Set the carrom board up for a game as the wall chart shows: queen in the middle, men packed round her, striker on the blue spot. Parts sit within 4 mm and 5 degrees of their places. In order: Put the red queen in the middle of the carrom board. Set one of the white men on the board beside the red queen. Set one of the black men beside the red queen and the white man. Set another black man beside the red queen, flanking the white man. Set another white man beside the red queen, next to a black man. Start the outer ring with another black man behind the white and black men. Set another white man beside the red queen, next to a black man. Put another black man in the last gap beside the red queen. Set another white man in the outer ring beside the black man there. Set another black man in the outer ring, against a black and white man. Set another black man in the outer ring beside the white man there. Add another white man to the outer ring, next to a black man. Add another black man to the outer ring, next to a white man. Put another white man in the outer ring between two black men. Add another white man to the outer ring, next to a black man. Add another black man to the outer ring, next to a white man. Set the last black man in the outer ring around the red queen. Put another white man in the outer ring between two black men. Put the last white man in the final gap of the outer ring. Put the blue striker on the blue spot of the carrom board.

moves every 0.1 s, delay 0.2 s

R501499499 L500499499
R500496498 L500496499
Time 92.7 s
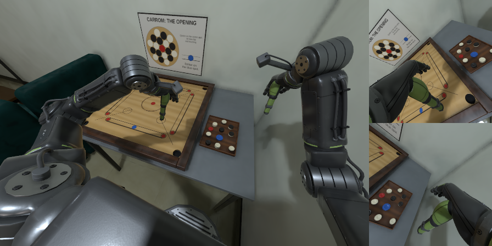C548 R578577346500600500539499592096t515488623i521606624m504606625r487607622l472604602e591585277 L483588347500600501462501407096t515512623i521394624m504394625r487393622l472396602e405573316 E524549

R500489498e500491500 L501489498e501491501
R500483499e500483499 L501482498e500483500
R501481499e500482499 L501481499e500481499
R501488498e500488499 L501487499e500487499
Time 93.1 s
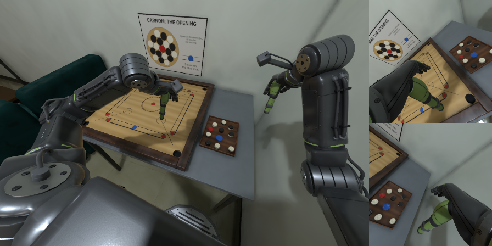C548 R577576346500600500539500592096t515488623i521606624m504606625r487607622l472604602e591586277 L483587347501600500462501407096t515512623i521394624m504394625r487393622l472396602e405574316 E524549

hold
hold
L500499498
hold
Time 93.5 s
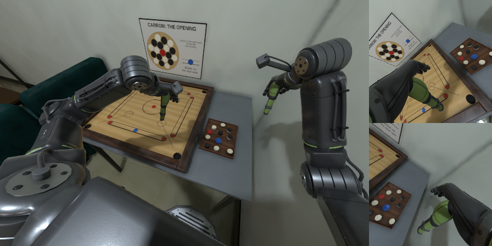C548 R577578346500600500539500592096t515488623i521606624m504606625r487607622l472604602e591585277 L483588347501600500462501407096t515512623i521394624m504394625r487393622l472396602e405573316 E524549

hold
B500501501
B503505503
R500498499 L500499499 B507512508
B512519514
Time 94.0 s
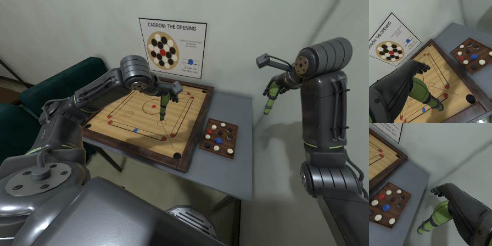C548 R577578346500600500539500592096t515488623i521606624m504606625r487607622l472604602e591585277 L483588347500600501462501407096t515512623i521394624m504394625r487393622l472396602e405573316 E524549

B516526519
B520534523
B523540528
B526545532
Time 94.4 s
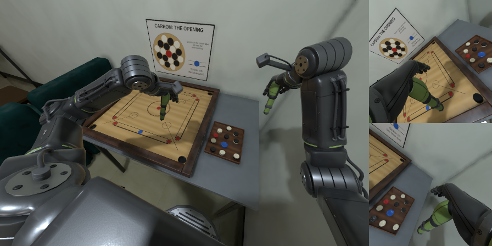C548 R577578346500600501539499592096t515488623i521606624m504606625r487607622l472604602e590585278 L483588348500600501462501407096t515512623i521394624m504394625r487393622l472396602e404574317 E524549

B528550535
B530554537
B532556539
B533559541
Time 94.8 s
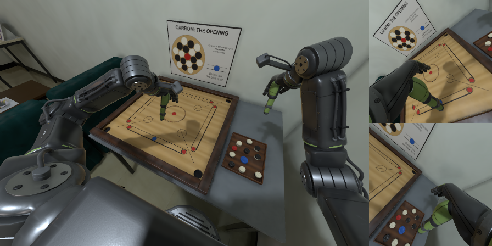C548 R577577346500600501539500592096t515488623i521606624m504606625r487607622l472604602e590585277 L483588347500600501462501407096t515512623i521394624m504394625r487393622l472396602e404573317 E524549

B534561543
B534561542
B533559541
B532558541
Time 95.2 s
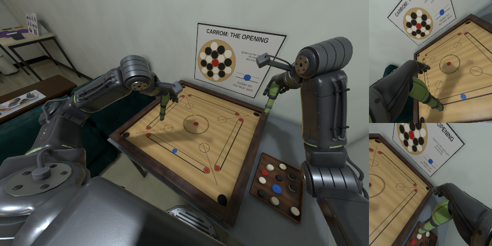C548 R577578346500600500539500592096t515488623i521606624m504606625r487607622l472604602e590585277 L483588347500600501462501407096t515512623i521394624m504394625r487393622l472396602e404573316 E524549

B531555539
B529552536
B527547532
B524542530
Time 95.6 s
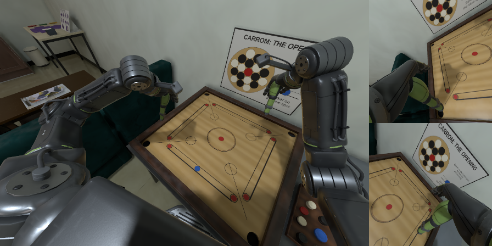C548 R577577345500600500539500592096t515488623i521606624m504606625r487607622l472604602e591585276 L483588347501600500462501407096t515512623i521394624m504394625r487393622l472396602e405573316 E524549

B521536526
B517529521
B514523516
B509515511
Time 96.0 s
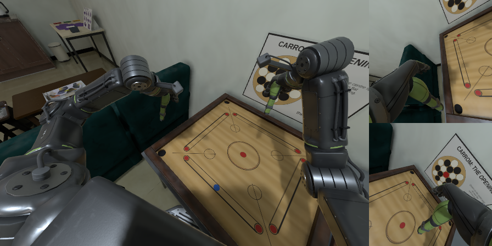C548 R578577345500600500539500592096t515488623i521606624m504606625r487607622l472604602e592585275 L483588346501600500462500407096t515512623i521394624m504394625r487393622l472396602e406573315 E524549

B505508506
hold
hold
hold
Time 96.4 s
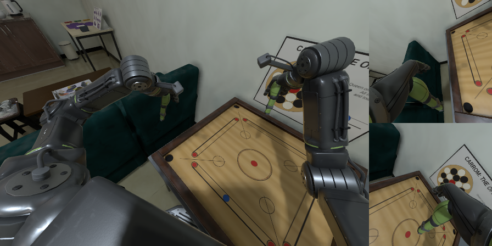C548 R578577345500600500539500592096t515488623i521606624m504606625r487607622l472604602e592585275 L483588346501600500462501407096t515512623i521394624m504394625r487393622l472396602e406573315 E524549

hold
hold
hold
hold
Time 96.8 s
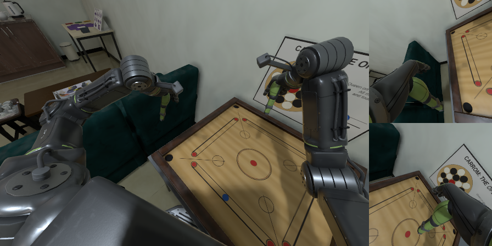C548 R578577346500600500539500592096t515488623i521606624m504606625r487607622l472604602e590585277 L483588347500600501462501407096t515512623i521394624m504394625r487393622l472396602e405573316 E524549

hold
hold
E493501
R500499499 L500499499 E472502
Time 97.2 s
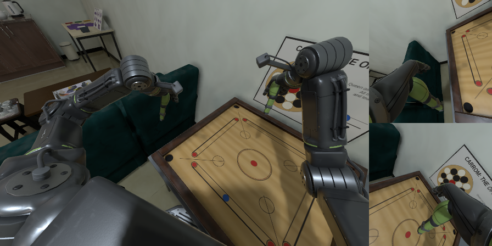C548 R578577346500600500539500592096t515488623i521606624m504606625r487607622l472604602e591585277 L483588347501600500462501407096t515512623i521394624m504394625r487393622l472396602e405573316 E524549

E441505
E408507
E381510
E363511
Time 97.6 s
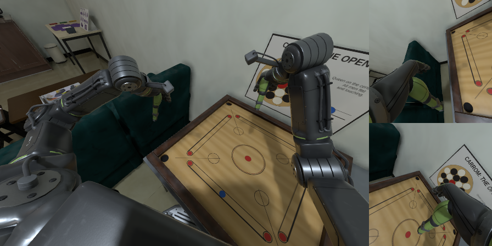C549 R565577353500600500529500596096t515488623i521606624m504606625r487607622l472604602e585585286 L471588345501600501472501404096t515512623i521394624m504394625r487393622l472396602e397573306 E518549

E357512
E365511
E386509
E416507
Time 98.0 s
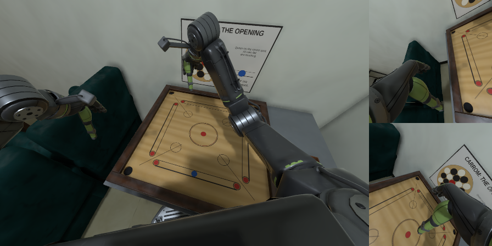C551 R492576369500600500474500597096t515488623i521606624m504606625r487607622l472604602e544584322 L416587312500600501526501404096t515512623i521394624m504394625r487393622l472396602e373572240 E486552

E451504
hold
hold
hold
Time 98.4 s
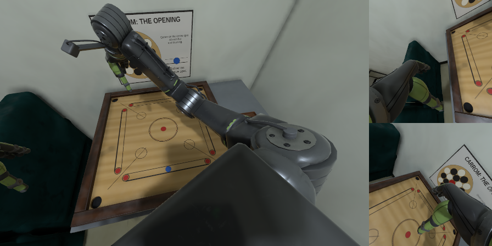C553 R437576354500600500437500578096t515488623i521606624m504606625r487607622l472604602e503583332 L390587271500600501563501423096t515512623i521394624m504394625r487393622l472396602e380572188 E462554

hold
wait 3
Ri499500500m500491500r500498500
Ri497500500m500470494r500475500l501490505
Ri495500500m501447474r501445484l504460505
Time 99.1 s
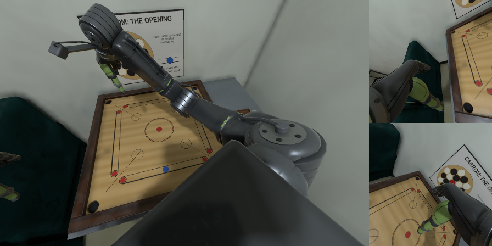C553 R433576352500600500435500576096t515488623i521606624m504606625r487607622l472604602e501583332 L389587268500600501565501424096t515512623i521394624m504394625r487393622l472396602e382572184 E461554

Ri495500500m502449453r502440459l507438484
Rm502469457r502461446l506447457
Rm501490474r502486461l503475454
Rl500497474
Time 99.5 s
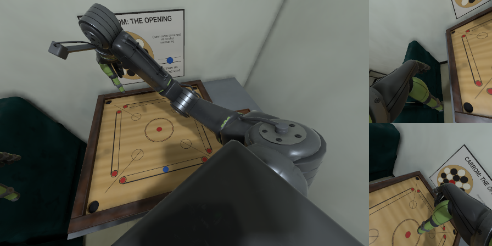C553 R433576352500600500435500576074t515488623i516605624m505548590r489545595l477551600e501583332 L389587268500600501565501424096t515512623i521394624m504394625r487393622l472396602e382572184 E461554

Rr500500495l500501491
Rl500501497
Rl501500498
Rl501500498
hold
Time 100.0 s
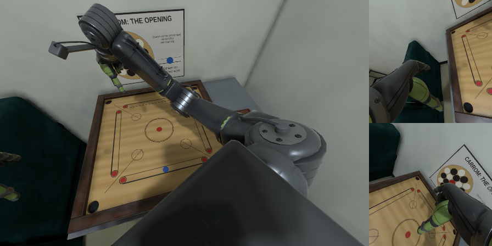C553 R433576352500600500435500576072t515488623i515605624m506544575r490540566l478539561e501583332 L389587268500600501565501424096t515512623i521394624m504394625r487393622l472396602e382572184 E461554

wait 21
R507502500t500509502i500485502
R514505500t500512501i500483498e514504506
R524511501t500512501i500485496e528506512
R534516502t500510498i500488485e541508515
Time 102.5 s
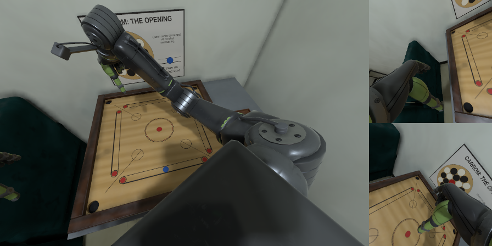C553 R435577352500600500435500576063t515492624i515597625m506544575r490540566l479539559e501584333 L389587268500600501565501424096t515512623i521394624m504394625r487393622l472396602e382572184 E461554

R542521503t500510493i501488485e554508516
R546522502t500512485i501489488e558509512
R548523502t501511484i501497495e555514503
R548524502t501510488i501497499
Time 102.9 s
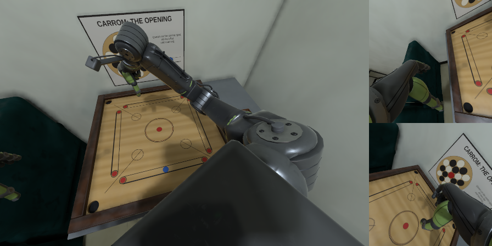C553 R450585353500600501435499576038t516507621i516578610m506544575r490540566l479539559e519587339 L389587268500600501565501424096t515512623i521394624m504394625r487393622l472396602e382572184 E461554

R548523502t499500501i500496499m500500499
R548524502t499500501i500498500
R547523502t500502498i500499500
R548523501t501507495i500498499m500500498r500500499l500500499
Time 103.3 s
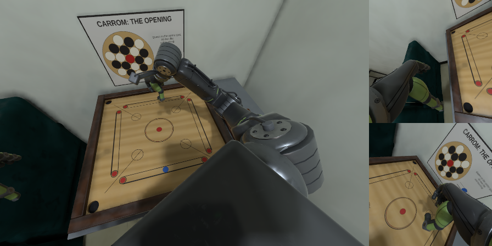C553 R470596354499600501435499576027t516516610i517573607m506544574r490540566l479539559e543594338 L389587268500600501565501424096t515512623i521394624m504394625r487393622l472396602e382572184 E461554

R549524502t501501497i500501500m500500501r501500500l500500501
R548524502t500501499m500500501l500500501
R547523501r500500501e552499465
R547522501t500501500e541509458
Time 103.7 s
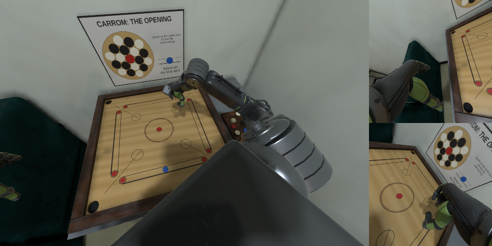C553 R491606356500600501435499576023t517520606i517572607m506544574r490540565l479539560e570596330 L389587268500600501565501424096t515512623i521394624m504394625r487393622l472396602e381572184 E461554

R548523501499500500500e535510453
R549524501l500500499e531509450
R550524501500500499500e524508450
R549523501
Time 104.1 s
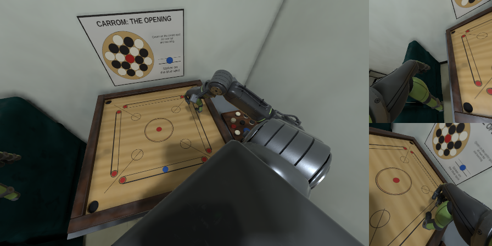C553 R511616357499600500434499576023t516520606i517574607m506544574r490540566l479539560e590598313 L389586268500600501565501424096t515512623i521394624m504394625r487393622l472396602e381572185 E461554

R549522501
R548521502
R548521502
R548521502
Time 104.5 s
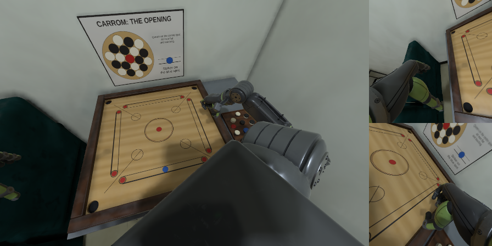C553 R533627358499600500434499575023t516520606i517574607m506544574r490540566l478539559e599601291 L389586268500600501565501424096t515512623i521394624m504394625r487393622l472396602e381572185 E461554

R548522501
R547523501
R545524502
R544525502
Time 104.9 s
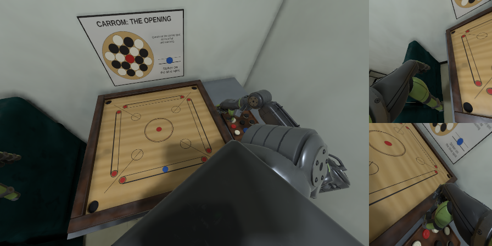C553 R554636360499600500435500576023t516520606i517574607m506544574r490540566l478539559e602600277 L389586268500600501565501424096t515512623i521394624m504394625r487393622l472396602e381572185 E461554

R536524501
R527522501
R515517500
R506511500
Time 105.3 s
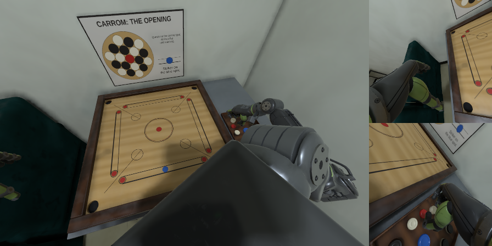C553 R571647361500600500434500576023t516520606i517574607m506544574r490540566l478539559e603600271 L389586268500600501565501424096t515512623i521394624m504394625r487393622l472396602e381572185 E461554

R502505500
R500501500
hold
hold
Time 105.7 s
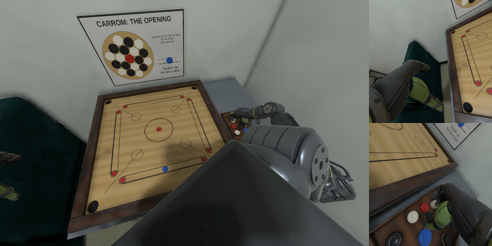C553 R575652361500600500434500576023t516520606i517574607m506544574r490540566l478539559e602601271 L389586268500600501565501424096t515512623i521394624m504394625r487393622l472396602e381572185 E461554

hold
hold
hold
R499498500
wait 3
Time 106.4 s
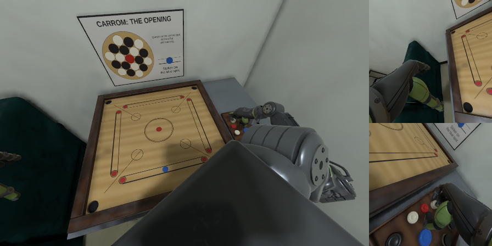C553 R574652361500600500434500576023t516520606i517574607m506544574r490540566l478539559e602601271 L389586268500600501565501424096t515512623i521394624m504394625r487393622l472396602e381572185 E461554

R500503502
R500508503
R499516503500499500500
R499521502
R499519501500500500500
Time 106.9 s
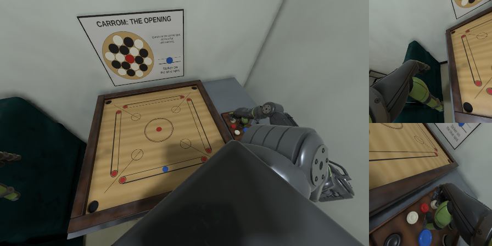C553 R574653362500600500434500575023t516520606i517574607m506544574r490540566l478539559e602601272 L389586268500600501565501424096t515512623i521394624m504394625r487393622l472396602e381572185 E461554

R499513500
R500507500
R500504499
hold
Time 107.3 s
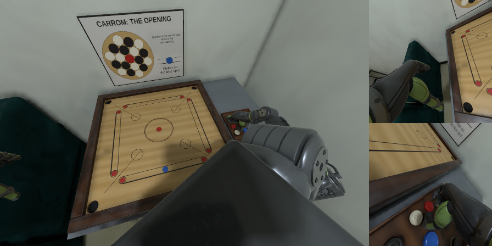C553 R574662363500600500434500575023t516520606i517574607m506544574r490540566l478539559e600604273 L389586268500600501565501424096t515512623i521394624m504394625r487393622l472396602e381572185 E461554

hold
Rt500505500i500495500
hold
R500499500
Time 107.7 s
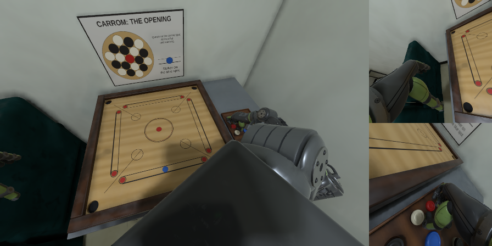C553 R574663363500600500434500575023t516520606i517574607m506544574r490540566l478539559e599604273 L389586268500600501565501424096t515512623i521394624m504394625r487393622l472396602e381572185 E461554

Rt501502500i501495500
hold
Rt501501500i501495500
Rt500499500i500499500
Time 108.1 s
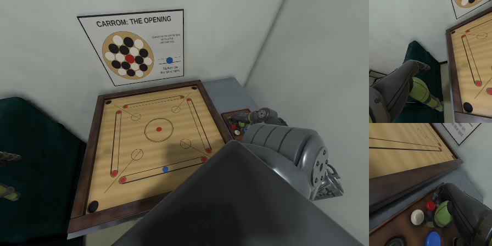C553 R574663363500600500434500575015t517525606i517568607m506544574r490540566l478539559e599604273 L389586268500600501565501424096t515512623i521394624m504394625r487393622l472396602e381572185 E461554

Rt500502499i500498499m500500498r500500499l500500499
Rt500505498i501495498m500500497r500500497l501500497
Rt500506498i501495497m500500497
Rt500507498i501492497m500500497r500500497
Rm500500497r500500497l501501498
Rt500506498i501493498m500500497l501500498
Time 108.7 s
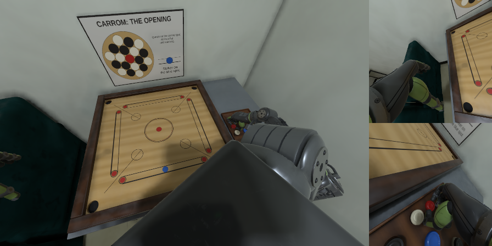C553 R574663363500600500434500575015t518526606i518567608m506544572r490540564l479539557e599604273 L389586268500600501565501424096t515512623i521394624m504394625r487393622l472396602e381572185 E461554

Rt500503498i501495498m500500497r500500497l500500498
Rt500503499i501496499m500500497r500500497l500500498
Rm500500497r500501498
Rl500501499
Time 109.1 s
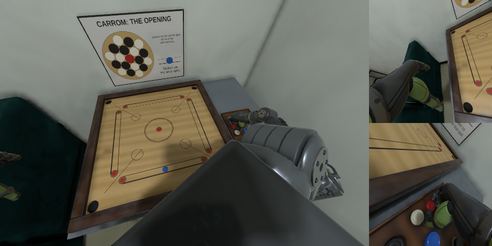C553 R574663363500600500434500575014t517526607i517567608m506544568r490540561l479540555e599604273 L389586268500600501565501424096t515512623i521394624m504394625r487393622l472396602e381572185 E461554

R500497500r500502499
R499493500
R499485500
R500475500500502500500
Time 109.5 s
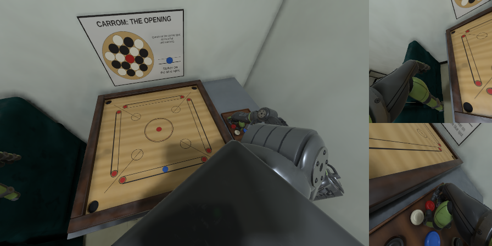C553 R574662363500600500434500575014t518526607i518567608m506544565r490541559l479540553e599604273 L389586268500600501565501424096t515512623i521394624m504394625r487393622l472396602e381572185 E461554

R495470500500503500500
R487471499500503500500
R475476498500504500500
R461482496500505500500
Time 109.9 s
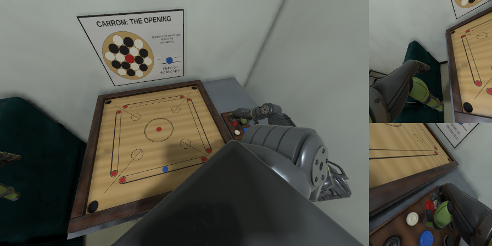C553 R574653363500600500436500577014t518526607i518567608m506544565r490542558l479541553e602602272 L389586268500600501565501424096t515512623i521394624m504394625r487393622l472396602e381572185 E461554

R451488495499505500500
R448493496500505500500i500495498m500500501
R448495496500505500500t499504498m500501500e483519511
R448497495500505501500i501494497m500501499r499501499l500501499
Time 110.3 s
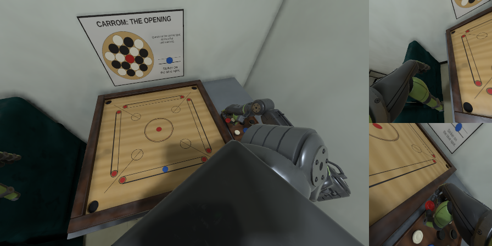C553 R558645361500600500441500581014t518526607i518567608m506544565r490542558l479541553e601603273 L389586268500600501565501424096t515512623i521394624m504394625r487393622l472396602e381572185 E461554

R448497495500505501500t499505498i501493497m500501498r499501498
R448498495500505500500t500506498i501492497l500501498
R448498496500506500500t500507497i501492496m500500498
R448497496500506500500
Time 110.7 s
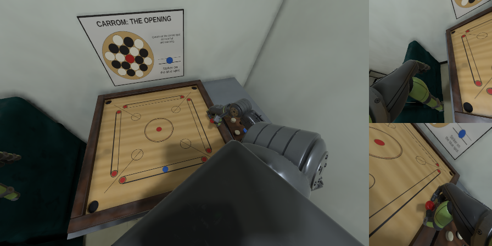C553 R536644358500600500448500585015t517526607i517567608m506545565r490542557l478541552e592611278 L389586268500600501565501424096t515512623i521394624m504394625r487393622l472396602e381572185 E461554

R448497495500505500500
R449498495500505500500r500501499
R449498495500505500500
R449498495500505500500
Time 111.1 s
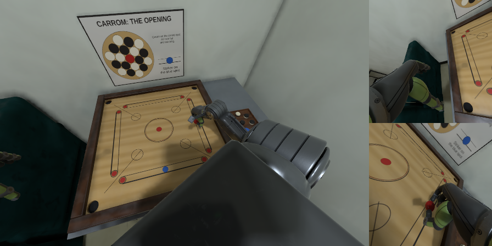C553 R513643356500600500455500589015t517526607i517567608m506545563r490543556l478542551e577620286 L389586268500600501565501424096t515512623i521394624m504394625r487393622l472396602e381572185 E461554

R449499495500505500500t500506497i501493497
R449500495500505500500t500505497
R449502495500505501500t500504498i501494498
R450505494500505501500i501495498e458501507
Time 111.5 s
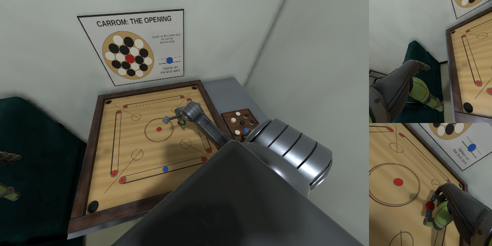C553 R490643353500600500463500593015t517526607i517567608m506545563r490543556l478542551e557627292 L389586268500600501565501424096t515512623i521394624m504394625r487393622l472396602e381572185 E461554

R455507495500504500500t500503498i501496498m500500501r500499501l500500501e471496515
R464509496500504500500m500500502r500499502e480494518
R475508497500503501500i501495498l501499501e486496512
R485506498500502501500t500502499e491497506
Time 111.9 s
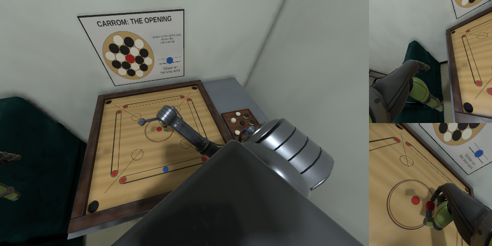C553 R468645351500600500469500595015t517526607i517567608m506545563r490543556l478542551e539627297 L389587268500600501565501424096t515512623i521394624m504394625r487393622l472396602e382572185 E461554

R492503499l501499501e496498504
Rm500499501
Rr500500501
hold
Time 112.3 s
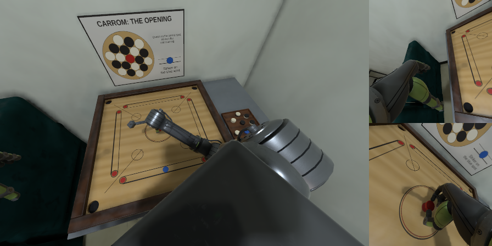C553 R460648350500600500473500596015t517526607i518567608m506545565r490542558l479541552e535626300 L389587268500600501565501424096t515512623i521394624m504394625r487393622l472396602e382572185 E461554

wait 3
R502499500
R503499500
hold
hold
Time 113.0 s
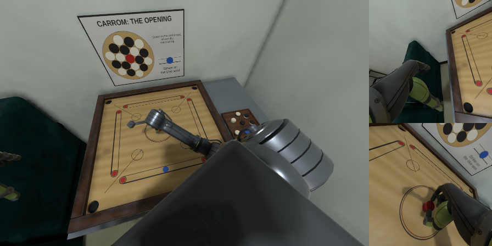C553 R460648350500600500473500596014t517526607i518567608m506544565r490542559l479541553e535626300 L389587268500600501565501424096t515512623i521394624m504394625r487393622l472396602e382572185 E461554

hold
R501502503
R502507506
R503515506
R503521503
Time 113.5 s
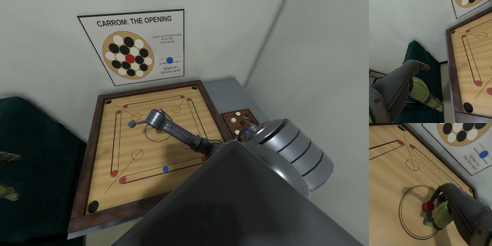C553 R460649350500600500473500596014t517526607i518567608m506544565r490542559l479541553e535626300 L389587268500600501565501424096t515512623i521394624m504394625r487393622l472396602e382572185 E461554

R503519501
R503513500
R503507501
R503504501
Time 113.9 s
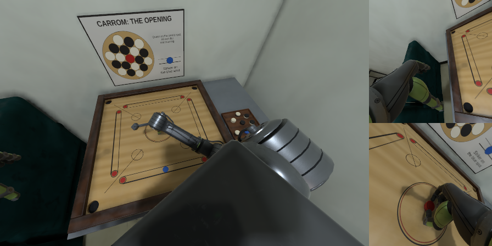C553 R461656352500600499473501596014t517526607i518567608m506544565r490542559l479541553e537626299 L389587268500600501565501424096t515512623i521394624m504394625r487393622l472396602e382572185 E461554

R503503500t500503498
Rt500504498i501494498m500501499r500500499
Rt500505498r500501498l500501499
Ri501493497m500501498
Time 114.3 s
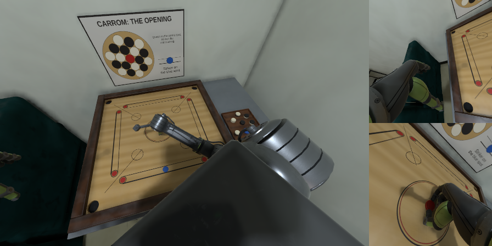C553 R462658353499600500473500596014t517526606i518567608m506544565r490542559l479541553e538627299 L389587268500600501566501424096t515512623i521394624m504394625r487393622l472396602e381572185 E461554

Rt500507498i501492497r500501498l500501499
R502500500
R502499500t500505499i501494498
R502499500t500502499i500498499r500500501
R502499500t500499500i500501500
R502499500t500496501i500503500
Rt499494500i499505500
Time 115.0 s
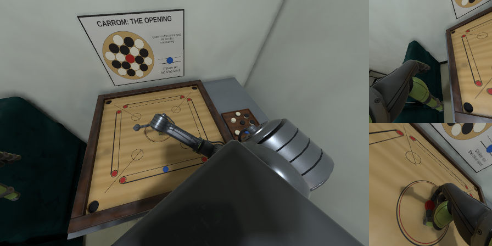C553 R462658353500600500473500596015t518526607i517567608m506545563r490543557l478542552e538627299 L389587268500600501565501424096t515512623i521394624m504394625r487393622l472396602e382572185 E461554

Rt499493501i499507500m500499505r500500502l501498503
Rt499497499i499505500m500500506r500497504l500499502
Ri500502500m500500506r500498504l500498505
Rt500501499m500500506r500499502l500499504
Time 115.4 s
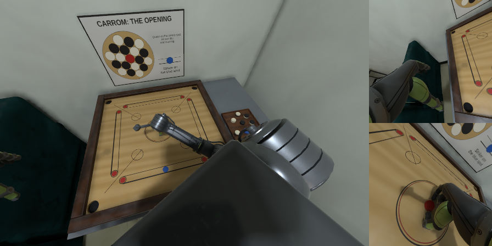C553 R462658353500600500473500596024t517519607i517573608m506544566r490543558l479541553e538627299 L389587268500600501565501424096t515512623i521394624m504394625r487393622l472396602e382572185 E461554

Rr500500502l500500503
Rm500499504r500500502l501500502
hold
Rr500500502l500500502
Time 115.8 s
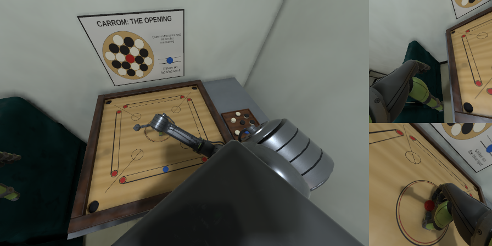C553 R462658353500600500473500596024t517520606i517574608m506544573r490541562l478540557e538627299 L389587268500600501565501424096t515512623i521394624m504394625r487393622l472396602e382572185 E461554

R501498500r500500502
R501493500l500500501
R501486500r500500502
R504478501r500499501
R510474502
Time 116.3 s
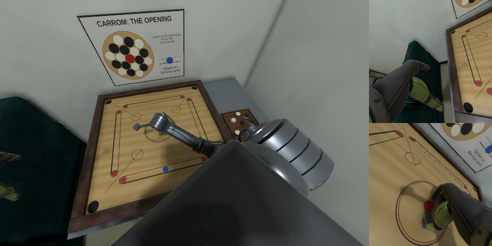C553 R462656353500600500473500596024t517520606i517574608m506543574r490541565l478540559e538627299 L389587268500600501565501424096t515512623i521394624m504394625r487393622l472396602e382572185 E461554

R525479504
R540486506e533497504
R551492508
R555494509
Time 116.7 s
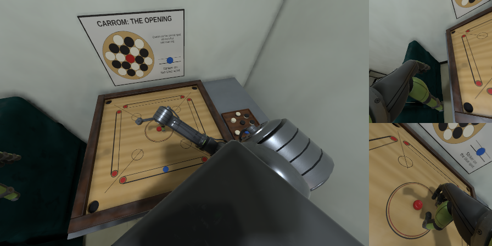C553 R470647354500600500473500596024t517520606i517574608m506543574r490540566l478539559e541626301 L389587268500600501565501424096t515512623i521394624m504394625r487393622l472396602e382572185 E461554

R556496509
R555498509
R555498508
R555498508
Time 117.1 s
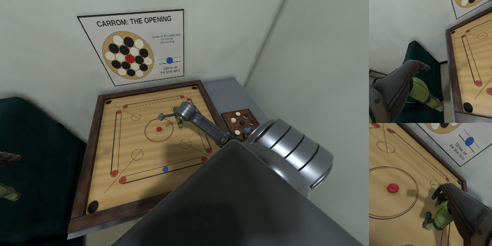C553 R493645358499600500473500596024t517520606i517574608m506543574r490540566l478539559e561623300 L389586268500600501565501424096t515512623i521394624m504394625r487393622l472396602e381572185 E461554

R555499508
R555499509
R555499509
R556500509
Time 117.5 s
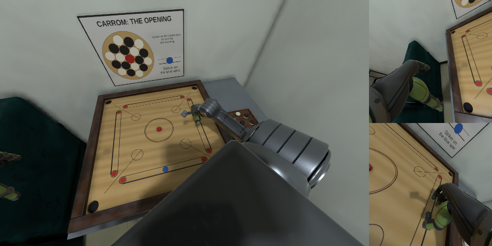C553 R516645363500600500472500596024t517520606i517574608m506543574r490540566l478539559e581616295 L389587268500600501565501424096t515512623i521394624m504394625r487393622l472396602e381572185 E461554

R555501508
R555501508
R555501508
R554503508
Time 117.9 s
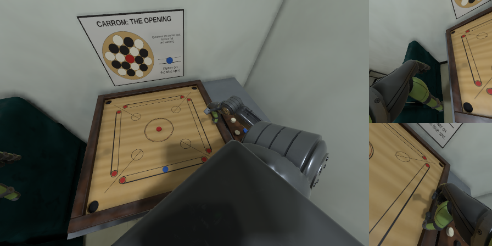C553 R540645367499600500472500596024t517520606i517574608m506543574r490540566l478539559e595607287 L389586268500600501565501424096t515512623i521394624m504394625r487393622l472396602e381572185 E461554

R554506509
R551510508e513484492
R543515506
R531518504
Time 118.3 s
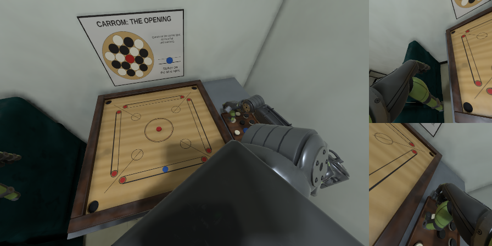C553 R564647372499600500472500596024t517520606i517574608m506543574r490540566l478539559e603599280 L389586268500600501565501424096t515512623i521394624m504394625r487393622l472396602e381572185 E461554

R517517502
R506513501
R501507500
hold
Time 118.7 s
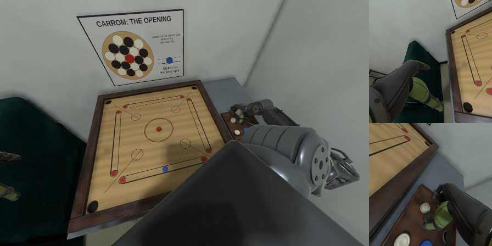C553 R576655374500600500472500596024t517520606i517574608m506543574r490540566l478539559e605596279 L389586268500600501565501424096t515512623i521394624m504394625r487393622l472396602e381572185 E461554

hold
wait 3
R498499500
hold
hold
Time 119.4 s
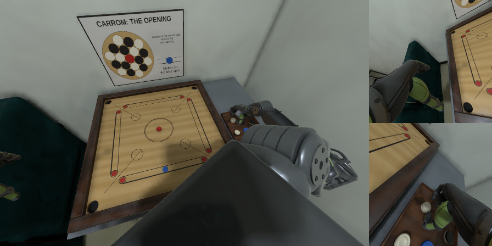C553 R576656374500600500472500596024t517520606i517574608m506543574r490540566l478539559e605597279 L389586268500600501565501424096t515512623i521394624m504394625r487393622l472396602e381572185 E461554

R499498499
hold
R500500500
R500504500
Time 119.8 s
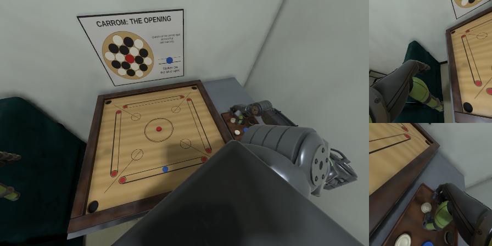C553 R575656374500600500472500596024t517520606i517574608m506543574r490540566l478539559e605597279 L389586268500600501565501424096t515512623i521394624m504394625r487393622l472396602e381572185 E461554

R499507500
R499509499
R500508500
R500506500
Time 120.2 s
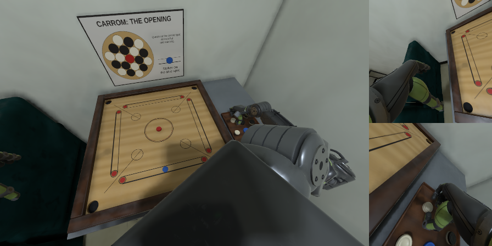C553 R575658374500600499472500596024t517520606i517574608m506543574r490540566l478539559e604597279 L389586268500600501565501424096t515512623i521394624m504394625r487393622l472396602e381572185 E461554

R500503500
R500501500
hold
hold
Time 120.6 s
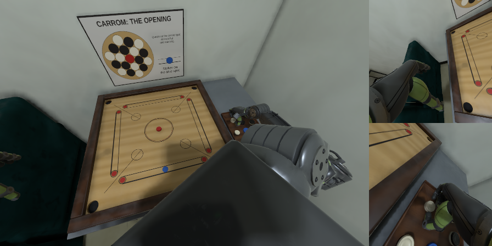C553 R576661374500600500472500596024t517520606i517574608m506543574r490540566l478539559e603599279 L389586268500600501565501424096t515512623i521394624m504394625r487393622l472396602e381572185 E461554

Rt500504500i500495500
hold
Rt500505500i500495500
Ri501495500
Ri501495500
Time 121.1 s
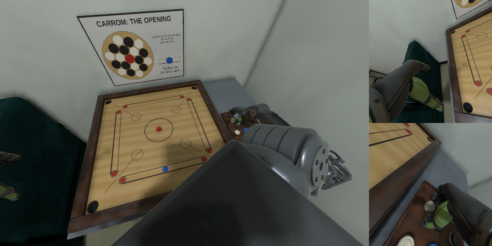C553 R576661374500600500472500596018t517523606i517570608m506543574r490540566l478539559e603599279 L389586268500600501565501424096t515512623i521394624m504394625r487393622l472396602e381572185 E461554

Rt501502500i501495500
Rt500499500i500499499
Rt500502499i500497498m500500498r500501498l500500499
Rt500505498i500495497m500500497r500500497l501500497
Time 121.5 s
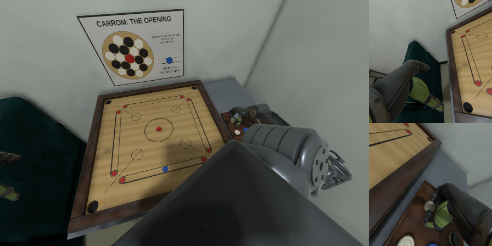C553 R576661374500600500472500596015t517525607i518566608m506543574r490540566l478539559e603599280 L389586268500600501565501424096t515512623i521394624m504394625r487393622l472396602e381572185 E461554

Rt501506498i501495498m500500497
Rt500507497i501492497m500500497r500500497
Rm500500497r500500497l501500498
Rm500500497l500500498
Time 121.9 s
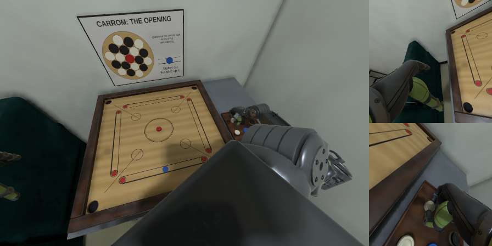C553 R576661374500600500472500596015t517525607i517566608m506543571r490540563l479539557e603599280 L389586268500600501565501424096t515512623i521394624m504394625r487393622l472396602e381572185 E461554

Rm500500497r500500497l500500498
Rm500500497l500500498
R499499499
R499495499m500500497r500501498l500501498
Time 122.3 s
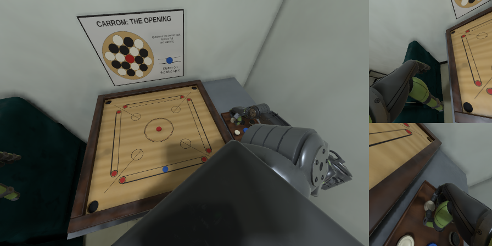C553 R576661374500600500472500596014t517526607i517566608m506544568r490540560l479540554e603599280 L389586268500600501565501424096t515512623i521394624m504394625r487393622l472396602e381572185 E461554

R500489500
R500479500500499500500
R497472500500498500500m500501498r499501499l500501499
R487473499500498500500
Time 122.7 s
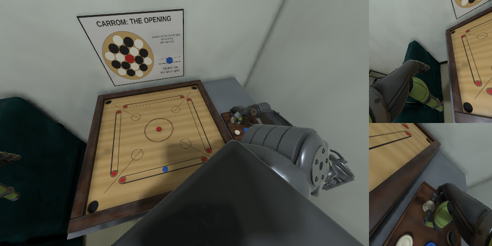C553 R576658374500600500472500596014t517526607i517567608m506544564r491541558l479540552e604598279 L389586268500600501565501424096t515512623i521394624m504394625r487393622l472396602e381572185 E461554

R474478497500498500500
R460484496500497500500r500501499l500501499
R451489495500497500500
R447493495500497500500
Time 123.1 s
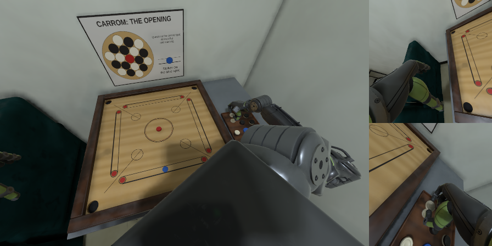C553 R568647373500600500469500595015t517526607i517567608m506545563r490542557l478541552e606595280 L389586268500600501565501424096t515512623i521394624m504394625r487393622l472396602e381572185 E461554

R446496495500496500500
R446498495500496500500
R447498494500497500500
R447498494500497500500
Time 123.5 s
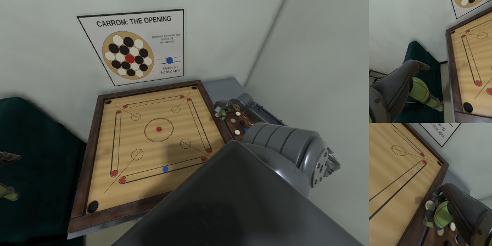C553 R545645370500600500464500593015t517526607i517567608m506545563r490542556l478542551e602599286 L389586268500600501565501424096t515512623i521394624m504394625r487393622l472396602e381572185 E461554

R446499494500497501500
R447500494500496501500
R447500494500496500500
R447501494500497500500
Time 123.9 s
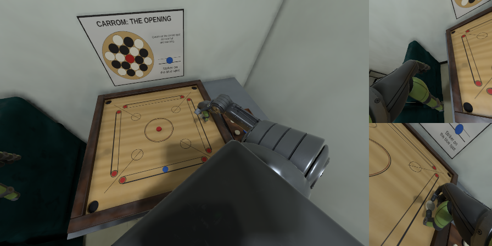C553 R521645367500600500460500592015t517526607i517567608m506545563r490542556l478542551e592606296 L389586268500600501565501424096t515512623i521394624m504394625r487393622l472396602e381572185 E461554

R446502494500497501500
R447503494500496501500
R448504494500496500500
R449507494500497500500
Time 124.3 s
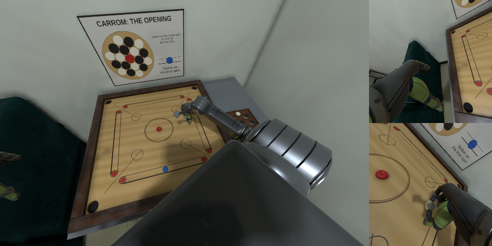C553 R498646364500600500455500589015t517526607i517567608m506545563r490542556l478542551e576614305 L389586268500600501565501424096t515512623i521394624m504394625r487393622l472396602e381572185 E461554

R450510494500497501500
R457511494500497501500
R466510495501497500500
R478507497
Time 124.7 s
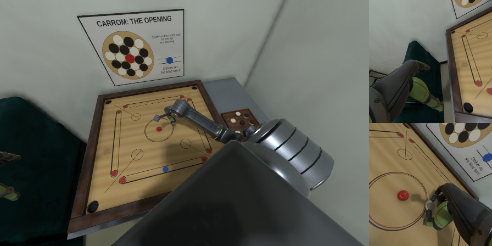C553 R476650361500600499451501587015t517526607i517567608m506545563r490542556l478542551e557620309 L389586268500600501565501424096t515512623i521394624m504394625r487393622l472396602e381572185 E461554

R488505498500499501500
R495502499
hold
hold
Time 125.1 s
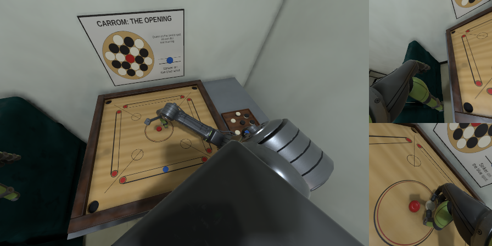C553 R467653360500600500449500586015t517526607i517567608m506545563r490542556l478542551e548622309 L389586268500600501565501424096t515512623i521394624m504394625r487393622l472396602e382572185 E461554

hold
hold
R502499500
R503499500
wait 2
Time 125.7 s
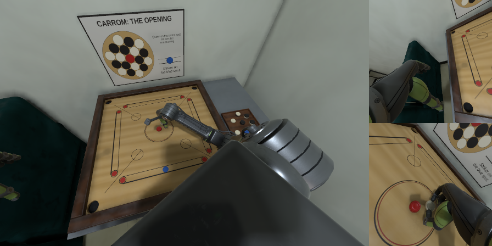C553 R467653360500600500449500586015t517526607i517567608m506545563r490542556l478542551e548622308 L389586268500600501565501424096t515512623i521394624m504394625r487393622l472396602e381572185 E461554

hold
R500503500
R500508499
R499510498
R498508498
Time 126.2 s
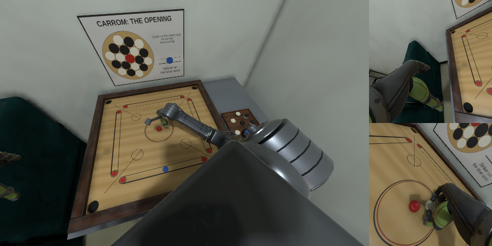C553 R467654360500600500449500586015t517526607i517567608m506545563r490542556l478542551e548622308 L389586268500600501565501424096t515512623i521394624m504394625r487393622l472396602e381572185 E461554

R498505498
R498502499t499505498i501493498r500501500
Rt500502499i501498499
R500500499t500499500i500501500r500499500
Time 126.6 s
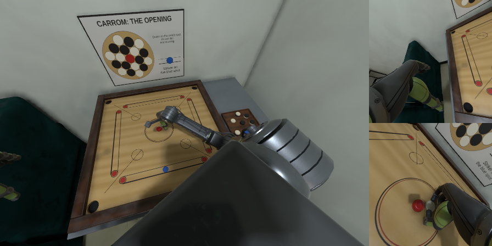C553 R466658360500600500449500586015t517526607i517567608m506545563r490542556l478542551e548623307 L389586268500600501565501424096t515512623i521394624m504394625r487393622l472396602e381572185 E461554

Rt500496500i500503500r500499500
Rt500494500i499505500
Rt500494500i499507500m500499505r500499504l501498502
Rt499497500i499505500m500498507l500499503
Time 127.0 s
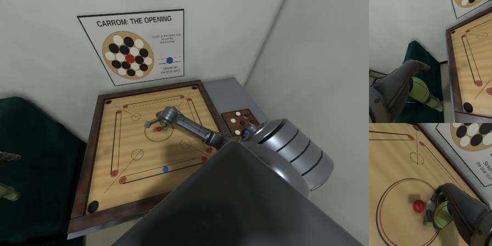C553 R466658360500600500449500586016t517525607i517568608m506545563r490542556l478542551e547623307 L389586268500600501565501424096t515512623i521394624m504394625r487393622l472396602e381572185 E461554

Ri500502500m500498508r500499508l501498506
Rt500501500m500500506l500499503
Rm500501504
Rm500501503r500500502l500500502
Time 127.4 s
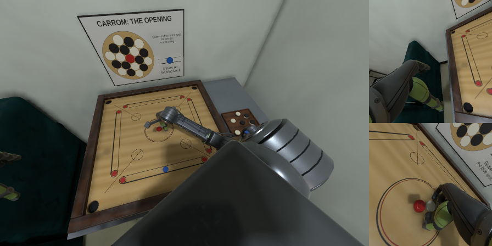C553 R466658359500600500449500586024t516519607i516574608m506543569r490541561l478541554e547623307 L389586268500600501565501424096t515512623i521394624m504394625r487393622l472396602e381572185 E461554

R501499500
Rr500500501
R501498500l500500502
R501493500
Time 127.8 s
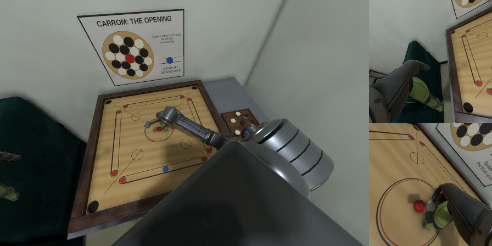C553 R466658360500600500449500586024t517520607i517574608m506543574r490540565l478540558e547623307 L389586268500600501565501424096t515512623i521394624m504394625r487393622l472396602e381572185 E461554

R501486500
R504479500500502500500l501499501
R510475500500503500500
R525479501500504500500
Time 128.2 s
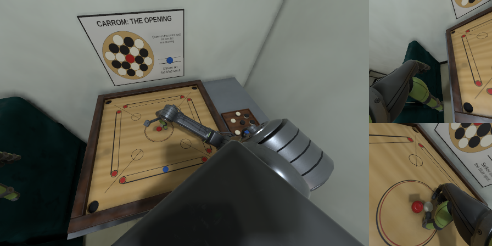C553 R466654360500600500449500586023t517520607i517574608m506543574r490540566l478540559e547622308 L389586268500600501565501424096t515512623i521394624m504394625r487393622l472396602e381572185 E461554

R541486502500505500500
R551491503500506500500
R554494503500506500500
R556497503500507500500
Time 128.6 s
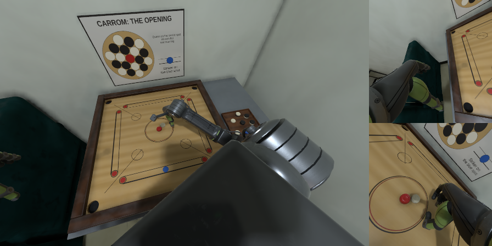C553 R479646361500600500455500589023t517520607i517574608m506543574r490540566l479539560e555621308 L389586268500600501565501424096t515512623i521394624m504394625r487393622l472396602e382572185 E461554

R555498503499507500500
R555498503499506499500
R555498502500506499500e542481483
R555498502500506500500
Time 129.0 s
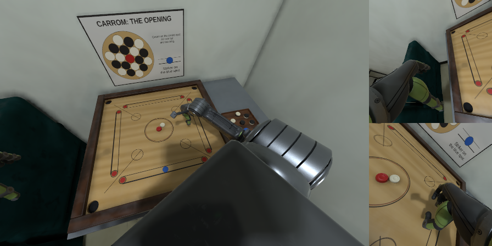C553 R503645363500600500465500593023t517520607i517574608m506543574r490540566l479539560e573617302 L389586268500600501566501424096t515512623i521394624m504394625r487393622l472396602e381572185 E461554

R555498503500506500500
R555499503500507499500
R555499503500507499500
R554499503500507500500
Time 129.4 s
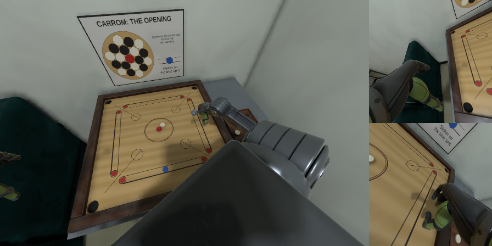C553 R527645364500600500473500596023t517520607i517574608m506543574r490540566l479539560e591609294 L389586268500600501565501424096t515512623i521394624m504394625r487393622l472396602e381572185 E461554

R555500502500507500500
R556501502500506499500
R555500503500506499500
R555500503500507500500
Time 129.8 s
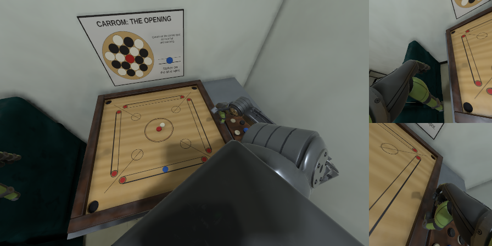C553 R551645366499600499483500599023t517520607i517574608m506543574r490540566l479539560e600602282 L389586268500600501565501424096t515512623i521394624m504394625r487393622l472396602e381572185 E461554

R554501502500507500500
R554503502500506499500
R554504503500506499500
R553507503501507499500e506490493
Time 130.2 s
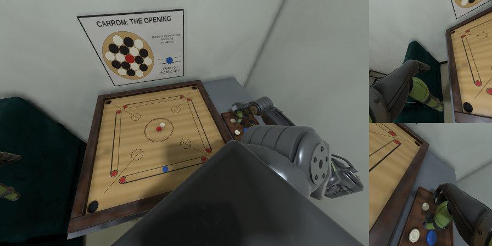C553 R575645368499600499493501600023t517520607i517574608m506543574r490540566l479539560e605597274 L389586268500600501565501424096t515512623i521394624m504394625r487393622l472396602e381572185 E461554

R551510503501507499500e505492496
R541515502500505500500e501498500
R530518501500504500500
R518516500500503499500
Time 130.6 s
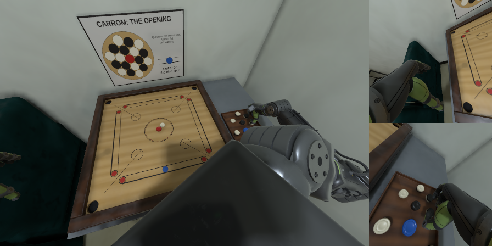C553 R598649370500600500503500600023t517520607i517574608m506543574r490540566l479539560e607593271 L389586268500600501565501424096t515512623i521394624m504394625r487393622l472396602e381572185 E461554

R507512500500502499500
R501506500
hold
hold
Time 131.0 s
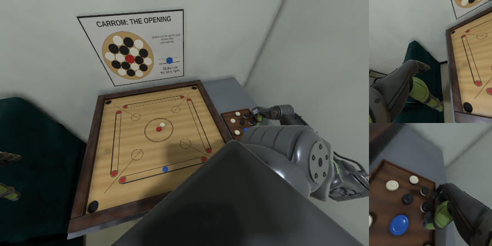C553 R605656371500600500506500600023t517520607i517574608m506543574r490540566l479539560e606595272 L389586268500600501565501424096t515512623i521394624m504394625r487393622l472396602e381572185 E461554

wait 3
R498498500
R497498500
hold
hold
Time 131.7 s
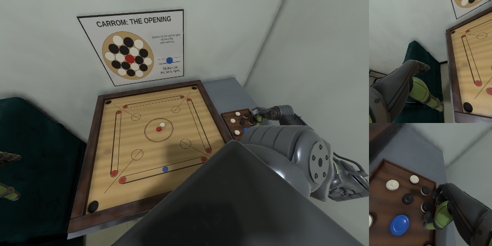C553 R605656370500600500506500600023t517520607i517574608m506543574r490540566l479539560e606595272 L389586268500600501565501424096t515512623i521394624m504394625r487393622l472396602e381572185 E461554

hold
R499503500
R499507501
R499509501
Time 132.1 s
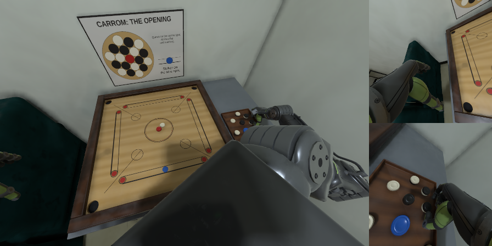C553 R604656371500600500506500600023t517520607i517574608m506543574r490540566l479539560e606595272 L389586268500600501565501424096t515512623i521394624m504394625r487393622l472396602e381572185 E461554

R499508501
R499506500
R500503499
R500501499
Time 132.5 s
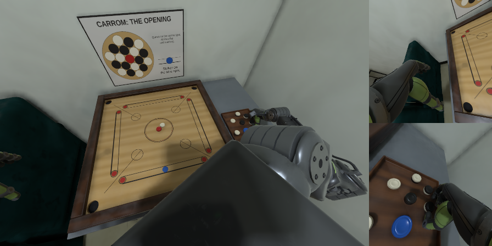C553 R604660371500600500506500600023t517520607i517574608m506543574r490540566l479539560e605597272 L389586268500600501565501424096t515512623i521394624m504394625r487393622l472396602e381572185 E461554

hold
R499499500
Rt500505500i500495500
hold
Ri500495500
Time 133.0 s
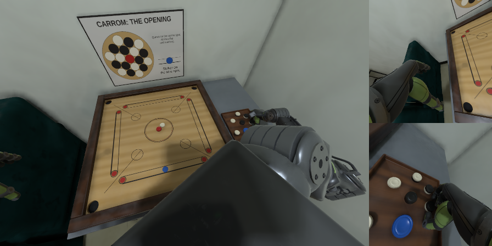C553 R604661371500600500506500600023t517520607i517574608m506543574r490540566l479539560e605597272 L389586268500600501565501424096t515512623i521394624m504394625r487393622l472396602e381572185 E461554

Ri501495500
Rt501502500i501495500
Rt500497500i501495500
Rt500500499i500498499l500500499
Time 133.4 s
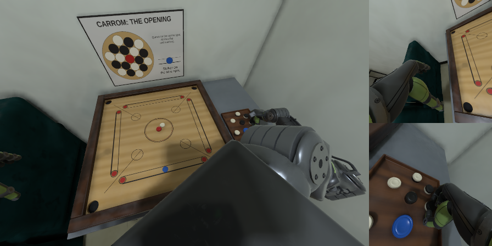C553 R604661371500600500506500600015t517525607i517567608m506543574r490540566l479539560e605597272 L389586268500600501565501424096t515512623i521394624m504394625r487393622l472396602e381572185 E461554

Rt500504498i500497498m500500497r500500498l500500498
Rt500508497i500496497r500500497l501500497
Rt500506498i501495497m500500497
Rt500507498i501492497m500500497r500500497l501500497
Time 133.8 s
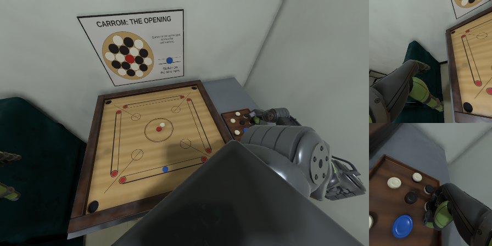C553 R604661371500600500506500600015t517525606i517566608m506543573r490540565l479539559e605597272 L389586268500600501565501424096t515512623i521394624m504394625r487393622l472396602e381572185 E461554

Rm500500497r500500497
Rm500500497l500500497
Rm500500497r500500497
hold
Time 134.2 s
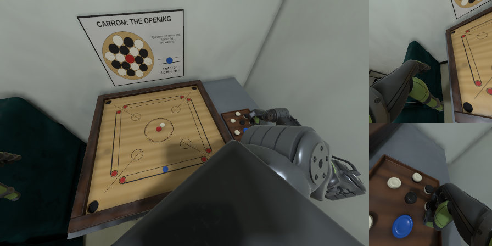C553 R604661371500600500506500600014t517526607i517567608m506544569r490540561l480539555e605597272 L389586268500600501565501424096t515512623i521394624m504394625r487393622l472396602e381572185 E461554

R500497500m500500497r500501497l500501498
R500492500
R499484500500501500500m500500497
R499474500500502500500m500501498r499501499l500501499
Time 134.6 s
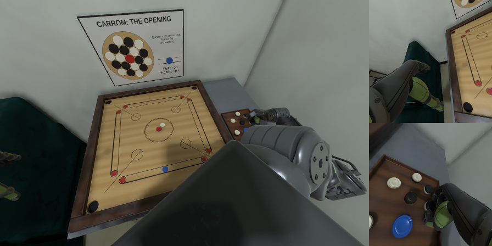C553 R604660371500600500506500600014t517526607i517566608m506544565r491540558l479539553e605597272 L389586268500600501565501424096t515512623i521394624m504394625r487393622l472396602e381572185 E461554

R492471499500502500500
R479476498500503500500
R465483496500504500500r500501499l500501499
R453488495500504500500
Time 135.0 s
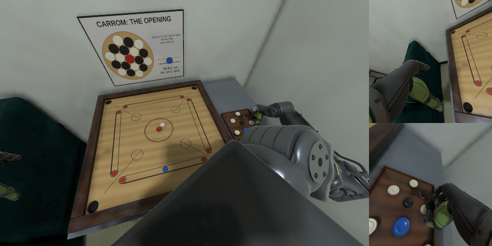C553 R602650370500600500509500600015t517526607i517566608m506544563r490541557l479541552e607594271 L389586268500600501565501424096t515512623i521394624m504394625r487393622l472396602e381572185 E461554

R448492494500504500500
R445495494500505500500
R446497493500505500500
R446497494500505500500e486517514
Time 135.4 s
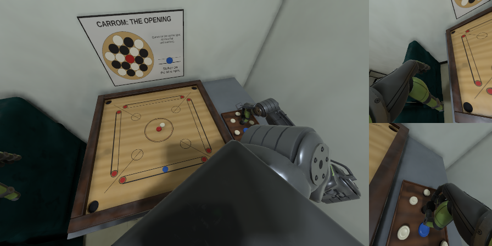C553 R581646368500600500516500599015t517526607i517566608m506544563r490542556l478542551e603599271 L389586268500600501565501424096t515512623i521394624m504394625r487393622l472396602e381572185 E461554

R447498494499504500500
R446499494499504500500
R447499494500505500500
R446499494500505500500
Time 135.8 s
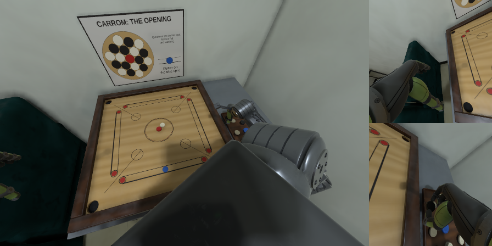C553 R558645364500600500523500597015t517526607i517566608m506544563r490542556l478542551e596608276 L389586268500600501565501424096t515512623i521394624m504394625r487393622l472396602e381572185 E461554

R446500493499504501500
R446500493499504501500
R447500494500505500500
R446501493500505500500e457516521
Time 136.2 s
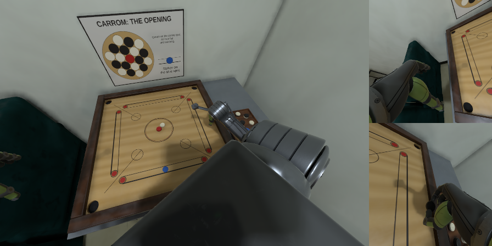C553 R534645361500600500530500595015t517526607i517566608m506544563r490542556l478542551e583617286 L389586268500600501566501424096t515512623i521394624m504394625r487393622l472396602e381572185 E461554

R446502493500504500500
R448502493500504500500
R447503493499504501500
R447505493499504501500
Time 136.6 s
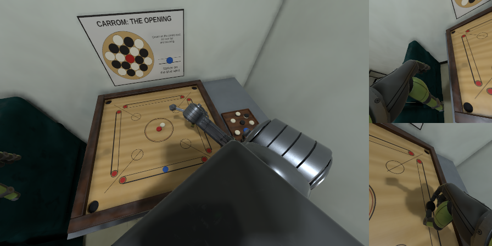C553 R511646358500600500537500593015t517526607i517566608m506544563r490542556l478542551e564624294 L389586268500600501565501424096t515512623i521394624m504394625r487393622l472396602e381572185 E461554

R448506493500505500500
R449508493501505500500
R454510494500504500500
R462510495500503501500e467496501
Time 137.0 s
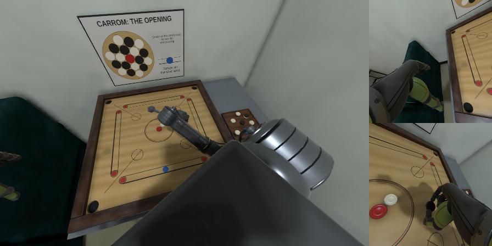C553 R488648354500600500544500590015t517526607i517566608m506544563r490542556l478542551e542627297 L389587268500600501565501424096t515512623i521394624m504394625r487393622l472396602e381572185 E461554

R472508496500503501500e477496501
R483506497
R492504498
R498501499
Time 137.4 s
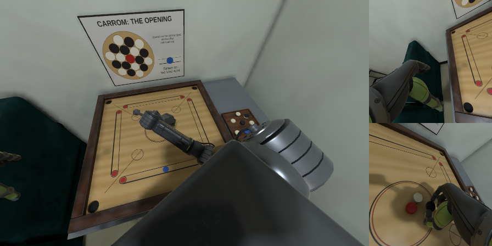C553 R472653352500600500549500587015t517526607i517566608m506544563r490542556l478542551e527626297 L389587268500600501565501424096t515512623i521394624m504394625r487393622l472396602e382572185 E461554

hold
R501499500
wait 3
R503500500
hold
hold
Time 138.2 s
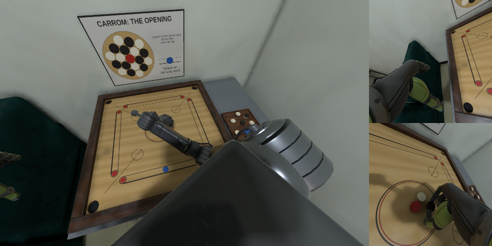C553 R471653352500600500549500587015t517526607i517566608m506544563r490542556l478542551e525626296 L389587268500600501565501424096t515512623i521394624m504394625r487393622l472396602e382572185 E461554

hold
R501503501
R501508502
R501510502
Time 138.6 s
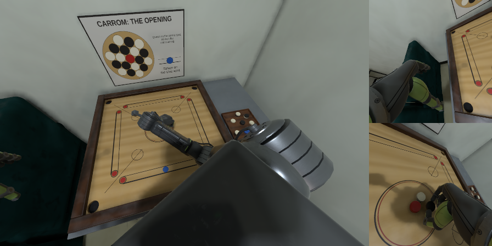C553 R471654352500600500549500587015t517526607i517566608m506544563r490542556l478542551e525626296 L389587268500600501565501424096t515512623i521394624m504394625r487393622l472396602e382572185 E461554

R500509501
R498505501
R498502501t500505497i501494498r500501500
Rt500502499i500498499
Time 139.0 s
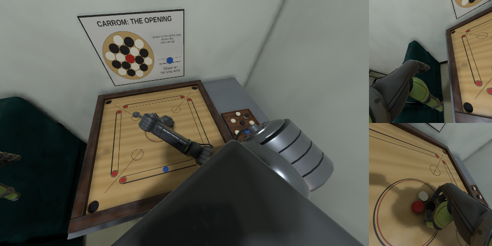C553 R471658353500600500549500587015t517526607i517566608m506544563r490542556l478542551e525626296 L389587268500600501565501424096t515512623i521394624m504394625r487393622l472396602e382572185 E461554

Rt500499500i500501500r500499500
Rt500496501i500503500r500499500
Rt499494501i499505500
Rt499492501i499507500m500499505r500499504l500500503
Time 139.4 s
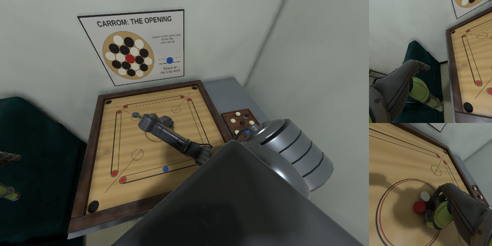C553 R470658353500600500549500587015t517526607i517567608m506544563r490543556l478542551e525626296 L389587268500600501566501424096t515512623i521394624m504394625r487393622l472396602e382572185 E461554

Rt500497499i499507500m500500506l500499503
Ri499506500m500501507r500499507l501498506
Rm500500506l500499503
Rm500499505r500500504
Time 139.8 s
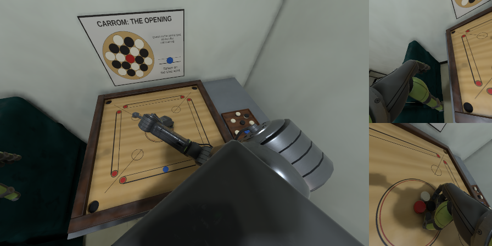C553 R470658353500600500548500587025t516518607i516573608m506544567r490541559l478541553e525626296 L389587268500600501565501424096t515512623i521394624m504394625r487393622l472396602e382572185 E461554

Rt500501500l500500502
Ri500499500r500500502
Rm500500501
R501499500l500500501
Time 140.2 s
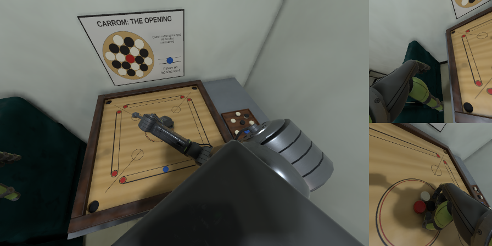C553 R470658353500600500548500587025t517520607i516576608m506543574r490541564l478540557e525626296 L389587268500600501565501424096t515512623i521394624m504394625r487393622l472396602e382572185 E461554

R501494500i500499500l500500501
R501487500i500498500
R503479501
R508474501
R522478503l501499501
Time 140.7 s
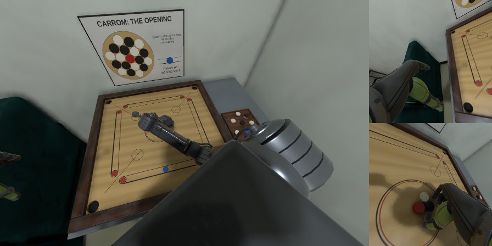C553 R470656353500600500549500587024t517520607i516575607m506543574r490540566l478540559e524626296 L389587268500600501565501424096t515512623i521394624m504394625r487393622l472396602e382572185 E461554

R536485504500499500500
R546491505e538504502
R552494506500499500500e544502501
R553496506
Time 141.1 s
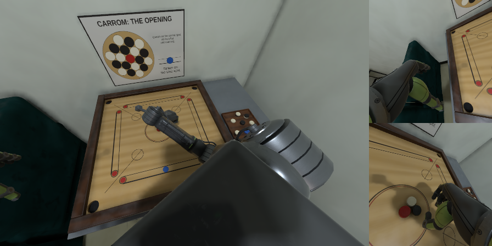C553 R479647354500600500548500588023t517520607i516574607m506543574r490540566l479539560e530626298 L389587268500600501565501424096t515512623i521394624m504394625r487393622l472396602e382572185 E461554

R553497506500499500500
R554498507
R554499506500499500500
R552499506500499500500
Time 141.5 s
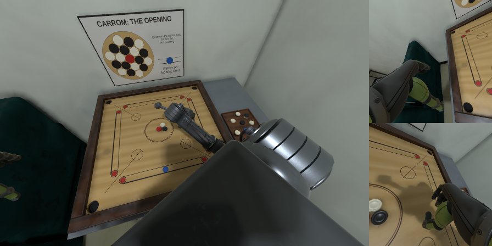C553 R501645357500600500547500589023t517520607i516574607m506543574r490540566l479539560e549627297 L389587268500600501565501424096t515512623i521394624m504394625r487393622l472396602e381572185 E461554

R553499506e543489488
R553499506500499500500
R553499506
R553500505500499499500
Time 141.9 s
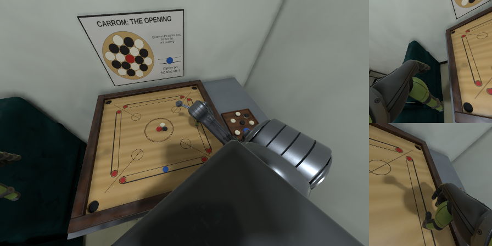C553 R524645361500600500545500589023t517520607i516574607m506543574r490540566l479539560e568623292 L389587268500600501565501424096t515512623i521394624m504394625r487393622l472396602e381572185 E461554

R553500506
R553500506501499500500
R553501506e527482480
R552502505500499500500
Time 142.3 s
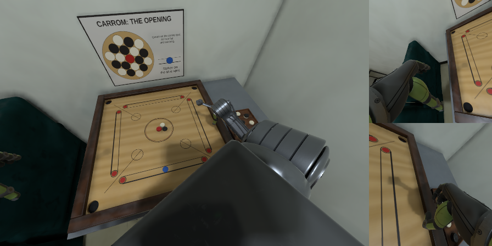C553 R547645364500600499544501590023t517520607i516574607m506543574r490540566l479539560e584617284 L389586268500600501565501424096t515512623i521394624m504394625r487393622l472396602e381572185 E461554

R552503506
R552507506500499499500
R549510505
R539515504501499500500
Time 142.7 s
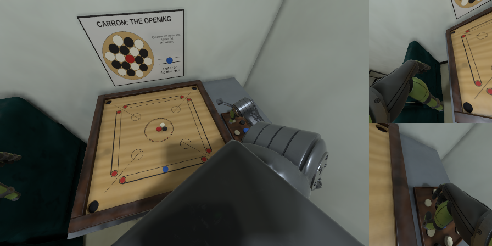C553 R570646367499600499542501591023t517520607i516574607m506543574r490540566l479539560e594610277 L389587268500600501565501424096t515512623i521394624m504394625r487393622l472396602e381572185 E461554

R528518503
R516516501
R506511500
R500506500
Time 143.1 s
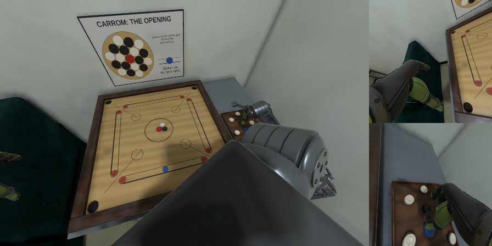C553 R588653370499600500540500591023t517520607i516574607m506543574r490540566l479539560e597607273 L389586268500600501565501424096t515512623i521394624m504394625r487393622l472396602e381572185 E461554

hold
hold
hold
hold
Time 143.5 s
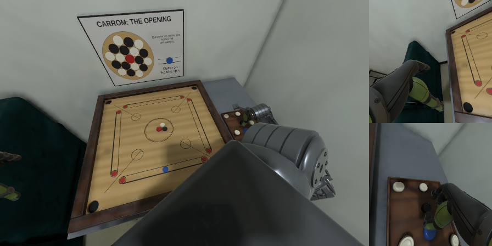C553 R589656370500600500541500591023t517520607i516574607m506543574r490540566l479539560e596608272 L389587268500600501565501424096t515512623i521394624m504394625r487393622l472396602e381572185 E461554

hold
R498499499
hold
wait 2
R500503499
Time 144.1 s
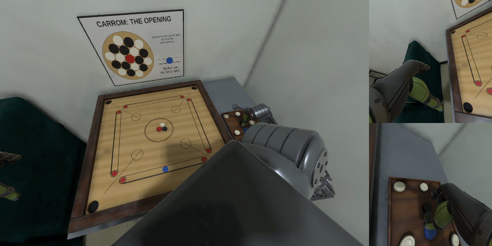C553 R589656370500600500541500591023t517520607i516574607m506543574r490540566l479539560e596608272 L389586268500600501565501424096t515512623i521394624m504394625r487393622l472396602e381572185 E461554

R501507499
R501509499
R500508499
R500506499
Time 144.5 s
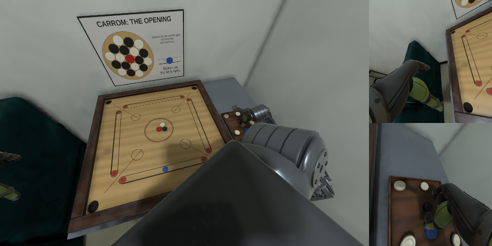C553 R589658369500600500541500591023t517520607i516574607m506543574r490540566l479539560e596608272 L389586268500600501565501424096t515512623i521394624m504394625r487393622l472396602e381572185 E461554

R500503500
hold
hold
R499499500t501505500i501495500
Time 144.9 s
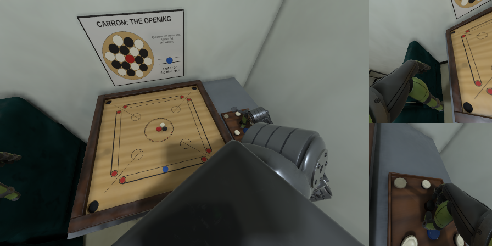C553 R589661369500600500541500591023t517520607i516574607m506543574r490540566l479539560e595609271 L389586268500600501565501424096t515512623i521394624m504394625r487393622l472396602e381572185 E461554

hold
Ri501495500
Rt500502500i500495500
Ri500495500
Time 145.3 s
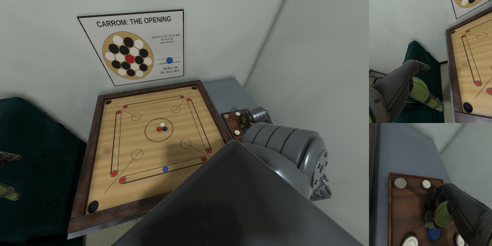C553 R589661369500600500541500591017t517524607i517569607m506543574r490540566l479539560e595609271 L389586268500600501565501424096t515512623i521394624m504394625r487393622l472396602e381572185 E461554

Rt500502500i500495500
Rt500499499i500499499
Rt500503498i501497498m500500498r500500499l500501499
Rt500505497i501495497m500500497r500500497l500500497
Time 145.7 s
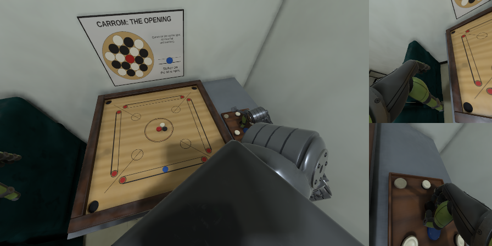C553 R589661369500600500541500591015t517525607i517566608m506543574r490540566l479539560e595609271 L389587268500600501565501424096t515512623i521394624m504394625r487393622l472396602e381572185 E461554

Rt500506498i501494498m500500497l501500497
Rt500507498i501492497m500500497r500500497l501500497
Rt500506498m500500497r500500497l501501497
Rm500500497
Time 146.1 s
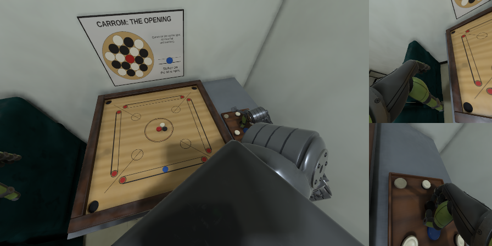C553 R589661369500600500541500591014t517526606i517567608m506543571r490540563l479539557e595609271 L389587268500600501565501424096t515512623i521394624m504394625r487393622l472396602e381572185 E461554

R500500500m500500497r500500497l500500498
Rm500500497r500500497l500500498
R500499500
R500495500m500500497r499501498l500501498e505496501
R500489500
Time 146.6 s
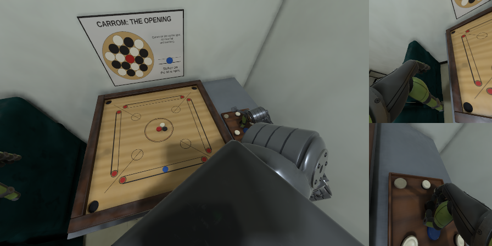C553 R589661370500600500541500591014t517526607i517567608m506543567r491540559l479540554e595609272 L389587268500600501565501424096t515512623i521394624m504394625r487393622l472396602e381572185 E461554

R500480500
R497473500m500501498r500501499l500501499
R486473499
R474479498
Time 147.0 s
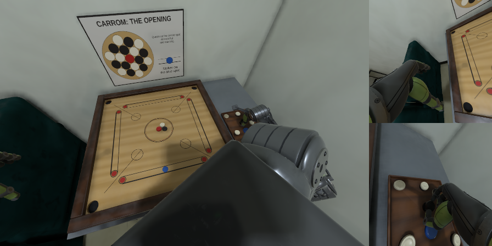C553 R589656369500600500541500591014t518526607i517567608m506543564r490541558l479541552e597607272 L389586268500600501565501424096t515512623i521394624m504394625r487393622l472396602e381572185 E461554

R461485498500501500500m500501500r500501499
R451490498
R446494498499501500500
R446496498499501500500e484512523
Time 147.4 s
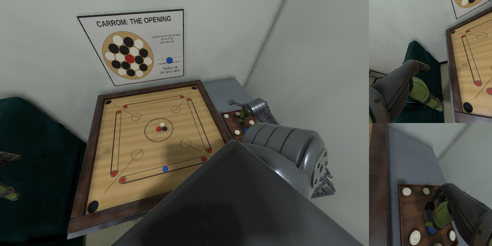C553 R579647369500600500541500591015t518526607i517567608m506545563r490542557l478542551e596608274 L389586268500600501566501424096t515512623i521394624m504394625r487393622l472396602e381572185 E461554

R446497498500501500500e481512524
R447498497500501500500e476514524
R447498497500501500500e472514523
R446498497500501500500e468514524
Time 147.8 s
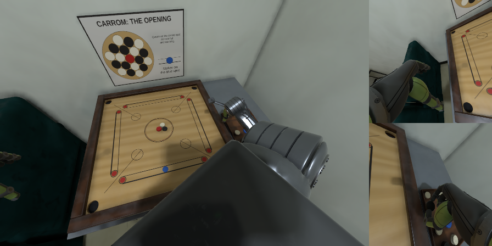C553 R555645367500600500543500590015t518526607i517567608m506545563r490542556l478542551e589614283 L389586268500600501565501424096t515512623i521394624m504394625r487393622l472396602e381572185 E461554

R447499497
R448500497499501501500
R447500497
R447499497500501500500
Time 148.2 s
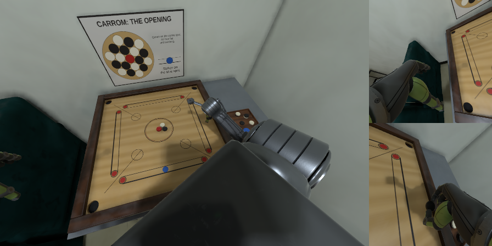C553 R532645365501600500544499590015t518526607i517567608m506545563r490542556l478542551e575620293 L389587268500600501565501424096t515512623i521394624m504394625r487393622l472396602e381572185 E461554

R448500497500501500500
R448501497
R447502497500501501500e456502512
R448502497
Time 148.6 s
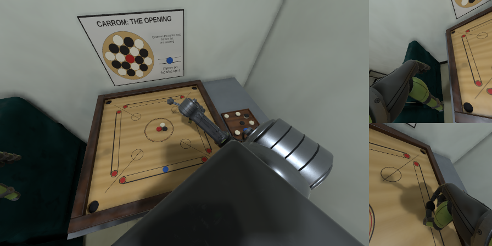C553 R509645364500600500546500589015t518526607i517567608m506545563r490542556l478542551e556625300 L389587268500600501565501424096t515512623i521394624m504394625r487393622l472396602e381572185 E461554

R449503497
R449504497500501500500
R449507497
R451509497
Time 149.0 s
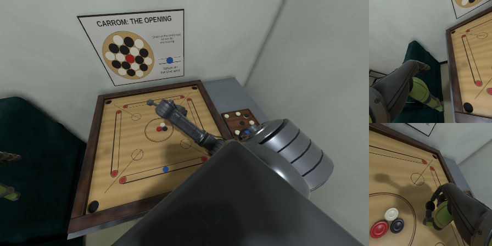C553 R485646362500600500547500588015t518526607i517567608m506545563r490542556l478542551e536625303 L389587268500600501565501424096t515512623i521394624m504394625r487393622l472396602e381572185 E461554

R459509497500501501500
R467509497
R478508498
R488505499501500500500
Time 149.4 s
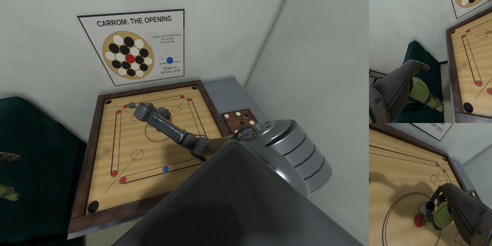C553 R464650361500600499548500587015t518526607i517567608m506545563r490542556l478542551e518621303 L389587268500600501565501424096t515512623i521394624m504394625r487393622l472396602e382572185 E461554

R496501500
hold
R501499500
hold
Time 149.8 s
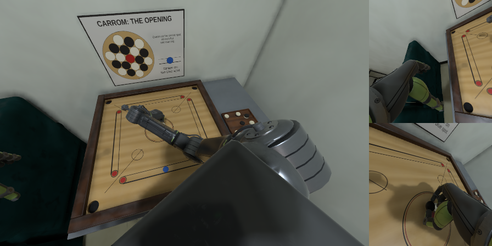C553 R457653360501600500549500587015t518526607i517567608m506545563r490542556l478542551e512619303 L389587268500600501565501424096t515512623i521394624m504394625r487393622l472396602e382572185 E461554

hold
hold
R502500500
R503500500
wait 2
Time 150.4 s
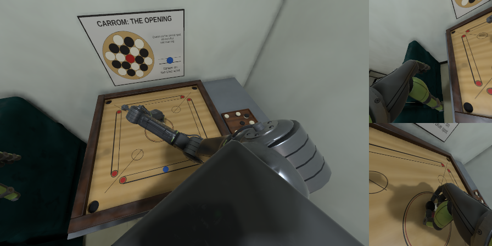C553 R457653360500600500549500587015t518526607i517567608m506545563r490542556l478542551e512619303 L389587268500600501565501424096t515512623i521394624m504394625r487393622l472396602e382572185 E461554

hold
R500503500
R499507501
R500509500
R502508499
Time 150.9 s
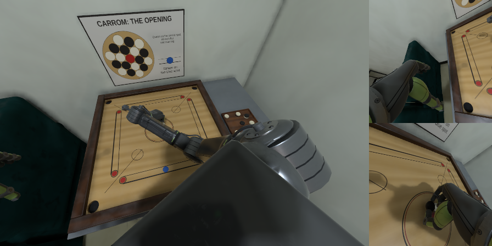C553 R458654360500600500549500587015t518526607i517567608m506545563r490542556l478542551e512620302 L389587268500600501565501424096t515512623i521394624m504394625r487393622l472396602e382572185 E461554

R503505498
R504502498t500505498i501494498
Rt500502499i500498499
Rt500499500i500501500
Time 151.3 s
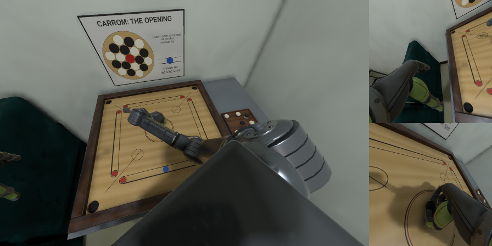C553 R458657360500600500549500587015t518526607i517567608m506545563r490542556l478542551e513620302 L389587268500600501565501424096t515512623i521394624m504394625r487393622l472396602e382572185 E461554

Rt500496501i500503500
R501500500t499494501i499505500
Rt499495500i499506500m500499505r500500503l500499501e501499504
Rm500500506r500499504l500498505
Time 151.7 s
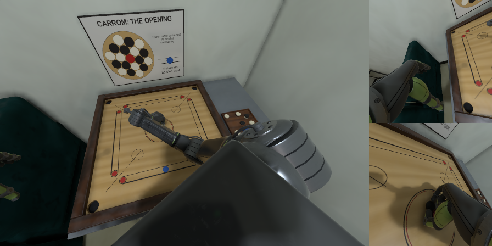C553 R458658360500600500549500587017t518525607i517568608m506545563r490542556l478542551e513620301 L389587268500600501565501424096t515512623i521394624m504394625r487393622l472396602e382572185 E461554

Rm500500506r500498507l500499504
Rm500500506l500499503
Rm500499505r500500504l500500502
Rm500499504r500500502
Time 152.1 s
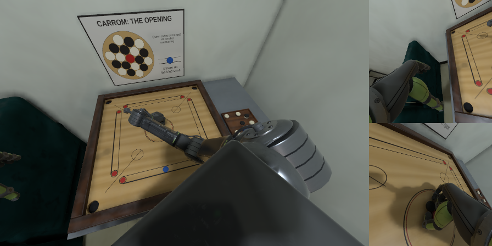C553 R458658360501600500549500587024t517520607i516573608m506545569r490541560l478540555e514620302 L389586268500600501565501424096t515512623i521394624m504394625r487393622l472396602e382572185 E461554

Rr500500502l501500502
hold
R501498500l500500502
R501494500r500500501l500500502
R502487500
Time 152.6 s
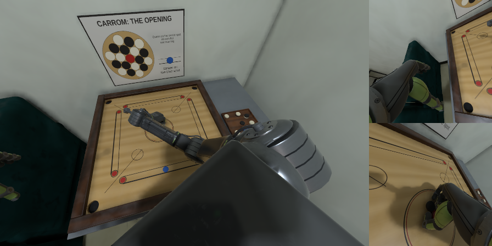C553 R458658360500600500549500587024t517520607i516574608m506544574r490540565l479540557e514620302 L389586268500600501565501424096t515512623i521394624m504394625r487393622l472396602e382572185 E461554

R504479500
R508475499500499500500
R521479498500497500500
R536487497499496500500
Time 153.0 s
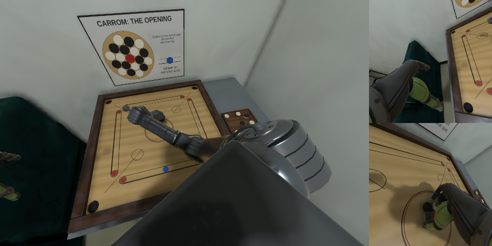C553 R459653360500600500549500587024t517520607i516574608m506544574r490540566l478540559e514620303 L389586268500600501565501424096t515512623i521394624m504394625r487393622l472396602e382572185 E461554

R547492496499496500500
R552494495500496500500
R553496494500496500500e550507494
R553497495500496500500e552504493
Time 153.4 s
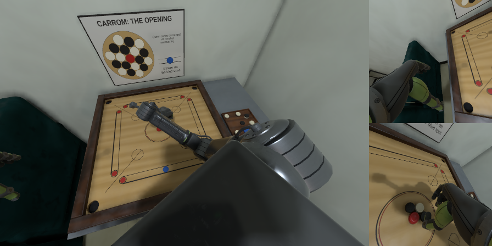C553 R472646359500600500544500590024t517520607i516574608m506544574r490540566l479540559e526623303 L389586268500600501565501424096t515512623i521394624m504394625r487393622l472396602e382572185 E461554

R553498495500496500500e551501490
R553499495500496500500e551498487
R553499495500496500500e552494485
R554499495500496500500
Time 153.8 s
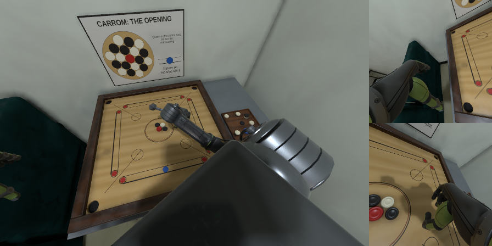C553 R495645357500600500538500592024t517520607i516574608m506544574r490540566l479540559e548626300 L389587268500600501565501424096t515512623i521394624m504394625r487393622l472396602e381572185 E461554

R553499495500496500500
R552499494500496500500
R552499494500496499500
R553500495500497499500
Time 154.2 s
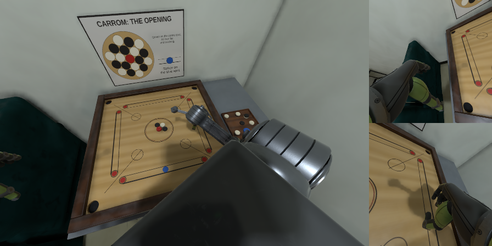C553 R518645355500600500532500595024t517520607i516574608m506544574r490540566l479540559e572622292 L389587268500600501565501424096t515512623i521394624m504394625r487393622l472396602e381572185 E461554

R552501495500497500500
R552501494500496500500
R553502494500496500500
R553504495500496500500
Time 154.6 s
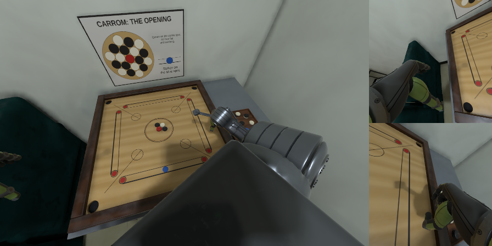C553 R541645353500600500526500596024t517520607i516574608m506544574r490540566l479540559e591612279 L389587268500600501565501424096t515512623i521394624m504394625r487393622l472396602e381572185 E461554

R552507495500496500500e522470468
R548510495500496499500e511480469
R539515496500497499500e500494473
R528519497501498500500e492504479
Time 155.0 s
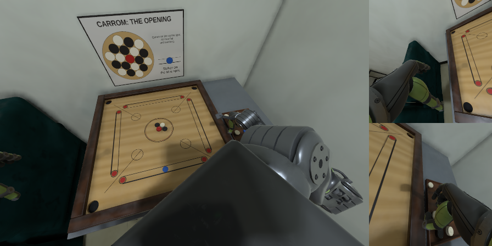C553 R563647352499600500520501598024t517520607i516574608m506544574r490540566l479540559e603599264 L389586268500600501565501424096t515512623i521394624m504394625r487393622l472396602e381572185 E461554

R515517498500498500500e490509487
R506512499e491510493
R501506500
hold
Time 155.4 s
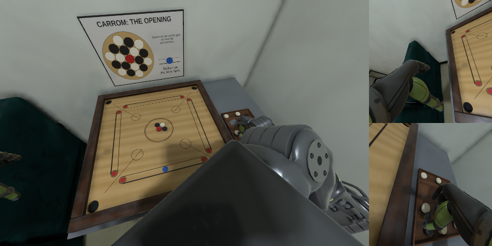C553 R576654351500600500516500599024t517520607i516574608m506544574r490540566l479540559e601599256 L389586268500600501565501424096t515512623i521394624m504394625r487393622l472396602e381572185 E461554

hold
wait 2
R498499500
R498499501
hold
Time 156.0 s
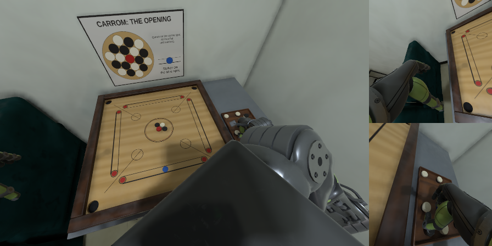C553 R577656350500600500515500599024t517520607i516574608m506544574r490540566l479540559e600600255 L389586268500600501565501424096t515512623i521394624m504394625r487393622l472396602e381572185 E461554

hold
hold
R499504500
R499508500
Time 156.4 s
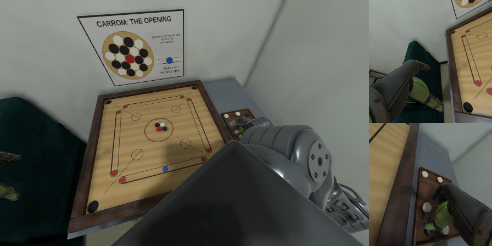C553 R576656351500600500516500599024t517520607i516574608m506544574r490540566l479540559e600601255 L389586268500600501565501424096t515512623i521394624m504394625r487393622l472396602e381572185 E461554

R500509500
R500509500
R499507500
R500504500
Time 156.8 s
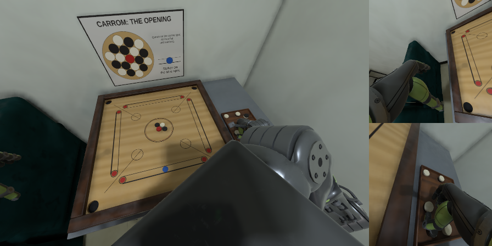C553 R576659351500600500515500599024t517520607i516574608m506544574r490540566l479540559e599602255 L389586268500600501565501424096t515512623i521394624m504394625r487393622l472396602e381572185 E461554

R500501500
hold
Rt501506500i501495500
hold
Ri500495500
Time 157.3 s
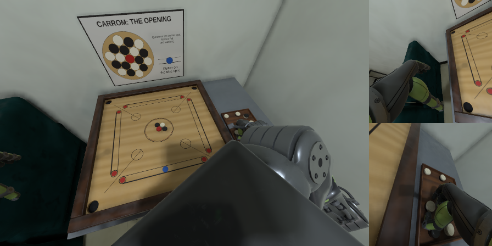C553 R576661351500600500515500599024t517520607i516574608m506544574r490540566l479540559e598603255 L389586268500600501565501424096t515512623i521394624m504394625r487393622l472396602e381572185 E461554

Ri501495500
Ri500495500
Rt499501500i500497500
Rt499500499i500499499
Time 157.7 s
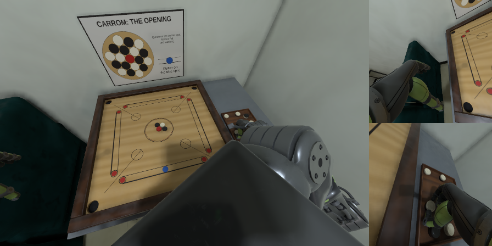C553 R576661351500600500515500599015t518525607i517568608m506544574r490540566l479540559e598603255 L389586268500600501565501424096t515512623i521394624m504394625r487393622l472396602e381572185 E461554

Rt500503498i501496498m500500497r500500497l500500498
Rt500505497i501494497
Rm500500497r500500497l501500497
Rt500507497i501492497m500500497r500500497
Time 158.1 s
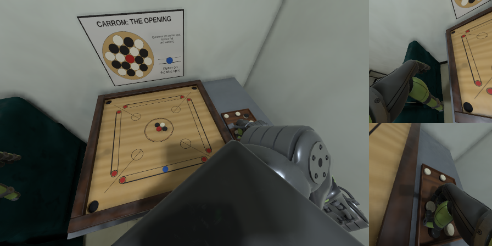C553 R576661351500600500515500599015t517525607i517566608m506544573r490540566l478540559e598603255 L389586268500600501565501424096t515512623i521394624m504394625r487393622l472396602e381572185 E461554

Rm500500497r500500497l501501498
Rm500500497r500500497l500500498
R500499500m500500497r500500497l500500498
R500495500
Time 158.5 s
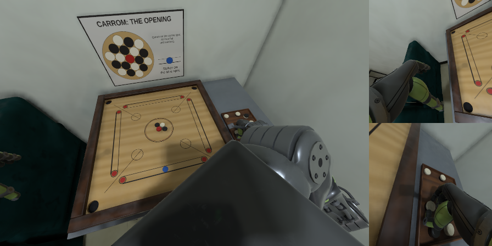C553 R576661351500600500515500599015t517526607i517567608m506544569r490540562l479540556e598603255 L389586268500600501565501424096t515512623i521394624m504394625r487393622l472396602e381572185 E461554

R499489500m500500497r500501497l500501498
R499479500500498500500
R497472501500497500500m500500497l500501498
R486474503500495500500
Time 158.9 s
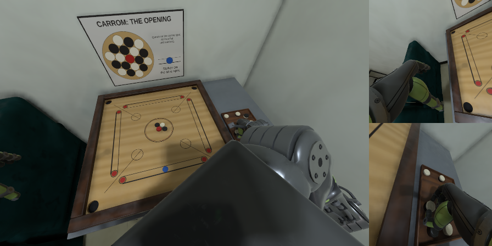C553 R576659350500600500515500599014t517526607i517567608m506544566r490540559l479540554e599602255 L389586268500600501565501424096t515512623i521394624m504394625r487393622l472396602e381572185 E461554

R471480506500494500500m500501498r499501499l500501498
R458486509500493500500
R450491511500492500500
R447494512500492500500r500501499e493514536
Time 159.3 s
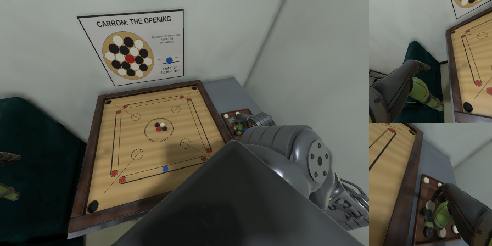C553 R570648352500600500509500600015t517526607i517567608m506544563r490541557l478541552e602599259 L389586268500600501565501424096t515512623i521394624m504394625r487393622l472396602e381572185 E461554

R446496511500492500500e490514539
R446497510500492500500e486515539
R446498509500492501500
R446499508500492501500
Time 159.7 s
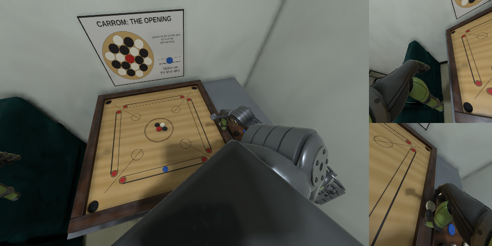C553 R547645356500600500497500600015t517526607i517567608m506545562r490542556l478542551e598605273 L389586268500600501565501424096t515512623i521394624m504394625r487393622l472396602e381572185 E461554

R446499507500492500500
R445499505500491500500
R446499502500491501500
R446500500500492501500
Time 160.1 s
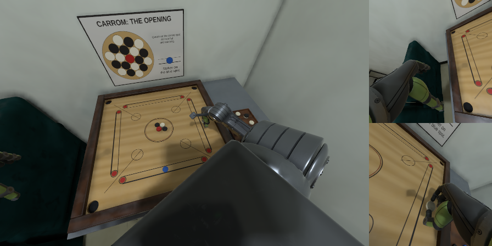C553 R523645359501600500485500599015t517526607i517567608m506545562r490543556l478542551e588613290 L389586268500600501566501424096t515512623i521394624m504394625r487393622l472396602e381572185 E461554

R446501498500492501500
R447501496500492501500
R447502494500492500500
R447503493500492500500
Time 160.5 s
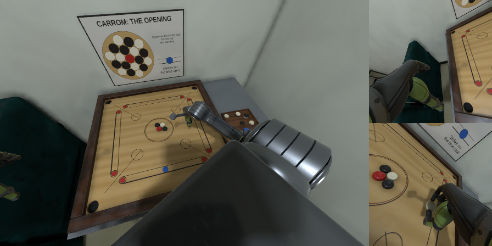C553 R500646359500600500472500596015t517526607i517567608m506545562r490543556l478542550e572619300 L389586268500600501565501424096t515512623i521394624m504394625r487393622l472396602e381572185 E461554

R447505493500491501500
R448507493500492501500
R449509493500492501500
R457509493500493501500
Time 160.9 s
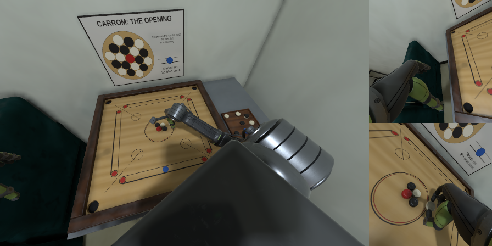C553 R476647356501600500460501592015t517526607i517567608m506545562r490543556l478542550e553623305 L389586268500600501565501424096t515512623i521394624m504394625r487393622l472396602e381572185 E461554

R466509495501494501500
R477508496501496501500
R487505498500498501500
R495502499
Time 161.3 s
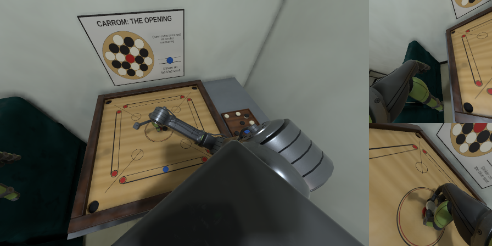C553 R457652353500600500451500587015t517526607i517567608m506545562r490543556l478542550e539624306 L389587268500600501565501424096t515512623i521394624m504394625r487393622l472396602e382572185 E461554

hold
hold
R502499500500500500500
Rt501506498i502491496
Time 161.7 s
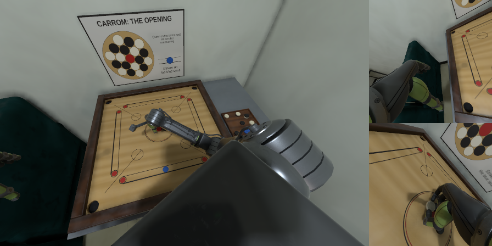C553 R453654352500600500449500586015t517526607i517567608m506545562r490543556l478542550e536624306 L389586268500600501565501424096t515512623i521394624m504394625r487393622l472396602e382572185 E461554

R500503499
R498507498
R500509498
R503509500
R504505501
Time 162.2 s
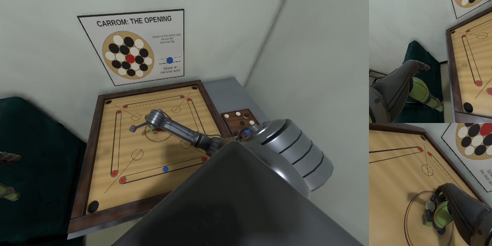C553 R452655352500600500449500586015t518525607i518566608m506545562r490543556l478542550e536624305 L389586268500600501565501424096t515512623i521394624m504394625r487393622l472396602e382572185 E461554

R503502501t500505498i501494497
R502501501t500502499i500498499
Rt500499500i500501500
Rt499496500i499503500
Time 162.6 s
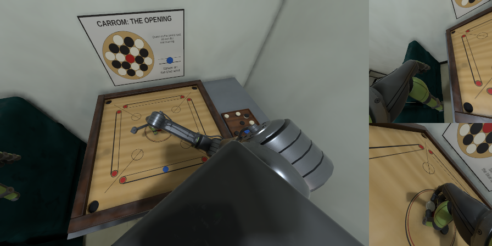C553 R453658352500600500449500586015t519525607i518566608m506545562r490543556l478542550e536624305 L389586268500600501565501424096t515512623i521394624m504394625r487393622l472396602e381572185 E461554

Rt499494502i499505500
Rt498493500i499508500m500499505r500500503l500498504
Rt499497499i499506500m500499506r500499504l500499503
Rt499499499i500503500m500501507r500498507l501498506
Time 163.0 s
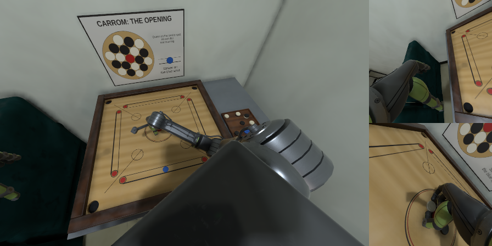C553 R453658352500600500449500586021t518521608i517570608m506545562r490543556l478542551e537624304 L389587268500600501565501424096t515512623i521394624m504394625r487393622l472396602e382572185 E461554

Rm500500506r500499504l501499503
Ri500499500m500500505r500500504l500500502
Rt500501500m500499504r500500502l500500502
Rr500500502
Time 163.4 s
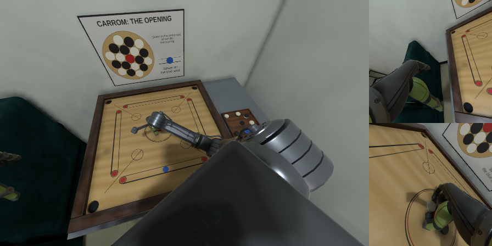C553 R453658352500600500449500586025t517519607i517574608m506544571r490541562l479539556e537624305 L389586268500600501565501424096t515512623i521394624m504394625r487393622l472396602e382572185 E461554

Rr500500502
Rr500500502l500500502
hold
R502499499r500499501
hold
R502499500
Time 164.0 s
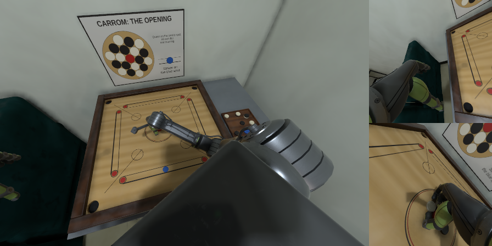C553 R453658352500600500449500586023t517520607i517573608m506544574r490541566l478540559e537624305 L389586268500600501565501424096t515512623i521394624m504394625r487393622l472396602e382572185 E461554

hold
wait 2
R501493500
R502486500e501497506
R504478500
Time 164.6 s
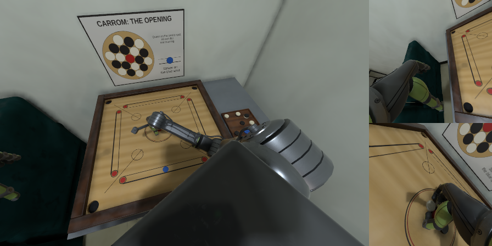C553 R453658352500600500449500586023t517520607i517573608m506544574r490540566l478540559e537624304 L389586268500600501565501424096t515512623i521394624m504394625r487393622l472396602e382572185 E461554

R509474501
R524478505
R540487508
R550492509
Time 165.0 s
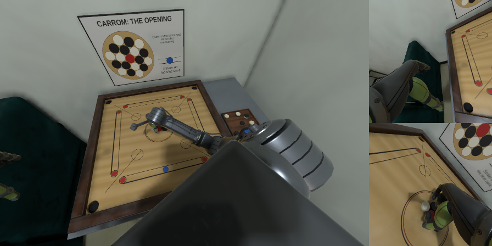C553 R455650352500600500449500586023t517520607i517573608m506544574r490540566l478540559e538623307 L389587268500600501565501424096t515512623i521394624m504394625r487393622l472396602e382572185 E461554

R553494510
R554496510
R554497510
R554498510
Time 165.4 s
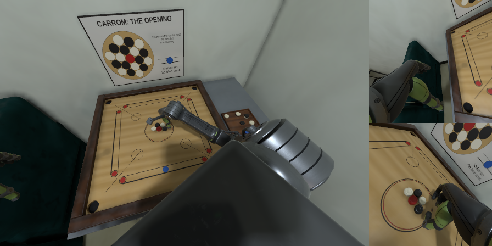C553 R475646357500600500449500586023t517520607i517573608m506544574r490540566l478540559e555621308 L389586268500600501565501424096t515512623i521394624m504394625r487393622l472396602e381572184 E461554

R554499510
R554499510e548475491
R554498510e545473489
R554498509
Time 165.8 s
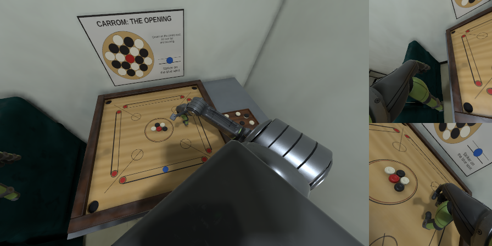C553 R498645362500600500449500586023t517520607i517573608m506544574r490540566l478540559e576614305 L389586268500600501565501424096t515512623i521394624m504394625r487393622l472396602e381572185 E461554

R553499509
R554499510
R553500510
R554500510
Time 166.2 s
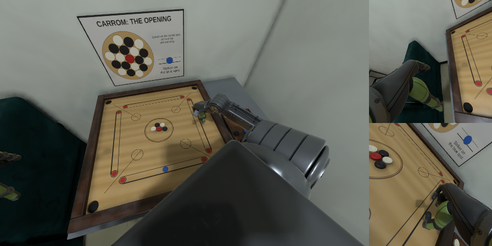C553 R521645366500600500449500586023t517520607i517573608m506544574r490540566l478540559e594602299 L389586268500600501565501424096t515512623i521394624m504394625r487393622l472396602e381572185 E461554

R554500509
R553500509
R553500510
R553501510
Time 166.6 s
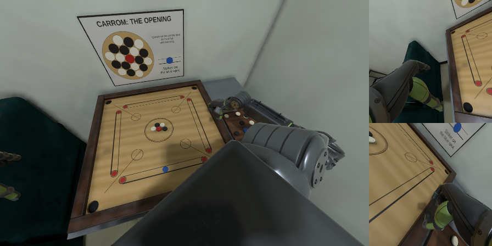C553 R545645371500600500449500586023t517520607i517573608m506544574r490540566l478540559e604593291 L389586268500600501565501424096t515512623i521394624m504394625r487393622l472396602e381572185 E461554

R553501509500499500500
R553502509
R552504510
R552507510
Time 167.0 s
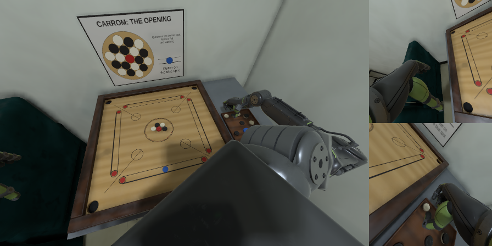C553 R568646376499600500448500586023t517520607i517573608m506544574r490540566l478540559e609588287 L389586268500600501565501424096t515512623i521394624m504394625r487393622l472396602e381572185 E461554

R549510509
R541514507
R530516505
R518515502
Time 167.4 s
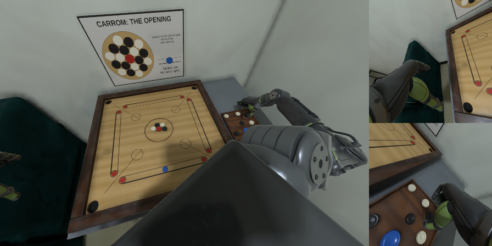C553 R591649381499600500448500586023t517520607i517573608m506544574r490540566l478540559e608588288 L389586268500600501565501424096t515512623i521394624m504394625r487393622l472396602e381572185 E461554

R507511501
R501505500
R499501499
hold
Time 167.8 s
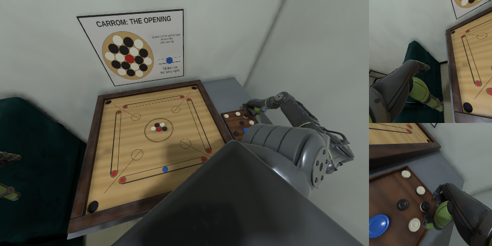C553 R600655383499600500448500585023t517520607i517573608m506544574r490540566l478540559e605591292 L389586268500600501565501424096t515512623i521394624m504394625r487393622l472396602e381572184 E461554

hold
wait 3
R498498500
hold
hold
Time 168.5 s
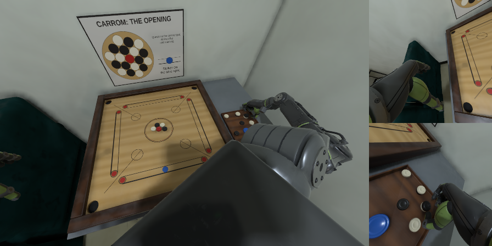C553 R600656383500600500448500586023t517520607i517573608m506544574r490540566l478540559e605591292 L389586268500600501565501424096t515512623i521394624m504394625r487393622l472396602e381572185 E461554

R499499499
hold
R499501499
R498505500
R498508500
R498508500
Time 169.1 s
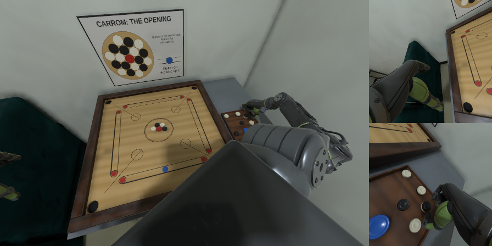C553 R599656383500600500448500585023t517520607i517573608m506544574r490540566l478540559e605591292 L389586268500600501565501424096t515512623i521394624m504394625r487393622l472396602e381572185 E461554

R499507499
R499504500
R499502500
hold
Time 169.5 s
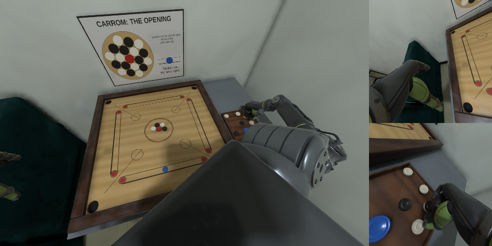C553 R599660383500600500448500586023t517520607i517573608m506544574r490540566l478540559e604593292 L389586268500600501565501424096t515512623i521394624m504394625r487393622l472396602e381572185 E461554

hold
Rt500505500i500495500
hold
Ri500495500
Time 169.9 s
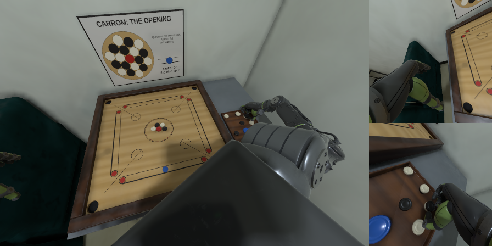C553 R599661383500600500448500586023t517520607i517573608m506544574r490540566l478540559e604594293 L389586268500600501565501424096t515512623i521394624m504394625r487393622l472396602e381572185 E461554

Ri501495500
Rt501502500i501495500
Rt500498500i500499500
Rt500500499i500498499r500500499
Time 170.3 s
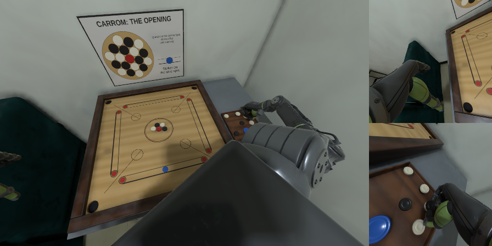C553 R599661383500600500448500586015t517525607i517567608m506544574r490540566l478540559e604594293 L389586268500600501565501424096t515512623i521394624m504394625r487393622l472396602e381572185 E461554

Rt500504498i501496498m500500497r500500497l501500498
Rt500506497i501495497
Rt500506498m500500497r500500497l501501497
Ri501493498m500500497r500500497
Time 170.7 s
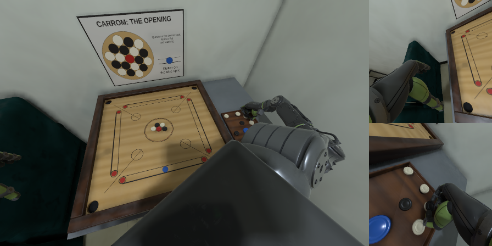C553 R599661383500600500448500586015t517525606i518566608m506544572r490540564l479540558e604594293 L389586268500600501565501424096t515512623i521394624m504394625r487393622l472396602e381572185 E461554

Rt500503499i500495499m500500497r500500497l501500498
Rt500502499m500500497r500500497l500500498
R500498499m500500497l500500498
R500494499r500501498l500500498
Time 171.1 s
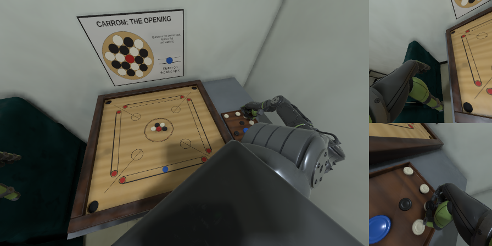C553 R599661383500600500448500586014t517526606i517567608m506544569r490540561l479540556e604594293 L389586268500600501565501424096t515512623i521394624m504394625r487393622l472396602e381572185 E461554

R499488500l500501499
R499478500
R497471499
R484472497
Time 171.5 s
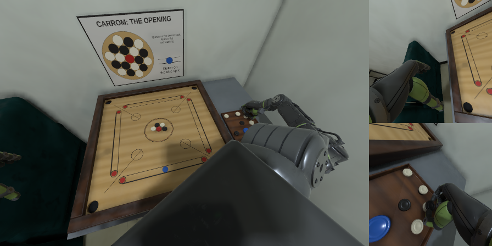C553 R599658383500600500448500586014t517526607i517567608m506544566r490541559l479541554e604593292 L389586268500600501565501424096t515512623i521394624m504394625r487393622l472396602e381572185 E461554

R469478495e508489491
R457486493
R449491491i501495498r499501500
R446494490t499503499i501494498m500501499r499501499l500500499
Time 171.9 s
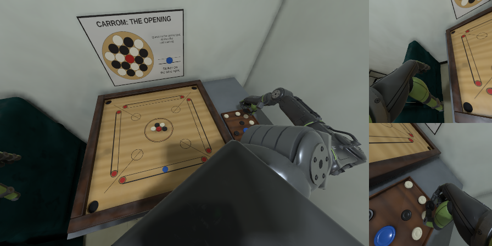C553 R590647382500600500448500586014t517526607i517567608m506544566r490541559l478541554e608588289 L389586268500600501565501424096t515512623i521394624m504394625r487393622l472396602e381572185 E461554

R444495490t499504498i501494497m500501498
R445497491i501493497r500501498l500500498
R445498491500501500500t500505498i501492497m500500498
R445498491t500506497r500501498
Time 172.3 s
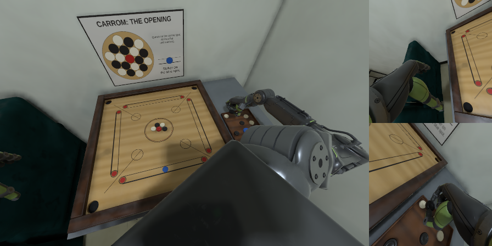C553 R566645377500600500448500585015t517526607i517567608m506545565r490542558l478541553e609587288 L389586268500600501565501424096t515512623i521394624m504394625r487393622l472396602e381572185 E461554

R445498491
R446499491
R445500491t500505498m500501499
R445500491t500506498
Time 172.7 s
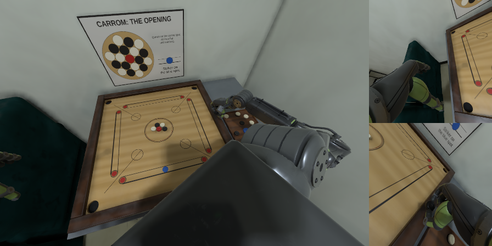C553 R542645373501600500449500586015t517526607i517567608m506544563r490543556l478541551e605591293 L389586268500600501565501424096t515512623i521394624m504394625r487393622l472396602e381572185 E461554

R445500490t500505498
R445501490t500504498i501493497
R446503490i501494497
R446504490t500503498
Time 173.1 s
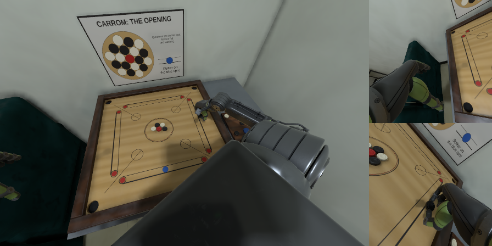C553 R518645368500600500449500586015t517526607i517567608m506545562r490543556l478541551e595599303 L389586268500600501565501424096t515512623i521394624m504394625r487393622l472396602e381572185 E461554

R446505490t500502499i501495498m500499502r500500501
R446506490l501500501
R448508490m500499503r500500502
R455510492
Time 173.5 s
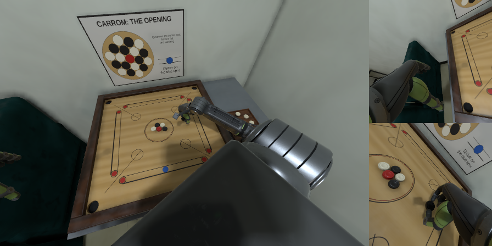C553 R495648364500600500449500586015t517526607i517566608m506545563r490543557l478541551e578611309 L389587268500600501565501424096t515512623i521394624m504394625r487393622l472396602e381572185 E461554

R463510493l500499501
R476508495
R487505497
R495502498
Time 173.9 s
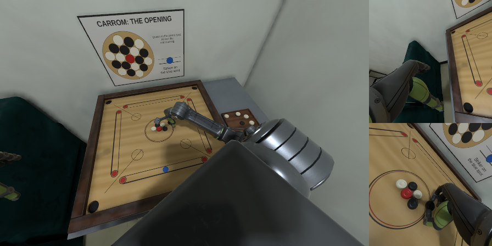C553 R476652360500600500449501586015t517526607i517566608m506544566r490543558l478541553e560619310 L389587268500600501565501424096t515512623i521394624m504394625r487393622l472396602e382572185 E461554

R499500499
hold
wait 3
R503500500
hold
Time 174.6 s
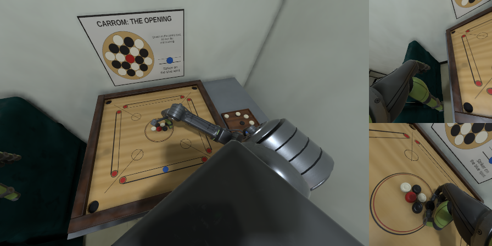C553 R474653360500600500449500586015t517526607i517566608m506544566r490543558l478540553e556620310 L389587268500600501565501424096t515512623i521394624m504394625r487393622l472396602e381572184 E461554

hold
hold
R502503500
R502508501
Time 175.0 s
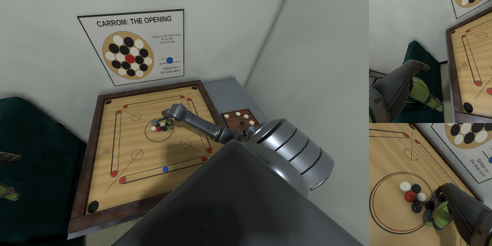C553 R474654360500600500449500586015t517526607i517566608m506544566r490543558l478540553e557620309 L389587268500600501565501424096t515512623i521394624m504394625r487393622l472396602e381572184 E461554

R501510500
R499509499
R498505499
R498502498t499502499i500497499
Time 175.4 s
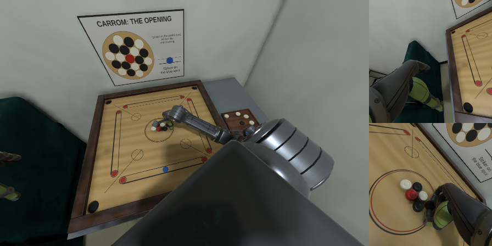C553 R475657360500600500449500586015t517526607i517566608m506544566r490543558l478540553e557620309 L389587268500600501565501424096t515512623i521394624m504394625r487393622l472396602e381572185 E461554

Rt500501500i500499500
Rt500499500i500501500
Rt500496500i500503500
Rt500494502i500505500
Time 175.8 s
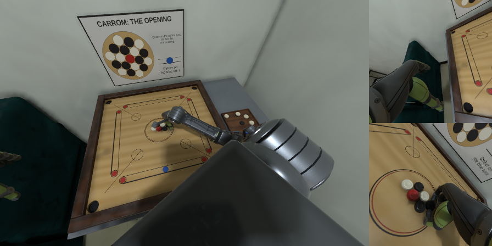C553 R474658360500600500449500586015t517526607i517567608m506544566r490543558l478540553e556621308 L389587268500600501565501424096t515512623i521394624m504394625r487393622l472396602e381572185 E461554

Rt499493500i499507500m500499504r500498503l501499502
Rt500496500i499508500m500500506r500498504l500499504
Rt500498499i499506500m500500506r500500504
Ri499504500m500500505r500501503l500500503
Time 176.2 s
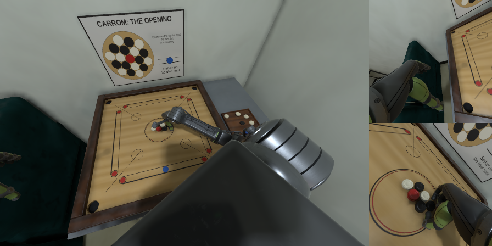C553 R474658360500600500449500586023t517520607i517572608m506544568r490541560l478540554e556621308 L389587268500600501565501424096t515512623i521394624m504394625r487393622l472396602e381572185 E461554

Ri500501500r500499504l501500503
Rt499504499i500496500m500500501r500499502l501500502
Rt500506499i501493499m500500497r500500499l501500498
Rt500507498i501492498r500500497
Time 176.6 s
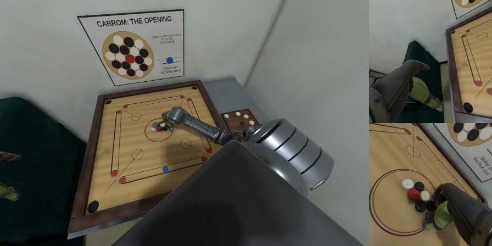C553 R474659360500600500449500586025t517519606i516576607m506543574r490541565l478539558e556621308 L389587268500600501565501424096t515512623i521394624m504394625r487393622l472396602e381572185 E461554

R501498500t500498501i500501501m500500501r500500502l500500501
R501492500t500496501m500500503r500500502l500500502
R501485500r500500502
R503478500500502500500r500500501l500500501
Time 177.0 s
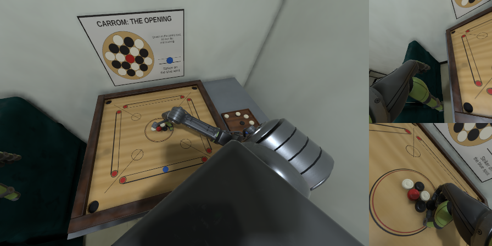C553 R474658360500600500449500586019t517523606i517570607m506543572r490540564l479539558e556621308 L389587268500600501565501424096t515512623i521394624m504394625r487393622l472396602e381572185 E461554

R510474501500504500500
R525478504500505500500
R540486506500506500500
R550491508500507500500
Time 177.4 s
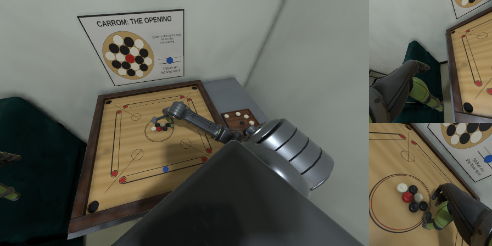C553 R477649360500600500452500588023t517520607i517573608m506544574r490540566l478539559e557620310 L389587268500600501565501424096t515512623i521394624m504394625r487393622l472396602e382572185 E461554

R554494509500508500500
R556496509500508500500
R555498508500508500500
R554498509500508500500
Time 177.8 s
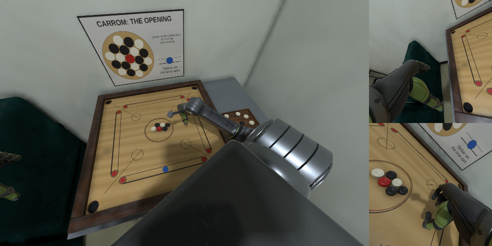C553 R499646364500600500462500593023t517520606i517573608m506544574r490541566l478539559e572615307 L389587268500600501565501424096t515512623i521394624m504394625r487393622l472396602e381572184 E461554

R555498509500508499500
R555498508500508499500
R555499508500508500500
R555499508500508500500
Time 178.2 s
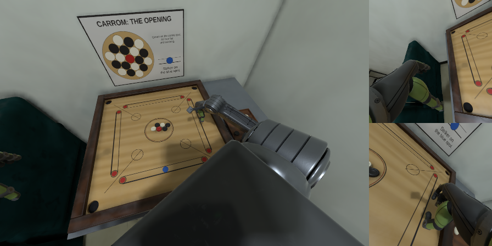C553 R522645369500600500474500597023t517520606i517573608m506544574r490541566l478539559e589607300 L389587268500600501565501424096t515512623i521394624m504394625r487393622l472396602e381572185 E461554

R555499509500508499500e519486481
R555500509500509499500e516487482
R554500508500508499500
R554501508500508499500
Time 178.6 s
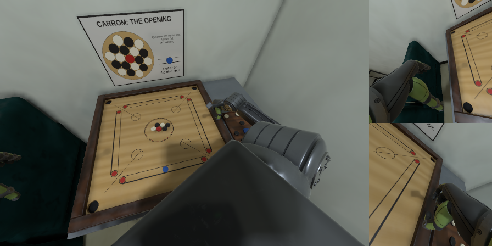C553 R547645373500600500486500599023t517520606i517573608m506544574r490541566l478539559e599601291 L389587268500600501565501424096t515512623i521394624m504394625r487393622l472396602e381572185 E461554

R554501508500508500500
R554502508500508500500
R554504508501508499500
R553507508501508499500
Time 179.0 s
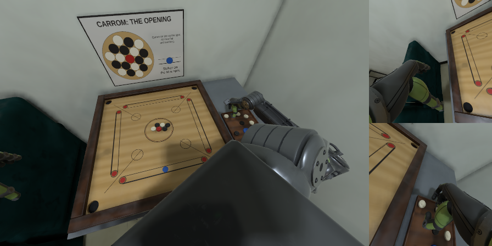C553 R570646378499600499498501600023t517520606i517573608m506544574r490541566l478539559e604597285 L389587268500600501565501424096t515512623i521394624m504394625r487393622l472396602e381572185 E461554

R550511508500508499500
R541517507500507500500
R530520505500506500500
R516518502500504499500e498503503
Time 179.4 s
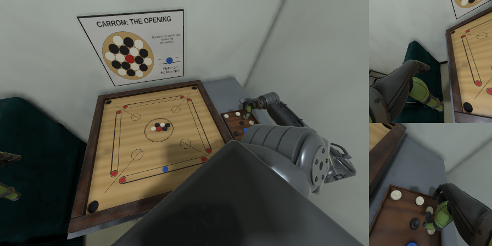C553 R593650382500600500510500600023t517520606i517573608m506544574r490541566l478539559e605595283 L389587268500600501565501424096t515512623i521394624m504394625r487393622l472396602e381572185 E461554

R505513500e499502502
R500505500501501499500
hold
hold
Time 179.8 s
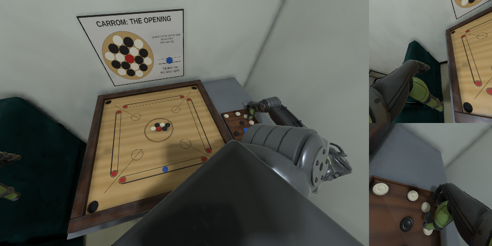C553 R599657383500600500515500599023t517520606i517573608m506544574r490541566l478539559e604596284 L389586268500600501565501424096t515512623i521394624m504394625r487393622l472396602e381572185 E461554

R499499499
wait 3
R498498499
hold
hold
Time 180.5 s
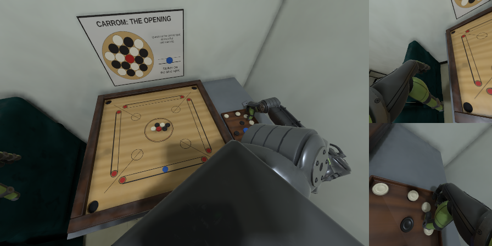C553 R599657383500600500515500599023t517520606i517573608m506544574r490541566l478539559e604597284 L389586268500600501565501424096t515512623i521394624m504394625r487393622l472396602e381572185 E461554

hold
Re495507500
Re486519498
Re479527498
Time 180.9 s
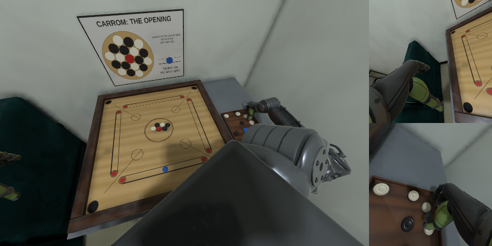C553 R599657383500600500515500599023t517520606i517573608m506544574r490541566l478539559e604597284 L389586268500600501565501424096t515512623i521394624m504394625r487393622l472396602e381572185 E461554

R499499500e476528500
R499499500500500500500e474527502
Re472525504
Re471523506
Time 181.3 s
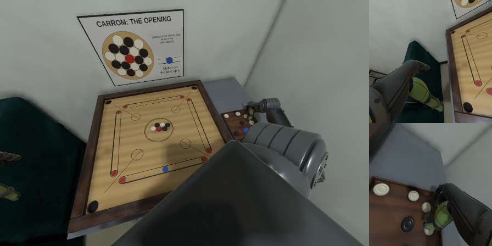C553 R599657383500600500515500599023t517520606i517573608m506544574r490541566l478539559e596607283 L389586268500600501565501424096t515512623i521394624m504394625r487393622l472396602e381572185 E461554

R499500499e477516506
Re489507503
hold
hold
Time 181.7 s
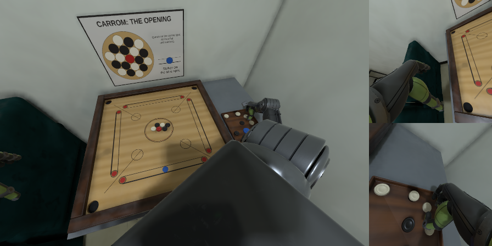C553 R599658383500600500515500599023t517520606i517573608m506544574r490541566l478539559e585616284 L389587268500600501565501424096t515512623i521394624m504394625r487393622l472396602e381572185 E461554

R500504500
R501510500
R501514500
R500513500
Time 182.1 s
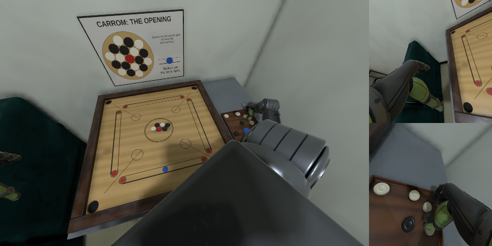C553 R599659383500600500515500599023t517520606i517573608m506544574r490541566l478539559e584617285 L389587268500600501565501424096t515512623i521394624m504394625r487393622l472396602e381572185 E461554

R500510499
R500505499
hold
hold
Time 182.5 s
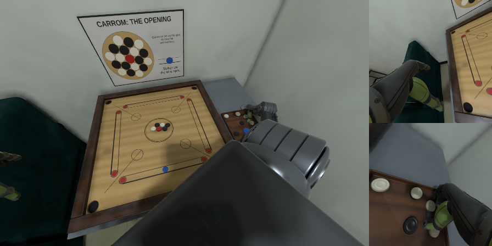C553 R600664383500600501515499599023t517520606i517573607m506544574r490541566l478539559e583617285 L389587268500600501565501424096t515512623i521394624m504394625r487393622l472396602e381572185 E461554

R500503499i500501501
Ri499502501
hold
R499501499
R499500499t500505500i500496501
R500499499
hold
Rt501503500i501495500
Ri501495500
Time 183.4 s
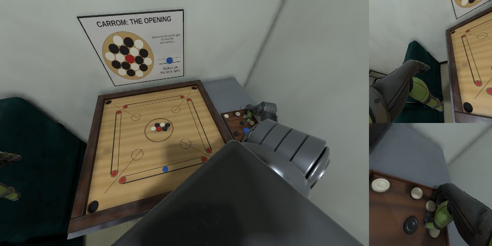C553 R599663383500600501515499599019t517524606i517571607m506544574r490541566l478539559e583618285 L389587268500600501565501424096t515512623i521394624m504394625r487393622l472396602e381572185 E461554

Rt501500500i500500501
Rt500499499i500499499
Rt499503498i500496498m500500497r500500497l501500498
Rt500505498i501494497
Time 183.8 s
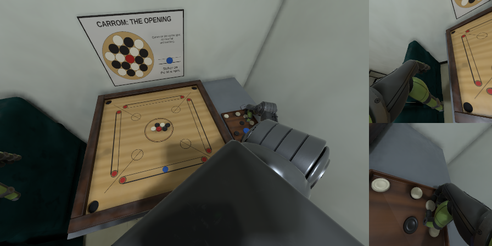C553 R600663383500600500515500599015t517525607i518567608m506544574r490541566l478539559e583617285 L389587268500600501565501424096t515512623i521394624m504394625r487393622l472396602e381572185 E461554

Rm500500497r500500497l501500497
Rt500506499i501493498m500500497r500500497l501500497
Rm500500497r500500497
Rm500500497r500500497l500500498
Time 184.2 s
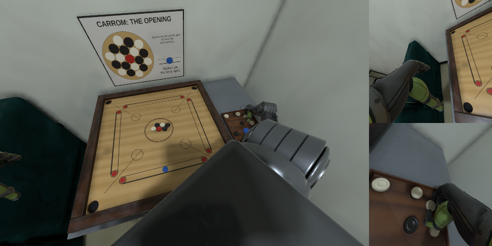C553 R599664383500600500515500599014t517526606i517567607m506544571r490540563l479539557e583617285 L389587268500600501565501424096t515512623i521394624m504394625r487393622l472396602e381572185 E461554

Rt500506498m500500497r500500497l500500498
R499495499
R499489499500499500500m500500497r500501497l500501498
R500479500500496500500
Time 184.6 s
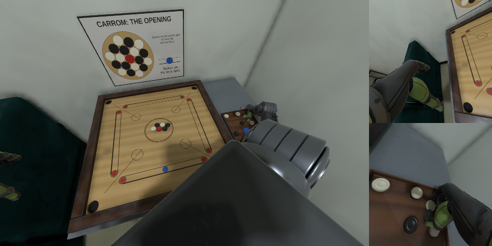C553 R599663383500600500515500599014t517526606i517567608m506544567r490540559l479539554e583617285 L389587268500600501565501424096t515512623i521394624m504394625r487393622l472396602e381572185 E461554

R499471500500493500500m500500497
R491469498500490500500m500501498r499501499l500501499
R480474495500488500500
R466480491500486500500
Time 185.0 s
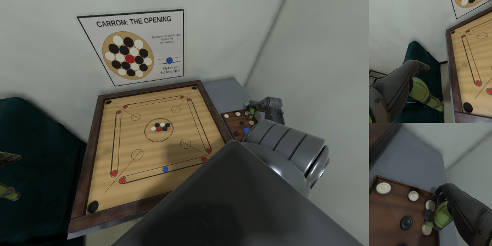C553 R599654383500600500508500600014t517526606i517567608m506544564r490541557l479540552e586615285 L389587268500600501565501424096t515512623i521394624m504394625r487393622l472396602e381572185 E461554

R455486488500484501500r500501499l500501499
R451491487500483501500
R450494486500482500500
R450496486499482500500
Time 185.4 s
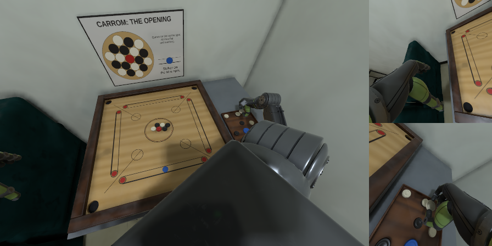C553 R583646378500600501486500599014t517526607i517567608m506545563r490542556l478542551e588614282 L389587268500600501565501424096t515512623i521394624m504394625r487393622l472396602e381572185 E461554

R449497487499483501500
R450498487500483501500
R450499487500482501500
R450499487500482501500
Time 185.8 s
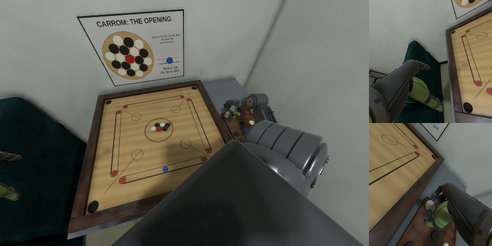C553 R561645372500600500460500592014t517526607i517567608m506545563r490542556l478542551e587615280 L389587268500600501565501424096t515512623i521394624m504394625r487393622l472396602e381572185 E461554

R450498487500483501500e492505508
R449499487500483501500
R449500487500483500500
R450500487500483500500
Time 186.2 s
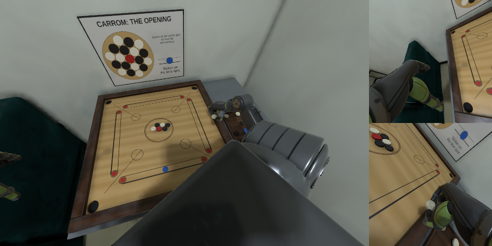C553 R539645366500600500437500578014t517526607i517567608m506545563r490542556l478542551e585616282 L389587268500600501565501424096t515512623i521394624m504394625r487393622l472396602e381572185 E461554

R450500487500482501500
R451501487500482501500
R450501487500483501500
R450502486500483501500e478507520
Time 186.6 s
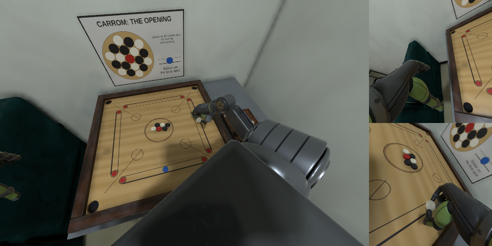C553 R517645360500600500419500558014t517526607i517567608m506545563r490542556l478542551e581618288 L389587268500600501565501424096t515512623i521394624m504394625r487393622l472396602e381572185 E461554

R450503486500483500500e474507520
R451504487500483500500e472505520
R451505487500482501500e470504519
R452507487499483501500e469505516
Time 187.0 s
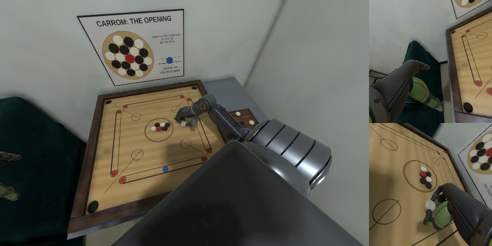C553 R495647353501600500406501535015t517526607i517567608m506545563r490542556l478542551e572620297 L389586268500600501565501424096t515512623i521394624m504394625r487393622l472396602e381572185 E461554

R454508487500484501500
R460509488500486501500
R468509491500488501500
R479507494500492501500
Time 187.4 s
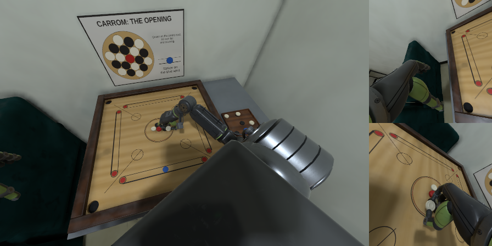C553 R474651347501600500401501510015t517526607i517567608m506545563r490542556l478542551e558622305 L389587268500600501565501424096t515512623i521394624m504394625r487393622l472396602e381572185 E461554

R489504496500495501500
R496501498
hold
hold
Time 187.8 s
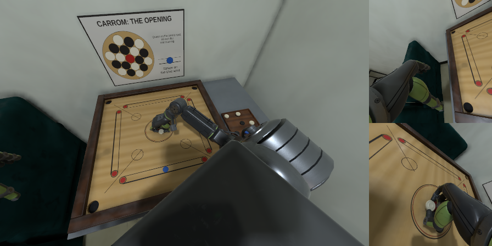C553 R466654345500600500400500499015t517526607i517567608m506545563r490542556l478542551e551622307 L389587268500600501565501424096t515512623i521394624m504394625r487393622l472396602e382572185 E461554

R501500500
hold
R500502499
R500505498
R500508498
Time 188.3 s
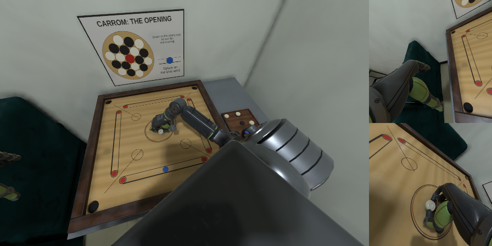C553 R466654345500600500400500499015t517526607i517567608m506545563r490542556l478542551e550622307 L389587268500600501565501424096t515512623i521394624m504394625r487393622l472396602e381572185 E461554

R500509500
R500508502
R501504503
R501501502t500503499i501496499
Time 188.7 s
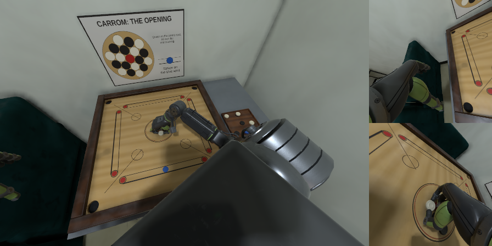C553 R465658345500600500400500499015t517526607i517567608m506545563r490542556l478542551e550623306 L389587268500600501565501424096t515512623i521394624m504394625r487393622l472396602e381572185 E461554

Rt500500501i500499500
Rt500497500i500502500
Rt499495500i499504500
Rt499493501i499507499m500499503r500499502l500499501
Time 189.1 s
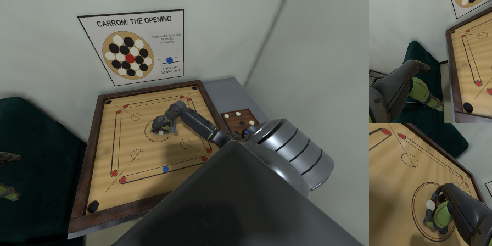C553 R465658346500600500400500499015t517526607i517567608m506545563r490542556l478542551e550623307 L389587268500600501565501424096t515512623i521394624m504394625r487393622l472396602e381572185 E461554

Rt499495500i499507500m500500506r500497503l501497503
R501500499t500498500i499506500m500498507r500498506l500499504
Rt500499500i499502501m500500506r500499504l500499503
Ri500501501m500500505r500500503l500501504
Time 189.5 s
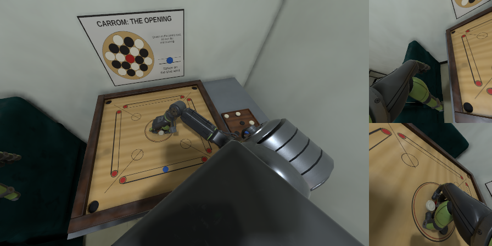C553 R465659346500600500400500499024t516520607i516574607m506544567r490540558l478540553e550623307 L389587268500600501565501424096t515512623i521394624m504394625r487393622l472396602e381572185 E461554

Rt500501499i500499500r500500505l501499505
Rt501504499i501496499m499500500r500500502l501499502
Rt501507498i501493498m500500497r500501498l501500498
Ri501494499r500500497l501501497
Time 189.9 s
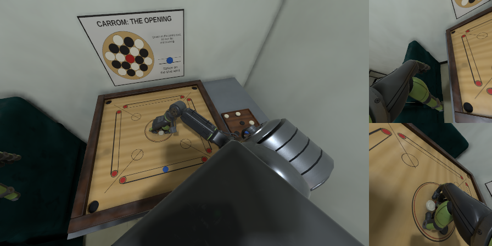C553 R465659346500600500400500499024t516520606i516574607m506544573r490540564l478540558e550623307 L389587268500600501565501424096t515512623i521394624m504394625r487393622l472396602e381572185 E461554

Rt500497501i499503502m500500503r500500502l500500502
Ri499505502m500500504r500500502l500500503
R502499500t499494502i499506502r500500502l500500502
Rt499498501r500500502l500500501
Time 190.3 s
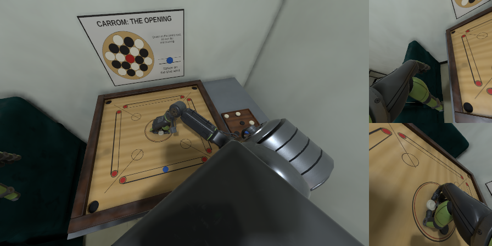C553 R465659346500600500400500499018t517523605i517570606m506543572r490540563l479540557e550623306 L389587268500600501565501424096t515512623i521394624m504394625r487393622l472396602e381572185 E461554

Rt500499500i500504501
Ri499503501
hold
R501499500
R501494500
R501488500i500502501
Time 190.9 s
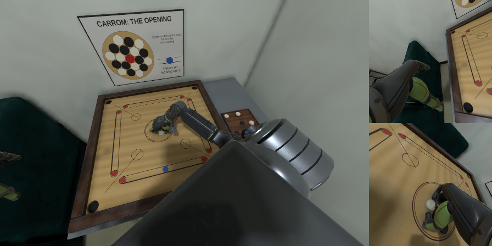C553 R465659346500600500400500499024t517520606i516574607m506544574r490540566l478539559e550623307 L389587268500600501566501424096t515512623i521394624m504394625r487393622l472396602e381572185 E461554

R502479500500501500500i500499500
R506473499500502500500i500498500
R520477498500502500500e513498499
R534485497500503500500
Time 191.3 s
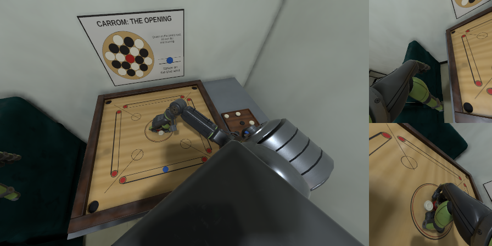C553 R466654346500600500400500499025t517520606i516576608m506544574r490540566l478539559e551622308 L389587268500600501565501424096t515512623i521394624m504394625r487393622l472396602e382572185 E461554

R545490496500504500500
R551493496500504500500
R553495495500504500500
R553497495500504499500e541490478
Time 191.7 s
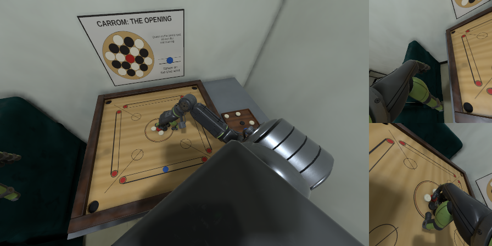C553 R479646345500600500400500504024t517520606i516574608m506544574r490540566l478539559e562621305 L389587268500600501565501424096t515512623i521394624m504394625r487393622l472396602e382572184 E461554

R552498495499503499500e537489475
R552498495499503500500
R553499495500504500500
R552500495500504499500
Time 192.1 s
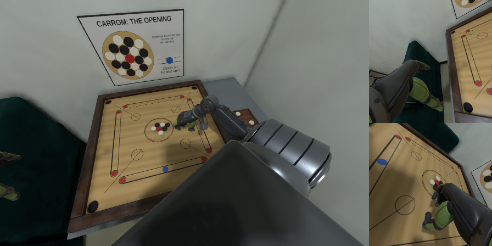C553 R502645343500600500400500510024t517520606i516574608m506544574r490540566l478539559e580616296 L389586268500600501565501424096t515512623i521394624m504394625r487393622l472396602e381572185 E461554

R552499495500504499500
R552499495500504500500e518489468
R552500495500504500500e514490469
R551501496500504499500e512489472
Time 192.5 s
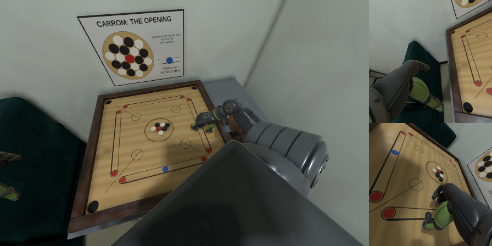C553 R525645342500600500401500516024t517520606i516574608m506544574r490540566l478539559e594609282 L389587268500600501565501424096t515512623i521394624m504394625r487393622l472396602e381572185 E461554

R551501496499504499500e510488475
R552501495499504499500e508489477
R552502495500504499500
R550504495500504500500
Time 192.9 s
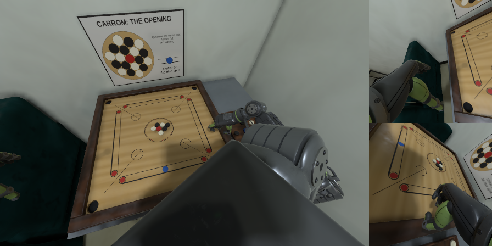C553 R548645340499600500402499522024t517520606i516574608m506544574r490540566l478539559e599605270 L389586268500600501565501424096t515512623i521394624m504394625r487393622l472396602e381572185 E461554

R549507496500504500500
R548511496500504499500
R539516496500503499500
R526519497500502499500
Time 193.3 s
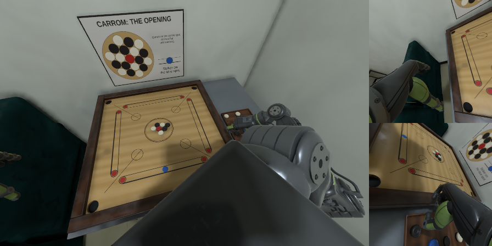C553 R570647339499600500404499528024t517520606i516574608m506544574r490540566l478539559e601601262 L389586268500600501565501424096t515512623i521394624m504394625r487393622l472396602e381572185 E461554

R513516499499502499500
R505512500
hold
R499501500
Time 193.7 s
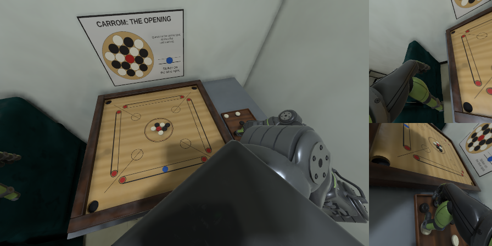C553 R583654338500600500405500532024t517520606i516574608m506544574r490540566l478539559e601601260 L389586268500600501565501424096t515512623i521394624m504394625r487393622l472396602e381572185 E461554

hold
hold
hold
hold
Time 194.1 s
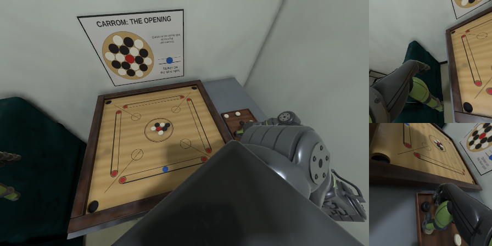C553 R583656338500600500405500532024t517520606i516574608m506544574r490540566l478539559e601601260 L389586268500600501565501424096t515512623i521394624m504394625r487393622l472396602e381572185 E461554

R499499501
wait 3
R499503500
R498507499
R498509499
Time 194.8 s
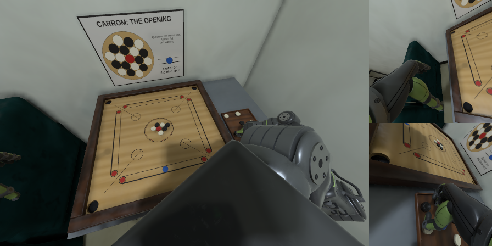C553 R583656338500600500405501532024t517520606i516574608m506544574r490540566l478539559e601601260 L389586268500600501565501424096t515512623i521394624m504394625r487393622l472396602e381572185 E461554

R499508499
R499505500
R499503500
hold
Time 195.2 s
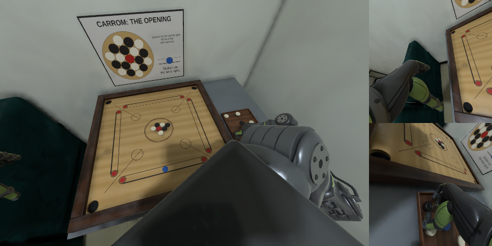C553 R583660338501600500405501532024t517520606i516574608m506544574r490540566l478539559e600602260 L389586268500600501565501424096t515512623i521394624m504394625r487393622l472396602e381572185 E461554

hold
Rt500504500i501495500
hold
Ri501495500
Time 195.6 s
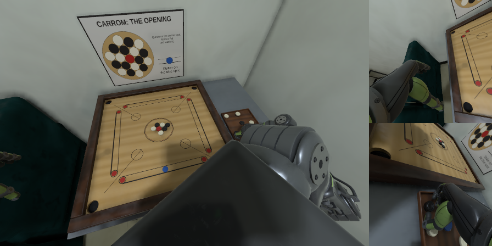C553 R583661338500600500405501532024t517520606i516574608m506544574r490540566l478539559e600603260 L389586268500600501565501424096t515512623i521394624m504394625r487393622l472396602e381572185 E461554

Rt500503500i500495500
Ri500495500
Rt500503500i500495500
Rt501501500i501494500
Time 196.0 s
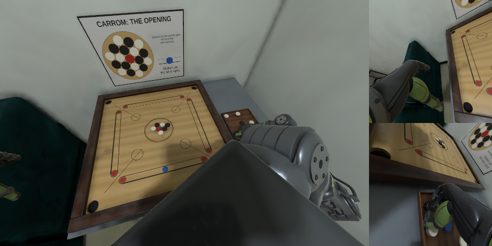C553 R583661338500600500405501532016t517524606i517567608m506544574r490540566l478539559e600603260 L389586268500600501565501424096t515512623i521394624m504394625r487393622l472396602e381572185 E461554

Rt500501499i500497498m500500499
Rt500504498i501495497m500500497r500501498l501500498
Rt500507497i501493496r500500497
Rm500500497l501500497
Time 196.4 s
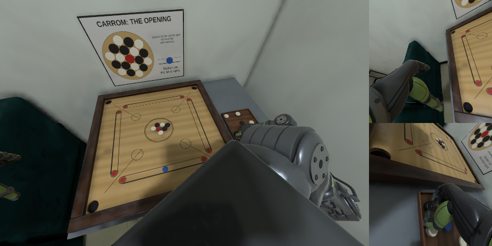C553 R583661338500600500405501532015t517524607i517565609m506544574r490540566l478539559e600603260 L389586268500600501565501424096t515512623i521394624m504394625r487393622l472396602e381572185 E461554

Rt500505498m500500497r500500497
Rm500500497r500500497l500500498
Rm500500497r500500497l500500498
hold
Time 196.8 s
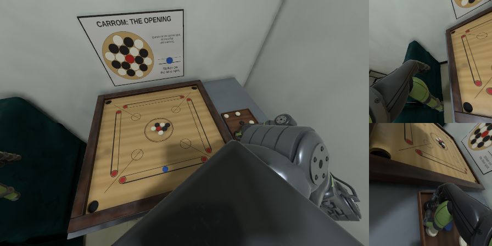C553 R583661338501600500405501532014t517525607i517566608m506544570r490540562l479539556e600603260 L389586268500600501565501424096t515512623i521394624m504394625r487393622l472396602e381572185 E461554

R500499501m500500497r500500497l500501498
R500495501
R499489500m500500497r500501497l500501498
R499479500500501500500
R497472500m500501498l500501498
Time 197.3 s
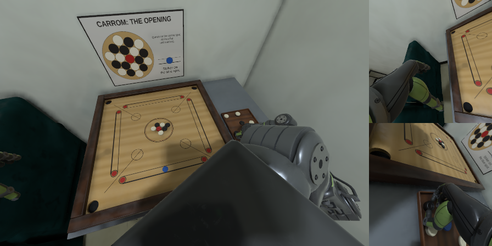C553 R583660338501600500405501532014t517525607i517566608m506544566r490540559l479540553e600602261 L389586268500600501565501424096t515512623i521394624m504394625r487393622l472396602e381572185 E461554

R484473501500501500500m500501498r499501499
R469480502500502500500
R456487503500502500500
R448491504500502501500r500502499
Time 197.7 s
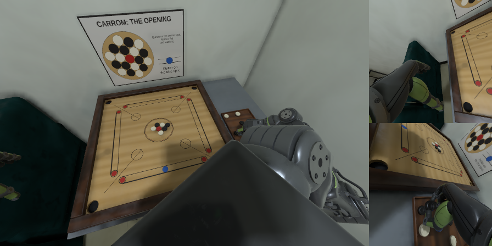C553 R580650338500600500406500533015t517525607i517566608m506545563r490541557l478541551e602600259 L389586268500600501565501424096t515512623i521394624m504394625r487393622l472396602e381572185 E461554

R444494504500502501500
R444496504500502500500
R444498504500502500500
R445498504500502500500
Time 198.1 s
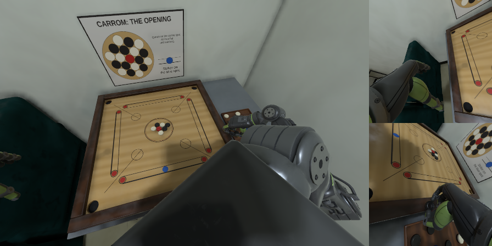C553 R559646339500600500407500536015t517525607i517566608m506545563r490543556l478542551e599603261 L389586268500600501565501424096t515512623i521394624m504394625r487393622l472396602e381572185 E461554

R445498504500502500500e483519521
R445499504501503501500
R444500504500503501500
R445500503500502500500
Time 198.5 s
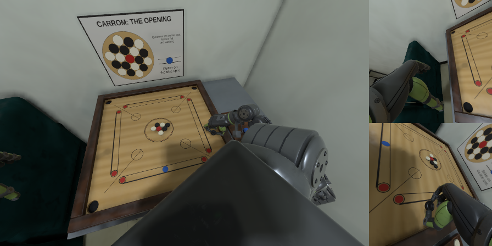C553 R534645340501600500408501539015t517525607i517566608m506545563r490543556l478542551e594610270 L389586268500600501565501424096t515512623i521394624m504394625r487393622l472396602e381572185 E461554

R446500503500502500500
R446500503500502501500e462521523
R445501503500502501500e457520520
R445502503500502500500e455516519
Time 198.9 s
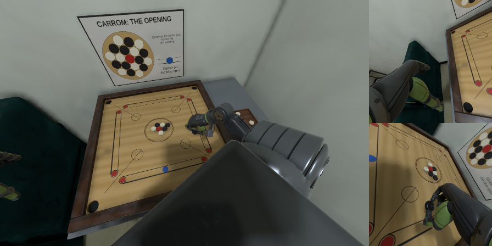C553 R510645341501600500409501542015t517525607i517566608m506545563r490543556l478542551e582619282 L389587268500600501565501424096t515512623i521394624m504394625r487393622l472396602e381572185 E461554

R446503503501502500500e455513516
R446505503501502501500
R447507503500502501500t499505497
R449508503500502501500
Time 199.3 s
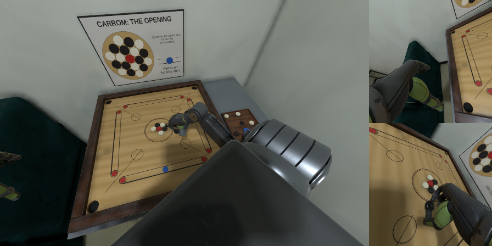C553 R485647342501600500411501545015t517525607i517566608m506545563r490543556l478542551e562626290 L389587268500600501565501424096t515512623i521394624m504394625r487393622l472396602e381572185 E461554

R456509502501502500500
R464510502e473500506
R476508501500501501500e487498508
R487505500e496498507
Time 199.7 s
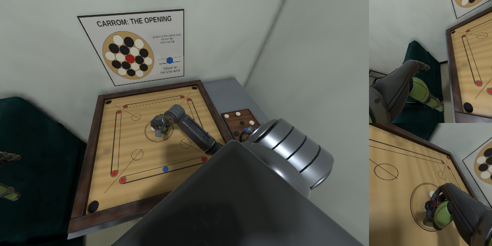C553 R463650343501600500412501548015t517526607i517566608m506545563r490543556l478542551e544628294 L389587268500600501566501424096t515512623i521394624m504394625r487393622l472396602e382572185 E461554

R496502501e499499504
Re500499501
hold
R501499499
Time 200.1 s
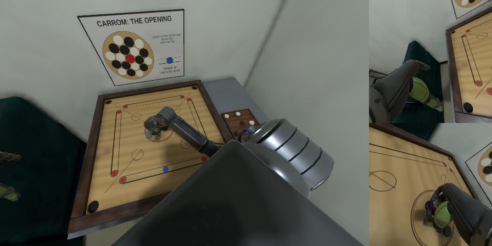C553 R456653344500600500413501549015t517526607i517566608m506545563r490543556l478542551e539627297 L389587268500600501565501424096t515512623i521394624m504394625r487393622l472396602e382572185 E461554

hold
hold
R502499499
hold
hold
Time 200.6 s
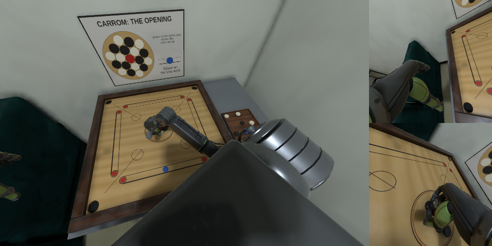C553 R456653343500600500413500549015t517526607i517566608m506545563r490543556l478542551e540627297 L389587268500600501565501424096t515512623i521394624m504394625r487393622l472396602e382572185 E461554

R502499500
hold
hold
R501503500
R501507500
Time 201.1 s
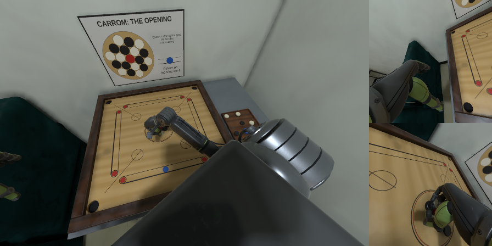C553 R456653343500600500413500549015t517526607i517566608m506545563r490543556l478542551e540627296 L389587268500600501565501424096t515512623i521394624m504394625r487393622l472396602e382572185 E461554

R501509499
R500508499
R501506500
R501503500t499504498i501494497
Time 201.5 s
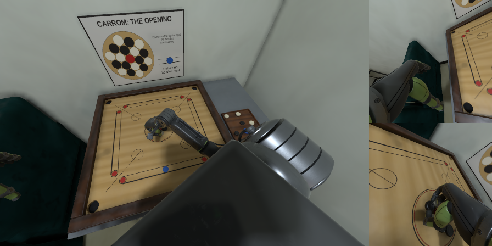C553 R456656343500600500413500549015t517526607i517566608m506545563r490543556l478542551e540628296 L389587268500600501565501424096t515512623i521394624m504394625r487393622l472396602e382572185 E461554

Rt500501499i501498499
Rt500499500i500501500
Rt500496500i500503500
Rt500495501i499504500
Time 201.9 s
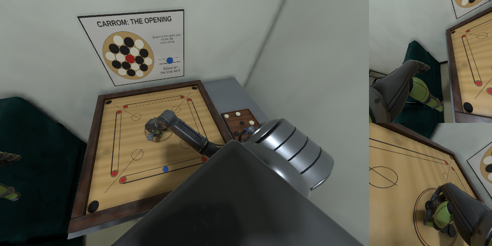C553 R456658343500600500413500549015t517526607i517566608m506545563r490543556l478542551e540628295 L389587268500600501566501424096t515512623i521394624m504394625r487393622l472396602e381572185 E461554

hold
Rt500499500i500503500m500499504r500498504l500500502
Rt500501499m500499506r500499504l500499503
R501499499m500500506r500498507l501498506
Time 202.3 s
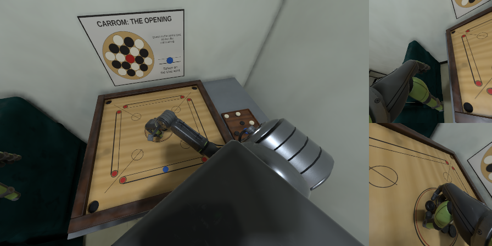C553 R456658343500600500413500549021t517521607i517570608m506545563r490543556l478542551e541628295 L389587268500600501565501424096t515512623i521394624m504394625r487393622l472396602e382572185 E461554

R499500495i500500499m500500506e502500500
R497501490t500505500i500494500m500500506r500499506l501499505e503500500
R497501490i500495500e501501499
R497500492i500495500
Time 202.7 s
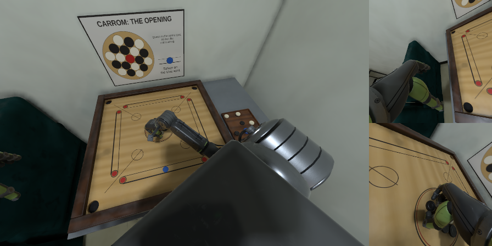C553 R456658342500600500413500549021t517522606i517572608m506544569r490541562l479540556e541628295 L389587268500600501565501424096t515512623i521394624m504394625r487393622l472396602e382572185 E461554

R498500495t500502500i500497500m500500501
Rt500502500
hold
Rt500499500i500498500
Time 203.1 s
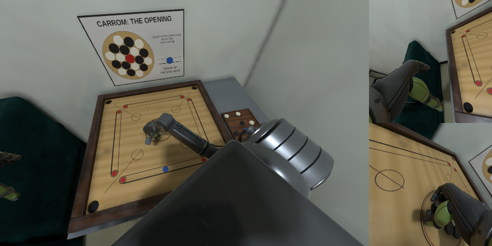C553 R454658339500600500413500549013t517527607i517566608m506544574r490540566l479539559e541628294 L389587268500600501566501424096t515512623i521394624m504394625r487393622l472396602e381572185 E461554

Rt501502499i501496499m500500499r500500499l500500499
Rt501505498i501493498m500500497r500500497l500500497
Rt501507497i501493497
Rt501506498i501494498m500500497r500500497
Rt500504499m500500497r500500497l501501498
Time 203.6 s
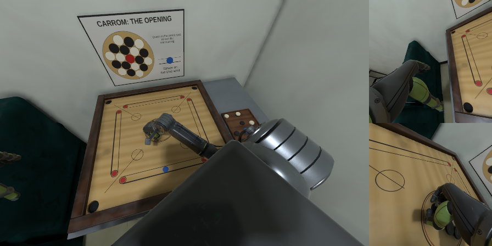C553 R454659339500600500413500549008t518529606i518561607m506544573r490540565l479539558e541628294 L389587268500600501565501424096t515512623i521394624m504394625r487393622l472396602e381572185 E461554

Rt499497502i499503502m500500503r500500503l500500503
Rt499497502i499505503m500500502r500501503l500500502
Rm500501503
Rt500500501m500500502r500500502l500500501
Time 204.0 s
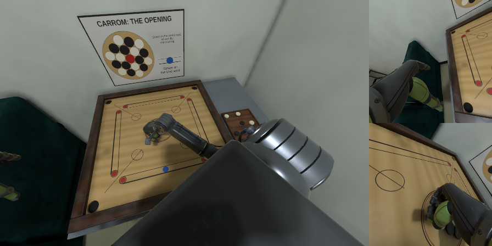C553 R454659339500600500413500549000t518535604i519556605m506543570r490540562l479540556e541628294 L389587268500600501565501424096t515512623i521394624m504394625r487393622l472396602e382572185 E461554

Ri499502501
hold
R502499502l500500501
R504499505
R505499506
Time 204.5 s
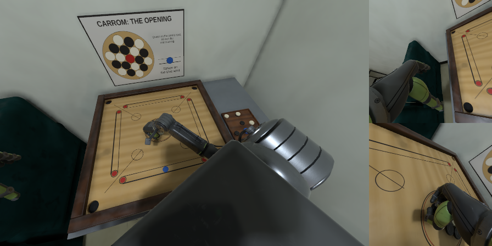C553 R454658339500600500413500549004t517533606i518561608m506543574r490540566l479539559e541628294 L389587268500600501566501424096t515512623i521394624m504394625r487393622l472396602e382572185 E461554

R504500505
R503500504
R503499503
hold
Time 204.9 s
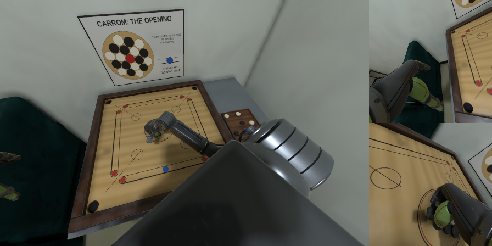C553 R455658341500600500413500549005t517533606i518561608m506543574r490540566l478539560e542628296 L389587268500600501565501424096t515512623i521394624m504394625r487393622l472396602e381572185 E461554

hold
hold
R500494498t499488500i498514500
R500487497t499490499i498517499
R502479497500501500500t499490500i499511499
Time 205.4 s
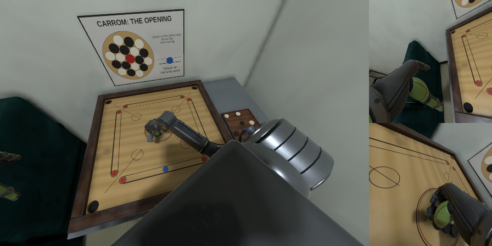C553 R456658342500600500413500549005t517533606i518562608m506543574r490540566l478539560e542628296 L389587268500600501565501424096t515512623i521394624m504394625r487393622l472396602e382572185 E461554

R509475499i500502500
R525478500500502500500
R540485501t500499500i500498500
R550490501499502499500t500499500
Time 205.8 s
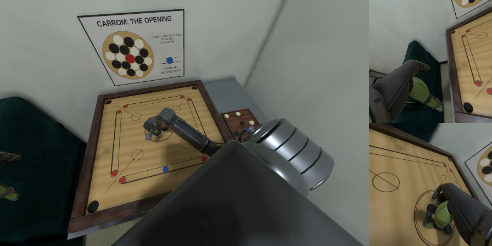C553 R457651341500600500413500550023t516521606i516576607m506543574r490540566l478539560e542627297 L389587268500600501565501424096t515512623i521394624m504394625r487393622l472396602e382572185 E461554

R553493501499502499500
R554496501499502499500
R554497501499503499500
R554498501e542488482
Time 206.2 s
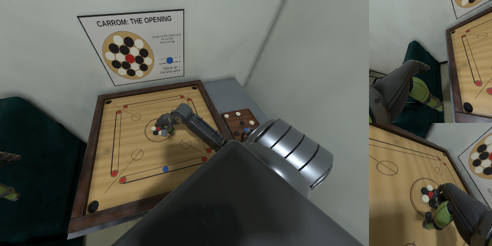C553 R477646342501600499415501552023t516520607i516574607m506543574r490540566l478539560e558626295 L389586268500600501565501424096t515512623i521394624m504394625r487393622l472396602e381572185 E461554

R553498501500502499500
R554498501500503499500
R554499501499503499500
R554499501499502499500
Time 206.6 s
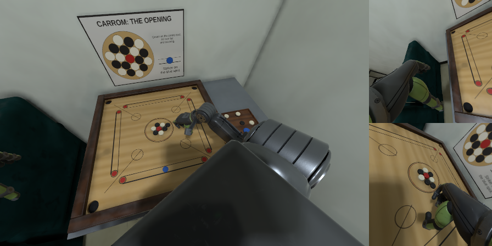C553 R500645343502600499417502555023t516520607i516574607m506543574r490540566l478539560e577620288 L389586268500600501565501424096t515512623i521394624m504394625r487393622l472396602e381572185 E461554

R554499501499502499500
R554500500499502499500e523481473
R554500500500502499500
R553500501500503499500
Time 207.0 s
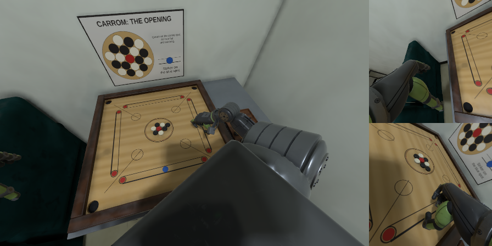C553 R524644344502600498419503558023t516520607i516574607m506543574r490540566l478539560e593611278 L389586268500600501565501424096t515512623i521394624m504394625r487393622l472396602e381572185 E461554

R553500501499503498500
R553500501499502499500
R553500500499502499500
R554500500500502499500
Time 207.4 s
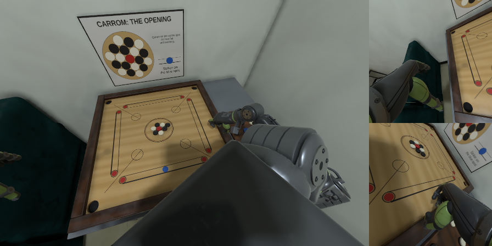C553 R547645345504600497421505561023t516520607i516574607m506543574r490540566l478539560e601603267 L389586268500600501565501424096t515512623i521394624m504394625r487393622l472396602e381572185 E461554

R553500500500502499500
R553501501499503499500e499500493
R552502501499503499500e495507497
R552503500499502499500e499502500
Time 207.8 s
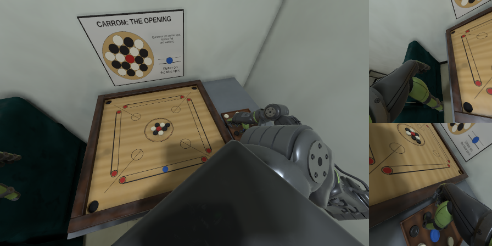C553 R571645345504600497423505564023t516520607i516574607m506543574r490540566l478539560e604597261 L389586268500600501565501424096t515512623i521394624m504394625r487393622l472396602e381572185 E461554

R551504500499502499500
R551507501499502498500
R549511501500502498500
R540515500500502499500
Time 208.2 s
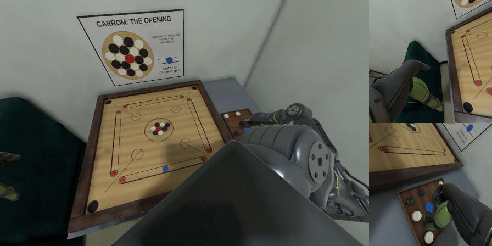C553 R594646346505600495426507566023t516520607i516574607m506543574r490540566l478539560e604597261 L389586268500600501565501424096t515512623i521394624m504394625r487393622l472396602e381572185 E461554

R530516500499502499500
R517514500
R506511500
R501506499
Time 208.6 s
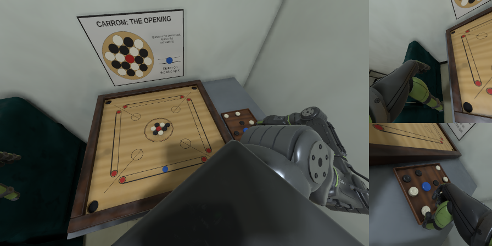C553 R612653346505600494428508569023t516520607i516574607m506543574r490540566l478539560e605596265 L389586268500600501565501424096t515512623i521394624m504394625r487393622l472396602e381572185 E461554

hold
R499499500
hold
hold
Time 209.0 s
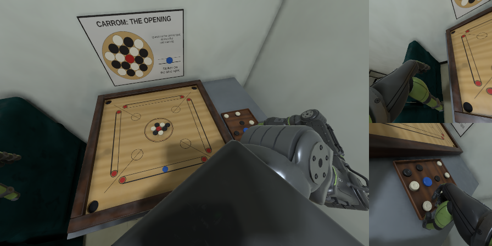C553 R614656346506600494428509569023t516520607i516574607m506543574r490540566l478539560e605597266 L389586268500600501565501424096t515512623i521394624m504394625r487393622l472396602e381572185 E461554

hold
R498499501
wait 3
R498503501
R498507501
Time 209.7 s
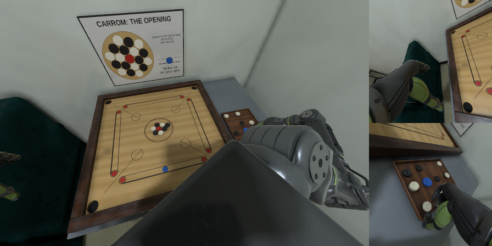C553 R614656347506600494428509569023t516520607i516574607m506543574r490540566l478539560e605597267 L389586268500600501565501424096t515512623i521394624m504394625r487393622l472396602e381572185 E461554

R498509501
R499508501
R499506500
R499503500
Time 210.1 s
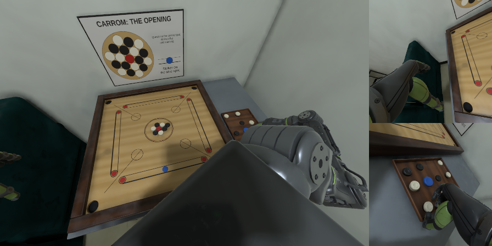C553 R614659347506600494428509569023t516520607i516574607m506543574r490540566l478539560e604598267 L389586268500600501565501424096t515512623i521394624m504394625r487393622l472396602e381572185 E461554

hold
hold
Rt501505500i501495500
hold
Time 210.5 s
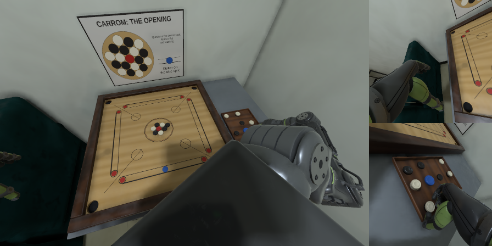C553 R614661347506600494428509569023t516520607i516574607m506543574r490540566l478539560e603599268 L389586268500600501565501424096t515512623i521394624m504394625r487393622l472396602e381572185 E461554

Ri501495500
Rt500502500i500495500
Rt500502500i500495500
Ri500495501
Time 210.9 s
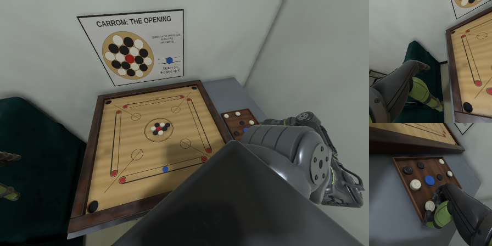C553 R613661347506600494428509569016t517525607i517569607m506543574r490540566l478539560e603599268 L389586268500600501565501424096t515512623i521394624m504394625r487393622l472396602e381572185 E461554

Rt500499499i500499499
Rt500502498i501497498m500500498r500500498l501500498
Rt500506498i501495497m500500497r500500497
Rt500506498m500500497l501500497
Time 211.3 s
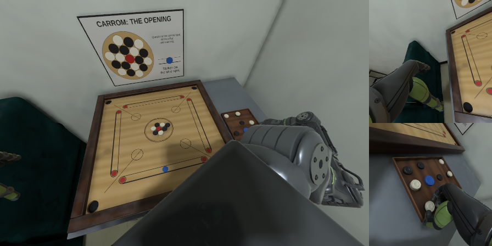C553 R614661347506600494428509569015t517524607i517566608m506543574r490540566l478539560e603599268 L389586268500600501565501424096t515512623i521394624m504394625r487393622l472396602e381572185 E461554

Rt500507498i501492498m500500497r500500497
Rt500507497m500500497r500500497l500500498
Ri501492497m500500497r500500497l500500498
Rm500500497r500500497l500500498
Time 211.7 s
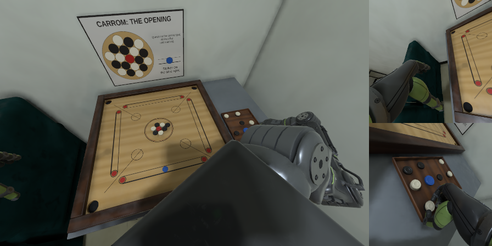C553 R614661347506600494428509569015t517525607i517566608m506543570r490540563l479539557e603599268 L389586268500600501565501424096t515512623i521394624m504394625r487393622l472396602e381572185 E461554

hold
Rm500500497r500500497l500501498
R500495500
R500489500
R499479500500499500500m500501498r500501498l500501498
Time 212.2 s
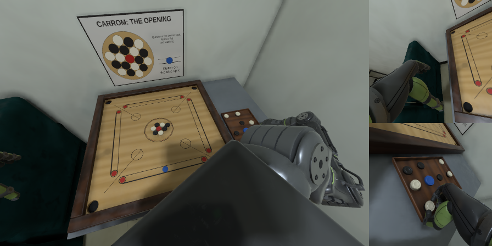C553 R614661347506600494428509569014t518525607i517566608m506543566r490540559l479540554e603599268 L389586268500600501565501424096t515512623i521394624m504394625r487393622l472396602e381572185 E461554

R497472500501497500500
R486473502501495500500
R472479505500495501500m500501499r499501499l500501499
R459485507500494501500
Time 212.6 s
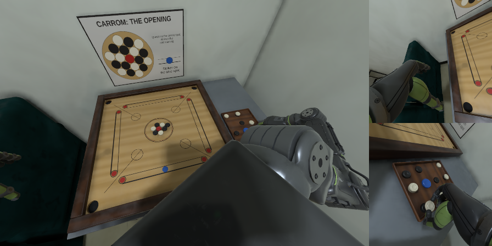C553 R613653347506600495427508567015t518525607i517566608m506544564r491541557l478541552e605596266 L389586268500600501565501424096t515512623i521394624m504394625r487393622l472396602e381572185 E461554

R450490508500492501500
R447494509500492501500r500502500
R446496509501492501500
R447497509501493501500
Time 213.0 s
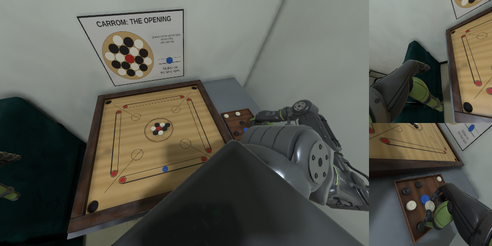C553 R597646349506600495420507560015t518525607i517566608m506545563r490542556l478542551e605596266 L389586268500600501565501424096t515512623i521394624m504394625r487393622l472396602e381572185 E461554

R446497509501493501500
R446498509500492501500
R447498508500492501500
R447498509501492501500
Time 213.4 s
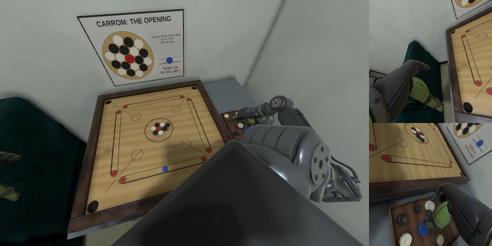C553 R573645353506600497414506550015t518525607i517566608m506545563r490543556l478542551e603599271 L389586268500600501565501424096t515512623i521394624m504394625r487393622l472396602e381572185 E461554

R447499509501492501500
R446499508500492501500
R447499508500493502500
R447500509501493502500
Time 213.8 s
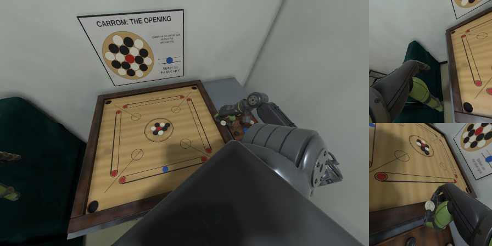C553 R550645356505600498408505539015t518525607i517566608m506545563r490543556l478542551e601601283 L389586268500600501565501424096t515512623i521394624m504394625r487393622l472396602e381572185 E461554

R447500509501492501500
R447500508501492501500
R447501508500492502500
R447501508500492502500
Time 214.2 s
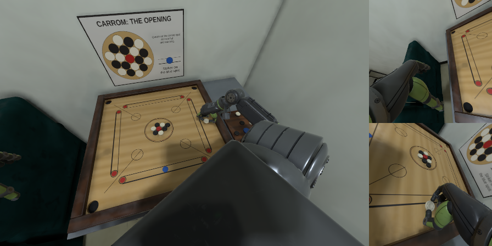C553 R527645360504600499404504528015t518526607i517566608m506545563r490543556l478542551e594603298 L389586268500600501565501424096t515512623i521394624m504394625r487393622l472396602e381572185 E461554

R447501508501492502500
R448503508501493502500
R447505507500493502500
R448506507500492502500
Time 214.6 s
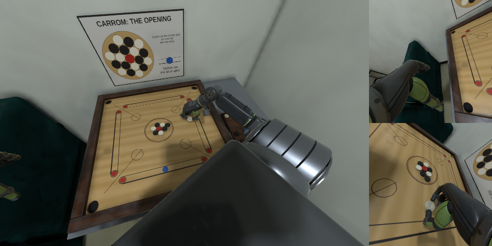C553 R503646363503600500401503516015t518526607i517566608m506545563r490543556l478542551e581607312 L389586268500600501566501424096t515512623i521394624m504394625r487393622l472396602e381572185 E461554

R450508507501492501500
R457509506501494501500
R466508504501495501500
R478507503500496501500
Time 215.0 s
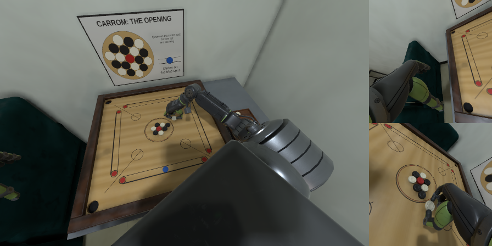C553 R480649366501600500400502505015t518526607i517566608m506545563r490543556l478542551e560611320 L389586268500600501565501424096t515512623i521394624m504394625r487393622l472396602e381572185 E461554

R487505501500498501500
R495502500
hold
hold
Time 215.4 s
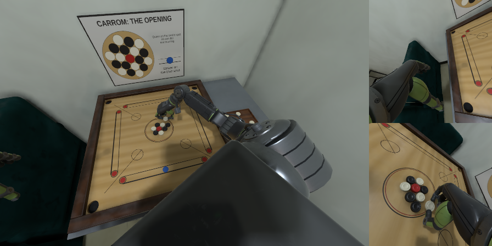C553 R469653367501600500400501499015t518526607i517566608m506545563r490543556l478542551e550611323 L389586268500600501565501424096t515512623i521394624m504394625r487393622l472396602e382572184 E461554

hold
hold
hold
R502499499
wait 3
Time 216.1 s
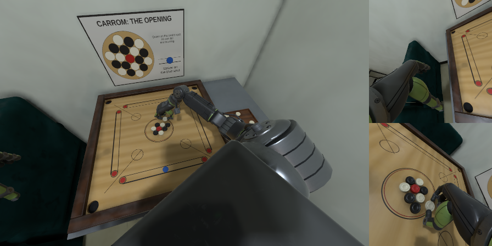C553 R469653367500600500400500499015t518526607i517566608m506545563r490543556l478542551e550612323 L389586268500600501565501424096t515512623i521394624m504394625r487393622l472396602e381572184 E461554

R501503499
R501508498
R501510497
R501508497
R501505496
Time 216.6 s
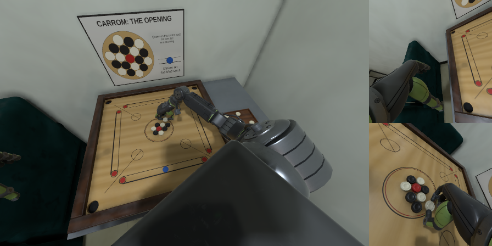C553 R469655367500600500400500499015t518526607i517566608m506545563r490543556l478542551e550612322 L389586268500600501565501424096t515512623i521394624m504394625r487393622l472396602e381572184 E461554

R501502497t499505498i501493497
R501501498t500502499i501498499
Rt500499500i500501500
Rt500496501i499503500
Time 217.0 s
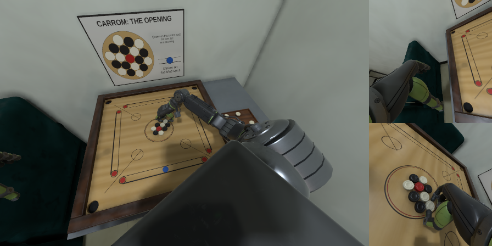C553 R469657366500600500400500499015t517526607i517566608m506545563r490543556l478542551e550613321 L389586268500600501565501424096t515512623i521394624m504394625r487393622l472396602e381572184 E461554

Rt500493502i499505500
Rt499493500i499508499m500499505r500498503l500498503
Rt499497499i499505499m500499506r500499503l500499503
Ri500502500m500500506r500498506l501498506
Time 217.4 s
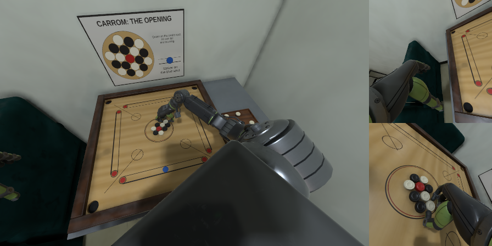C553 R469658366501600500400501499020t517522608i517569608m506545563r490543556l478542551e550613321 L389586268500600501565501424096t515512623i521394624m504394625r487393622l472396602e381572184 E461554

Rt500501499m500500506r500499503l501499503
Rm500499505
Rt500501500m500499504r500500502l500500502
Rr500500503
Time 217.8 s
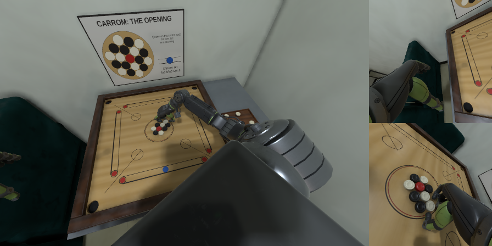C553 R469658366500600500400500499025t516519607i516574608m506544570r490541561l479540556e550613321 L389586268500600501565501424096t515512623i521394624m504394625r487393622l472396602e381572184 E461554

Rm500500501r500500502
R500498500r500500502l500500502
R500493500
R501487499r500500502
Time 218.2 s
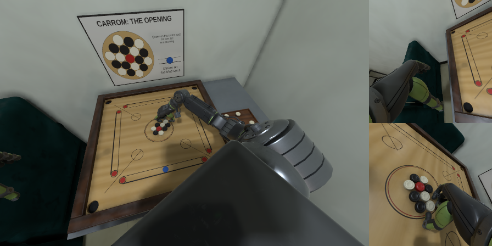C553 R469658366500600500400500499024t516520607i517574608m506543574r490541564l478540558e550613321 L389586268500600501565501424096t515512623i521394624m504394625r487393622l472396602e381572184 E461554

R503480499500504500500r500499501l501499501e504500499
R507475498500508500500
R519479496500512500500
R532486495500515500500
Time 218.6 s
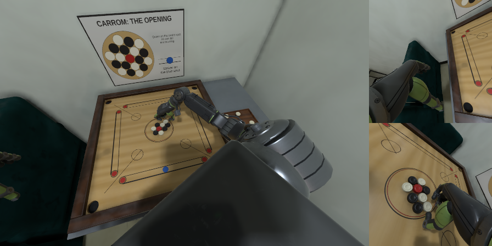C553 R470653366500600500400500502023t516520607i517574608m506543574r490541566l478539559e551613321 L389586268500600501565501424096t515512623i521394624m504394625r487393622l472396602e381572184 E461554

R540492493500517500500
R543494493500517500500
R544496493500517500500
R543497493500517500500e533498473
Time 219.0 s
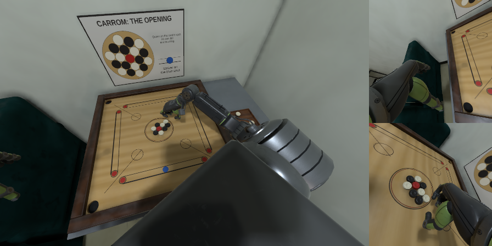C553 R482646364500600500403500523023t516520607i517574608m506543574r490540566l479539560e564613316 L389586268500600501565501424096t515512623i521394624m504394625r487393622l472396602e381572184 E461554

R543498492500517499500e530499471
R543499492500517499500e527498470
R543499493500517500500
R543499493499517500500
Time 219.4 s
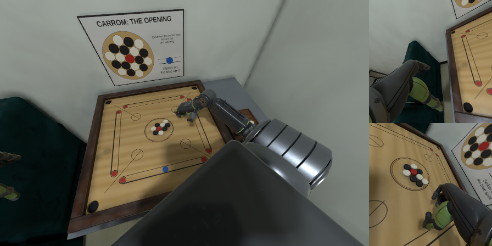C553 R501645362500600500412500548023t516520607i517574608m506543574r490540566l479539560e580612305 L389586268500600501566501424096t515512623i521394624m504394625r487393622l472396602e381572185 E461554

R543499492499517499500
R543499492500517499500
R543500493500517499500
R542500493500517499500
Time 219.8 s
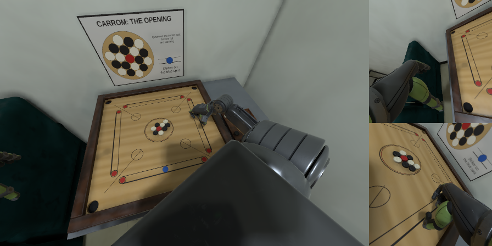C553 R519644359500600500427500569023t516520607i517574608m506543574r490540566l479539560e590610291 L389586268500600501565501424096t515512623i521394624m504394625r487393622l472396602e381572185 E461554

R542500493500517500500
R542500493500517500500
R542501492500517499500
R542502492500517499500
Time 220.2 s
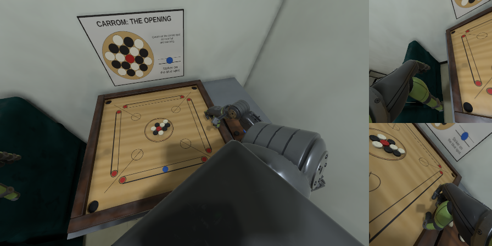C553 R538645356499600500448500585023t516520607i517574608m506543574r490540566l479539560e595609275 L389586268500600501565501424096t515512623i521394624m504394625r487393622l472396602e381572185 E461554

R542503493500517499500
R542505493500517500500
R541508493500518500500
R539512494499517499500
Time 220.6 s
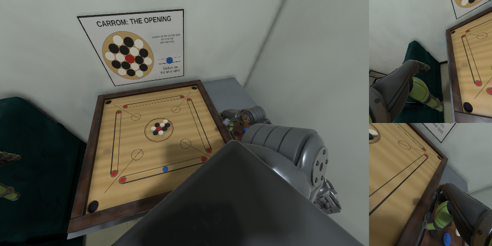C553 R557645354500600500472500596023t516520607i517574608m506543574r490540566l479539560e595608262 L389586268500600501565501424096t515512623i521394624m504394625r487393622l472396602e381572185 E461554

R531517495500515499500
R523521496500513499500
R512518498500509500500
R503512500500506500500
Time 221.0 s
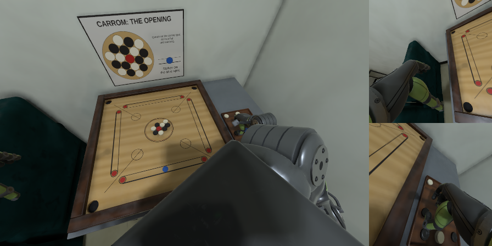C553 R574651351500600500497500600023t516520607i517574608m506543574r490540566l479539560e591609253 L389586268500600501565501424096t515512623i521394624m504394625r487393622l472396602e381572185 E461554

R500506500
hold
hold
hold
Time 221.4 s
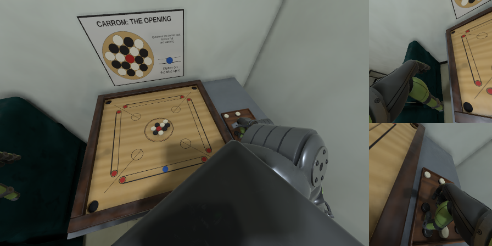C553 R577657351500600500507500600023t516520607i517574608m506543574r490540566l479539560e587612251 L389586268500600501565501424096t515512623i521394624m504394625r487393622l472396602e381572185 E461554

hold
hold
R499499501
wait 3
R499505500
R499510499
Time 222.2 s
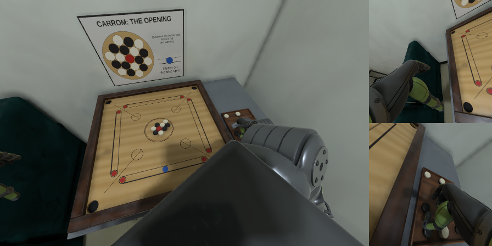C553 R577657351500600500507500600023t516520607i517574608m506543574r490540566l479539560e587612252 L389586268500600501565501424096t515512623i521394624m504394625r487393622l472396602e381572185 E461554

R499512499
R499511500
R500508500
R500505500
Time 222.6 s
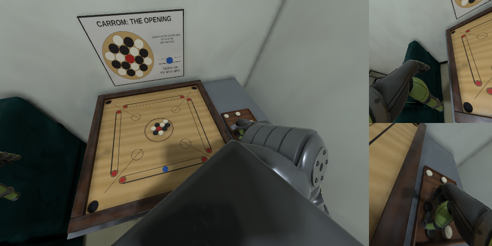C553 R577661351500600500507500600023t516520607i517574608m506543574r490540566l479539560e586613251 L389586268500600501565501424096t515512623i521394624m504394625r487393622l472396602e381572185 E461554

hold
hold
Rt501505500i501495500
hold
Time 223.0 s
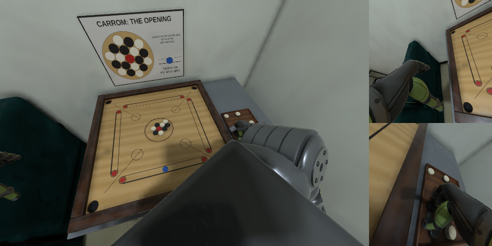C553 R577663351500600500507500600023t516520607i517574608m506543574r490540566l479539560e585614251 L389586268500600501565501424096t515512623i521394624m504394625r487393622l472396602e381572185 E461554

Rt501505500i501495500
Ri500495500
Ri500495500
Rt500498499i500499499
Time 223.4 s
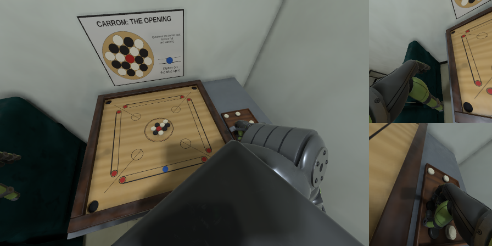C553 R577663351500600500507500600016t517525607i518569608m506543574r490540566l479539560e585614251 L389586268500600501565501424096t515512623i521394624m504394625r487393622l472396602e381572185 E461554

Rt500501498i501497498m500500499r500500499l500501498
Rt500505498i501496497m500500497r500500497l500500497
Ri501495498l501500497
Rt500507498i500493498m500500497r500500497l501500497
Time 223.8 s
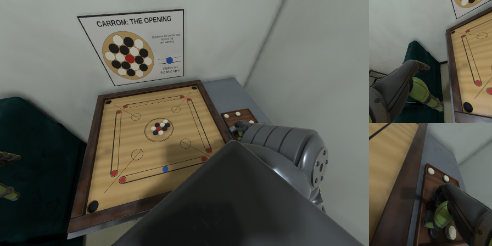C553 R577663351500600500507500600016t517524606i518566607m506543573r490540565l479539559e585614251 L389586268500600501565501424096t515512623i521394624m504394625r487393622l472396602e381572185 E461554

Ri501493498m500500497r500500497
Rm500500497l500500498
Rm500500497r500500497l500500498
R500499501
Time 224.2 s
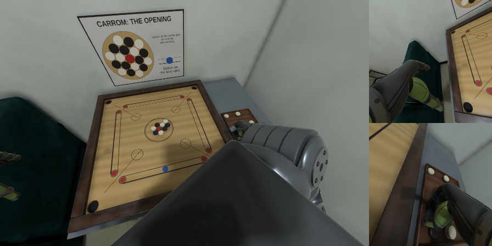C553 R577663351500600500507500600014t517526606i517566607m506544569r490540561l479539555e585614251 L389586268500600501565501424096t515512623i521394624m504394625r487393622l472396602e381572185 E461554

R500496501m500500497r500501497l500501498
R500490501
R500480500500501500500
R499471501500502500500m500501498r499501498l500501498
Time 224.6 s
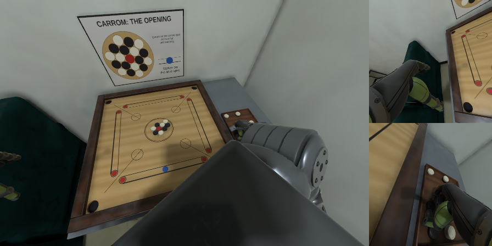C553 R577662351500600500507500600014t517526607i518567607m506544566r491540558l479540553e585614251 L389586268500600501565501424096t515512623i521394624m504394625r487393622l472396602e381572185 E461554

R491470502500503500500
R481474503500504500500
R467481505500505500500m500501499r500502499l500501499
R455486508500506500500
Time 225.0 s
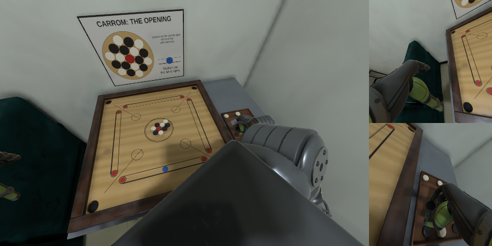C553 R574651351500600500510500599015t517526607i518567607m506544564r490541556l478541551e587613253 L389586268500600501565501424096t515512623i521394624m504394625r487393622l472396602e381572185 E461554

R450491508499506500500
R448495508499506500500
R448497508500505500500
R447498507500505500500
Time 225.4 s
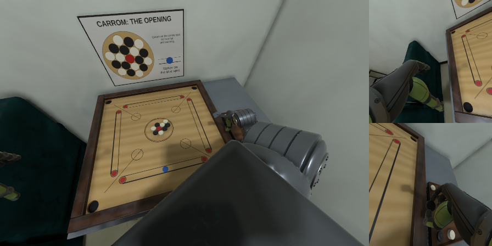C553 R555645354500600500519500598015t517526607i518567607m506545563r490543556l478542550e579620261 L389586268500600501566501424096t515512623i521394624m504394625r487393622l472396602e381572185 E461554

R447499504500506500500e473511527
R449500502500506500500e474508524
R449500500500505500500e474506524
R448501498500505500500e473505523
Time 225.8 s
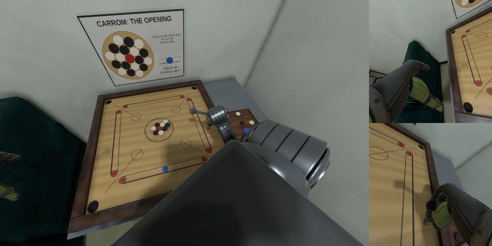C553 R532645355500600500528500596015t517526607i518567607m506545563r490543556l478542550e565627272 L389586268500600501565501424096t515512623i521394624m504394625r487393622l472396602e381572185 E461554

R449502494500505500500e473503523
R450503491499506501500e472502519
R451504490499506501500e465502512
R450506488500505500500e459502504
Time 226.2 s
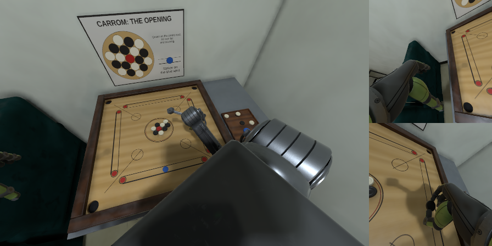C553 R509646353500600500536500593015t517526607i518567607m506545563r490543556l478542550e553630282 L389586268500600501565501424096t515512623i521394624m504394625r487393622l472396602e381572185 E461554

R451509487500505500500e459501499
R453510488500506500500e461498498
R461511491500505500500
R469510493500503501500
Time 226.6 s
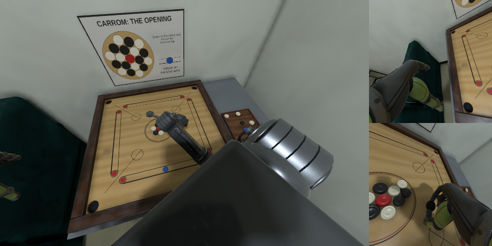C553 R487649348500600500544500590015t517526607i518567607m506545563r490543556l478542550e536630284 L389587268500600501566501424096t515512623i521394624m504394625r487393622l472396602e382572185 E461554

R480508495500502501500
R489505496e494499503
R496502498e500500505
R501500500500501500500e500500503
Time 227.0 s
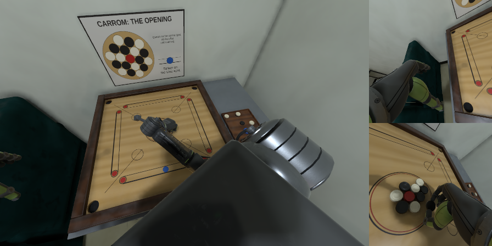C553 R475654345500600500549500587015t517526607i518567607m506545563r490543556l478542550e525629283 L389587268500600501565501424096t515512623i521394624m504394625r487393622l472396602e382572185 E461554

hold
hold
hold
hold
hold
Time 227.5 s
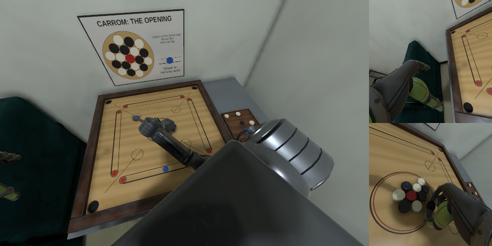C553 R474654345500600500549500587015t517526607i518567607m506545563r490543556l478542550e525629284 L389586268500600501565501424096t515512623i521394624m504394625r487393622l472396602e382572185 E461554

R502500500
hold
R502499499
hold
R501499500
R501501501
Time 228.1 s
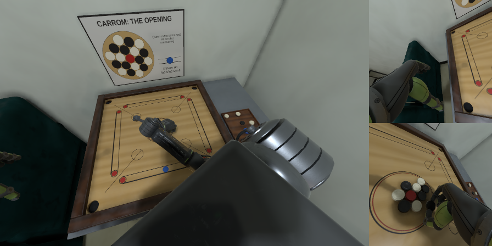C553 R475654345500600500549500587015t517526607i518567607m506545563r490543556l478542550e525629284 L389586268500600501565501424096t515512623i521394624m504394625r487393622l472396602e382572185 E461554

R502505501
R501509501
R500510502
R499507502
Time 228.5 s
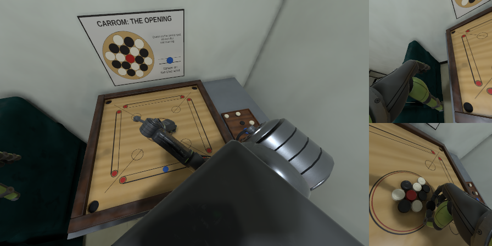C553 R475656345501600500549500587015t517526607i518567607m506545563r490543556l478542550e525629284 L389587268500600501565501424096t515512623i521394624m504394625r487393622l472396602e382572185 E461554

R499503501
R499501501t500503499i500496499
Rt500500501i500499500
Rt500497500i500502500
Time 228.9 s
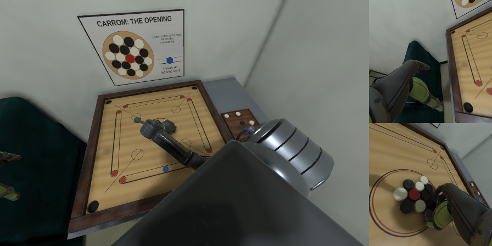C553 R474658346500600500549500587015t517526606i518567607m506545563r490543556l478542550e525629284 L389586268500600501565501424096t515512623i521394624m504394625r487393622l472396602e382572185 E461554

Rt500495501i500504499
Rt500493500i500506499m500499503r500499502l500499501
Ri499507500m500498506r500497503l501498505
Rt500496500i499504501m500498507r500498506l500499504
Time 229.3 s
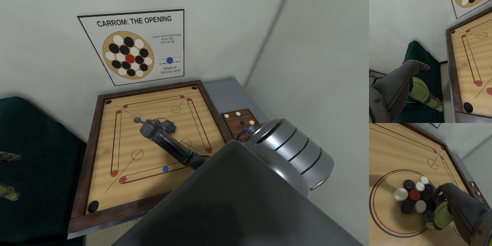C553 R474659346500600500549500587019t517523607i518569607m506545563r490543556l478542550e525629284 L389587268500600501565501424096t515512623i521394624m504394625r487393622l472396602e382572185 E461554

Rm500499507r500499504l501498504
Rm500500505l501499504
R501500500t499501500r500500502l501499504
Rt500502500i499500501m500501502r500500502
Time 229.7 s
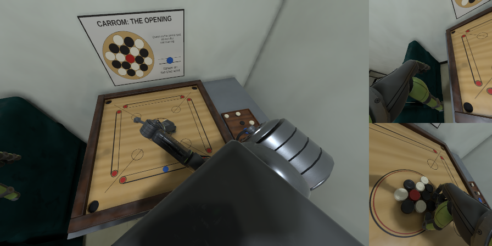C553 R474658346500600500549500587025t517518607i517574607m506543571r490541561l478539555e525629284 L389586268500600501565501424096t515512623i521394624m504394625r487393622l472396602e382572185 E461554

Rr500500502
Rm500500501r500500502l500500501
R501497499r500500502l500500501
R501492499r500500502
R502483500
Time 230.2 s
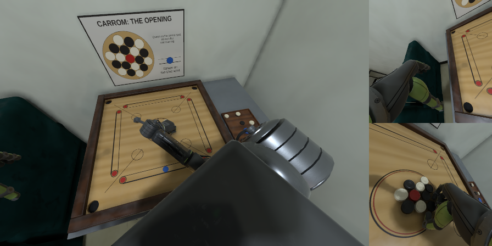C553 R474658346500600500549500587024t517520607i516574607m506544574r490541564l479539559e525629284 L389586268500600501565501424096t515512623i521394624m504394625r487393622l472396602e382572185 E461554

R503475501
R513474503
R528481505
R541488507
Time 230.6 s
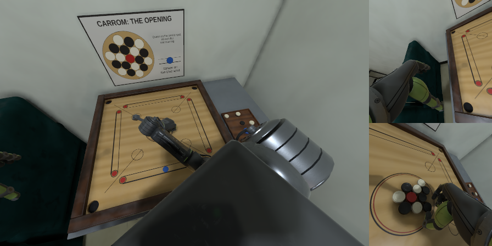C553 R474652346500600500549500587023t517521607i516574608m506543574r490540566l479539560e524629285 L389586268500600501565501424096t515512623i521394624m504394625r487393622l472396602e382572185 E461554

R548492509e536503502
R551495510e540502501
R553497510e540501498
R552497509e539499495
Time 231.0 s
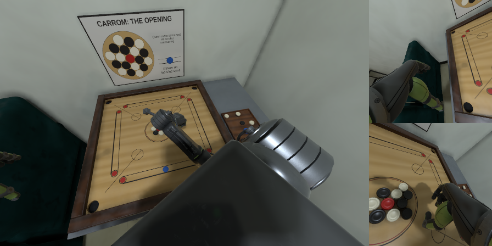C553 R490646349500600500549500587023t517520607i516574608m506543574r490541566l479539560e534630286 L389587268500600501565501424096t515512623i521394624m504394625r487393622l472396602e382572185 E461554

R552497509e538497494
R553498509500500500500e539495492
R553499509
R552499509
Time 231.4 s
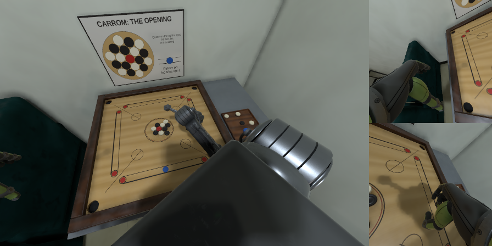C553 R512645354500600500549500587023t517520607i516574608m506543574r490541566l479539560e551630285 L389587268500600501565501424096t515512623i521394624m504394625r487393622l472396602e381572185 E461554

R553500509
R552500509
R552500509
R552500510e529488490
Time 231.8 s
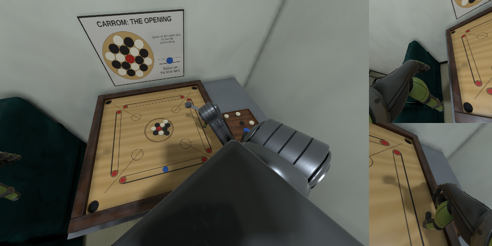C553 R535645358500600500549500587023t517520607i516574608m506543574r490541566l479539560e567626280 L389587268500600501565501424096t515512623i521394624m504394625r487393622l472396602e381572185 E461554

R552501509
R552502509500499500500
R552502509
R550505509
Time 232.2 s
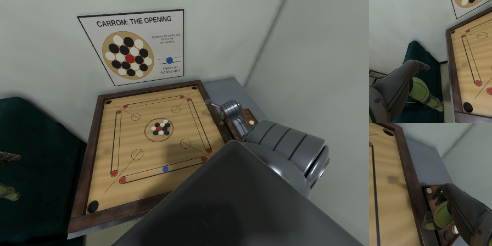C553 R558645363500600500549500587023t517520607i516574608m506543574r490541566l479539560e579621276 L389586268500600501565501424096t515512623i521394624m504394625r487393622l472396602e381572185 E461554

R549510509
R542515507e512491495
R532519505
R520519503
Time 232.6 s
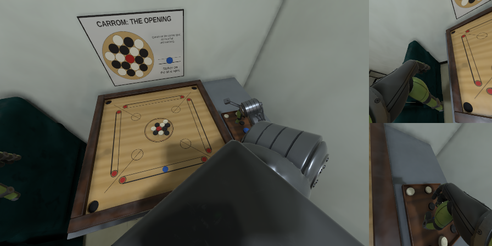C553 R580648368500600499548501588023t517520607i516574608m506543574r490541566l479539560e587616273 L389586268500600501565501424096t515512623i521394624m504394625r487393622l472396602e381572185 E461554

R509515501
R502509500
hold
hold
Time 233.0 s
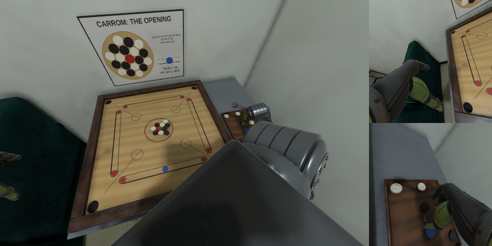C553 R590656369500600499548501588023t517520607i516574608m506543574r490541566l479539560e588615272 L389586268500600501565501424096t515512623i521394624m504394625r487393622l472396602e381572185 E461554

hold
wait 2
R498499500
hold
hold
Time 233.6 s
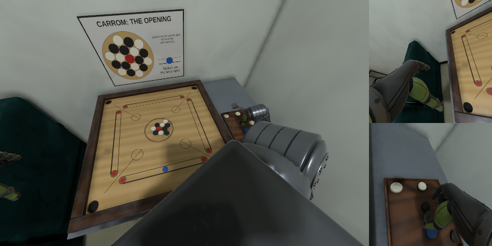C553 R590657370500600500548500588023t517520607i516574608m506543574r490541566l479539560e588615272 L389586268500600501565501424096t515512623i521394624m504394625r487393622l472396602e381572185 E461554

hold
R499504499
R499510499
R499512500
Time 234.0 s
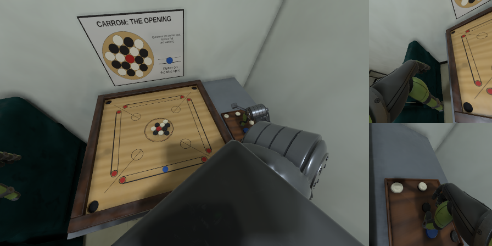C553 R589657370500600500548500588023t517520607i516574608m506543574r490541566l479539560e588615272 L389586268500600501565501424096t515512623i521394624m504394625r487393622l472396602e381572185 E461554

R499512500
R500508500
R500504500
hold
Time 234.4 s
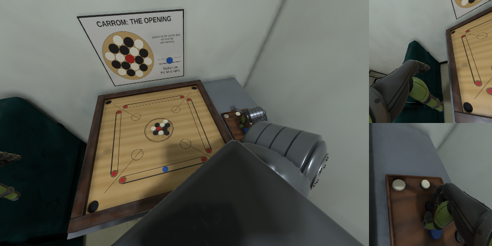C553 R589662369500600500548500588023t517520607i516574608m506543574r490541566l479539560e586616272 L389586268500600501565501424096t515512623i521394624m504394625r487393622l472396602e381572185 E461554

R500500499
Rt501505500i501494500
hold
hold
Rt500502500i501495500
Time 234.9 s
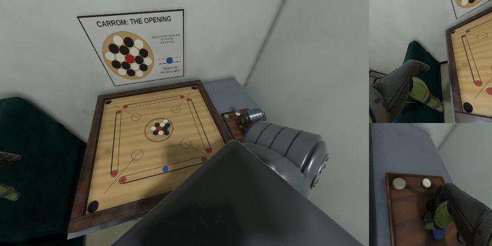C553 R589663369500600500548500588022t517521607i516573608m506543574r490541566l479539560e586617271 L389586268500600501565501424096t515512623i521394624m504394625r487393622l472396602e381572185 E461554

Ri501495500
Rt499498499i500499499
Rt500501498i500498498m500500498r500500499l500500499
Rt500505498i500496497m500500497r500500497l501500497
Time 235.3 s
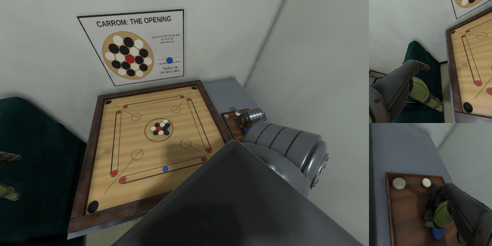C553 R589663369500600500548500588015t517525607i518567608m506543574r490541566l479539560e586617271 L389586268500600501565501424096t515512623i521394624m504394625r487393622l472396602e381572185 E461554

Ri501495498m500500497
Rt500506498i501493498m500500497r500500497
Rt501505499i501494499m500500497r500500497l501501497
Rt500503499i500496499m500500497
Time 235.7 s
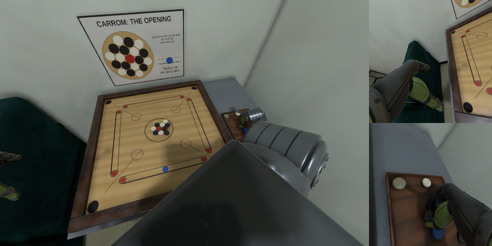C553 R589663369500600500548500588015t517525606i517566607m506544572r490540563l479539557e586617271 L389586268500600501565501424096t515512623i521394624m504394625r487393622l472396602e381572185 E461554

Rt500502499i500497499m500500497r500500497
Rt500503499i501496499m500500497l500500498
R500496501m500500497r500501498
R500489501m500500497l500501498
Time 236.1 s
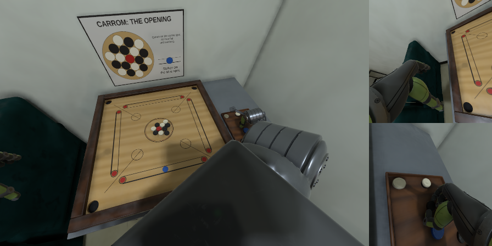C553 R589663369500600500548500588014t517526607i517566608m507544568r490540560l479540555e586617271 L389586268500600501565501424096t515512623i521394624m504394625r487393622l472396602e381572185 E461554

R500479500500501500500t500503498m500501498r499501498l500501499
R498471500500503500500
R490470500500504500500
R479474500500504500500i500495498m500500499r500501499l500501499e499501509
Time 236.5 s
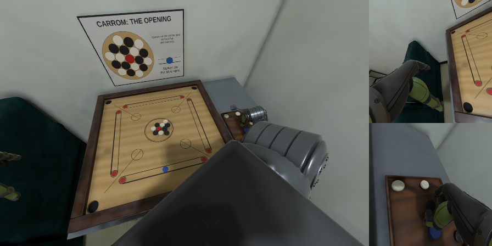C553 R589659369500600500548500587014t517526607i518566608m507544565r490541558l479541552e587616272 L389586268500600501565501424096t515512623i521394624m504394625r487393622l472396602e381572185 E461554

R465481501500504500500
R454487501500505500500
R448491501500506500500t500504498i501494498r500501499
R447494501500506500500t500505498m500501499
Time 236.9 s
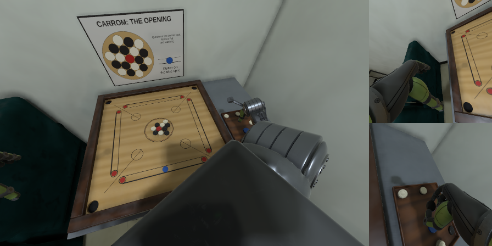C553 R580648369500600500554500584015t517526607i517567608m507544564r490542557l478542552e586617276 L389586268500600501565501424096t515512623i521394624m504394625r487393622l472396602e381572185 E461554

R447497501499506500500i501493497
R447497501499506500500t500506497
R447498501500505500500
R448499500500505500500e467507520
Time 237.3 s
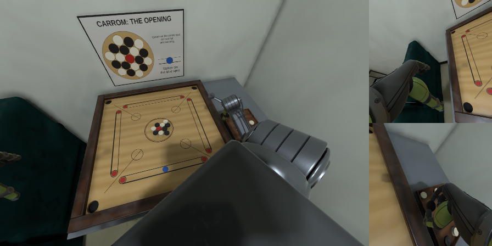C553 R557645369500600500561500579015t517526607i517566608m507545563r490543556l478542551e574623284 L389586268500600501565501424096t515512623i521394624m504394625r487393622l472396602e381572185 E461554

R448499500500506500500e465505520
R448500500500506500500
R448500501500505501500
R448500501499505501500
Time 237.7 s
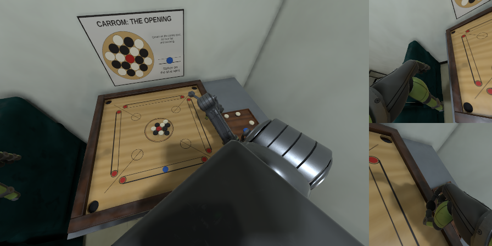C553 R534645369500600500568499573015t518526607i517566608m506545563r490543556l478542551e559626293 L389587268500600501565501424096t515512623i521394624m504394625r487393622l472396602e381572185 E461554

R447501500499505501500e451500510
R448501500500505500500
R449502500500506500500t500505498i501494498
R449502500500506500500t500504498
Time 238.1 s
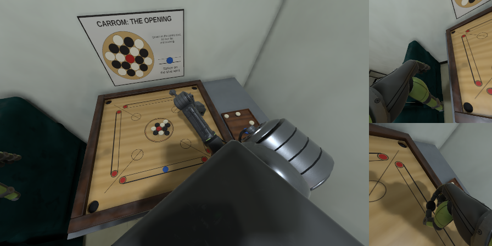C553 R511645369500600500574500567015t518526607i517566608m506545563r490543556l478542551e539627298 L389587268500600501565501424096t515512623i521394624m504394625r487393622l472396602e381572185 E461554

R448504500501505501500
R449505500501506501500t500505497i501493497
R449507500500506500500t500506497e462480511
R452509500500505500500e471477518
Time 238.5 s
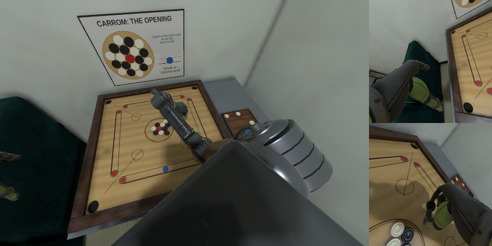C553 R488647369500600500580500560015t518526607i517566608m506545563r490543556l478542551e519623301 L389586268500600501565501424096t515512623i521394624m504394625r487393622l472396602e382572185 E461554

R460510500500504500500e478478519
R468510500500504501500e481480516
R480508500500503501500e486485511
R489504500e491491506
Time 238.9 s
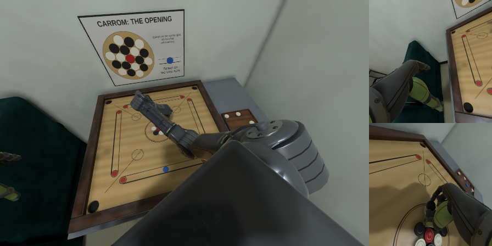C553 R467651368501600500584499554015t518526607i517566608m506545563r490543556l478542551e505614307 L389587268500600501565501424096t515512623i521394624m504394625r487393622l472396602e382572184 E461554

R495502500t500505497i501494498e495495503
Rt500502498i500496499
Ri500497499m500499501r500500501
Rm500499502l500499501
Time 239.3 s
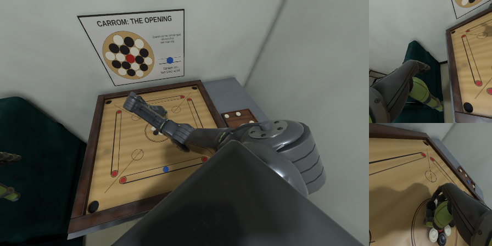C553 R460654368500600500586500551015t518526607i517566608m506545563r490543556l478542551e501609310 L389587268500600501565501424096t515512623i521394624m504394625r487393622l472396602e382572184 E461554

Rm500499503r500499502
Rt500501499l501499501
R503499500500501500500
hold
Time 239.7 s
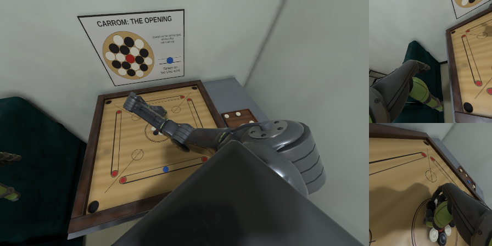C553 R460654368500600500586500551015t518526606i517567608m507544564r490543557l478541552e501609310 L389587268500600501565501424096t515512623i521394624m504394625r487393622l472396602e382572184 E461554

hold
R502499500
hold
hold
R500503500
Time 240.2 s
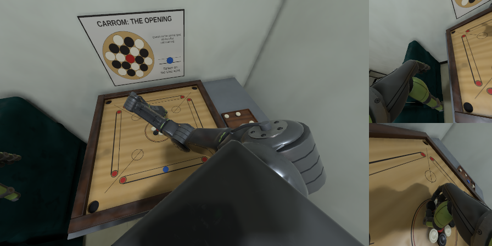C553 R461654369500600500586500551015t518526607i517567608m506544566r490542558l479541553e501609310 L389587268500600501565501424096t515512623i521394624m504394625r487393622l472396602e382572184 E461554

R500507500e500499503
R500508500e502499504
R501508500e501498504
R501506500
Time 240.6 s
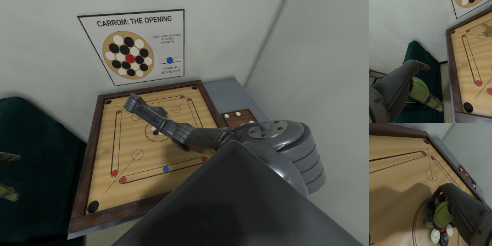C553 R461656369500600500586500551015t518526607i517567608m506544566r490542558l479541553e501609310 L389587268500600501566501424096t515512623i521394624m504394625r487393622l472396602e382572184 E461554

R501503500l500500501
Rt500501500i500499500l500500501
Rt500499500i500501500l500500499
Rt500496501i500503500l500500499
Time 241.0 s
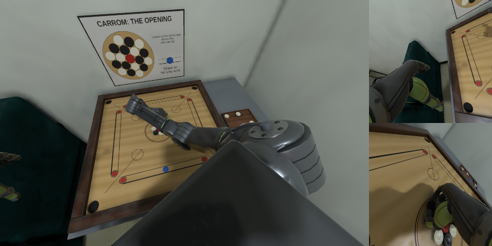C553 R460658369500600500586500551015t518526606i517567608m506544566r490542558l479541553e501608311 L389587268500600501565501424096t515512623i521394624m504394625r487393622l472396602e382572184 E461554

Ri500503500
Rt500497500
hold
Ri499502500
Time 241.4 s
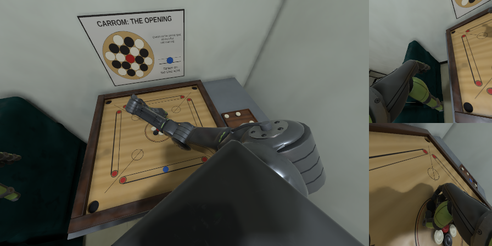C553 R460658369500600500586500551020t518522607i517570608m506544566r490542558l478540552e501608311 L389587268500600501565501424096t515512623i521394624m504394625r487393622l472396602e382572184 E461554

R501500501
R498500504
R496499508t499505500i500496501m500499509r500498508l501499507
R496499508
R497499506i501495500
R498499504t500503500i500497500l500500502
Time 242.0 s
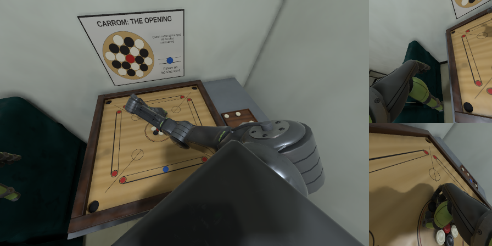C553 R459659371500600500586500551020t518522607i517570608m507544567r490541560l479540553e499606313 L389587268500600501565501424096t515512623i521394624m504394625r487393622l472396602e382572185 E461554

Ri500498500
Rt500502500
Rt500499499i500498499
Rt500502498i501495498m500500498r500501498l500500499
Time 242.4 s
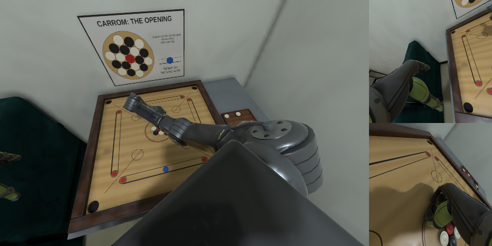C553 R458658372500600500586500551011t517528607i517565608m507543574r490540566l479539559e498604314 L389587268500600501565501424096t515512623i521394624m504394625r487393622l472396602e382572184 E461554

Rt500505498i501493498m500500497r500500497l500500497
Rt501506498i501493498m500500497r500500497l501500497
Rt501502501i500501501m500500502r500500502l500500501
Ri500501501m500500502r500500502
Rt500502500i500499500m500501500r500501500l500500501
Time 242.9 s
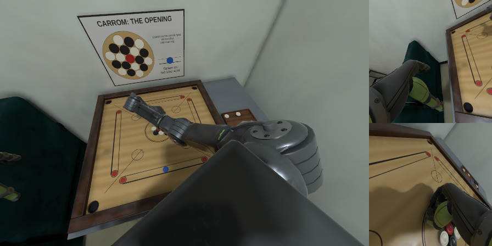C553 R458659372500600500586500551004t517532605i519558606m507543572r490540564l479539557e498604313 L389587268500600501565501424096t515512623i521394624m504394625r487393622l472396602e382572184 E461554

Rt499500501i499501501m500501501r500500501l500500501
hold
hold
R503499497
R504499494
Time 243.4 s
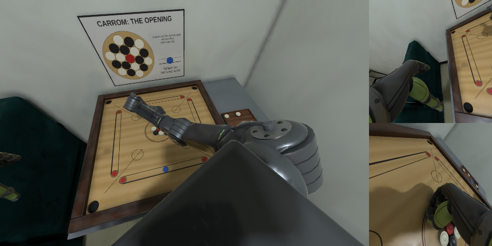C553 R458658372500600500586500551004t517533606i518560607m507544574r490540566l479539559e498604313 L389587268500600501565501424096t515512623i521394624m504394625r487393622l472396602e382572184 E461554

R504500493
R504499494e506505500
R503500496
R503500497
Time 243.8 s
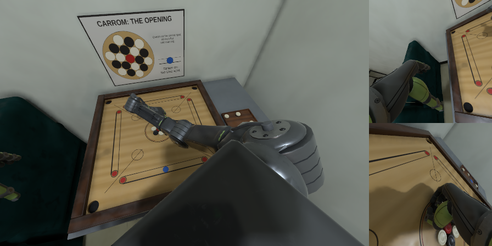C553 R459659371500600500586500551005t517533607i518561608m507544574r490540566l478539559e499606312 L389587268500600501565501424096t515512623i521394624m504394625r487393622l472396602e382572184 E461554

hold
Ri500501500
hold
Ri500501501
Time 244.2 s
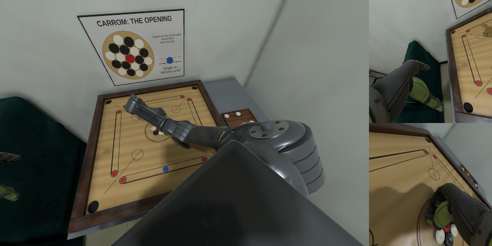C553 R460658369500600500586500551005t517533606i518561607m507544574r490540566l478539559e501607312 L389586268500600501565501424096t515512623i521394624m504394625r487393622l472396602e382572185 E461554

R501498500t500493500i499507501
R500493502t499486499i498515500
R500487503t499488500i498517499
R504479503500499500500i499507499
R511474502t500498500
R525478503500498501500i500497500e518512498
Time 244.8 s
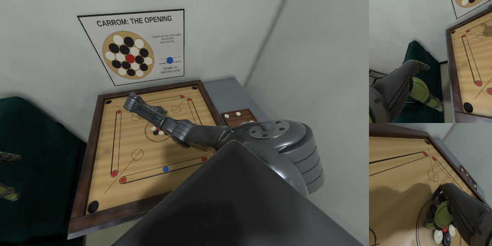C553 R459655370500600500586500551025t516520606i516576607m507544574r490540566l478539559e501607313 L389586268500600501565501424096t515512623i521394624m504394625r487393622l472396602e382572184 E461554

R541485504e521522486
R552491504500498500500e524525481
R556495505e528522485
R557496506500498499500e534518491
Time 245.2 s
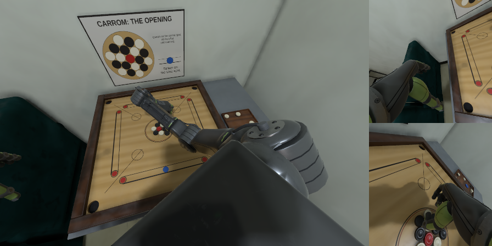C553 R472647372499600500585501553025t517519606i516574607m507544574r490540566l478539559e508612311 L389587268500600501565501424096t515512623i521394624m504394625r487393622l472396602e382572184 E461554

R557498505500498499500
R556499505500498500500
R555498506500498500500
R555498505500498500500e531508491
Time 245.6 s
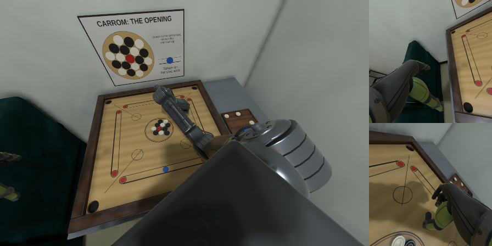C553 R496645375500600500583500556025t517519606i516574607m507544574r490540566l478539559e523621307 L389587268500600501565501424096t515512623i521394624m504394625r487393622l472396602e382572184 E461554

R555499505500498500500e523508486
R555500505e521507487
R556500505500498499500e527504491
R555500505e533501493
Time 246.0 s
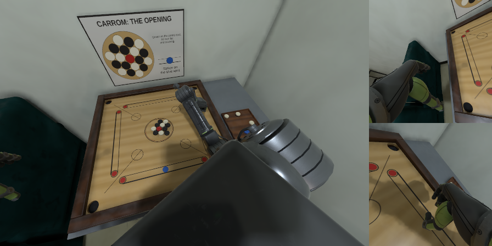C553 R520645378499600500581501559025t517519606i516574607m507544574r490540566l478539559e537625303 L389587268500600501565501424096t515512623i521394624m504394625r487393622l472396602e381572184 E461554

R555500506500498500500
R555500506500498500500
R555501505500498500500
R556501505501498500500
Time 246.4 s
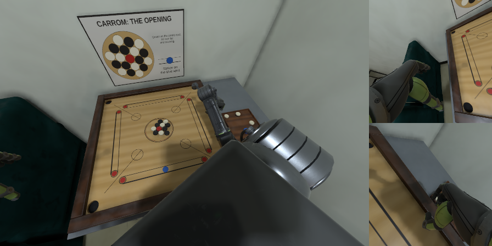C553 R544645381500600500579501561025t517519606i516574607m507544574r490540566l478539559e550626300 L389586268500600501565501424096t515512623i521394624m504394625r487393622l472396602e381572184 E461554

R554503505501498500500
R554506506500498500500
R552509505500498499500e526492494
R543514504e521493493
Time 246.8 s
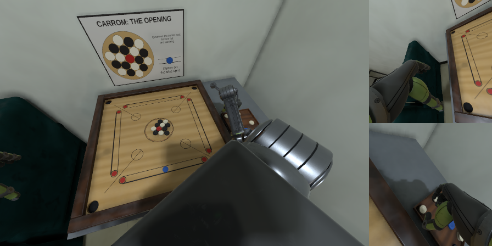C553 R568647384499600500577501564025t517519606i516574607m507544574r490540566l478539559e563624297 L389586268500600501565501424096t515512623i521394624m504394625r487393622l472396602e381572185 E461554

R532517503501499500500
R518515501
R507512500
R501506499
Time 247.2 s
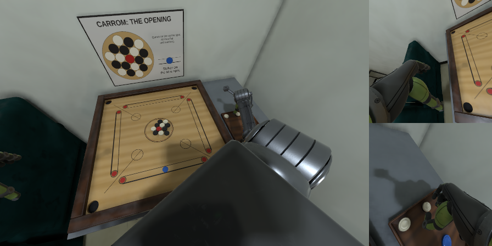C553 R585653386499600500576501565025t517519606i516574607m507544574r490540566l478539559e571621295 L389587268500600501565501424096t515512623i521394624m504394625r487393622l472396602e381572184 E461554

R500501499
hold
R500499499500499500500
hold
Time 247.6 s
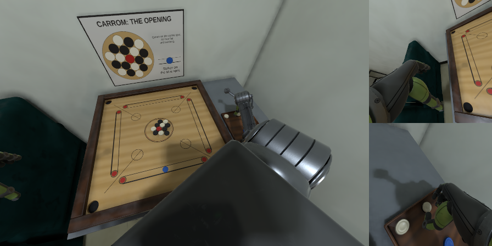C553 R586656386500600500576500565025t517519606i516574607m507544574r490540566l478539559e572621294 L389587268500600501565501424096t515512623i521394624m504394625r487393622l472396602e381572184 E461554

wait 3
R499499500
R498499500
hold
hold
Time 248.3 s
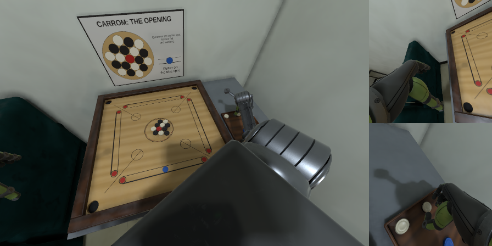C553 R586656386500600500575500566025t517519606i516574607m507544574r490540566l479539559e572621294 L389587268500600501565501424096t515512623i521394624m504394625r487393622l472396602e381572185 E461554

hold
R500503499
R501507499
R501509499
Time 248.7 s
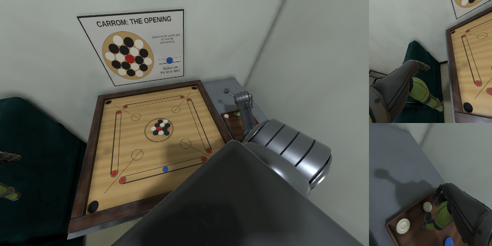C553 R586656386500600500575500566025t517519606i516574607m507544574r490540566l479539559e572621294 L389587268500600501565501424096t515512623i521394624m504394625r487393622l472396602e381572185 E461554

R501508499
R500506499
R500503499
hold
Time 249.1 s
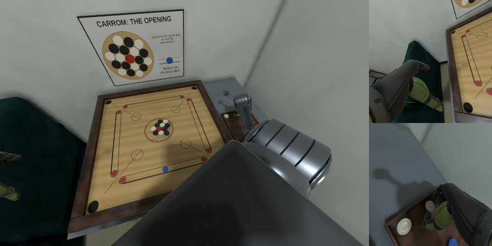C553 R586660386500600500575500566025t517519606i516574607m507544574r490540566l478539559e571622293 L389587268500600501565501424096t515512623i521394624m504394625r487393622l472396602e381572184 E461554

hold
Rt500504500i500495500
hold
hold
Ri500495500
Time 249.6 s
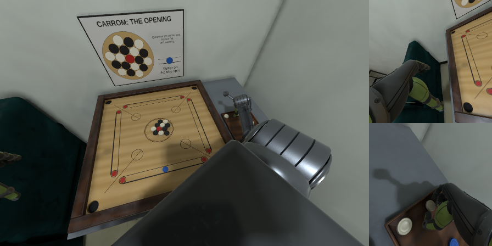C553 R586661386500600500575500566022t517521606i517572607m507544574r490540566l478539559e571622293 L389587268500600501565501424096t515512623i521394624m504394625r487393622l472396602e381572185 E461554

Rt500502500
Rt501503500i501496500
Rt501503500i501495500
Rt500499500i500499500
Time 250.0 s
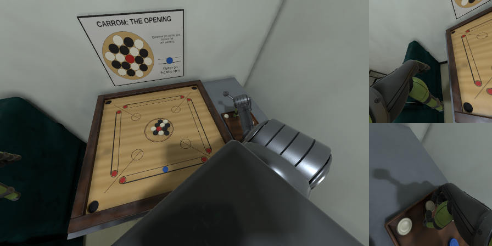C553 R586661386500600500575500566016t517524606i517566607m507544574r490540566l478539559e571622293 L389587268500600501565501424096t515512623i521394624m504394625r487393622l472396602e381572185 E461554

Rt500502499i500497499m500500499r500500499
Rt500505498i501496497m500500497r500500497l501500497
Rt500507498i501494497
Rm500500497r500500497
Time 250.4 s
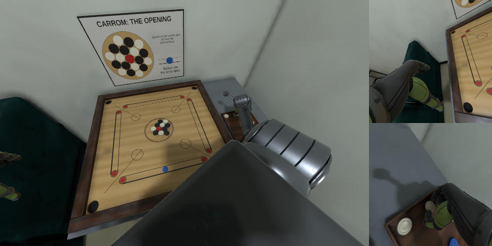C553 R586661386500600500575500566015t517524606i517566608m507544574r490540566l479539559e571622293 L389587268500600501565501424096t515512623i521394624m504394625r487393622l472396602e381572185 E461554

Rt500507498i501491497m500500497r500500497l501500498
Rm500500497r500500497l500500498
Rm500500497r500500497l500500498
Rt500507497m500500497r500500497l500500498
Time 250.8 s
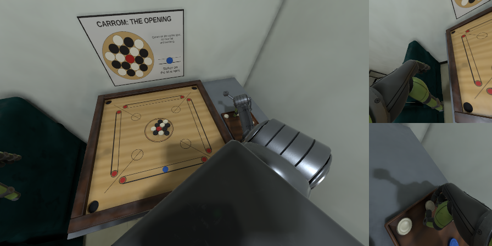C553 R586661386500600500575500566015t517525607i517566608m507544570r490540562l479539556e571622293 L389587268500600501565501424096t515512623i521394624m504394625r487393622l472396602e381572185 E461554

R500495499
R500489499m500500497r500501497l500501498
R500479500
R497472500500499500500m500500497l500501498
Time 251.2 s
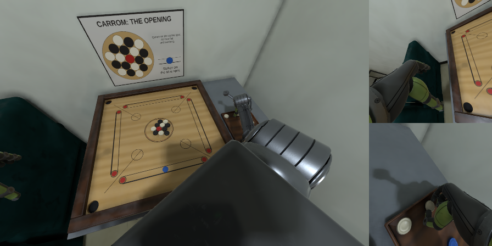C553 R586659386500600500575500566015t517525607i517566608m507544566r491540559l479539554e571622293 L389587268500600501565501424096t515512623i521394624m504394625r487393622l472396602e381572184 E461554

R486473498500498500500
R472480496500497500500m500501498r499501499l500501499
R458486495500497500500
R450490493500497500500e486506502
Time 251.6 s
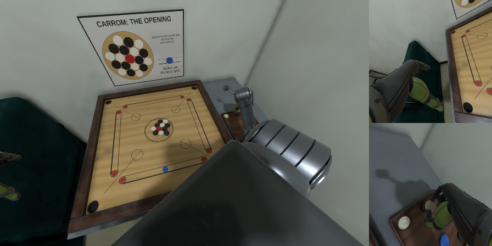C553 R582649386500600500574500568015t517525607i517566608m507544563r491541557l479541551e572621294 L389587268500600501565501424096t515512623i521394624m504394625r487393622l472396602e381572185 E461554

R448494493500496500500r500502499
R447496493499496500500
R447497493499496500500
R447498493500496500500
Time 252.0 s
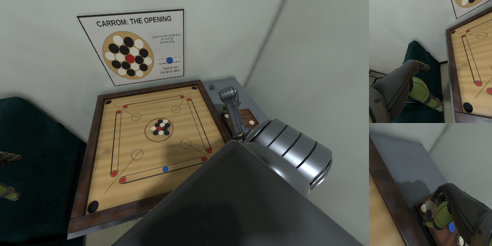C553 R560646382500600500570500572015t517525607i517566608m507545563r490542556l478541551e566623295 L389586268500600501565501424096t515512623i521394624m504394625r487393622l472396602e381572185 E461554

R446498493500496501500
R447498493500496501500
R447498493500496500500e474502506
R447499493500496500500e474501506
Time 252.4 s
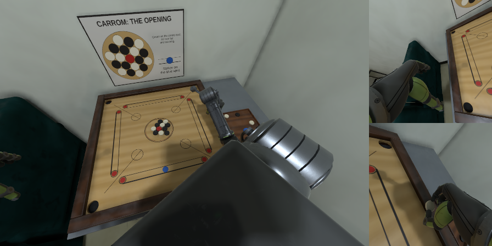C553 R537645379500600500566500575015t517525607i517566608m507545563r490543556l478541551e554626297 L389586268500600501565501424096t515512623i521394624m504394625r487393622l472396602e381572185 E461554

R448500493500497501500e471500505
R448500493500497501500e469499504
R447500493500496500500e468498504
R447501493500496500500e468497504
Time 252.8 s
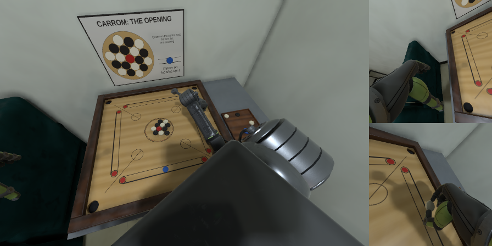C553 R513645376500600500562500579015t517525607i517566608m507545563r490543556l478541551e542627299 L389587268500600501565501424096t515512623i521394624m504394625r487393622l472396602e381572185 E461554

R447501492500496501500
R448501492500496501500
R449503493500496500500
R448505493500496500500
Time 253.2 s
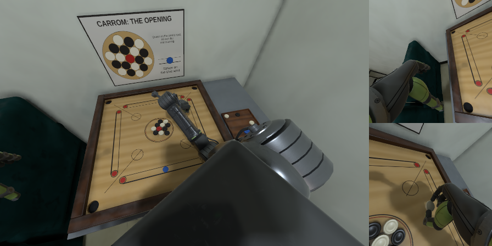C553 R490646372500600500557500582015t517525607i517566608m507545563r490543556l478541551e528625300 L389587268500600501565501424096t515512623i521394624m504394625r487393622l472396602e382572185 E461554

R448507493500496501500e469489503
R451508493500496501500e475487509
R458509494e481487511
R467510496500498501500e486488512
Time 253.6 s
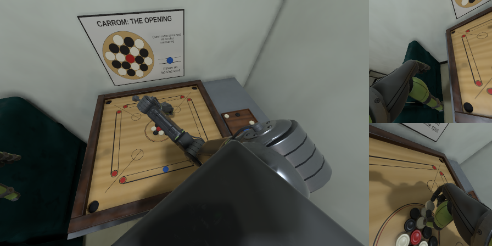C553 R467648369500600500552500585015t517525607i517566608m507545563r490543556l478541551e514621301 L389587268500600501565501424096t515512623i521394624m504394625r487393622l472396602e382572185 E461554

R478508497500498501500e491491509
R488504498e495494506
R496501499
hold
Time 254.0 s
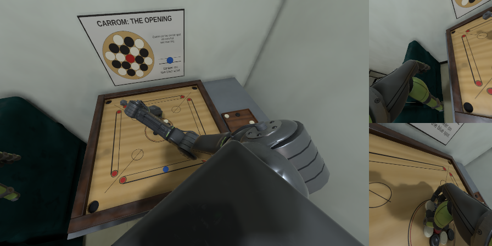C553 R453653367500600500549500587015t517525607i517566608m507545563r490543556l478541551e507616305 L389586268500600501566501424096t515512623i521394624m504394625r487393622l472396602e382572185 E461554

hold
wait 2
R502500500
R503500501
hold
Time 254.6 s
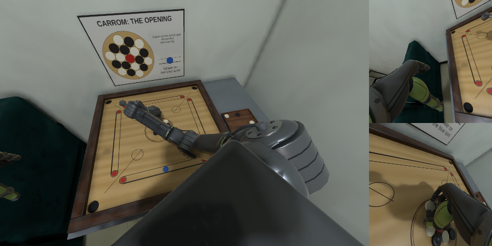C553 R453653366500600500549500587015t517525607i517566608m507545563r490543556l478541551e507615306 L389586268500600501565501424096t515512623i521394624m504394625r487393622l472396602e382572185 E461554

hold
hold
R501503500
R501507501
R502509500
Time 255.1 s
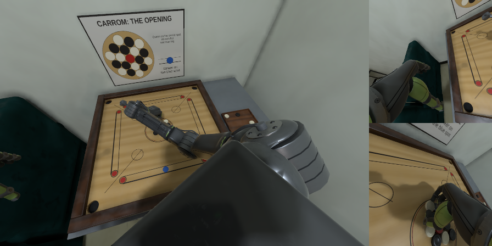C553 R453653367500600500549500587015t517525607i517566608m507545563r490543556l478541551e507615306 L389586268500600501565501424096t515512623i521394624m504394625r487393622l472396602e382572185 E461554

R503509499t499507497
R504506498
R503502499t499505497i501494497
R503501499t500502499i500498499
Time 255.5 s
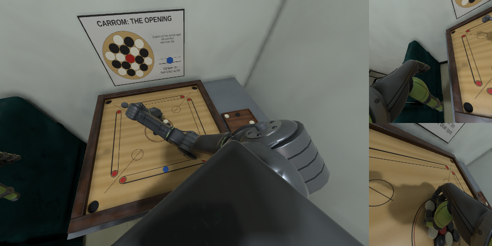C553 R453657367500600500549500587015t517525607i517566608m507545563r490543556l478541551e507616305 L389587268500600501565501424096t515512623i521394624m504394625r487393622l472396602e382572185 E461554

Rt500499500i500501500
Rt500496501i500503500
R501500500t500493502i500505500
Rt499493500i499507500m500499505r500498504l500500503
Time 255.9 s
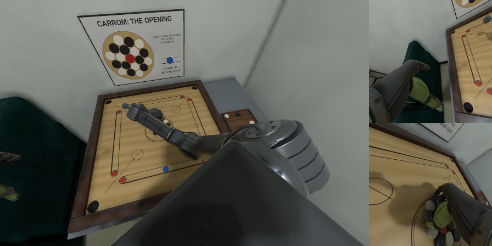C553 R454658367500600500549500587015t517526607i517567608m507545563r490543556l478541551e508617305 L389586268500600501565501424096t515512623i521394624m504394625r487393622l472396602e382572185 E461554

Rt500497499m500498507l500499503
Rt500500498m500498508r500498507l501498506
Ri500500499m500500506
Rm500500505r500500504l500500503
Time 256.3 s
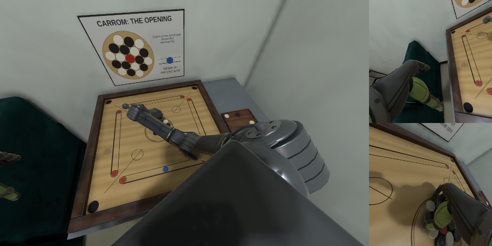C553 R454658366500600500549500587025t516518607i516574608m507544567r490541559l478541553e508616305 L389586268500600501565501424096t515512623i521394624m504394625r487393622l472396602e382572185 E461554

Rr500500502l500500502
Rr500500502l500500502
Rr500500502
R501498500
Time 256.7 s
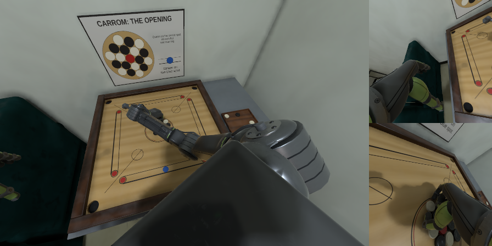C553 R454658366500600500549500587024t517519606i516574607m507543574r490541564l478539558e508616305 L389586268500600501565501424096t515512623i521394624m504394625r487393622l472396602e382572185 E461554

R501493500
R502487500
R505480500500501500500
R509475501500502500500
R523479503500503500500
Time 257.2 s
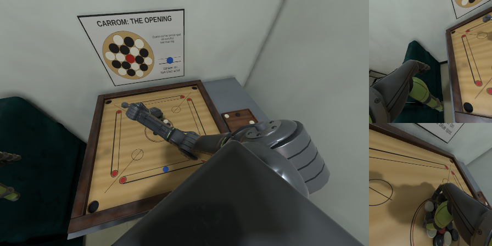C553 R454655366500600500549500587024t517520606i516574607m507543574r490541566l478539559e508616305 L389587268500600501565501424096t515512623i521394624m504394625r487393622l472396602e382572185 E461554

R538487505500504500500
R549492506500505500500
R553494506500506500500e535509503
R554496507499506499500
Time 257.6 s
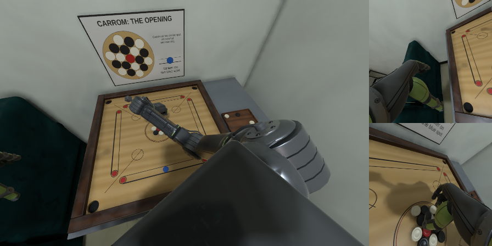C553 R464647368500600500553500585024t517520606i516574607m507543574r490541566l478539559e514618306 L389587268500600501565501424096t515512623i521394624m504394625r487393622l472396602e382572185 E461554

R553497507499505499500
R553498506500505500500
R553499506500506500500
R554499507500506500500
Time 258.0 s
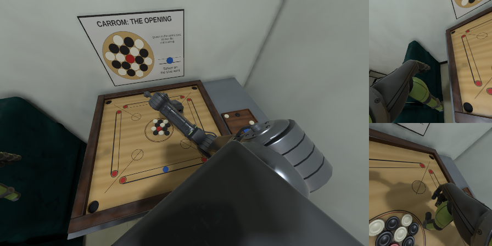C553 R486645371500600500560500580024t517520606i516574607m507543574r490541566l478539559e529622307 L389587268500600501565501424096t515512623i521394624m504394625r487393622l472396602e382572184 E461554

R554499507500506500500
R554499507500506500500e535500497
R553499506500505499500
R553499506500505499500
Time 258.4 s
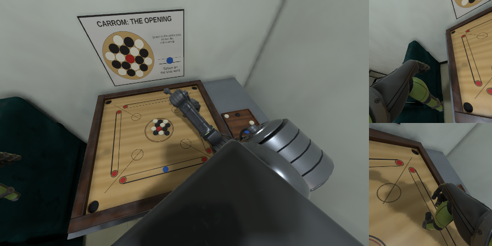C553 R510645375499600500567500574024t517520606i516574607m507543574r490541566l478539559e544624305 L389587268500600501565501424096t515512623i521394624m504394625r487393622l472396602e381572184 E461554

R553499506500506500500
R553500506500506500500
R554500506500506500500
R553500506500505500500e527493493
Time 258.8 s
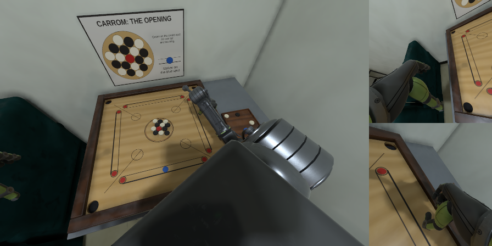C553 R532645378500600500573500569024t517520606i516574607m507543574r490541566l478539559e557623303 L389586268500600501565501424096t515512623i521394624m504394625r487393622l472396602e381572185 E461554

R553501506500505499500e526492494
R553502506500506499500e523492494
R553504506501506500500
R552508506501506500500
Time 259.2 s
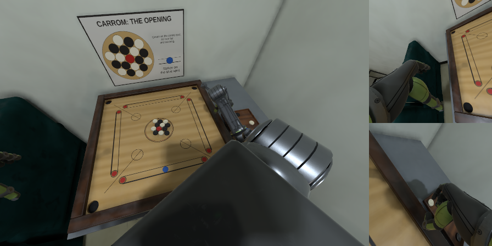C553 R556645382500600499578501563024t517520606i516574607m507543574r490541566l478539559e569620300 L389586268500600501565501424096t515512623i521394624m504394625r487393622l472396602e381572185 E461554

R548512505500505499500
R540516504500505499500
R528518502501504500500
R515516501
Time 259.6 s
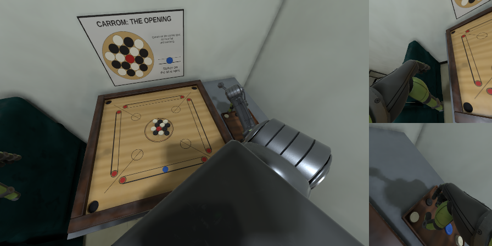C553 R578649385500600500583501556024t517520606i516574607m507543574r490541566l478539559e576617298 L389587268500600501565501424096t515512623i521394624m504394625r487393622l472396602e381572185 E461554

R505512500500502499500
R500506499
hold
hold
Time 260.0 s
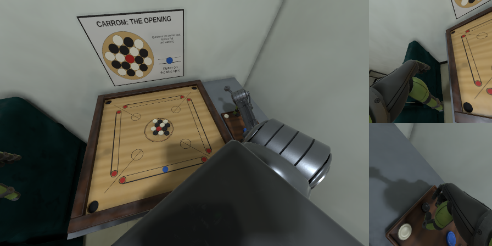C553 R586657386500600500585500552024t517520606i516574607m507543574r490541566l478539559e576617297 L389586268500600501565501424096t515512623i521394624m504394625r487393622l472396602e381572184 E461554

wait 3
R499498499
hold
R499499499
hold
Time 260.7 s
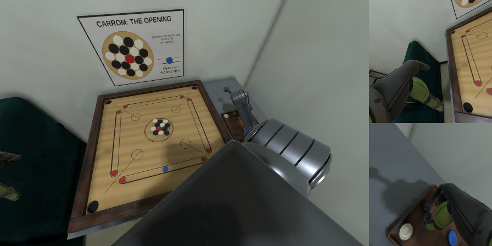C553 R586657386500600500586500552024t517520606i516574607m507543574r490541566l478539559e576618297 L389587268500600501565501424096t515512623i521394624m504394625r487393622l472396602e381572184 E461554

hold
R501504500
R501509500
R501512499
R501512499
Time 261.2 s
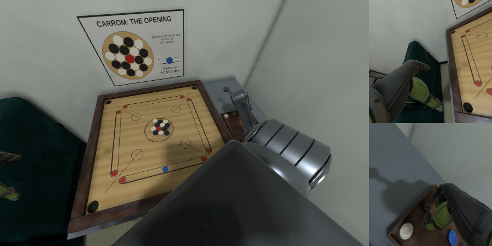C553 R586658386500600500586500552024t517520606i516574607m507543574r490541566l478539559e576618297 L389587268500600501565501424096t515512623i521394624m504394625r487393622l472396602e381572185 E461554

R500508499
R500504499
hold
R500500500
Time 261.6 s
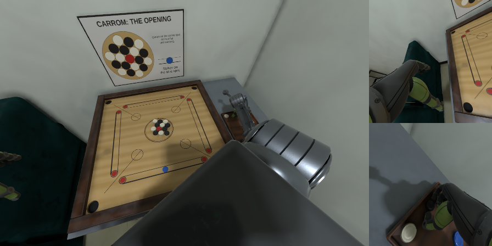C553 R586663386500600500586500552024t517520606i516574607m507543574r490541566l478539559e575619296 L389587268500600501565501424096t515512623i521394624m504394625r487393622l472396602e381572184 E461554

Rt500504500i500496501
hold
Ri500496500
Rt501503500i501495500
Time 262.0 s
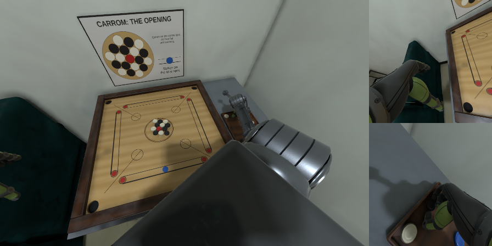C553 R586663386500600500586500552021t517521606i517572607m507543574r490541566l478539559e575619296 L389587268500600501565501424096t515512623i521394624m504394625r487393622l472396602e381572185 E461554

Ri501495500
Rt500503500
Rt500499500i500499500
Rt499502499i500498499m500500498r500500499l500500499
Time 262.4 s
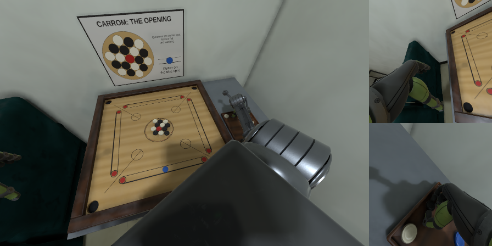C553 R586663386500600500586500552016t517524606i518567607m507543574r490541566l478539559e575619296 L389587268500600501565501424096t515512623i521394624m504394625r487393622l472396602e381572185 E461554

Rt500505498i501495498m500500497r500500497l501500497
Rt500506498m500500497
Rt501507498i501493498m500500497r500500497
Rm500500497r500500497l501500498
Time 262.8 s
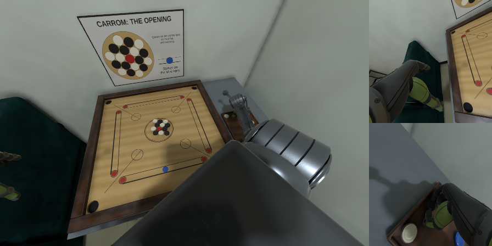C553 R586664386500600500586500552014t517525606i518566607m507543572r490541564l479539558e575619296 L389587268500600501565501424096t515512623i521394624m504394625r487393622l472396602e381572185 E461554

Rm500500497l500500498
Rm500500497r500500497l500500498
Rm500500497r500500497l500500498
R500499499
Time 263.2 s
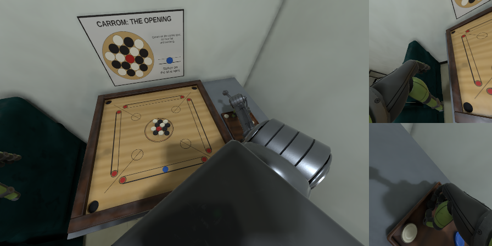C553 R586663386500600500586500552014t518526606i517567607m507543568r490541561l479540555e575619296 L389587268500600501565501424096t515512623i521394624m504394625r487393622l472396602e381572185 E461554

R500495499i501492497m500500497r500501497l500501498
R500489499500499500500e506497500
R501479500500498500500
R499471500500496500500m500501499r499501499l500501499
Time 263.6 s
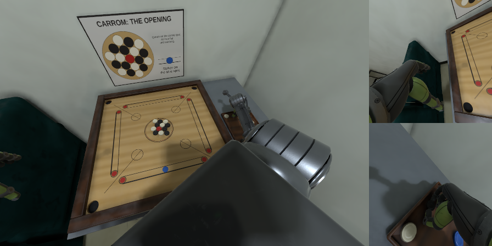C553 R586662386500600500586500552014t518526606i517567608m507543565r490541557l479540553e575619296 L389587268500600501565501424096t515512623i521394624m504394625r487393622l472396602e381572184 E461554

R490470498500494500500
R479474496500493501500
R465480494500491500500
R454486492500490500500e494504499
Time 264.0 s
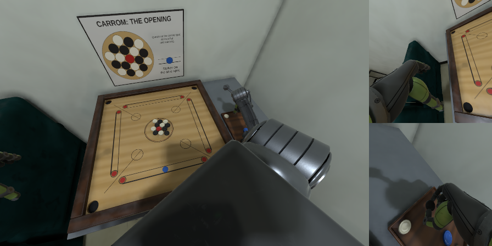C553 R583651385500600500582500558014t518526606i517567608m507544563r490542556l478541551e578617296 L389586268500600501565501424096t515512623i521394624m504394625r487393622l472396602e381572185 E461554

R449491491500490500500e492505500
R448494491500490501500e489506502
R448496491500490501500
R449498491500489500500
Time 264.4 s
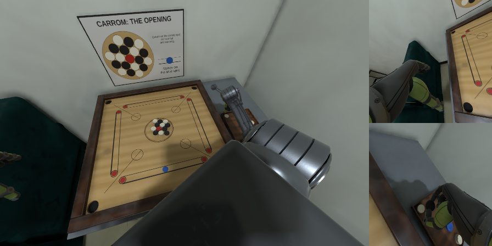C553 R563646382501600500572500569014t518526606i517567608m507544563r490542556l478541551e576618296 L389586268500600501565501424096t515512623i521394624m504394625r487393622l472396602e381572185 E461554

R448498491500489500500
R448498491499490501500
R448498491500490501500
R449499491500489500500
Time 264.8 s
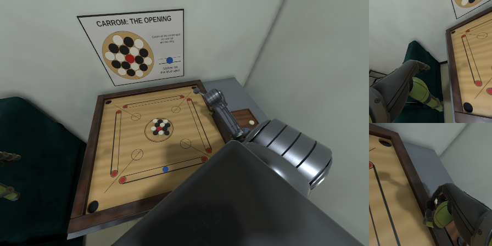C553 R540645377501600500560499580014t518526606i517567608m507544563r490542556l478541551e569621297 L389586268500600501566501424096t515512623i521394624m504394625r487393622l472396602e381572185 E461554

R448500491500489501500e479503508
R449500491500490501500
R449500490500490500500
R449500491500489500500
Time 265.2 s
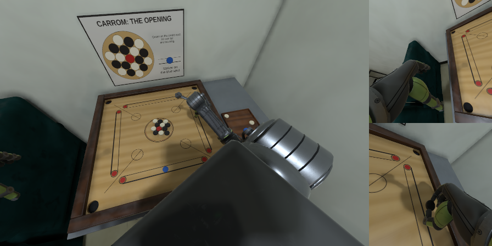C553 R518645373500600500547500588014t518526606i517567608m507544563r490542556l478541551e560623300 L389586268500600501565501424096t515512623i521394624m504394625r487393622l472396602e381572185 E461554

R449501491500489501500t499506498m500501499r500501499
R449501491500490501500
R449502491500490501500
R449502490500490501500e472497506
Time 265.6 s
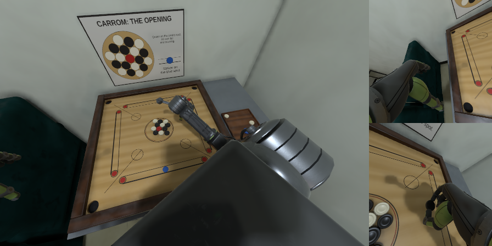C553 R495646369500600500532500595014t518526607i517567608m507545563r490542556l478541551e547625303 L389586268500600501565501424096t515512623i521394624m504394625r487393622l472396602e381572185 E461554

R450504490500489500500
R450505491500489500500
R450507491500490501500e476492512
R452508491500490501500e482487520
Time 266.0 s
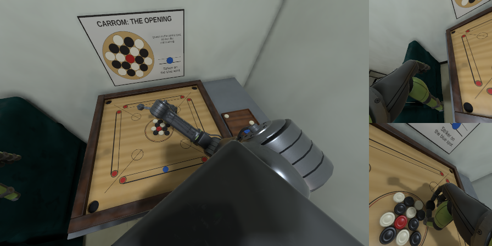C553 R472648364501600500516500599015t517526607i517567608m507545562r490543556l478541551e534624305 L389587268500600501565501424096t515512623i521394624m504394625r487393622l472396602e382572185 E461554

R461510494500491501500e483489514
R469510495500493501500
R479507496500495501500
R488503497
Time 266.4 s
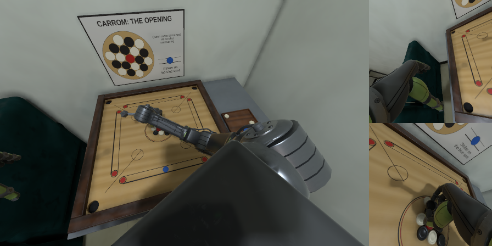C553 R452652361501600500503500600015t517526607i517567608m507545562r490543556l478541551e524619310 L389587268500600501565501424096t515512623i521394624m504394625r487393622l472396602e382572184 E461554

R496502499500499501500
hold
hold
R501499499500500500500
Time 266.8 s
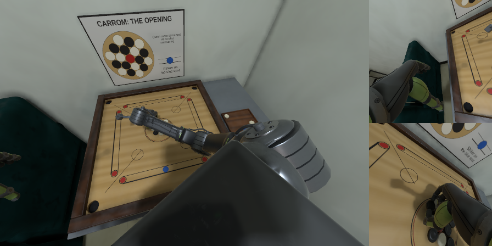C553 R447654360500600500499500600015t517526607i517567608m507545562r490543556l478541551e520619310 L389587268500600501565501424096t515512623i521394624m504394625r487393622l472396602e382572185 E461554

hold
R501503500
R501507500
R501509499
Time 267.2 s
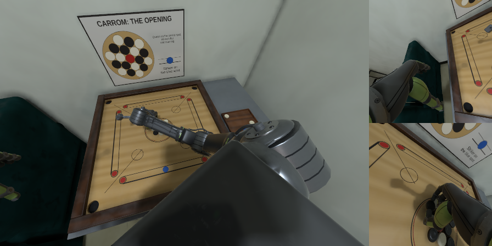C553 R447654359500600500499500600015t517526607i517567608m507545562r490543556l478541551e520619309 L389587268500600501565501424096t515512623i521394624m504394625r487393622l472396602e382572185 E461554

R500508499
R501506500
R501503500t500504498i501494498
Rt500501499i500498499
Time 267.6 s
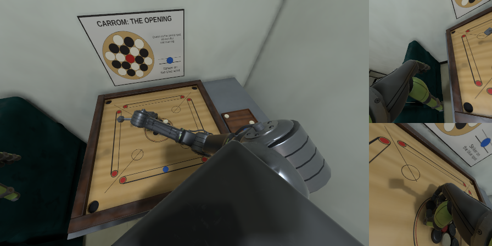C553 R447658359500600500499500600015t517526607i517567608m507545562r490543556l478541551e520619309 L389587268500600501565501424096t515512623i521394624m504394625r487393622l472396602e382572185 E461554

Rt500499500i500501500
Rt500496501i500503500
Ri500503500
Rt500497500
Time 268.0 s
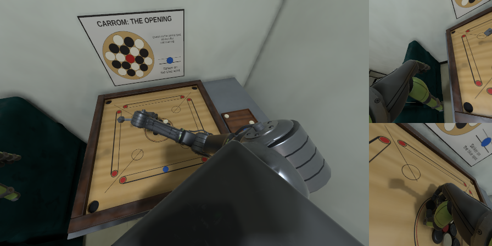C553 R447658359500600500499500600016t517526606i517568607m507545562r490543556l478541551e520619308 L389587268500600501565501424096t515512623i521394624m504394625r487393622l472396602e382572185 E461554

hold
Rt499498500i499502501
R500500500
R496499499t499500500
R491499499t501505500i500496501m500498512r500497510l501498508
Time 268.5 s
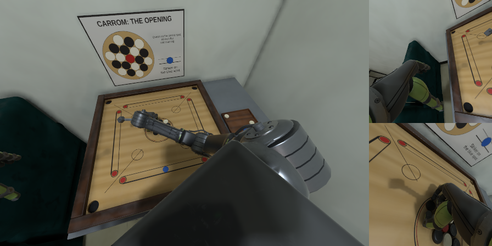C553 R447659359500600500499500600020t517522607i517570607m507545562r490543556l478541551e520619308 L389587268500600501565501424096t515512623i521394624m504394625r487393622l472396602e382572185 E461554

R490500499
R492500499t501505500i501495500
R496500500
R498499500t500502500l500500501
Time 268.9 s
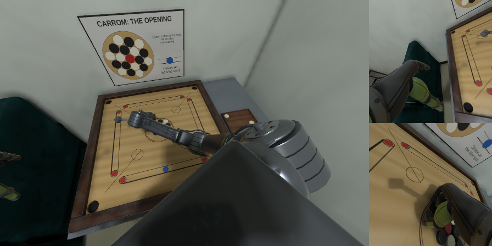C553 R443658359500600500499500600014t517526607i517566607m507543573r490540564l479539558e517618308 L389587268500600501565501424096t515512623i521394624m504394625r487393622l472396602e382572185 E461554

R500499500t500502500
Rt500499499i500498500
Rt500502498i500495498m500500498r500501498l500500498
Rt501505497i501492497m500500497r500500497l501500497
Rt501506498m500500497r500500497
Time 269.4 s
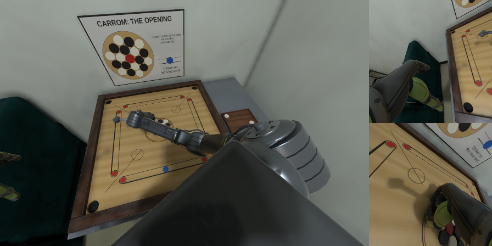C553 R442658359500600500499500600010t517529607i518565607m507543574r490540566l479539560e515618308 L389587268500600501565501424096t515512623i521394624m504394625r487393622l472396602e382572185 E461554

Rt501505499i501495499m500500497r500500497l501501497
Rt500498502i500503503m499500503r500500503l500500503
Rt500500501i500501502m499500502r500500502l500500502
Rt499499502i499504502m500500502
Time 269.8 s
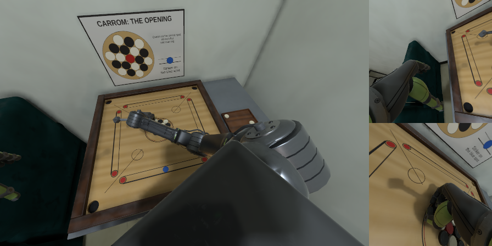C553 R442659359500600500499500600001t518534604i519557605m507543571r490540562l479539556e515618308 L389587268500600501565501424096t515512623i521394624m504394625r487393622l472396602e382572185 E461554

Rm500501501r500500502l500500501
hold
Ri499502501
hold
hold
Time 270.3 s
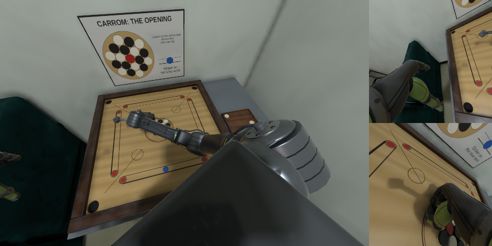C553 R442658359500600500499500600004t517533606i518561608m506544574r490540566l479539559e515618308 L389587268500600501565501424096t515512623i521394624m504394625r487393622l472396602e382572185 E461554

hold
R502500500
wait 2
R502500500
hold
R502500500
R504500500
R506500500
R508500500
R508500499
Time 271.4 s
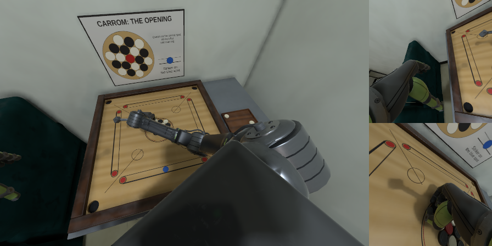C553 R443658359500600500499500600004t517533606i518561608m506544574r490540566l479539559e516618308 L389587268500600501565501424096t515512623i521394624m504394625r487393622l472396602e382572185 E461554

R507500499
R506500499i500501501
hold
R502500500
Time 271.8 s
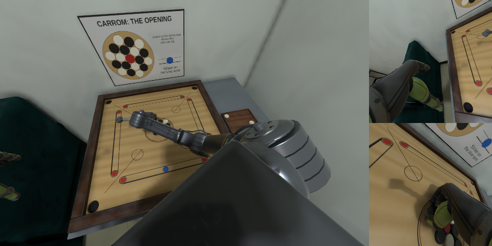C553 R445659359500600500499500600004t517533606i518561608m506544574r490540566l479539559e519619308 L389587268500600501565501424096t515512623i521394624m504394625r487393622l472396602e382572185 E461554

hold
hold
R500495500t499488500i497515500
R499488500t499490499i497518500
R500478500500499500500t499490500i498513499
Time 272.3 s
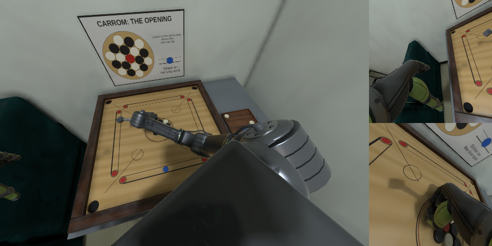C553 R446658359500600500499500600005t517533606i518562608m506544574r490540566l479539559e519619308 L389587268500600501565501424096t515512623i521394624m504394625r487393622l472396602e382572185 E461554

R508474500t500495500i500502499
R525478502500498500500i500497500e522501508
R541485503e538504507
R551491503500498500500i500498500
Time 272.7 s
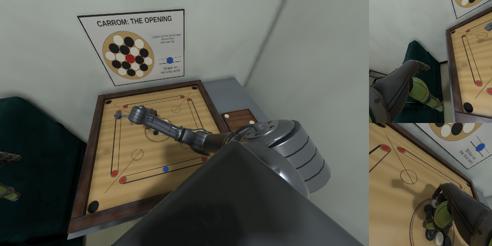C553 R448650359500600500498500600024t516521606i516576607m506544574r490540566l479539559e520619309 L389587268500600501565501424096t515512623i521394624m504394625r487393622l472396602e382572185 E461554

R554494502499497500500
R554496503499497500500
R555496503500498500500
R554497503500498500500
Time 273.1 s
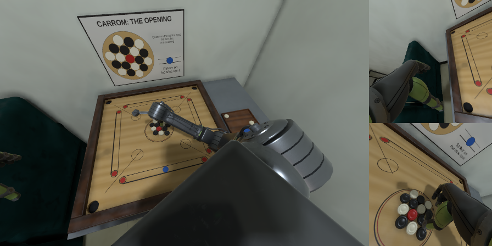C553 R470646361500600500494500600024t517520606i516574607m506544574r490540566l479539559e538621311 L389587268500600501565501424096t515512623i521394624m504394625r487393622l472396602e381572184 E461554

R555498503500498500500e555489495
R555499503500497500500
R555499502
R555499502500498500500
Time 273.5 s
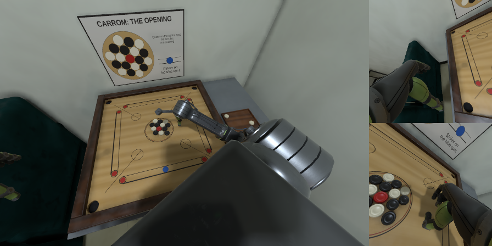C553 R494645363500600500490500600024t517520606i516574607m506544574r490540566l479539559e562618309 L389587268500600501565501424096t515512623i521394624m504394625r487393622l472396602e381572184 E461554

R554499502500498500500
R554499502500498500500
R555499503500497500500
R554499502500497500500
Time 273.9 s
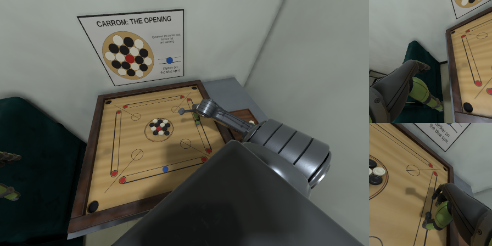C553 R517645364500600500487500599024t517520606i516574607m506544574r490540566l479539559e585609304 L389587268500600501565501424096t515512623i521394624m504394625r487393622l472396602e381572185 E461554

R555499502500498499500
R554500502500498499500
R555500502500498500500
R555500503500498500500
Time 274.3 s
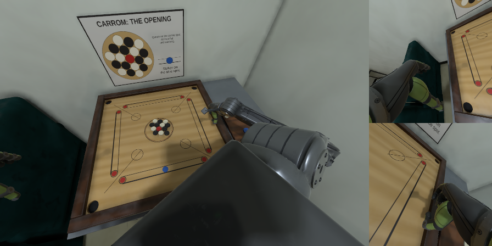C553 R541645366500600500482500598024t517520606i516574607m506544574r490540566l479539559e602596293 L389586268500600501565501424096t515512623i521394624m504394625r487393622l472396602e381572185 E461554

R555500503500498499500e508493472
R554501502500498499500e499507471
R554502502500498500500e494514474
R553503502500497500500e493514481
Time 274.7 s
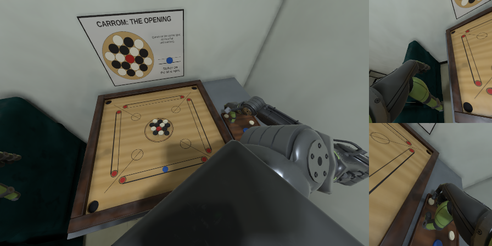C553 R565646368500600500479500598024t517520606i516574607m506544574r490540566l479539559e609588281 L389586268500600501565501424096t515512623i521394624m504394625r487393622l472396602e381572185 E461554

R553505502500497499500e493513489
R553509502500497499500e495509495
R549512502e498503501
R540516502500498499500
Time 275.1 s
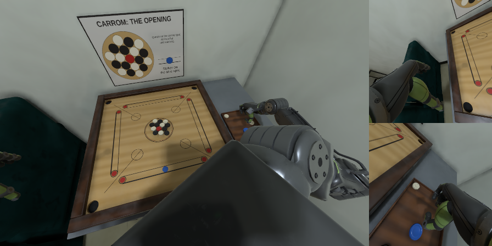C553 R588647369500600500475500597024t517520606i516574607m506544574r490540566l479539559e607594272 L389586268500600501565501424096t515512623i521394624m504394625r487393622l472396602e381572185 E461554

R529518501500498499500
R516516501
R506511500500499500500
R501505500
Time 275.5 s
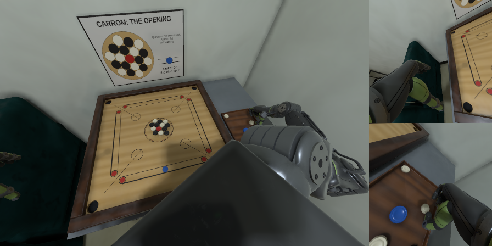C553 R604655370500600500473500596024t517520606i516574607m506544574r490540566l479539559e606595274 L389586268500600501565501424096t515512623i521394624m504394625r487393622l472396602e381572185 E461554

R499501500
hold
hold
hold
hold
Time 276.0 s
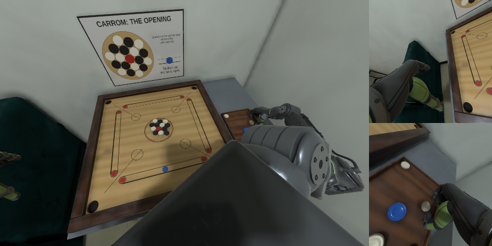C553 R605658371500600500472500596024t517520606i516574607m506544574r490540566l479539559e605596275 L389586268500600501565501424096t515512623i521394624m504394625r487393622l472396602e381572185 E461554

R498499499
hold
R498498500
hold
hold
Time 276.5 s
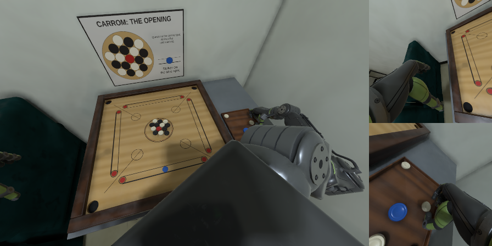C553 R605658370500600500472500596024t517520606i516574607m506544574r490540566l479539559e605596275 L389586268500600501565501424096t515512623i521394624m504394625r487393622l472396602e381572185 E461554

hold
R499504500
R498509500
R498511500
R499510500
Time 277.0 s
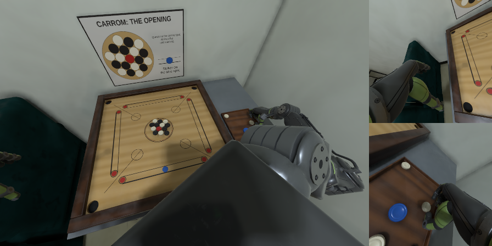C553 R605658371500600500472500596024t517520606i516574607m506544574r490540566l479539559e605596275 L389586268500600501565501424096t515512623i521394624m504394625r487393622l472396602e381572185 E461554

R499507500
R500504500
R500501500
hold
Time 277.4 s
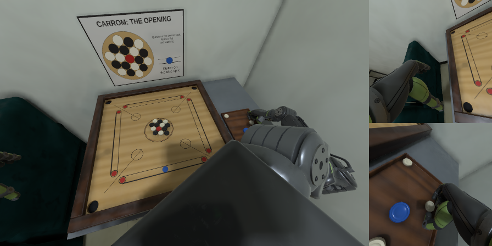C553 R604663371500600499472500596024t517520606i516574607m506544574r490540566l479539559e604598276 L389586268500600501565501424096t515512623i521394624m504394625r487393622l472396602e381572185 E461554

hold
Rt500504500i500495500
hold
hold
Rt501503500i501495500
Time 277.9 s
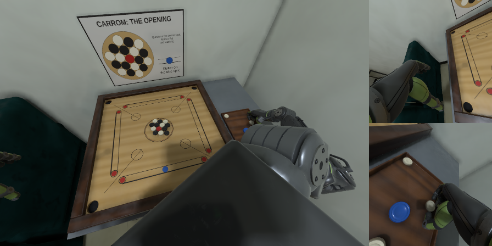C553 R604663371500600500472500596021t517521606i517571607m506544574r490540566l479539559e604599276 L389586268500600501565501424096t515512623i521394624m504394625r487393622l472396602e381572185 E461554

Ri501495500
Rt500502500
Rt500499499i500499499
Rt500502499i500497499m500500498r500501498l500500499
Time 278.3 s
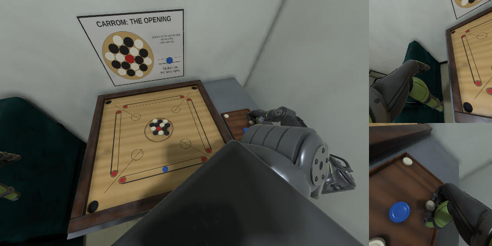C553 R604663371500600500472500596016t517524607i518566608m506544574r490540566l479539559e604599276 L389586268500600501565501424096t515512623i521394624m504394625r487393622l472396602e381572185 E461554

Rt500505498i500495497m500500497r500500497l501500497
Rt500506499i501495498m500500497
Rt500507498i501492497m500500497r500500497
Rm500500497r500500497l501500498
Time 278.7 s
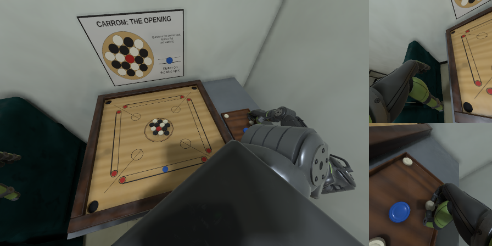C553 R604663371500600500472500596015t517525606i517566607m506544572r490540564l479539558e604599276 L389586268500600501565501424096t515512623i521394624m504394625r487393622l472396602e381572185 E461554

Rm500500497l501500498
Rm500500497r500500497l500500498
Rm500500497l500500498
R499497500
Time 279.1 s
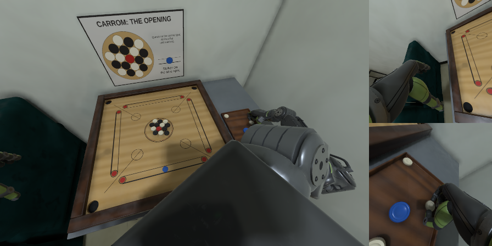C553 R604663371500600500472500596015t517526607i517566608m506544568r490540561l479539555e604599276 L389586268500600501565501424096t515512623i521394624m504394625r487393622l472396602e381572185 E461554

R499492500m500500497r500501497l500501498
R499483500
R500473500501501499500
R493469499m500501498r500501499l500501499
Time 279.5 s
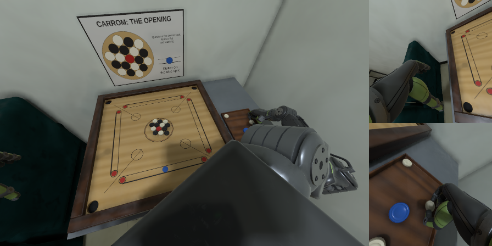C553 R604661371500600500472500596015t517526607i517566608m506544565r490540558l479540553e604598276 L389586268500600501565501424096t515512623i521394624m504394625r487393622l472396602e381572185 E461554

R480471497500502500500
R466478495499503500500
R454485494500503500500r499501499l500501499
R446491493500503500500
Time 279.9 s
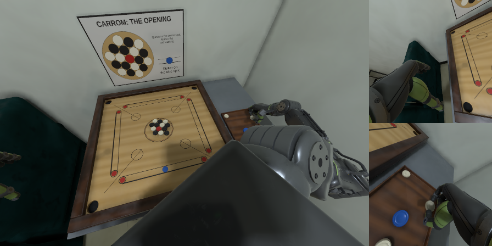C553 R599649370500600500475500597015t517526607i517566608m506545562r490541557l478541552e607594273 L389586268500600501565501424096t515512623i521394624m504394625r487393622l472396602e381572185 E461554

R444494494500503500500
R444496493500503501500
R445498493500503501500
R444499493499503500500
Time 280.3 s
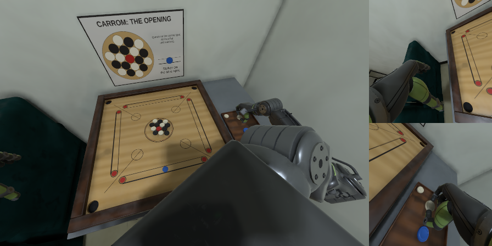C553 R576645367501600500479500598015t517526607i517566608m506545562r490542556l478542551e605598271 L389586268500600501565501424096t515512623i521394624m504394625r487393622l472396602e381572185 E461554

R445499493499503500500
R445499494500503501500
R445500494500503501500
R445500493500503500500
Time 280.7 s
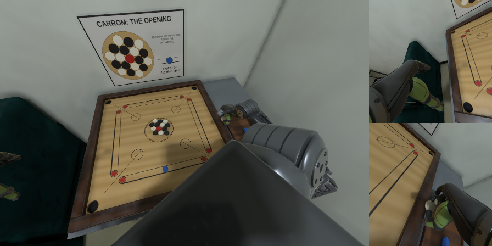C553 R552645363500600500484500599015t517526607i517566608m506545562r490542556l478542551e598606274 L389586268500600501565501424096t515512623i521394624m504394625r487393622l472396602e381572185 E461554

R445501493500503500500
R445502493500503500500
R445502493500503500500
R445503493500503500500
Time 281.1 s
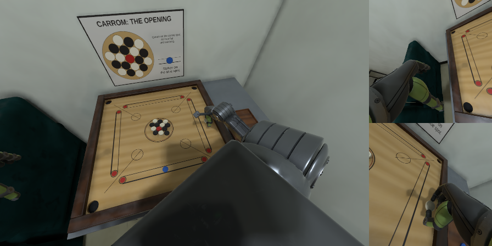C553 R528646360500600500489500599015t517526607i517566608m506545562r490542556l478542551e586616282 L389586268500600501565501424096t515512623i521394624m504394625r487393622l472396602e381572185 E461554

R445505492500503500500
R446507492500503500500
R447509492500503500500
R451510493500502501500e459508506
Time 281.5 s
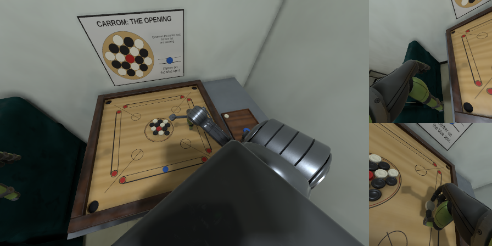C553 R504648356500600500494500600015t517526607i517566608m506545562r490542556l478542551e567625288 L389586268500600501565501424096t515512623i521394624m504394625r487393622l472396602e381572185 E461554

R459511494500502501500e466504504
R470510496500502500500
R482507497
R491504498
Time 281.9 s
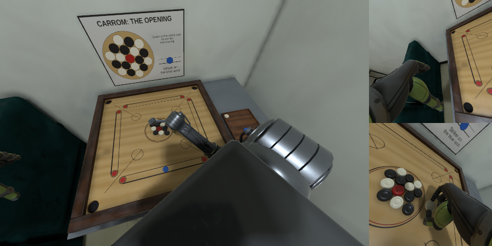C553 R484653353500600500498500600015t517526607i517566608m506545562r490542556l478542551e549629290 L389587268500600501565501424096t515512623i521394624m504394625r487393622l472396602e382572185 E461554

R497500499500500501500
hold
hold
hold
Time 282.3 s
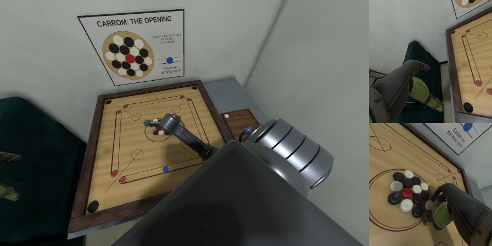C553 R480654352500600500498500600015t517526607i517566608m506545562r490542556l478542551e544629290 L389587268500600501565501424096t515512623i521394624m504394625r487393622l472396602e381572185 E461554

hold
R502500500
R503500500
R503500500
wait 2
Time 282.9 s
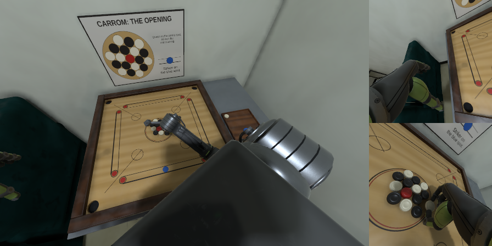C553 R480654352500600500498500600015t517526607i517566608m506545562r490542556l478542551e544629290 L389587268500600501565501424096t515512623i521394624m504394625r487393622l472396602e381572185 E461554

R502502500
R502506501
R502508501
R501507500
R501505500
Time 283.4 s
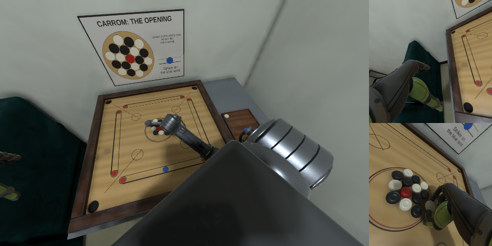C553 R481656353500600500498500600015t517526607i517566608m506545562r490542556l478542551e545629290 L389587268500600501565501424096t515512623i521394624m504394625r487393622l472396602e381572185 E461554

R501503500t500505497i501494498r500501500
Rt500502499i500498499
Rt500499500i500501500r500499500
Rt500496501i500503500r500499500
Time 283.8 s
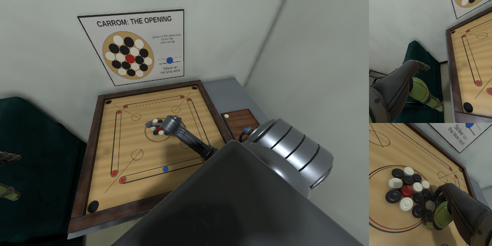C553 R481658353500600500498500600015t517526607i517566608m506545562r490542556l478542551e545629289 L389587268500600501565501424096t515512623i521394624m504394625r487393622l472396602e381572185 E461554

Rt500495501i500503500
hold
Rt500498500i500502500
Ri499502500
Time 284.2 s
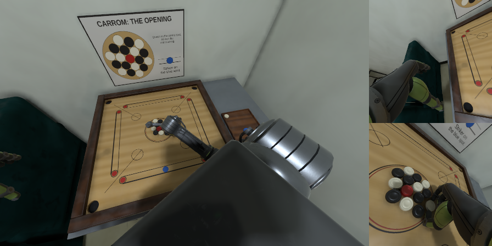C553 R481658353500600500498500600019t517523607i517568607m506545562r490541556l478542551e545629289 L389587268500600501565501424096t515512623i521394624m504394625r487393622l472396602e381572185 E461554

R502500499
R508500499t499499500
R514500498t500505500i500496501m500499512r500499510l501497509
R514500498
R511500499i500496501
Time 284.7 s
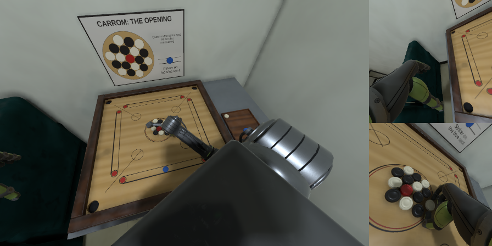C553 R482659353500600500498500600022t517521607i517570607m506545562r490541556l478542551e546629289 L389587268500600501565501424096t515512623i521394624m504394625r487393622l472396602e382572185 E461554

R506500500t500503499i500497500m500500503
R503500500
Rt500502499
Rt500503500i500496500
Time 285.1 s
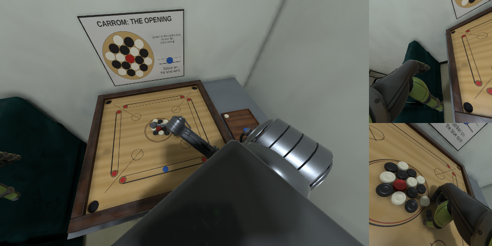C553 R486658352500600500498500600013t517526607i517566607m506544574r490540566l479539560e550629288 L389587268500600501565501424096t515512623i521394624m504394625r487393622l472396602e381572185 E461554

hold
Rt500504500
Rt501500500i500499500
Rt501503499i501497499m500500498r500500498l500500498
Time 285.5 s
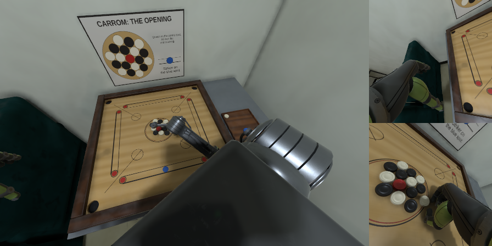C553 R486659352500600500498500600008t517530606i518562607m506543574r490540566l479539560e550629288 L389587268500600501565501424096t515512623i521394624m504394625r487393622l472396602e381572185 E461554

Rt501505498i501494498m500500497r500500497l501500497
Rt500506498i501494498m500500497
Rt500505498i500495498m500500497r500500497l501501497
Rt499498502i499504502m500500502r500500502l500500502
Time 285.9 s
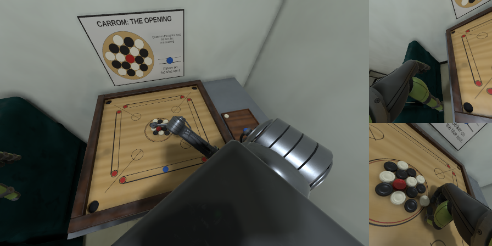C553 R486659352500600500498500600002t518534605i519558606m506543572r490540564l479539558e550629288 L389587268500600501565501424096t515512623i521394624m504394625r487393622l472396602e381572185 E461554

Rm500500502r500500502l500500502
Rl500499502
Ri499503502m500500502r500500502l500500501
Rt500499500l500500501
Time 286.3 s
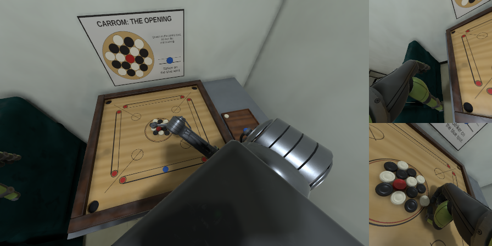C553 R486659352500600500498500600002t517534606i518559607m506543572r490540565l479539558e550629288 L389587268500600501565501424096t515512623i521394624m504394625r487393622l472396602e381572185 E461554

Ri499503501r500500501
R499500501
R497500501
R495499500
R494500500i500501501
R494500500
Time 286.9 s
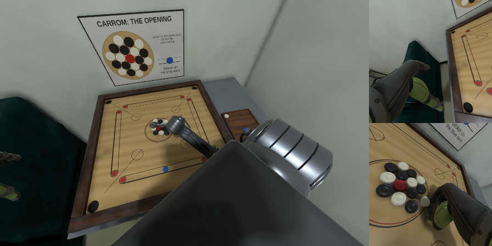C553 R485658353500600500498500600005t517533606i518562608m506543574r490540566l479539559e549629288 L389587268500600501565501424096t515512623i521394624m504394625r487393622l472396602e381572185 E461554

R495500499
R497500499
R498500500i500500501
hold
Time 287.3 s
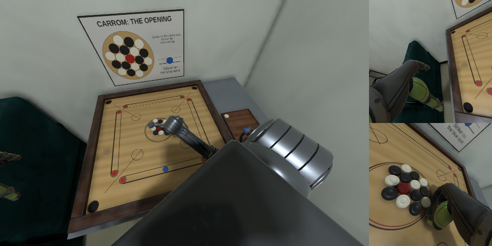C553 R483658353500600500498500600005t517532606i518562608m506543574r490540566l479539559e547629288 L389587268500600501565501424096t515512623i521394624m504394625r487393622l472396602e381572185 E461554

hold
Ri499500500
hold
hold
R503494500t500495500i499505500
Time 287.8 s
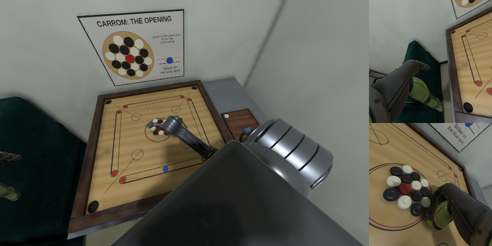C553 R482658353500600500498500600005t517532606i518562608m506543574r490540566l479539559e546629288 L389587268500600501565501424096t515512623i521394624m504394625r487393622l472396602e381572185 E461554

R505487500500501500500t499490499i498514500
R508478500500504500500t499488500i498512499
R512473500500506500500i499507500e498499506
R525477501500509500500i500501500e508499503
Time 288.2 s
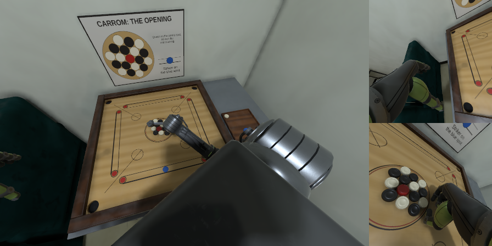C553 R483655353500600500500500600016t517526606i517571608m506543574r490540566l479539559e546629289 L389587268500600501565501424096t515512623i521394624m504394625r487393622l472396602e381572185 E461554

R541484502500512500500
R551491502500513500500
R554494502500514500500
R555496502500515500500
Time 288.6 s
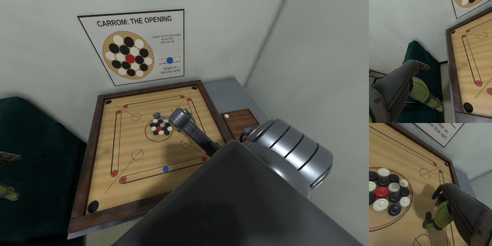C553 R496646353500600500515500599024t516520606i516574608m506543574r490540566l479539559e550629289 L389587268500600501565501424096t515512623i521394624m504394625r487393622l472396602e382572185 E461554

R555498502500514499500
R555498500500514499500e526494486
R555498498500515500500
R555499496500514500500
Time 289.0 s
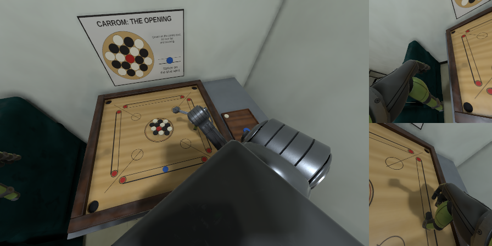C553 R520645355500600500536500593024t516520606i516574608m506543574r490540566l479539559e561628283 L389586268500600501565501424096t515512623i521394624m504394625r487393622l472396602e381572185 E461554

R554500494500514499500
R554500492500514499500
R553500490500514500500
R553500488500515500500e515492478
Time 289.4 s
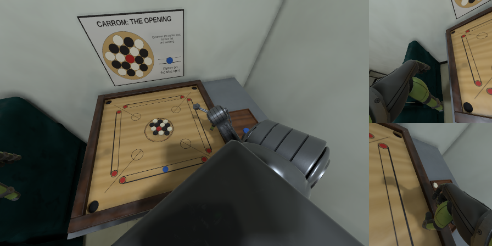C553 R544645353500600500555500583024t516520606i516574608m506543574r490540566l479539559e571625275 L389587268500600501565501424096t515512623i521394624m504394625r487393622l472396602e381572185 E461554

R553501487500515499500e514491479
R553502485499514499500
R552503484500514499500
R551506484500514499500
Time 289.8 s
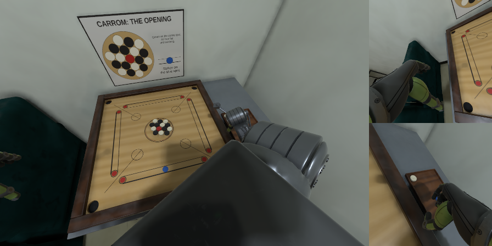C553 R568645349499600500572500569024t516520606i516574608m506543574r490540566l479539559e577622265 L389586268500600501565501424096t515512623i521394624m504394625r487393622l472396602e381572185 E461554

R548511485500514500500e506493482
R540516487500513500500e513489486
R530519491500510499500e511490490
R517516495500507499500e502496495
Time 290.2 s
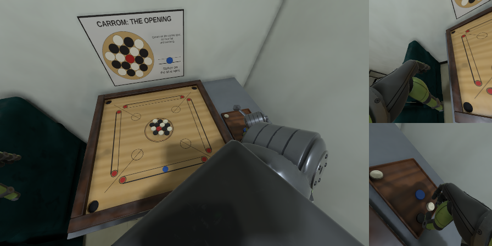C553 R589649342499600500585501552024t516520606i516574608m506543574r490540566l479539559e580619256 L389586268500600501565501424096t515512623i521394624m504394625r487393622l472396602e381572185 E461554

R506512498500504499500
R500507500
hold
R499499500500500500500
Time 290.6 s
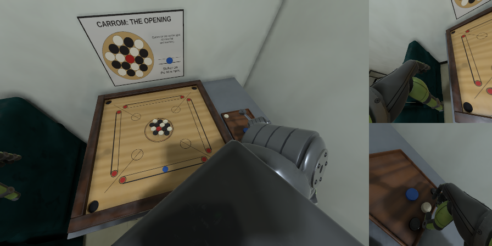C553 R596656340500600500590500545024t516520606i516574608m506543574r490540566l479539559e582617253 L389587268500600501565501424096t515512623i521394624m504394625r487393622l472396602e381572185 E461554

hold
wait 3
R498499501
hold
hold
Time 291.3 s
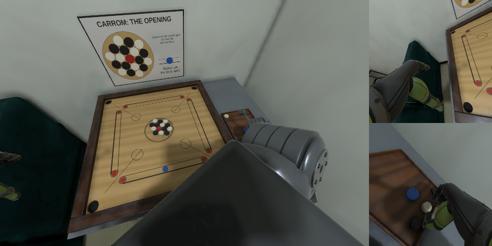C553 R596656340500600500590500545024t516520606i516574608m506543574r490540566l479539559e582617253 L389587268500600501565501424096t515512623i521394624m504394625r487393622l472396602e381572185 E461554

hold
R501504500e504498500
R502508500e507496499
R502509499e507495499
R501509499e505495499
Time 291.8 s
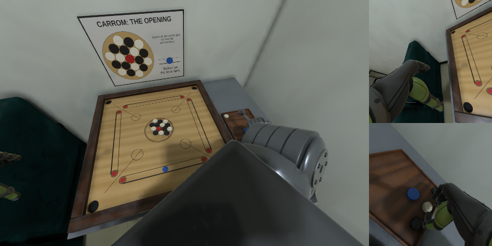C553 R595657341500600500589500545024t516520606i516574608m506543574r490540566l479539559e582616253 L389586268500600501565501424096t515512623i521394624m504394625r487393622l472396602e381572185 E461554

R500507500e503498500
R500503500e501500500
R500501500
Rt501504500i501495500
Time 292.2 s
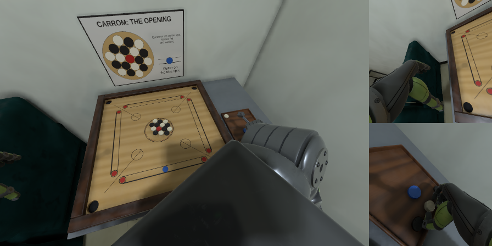C553 R596661340500600500590500545024t516520606i516574608m506543574r490540566l479539559e585615253 L389586268500600501565501424096t515512623i521394624m504394625r487393622l472396602e381572185 E461554

hold
Ri500495500
Rt500503500i500495500
Ri500495500
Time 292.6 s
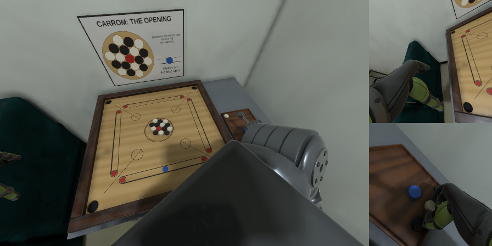C553 R596661340500600500590500545019t517522606i517570608m506543574r490540566l479539559e585615252 L389586268500600501566501424096t515512623i521394624m504394625r487393622l472396602e381572185 E461554

Rt500502500i501495500
Rt500499500i500499500
Rt500502499i500497498m500500499r500500499l500500499
Rt500505498i501495497m500500497r500500497l500500497
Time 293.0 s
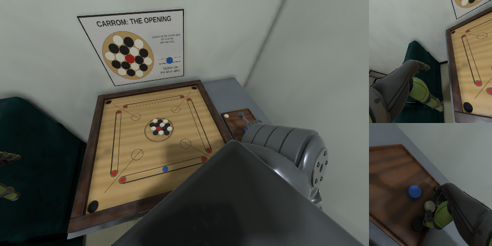C553 R596661340500600500590500545015t517525607i517566608m506543574r490540566l479539559e585615252 L389586268500600501565501424096t515512623i521394624m504394625r487393622l472396602e381572185 E461554

Rt500506498i501494497l501500497
Rm500500497r500500497
Rt500507498i501491497m500500497r500500497l501501498
Rm500500497l501501498
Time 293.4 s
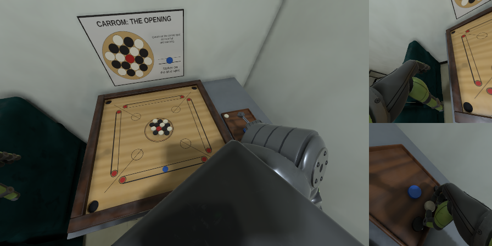C553 R596661340500600500590500545014t517525607i517566608m506543572r490540564l479539557e585615252 L389586268500600501565501424096t515512623i521394624m504394625r487393622l472396602e381572185 E461554

Rm500500497r500500497l500500498
Rm500500497r500500497l500500498
hold
R500499500m500500497r500501497l500501498
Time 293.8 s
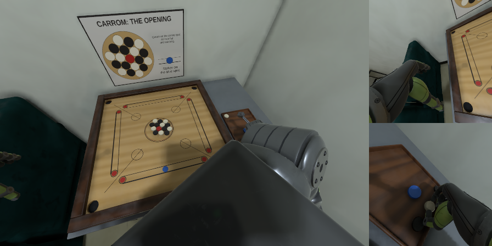C553 R596661340500600500590500545014t517525607i517566608m506543568r490540561l479540555e585615253 L389586268500600501565501424096t515512623i521394624m504394625r487393622l472396602e381572185 E461554

R500496500
R500490501
R500480501500498500500t501507496m500501498r500501499l500501499
R498472501500494500500
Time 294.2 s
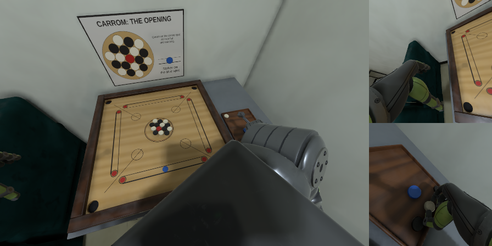C553 R596660340500600500589500545014t517525607i517566608m506543565r490541558l479540552e585615252 L389586268500600501565501424096t515512623i521394624m504394625r487393622l472396602e381572185 E461554

R487474504500491500500
R475480509500490500500m500501499r499501499e508496510
R462486515500487500500
R454491518499485500500
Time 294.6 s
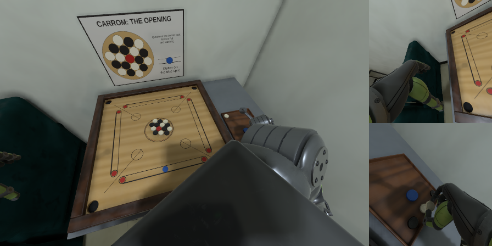C553 R594650341500600500586500551015t518526607i517566609m506544563r490542557l478541551e588613253 L389586268500600501565501424096t515512623i521394624m504394625r487393622l472396602e381572185 E461554

R451494519499485500500
R450496519500485501500e497507528
R450497519500484501500e496506529
R450497518500484500500e493507531
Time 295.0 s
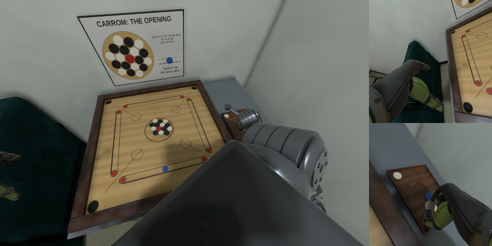C553 R575646348501600500573500568015t518526607i517566609m506545562r490542556l478541551e588614262 L389586268500600501565501424096t515512623i521394624m504394625r487393622l472396602e381572185 E461554

R450498518500485500500e490507532
R450499517500485501500e487507531
R449499515500484501500t499507497r500501499e485506530
R448499512500484501500e483506529
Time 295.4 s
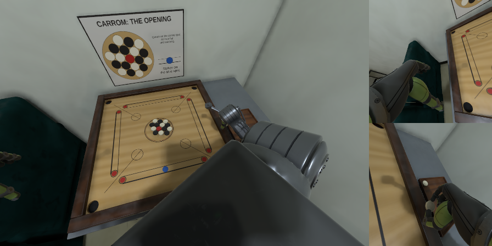C553 R553645355501600500555500583015t518526607i517566609m506545562r490542556l478541551e585617276 L389586268500600501565501424096t515512623i521394624m504394625r487393622l472396602e381572185 E461554

R449499510500485501500
R448499509500485501500
R448499507500485501500
R447500504500484501500
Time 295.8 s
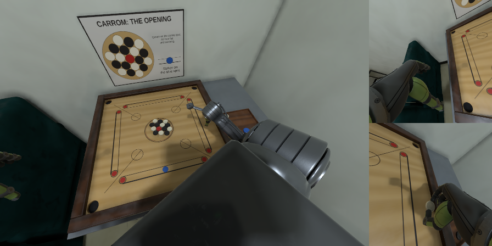C553 R530645360501600500534500594015t518526607i517566609m506545562r490543556l478541551e577620289 L389587268500600501565501424096t515512623i521394624m504394625r487393622l472396602e381572185 E461554

R448500501500484501500
R448500498500485501500
R448501496501485501500
R449501494501485501500e474501513
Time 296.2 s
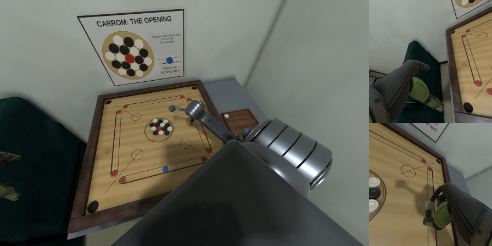C553 R507645362501600500511500599015t518526607i517566609m506545562r490543556l478541551e565623298 L389587268500600501566501424096t515512623i521394624m504394625r487393622l472396602e381572185 E461554

R449501492500484501500
R448502491500484501500
R449504491500485501500
R449505491500485501500
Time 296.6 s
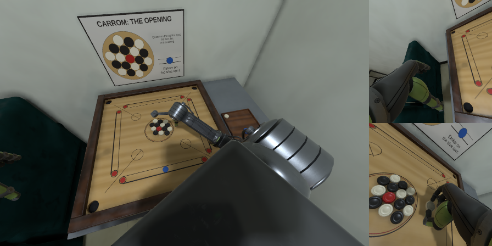C553 R484646359500600500488500599015t518526607i517566609m506545562r490543556l478541551e553624304 L389587268500600501565501424096t515512623i521394624m504394625r487393622l472396602e381572185 E461554

R450506491500485500500
R452508491500485500500
R460509493500487501500
R468509495500489501500
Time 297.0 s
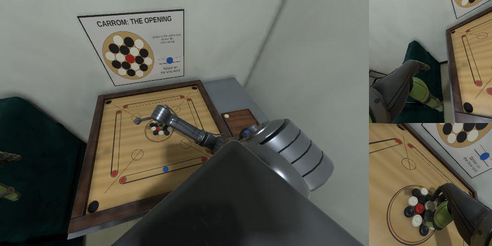C553 R461649355501600500465500594015t518526607i517566609m506545562r490543556l478541551e538623306 L389587268500600501565501424096t515512623i521394624m504394625r487393622l472396602e382572185 E461554

R479507496500493501500
R488504497500496501500t499506497i502491496
R495501499
hold
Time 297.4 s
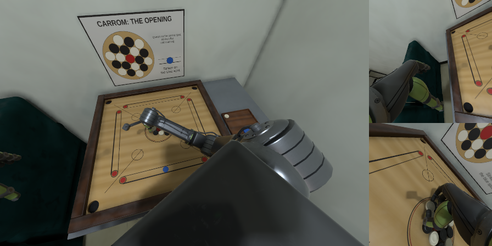C553 R446653352501600500450500587015t518526607i517566609m506545562r490543556l478541551e530622307 L389587268500600501565501424096t515512623i521394624m504394625r487393622l472396602e382572184 E461554

hold
hold
hold
R502499500
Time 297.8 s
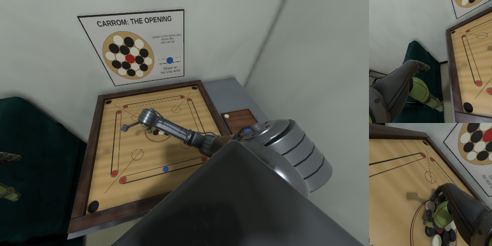C553 R444653352500600500449500586015t517526607i518566609m506545562r490543556l478541551e529622307 L389587268500600501565501424096t515512623i521394624m504394625r487393622l472396602e382572184 E461554

R503499500
hold
hold
hold
R501503499
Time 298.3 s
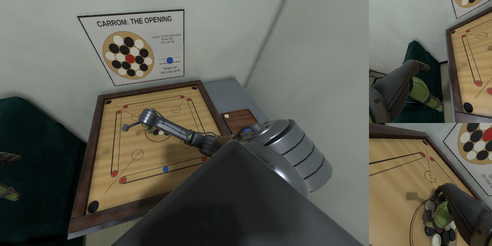C553 R445653352500600500449500586015t517526607i518566609m506545562r490543556l478541551e529622307 L389587268500600501565501424096t515512623i521394624m504394625r487393622l472396602e382572184 E461554

R500508499
R501510499
R502509501
R503506501
R504502501t500505498i501493497
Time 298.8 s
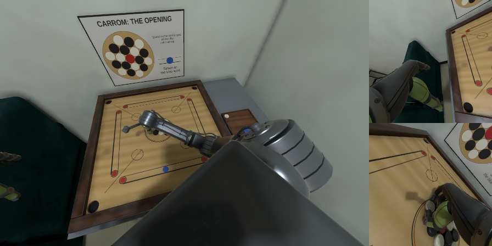C553 R445656352500600500449500586015t517526607i518566609m506545562r490543556l478541551e529623306 L389587268500600501565501424096t515512623i521394624m504394625r487393622l472396602e382572184 E461554

Rt500502499i500498499
Rt500499500i500501500
Rt500496500i500503500
R502501500t499494501i499505500
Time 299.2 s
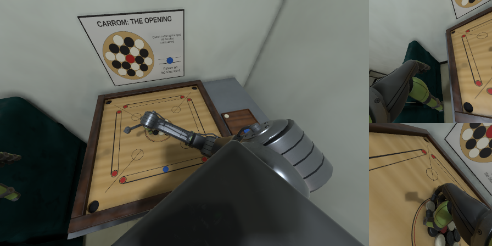C553 R445658352500600500449500586015t517526607i518566609m506545562r490543556l478541551e530623306 L389587268500600501565501424096t515512623i521394624m504394625r487393622l472396602e382572185 E461554

Rt499492500i499508499m500499505r500498504l500499502
Rt499497499m500498507r500499504l500498505
Rt500500499i499505499m500499508r500498507l500499504
Ri499501500m500500506r500500504
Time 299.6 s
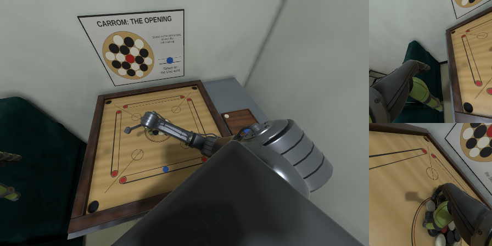C553 R446658352500600500449500586023t517520607i517571608m506545563r490543556l478541552e530623306 L389587268500600501565501424096t515512623i521394624m504394625r487393622l472396602e382572185 E461554

Ri500499500m500500505r500500503l501500502
R501499500r500500502
Rm500500502r500500502
Ri500499500r500500502l500500502
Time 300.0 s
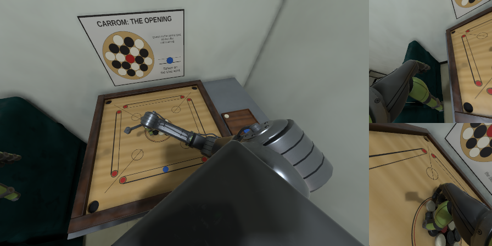C553 R446658352500600500449500586025t517520606i516575608m506544572r490541563l478540556e530623306 L389587268500600501565501424096t515512623i521394624m504394625r487393622l472396602e382572184 E461554

R501498500r500500502
R501493500
R502486500r500499501l501500501e500497506
R505478500500502500500e501497507
R512474501500504500500
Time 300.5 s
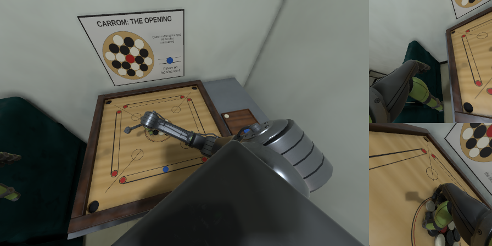C553 R446657352500600500449500586024t517520606i517574608m506543574r490541566l478540559e530623306 L389587268500600501565501424096t515512623i521394624m504394625r487393622l472396602e382572184 E461554

R527479503501507501500l500499501
R543488503501508501500
R553493504501509500500
R555494504501509500500
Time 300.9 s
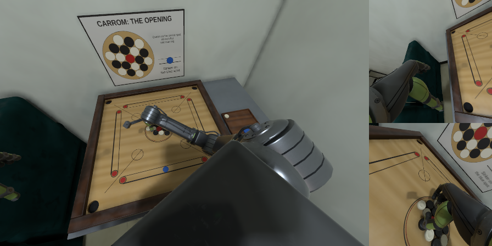C553 R452648353499600501454499589024t517520606i517574608m506544574r490540566l479539559e534622308 L389587268500600501566501424096t515512623i521394624m504394625r487393622l472396602e382572184 E461554

R556496505501510500500
R555497505501510500500
R555498504501510500500e544494490
R556499503501510500500
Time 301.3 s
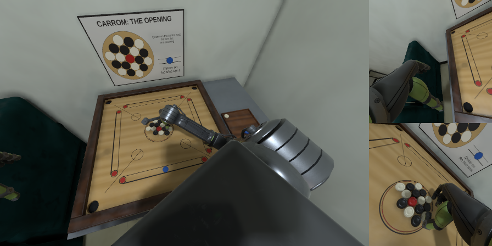C553 R475646355499600503467497594024t517520606i517574608m506544574r490540566l479539560e551623305 L389586268500600501565501424096t515512623i521394624m504394625r487393622l472396602e381572185 E461554

R556499503501509500500
R556498503501509500500
R556498502501510499500
R555499501501510499500
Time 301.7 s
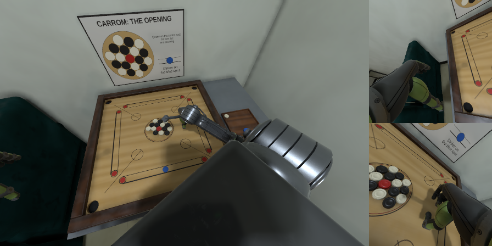C553 R499645358499600504481495598024t517520606i517574608m506544574r490540566l479539560e571620299 L389586268500600501565501424096t515512623i521394624m504394625r487393622l472396602e381572185 E461554

R555499500501510500500
R555499499501510500500
R555499498501509499500
R555500498501509499500
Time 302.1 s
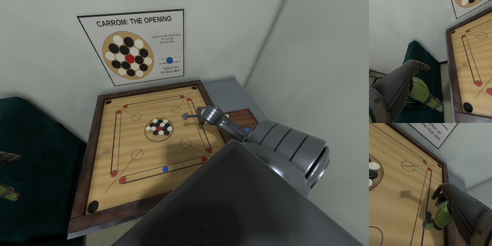C553 R523645359499600506496494600024t517520606i517574608m506544574r490540566l479539560e587613289 L389586268500600501565501424096t515512623i521394624m504394625r487393622l472396602e381572185 E461554

R555500497501510499500
R554500496501510500500e517483468
R555500495501510499500e515482468
R555500494501510499500e510484469
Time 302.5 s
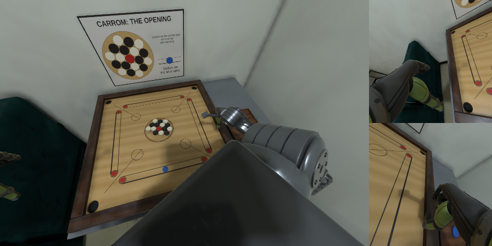C553 R547645359500600507511493599024t517520606i517574608m506544574r490540566l479539560e598606275 L389586268500600501565501424096t515512623i521394624m504394625r487393622l472396602e381572185 E461554

R554500494501510499500e508486471
R554501493501509499500e500494471
R554501492501509499500e492503471
R554502492502510499500e486509474
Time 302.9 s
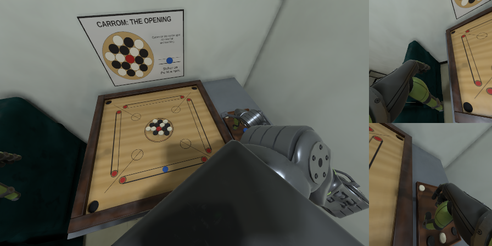C553 R571645357502600509525491596024t517520606i517574608m506544574r490540566l479539560e603599262 L389587268500600501565501424096t515512623i521394624m504394625r487393622l472396602e381572185 E461554

R553503492502510499500e488507480
R552504492501510499500e488508487
R553507492501510499500e492506491
R551510493501509499500e498501495
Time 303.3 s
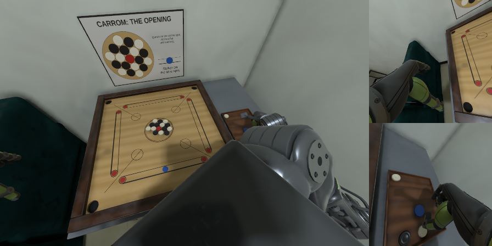C553 R595646354504599510539489592024t517520606i517574608m506544574r490540566l479539560e599600251 L389586268500600501565501424096t515512623i521394624m504394625r487393622l472396602e381572185 E461554

R543513494501508499500
R533515495501507499500
R519515497500505499500
R508511499500503499500
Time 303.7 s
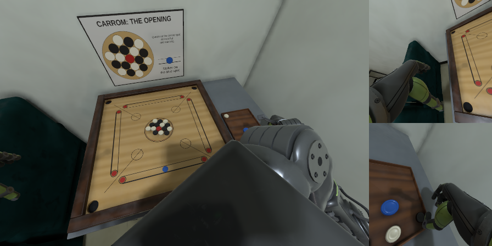C553 R617650352506599511551488585024t517520606i517574608m506544574r490540566l479539560e598601249 L389586268500600501565501424096t515512623i521394624m504394625r487393622l472396602e381572185 E461554

R501506500
hold
hold
hold
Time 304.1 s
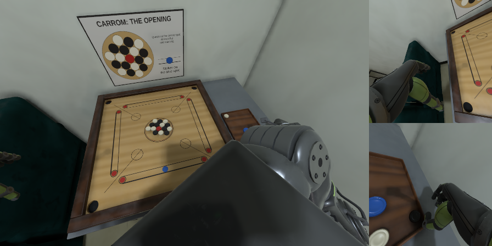C553 R623656351507599511555487583024t517520606i517574608m506544574r490540566l479539560e596603250 L389586268500600501565501424096t515512623i521394624m504394625r487393622l472396602e381572185 E461554

hold
hold
R498499501
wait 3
R496499501
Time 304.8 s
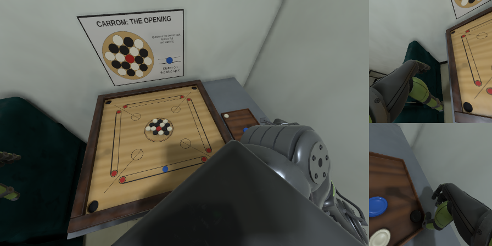C553 R623656351507599511555487583024t517520606i517574608m506544574r490540566l479539560e596604250 L389586268500600501565501424096t515512623i521394624m504394625r487393622l472396602e381572185 E461554

R492501503
R489506504
R489511504
R493511502
R496508501
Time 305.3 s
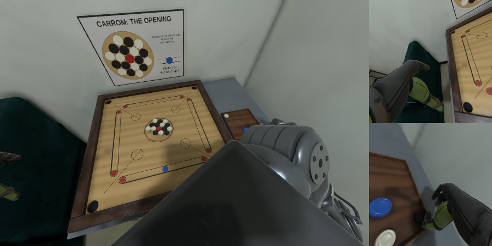C553 R620657352507599511555487583024t517520606i517574608m506544574r490540566l479539560e594605250 L389586268500600501565501424096t515512623i521394624m504394625r487393622l472396602e381572185 E461554

R499505500
R500503500
hold
hold
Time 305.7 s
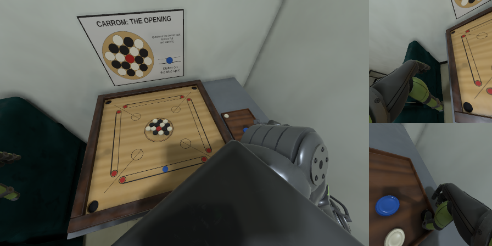C553 R618661352508599511555487583024t517520606i517574608m506544574r490540566l479539560e592608251 L389586268500600501565501424096t515512623i521394624m504394625r487393622l472396602e381572185 E461554

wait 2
R500500501
R500500503
R498500505
R497500507
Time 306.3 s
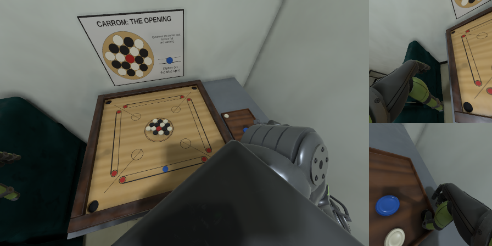C553 R618661352507599511555487583023t517520606i517574608m506544574r490540566l479539560e593608251 L389586268500600501565501424096t515512623i521394624m504394625r487393622l472396602e381572185 E461554

R496500508t500499501
R496501509
R495501509
R495501508
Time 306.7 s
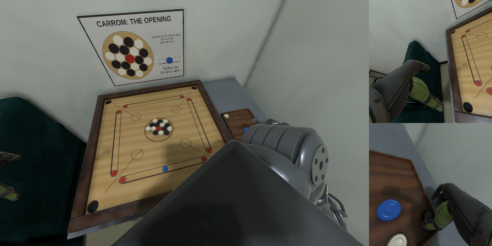C553 R617661355507599511555487583023t516520606i517574608m506544574r490540566l479539560e592609254 L389586268500600501565501424096t515512623i521394624m504394625r487393622l472396602e381572185 E461554

R496501508
R497501507
R497501506
hold
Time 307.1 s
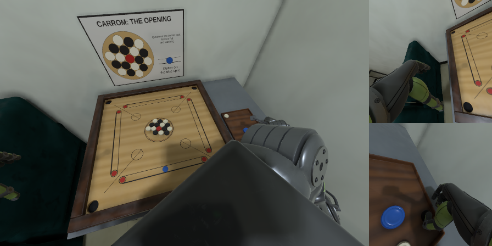C553 R615661359507599511555487583024t516520606i517574608m506544574r490540566l479539560e592610257 L389586268500600501565501424096t515512623i521394624m504394625r487393622l472396602e381572185 E461554

R499501501
Rt501500501
hold
R500500500
R500496500t502500501
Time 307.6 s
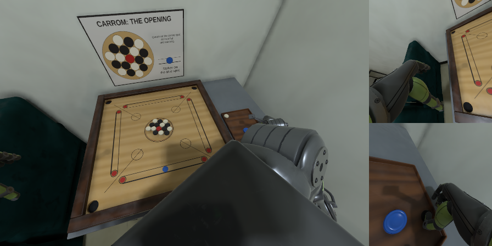C553 R614661360507599511555487583024t516520606i517574608m506544574r490540566l479539560e592611258 L389586268500600501565501424096t515512623i521394624m504394625r487393622l472396602e381572185 E461554

R500492500
R500488500499496501500t501500500
R499488499498492501500t499500499
R498491497498488501500
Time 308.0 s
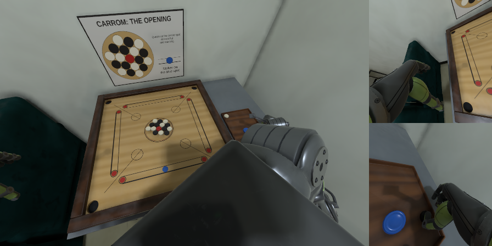C553 R614659360507599511554487583024t517520607i517574608m506543574r490540566l479539560e592610258 L389586268500600501565501424096t515512623i521394624m504394625r487393622l472396602e381572185 E461554

R496496495497485502500
R495498494497484502500
R495499493496484502500
R494499493496484502500e511484498
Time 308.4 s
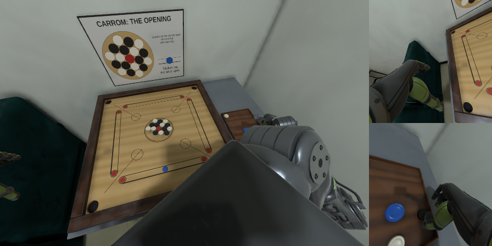C553 R613656358503600507537492592023t516520606i517574608m506544574r490540566l479539560e599602256 L389586268500600501565501424096t515512623i521394624m504394625r487393622l472396602e381572185 E461554

R494499494496485501500e504492499
R496500495497488501500e502496500
R497501497498491501500e502497501
R498501498499494500500e500501501
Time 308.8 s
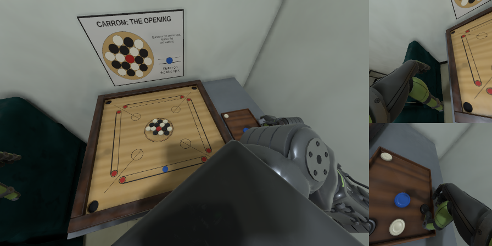C553 R611656355501600502515498599023t516520606i517574608m506544574r490540566l479539560e604595256 L389586268500600501565501424096t515512623i521394624m504394625r487393622l472396602e381572185 E461554

R499500499499496500500e498504501
R499501500e496506501
Re496506500
hold
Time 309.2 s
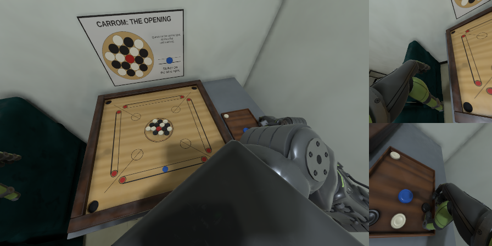C553 R610657354500600500507500600023t516520606i517574608m506544574r490540566l479539560e604595256 L389586268500600501565501424096t515512623i521394624m504394625r487393622l472396602e381572185 E461554

hold
hold
R500504500
R500510499
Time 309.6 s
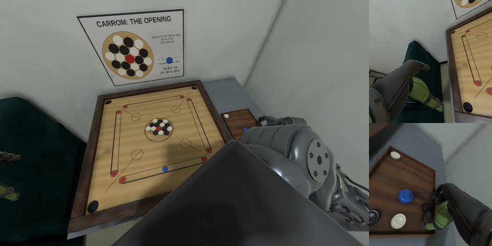C553 R610657355500600500507500600023t516520606i517574608m506544574r490540566l479539560e603597256 L389586268500600501565501424096t515512623i521394624m504394625r487393622l472396602e381572185 E461554

R499512499
R499512500
R500509500
R500505500
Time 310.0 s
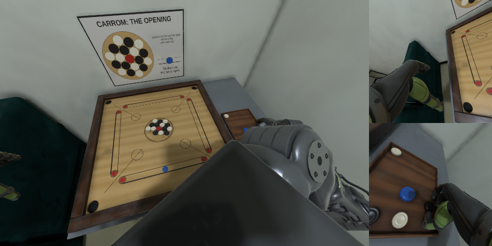C553 R610661354500600500507500600023t516520606i517574608m506544574r490540566l479539560e602598256 L389586268500600501565501424096t515512623i521394624m504394625r487393622l472396602e381572185 E461554

hold
hold
Rt501505500i501495500
hold
Ri500495500
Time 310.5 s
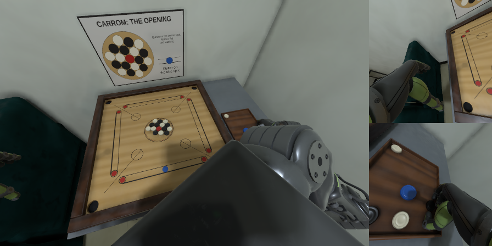C553 R610663354500600500507500600023t516520606i517573607m506544574r490540566l479539560e602599257 L389586268500600501565501424096t515512623i521394624m504394625r487393622l472396602e381572185 E461554

Rt500503500i500495500
Ri500495500
Rt499498500i500499500
Rt500501499i501498499m500500499r500500499l500501499
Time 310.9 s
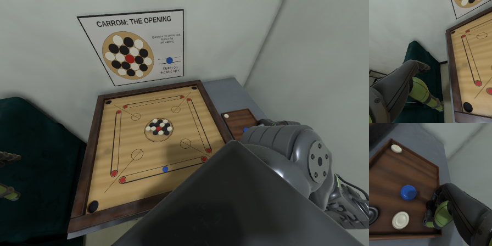C553 R610663354500600500507500600015t517525607i517567608m506543574r490540566l479539560e602599257 L389586268500600501565501424096t515512623i521394624m504394625r487393622l472396602e381572185 E461554

Rt501504498i501496497m500500497r500500497l501500497
Rt501506498i501495497
Rt501506498i501493498m500500497r500500497l501501497
Ri501493498m500500497r500500497l501501497
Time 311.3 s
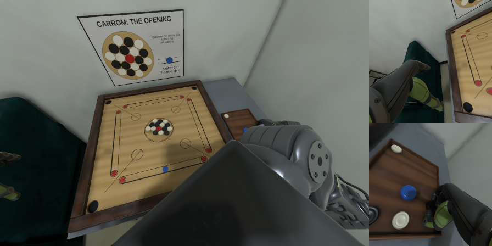C553 R610663354500600500507500600015t517525606i518567607m506544572r490540564l479539558e602599257 L389586268500600501565501424096t515512623i521394624m504394625r487393622l472396602e381572185 E461554

Rt500503499i500495499m500500497
Ri500496499m500500497r500500497l500500498
R499499500t500502499m500500497l500500498
R499495500r500501498l500501498
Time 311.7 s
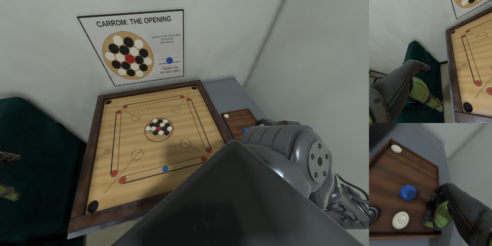C553 R610663354500600500507500600015t518526607i517567608m506544568r490540561l479540555e602599257 L389586268500600501565501424096t515512623i521394624m504394625r487393622l472396602e381572185 E461554

R499489500500499500500m500501499l500501499e501498498
R499478500500497500500e499501497
R497470500500495500500e499500497
R486470500500494500500e495504497
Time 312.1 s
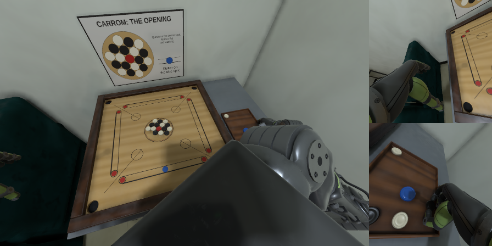C553 R610660354500600500506500600015t518526607i517567608m506544566r490541559l479541553e602598256 L389586268500600501565501424096t515512623i521394624m504394625r487393622l472396602e381572185 E461554

R473475499500493500500e494506497
R460482499500491500500e495505497
R450488498499490500500
R445492498500490500500
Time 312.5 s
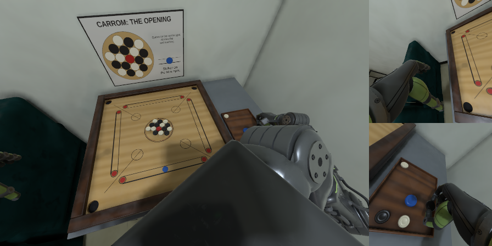C553 R602648354500600500496500600015t518526607i517567608m506545566r490541559l479541553e600600254 L389586268500600501565501424096t515512623i521394624m504394625r487393622l472396602e381572185 E461554

R444495498500490500500i501495498r500501499
R444497498500489500500t499503498i501494498m500500499l500500499
R444497498500489501500t499504498m500500498r500501498l500501499
R445498498499490501500m500500497l500501498
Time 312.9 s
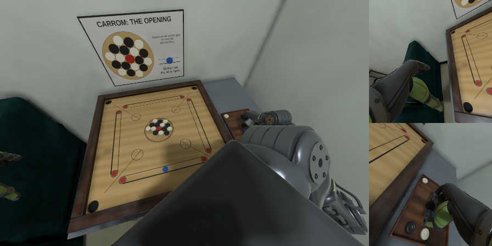C553 R578646352501600500480500598015t518526607i517567608m506545566r490541558l479541553e598603254 L389587268500600501565501424096t515512623i521394624m504394625r487393622l472396602e381572185 E461554

R445499498500490500500r499501498
R445499498500489500500t500502499i501496499m500500499
R444499497500489501500i501496498m500500501r500500501l500499501
R445499498500490501500i501495498
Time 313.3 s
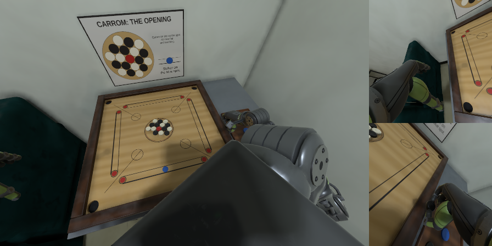C553 R554645350501600500465500594015t517526607i517567608m506545563r490542556l478542551e595607259 L389587268500600501565501424096t515512623i521394624m504394625r487393622l472396602e381572185 E461554

R446499498500490500500m500500502
R445500497500490500500i500496499l501500501
R445500497500489501500
R444500498500489501500
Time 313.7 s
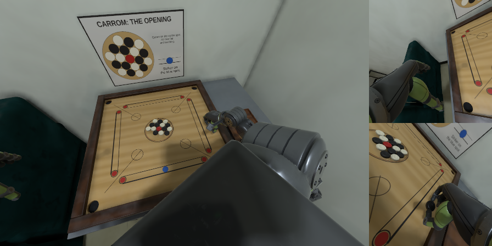C553 R530645349501600500451500587015t517526607i518567608m506545565r490542558l478541552e590613270 L389587268500600501565501424096t515512623i521394624m504394625r487393622l472396602e381572185 E461554

R445501498500490500500
R445501497500490500500t500503499i501495498
R445502497499489501500t500502499m500500499
R446502497499489501500t500503498l500500499
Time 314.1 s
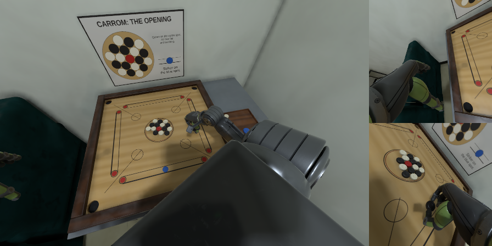C553 R506646347501600500437500578015t517526607i517567608m506545565r490542558l479541553e579620282 L389587268500600501566501424096t515512623i521394624m504394625r487393622l472396602e381572185 E461554

R445502497500490501500t500504498i501494498r500501499
R445504497500490501500i501494497m500500499l500501499e457509517
R446505497500490501500t500505498i501493497m500500499r499501498
R446506497501489501500t500506497i501492496
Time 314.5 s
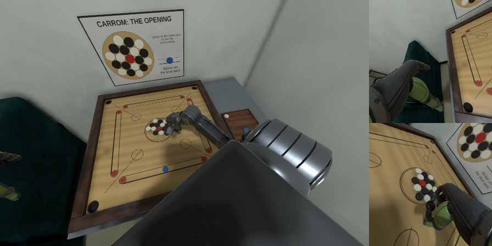C553 R481647345500600500426501567015t517526607i517567608m506545564r490543557l478541552e563625293 L389587268500600501565501424096t515512623i521394624m504394625r487393622l472396602e381572185 E461554

R449508497501490501500i501492497m500500499l500500499
R456509497500491500500
R465509497500493501500
R476507498500495501500
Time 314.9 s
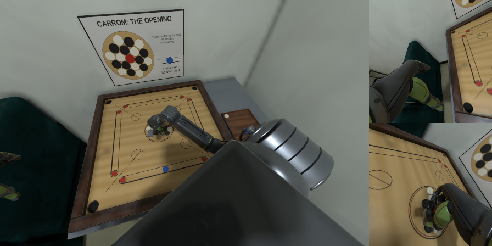C553 R458651344500600500416500555015t517526607i517567608m506545563r489543556l478542551e545626299 L389587268500600501566501424096t515512623i521394624m504394625r487393622l472396602e382572185 E461554

R487505499500497501500
R495502499t500505498i501493497
Rt500503498i501495498
Rt500502498i501496498m500500501r500500501l501500501
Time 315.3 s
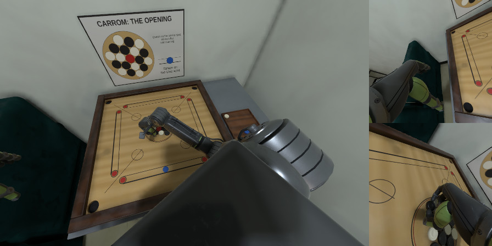C553 R449654343500600500413500549015t517526607i517567608m506545563r489543556l478542551e536626301 L389587268500600501565501424096t515512623i521394624m504394625r487393622l472396602e382572185 E461554

Rm500500502r500499502l501499502
Rt500502499
Rm500500502
R502499500
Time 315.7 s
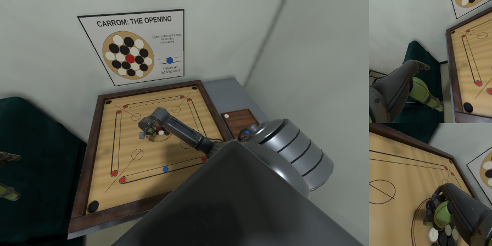C553 R448654343500600500413500549015t518526607i518567608m506545564r490542557l478541552e536626301 L389587268500600501565501424096t515512623i521394624m504394625r487393622l472396602e382572185 E461554

R503500500
hold
hold
hold
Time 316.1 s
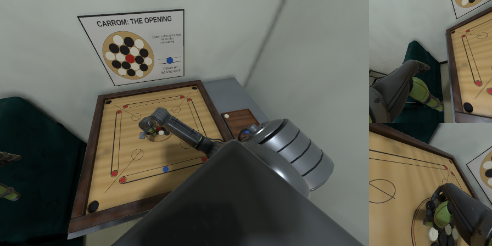C553 R449654343500600500413500549015t518526607i518567608m506545566r490542558l478541553e537626301 L389587268500600501565501424096t515512623i521394624m504394625r487393622l472396602e382572185 E461554

R500503500
R499507500
R500508499
R501508499
R501506500
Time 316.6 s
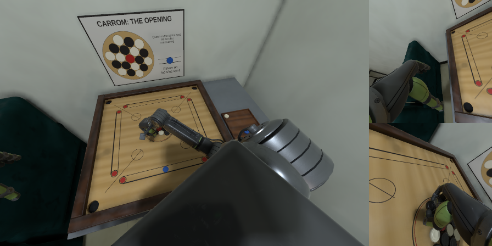C553 R448656343500600500413500549015t518526607i518567608m506545566r490542558l478541553e536626301 L389587268500600501565501424096t515512623i521394624m504394625r487393622l472396602e382572185 E461554

R500503500i500497499r500500501
R501501500t500501500i500499500r500500501
Rt500499500i500501500r500500499
Rt500496500i500503500r500500499
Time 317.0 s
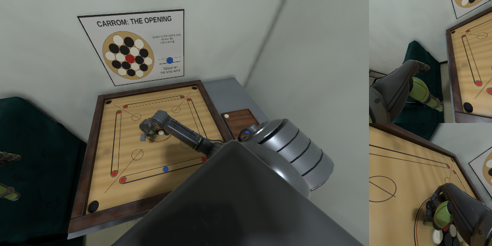C553 R448658343500600500413500549015t518526607i517567608m506545566r490542558l478541553e537626300 L389587268500600501565501424096t515512623i521394624m504394625r487393622l472396602e381572185 E461554

Rt500496501i500504500
Rt500497500
R501500499
R499500494t499499500
R497499490t500505500i500496501m500499509r500498508l500498507
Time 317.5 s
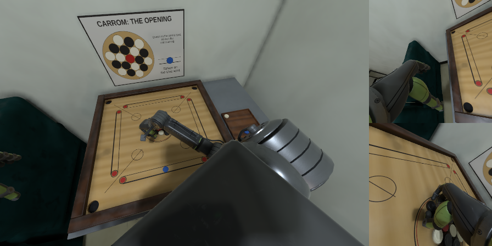C553 R448659343500600500413500549020t518522607i517570607m506545566r490542558l478541553e537626300 L389587268500600501565501424096t515512623i521394624m504394625r487393622l472396602e382572185 E461554

R496499490
R497499492i500495500e500500502
R499500495t500503500i500497500e503498506
Re503497507
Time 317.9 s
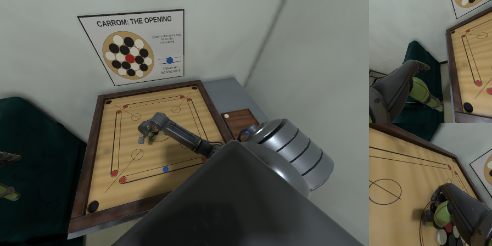C553 R447658340500600500413500549014t518526607i517567608m506543574r490540565l478539559e536627299 L389587268500600501565501424096t515512623i521394624m504394625r487393622l472396602e382572185 E461554

R500499499t500502499
Rt499499499i500498500
Rt500502498i501495498m500500498r500501498l501501498
Rt500503499i501495498m500500497r500500497l501501497
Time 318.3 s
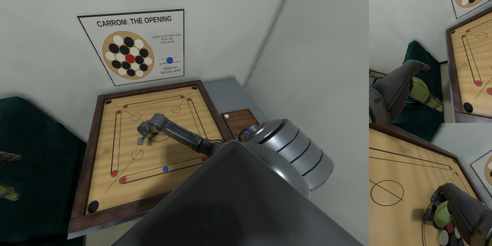C553 R446659339500600500413500549010t518529606i518565608m506543574r490540566l478539560e537626301 L389587268500600501565501424096t515512623i521394624m504394625r487393622l472396602e382572185 E461554

Rt501506499i501494498m500500497r500500497
Rt501505499i501495499m500500497r500500497l501500497
Rt500499501i499502502m500500502r500500503l500499503
Rt500501500i500500501m500500502r500500502l500500502
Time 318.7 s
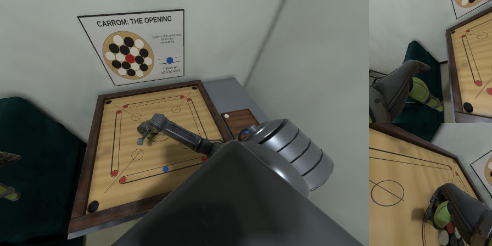C553 R446659339500600500413500549004t518532605i519559606m507543571r490540563l479540557e537626301 L389587268500600501565501424096t515512623i521394624m504394625r487393622l472396602e382572185 E461554

Rt499499502i499504502l500500503
Rt500500501m500500502r500500502
hold
Rr500500501
R502499501
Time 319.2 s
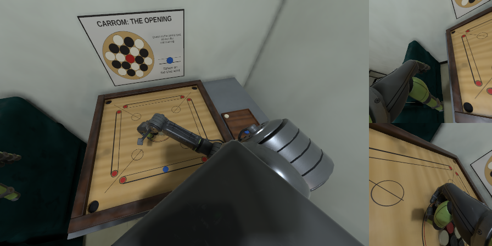C553 R446659339500600500413500549004t517533606i518561608m507543574r490540565l479539559e537626301 L389587268500600501565501424096t515512623i521394624m504394625r487393622l472396602e382572185 E461554

R503500503
R504500506
R504500507
R504500506
R503499504
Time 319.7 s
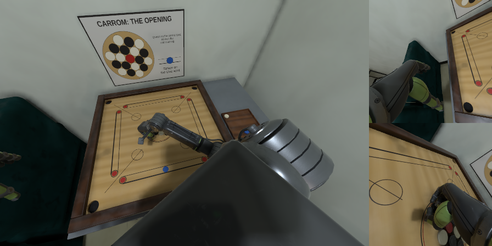C553 R447659340500600500413500549005t518533606i518561607m507543574r490540566l479539559e538626301 L389587268500600501565501424096t515512623i521394624m504394625r487393622l472396602e382572185 E461554

R503499503
hold
hold
hold
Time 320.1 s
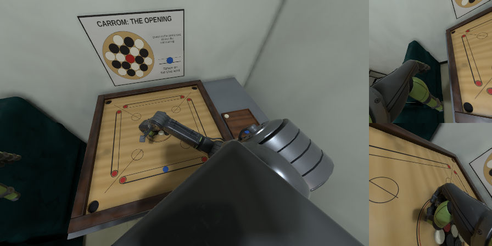C553 R448659342500600500413500549005t518533606i518561607m507543574r490540566l479539559e538625302 L389587268500600501565501424096t515512623i521394624m504394625r487393622l472396602e382572185 E461554

R500494498t499488500i498514500
R499488497500501500500t499490499i498517500
R502479498500504500500t499490500i499512500
R508474500500508501500i500502500
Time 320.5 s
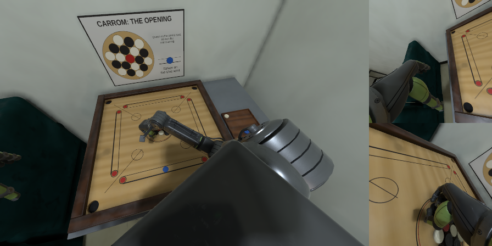C553 R448657342500600500413500549014t517527607i517568608m507543574r490540566l479539559e538625302 L389587268500600501565501424096t515512623i521394624m504394625r487393622l472396602e382572185 E461554

R522478504501512501500
R536485508501514500500t500499500
R545491511500516500500
R549494512500517501500
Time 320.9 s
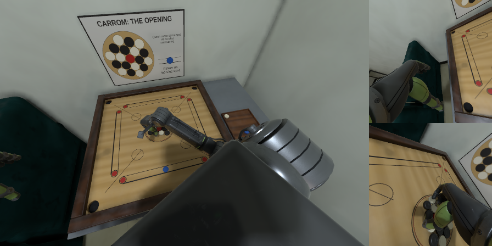C553 R454648343499600501421499561023t517521606i517574608m507543574r490540566l479539559e539626301 L389587268500600501565501424096t515512623i521394624m504394625r487393622l472396602e382572185 E461554

R550496512501517501500
R549497512501518500500
R549497512501518500500
R549498511501517500500
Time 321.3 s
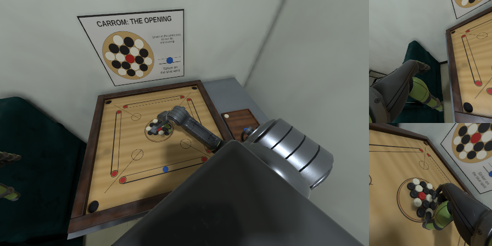C553 R475646349498600502439497579023t517520606i517574608m507543574r490540566l479539559e552626296 L389587268500600501565501424096t515512623i521394624m504394625r487393622l472396602e381572185 E461554

R549499509501517500500
R550499508501518500500
R550498506501518500500
R550499504501517499500
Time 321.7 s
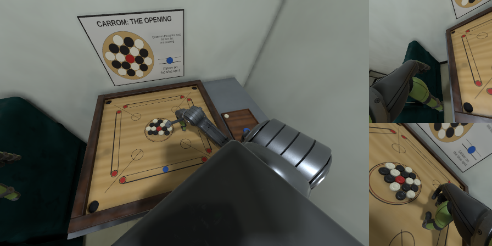C553 R496645354498600504462496592023t517520606i517574608m507543574r490540566l479539559e564626289 L389587268500600501565501424096t515512623i521394624m504394625r487393622l472396602e381572185 E461554

R550499502502517499500
R550499500502517500500
R549500497501517500500
R549500495501518499500
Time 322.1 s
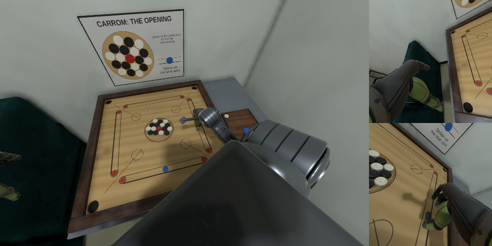C553 R518645356499600507488493599023t517520606i517574608m507543574r490540566l479539559e573624280 L389587268500600501565501424096t515512623i521394624m504394625r487393622l472396602e381572185 E461554

R550500494501518499500
R549500492501517499500e510492473
R549501489501517499500e509492473
R548501488501518499500e505493473
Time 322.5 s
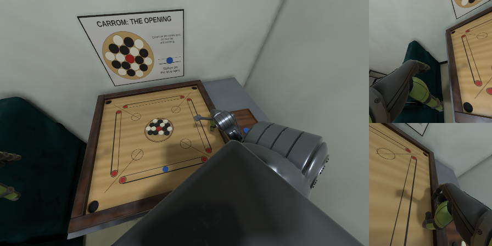C553 R540645354501600508514492599023t517520606i517574608m507543574r490540566l479539559e578622268 L389587268500600501565501424096t515512623i521394624m504394625r487393622l472396602e381572185 E461554

R547501486501518499500
R547501485501517499500e508488476
R547503485501517499500e514485479
R547505485501518499500e516482482
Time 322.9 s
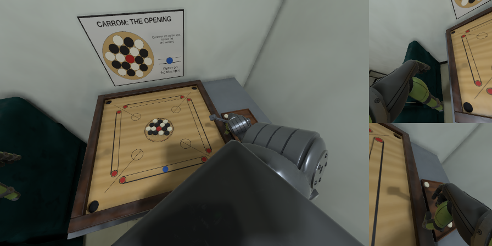C553 R561646349504600509540490591023t517520606i517574608m507543574r490540566l479539559e581618256 L389586268500600501565501424096t515512623i521394624m504394625r487393622l472396602e381572185 E461554

R546508486501517499500e513484484
R544510487501517499500e506489486
R536514488500515499500e506491491
R527517491500512498500e505494495
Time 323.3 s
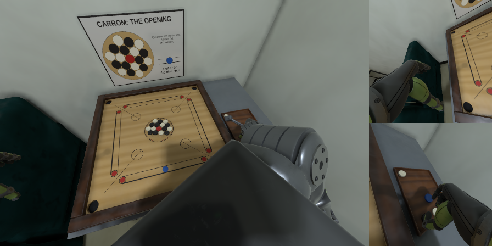C553 R582648343507599509562488578023t517520606i517574608m507543574r490540566l479539559e587611247 L389586268500600501565501424096t515512623i521394624m504394625r487393622l472396602e381572185 E461554

R515515496501508499500e499500498
R506511498500505499500
R501505500500503499500
R499502501500501500500
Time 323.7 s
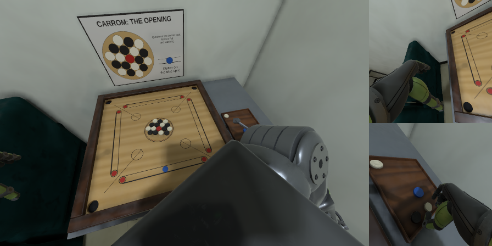C553 R592655340509599509574487567023t517520606i517574608m507543574r490540566l479539559e588608244 L389586268500600501565501424096t515512623i521394624m504394625r487393622l472396602e381572185 E461554

hold
hold
R500499500
hold
hold
R499499500
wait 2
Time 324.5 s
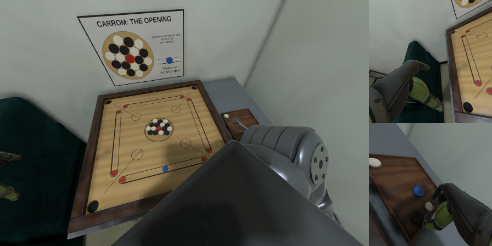C553 R592656340510599509575487565023t517520606i517574608m507543574r490540566l479539559e587609244 L389586268500600501565501424096t515512623i521394624m504394625r487393622l472396602e381572185 E461554

hold
Re491506499
Re475516496
Re463523496
R499500501e459523499
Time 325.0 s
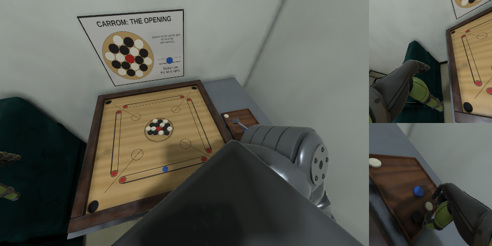C553 R592656340510599508575487565023t517520606i517574608m507543574r490540566l479539559e586611244 L389586268500600501565501424096t515512623i521394624m504394625r487393622l472396602e381572185 E461554

Re458522502
Re458519504
Re460516506
R499500500e474510505
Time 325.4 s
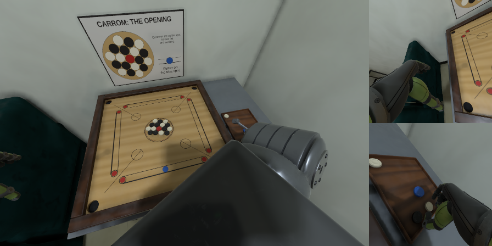C553 R592656340510599509575487565023t517520606i517574608m507543574r490540566l479539559e569620243 L389586268500600501565501424096t515512623i521394624m504394625r487393622l472396602e381572185 E461554

Re490504502
hold
hold
hold
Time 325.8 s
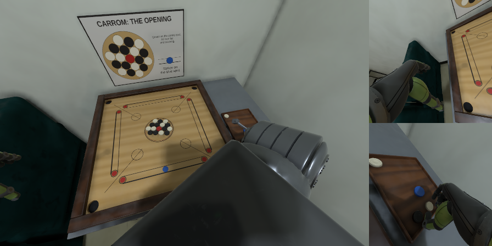C553 R592656340510599509575487565023t517520606i517574608m507543574r490540566l479539559e558625245 L389586268500600501565501424096t515512623i521394624m504394625r487393622l472396602e381572185 E461554

R496502503
R491505505e502500501
R491509504e509497499
R495512502e512496497
R498511501e511496498
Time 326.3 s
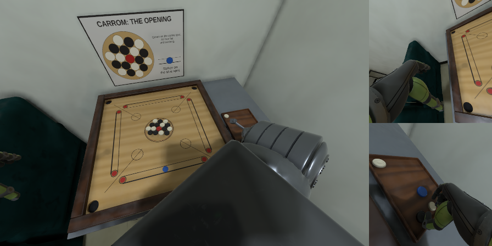C553 R589657341510599509575487565023t517520606i517574608m507543574r490540566l479539559e558625245 L389586268500600501565501424096t515512623i521394624m504394625r487393622l472396602e381572185 E461554

R500506501e509496499
Re506498499
hold
hold
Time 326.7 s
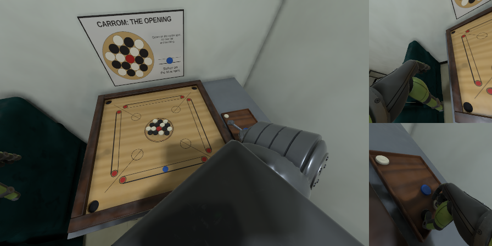C553 R588661342510599509575487565023t516520606i517574608m507543574r490540566l479539559e562623245 L389587268500600501565501424096t515512623i521394624m504394625r487393622l472396602e381572185 E461554

Rt500499501
hold
R501501500e504498499
R502501500e508497499
R504501502e511496500
R505501503t500500501e512496502
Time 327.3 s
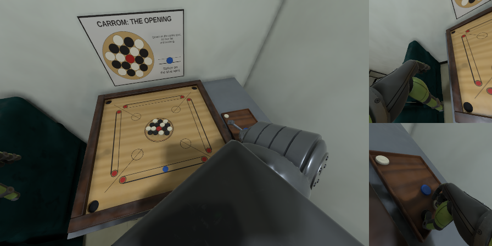C553 R589661342510599509575487565024t516520606i517574608m507543574r490540566l479539559e564623245 L389586268500600501565501424096t515512623i521394624m504394625r487393622l472396602e381572185 E461554

R506501504e513496503
R506501505e513496504
R507501506e513496505
R507502506t501500501e513496505
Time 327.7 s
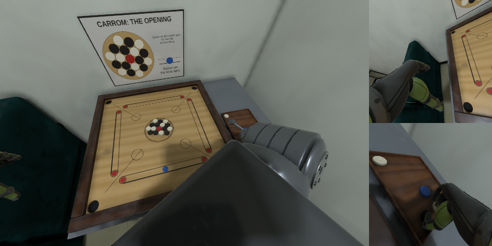C553 R590661343510599509575487565024t516520606i517574608m507543574r490540566l479539559e569621246 L389586268500600501565501424096t515512623i521394624m504394625r487393622l472396602e381572185 E461554

R506502505e513495504
R505501503e511495503
R503501502e506497501
hold
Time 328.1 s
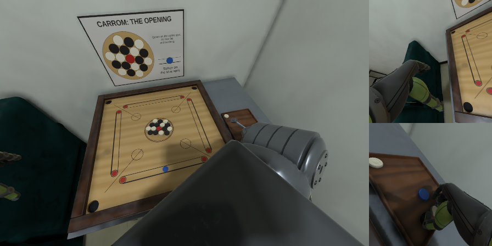C553 R593661345510599509575487565023t516520606i517574608m507543574r490540566l479539559e575619248 L389587268500600501565501424096t515512623i521394624m504394625r487393622l472396602e381572185 E461554

hold
R500495500e509495500
R500490500e519490501
R496487497498500503500e523487502
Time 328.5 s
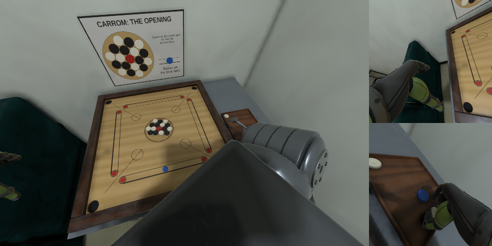C553 R593661346510599509575487565023t517520607i517574608m507543574r490540566l479539559e577618249 L389587268500600501565501424096t515512623i521394624m504394625r487393622l472396602e381572185 E461554

R491488493496500506500t500500499e521486503
R489493492495500506500e513491502
R489499492495500505500e504497501
R492501495
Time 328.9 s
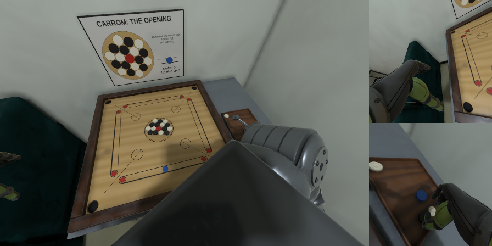C553 R591656344505600505575492566024t517520607i517574608m507543574r490540566l479539559e585613249 L389586268500600501566501424096t515512623i521394624m504394625r487393622l472396602e381572185 E461554

R496502498498500502500
hold
hold
R500500500
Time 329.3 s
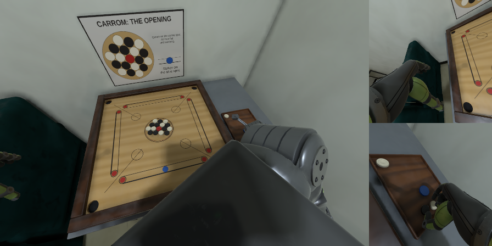C553 R588657341500600500575500566024t517520606i517574608m507543574r490540566l479539559e586612249 L389586268500600501565501424096t515512623i521394624m504394625r487393622l472396602e381572185 E461554

hold
R500500500
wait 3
R505501503503500497500
R509503505505500494500
R510507505505500493500e503496497
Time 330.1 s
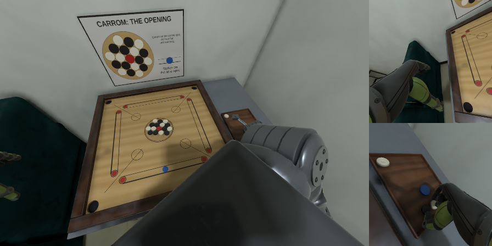C553 R588657341500600500575500566024t517520606i517574608m507543574r490540566l479539559e586612249 L389586268500600501565501424096t515512623i521394624m504394625r487393622l472396602e381572185 E461554

R508511505505500494500e508493499
R505509503e506496500
R501505501501500499500e501500500
R500502500
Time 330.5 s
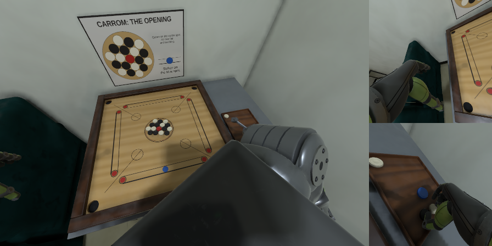C553 R592660344509599508575488565024t517520606i517574608m507543574r490540566l479539559e587611248 L389586268500600501565501424096t515512623i521394624m504394625r487393622l472396602e381572185 E461554

R500502500t500500501
hold
hold
hold
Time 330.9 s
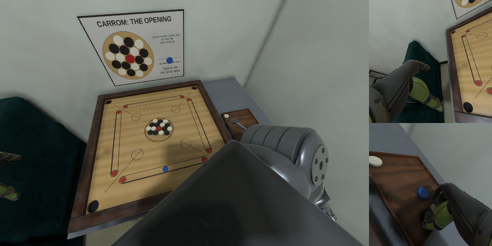C553 R593661344510599509575487565023t517520606i517574608m507543574r490540566l479539559e588611249 L389586268500600501565501424096t515512623i521394624m504394625r487393622l472396602e381572185 E461554

R500501501
R501501502
R501501503t500499501
R500501505
R500501506t500499501
R500501505
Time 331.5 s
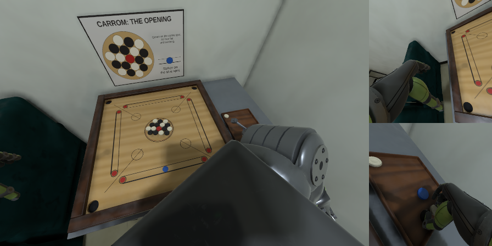C553 R593661345510599508575487565023t516520606i517574608m507543574r490540566l479539559e588611249 L389586268500600501565501424096t515512623i521394624m504394625r487393622l472396602e381572185 E461554

R500501504
hold
hold
hold
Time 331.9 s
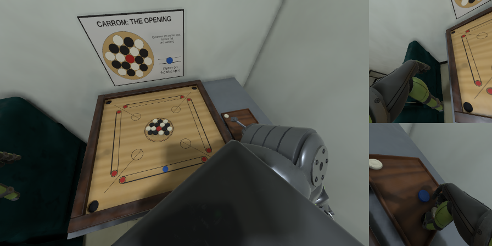C553 R593661347510599508575487565024t516520606i517574608m507543574r490540566l479539559e588612251 L389586268500600501565501424096t515512623i521394624m504394625r487393622l472396602e381572185 E461554

hold
R500497501
R500492500
R498488499499503501500
R495487497497506503500t500501500
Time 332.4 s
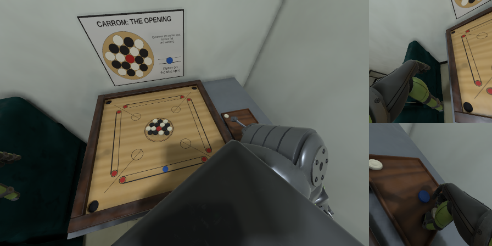C553 R593660347509599508575487565024t516520607i517574608m507543574r490540566l479539559e588612251 L389586268500600501565501424096t515512623i521394624m504394625r487393622l472396602e381572185 E461554

R490491494496508505500
R488497491496509506500t500501499
R490500493497508505500e494505504
R493501496498505503500
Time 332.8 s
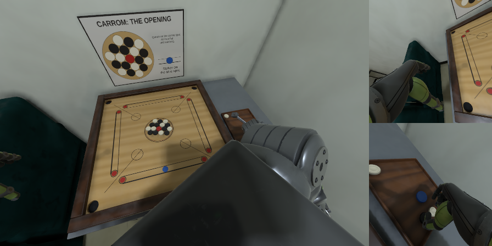C553 R590656345506600504580493560024t516520607i517574608m507543574r490540566l479539559e587613253 L389586268500600501565501424096t515512623i521394624m504394625r487393622l472396602e381572185 E461554

R496502498498503502500
hold
R500501500
hold
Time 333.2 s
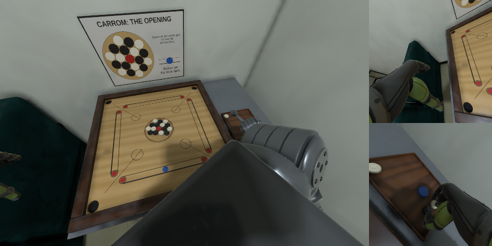C553 R587657342500600500585499553023t516521606i517574608m507543574r490540566l479539559e585615254 L389587268500600501565501424096t515512623i521394624m504394625r487393622l472396602e381572185 E461554

hold
hold
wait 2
Re484511498
Re467520497
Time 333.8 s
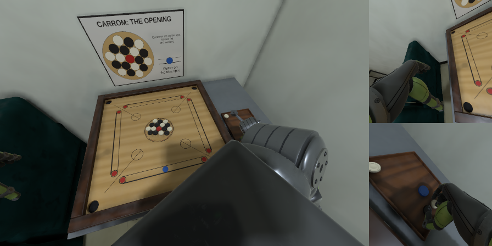C553 R587657342500600500585500552023t516521606i517574608m507543574r490540566l479539559e585615254 L389587268500600501565501424096t515512623i521394624m504394625r487393622l472396602e381572185 E461554

Re461521499
Re459519501
Re458518504
R499500500e461514505
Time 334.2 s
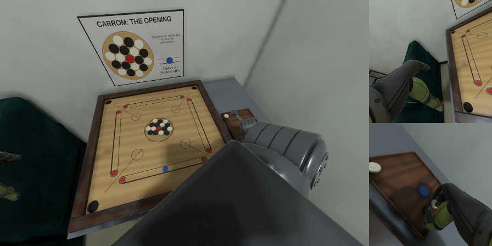C553 R587657342500600500585500552023t516521606i517574608m507543574r490540566l479539559e574622254 L389586268500600501566501424096t515512623i521394624m504394625r487393622l472396602e381572185 E461554

Re477508504
hold
hold
hold
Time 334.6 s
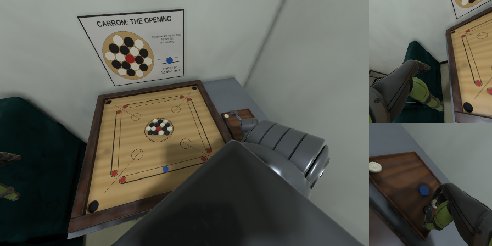C553 R587657342500600500585500552023t516521606i517574608m507543574r490540566l479539559e559627255 L389586268500600501565501424096t515512623i521394624m504394625r487393622l472396602e381572185 E461554

hold
R504500500501500499500
R508501501503499496500e510495492
R512504501504497493500e518491486
R514507501505496492500e520489484
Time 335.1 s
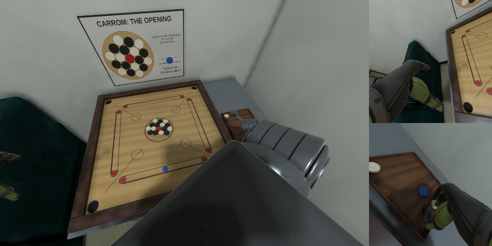C553 R588657342502600501585498552023t516521606i517574608m507543574r490540566l479539559e559627254 L389586268500600501565501424096t515512623i521394624m504394625r487393622l472396602e381572185 E461554

R510508501504498495500e516491489
R505507501e511494495
R502506500e509496498
R500504500e508497499
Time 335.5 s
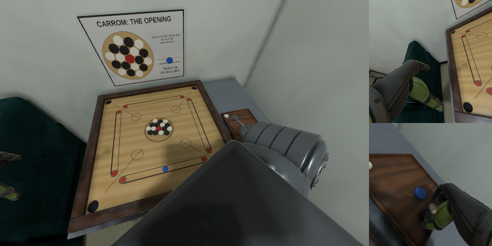C553 R593660343510599507583487555023t516521606i517574608m507543574r490540566l479539559e567623249 L389586268500600501565501424096t515512623i521394624m504394625r487393622l472396602e381572185 E461554

R500502500t500499501e505498500
hold
hold
hold
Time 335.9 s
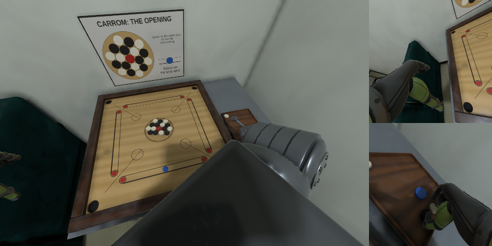C553 R593661344510599508583487555023t516521606i517574608m507543574r490540566l479539559e570622249 L389586268500600501565501424096t515512623i521394624m504394625r487393622l472396602e381572185 E461554

Re503498499
R501501500e508496499
R501501501t501498502e509496501
R501502503e509497503
R501502504e510497504
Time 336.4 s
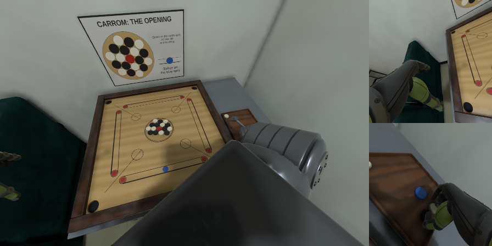C553 R594661344510599507583487555023t516520606i517574608m507543574r490540566l479539559e572621249 L389587268500600501565501424096t515512623i521394624m504394625r487393622l472396602e381572185 E461554

R501502505e510497505
R501502505e509497505
R501502505500500499500t502499501e508497504
Re504498503
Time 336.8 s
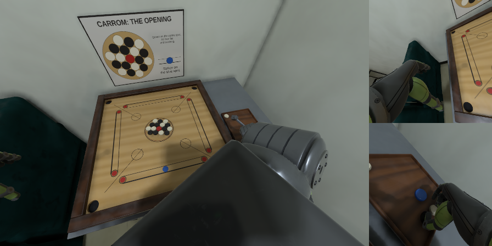C553 R594661345510599507582487555024t516520607i517574608m507543574r490540566l479539559e577619251 L389586268500600501565501424096t515512623i521394624m504394625r487393622l472396602e381572185 E461554

Rt502500501
hold
hold
R500496500e509495501
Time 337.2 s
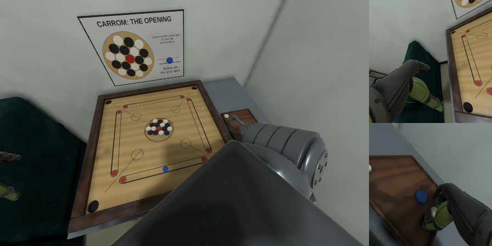C553 R594661346511599507582487555024t516520607i517574608m507543574r490540566l479539559e579618252 L389586268500600501565501424096t515512623i521394624m504394625r487393622l472396602e381572185 E461554

R499490500e516491503
R495488498498501503500t500500499e512493504
R490489495496502506500t499500499
R487493494496503507500
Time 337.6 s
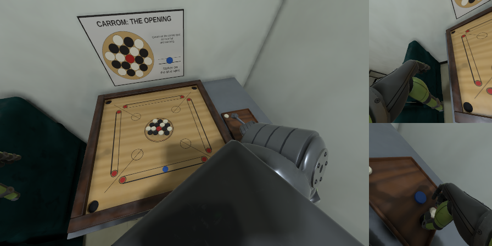C553 R593658346510599507583488555024t518520608i517574608m507543574r490540566l479539559e582616252 L389586268500600501565501424096t515512623i521394624m504394625r487393622l472396602e381572185 E461554

R488498494497503506500
R492501495497502504500
R496502498
R498502500499500501500
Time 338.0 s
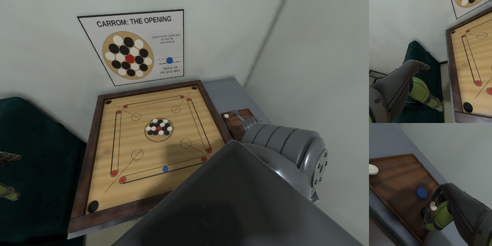C553 R588656343501600501585498552024t517520607i517574608m507543574r490540566l479539559e582617254 L389586268500600501565501424096t515512623i521394624m504394625r487393622l472396602e381572185 E461554

hold
R500500500
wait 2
R499503497500495500500
R498507495500490500500
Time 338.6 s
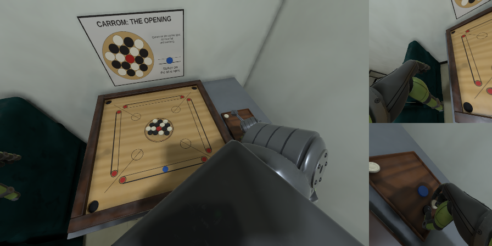C553 R588657342500600500585500552024t517520607i517574608m507543574r490540566l479539559e582617254 L389586268500600501565501424096t515512623i521394624m504394625r487393622l472396602e381572185 E461554

R498510495500488500500
R498511497500490500500
R499509499500494500500
R500506500
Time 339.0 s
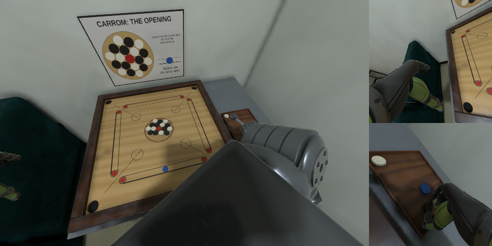C553 R587660341500600500579500562024t517520607i517574608m507543574r490540566l479539559e583615250 L389586268500600501565501424096t515512623i521394624m504394625r487393622l472396602e381572185 E461554

hold
hold
Rt500504500i500495500
hold
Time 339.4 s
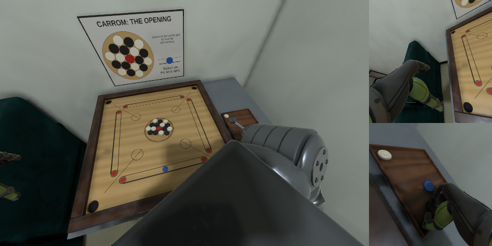C553 R587663340500600500575500566024t517520607i517574608m507543574r490540566l479539559e584614248 L389586268500600501565501424096t515512623i521394624m504394625r487393622l472396602e381572185 E461554

Ri500495500
Rt500503500i500495500
Rt500503500i500495500
Ri501495500
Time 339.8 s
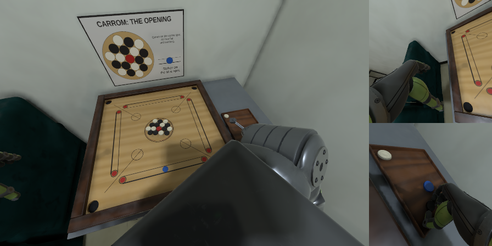C553 R587663340500600500575500566018t517523607i517569608m507543574r490540566l479539559e584614248 L389586268500600501565501424096t515512623i521394624m504394625r487393622l472396602e381572185 E461554

Rt500500499i500499500
Rt500501499i500497499m500500499r500500499
Rt501504498i501495497m500500497r500500497l500500498
Rt500506498i501493497
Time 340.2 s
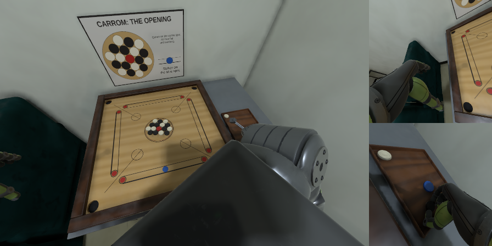C553 R587663340500600500575500566015t517524607i517566608m507543574r490540566l479539559e584614248 L389586268500600501565501424096t515512623i521394624m504394625r487393622l472396602e381572185 E461554

Rt500506498m500500497r500500497l501500497
Rt500507497i502491496m500500497r500500497
Rm500500497l501501498
Rm500500497r500500497l500500498
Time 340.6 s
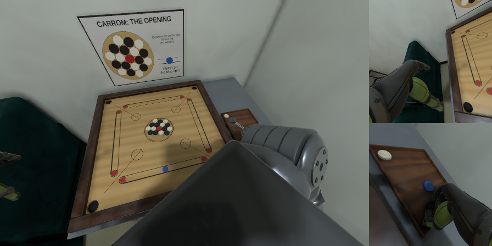C553 R587663340500600500575500566014t517525607i517566608m507543571r490540563l479539557e584614248 L389586268500600501565501424096t515512623i521394624m504394625r487393622l472396602e381572185 E461554

hold
Ri501491496m500500497r500501497l500500498
hold
R500500501m500500497r500501498l500501498
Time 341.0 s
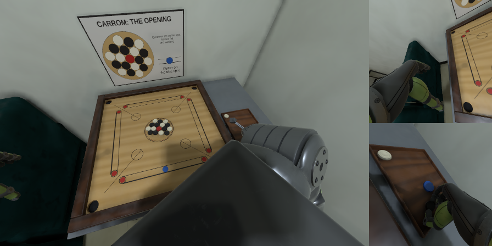C553 R587663340500600500575500566014t518525607i518566608m507543568r490540560l479539554e584614248 L389586268500600501565501424096t515512623i521394624m504394625r487393622l472396602e381572185 E461554

R500501501
Rm500501498r500501498l500501498
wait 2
R500496500m500501499r499501499l500501499
R500490500500499500500e506495500
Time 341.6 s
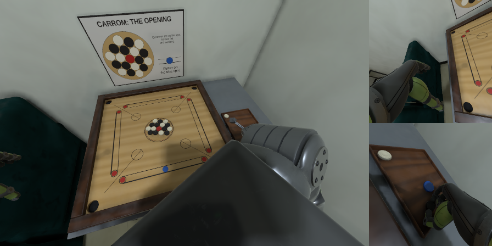C553 R587663341500600500575500566015t517525607i518566608m507544564r490542556l478541551e584614249 L389586268500600501565501424096t515512623i521394624m504394625r487393622l472396602e381572185 E461554

R500479501500495500500e513490499
R498471502500490500500e518485498
R491471505500486500500
R482477509500484501500
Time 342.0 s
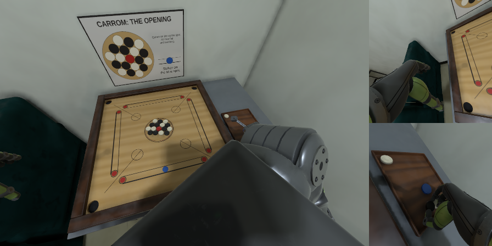C553 R587657341500600500572500570015t518525607i518566608m507545563r490542556l478542551e587612248 L389586268500600501565501424096t515512623i521394624m504394625r487393622l472396602e381572185 E461554

R474484514500483501500
R469489517500482500500
R467493517500482500500
R467495517500482500500e510498523
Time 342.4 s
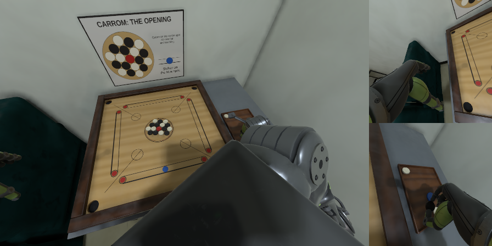C553 R578648345500600500552500585015t518525607i518566608m507545563r490542556l478542551e593607252 L389587268500600501565501424096t515512623i521394624m504394625r487393622l472396602e381572185 E461554

R467496518500482500500e510498525
R467497517500482501500e506498526
R467498517500482501500e505498527
R467498517500482501500e504498529
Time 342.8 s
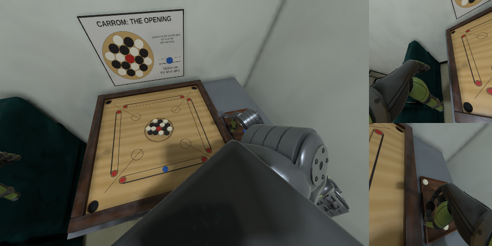C553 R563646352501600500527500596015t518525607i518566608m507545563r490542556l478542551e597607262 L389586268500600501565501424096t515512623i521394624m504394625r487393622l472396602e381572185 E461554

R467499516500483501500e502499529
R466499515501483500500e500498529
R465498513501482500500
R465498512500482501500
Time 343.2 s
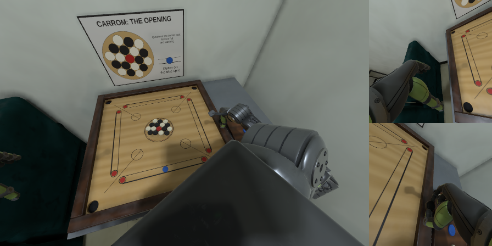C553 R548645359500600500500500600015t518525607i518566608m507545563r490542556l478542551e598606275 L389586268500600501565501424096t515512623i521394624m504394625r487393622l472396602e381572185 E461554

R464499509500482501500
R464499507500482501500
R463499504500482500500
R463499502500483500500
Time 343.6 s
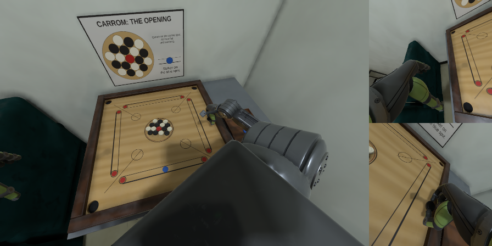C553 R532645363500600500473500596015t518525607i518566608m507545563r490542556l478542551e597605288 L389587268500600501565501424096t515512623i521394624m504394625r487393622l472396602e381572185 E461554

R463499499500483501500
R464500497500482501500
R464500493500482501500
R465500491500483501500
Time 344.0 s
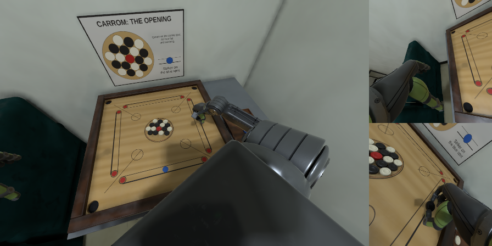C553 R516645363500600500448500586015t518525607i518566608m507545563r490542556l478542551e593604299 L389587268500600501565501424096t515512623i521394624m504394625r487393622l472396602e381572185 E461554

R465500488500482501500
R466500485500482501500
R467500484500483501500
R467501483500483500500
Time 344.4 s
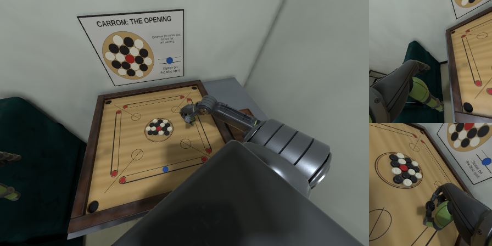C553 R500646359500600500427500568015t518525607i518566608m507545563r490542556l478542551e587604308 L389587268500600501566501424096t515512623i521394624m504394625r487393622l472396602e381572185 E461554

R467502482500482500500
R468502482500482501500
R468503482500482501500
R468504482500482501500
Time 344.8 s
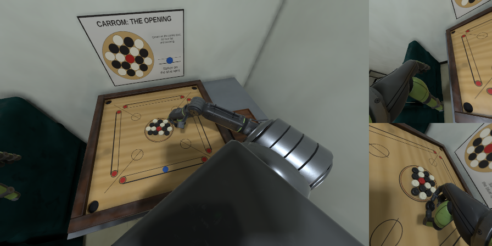C553 R486647351501600500411501546015t518525607i518566608m507545563r490542556l478542551e579607313 L389587268500600501565501424096t515512623i521394624m504394625r487393622l472396602e381572185 E461554

R468506483500482501500t499507497r500501500
R469506483500483501500
R471507483500484500500
R474508485500485500500
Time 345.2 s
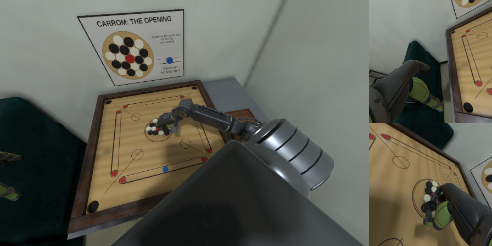C553 R472650343500600500402500520015t517525607i518566608m507545563r490543556l478542551e569610317 L389587268500600501565501424096t515512623i521394624m504394625r487393622l472396602e381572185 E461554

R481507489500488501500
R489504493500493501500
R496501497
R500500499500499500500
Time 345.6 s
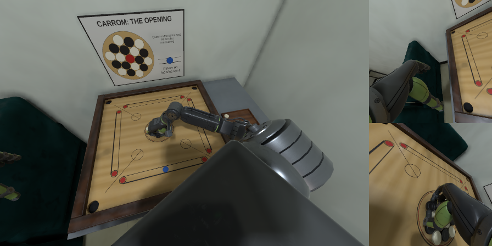C553 R462653338500600500400500500015t517525607i518566608m507545563r490543556l478542551e559612320 L389587268500600501565501424096t515512623i521394624m504394625r487393622l472396602e382572185 E461554

hold
hold
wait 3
R501498500
hold
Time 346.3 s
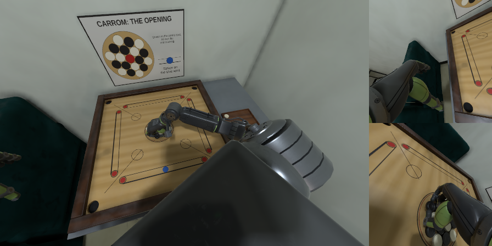C553 R461654337500600500400500499015t517525607i518566608m507545563r490543556l478542551e557612320 L389587268500600501565501424096t515512623i521394624m504394625r487393622l472396602e381572184 E461554

hold
R501499499
hold
R501501499
R500505498
R500508498
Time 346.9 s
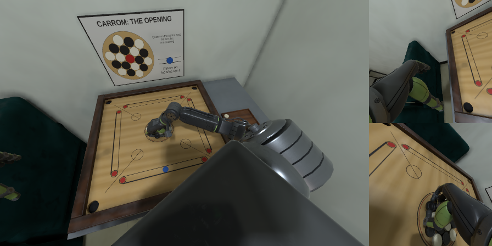C553 R461654337500600500400500499015t517525607i518566608m507545563r490543556l478542551e558612320 L389587268500600501565501424096t515512623i521394624m504394625r487393622l472396602e381572184 E461554

R500509500
R500507502
R501504503
R501501502t500503498i501495498
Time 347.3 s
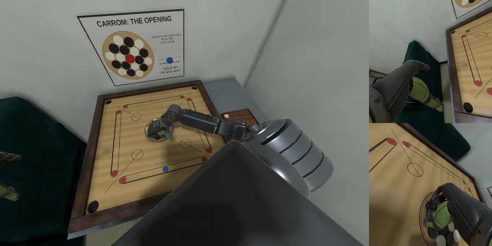C553 R461657337500600500400500499015t517525607i518566608m507545563r490543556l478542551e557613319 L389587268500600501565501424096t515512623i521394624m504394625r487393622l472396602e381572184 E461554

Rt500500501i500499500
Rt500498500i500502500
Rt499495501i499504500
Rt499492500i499509500m500499503r500499502l500499501
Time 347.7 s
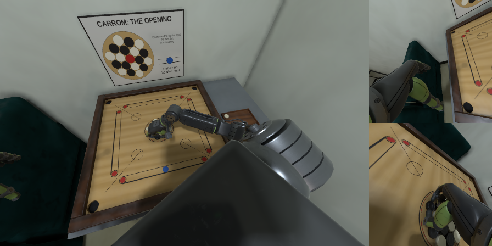C553 R461658338500600500400500499015t517525607i518566608m507545563r490543556l478542551e557613319 L389587268500600501566501424096t515512623i521394624m504394625r487393622l472396602e381572185 E461554

Rt499495499i499507499m500499507r500497503l501497503
Rt500499499i500504499m500498507r500499505l500499504
Ri500500499m500499507r500499504l501499503
Ri500499500m500500505r500501505l501499506
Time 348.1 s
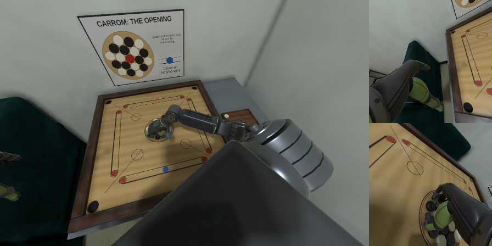C553 R461658338500600500400500499026t516518607i517574608m507544567r490541558l478540552e557613319 L389587268500600501565501424096t515512623i521394624m504394625r487393622l472396602e381572184 E461554

Rr500499505
Rr500499504
Rr500500502
Rr500500501
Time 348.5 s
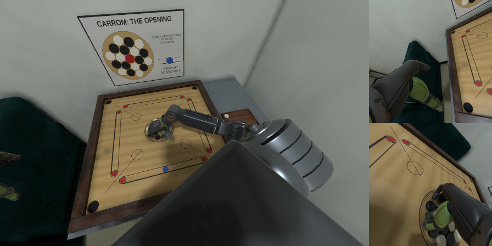C553 R461658338500600500400500499024t517520607i517574608m507544573r490541564l479539559e557613319 L389587268500600501565501424096t515512623i521394624m504394625r487393622l472396602e381572184 E461554

R501496500
R501491499
R501483500500501500500
R502476501500503501500
R512475505500505501500
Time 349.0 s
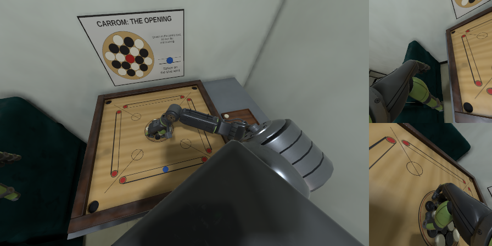C553 R461657338500600500400500499024t516520607i517574608m507544574r490540566l479539559e557613319 L389587268500600501565501424096t515512623i521394624m504394625r487393622l472396602e381572184 E461554

R526482512500507501500
R537488518500509501500
R544493521500510501500
R547495523500510502500e541482492
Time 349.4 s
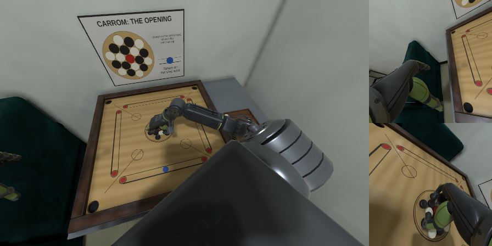C553 R467648341499600500400499506024t516520607i517574608m507544574r490540566l479539559e563610321 L389587268500600501565501424096t515512623i521394624m504394625r487393622l472396602e382572185 E461554

R547497523500510502500
R547497522501510501500
R546498522501510501500
R547499522500510501500
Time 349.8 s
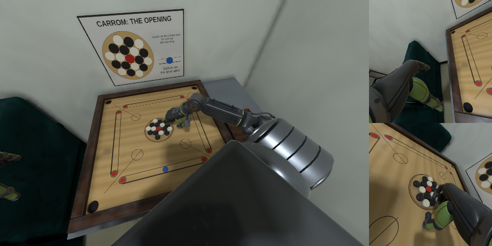C553 R486645351496600500402496521024t516520607i517574608m507544574r490540566l479539559e581601318 L389586268500600501565501424096t515512623i521394624m504394625r487393622l472396602e381572184 E461554

R547499523500510501500
R547499523501510501500e524478487
R547499523501510501500
R547500522501510501500
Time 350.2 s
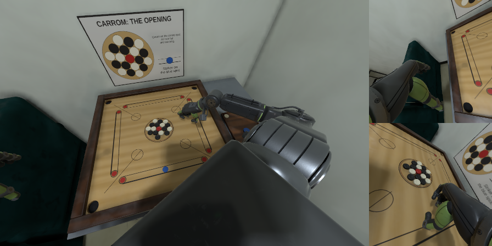C553 R506645362494600502407494536024t516520607i517574608m507544574r490540566l479539559e595589315 L389586268500600501565501424096t515512623i521394624m504394625r487393622l472396602e381572185 E461554

R547500522501510501500
R547500521501510501500
R547500522501511501500
R546502522501511500500
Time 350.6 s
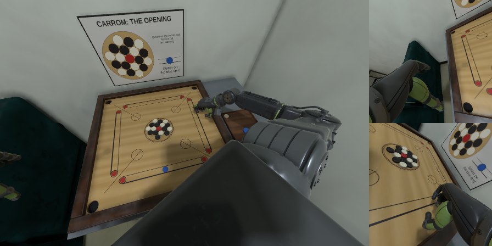C553 R526645372492600504413491549024t516520607i517574608m507544574r490540566l479539559e603583308 L389586268500600501565501424096t515512623i521394624m504394625r487393622l472396602e381572184 E461554

R546503522501510500500
R545505522501510501500
R544508521501510501500
R538512519501509500500
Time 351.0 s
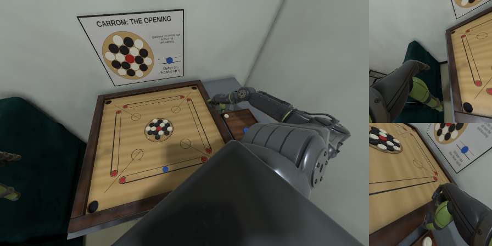C553 R546646383492599507423489562024t516520607i517574608m507544574r490540566l479539559e605585302 L389586268500600501565501424096t515512623i521394624m504394625r487393622l472396602e381572185 E461554

R529517514501507500500
R518517508501506500500
R508513503501504500500
R502508501
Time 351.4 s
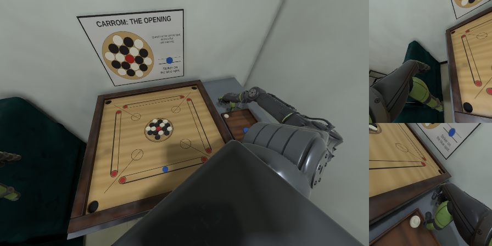C553 R563652392491599509432487572024t516520607i517574608m507544574r490540566l479539559e603590301 L389586268500600501565501424096t515512623i521394624m504394625r487393622l472396602e381572184 E461554

hold
hold
hold
hold
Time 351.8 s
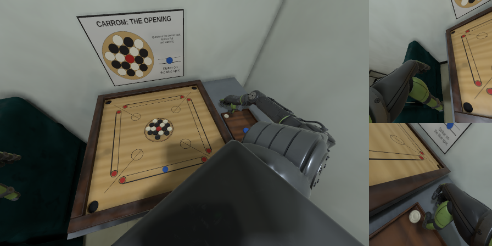C553 R565656393491599510434487574024t516520607i517574608m507544574r490540566l479539559e601592301 L389586268500600501565501424096t515512623i521394624m504394625r487393622l472396602e381572184 E461554

hold
R499498499
R498498499
R499498499
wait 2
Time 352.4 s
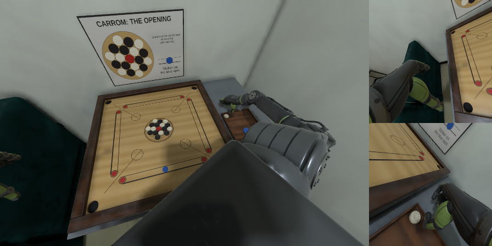C553 R565656393491599510434487574024t516520607i517574608m507544574r490540566l479539559e601592301 L389586268500600501565501424096t515512623i521394624m504394625r487393622l472396602e381572185 E461554

hold
Re495510496
Re487524493
Re480531492
R499499499e476531494
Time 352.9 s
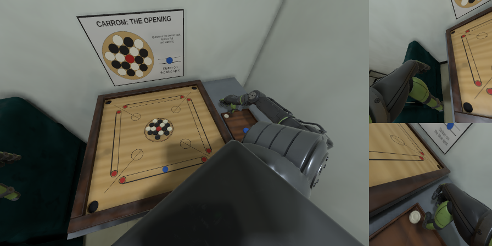C553 R565655393491599510434487574024t516520607i517574608m507544574r490540566l479539559e600594300 L389586268500600501565501424096t515512623i521394624m504394625r487393622l472396602e381572185 E461554

Re474528496
Re472527499
Re476520501
R499499499
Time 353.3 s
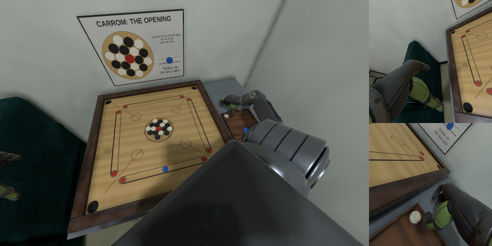C553 R565655393491599510434487574024t516520607i517574608m507544574r490540566l479539559e591607297 L389586268500600501565501424096t515512623i521394624m504394625r487393622l472396602e381572185 E461554

hold
hold
hold
R498499497
R495501494
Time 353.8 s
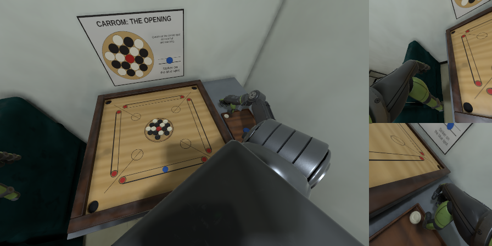C553 R565656393491599510434487574024t516520607i517574608m507544574r490540566l479539559e584612297 L389586268500600501565501424096t515512623i521394624m504394625r487393622l472396602e381572185 E461554

R493506491
R493510490
R495510493
R498508497
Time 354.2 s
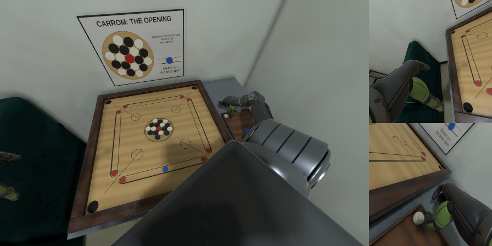C553 R563657391491599510434487574024t516520607i517574608m507544574r490540566l479539559e584613295 L389586268500600501565501424096t515512623i521394624m504394625r487393622l472396602e381572185 E461554

R499505499
R499503499
hold
hold
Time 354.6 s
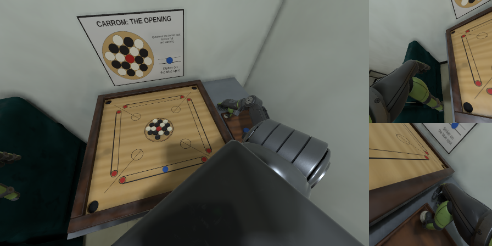C553 R562661389491599510434487574024t516520606i517574608m507544574r490540566l479539559e583615294 L389586268500600501565501424096t515512623i521394624m504394625r487393622l472396602e381572185 E461554

R500502500
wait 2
R500501500
hold
R501501498
R503500496
R505500494
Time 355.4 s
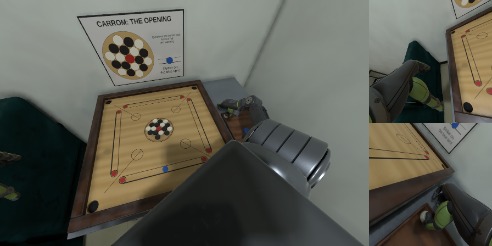C553 R562661389491599510434487574023t516520606i517574608m507544574r490540566l479539559e583615294 L389586268500600501565501424096t515512623i521394624m504394625r487393622l472396602e381572185 E461554

R506501492
R506501492
R506500492
R506500492t501498501
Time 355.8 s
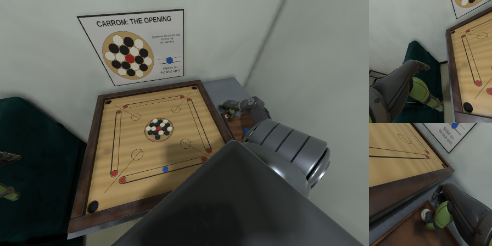C553 R564661387491599510434487574023t516521606i517574608m507544574r490540566l479539559e584615292 L389586268500600501565501424096t515512623i521394624m504394625r487393622l472396602e381572185 E461554

R506500492
R505501493
R504501495
R503501497t500498501
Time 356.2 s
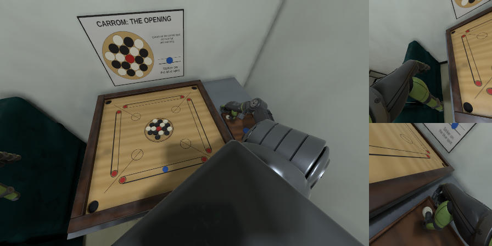C553 R567661384491599510434487574023t517520606i517574608m507544574r490540566l479539559e586615289 L389586268500600501565501424096t515512623i521394624m504394625r487393622l472396602e381572185 E461554

hold
Rt499499501
hold
hold
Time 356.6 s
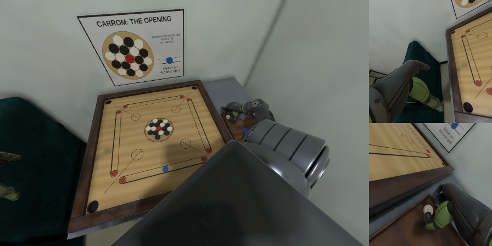C553 R568661383491599510434487574024t517520606i517574608m507544574r490540566l479539559e586614288 L389586268500600501565501424096t515512623i521394624m504394625r487393622l472396602e381572185 E461554

hold
R500494499
R500488499
R504487496498500498500
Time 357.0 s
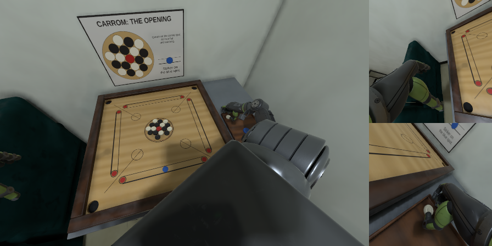C553 R568661383491599510434487574024t516520607i517574608m507544574r490540566l479539559e586614288 L389586268500600501565501424096t515512623i521394624m504394625r487393622l472396602e381572185 E461554

R507489491495500496500t500501499
R509493488494500495500
R509498488495500495500
R506501492496500497500
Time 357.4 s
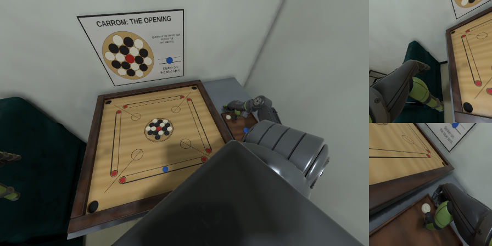C553 R570656380495600505434493575024t516520607i517574608m507544574r490540566l479539559e589612287 L389586268500600501565501424096t515512623i521394624m504394625r487393622l472396602e381572185 E461554

R502501496
R500501499499500499500
hold
hold
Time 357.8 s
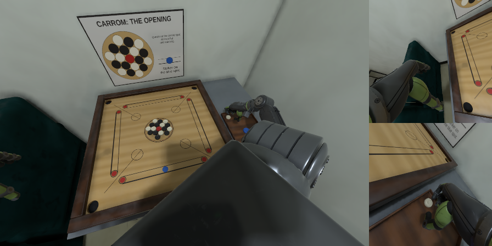C553 R572657377499600500434499575023t516520606i517574608m507544574r490540566l479539559e591611286 L389586268500600501565501424096t515512623i521394624m504394625r487393622l472396602e381572185 E461554

hold
R499495501
R498491505
R495491514502500502500
R492494522504500504500
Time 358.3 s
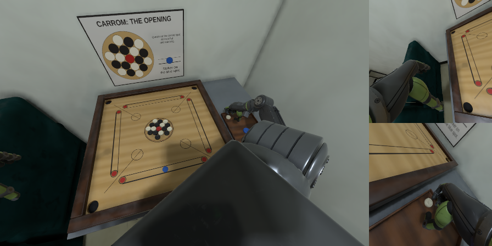C553 R572656377500600500434500575023t516520606i517574608m507544574r490540566l479539559e591610286 L389586268500600501565501424096t515512623i521394624m504394625r487393622l472396602e381572185 E461554

R491497525505500504500
R492500522505500504500
R494502514504500503500
R496503508503500502500
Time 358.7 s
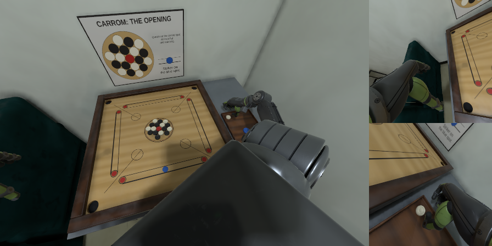C553 R569654386495600505434493575023t516520606i517574608m507544574r490540566l479539559e589610293 L389586268500600501565501424096t515512623i521394624m504394625r487393622l472396602e381572185 E461554

R498503503502500501500
R500502501
R500500500501500501500
hold
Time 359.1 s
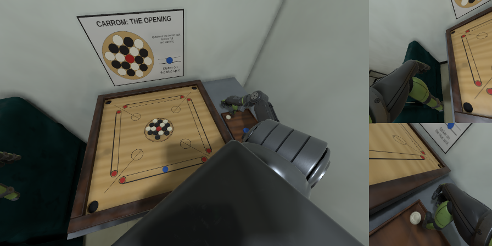C553 R567655390492599509434488574023t516520606i517574608m507544574r490540566l479539559e587611295 L389586268500600501565501424096t515512623i521394624m504394625r487393622l472396602e381572185 E461554

hold
R496501494
R494504489
R494509489
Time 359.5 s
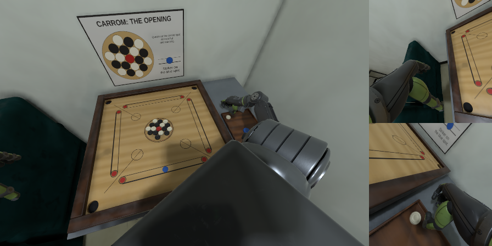C553 R567656391491599510434487574023t516520606i517574608m507544574r490540566l479539559e586612295 L389586268500600501565501424096t515512623i521394624m504394625r487393622l472396602e381572185 E461554

R496512493
R498511496
R499506499
hold
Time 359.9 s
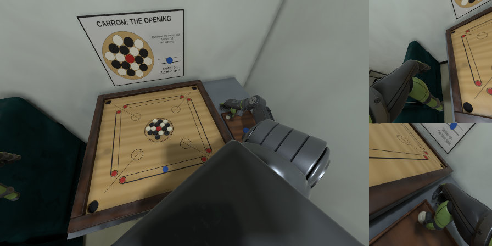C553 R565660387491599510434487574023t516520606i517574608m507544574r490540566l479539559e585614292 L389586268500600501565501424096t515512623i521394624m504394625r487393622l472396602e381572185 E461554

R500502499
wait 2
R500501500t501499502
hold
R501501498
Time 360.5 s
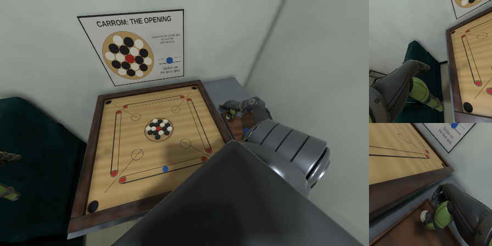C553 R565661387491599510434487574023t516521606i517574608m507544574r490540566l479539559e585614292 L389586268500600501565501424096t515512623i521394624m504394625r487393622l472396602e381572185 E461554

R502501496
R503502493
R503502491t500498501
R504502491
R504502491
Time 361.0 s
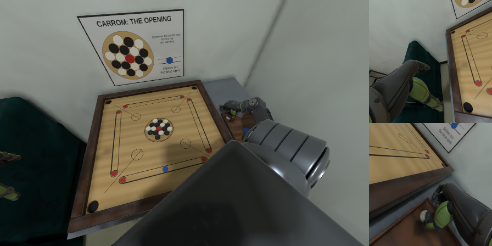C553 R566661386491599510434487574023t517521606i517574608m507544574r490540566l479539559e586614290 L389586268500600501565501424096t515512623i521394624m504394625r487393622l472396602e381572185 E461554

R503501492t500497501
R503501493
hold
hold
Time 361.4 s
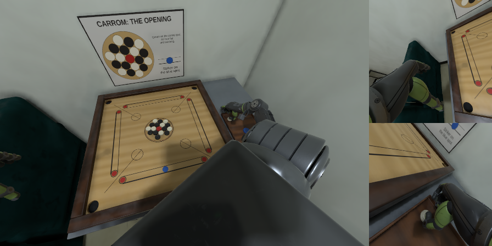C553 R567661383491599510434487574023t516521606i517574608m507544574r490540566l479539559e587614287 L389586268500600501565501424096t515512623i521394624m504394625r487393622l472396602e381572185 E461554

hold
R500497499t500498501
R500493499
R501488498499500499500
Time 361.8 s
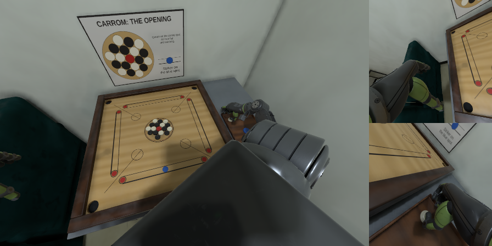C553 R568661382491599510434487574024t516520607i517574608m507544574r490540566l479539559e587614286 L389586268500600501565501424096t515512623i521394624m504394625r487393622l472396602e381572185 E461554

R503486496497500497500t500501499
R507490491496500496500
R510496487495500495500
R508499488495500496500t500501500
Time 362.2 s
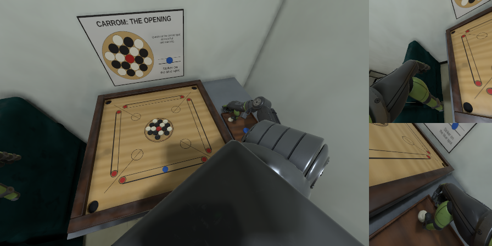C553 R569656380494600507434491575025t516519607i517574608m507544574r490540566l479539559e589613286 L389586268500600501565501424096t515512623i521394624m504394625r487393622l472396602e381572185 E461554

R505500493496500498500
R502501496498500499500
R501502498499500499500
hold
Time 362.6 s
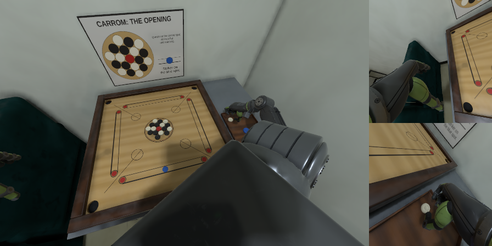C553 R572656376499600501434499575024t516520607i517574608m507544574r490540566l479539559e592610285 L389586268500600501565501424096t515512623i521394624m504394625r487393622l472396602e381572185 E461554

hold
R499499500
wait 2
R500504500
R500509500
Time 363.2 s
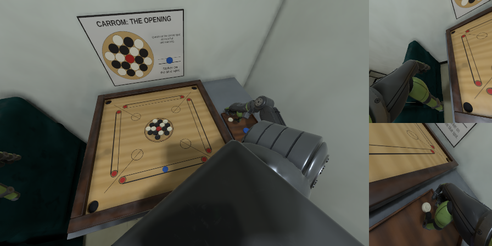C553 R572657376500600500434500575024t516520607i517574608m507544574r490540566l479539559e592610285 L389586268500600501565501424096t515512623i521394624m504394625r487393622l472396602e381572185 E461554

R499512500
R499512500
R500508500
R500504499
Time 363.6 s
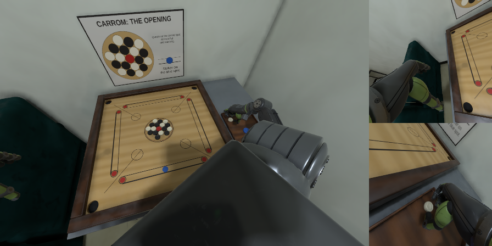C553 R572661376500600500434500575024t516520607i517574608m507544574r490540566l479539559e591611285 L389586268500600501565501424096t515512623i521394624m504394625r487393622l472396602e381572185 E461554

hold
hold
R500499500t501505500i501495500
hold
Ri500495500
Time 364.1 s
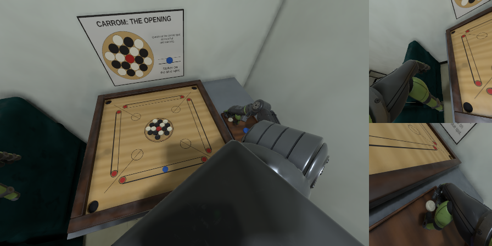C553 R572663376500600500434500575024t516520607i517574608m507544574r490540566l479539559e590612285 L389586268500600501565501424096t515512623i521394624m504394625r487393622l472396602e381572185 E461554

Rt500503500i500495500
Ri500495500
Rt499498500i500499500
Rt500501499i501498499m500500499r500500499l500501499
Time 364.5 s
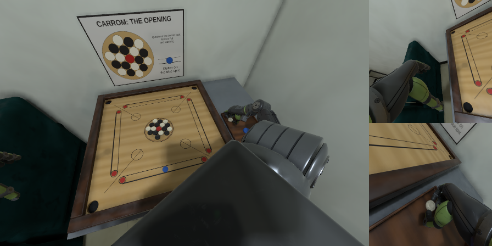C553 R572663376500600500434500575016t517525607i517568608m507544574r490540566l479539559e590612285 L389586268500600501565501424096t515512623i521394624m504394625r487393622l472396602e381572185 E461554

Rt501504498i501496498m500500497r500500497l501500498
Rt501506497i501495497l501500497
Rt501506498i501493497m500500497r500500497l501500497
Rt500507498i501492498m500500497r500500497
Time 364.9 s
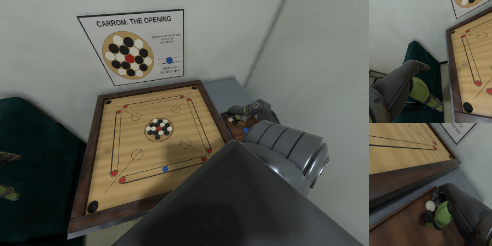C553 R572663376500600500434500575015t517525606i518566608m507544573r490540565l479539558e590612285 L389586268500600501565501424096t515512623i521394624m504394625r487393622l472396602e381572185 E461554

Rm500500497l500500498
Rm500500497r500500497l500500498
Rm500500497l500501498
hold
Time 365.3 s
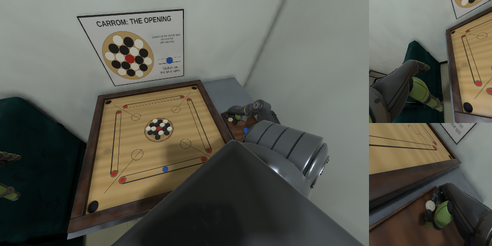C553 R572663376500600500434500575015t517525607i518566608m507544569r490540561l479539555e590612285 L389586268500600501565501424096t515512623i521394624m504394625r487393622l472396602e381572185 E461554

R500501499m500500497r500501497l500501498
hold
hold
R500497500m500501498r500501499l500501499
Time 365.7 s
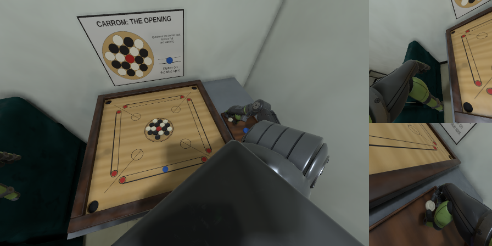C553 R572663376499600500434499575014t517526607i518566608m507544565r490541558l479540553e590612285 L389586268500600501565501424096t515512623i521394624m504394625r487393622l472396602e381572185 E461554

R500491500e500500500
R500480500e503497500
R498471499500499500500i501492496r499501499e507494501
R491470497500498500500
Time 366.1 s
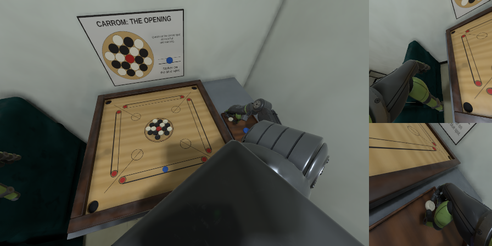C553 R572661376499600500434500575015t517526607i517566608m507545563r490542557l478541551e590612285 L389586268500600501565501424096t515512623i521394624m504394625r487393622l472396602e381572185 E461554

R482474494500497500500
R469479491500497500500
R457486487500496500500
R451491485500496500500
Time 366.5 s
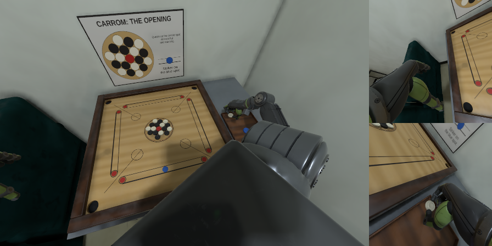C553 R567649374500600500431500573015t517526607i517566608m507545562r490542556l478541551e593610285 L389586268500600501565501424096t515512623i521394624m504394625r487393622l472396602e381572185 E461554

R450494484500497500500
R450496484500496500500
R451497485499496500500
R450498485499496501500e484511505
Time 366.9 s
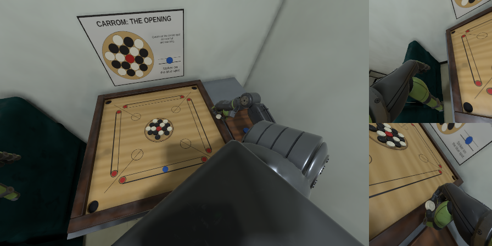C553 R546645367500600500428500569015t517526607i517566608m507545562r490542556l478541551e590612283 L389586268500600501565501424096t515512623i521394624m504394625r487393622l472396602e381572185 E461554

R450499485500496501500e481513505
R450499485500496500500e480512506
R451499485500497500500
R450499484500497500500
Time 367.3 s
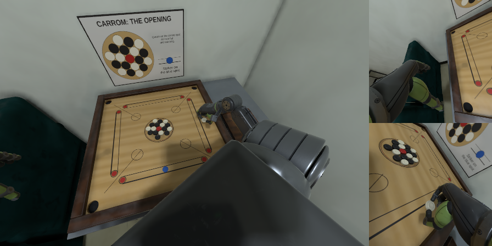C553 R524645360500600500423500564015t517526607i517566608m507545562r490542556l478541551e584617285 L389586268500600501565501424096t515512623i521394624m504394625r487393622l472396602e381572185 E461554

R451500484500496501500
R451501484500496501500
R451502484500496500500
R450502485500496500500e465512506
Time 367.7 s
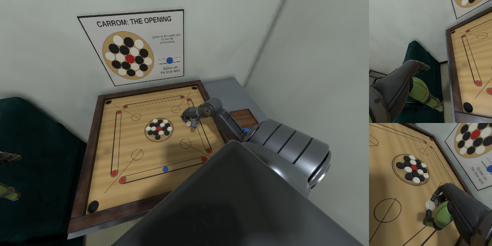C553 R502646353500600500420500560015t517526607i517566608m507545562r490542556l478541551e574622289 L389587268500600501565501424096t515512623i521394624m504394625r487393622l472396602e381572185 E461554

R451503485500496501500e463511504
R451504484500496501500
R452505484500496500500
R452507485500496500500
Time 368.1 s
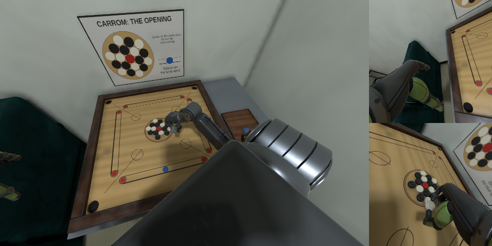C553 R481647346500600500417500556015t517526607i517566608m507545562r490542556l478541551e559626291 L389587268500600501566501424096t515512623i521394624m504394625r487393622l472396602e381572185 E461554

R455509486501497501500
R462510487501497501500e479500505
R470509489e487498509
R480507494500498500500e492498508
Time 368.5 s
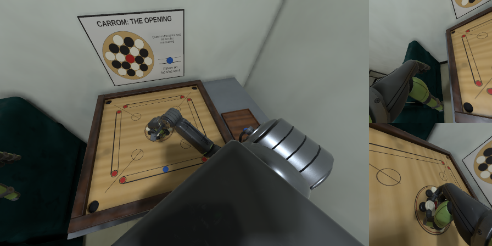C553 R460651339500600500414500551015t517526607i517566608m507545562r490542556l478541551e544629292 L389587268500600501566501424096t515512623i521394624m504394625r487393622l472396602e382572185 E461554

R489505496e496498506
R496502498
R500499500500500501500
hold
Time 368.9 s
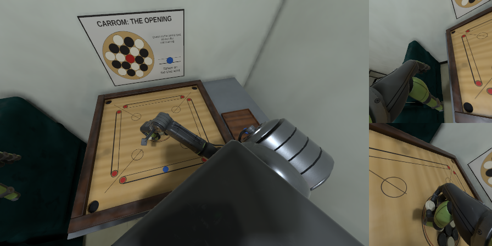C553 R452654336501600500413501549015t517526607i517566608m507545562r490542556l478541551e540628295 L389587268500600501565501424096t515512623i521394624m504394625r487393622l472396602e382572185 E461554

hold
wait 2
R502499500
hold
R502499500
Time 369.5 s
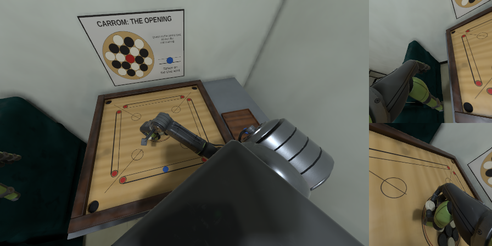C553 R452654336500600500413500549015t517526607i517566608m507545562r490542556l478541551e540628296 L389587268500600501565501424096t515512623i521394624m504394625r487393622l472396602e382572185 E461554

hold
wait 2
R501503500
R500507501
R500508501
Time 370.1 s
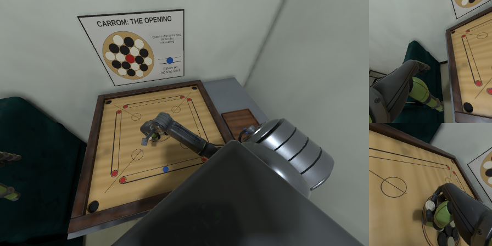C553 R452654336500600500413500549015t517526607i517566608m507545562r490542556l478541551e540628296 L389587268500600501565501424096t515512623i521394624m504394625r487393622l472396602e382572185 E461554

R501508500
R501506500
R501503500t500505498i501494497
Rt500502499i500498499
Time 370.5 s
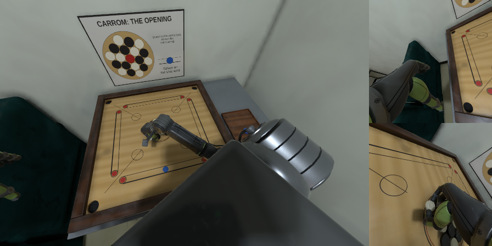C553 R452658337500600500413500549015t517526607i517566608m507545562r490542556l478541551e540628295 L389587268500600501565501424096t515512623i521394624m504394625r487393622l472396602e382572185 E461554

Rt500499500i500501501
Rt499496501i499503501
Rt499495500i499504501
hold
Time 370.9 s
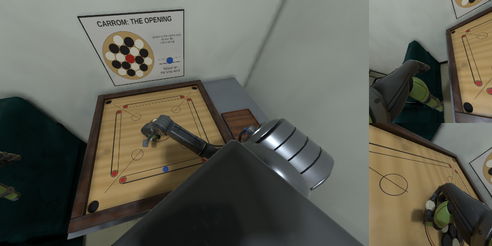C553 R452658337500600500413500549015t518526607i517567607m507545562r490542556l478541551e540628295 L389587268500600501565501424096t515512623i521394624m504394625r487393622l472396602e381572185 E461554

Ri500503500
hold
R501500499t500501500i499503501
R499499494
R496499489t500506500i500496501m500499512r500498510l501498509e501500500
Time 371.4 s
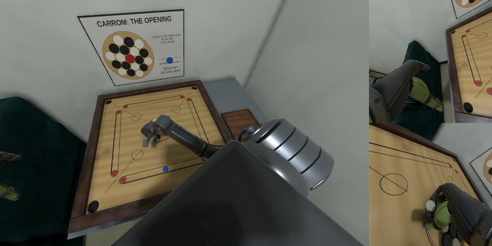C553 R452659337500600500413500549022t517521607i517570607m507545562r490542556l478541551e540628295 L389587268500600501565501424096t515512623i521394624m504394625r487393622l472396602e381572185 E461554

R496500489t501506499i501495500e501500501
R497500492i501495500
R499500495i500497500r500500503l500500502
R500499497t500501500
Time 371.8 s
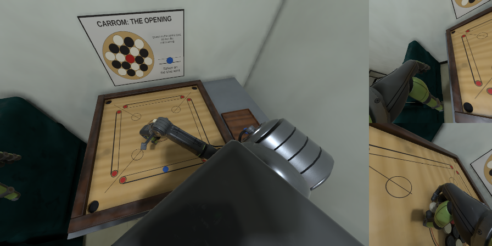C553 R451658333500600500413500549015t517525607i517567608m507543571r490540563l479539558e541628295 L389587268500600501565501424096t515512623i521394624m504394625r487393622l472396602e382572185 E461554

Rt500501500i500499500
Rt499499500i500498500
Rt500502499i501495499m500500498r500500498l501500498
Rt500505498i501493497m500500497r500500497l501500497
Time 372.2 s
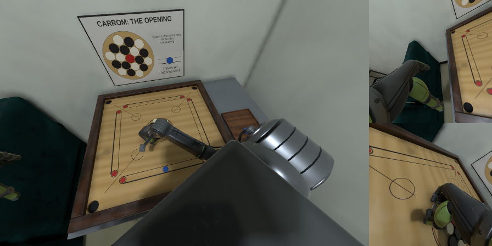C553 R450658332500600500413500549011t517528606i518565608m507544574r490540566l478539560e540628294 L389587268500600501565501424096t515512623i521394624m504394625r487393622l472396602e382572185 E461554

Rt501507498i501493497m500500497
Rt501506498i501495498m500500497r500500497l501500497
Rt500498501i499502502m499500503r500500502l500500502
Rt500500501i500501502m499500502r500500502l500500502
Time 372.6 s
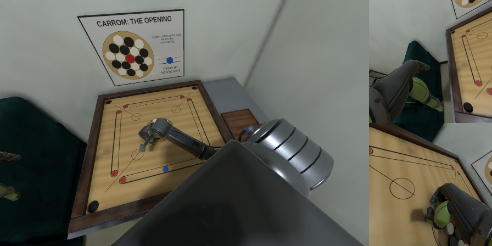C553 R450659332500600500413500549003t518533604i519557605m507544571r490540563l479539557e540628294 L389587268500600501565501424096t515512623i521394624m504394625r487393622l472396602e382572185 E461554

Rt499498502i499505502l500500503
Rt500500501m500500501r500500502
hold
Rr500500501
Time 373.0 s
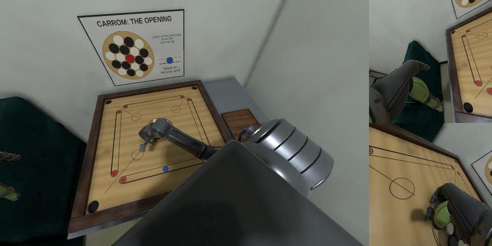C553 R450659332500600500413500549004t517533606i518560607m506544573r490540565l479539559e540628294 L389587268500600501565501424096t515512623i521394624m504394625r487393622l472396602e382572185 E461554

hold
R501499501
R503499503
R504499506
R505500506
R504500505
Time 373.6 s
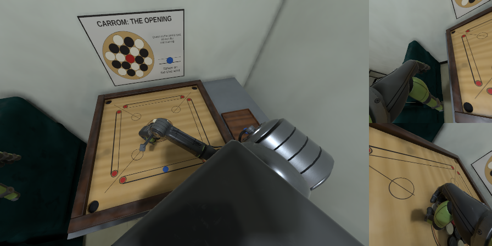C553 R450658332500600500413500549005t518533606i518562607m506544574r490540566l479539560e540628294 L389587268500600501565501424096t515512623i521394624m504394625r487393622l472396602e382572185 E461554

R504499504
R503499504i500500501
hold
hold
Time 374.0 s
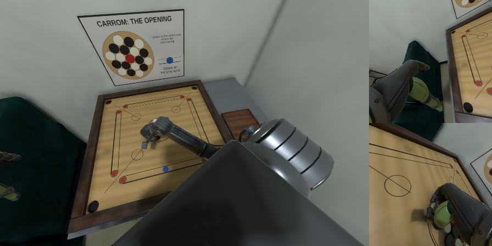C553 R452659335500600500413500549005t518533606i518562607m506544574r490540566l479539560e541628295 L389587268500600501565501424096t515512623i521394624m504394625r487393622l472396602e382572185 E461554

hold
R500494498t499488501i498513500
R500487497500501500500t499490499i498516499
R503478499500505500500t499490500i498511499
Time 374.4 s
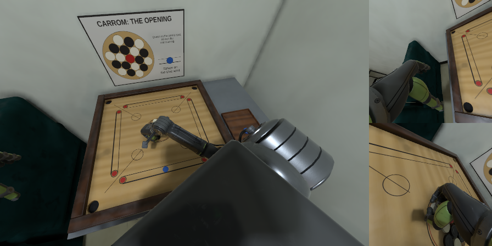C553 R452658335500600500413500549005t518532606i518562608m506544574r490540566l479539560e541628296 L389587268500600501565501424096t515512623i521394624m504394625r487393622l472396602e382572185 E461554

R509474503500510500500i500503500
R522478509500514500500
R535486516500516500500t500499500i500499500
R542492519500517500500i500499500
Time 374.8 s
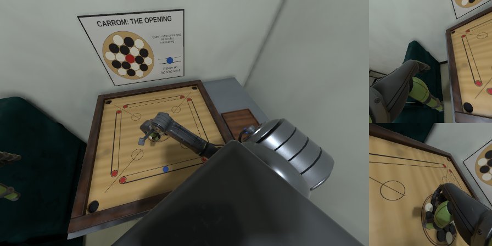C553 R454649336500600500418500558023t517521606i516575607m506544574r490540566l479539560e540628296 L389587268500600501565501424096t515512623i521394624m504394625r487393622l472396602e382572185 E461554

R544494520500518500500
R545496520500518500500
R544497521500518499500
R544498520500519499500
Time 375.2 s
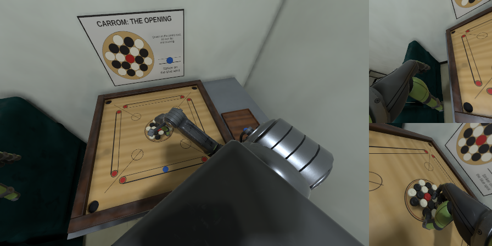C553 R472646344499600500436499577023t517520606i517574608m506544574r490540566l479539560e548628293 L389586268500600501565501424096t515512623i521394624m504394625r487393622l472396602e381572185 E461554

R544498520500519500500
R544498519500518500500
R545499517500518499500
R546499513500518499500
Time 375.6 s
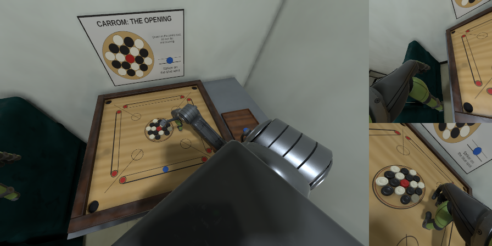C553 R491645354499600500461500592023t517520606i517574608m506544574r490540566l479539560e556628290 L389587268500600501565501424096t515512623i521394624m504394625r487393622l472396602e381572185 E461554

R547499511500518500500
R546499509500518500500
R547499506500518499500
R548499503500518499500
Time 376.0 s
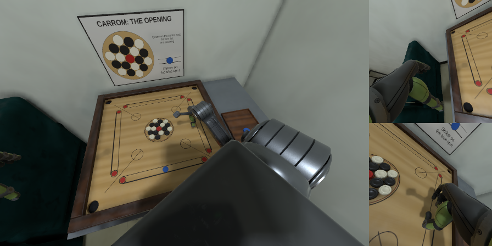C553 R511645360499600500487500599023t517520606i517574608m506544574r490540566l479539560e562627285 L389586268500600501565501424096t515512623i521394624m504394625r487393622l472396602e381572185 E461554

R548500500500518499500
R547500496500518499500
R547500493500518500500
R546500490500518500500
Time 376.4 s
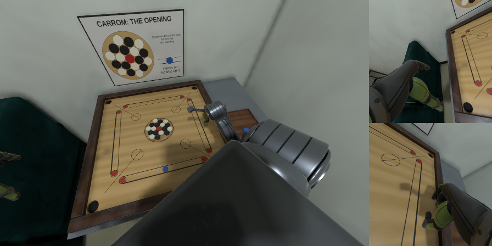C553 R532645362500600500515500599023t517520606i517574608m506544574r490540566l479539560e567626279 L389586268500600501565501424096t515512623i521394624m504394625r487393622l472396602e381572185 E461554

R546500488500518499500
R546500486500518499500e507497480
R545500483500518499500e506496479
R543501482500518499500e512493480
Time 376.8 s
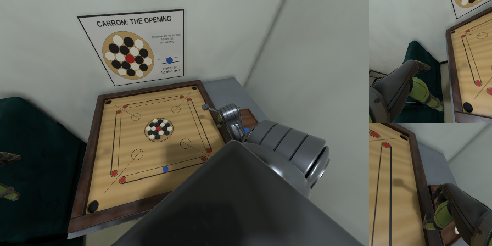C553 R552645358499600500541500591023t517520606i517574608m506544574r490540566l479539560e570626271 L389586268500600501565501424096t515512623i521394624m504394625r487393622l472396602e381572185 E461554

R543502481500518500500e517490481
R543504481500519500500e514490481
R543505481500519499500e515488482
R542508481499518499500e514488483
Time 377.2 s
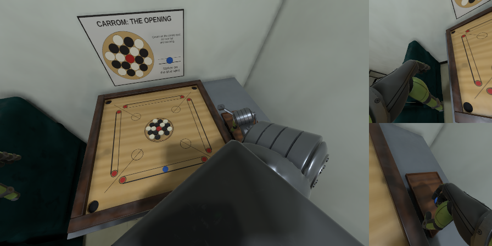C553 R572646350499600500565500576023t517520606i517574608m506544574r490540566l479539560e575622262 L389586268500600501565501424096t515512623i521394624m504394625r487393622l472396602e381572185 E461554

R541512482499517500500e516487485
R535516485500516500500e509491488
R527518489500514499500e505495492
R515517493500510499500e504496497
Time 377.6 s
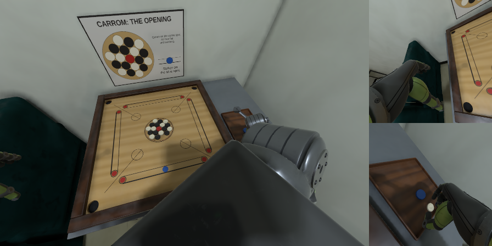C553 R590651342499600500583501556023t517520606i517574608m506544574r490540566l479539560e582617254 L389586268500600501565501424096t515512623i521394624m504394625r487393622l472396602e381572185 E461554

R505512498500506499500e504497500
R501506500
R500502500
R499500500500500500500
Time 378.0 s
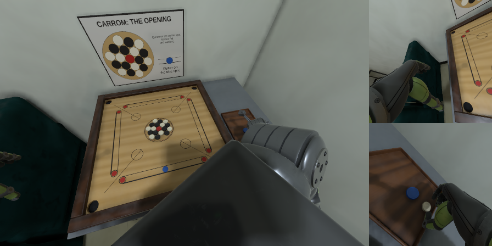C553 R596657340500600500590500544023t517520606i517574608m506544574r490540566l479539560e584615252 L389586268500600501565501424096t515512623i521394624m504394625r487393622l472396602e381572185 E461554

hold
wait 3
R499499501
hold
hold
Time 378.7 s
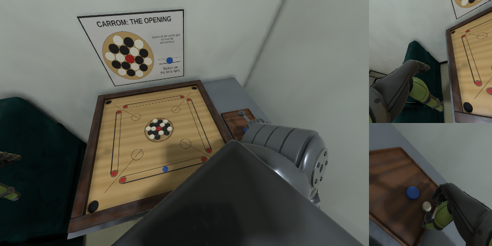C553 R596658340500600500590500544023t517520606i517574608m506544574r490540566l479539560e584615252 L389586268500600501565501424096t515512623i521394624m504394625r487393622l472396602e381572185 E461554

hold
R500504500
R501509500
R501512500
R500511501
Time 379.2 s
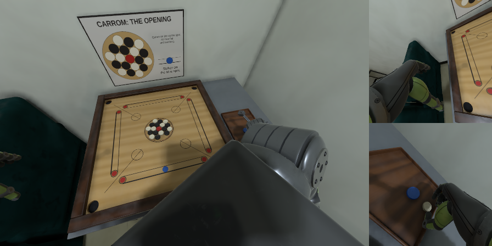C553 R596658340500600500590500544023t517520606i517574608m506544574r490540566l479539560e583616252 L389586268500600501565501424096t515512623i521394624m504394625r487393622l472396602e381572185 E461554

R500507501
R500504500
hold
hold
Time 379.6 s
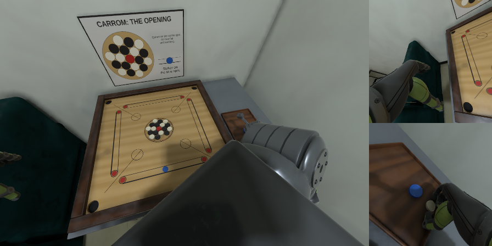C553 R596663340500600500590500544023t517520606i517574608m506544574r490540566l479539560e582616252 L389586268500600501565501424096t515512623i521394624m504394625r487393622l472396602e381572185 E461554

Rt500505500i500495500
hold
Ri500495500
Ri501495500
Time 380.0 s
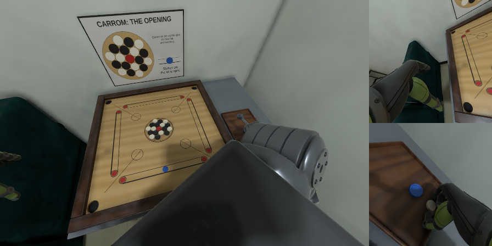C553 R596663340500600500590500544020t517522606i517571608m506544574r490540566l479539560e582616252 L389586268500600501565501424096t515512623i521394624m504394625r487393622l472396602e381572185 E461554

Ri501495500
Rt500498500i500499500
Rt500500499i500498499r500500499l500500499
Rt500504499i500496498m500500497r500500497l500500497
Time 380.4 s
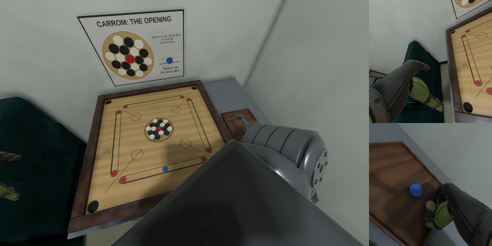C553 R596663340500600500590500544015t517525606i518566608m506544574r490540566l479539560e582616252 L389586268500600501565501424096t515512623i521394624m504394625r487393622l472396602e381572185 E461554

Rt501506498i501495497
Rm500500497r500500497l501501497
Rt501507498i501493498m500500497r500500497l501501498
Ri501492498m500500497l501501498
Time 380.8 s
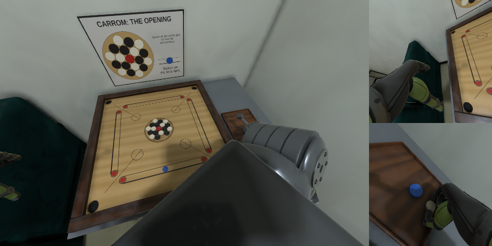C553 R596663340500600500590500544015t517525606i517567607m506544571r490540563l479539557e582616252 L389586268500600501565501424096t515512623i521394624m504394625r487393622l472396602e381572185 E461554

Rm500500497r500500497l500500498
Rm500500497l500500498
R500496500m500500497r500501497l500500498
R500490500500499500500
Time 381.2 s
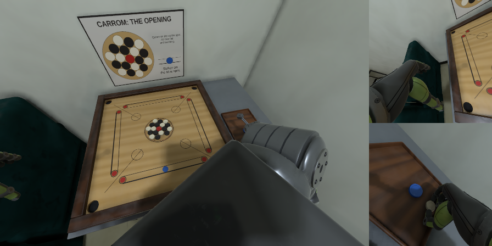C553 R596663340500600500590500544014t517526607i517567608m506544568r490540560l479540554e582616252 L389586268500600501565501424096t515512623i521394624m504394625r487393622l472396602e381572185 E461554

R501481501500495500500m500500497r500501498l500501498
R500475501500489500500e517486495
R496474502500485500500m500501498r500501498e520483493
R491476503500483500500
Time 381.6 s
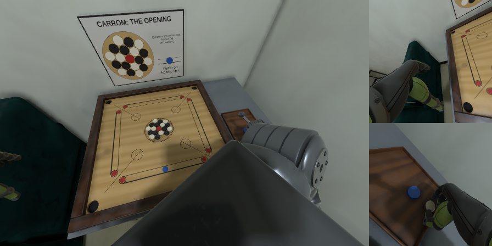C553 R596657340500600500587500549014t518526607i517566608m506544564r490541558l478541552e584615252 L389586268500600501565501424096t515512623i521394624m504394625r487393622l472396602e381572185 E461554

R483482505500482500500
R477488507500481500500r499502499l500501499
R475492508500482501500
R475494508500482501500
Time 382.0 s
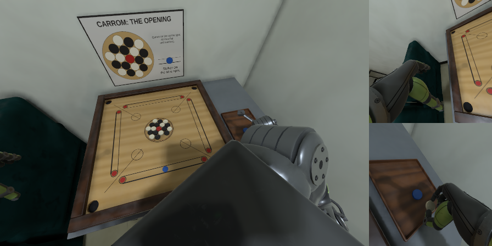C553 R590648342500600500571499570015t518526607i517566608m506545563r490542556l478541551e591608250 L389586268500600501565501424096t515512623i521394624m504394625r487393622l472396602e381572185 E461554

R474495508500482500500
R474497508500482500500e511492508
R473497509500482501500
R474498508500482501500
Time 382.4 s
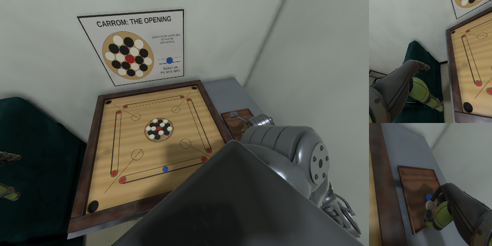C553 R579646345500600500549500587015t518526607i517566608m506545563r490543556l478542551e595606251 L389586268500600501565501424096t515512623i521394624m504394625r487393622l472396602e381572185 E461554

R474498508500482500500
R474498508500482500500
R474498509500482501500
R474499508500482501500
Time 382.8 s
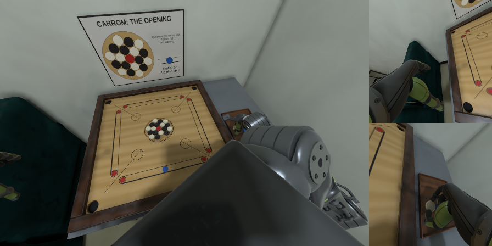C553 R567645348500600500523500597015t518526607i517566608m506545563r490543556l478542551e599603256 L389586268500600501565501424096t515512623i521394624m504394625r487393622l472396602e381572185 E461554

R474499508500482500500
R473499507500482500500e509491521
R473499506500482501500e509490522
R474499505500482501500
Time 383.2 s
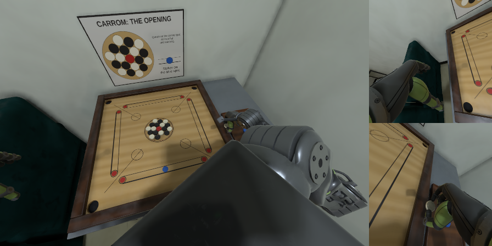C553 R556645351500600500495500600015t518526607i517566608m506545563r490543556l478542551e602600264 L389586268500600501565501424096t515512623i521394624m504394625r487393622l472396602e381572185 E461554

R473499504500482500500
R472498504500482500500
R473499503500482501500
R473500502500482501500
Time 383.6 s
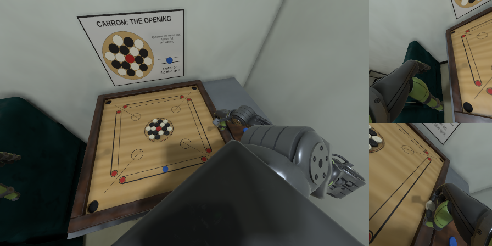C553 R544645353501600500468500595015t518526607i517566608m506545563r490543556l478542551e605596274 L389586268500600501565501424096t515512623i521394624m504394625r487393622l472396602e381572185 E461554

R472500501500482500500t499507497
R472499501500482500500
R473499500500482501500
R473500498500482501500
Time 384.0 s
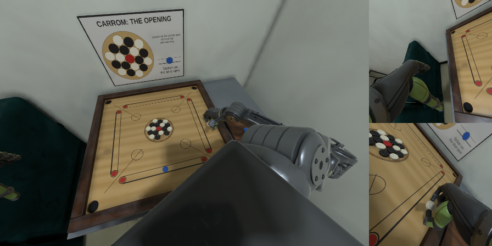C553 R532645354501600500443501582015t517526607i517567608m506545563r490543556l478542551e606593286 L389586268500600501565501424096t515512623i521394624m504394625r487393622l472396602e381572185 E461554

R472500496500482501500
R472500496500482501500e495486531
R473500495500482500500
R474500494500482500500
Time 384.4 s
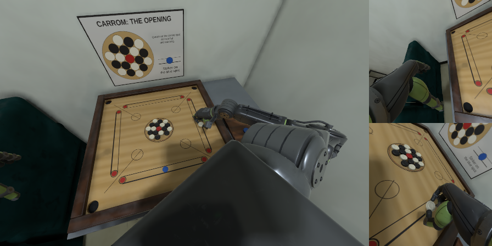C553 R519645352500600500423500564015t517526607i517567608m506545563r490543556l478542551e605589299 L389586268500600501565501424096t515512623i521394624m504394625r487393622l472396602e381572185 E461554

R474500493500482501500
R474501492500482501500
R474501491500482501500
R474501491500482501500
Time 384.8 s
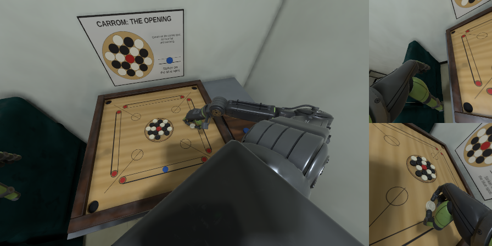C553 R508646350500600500408500540015t517526607i517567608m506545563r490543556l478542551e600584312 L389587268500600501565501424096t515512623i521394624m504394625r487393622l472396602e381572185 E461554

R474501491500482500500
R474502490500482500500
R474502490500482501500
R475503491500482501500
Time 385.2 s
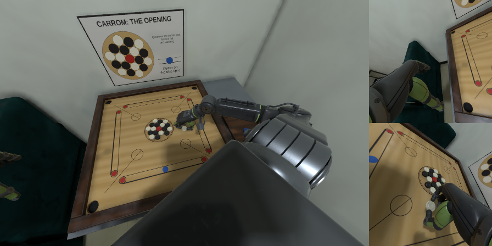C553 R497647346501600500401501513015t517526607i517567608m506545563r490543556l478542551e592589318 L389587268500600501565501424096t515512623i521394624m504394625r487393622l472396602e381572185 E461554

R475503491500481500500
R475504491500481500500
R475505491500482501500
R475506491500482501500
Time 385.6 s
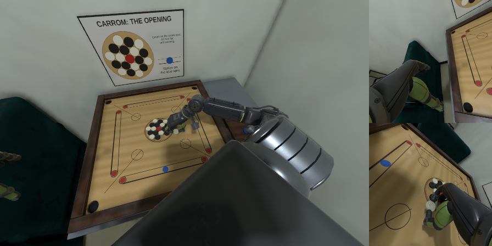C553 R486649342500600500401500485015t517526607i517567608m506545563r490543556l478542551e581597322 L389587268500600501565501424096t515512623i521394624m504394625r487393622l472396602e381572185 E461554

R476506491500482500500
R477507491500483500500
R483506493500487500500
R490504496500492500500
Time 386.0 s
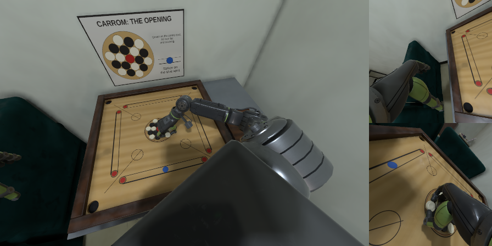C553 R475652338500600500409500459015t517526607i517567608m506545563r490543556l478542551e567603325 L389587268500600501565501424096t515512623i521394624m504394625r487393622l472396602e381572185 E461554

R496501497500496500500
hold
hold
hold
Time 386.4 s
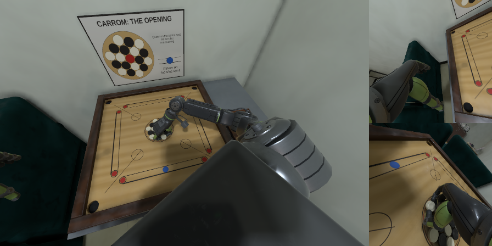C553 R471654336500600500414500449015t517526607i517567608m506545563r490543556l478542551e560605327 L389587268500600501565501424096t515512623i521394624m504394625r487393622l472396602e381572184 E461554

R500499500
R500499500500499501500
R501499500500493501500
R501500500500486500500
R500500500500483500500
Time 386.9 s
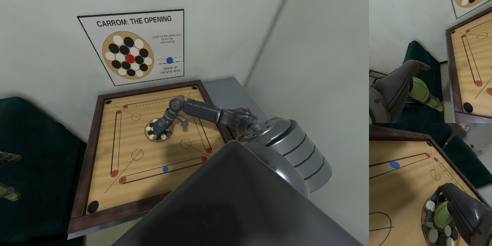C553 R470654336500600500415500447015t517526607i517567608m506545563r490543556l478542551e560605327 L389587268500600501565501424096t515512623i521394624m504394625r487393622l472396602e381572184 E461554

R500499499500482500500
R501499499500482500500
R501499499500482500500
R500499499500482500500
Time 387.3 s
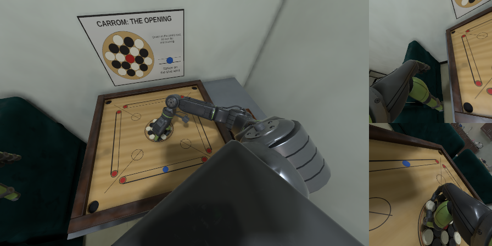C553 R471654336500600500432500427015t517526607i517567608m506545563r490543556l478542551e555605329 L389587268500600501565501424096t515512623i521394624m504394625r487393622l472396602e381572184 E461554

R500499500500482500500
R501499500500482500500
R501499499500482500500
R501499499500482500500
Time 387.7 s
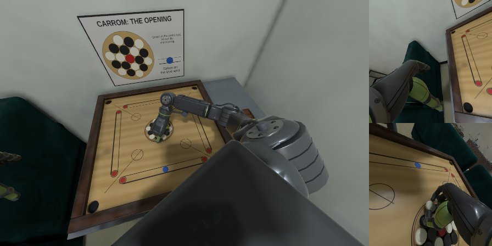C553 R470654336500600500454500411015t517526607i517567608m506545563r490543556l478542551e547603331 L389587268500600501565501424096t515512623i521394624m504394625r487393622l472396602e381572184 E461554

R500499499500482500500
R500500500500483500500
R501500499500482500500
R501499499500482500500
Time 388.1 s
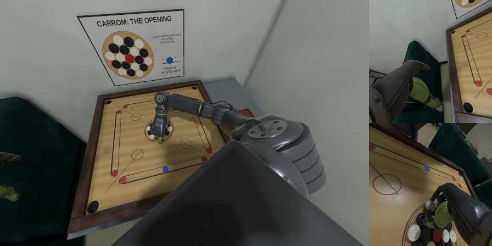C553 R470655336500600500480500402015t517526607i517567608m506545563r490543556l478542551e540602333 L389587268500600501565501424096t515512623i521394624m504394625r487393622l472396602e382572184 E461554

R501499499500482500500
R501499500501483500500
R500500500501483500500
R500500500500482500500e486492504
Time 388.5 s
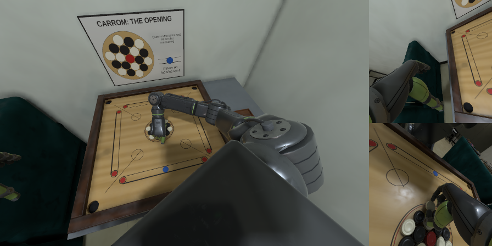C553 R471655336500600500508500400015t517526607i517567608m506545563r490543556l478542551e534600334 L389587268500600501565501424096t515512623i521394624m504394625r487393622l472396602e382572184 E461554

R501499499500482500500e487488507
R501499500500482500500e488487507
R501499500500482500500e487487506
R501499499500482500500e487487505
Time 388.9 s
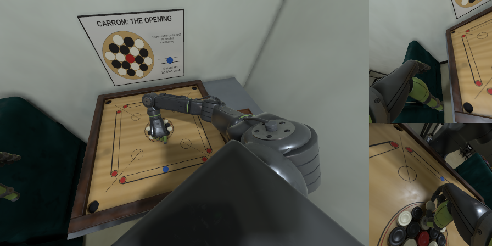C553 R471655336500600500534500406015t517526607i517567608m506545563r490543556l478542551e528597336 L389587268500600501566501424096t515512623i521394624m504394625r487393622l472396602e382572184 E461554

R501499499500482500500e488487505
R501499500500482500500e488488504
R501499500500483500500e488489504
R501499500500483500500e489489503
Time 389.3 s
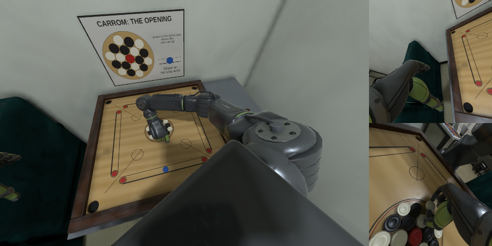C553 R471655336500600500559500419015t517526607i517567608m506545563r490543556l478542551e523591338 L389587268500600501565501424096t515512623i521394624m504394625r487393622l472396602e382572184 E461554

R501500499500482500500e488488503
R500499499500482500500e488487503
R501499500500482500500e489488502
R501499500500482500500
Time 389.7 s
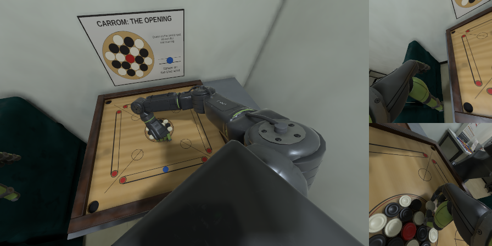C553 R471655336500600500578500438015t517526607i517567608m506545563r490543556l478542551e518586339 L389587268500600501565501424096t515512623i521394624m504394625r487393622l472396602e382572184 E461554

R501500500500482500500e491491501
R501500499500482500500e491489502
R501499500500483500500
R501499500500482500500
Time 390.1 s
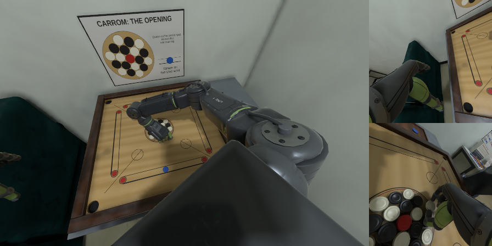C553 R471655336500600500592500462015t517526607i517567608m506545563r490543556l478542551e514582340 L389587268500600501565501424096t515512623i521394624m504394625r487393622l472396602e382572184 E461554

R501499500500482500500e494490501
R501499499500482501500e492486502
R501499500500482500500
R501500500500483500500e494493500
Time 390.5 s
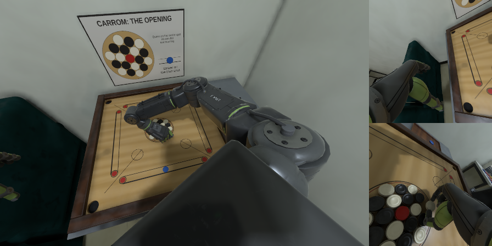C553 R471655336500600500599500488015t517526607i517567608m506545563r490543556l478542551e512578341 L389586268500600501565501424096t515512623i521394624m504394625r487393622l472396602e382572184 E461554

R501500500500485500500e489481501
R502499500500491500500e488479501
hold
hold
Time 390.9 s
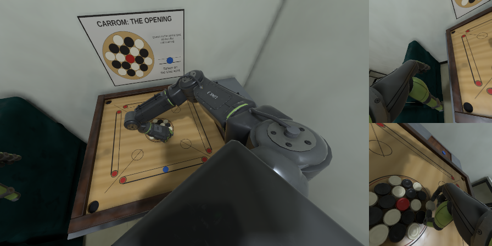C553 R471656336500600500599500513015t517526607i517567608m506545563r490543556l478542551e509572341 L389587268500600501565501424096t515512623i521394624m504394625r487393622l472396602e382572184 E461554

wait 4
R502498500
hold
hold
hold
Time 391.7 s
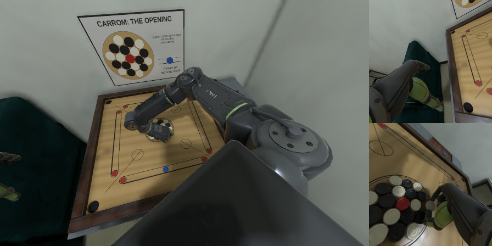C553 R471656336500600500599500513015t517526607i517567608m506545563r490543556l478542551e508569341 L389587268500600501565501424096t515512623i521394624m504394625r487393622l472396602e382572184 E461554

R502499500501498501500
hold
hold
hold
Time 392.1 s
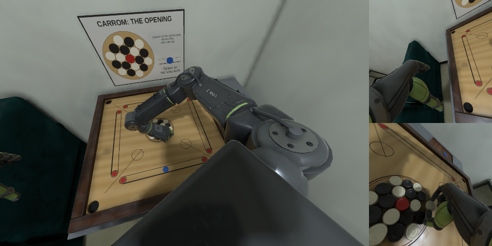C553 R471655336500600501599500515015t517526607i517567608m506545563r490543556l478542551e508569342 L389587268500600501565501424096t515512623i521394624m504394625r487393622l472396602e382572184 E461554

R501496500
R501493500500501500500
R501494500500507500500
R501497500500514500500
R501498500499517500500
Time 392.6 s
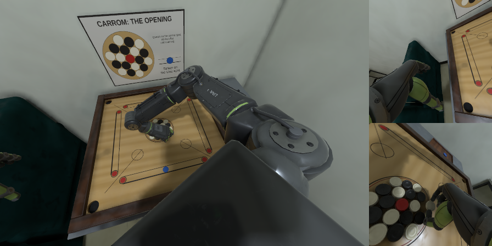C553 R471654336500600501599500514015t517526607i517567608m506545563r490543556l478542551e508568342 L389587268500600501565501424096t515512623i521394624m504394625r487393622l472396602e382572184 E461554

R501498500499518500500
R501498500500518500500
R501499499500518500500
R502499499500518500500e502501501
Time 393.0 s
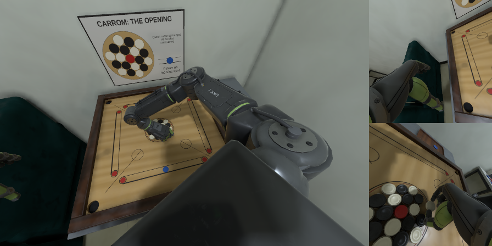C553 R471653336500600500600500490015t517526607i517567608m506545563r490543556l478542551e510570342 L389587268500600501565501424096t515512623i521394624m504394625r487393622l472396602e382572184 E461554

R502498500500517500500
R501497501500517500500
R501498500500518500500
R501498500500518500500
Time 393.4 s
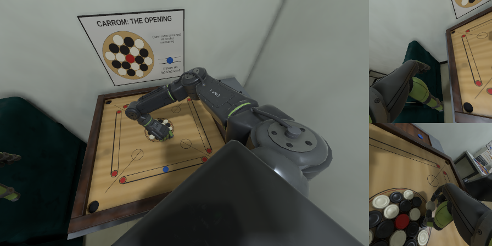C553 R471653336500600501593500464015t517526607i517567608m506545563r490543556l478542551e511571343 L389587268500600501565501424096t515512623i521394624m504394625r487393622l472396602e382572184 E461554

R501498500500518500500
R501498499500518500500
R501499499500518500500
R501498500500518501500
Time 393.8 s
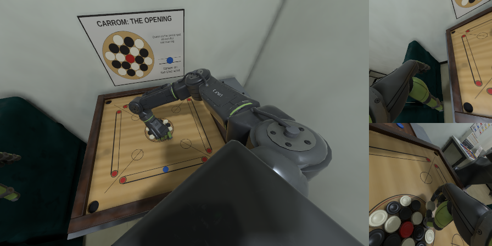C553 R471652336501600500580499440015t517526607i517567608m506545563r490543556l478542551e514572343 L389587268500600501565501424096t515512623i521394624m504394625r487393622l472396602e382572184 E461554

R501498500500517501500e509499503
R501498499500518500500
R501498499500518500500
R500499499500518500500
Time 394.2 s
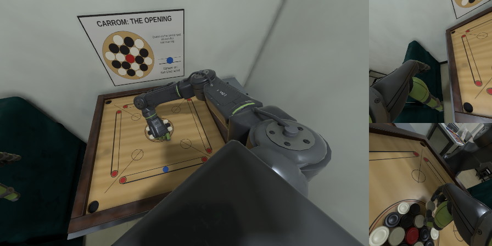C553 R471652336501600500561500421015t517526607i517567608m506545563r490543556l478542551e519573345 L389587268500600501565501424096t515512623i521394624m504394625r487393622l472396602e382572184 E461554

R500500500500518500500
R501500499500518501500
R501500499500518501500
R501500499500517500500e513499502
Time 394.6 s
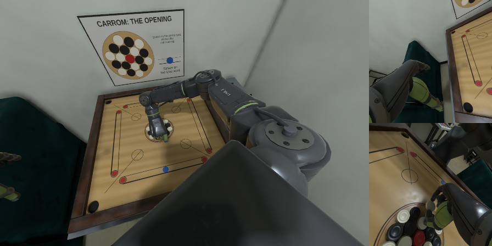C553 R471652336501600500536499407015t517526607i517567608m506545563r490543556l478542551e524574346 L389587268500600501565501424096t515512623i521394624m504394625r487393622l472396602e382572184 E461554

R501500500500517500500
R501500500500518500500
R501500499500518500500
R501500499500517500500
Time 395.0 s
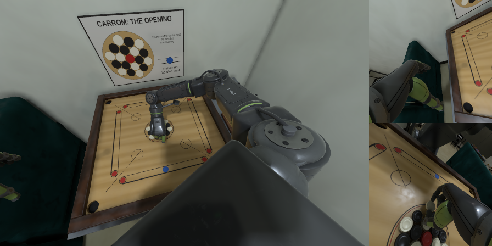C553 R471652336501600500510500401015t517526607i517567608m506545563r490543556l478542551e530574347 L389587268500600501565501424096t515512623i521394624m504394625r487393622l472396602e382572184 E461554

R501500500500518501500
R501500500500518501500e516498501
R501500499500518500500
R500500499500518500500
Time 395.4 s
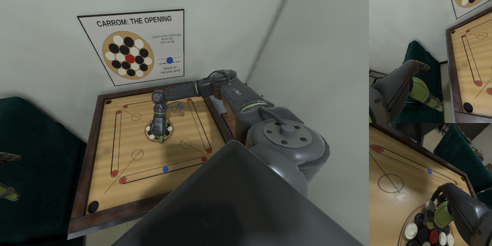C553 R471653336501600500482500402015t517526607i517567608m506545563r490543556l478542551e537574347 L389587268500600501565501424096t515512623i521394624m504394625r487393622l472396602e382572184 E461554

R501501499500517500500
R501500500500517500500
R500499500500518501500
R501500500501518501500e514495500
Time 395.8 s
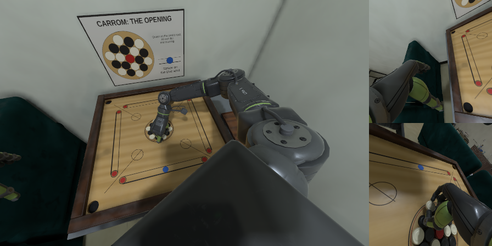C553 R471653336501600499456500410015t517526607i517567608m506545563r490543556l478542551e544574347 L389587268500600501565501424096t515512623i521394624m504394625r487393622l472396602e382572184 E461554

R501500499501518500500
R501500499500518500500
R501500500500518500500
R501500499500516500500
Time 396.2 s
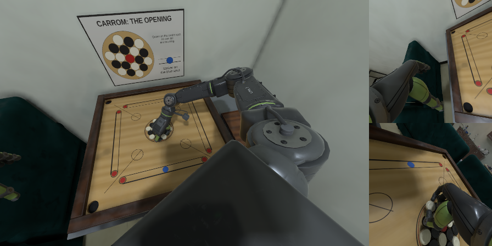C553 R471653336500600500434500425015t517526607i517567608m506545563r490543556l478542551e550572347 L389586268500600501565501424096t515512623i521394624m504394625r487393622l472396602e381572184 E461554

R500500499500514500500
R500500499500510500500
R501499500501506500500
R501499500501503500500
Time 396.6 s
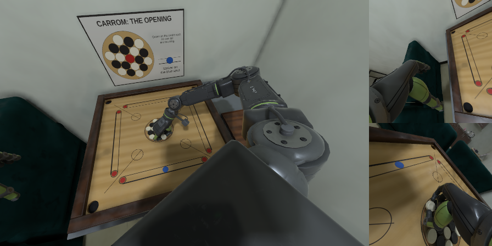C553 R471654336500600499417500444015t517526607i517567608m506545563r490543556l478542551e555571347 L389586268500600501565501424096t515512623i521394624m504394625r487393622l472396602e381572184 E461554

hold
hold
hold
hold
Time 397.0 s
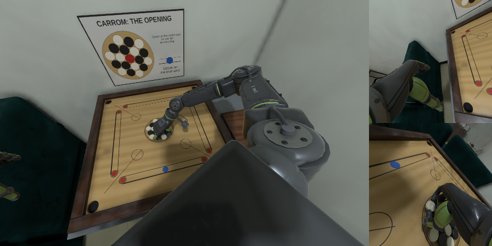C553 R471654336500600500414500449015t517526607i517567608m506545563r490543556l478542551e556570347 L389586268500600501565501424096t515512623i521394624m504394625r487393622l472396602e381572184 E461554

R500499499
hold
R500499499
hold
Rt501507497
hold
R500499499
Re505511496
Re509520492
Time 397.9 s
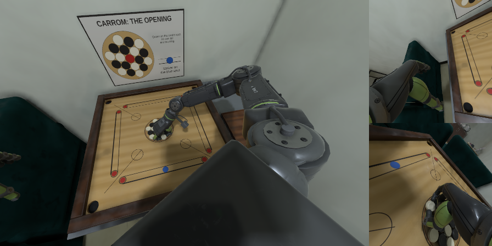C553 R471654336500600500414500449015t517526607i517567608m506545563r490543556l478542551e555570347 L389586268500600501565501424096t515512623i521394624m504394625r487393622l472396602e381572184 E461554

Re509521491
Re507520491
Re507521490
Re505521490
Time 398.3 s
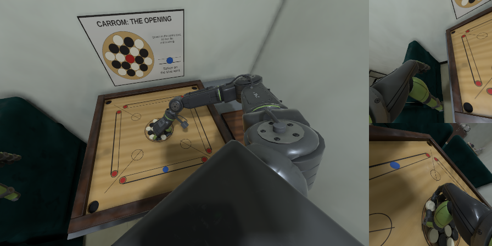C553 R471654336500600500414500449015t517526607i517567608m506545563r490543556l478542551e558577344 L389587268500600501565501424096t515512623i521394624m504394625r487393622l472396602e381572184 E461554

Re505522489
Re504523487
Re503523486
Re501523486
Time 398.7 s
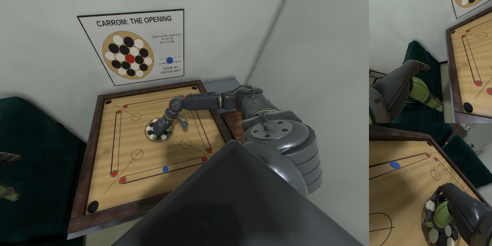C553 R471654336500600500414500449015t517526607i517567608m506545563r490543556l478542551e561586340 L389586268500600501565501424096t515512623i521394624m504394625r487393622l472396602e381572184 E461554

Re500524485
Re498525483
Re496525481
Re494525480
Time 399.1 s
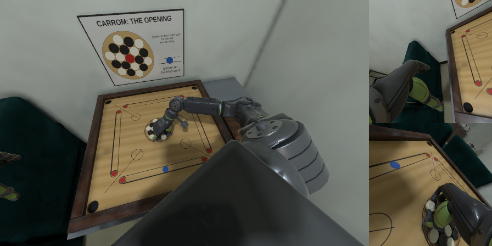C553 R471654336500600500414500449015t517526607i517567608m506545563r490543556l478542551e562596334 L389586268500600501565501424096t515512623i521394624m504394625r487393622l472396602e381572184 E461554

Re492525479
R500499499500501500500e490525478
Re487524477
Re484523476
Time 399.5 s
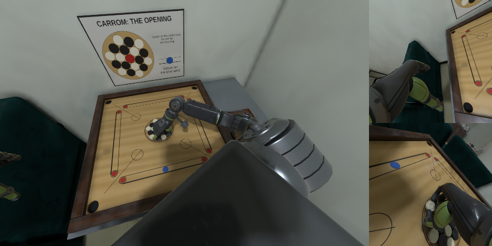C553 R471654336500600500414500449015t517526607i517567608m506545563r490543556l478542551e559607325 L389586268500600501565501424096t515512623i521394624m504394625r487393622l472396602e381572184 E461554

Re481522476
Re483517480
R501499499
R501499500
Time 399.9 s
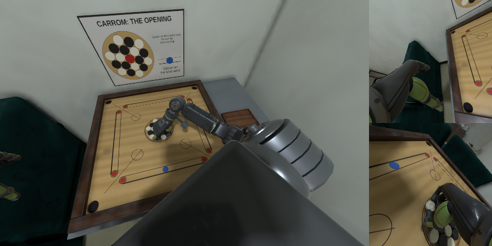C553 R470654336500600500414500449015t517526607i517567608m506545563r490543556l478542551e553617314 L389587268500600501565501424096t515512623i521394624m504394625r487393622l472396602e381572185 E461554

hold
hold
hold
R501503500
R501507500
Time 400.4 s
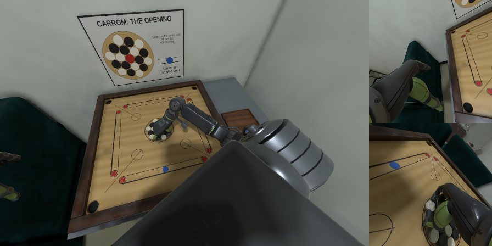C553 R471654336500600500414500449015t517526607i517567608m506545563r490543556l478542551e551619312 L389587268500600501565501424096t515512623i521394624m504394625r487393622l472396602e381572184 E461554

R501508500
R500508500
R500506500
R501503499t500505498i501494498
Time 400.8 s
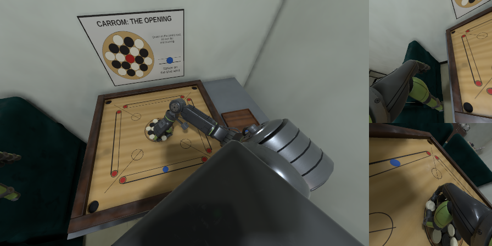C553 R471657336500600500414500449015t517526607i517567608m506545563r490543556l478542551e551620311 L389587268500600501565501424096t515512623i521394624m504394625r487393622l472396602e381572185 E461554

R501502499t500502499i500498499
Rt500499500i500501500
Rt500496500i500503500
Rt499495500i499504500
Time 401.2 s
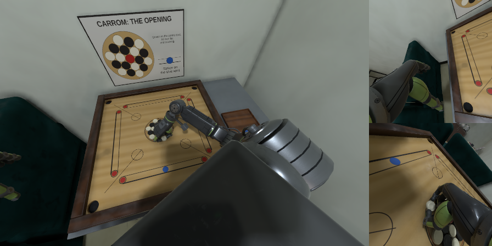C553 R470658336500600500414500449015t517526607i517567608m506545563r490543556l478542551e551620311 L389587268500600501565501424096t515512623i521394624m504394625r487393622l472396602e381572185 E461554

hold
Rt499500500
Rt500501500i499503501
R502500499
R505499496
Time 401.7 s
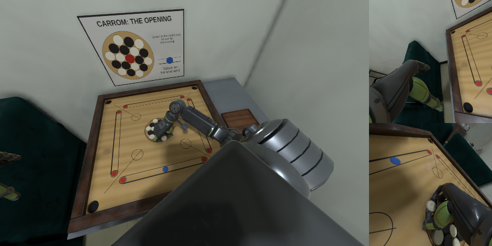C553 R470659336500600500414500449021t516522607i517570607m506545563r490543556l478542551e551620311 L389587268500600501565501424096t515512623i521394624m504394625r487393622l472396602e381572185 E461554

R507499492t501505500i501496501m500499511r501497511l501497509
R507499491i501495500
R505500492i501495500r500498509
R503500495t500503500i500497500
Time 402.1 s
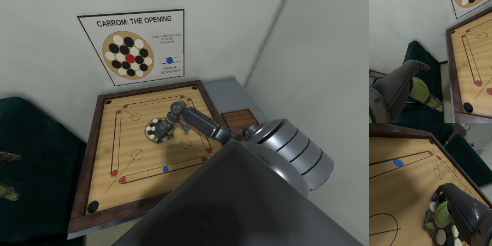C553 R472658334500600500414500449017t517524607i517569608m506543568r490541561l478540555e553620310 L389587268500600501565501424096t515512623i521394624m504394625r487393622l472396602e381572185 E461554

R502499498i500498500m500500501
hold
Rt500499499i500498499
Rt500501499i500495499m500500498r500500498l500500499
Rt500504498i501493498m500500497r500500497l501500497
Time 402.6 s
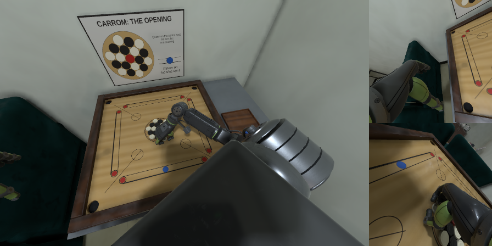C553 R473659332500600500414500449011t517529607i518565608m506543574r490540566l479539559e555621309 L389587268500600501566501424096t515512623i521394624m504394625r487393622l472396602e381572185 E461554

Rt500506498i501493498m500500497
Rt500503501i500500501m500500502r500500501l500500501
Rt501500501i500500501l500500502
Rt500500502i499503502
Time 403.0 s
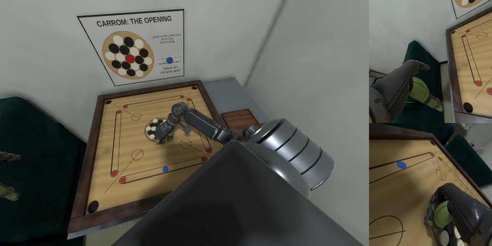C553 R473659332500600500414500449003t517532605i519558606m506543571r490540564l479539557e555621309 L389587268500600501565501424096t515512623i521394624m504394625r487393622l472396602e381572185 E461554

Rr500500501l500500501
hold
hold
R499500503
R497500506
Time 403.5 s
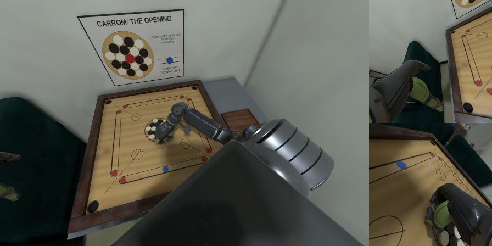C553 R473659332500600500414500449004t517533607i518561608m506543574r490540566l478539559e555621309 L389587268500600501565501424096t515512623i521394624m504394625r487393622l472396602e381572185 E461554

R497500506
R498500505
R498500504i500501500
R499500503
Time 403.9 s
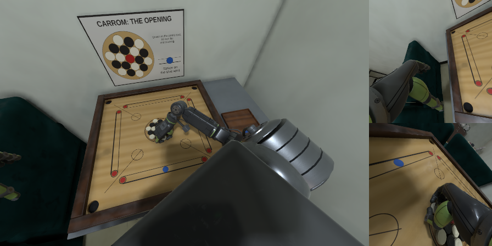C553 R472659334500600500414500449004t517533607i518561608m506543574r490540566l478539559e553620310 L389587268500600501566501424096t515512623i521394624m504394625r487393622l472396602e381572185 E461554

hold
Rt500499500
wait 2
R501494498t499487500i498514500
R503487496t498483501i497522500e501501499
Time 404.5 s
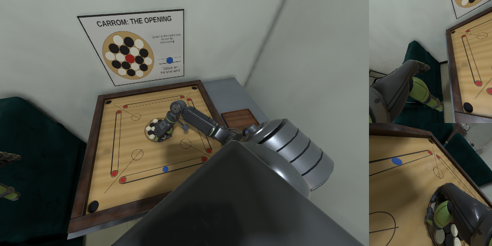C553 R471659336500600500414500449004t517533606i518561607m506543574r490540566l478539559e552620311 L389587268500600501565501424096t515512623i521394624m504394625r487393622l472396602e381572185 E461554

R506478497500504500500t498486501i498516500
R510473500500509500500t499493500i499506499
R524477503500514500500i500499500
R538485505500516500500
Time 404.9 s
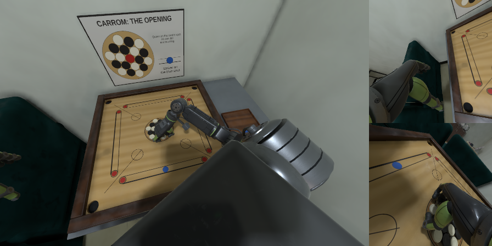C553 R473653335500600500413500452028t516518607i516580608m506543574r490540566l478539559e553620310 L389586268500600501565501424096t515512623i521394624m504394625r487393622l472396602e381572185 E461554

R546491507500517500500
R548494508500518500500e539495476
R548496507500518500500e535494472
R547498507500518499500e533493471
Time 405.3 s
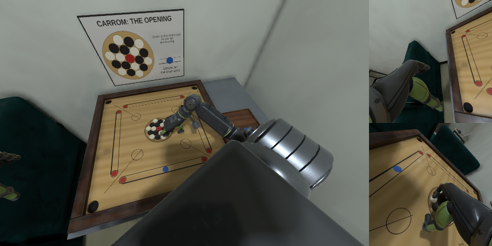C553 R487646337500600500404500473030t516516607i516579608m506543574r490540566l478539559e568618306 L389586268500600501565501424096t515512623i521394624m504394625r487393622l472396602e381572185 E461554

R548498507500518499500e530492470
R548498507500518500500e526492469
R547499507500518500500e521493469
R548499507500518499500e516494469
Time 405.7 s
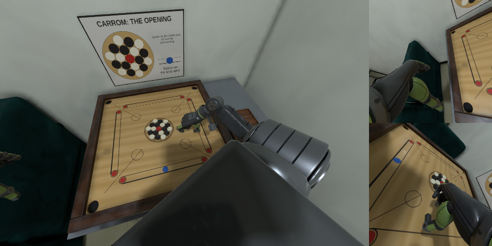C553 R508645341500600500400500501030t516516607i516579608m506543574r490540566l478539559e583615293 L389587268500600501565501424096t515512623i521394624m504394625r487393622l472396602e381572185 E461554

R548499507500518499500
R547499507500517499500
R547500506500518499500
R547500506500518500500
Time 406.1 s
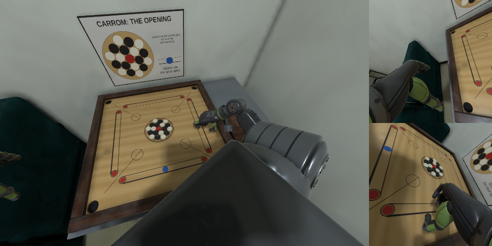C553 R528645345500600500404500528030t516516607i516579608m506543574r490540566l478539559e591612279 L389586268500600501565501424096t515512623i521394624m504394625r487393622l472396602e381572185 E461554

R547501507500518500500
R547501507500518499500
R547501506500518499500
R547501507500518499500e499499488
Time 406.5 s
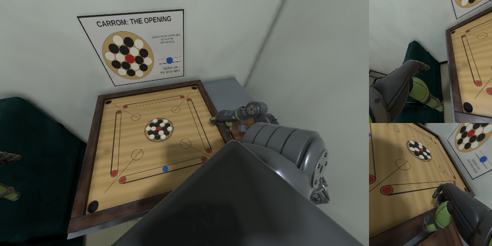C553 R549645348499600500415499553030t516516607i516579608m506543574r490540566l478539559e594610268 L389586268500600501565501424096t515512623i521394624m504394625r487393622l472396602e381572185 E461554

R547502506500518499500e498500491
R547504506500518499500e499500493
R546508506500518499500e499500495
R544511507500517499500e498502498
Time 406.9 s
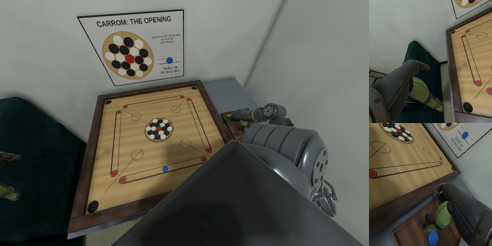C553 R570646352500600500433500574030t516516607i516579608m506543574r490540566l478539559e594610262 L389586268500600501565501424096t515512623i521394624m504394625r487393622l472396602e381572185 E461554

R537516505500516500500
R527520504500514500500
R515518502500510499500
R506513501500506499500
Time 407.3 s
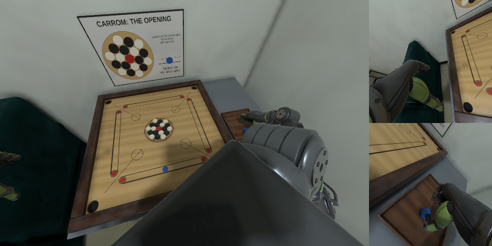C553 R589651355499600500454500589030t516516607i516579608m506543574r490540566l478539559e593610261 L389586268500600501565501424096t515512623i521394624m504394625r487393622l472396602e381572185 E461554

R501505500
R499501500
hold
R499499500
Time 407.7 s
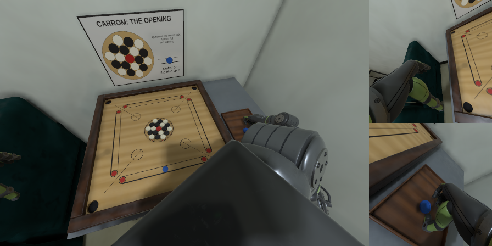C553 R593657355500600499464500593030t516516607i516579608m506543574r490540566l478539559e590612261 L389586268500600501565501424096t515512623i521394624m504394625r487393622l472396602e381572185 E461554

hold
hold
hold
R499499501
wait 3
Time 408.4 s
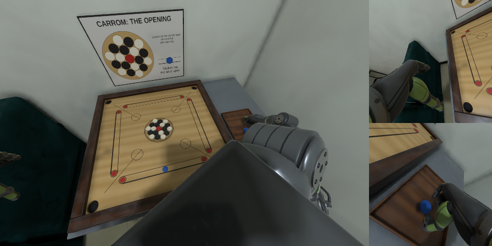C553 R593657355500600500464500593030t516516607i516579608m506543574r490540566l478539559e590612261 L389586268500600501565501424096t515512623i521394624m504394625r487393622l472396602e381572185 E461554

R499504500
R498510500
R498513500
R499513500
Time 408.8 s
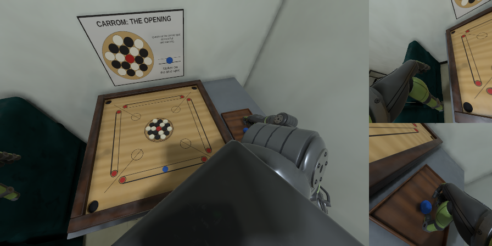C553 R593658356500600500464500593030t516516607i516579608m506543574r490540566l478539559e590612261 L389586268500600501565501424096t515512623i521394624m504394625r487393622l472396602e381572185 E461554

R499509500
R499505500
hold
hold
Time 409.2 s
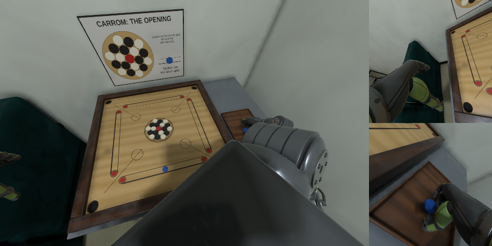C553 R593663356500600500464500593030t516516607i516579608m506543574r490540566l478539559e589614261 L389586268500600501565501424096t515512623i521394624m504394625r487393622l472396602e381572185 E461554

Rt501504499i501495500
Rt501505499
hold
Rt500504500i500495500
Ri500495500
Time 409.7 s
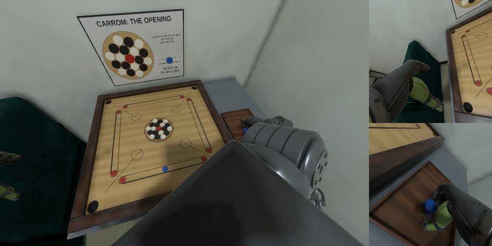C553 R593663356500600500464500593025t516519606i517575607m506543574r490540566l478539559e588614261 L389586268500600501565501424096t515512623i521394624m504394625r487393622l472396602e381572185 E461554

Rt500498500i499500500
Rt500501499i500498499m500500499r500500499l501500499
Rt501504499i501496498m500500497r500500497l501500497
Rt500506499i501494498
Rm500500497r500500497
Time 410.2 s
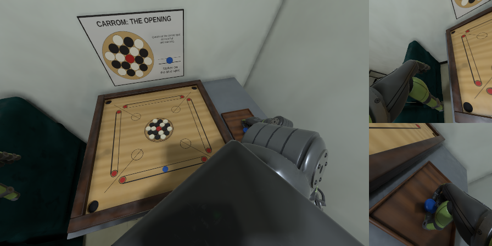C553 R593663356500600500464500593023t516520606i517573608m506543574r490540566l479539559e588614261 L389586268500600501565501424096t515512623i521394624m504394625r487393622l472396602e381572185 E461554

Rt500507499i501493499m500500497r500500497l501500498
Ri501493498m500500497l501501498
Rm500500497r500500497l500500498
R500499500t501507498i501492498m500500497r500500497l500500498
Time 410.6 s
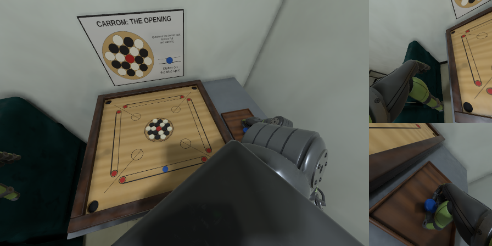C553 R593663356500600500464500593021t516521606i517572607m506543570r490540562l479539556e588614261 L389586268500600501565501424096t515512623i521394624m504394625r487393622l472396602e381572185 E461554

R500495500
R500489500m500500497r500501497l500501498
R500480500500498500500
R498472501500495500500
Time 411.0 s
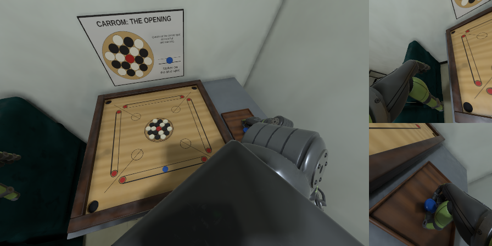C553 R593662356500600500464500593021t517521607i517571608m506543566r490540559l479539554e589614261 L389586268500600501565501424096t515512623i521394624m504394625r487393622l472396602e381572185 E461554

R489471502500493500500m500501498r500501499l500501499
R478474504500492500500
R465482507500491500500
R454487509500489500500m500501499r499501499l500501499
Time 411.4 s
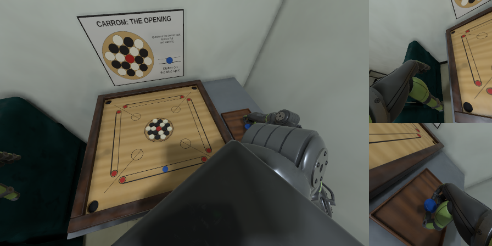C553 R591652356500600500458500591021t517521607i517571608m506544564r490541557l478541552e592610262 L389586268500600501565501424096t515512623i521394624m504394625r487393622l472396602e381572185 E461554

R449492510500488500500
R448494510500488501500
R448496509500488501500e493507522
R449497509500488500500e491507524
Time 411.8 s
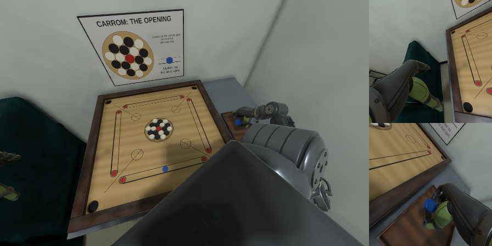C553 R572646359501600500444500583022t517521607i517571608m506545562r490542556l478542551e593611267 L389586268500600501565501424096t515512623i521394624m504394625r487393622l472396602e381572185 E461554

R448498508500488500500
R448498507500489500500
R448498503500489501500
R448498499500488501500
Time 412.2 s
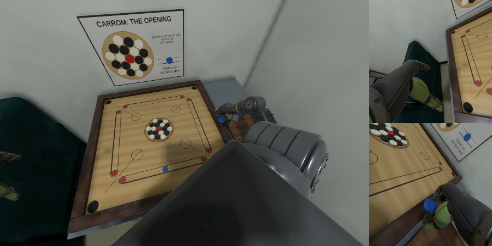C553 R549645362501600500430501571022t517521607i517571608m506545562r490542556l478542551e590614278 L389586268500600501565501424096t515512623i521394624m504394625r487393622l472396602e381572185 E461554

R448498494500488501500
R450498488500488501500
R451498481500488501500e484508511
R454498475500488500500e483509506
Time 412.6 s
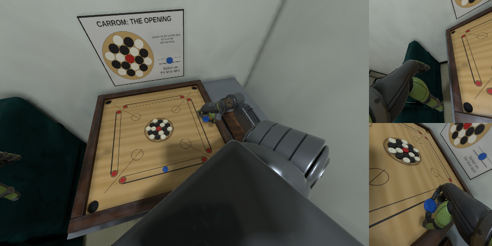C553 R526645362500600499418501558022t517521607i517571608m506545562r490542556l478542551e585616288 L389587268500600501565501424096t515512623i521394624m504394625r487393622l472396602e381572185 E461554

R458498469500489500500
R462499464500489501500
R467499460500488501500
R471499457500488501500
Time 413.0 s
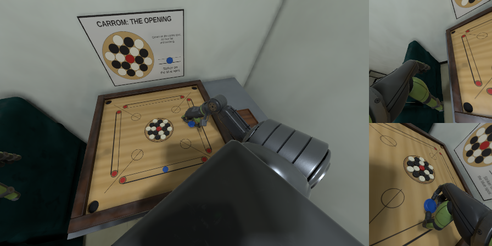C553 R506645351501600500409501542022t517521607i517571608m506545562r490542556l478542551e578619291 L389587268500600501565501424096t515512623i521394624m504394625r487393622l472396602e381572185 E461554

R474500455500488501500
R475501453500488500500e491508487
R476502454500489500500
R475503454499489501500
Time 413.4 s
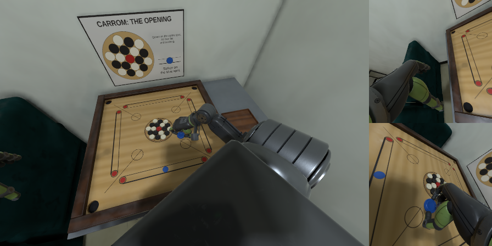C553 R493645332500600500403500525022t517521607i517571608m506545562r490542556l478542551e575621288 L389587268500600501565501424096t515512623i521394624m504394625r487393622l472396602e381572185 E461554

R476505455499488500500
R477506456500488500500
R480507462500490501500e487507487
R484508470499492501500
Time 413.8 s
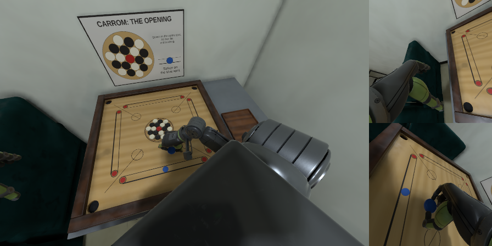C553 R483647312501600500400501507022t517521607i517571608m506545562r490542556l478542551e570625283 L389587268500600501566501424096t515512623i521394624m504394625r487393622l472396602e381572185 E461554

R489507480499494500500
R494505489500497500500
R498502495
hold
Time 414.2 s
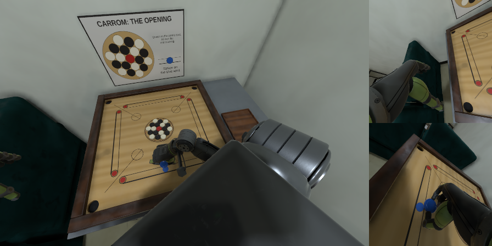C553 R475650298500600500400500495022t517521607i517571608m506545562r490542556l478542551e566627279 L389586268500600501565501424096t515512623i521394624m504394625r487393622l472396602e381572185 E461554

hold
hold
Rt499507498r500501500
hold
R502500501
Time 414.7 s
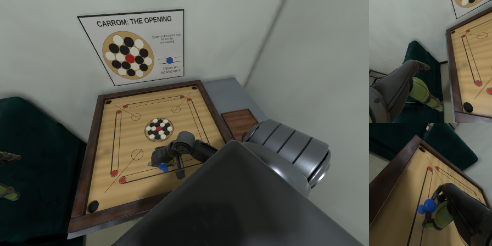C553 R475651297500600500400500494022t517521607i517571608m506545562r490542556l478542551e565627278 L389586268500600501565501424096t515512623i521394624m504394625r487393622l472396602e381572185 E461554

hold
hold
R501500500
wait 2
R503501498
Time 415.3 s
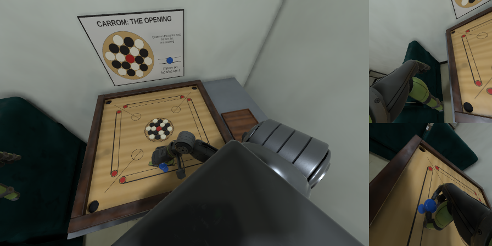C553 R475651297500600500400500494022t516521607i517571608m506545562r490543556l478542551e566627278 L389586268500600501565501424096t515512623i521394624m504394625r487393622l472396602e381572185 E461554

R505504496
R506510495
R505515496
R503514497
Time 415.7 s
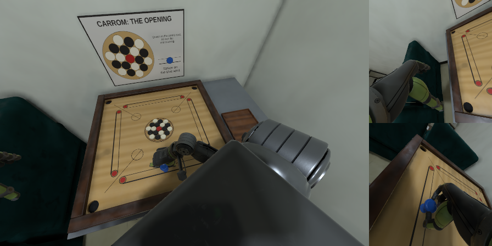C553 R476652296500600500400500494022t516521607i517571608m506545562r490543556l478542551e567627277 L389586268500600501565501424096t515512623i521394624m504394625r487393622l472396602e381572185 E461554

R501510499
R501506500
R501503500t500506498i501494498
Rt500502499i500498499
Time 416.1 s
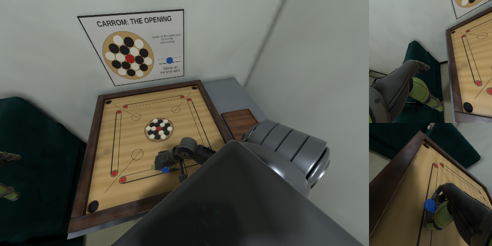C553 R477658295500600500400500494022t516521607i517571608m506545562r490543556l478542551e570626275 L389586268500600501565501424096t515512623i521394624m504394625r487393622l472396602e381572185 E461554

Rt500499500i500501500
Rt499496500i499503500
Rt499494501i499505500
Rt498493502i499507500m500499505r500499502l501498503
Rt500497500i499507500m500498507r500498506l500499503
Rt501498500i499506500m500499508r500499505l501498506
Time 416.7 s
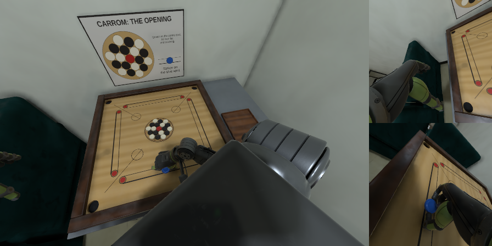C553 R477659295500600500400500494026t515518607i516573607m506545562r490543556l478542551e570625275 L389586268500600501565501424096t515512623i521394624m504394625r487393622l472396602e381572185 E461554

R501501501i500501500m500500506r500499503l500499503
Rt502499500m500500505r500500502
Rr500500502l500500502
Rr500500502
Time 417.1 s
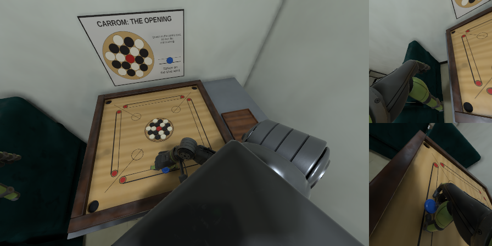C553 R477659295500600500400500494031t515516607i516580607m506544571r490541561l478540556e570625275 L389586268500600501565501424096t515512623i521394624m504394625r487393622l472396602e381572185 E461554

Ri500499500m500500501r500500502
R501500500r500500502l501500502
R501495500i500498501r500500502
R501487500t501495505i499504509
R500474501500504500500t500491513i499514518r500499501l500499501e493503498
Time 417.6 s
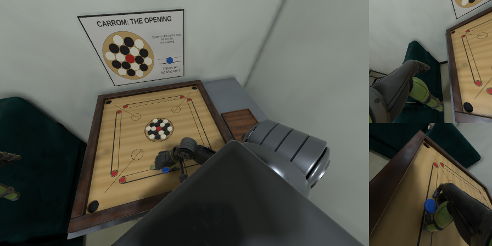C553 R477658295500600500400500494031t516516607i516579607m506543574r490541564l478540558e570626275 L389586268500600501565501424096t515512623i521394624m504394625r487393622l472396602e381572185 E461554

R501464502500508500500t499481516i500523515e488505496
R503462506500509500500t500477511i501518507e487505501
R507465513500510500500t499483503i501511499e488504507
R514471526500511500500t499492500e494501512
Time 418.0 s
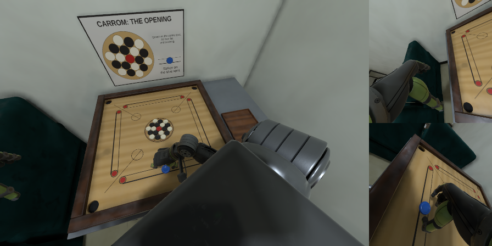C553 R477649295500600500400500500048t516506620i514595625m506543574r490540566l478539560e567627275 L389586268500600501565501424096t515512623i521394624m504394625r487393622l472396602e381572185 E461554

R520476538500512500500t499497499
R523480545500513500500
R524484546500514500500t500499500
R525486547500514499500
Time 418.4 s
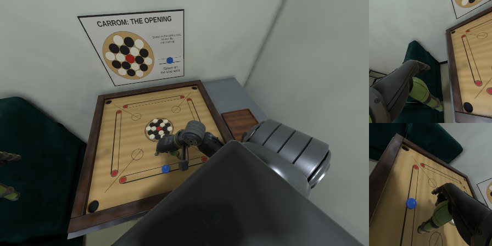C553 R483635306500600500401500517069t515489623i515602625m506543574r490540566l478539560e565627280 L389586268500600501565501424096t515512623i521394624m504394625r487393622l472396602e381572185 E461554

R524487547500514499500e501496518
R524488548500514500500e500496517
R525489548500514500500e501495518
R525490547501514499500
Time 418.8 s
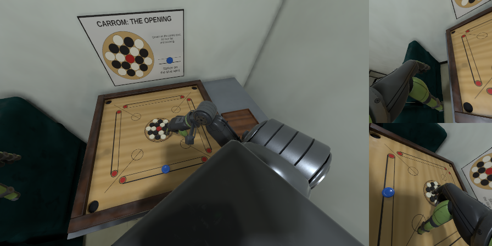C553 R492629326500600499407500537070t515488623i515602625m506543574r490540566l478539560e566625288 L389587268500600501565501424096t515512623i521394624m504394625r487393622l472396602e381572185 E461554

R524490545501513499500
R521492539500512500500
R517493532500510500500
R512495523501507500500
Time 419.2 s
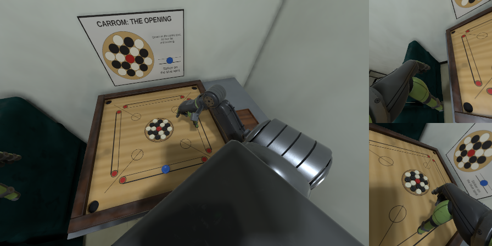C553 R503625347500600499417501556070t515488623i515602625m506543574r490540566l478539560e567623296 L389587268500600501565501424096t515512623i521394624m504394625r487393622l472396602e381572185 E461554

R508497514501504500500
R505498507
R503498504501501499500
hold
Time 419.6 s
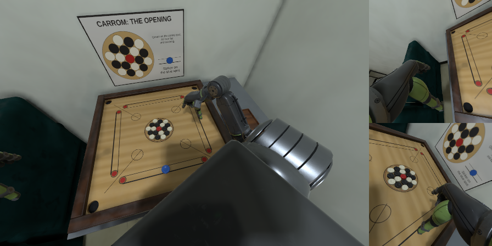C553 R508623358500600499424500564070t515488623i515602625m506543574r490540566l478539560e567621301 L389587268500600501565501424096t515512623i521394624m504394625r487393622l472396602e381572184 E461554

hold
hold
hold
hold
R500499499
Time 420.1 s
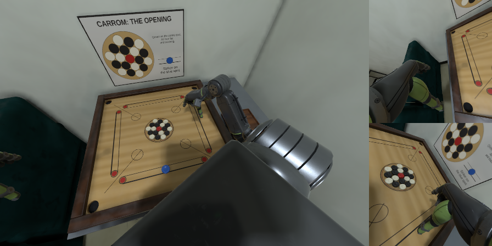C553 R508622360501600500424500565070t515488623i515602625m506543574r490540566l478539560e567620302 L389587268500600501565501424096t515512623i521394624m504394625r487393622l472396602e381572185 E461554

R500499498
hold
hold
hold
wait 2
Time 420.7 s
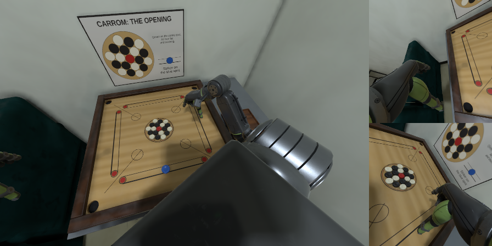C553 R508622359501600500424500565070t515488623i515602625m506543574r490540566l478539560e567620302 L389587268500600501565501424096t515512623i521394624m504394625r487393622l472396602e381572185 E461554

hold
hold
hold
hold
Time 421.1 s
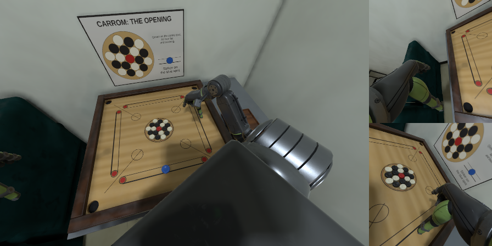C553 R508622359501600500424500565070t515488623i515602625m506543574r490540566l478539560e567620302 L389587268500600501565501424096t515512623i521394624m504394625r487393622l472396602e381572185 E461554

hold
hold
hold
hold
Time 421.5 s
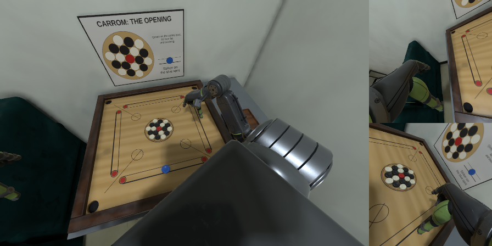C553 R508622359501600500424500565070t515488623i515602625m506543574r490540566l478539560e567620302 L389587268500600501565501424096t515512623i521394624m504394625r487393622l472396602e381572185 E461554

done
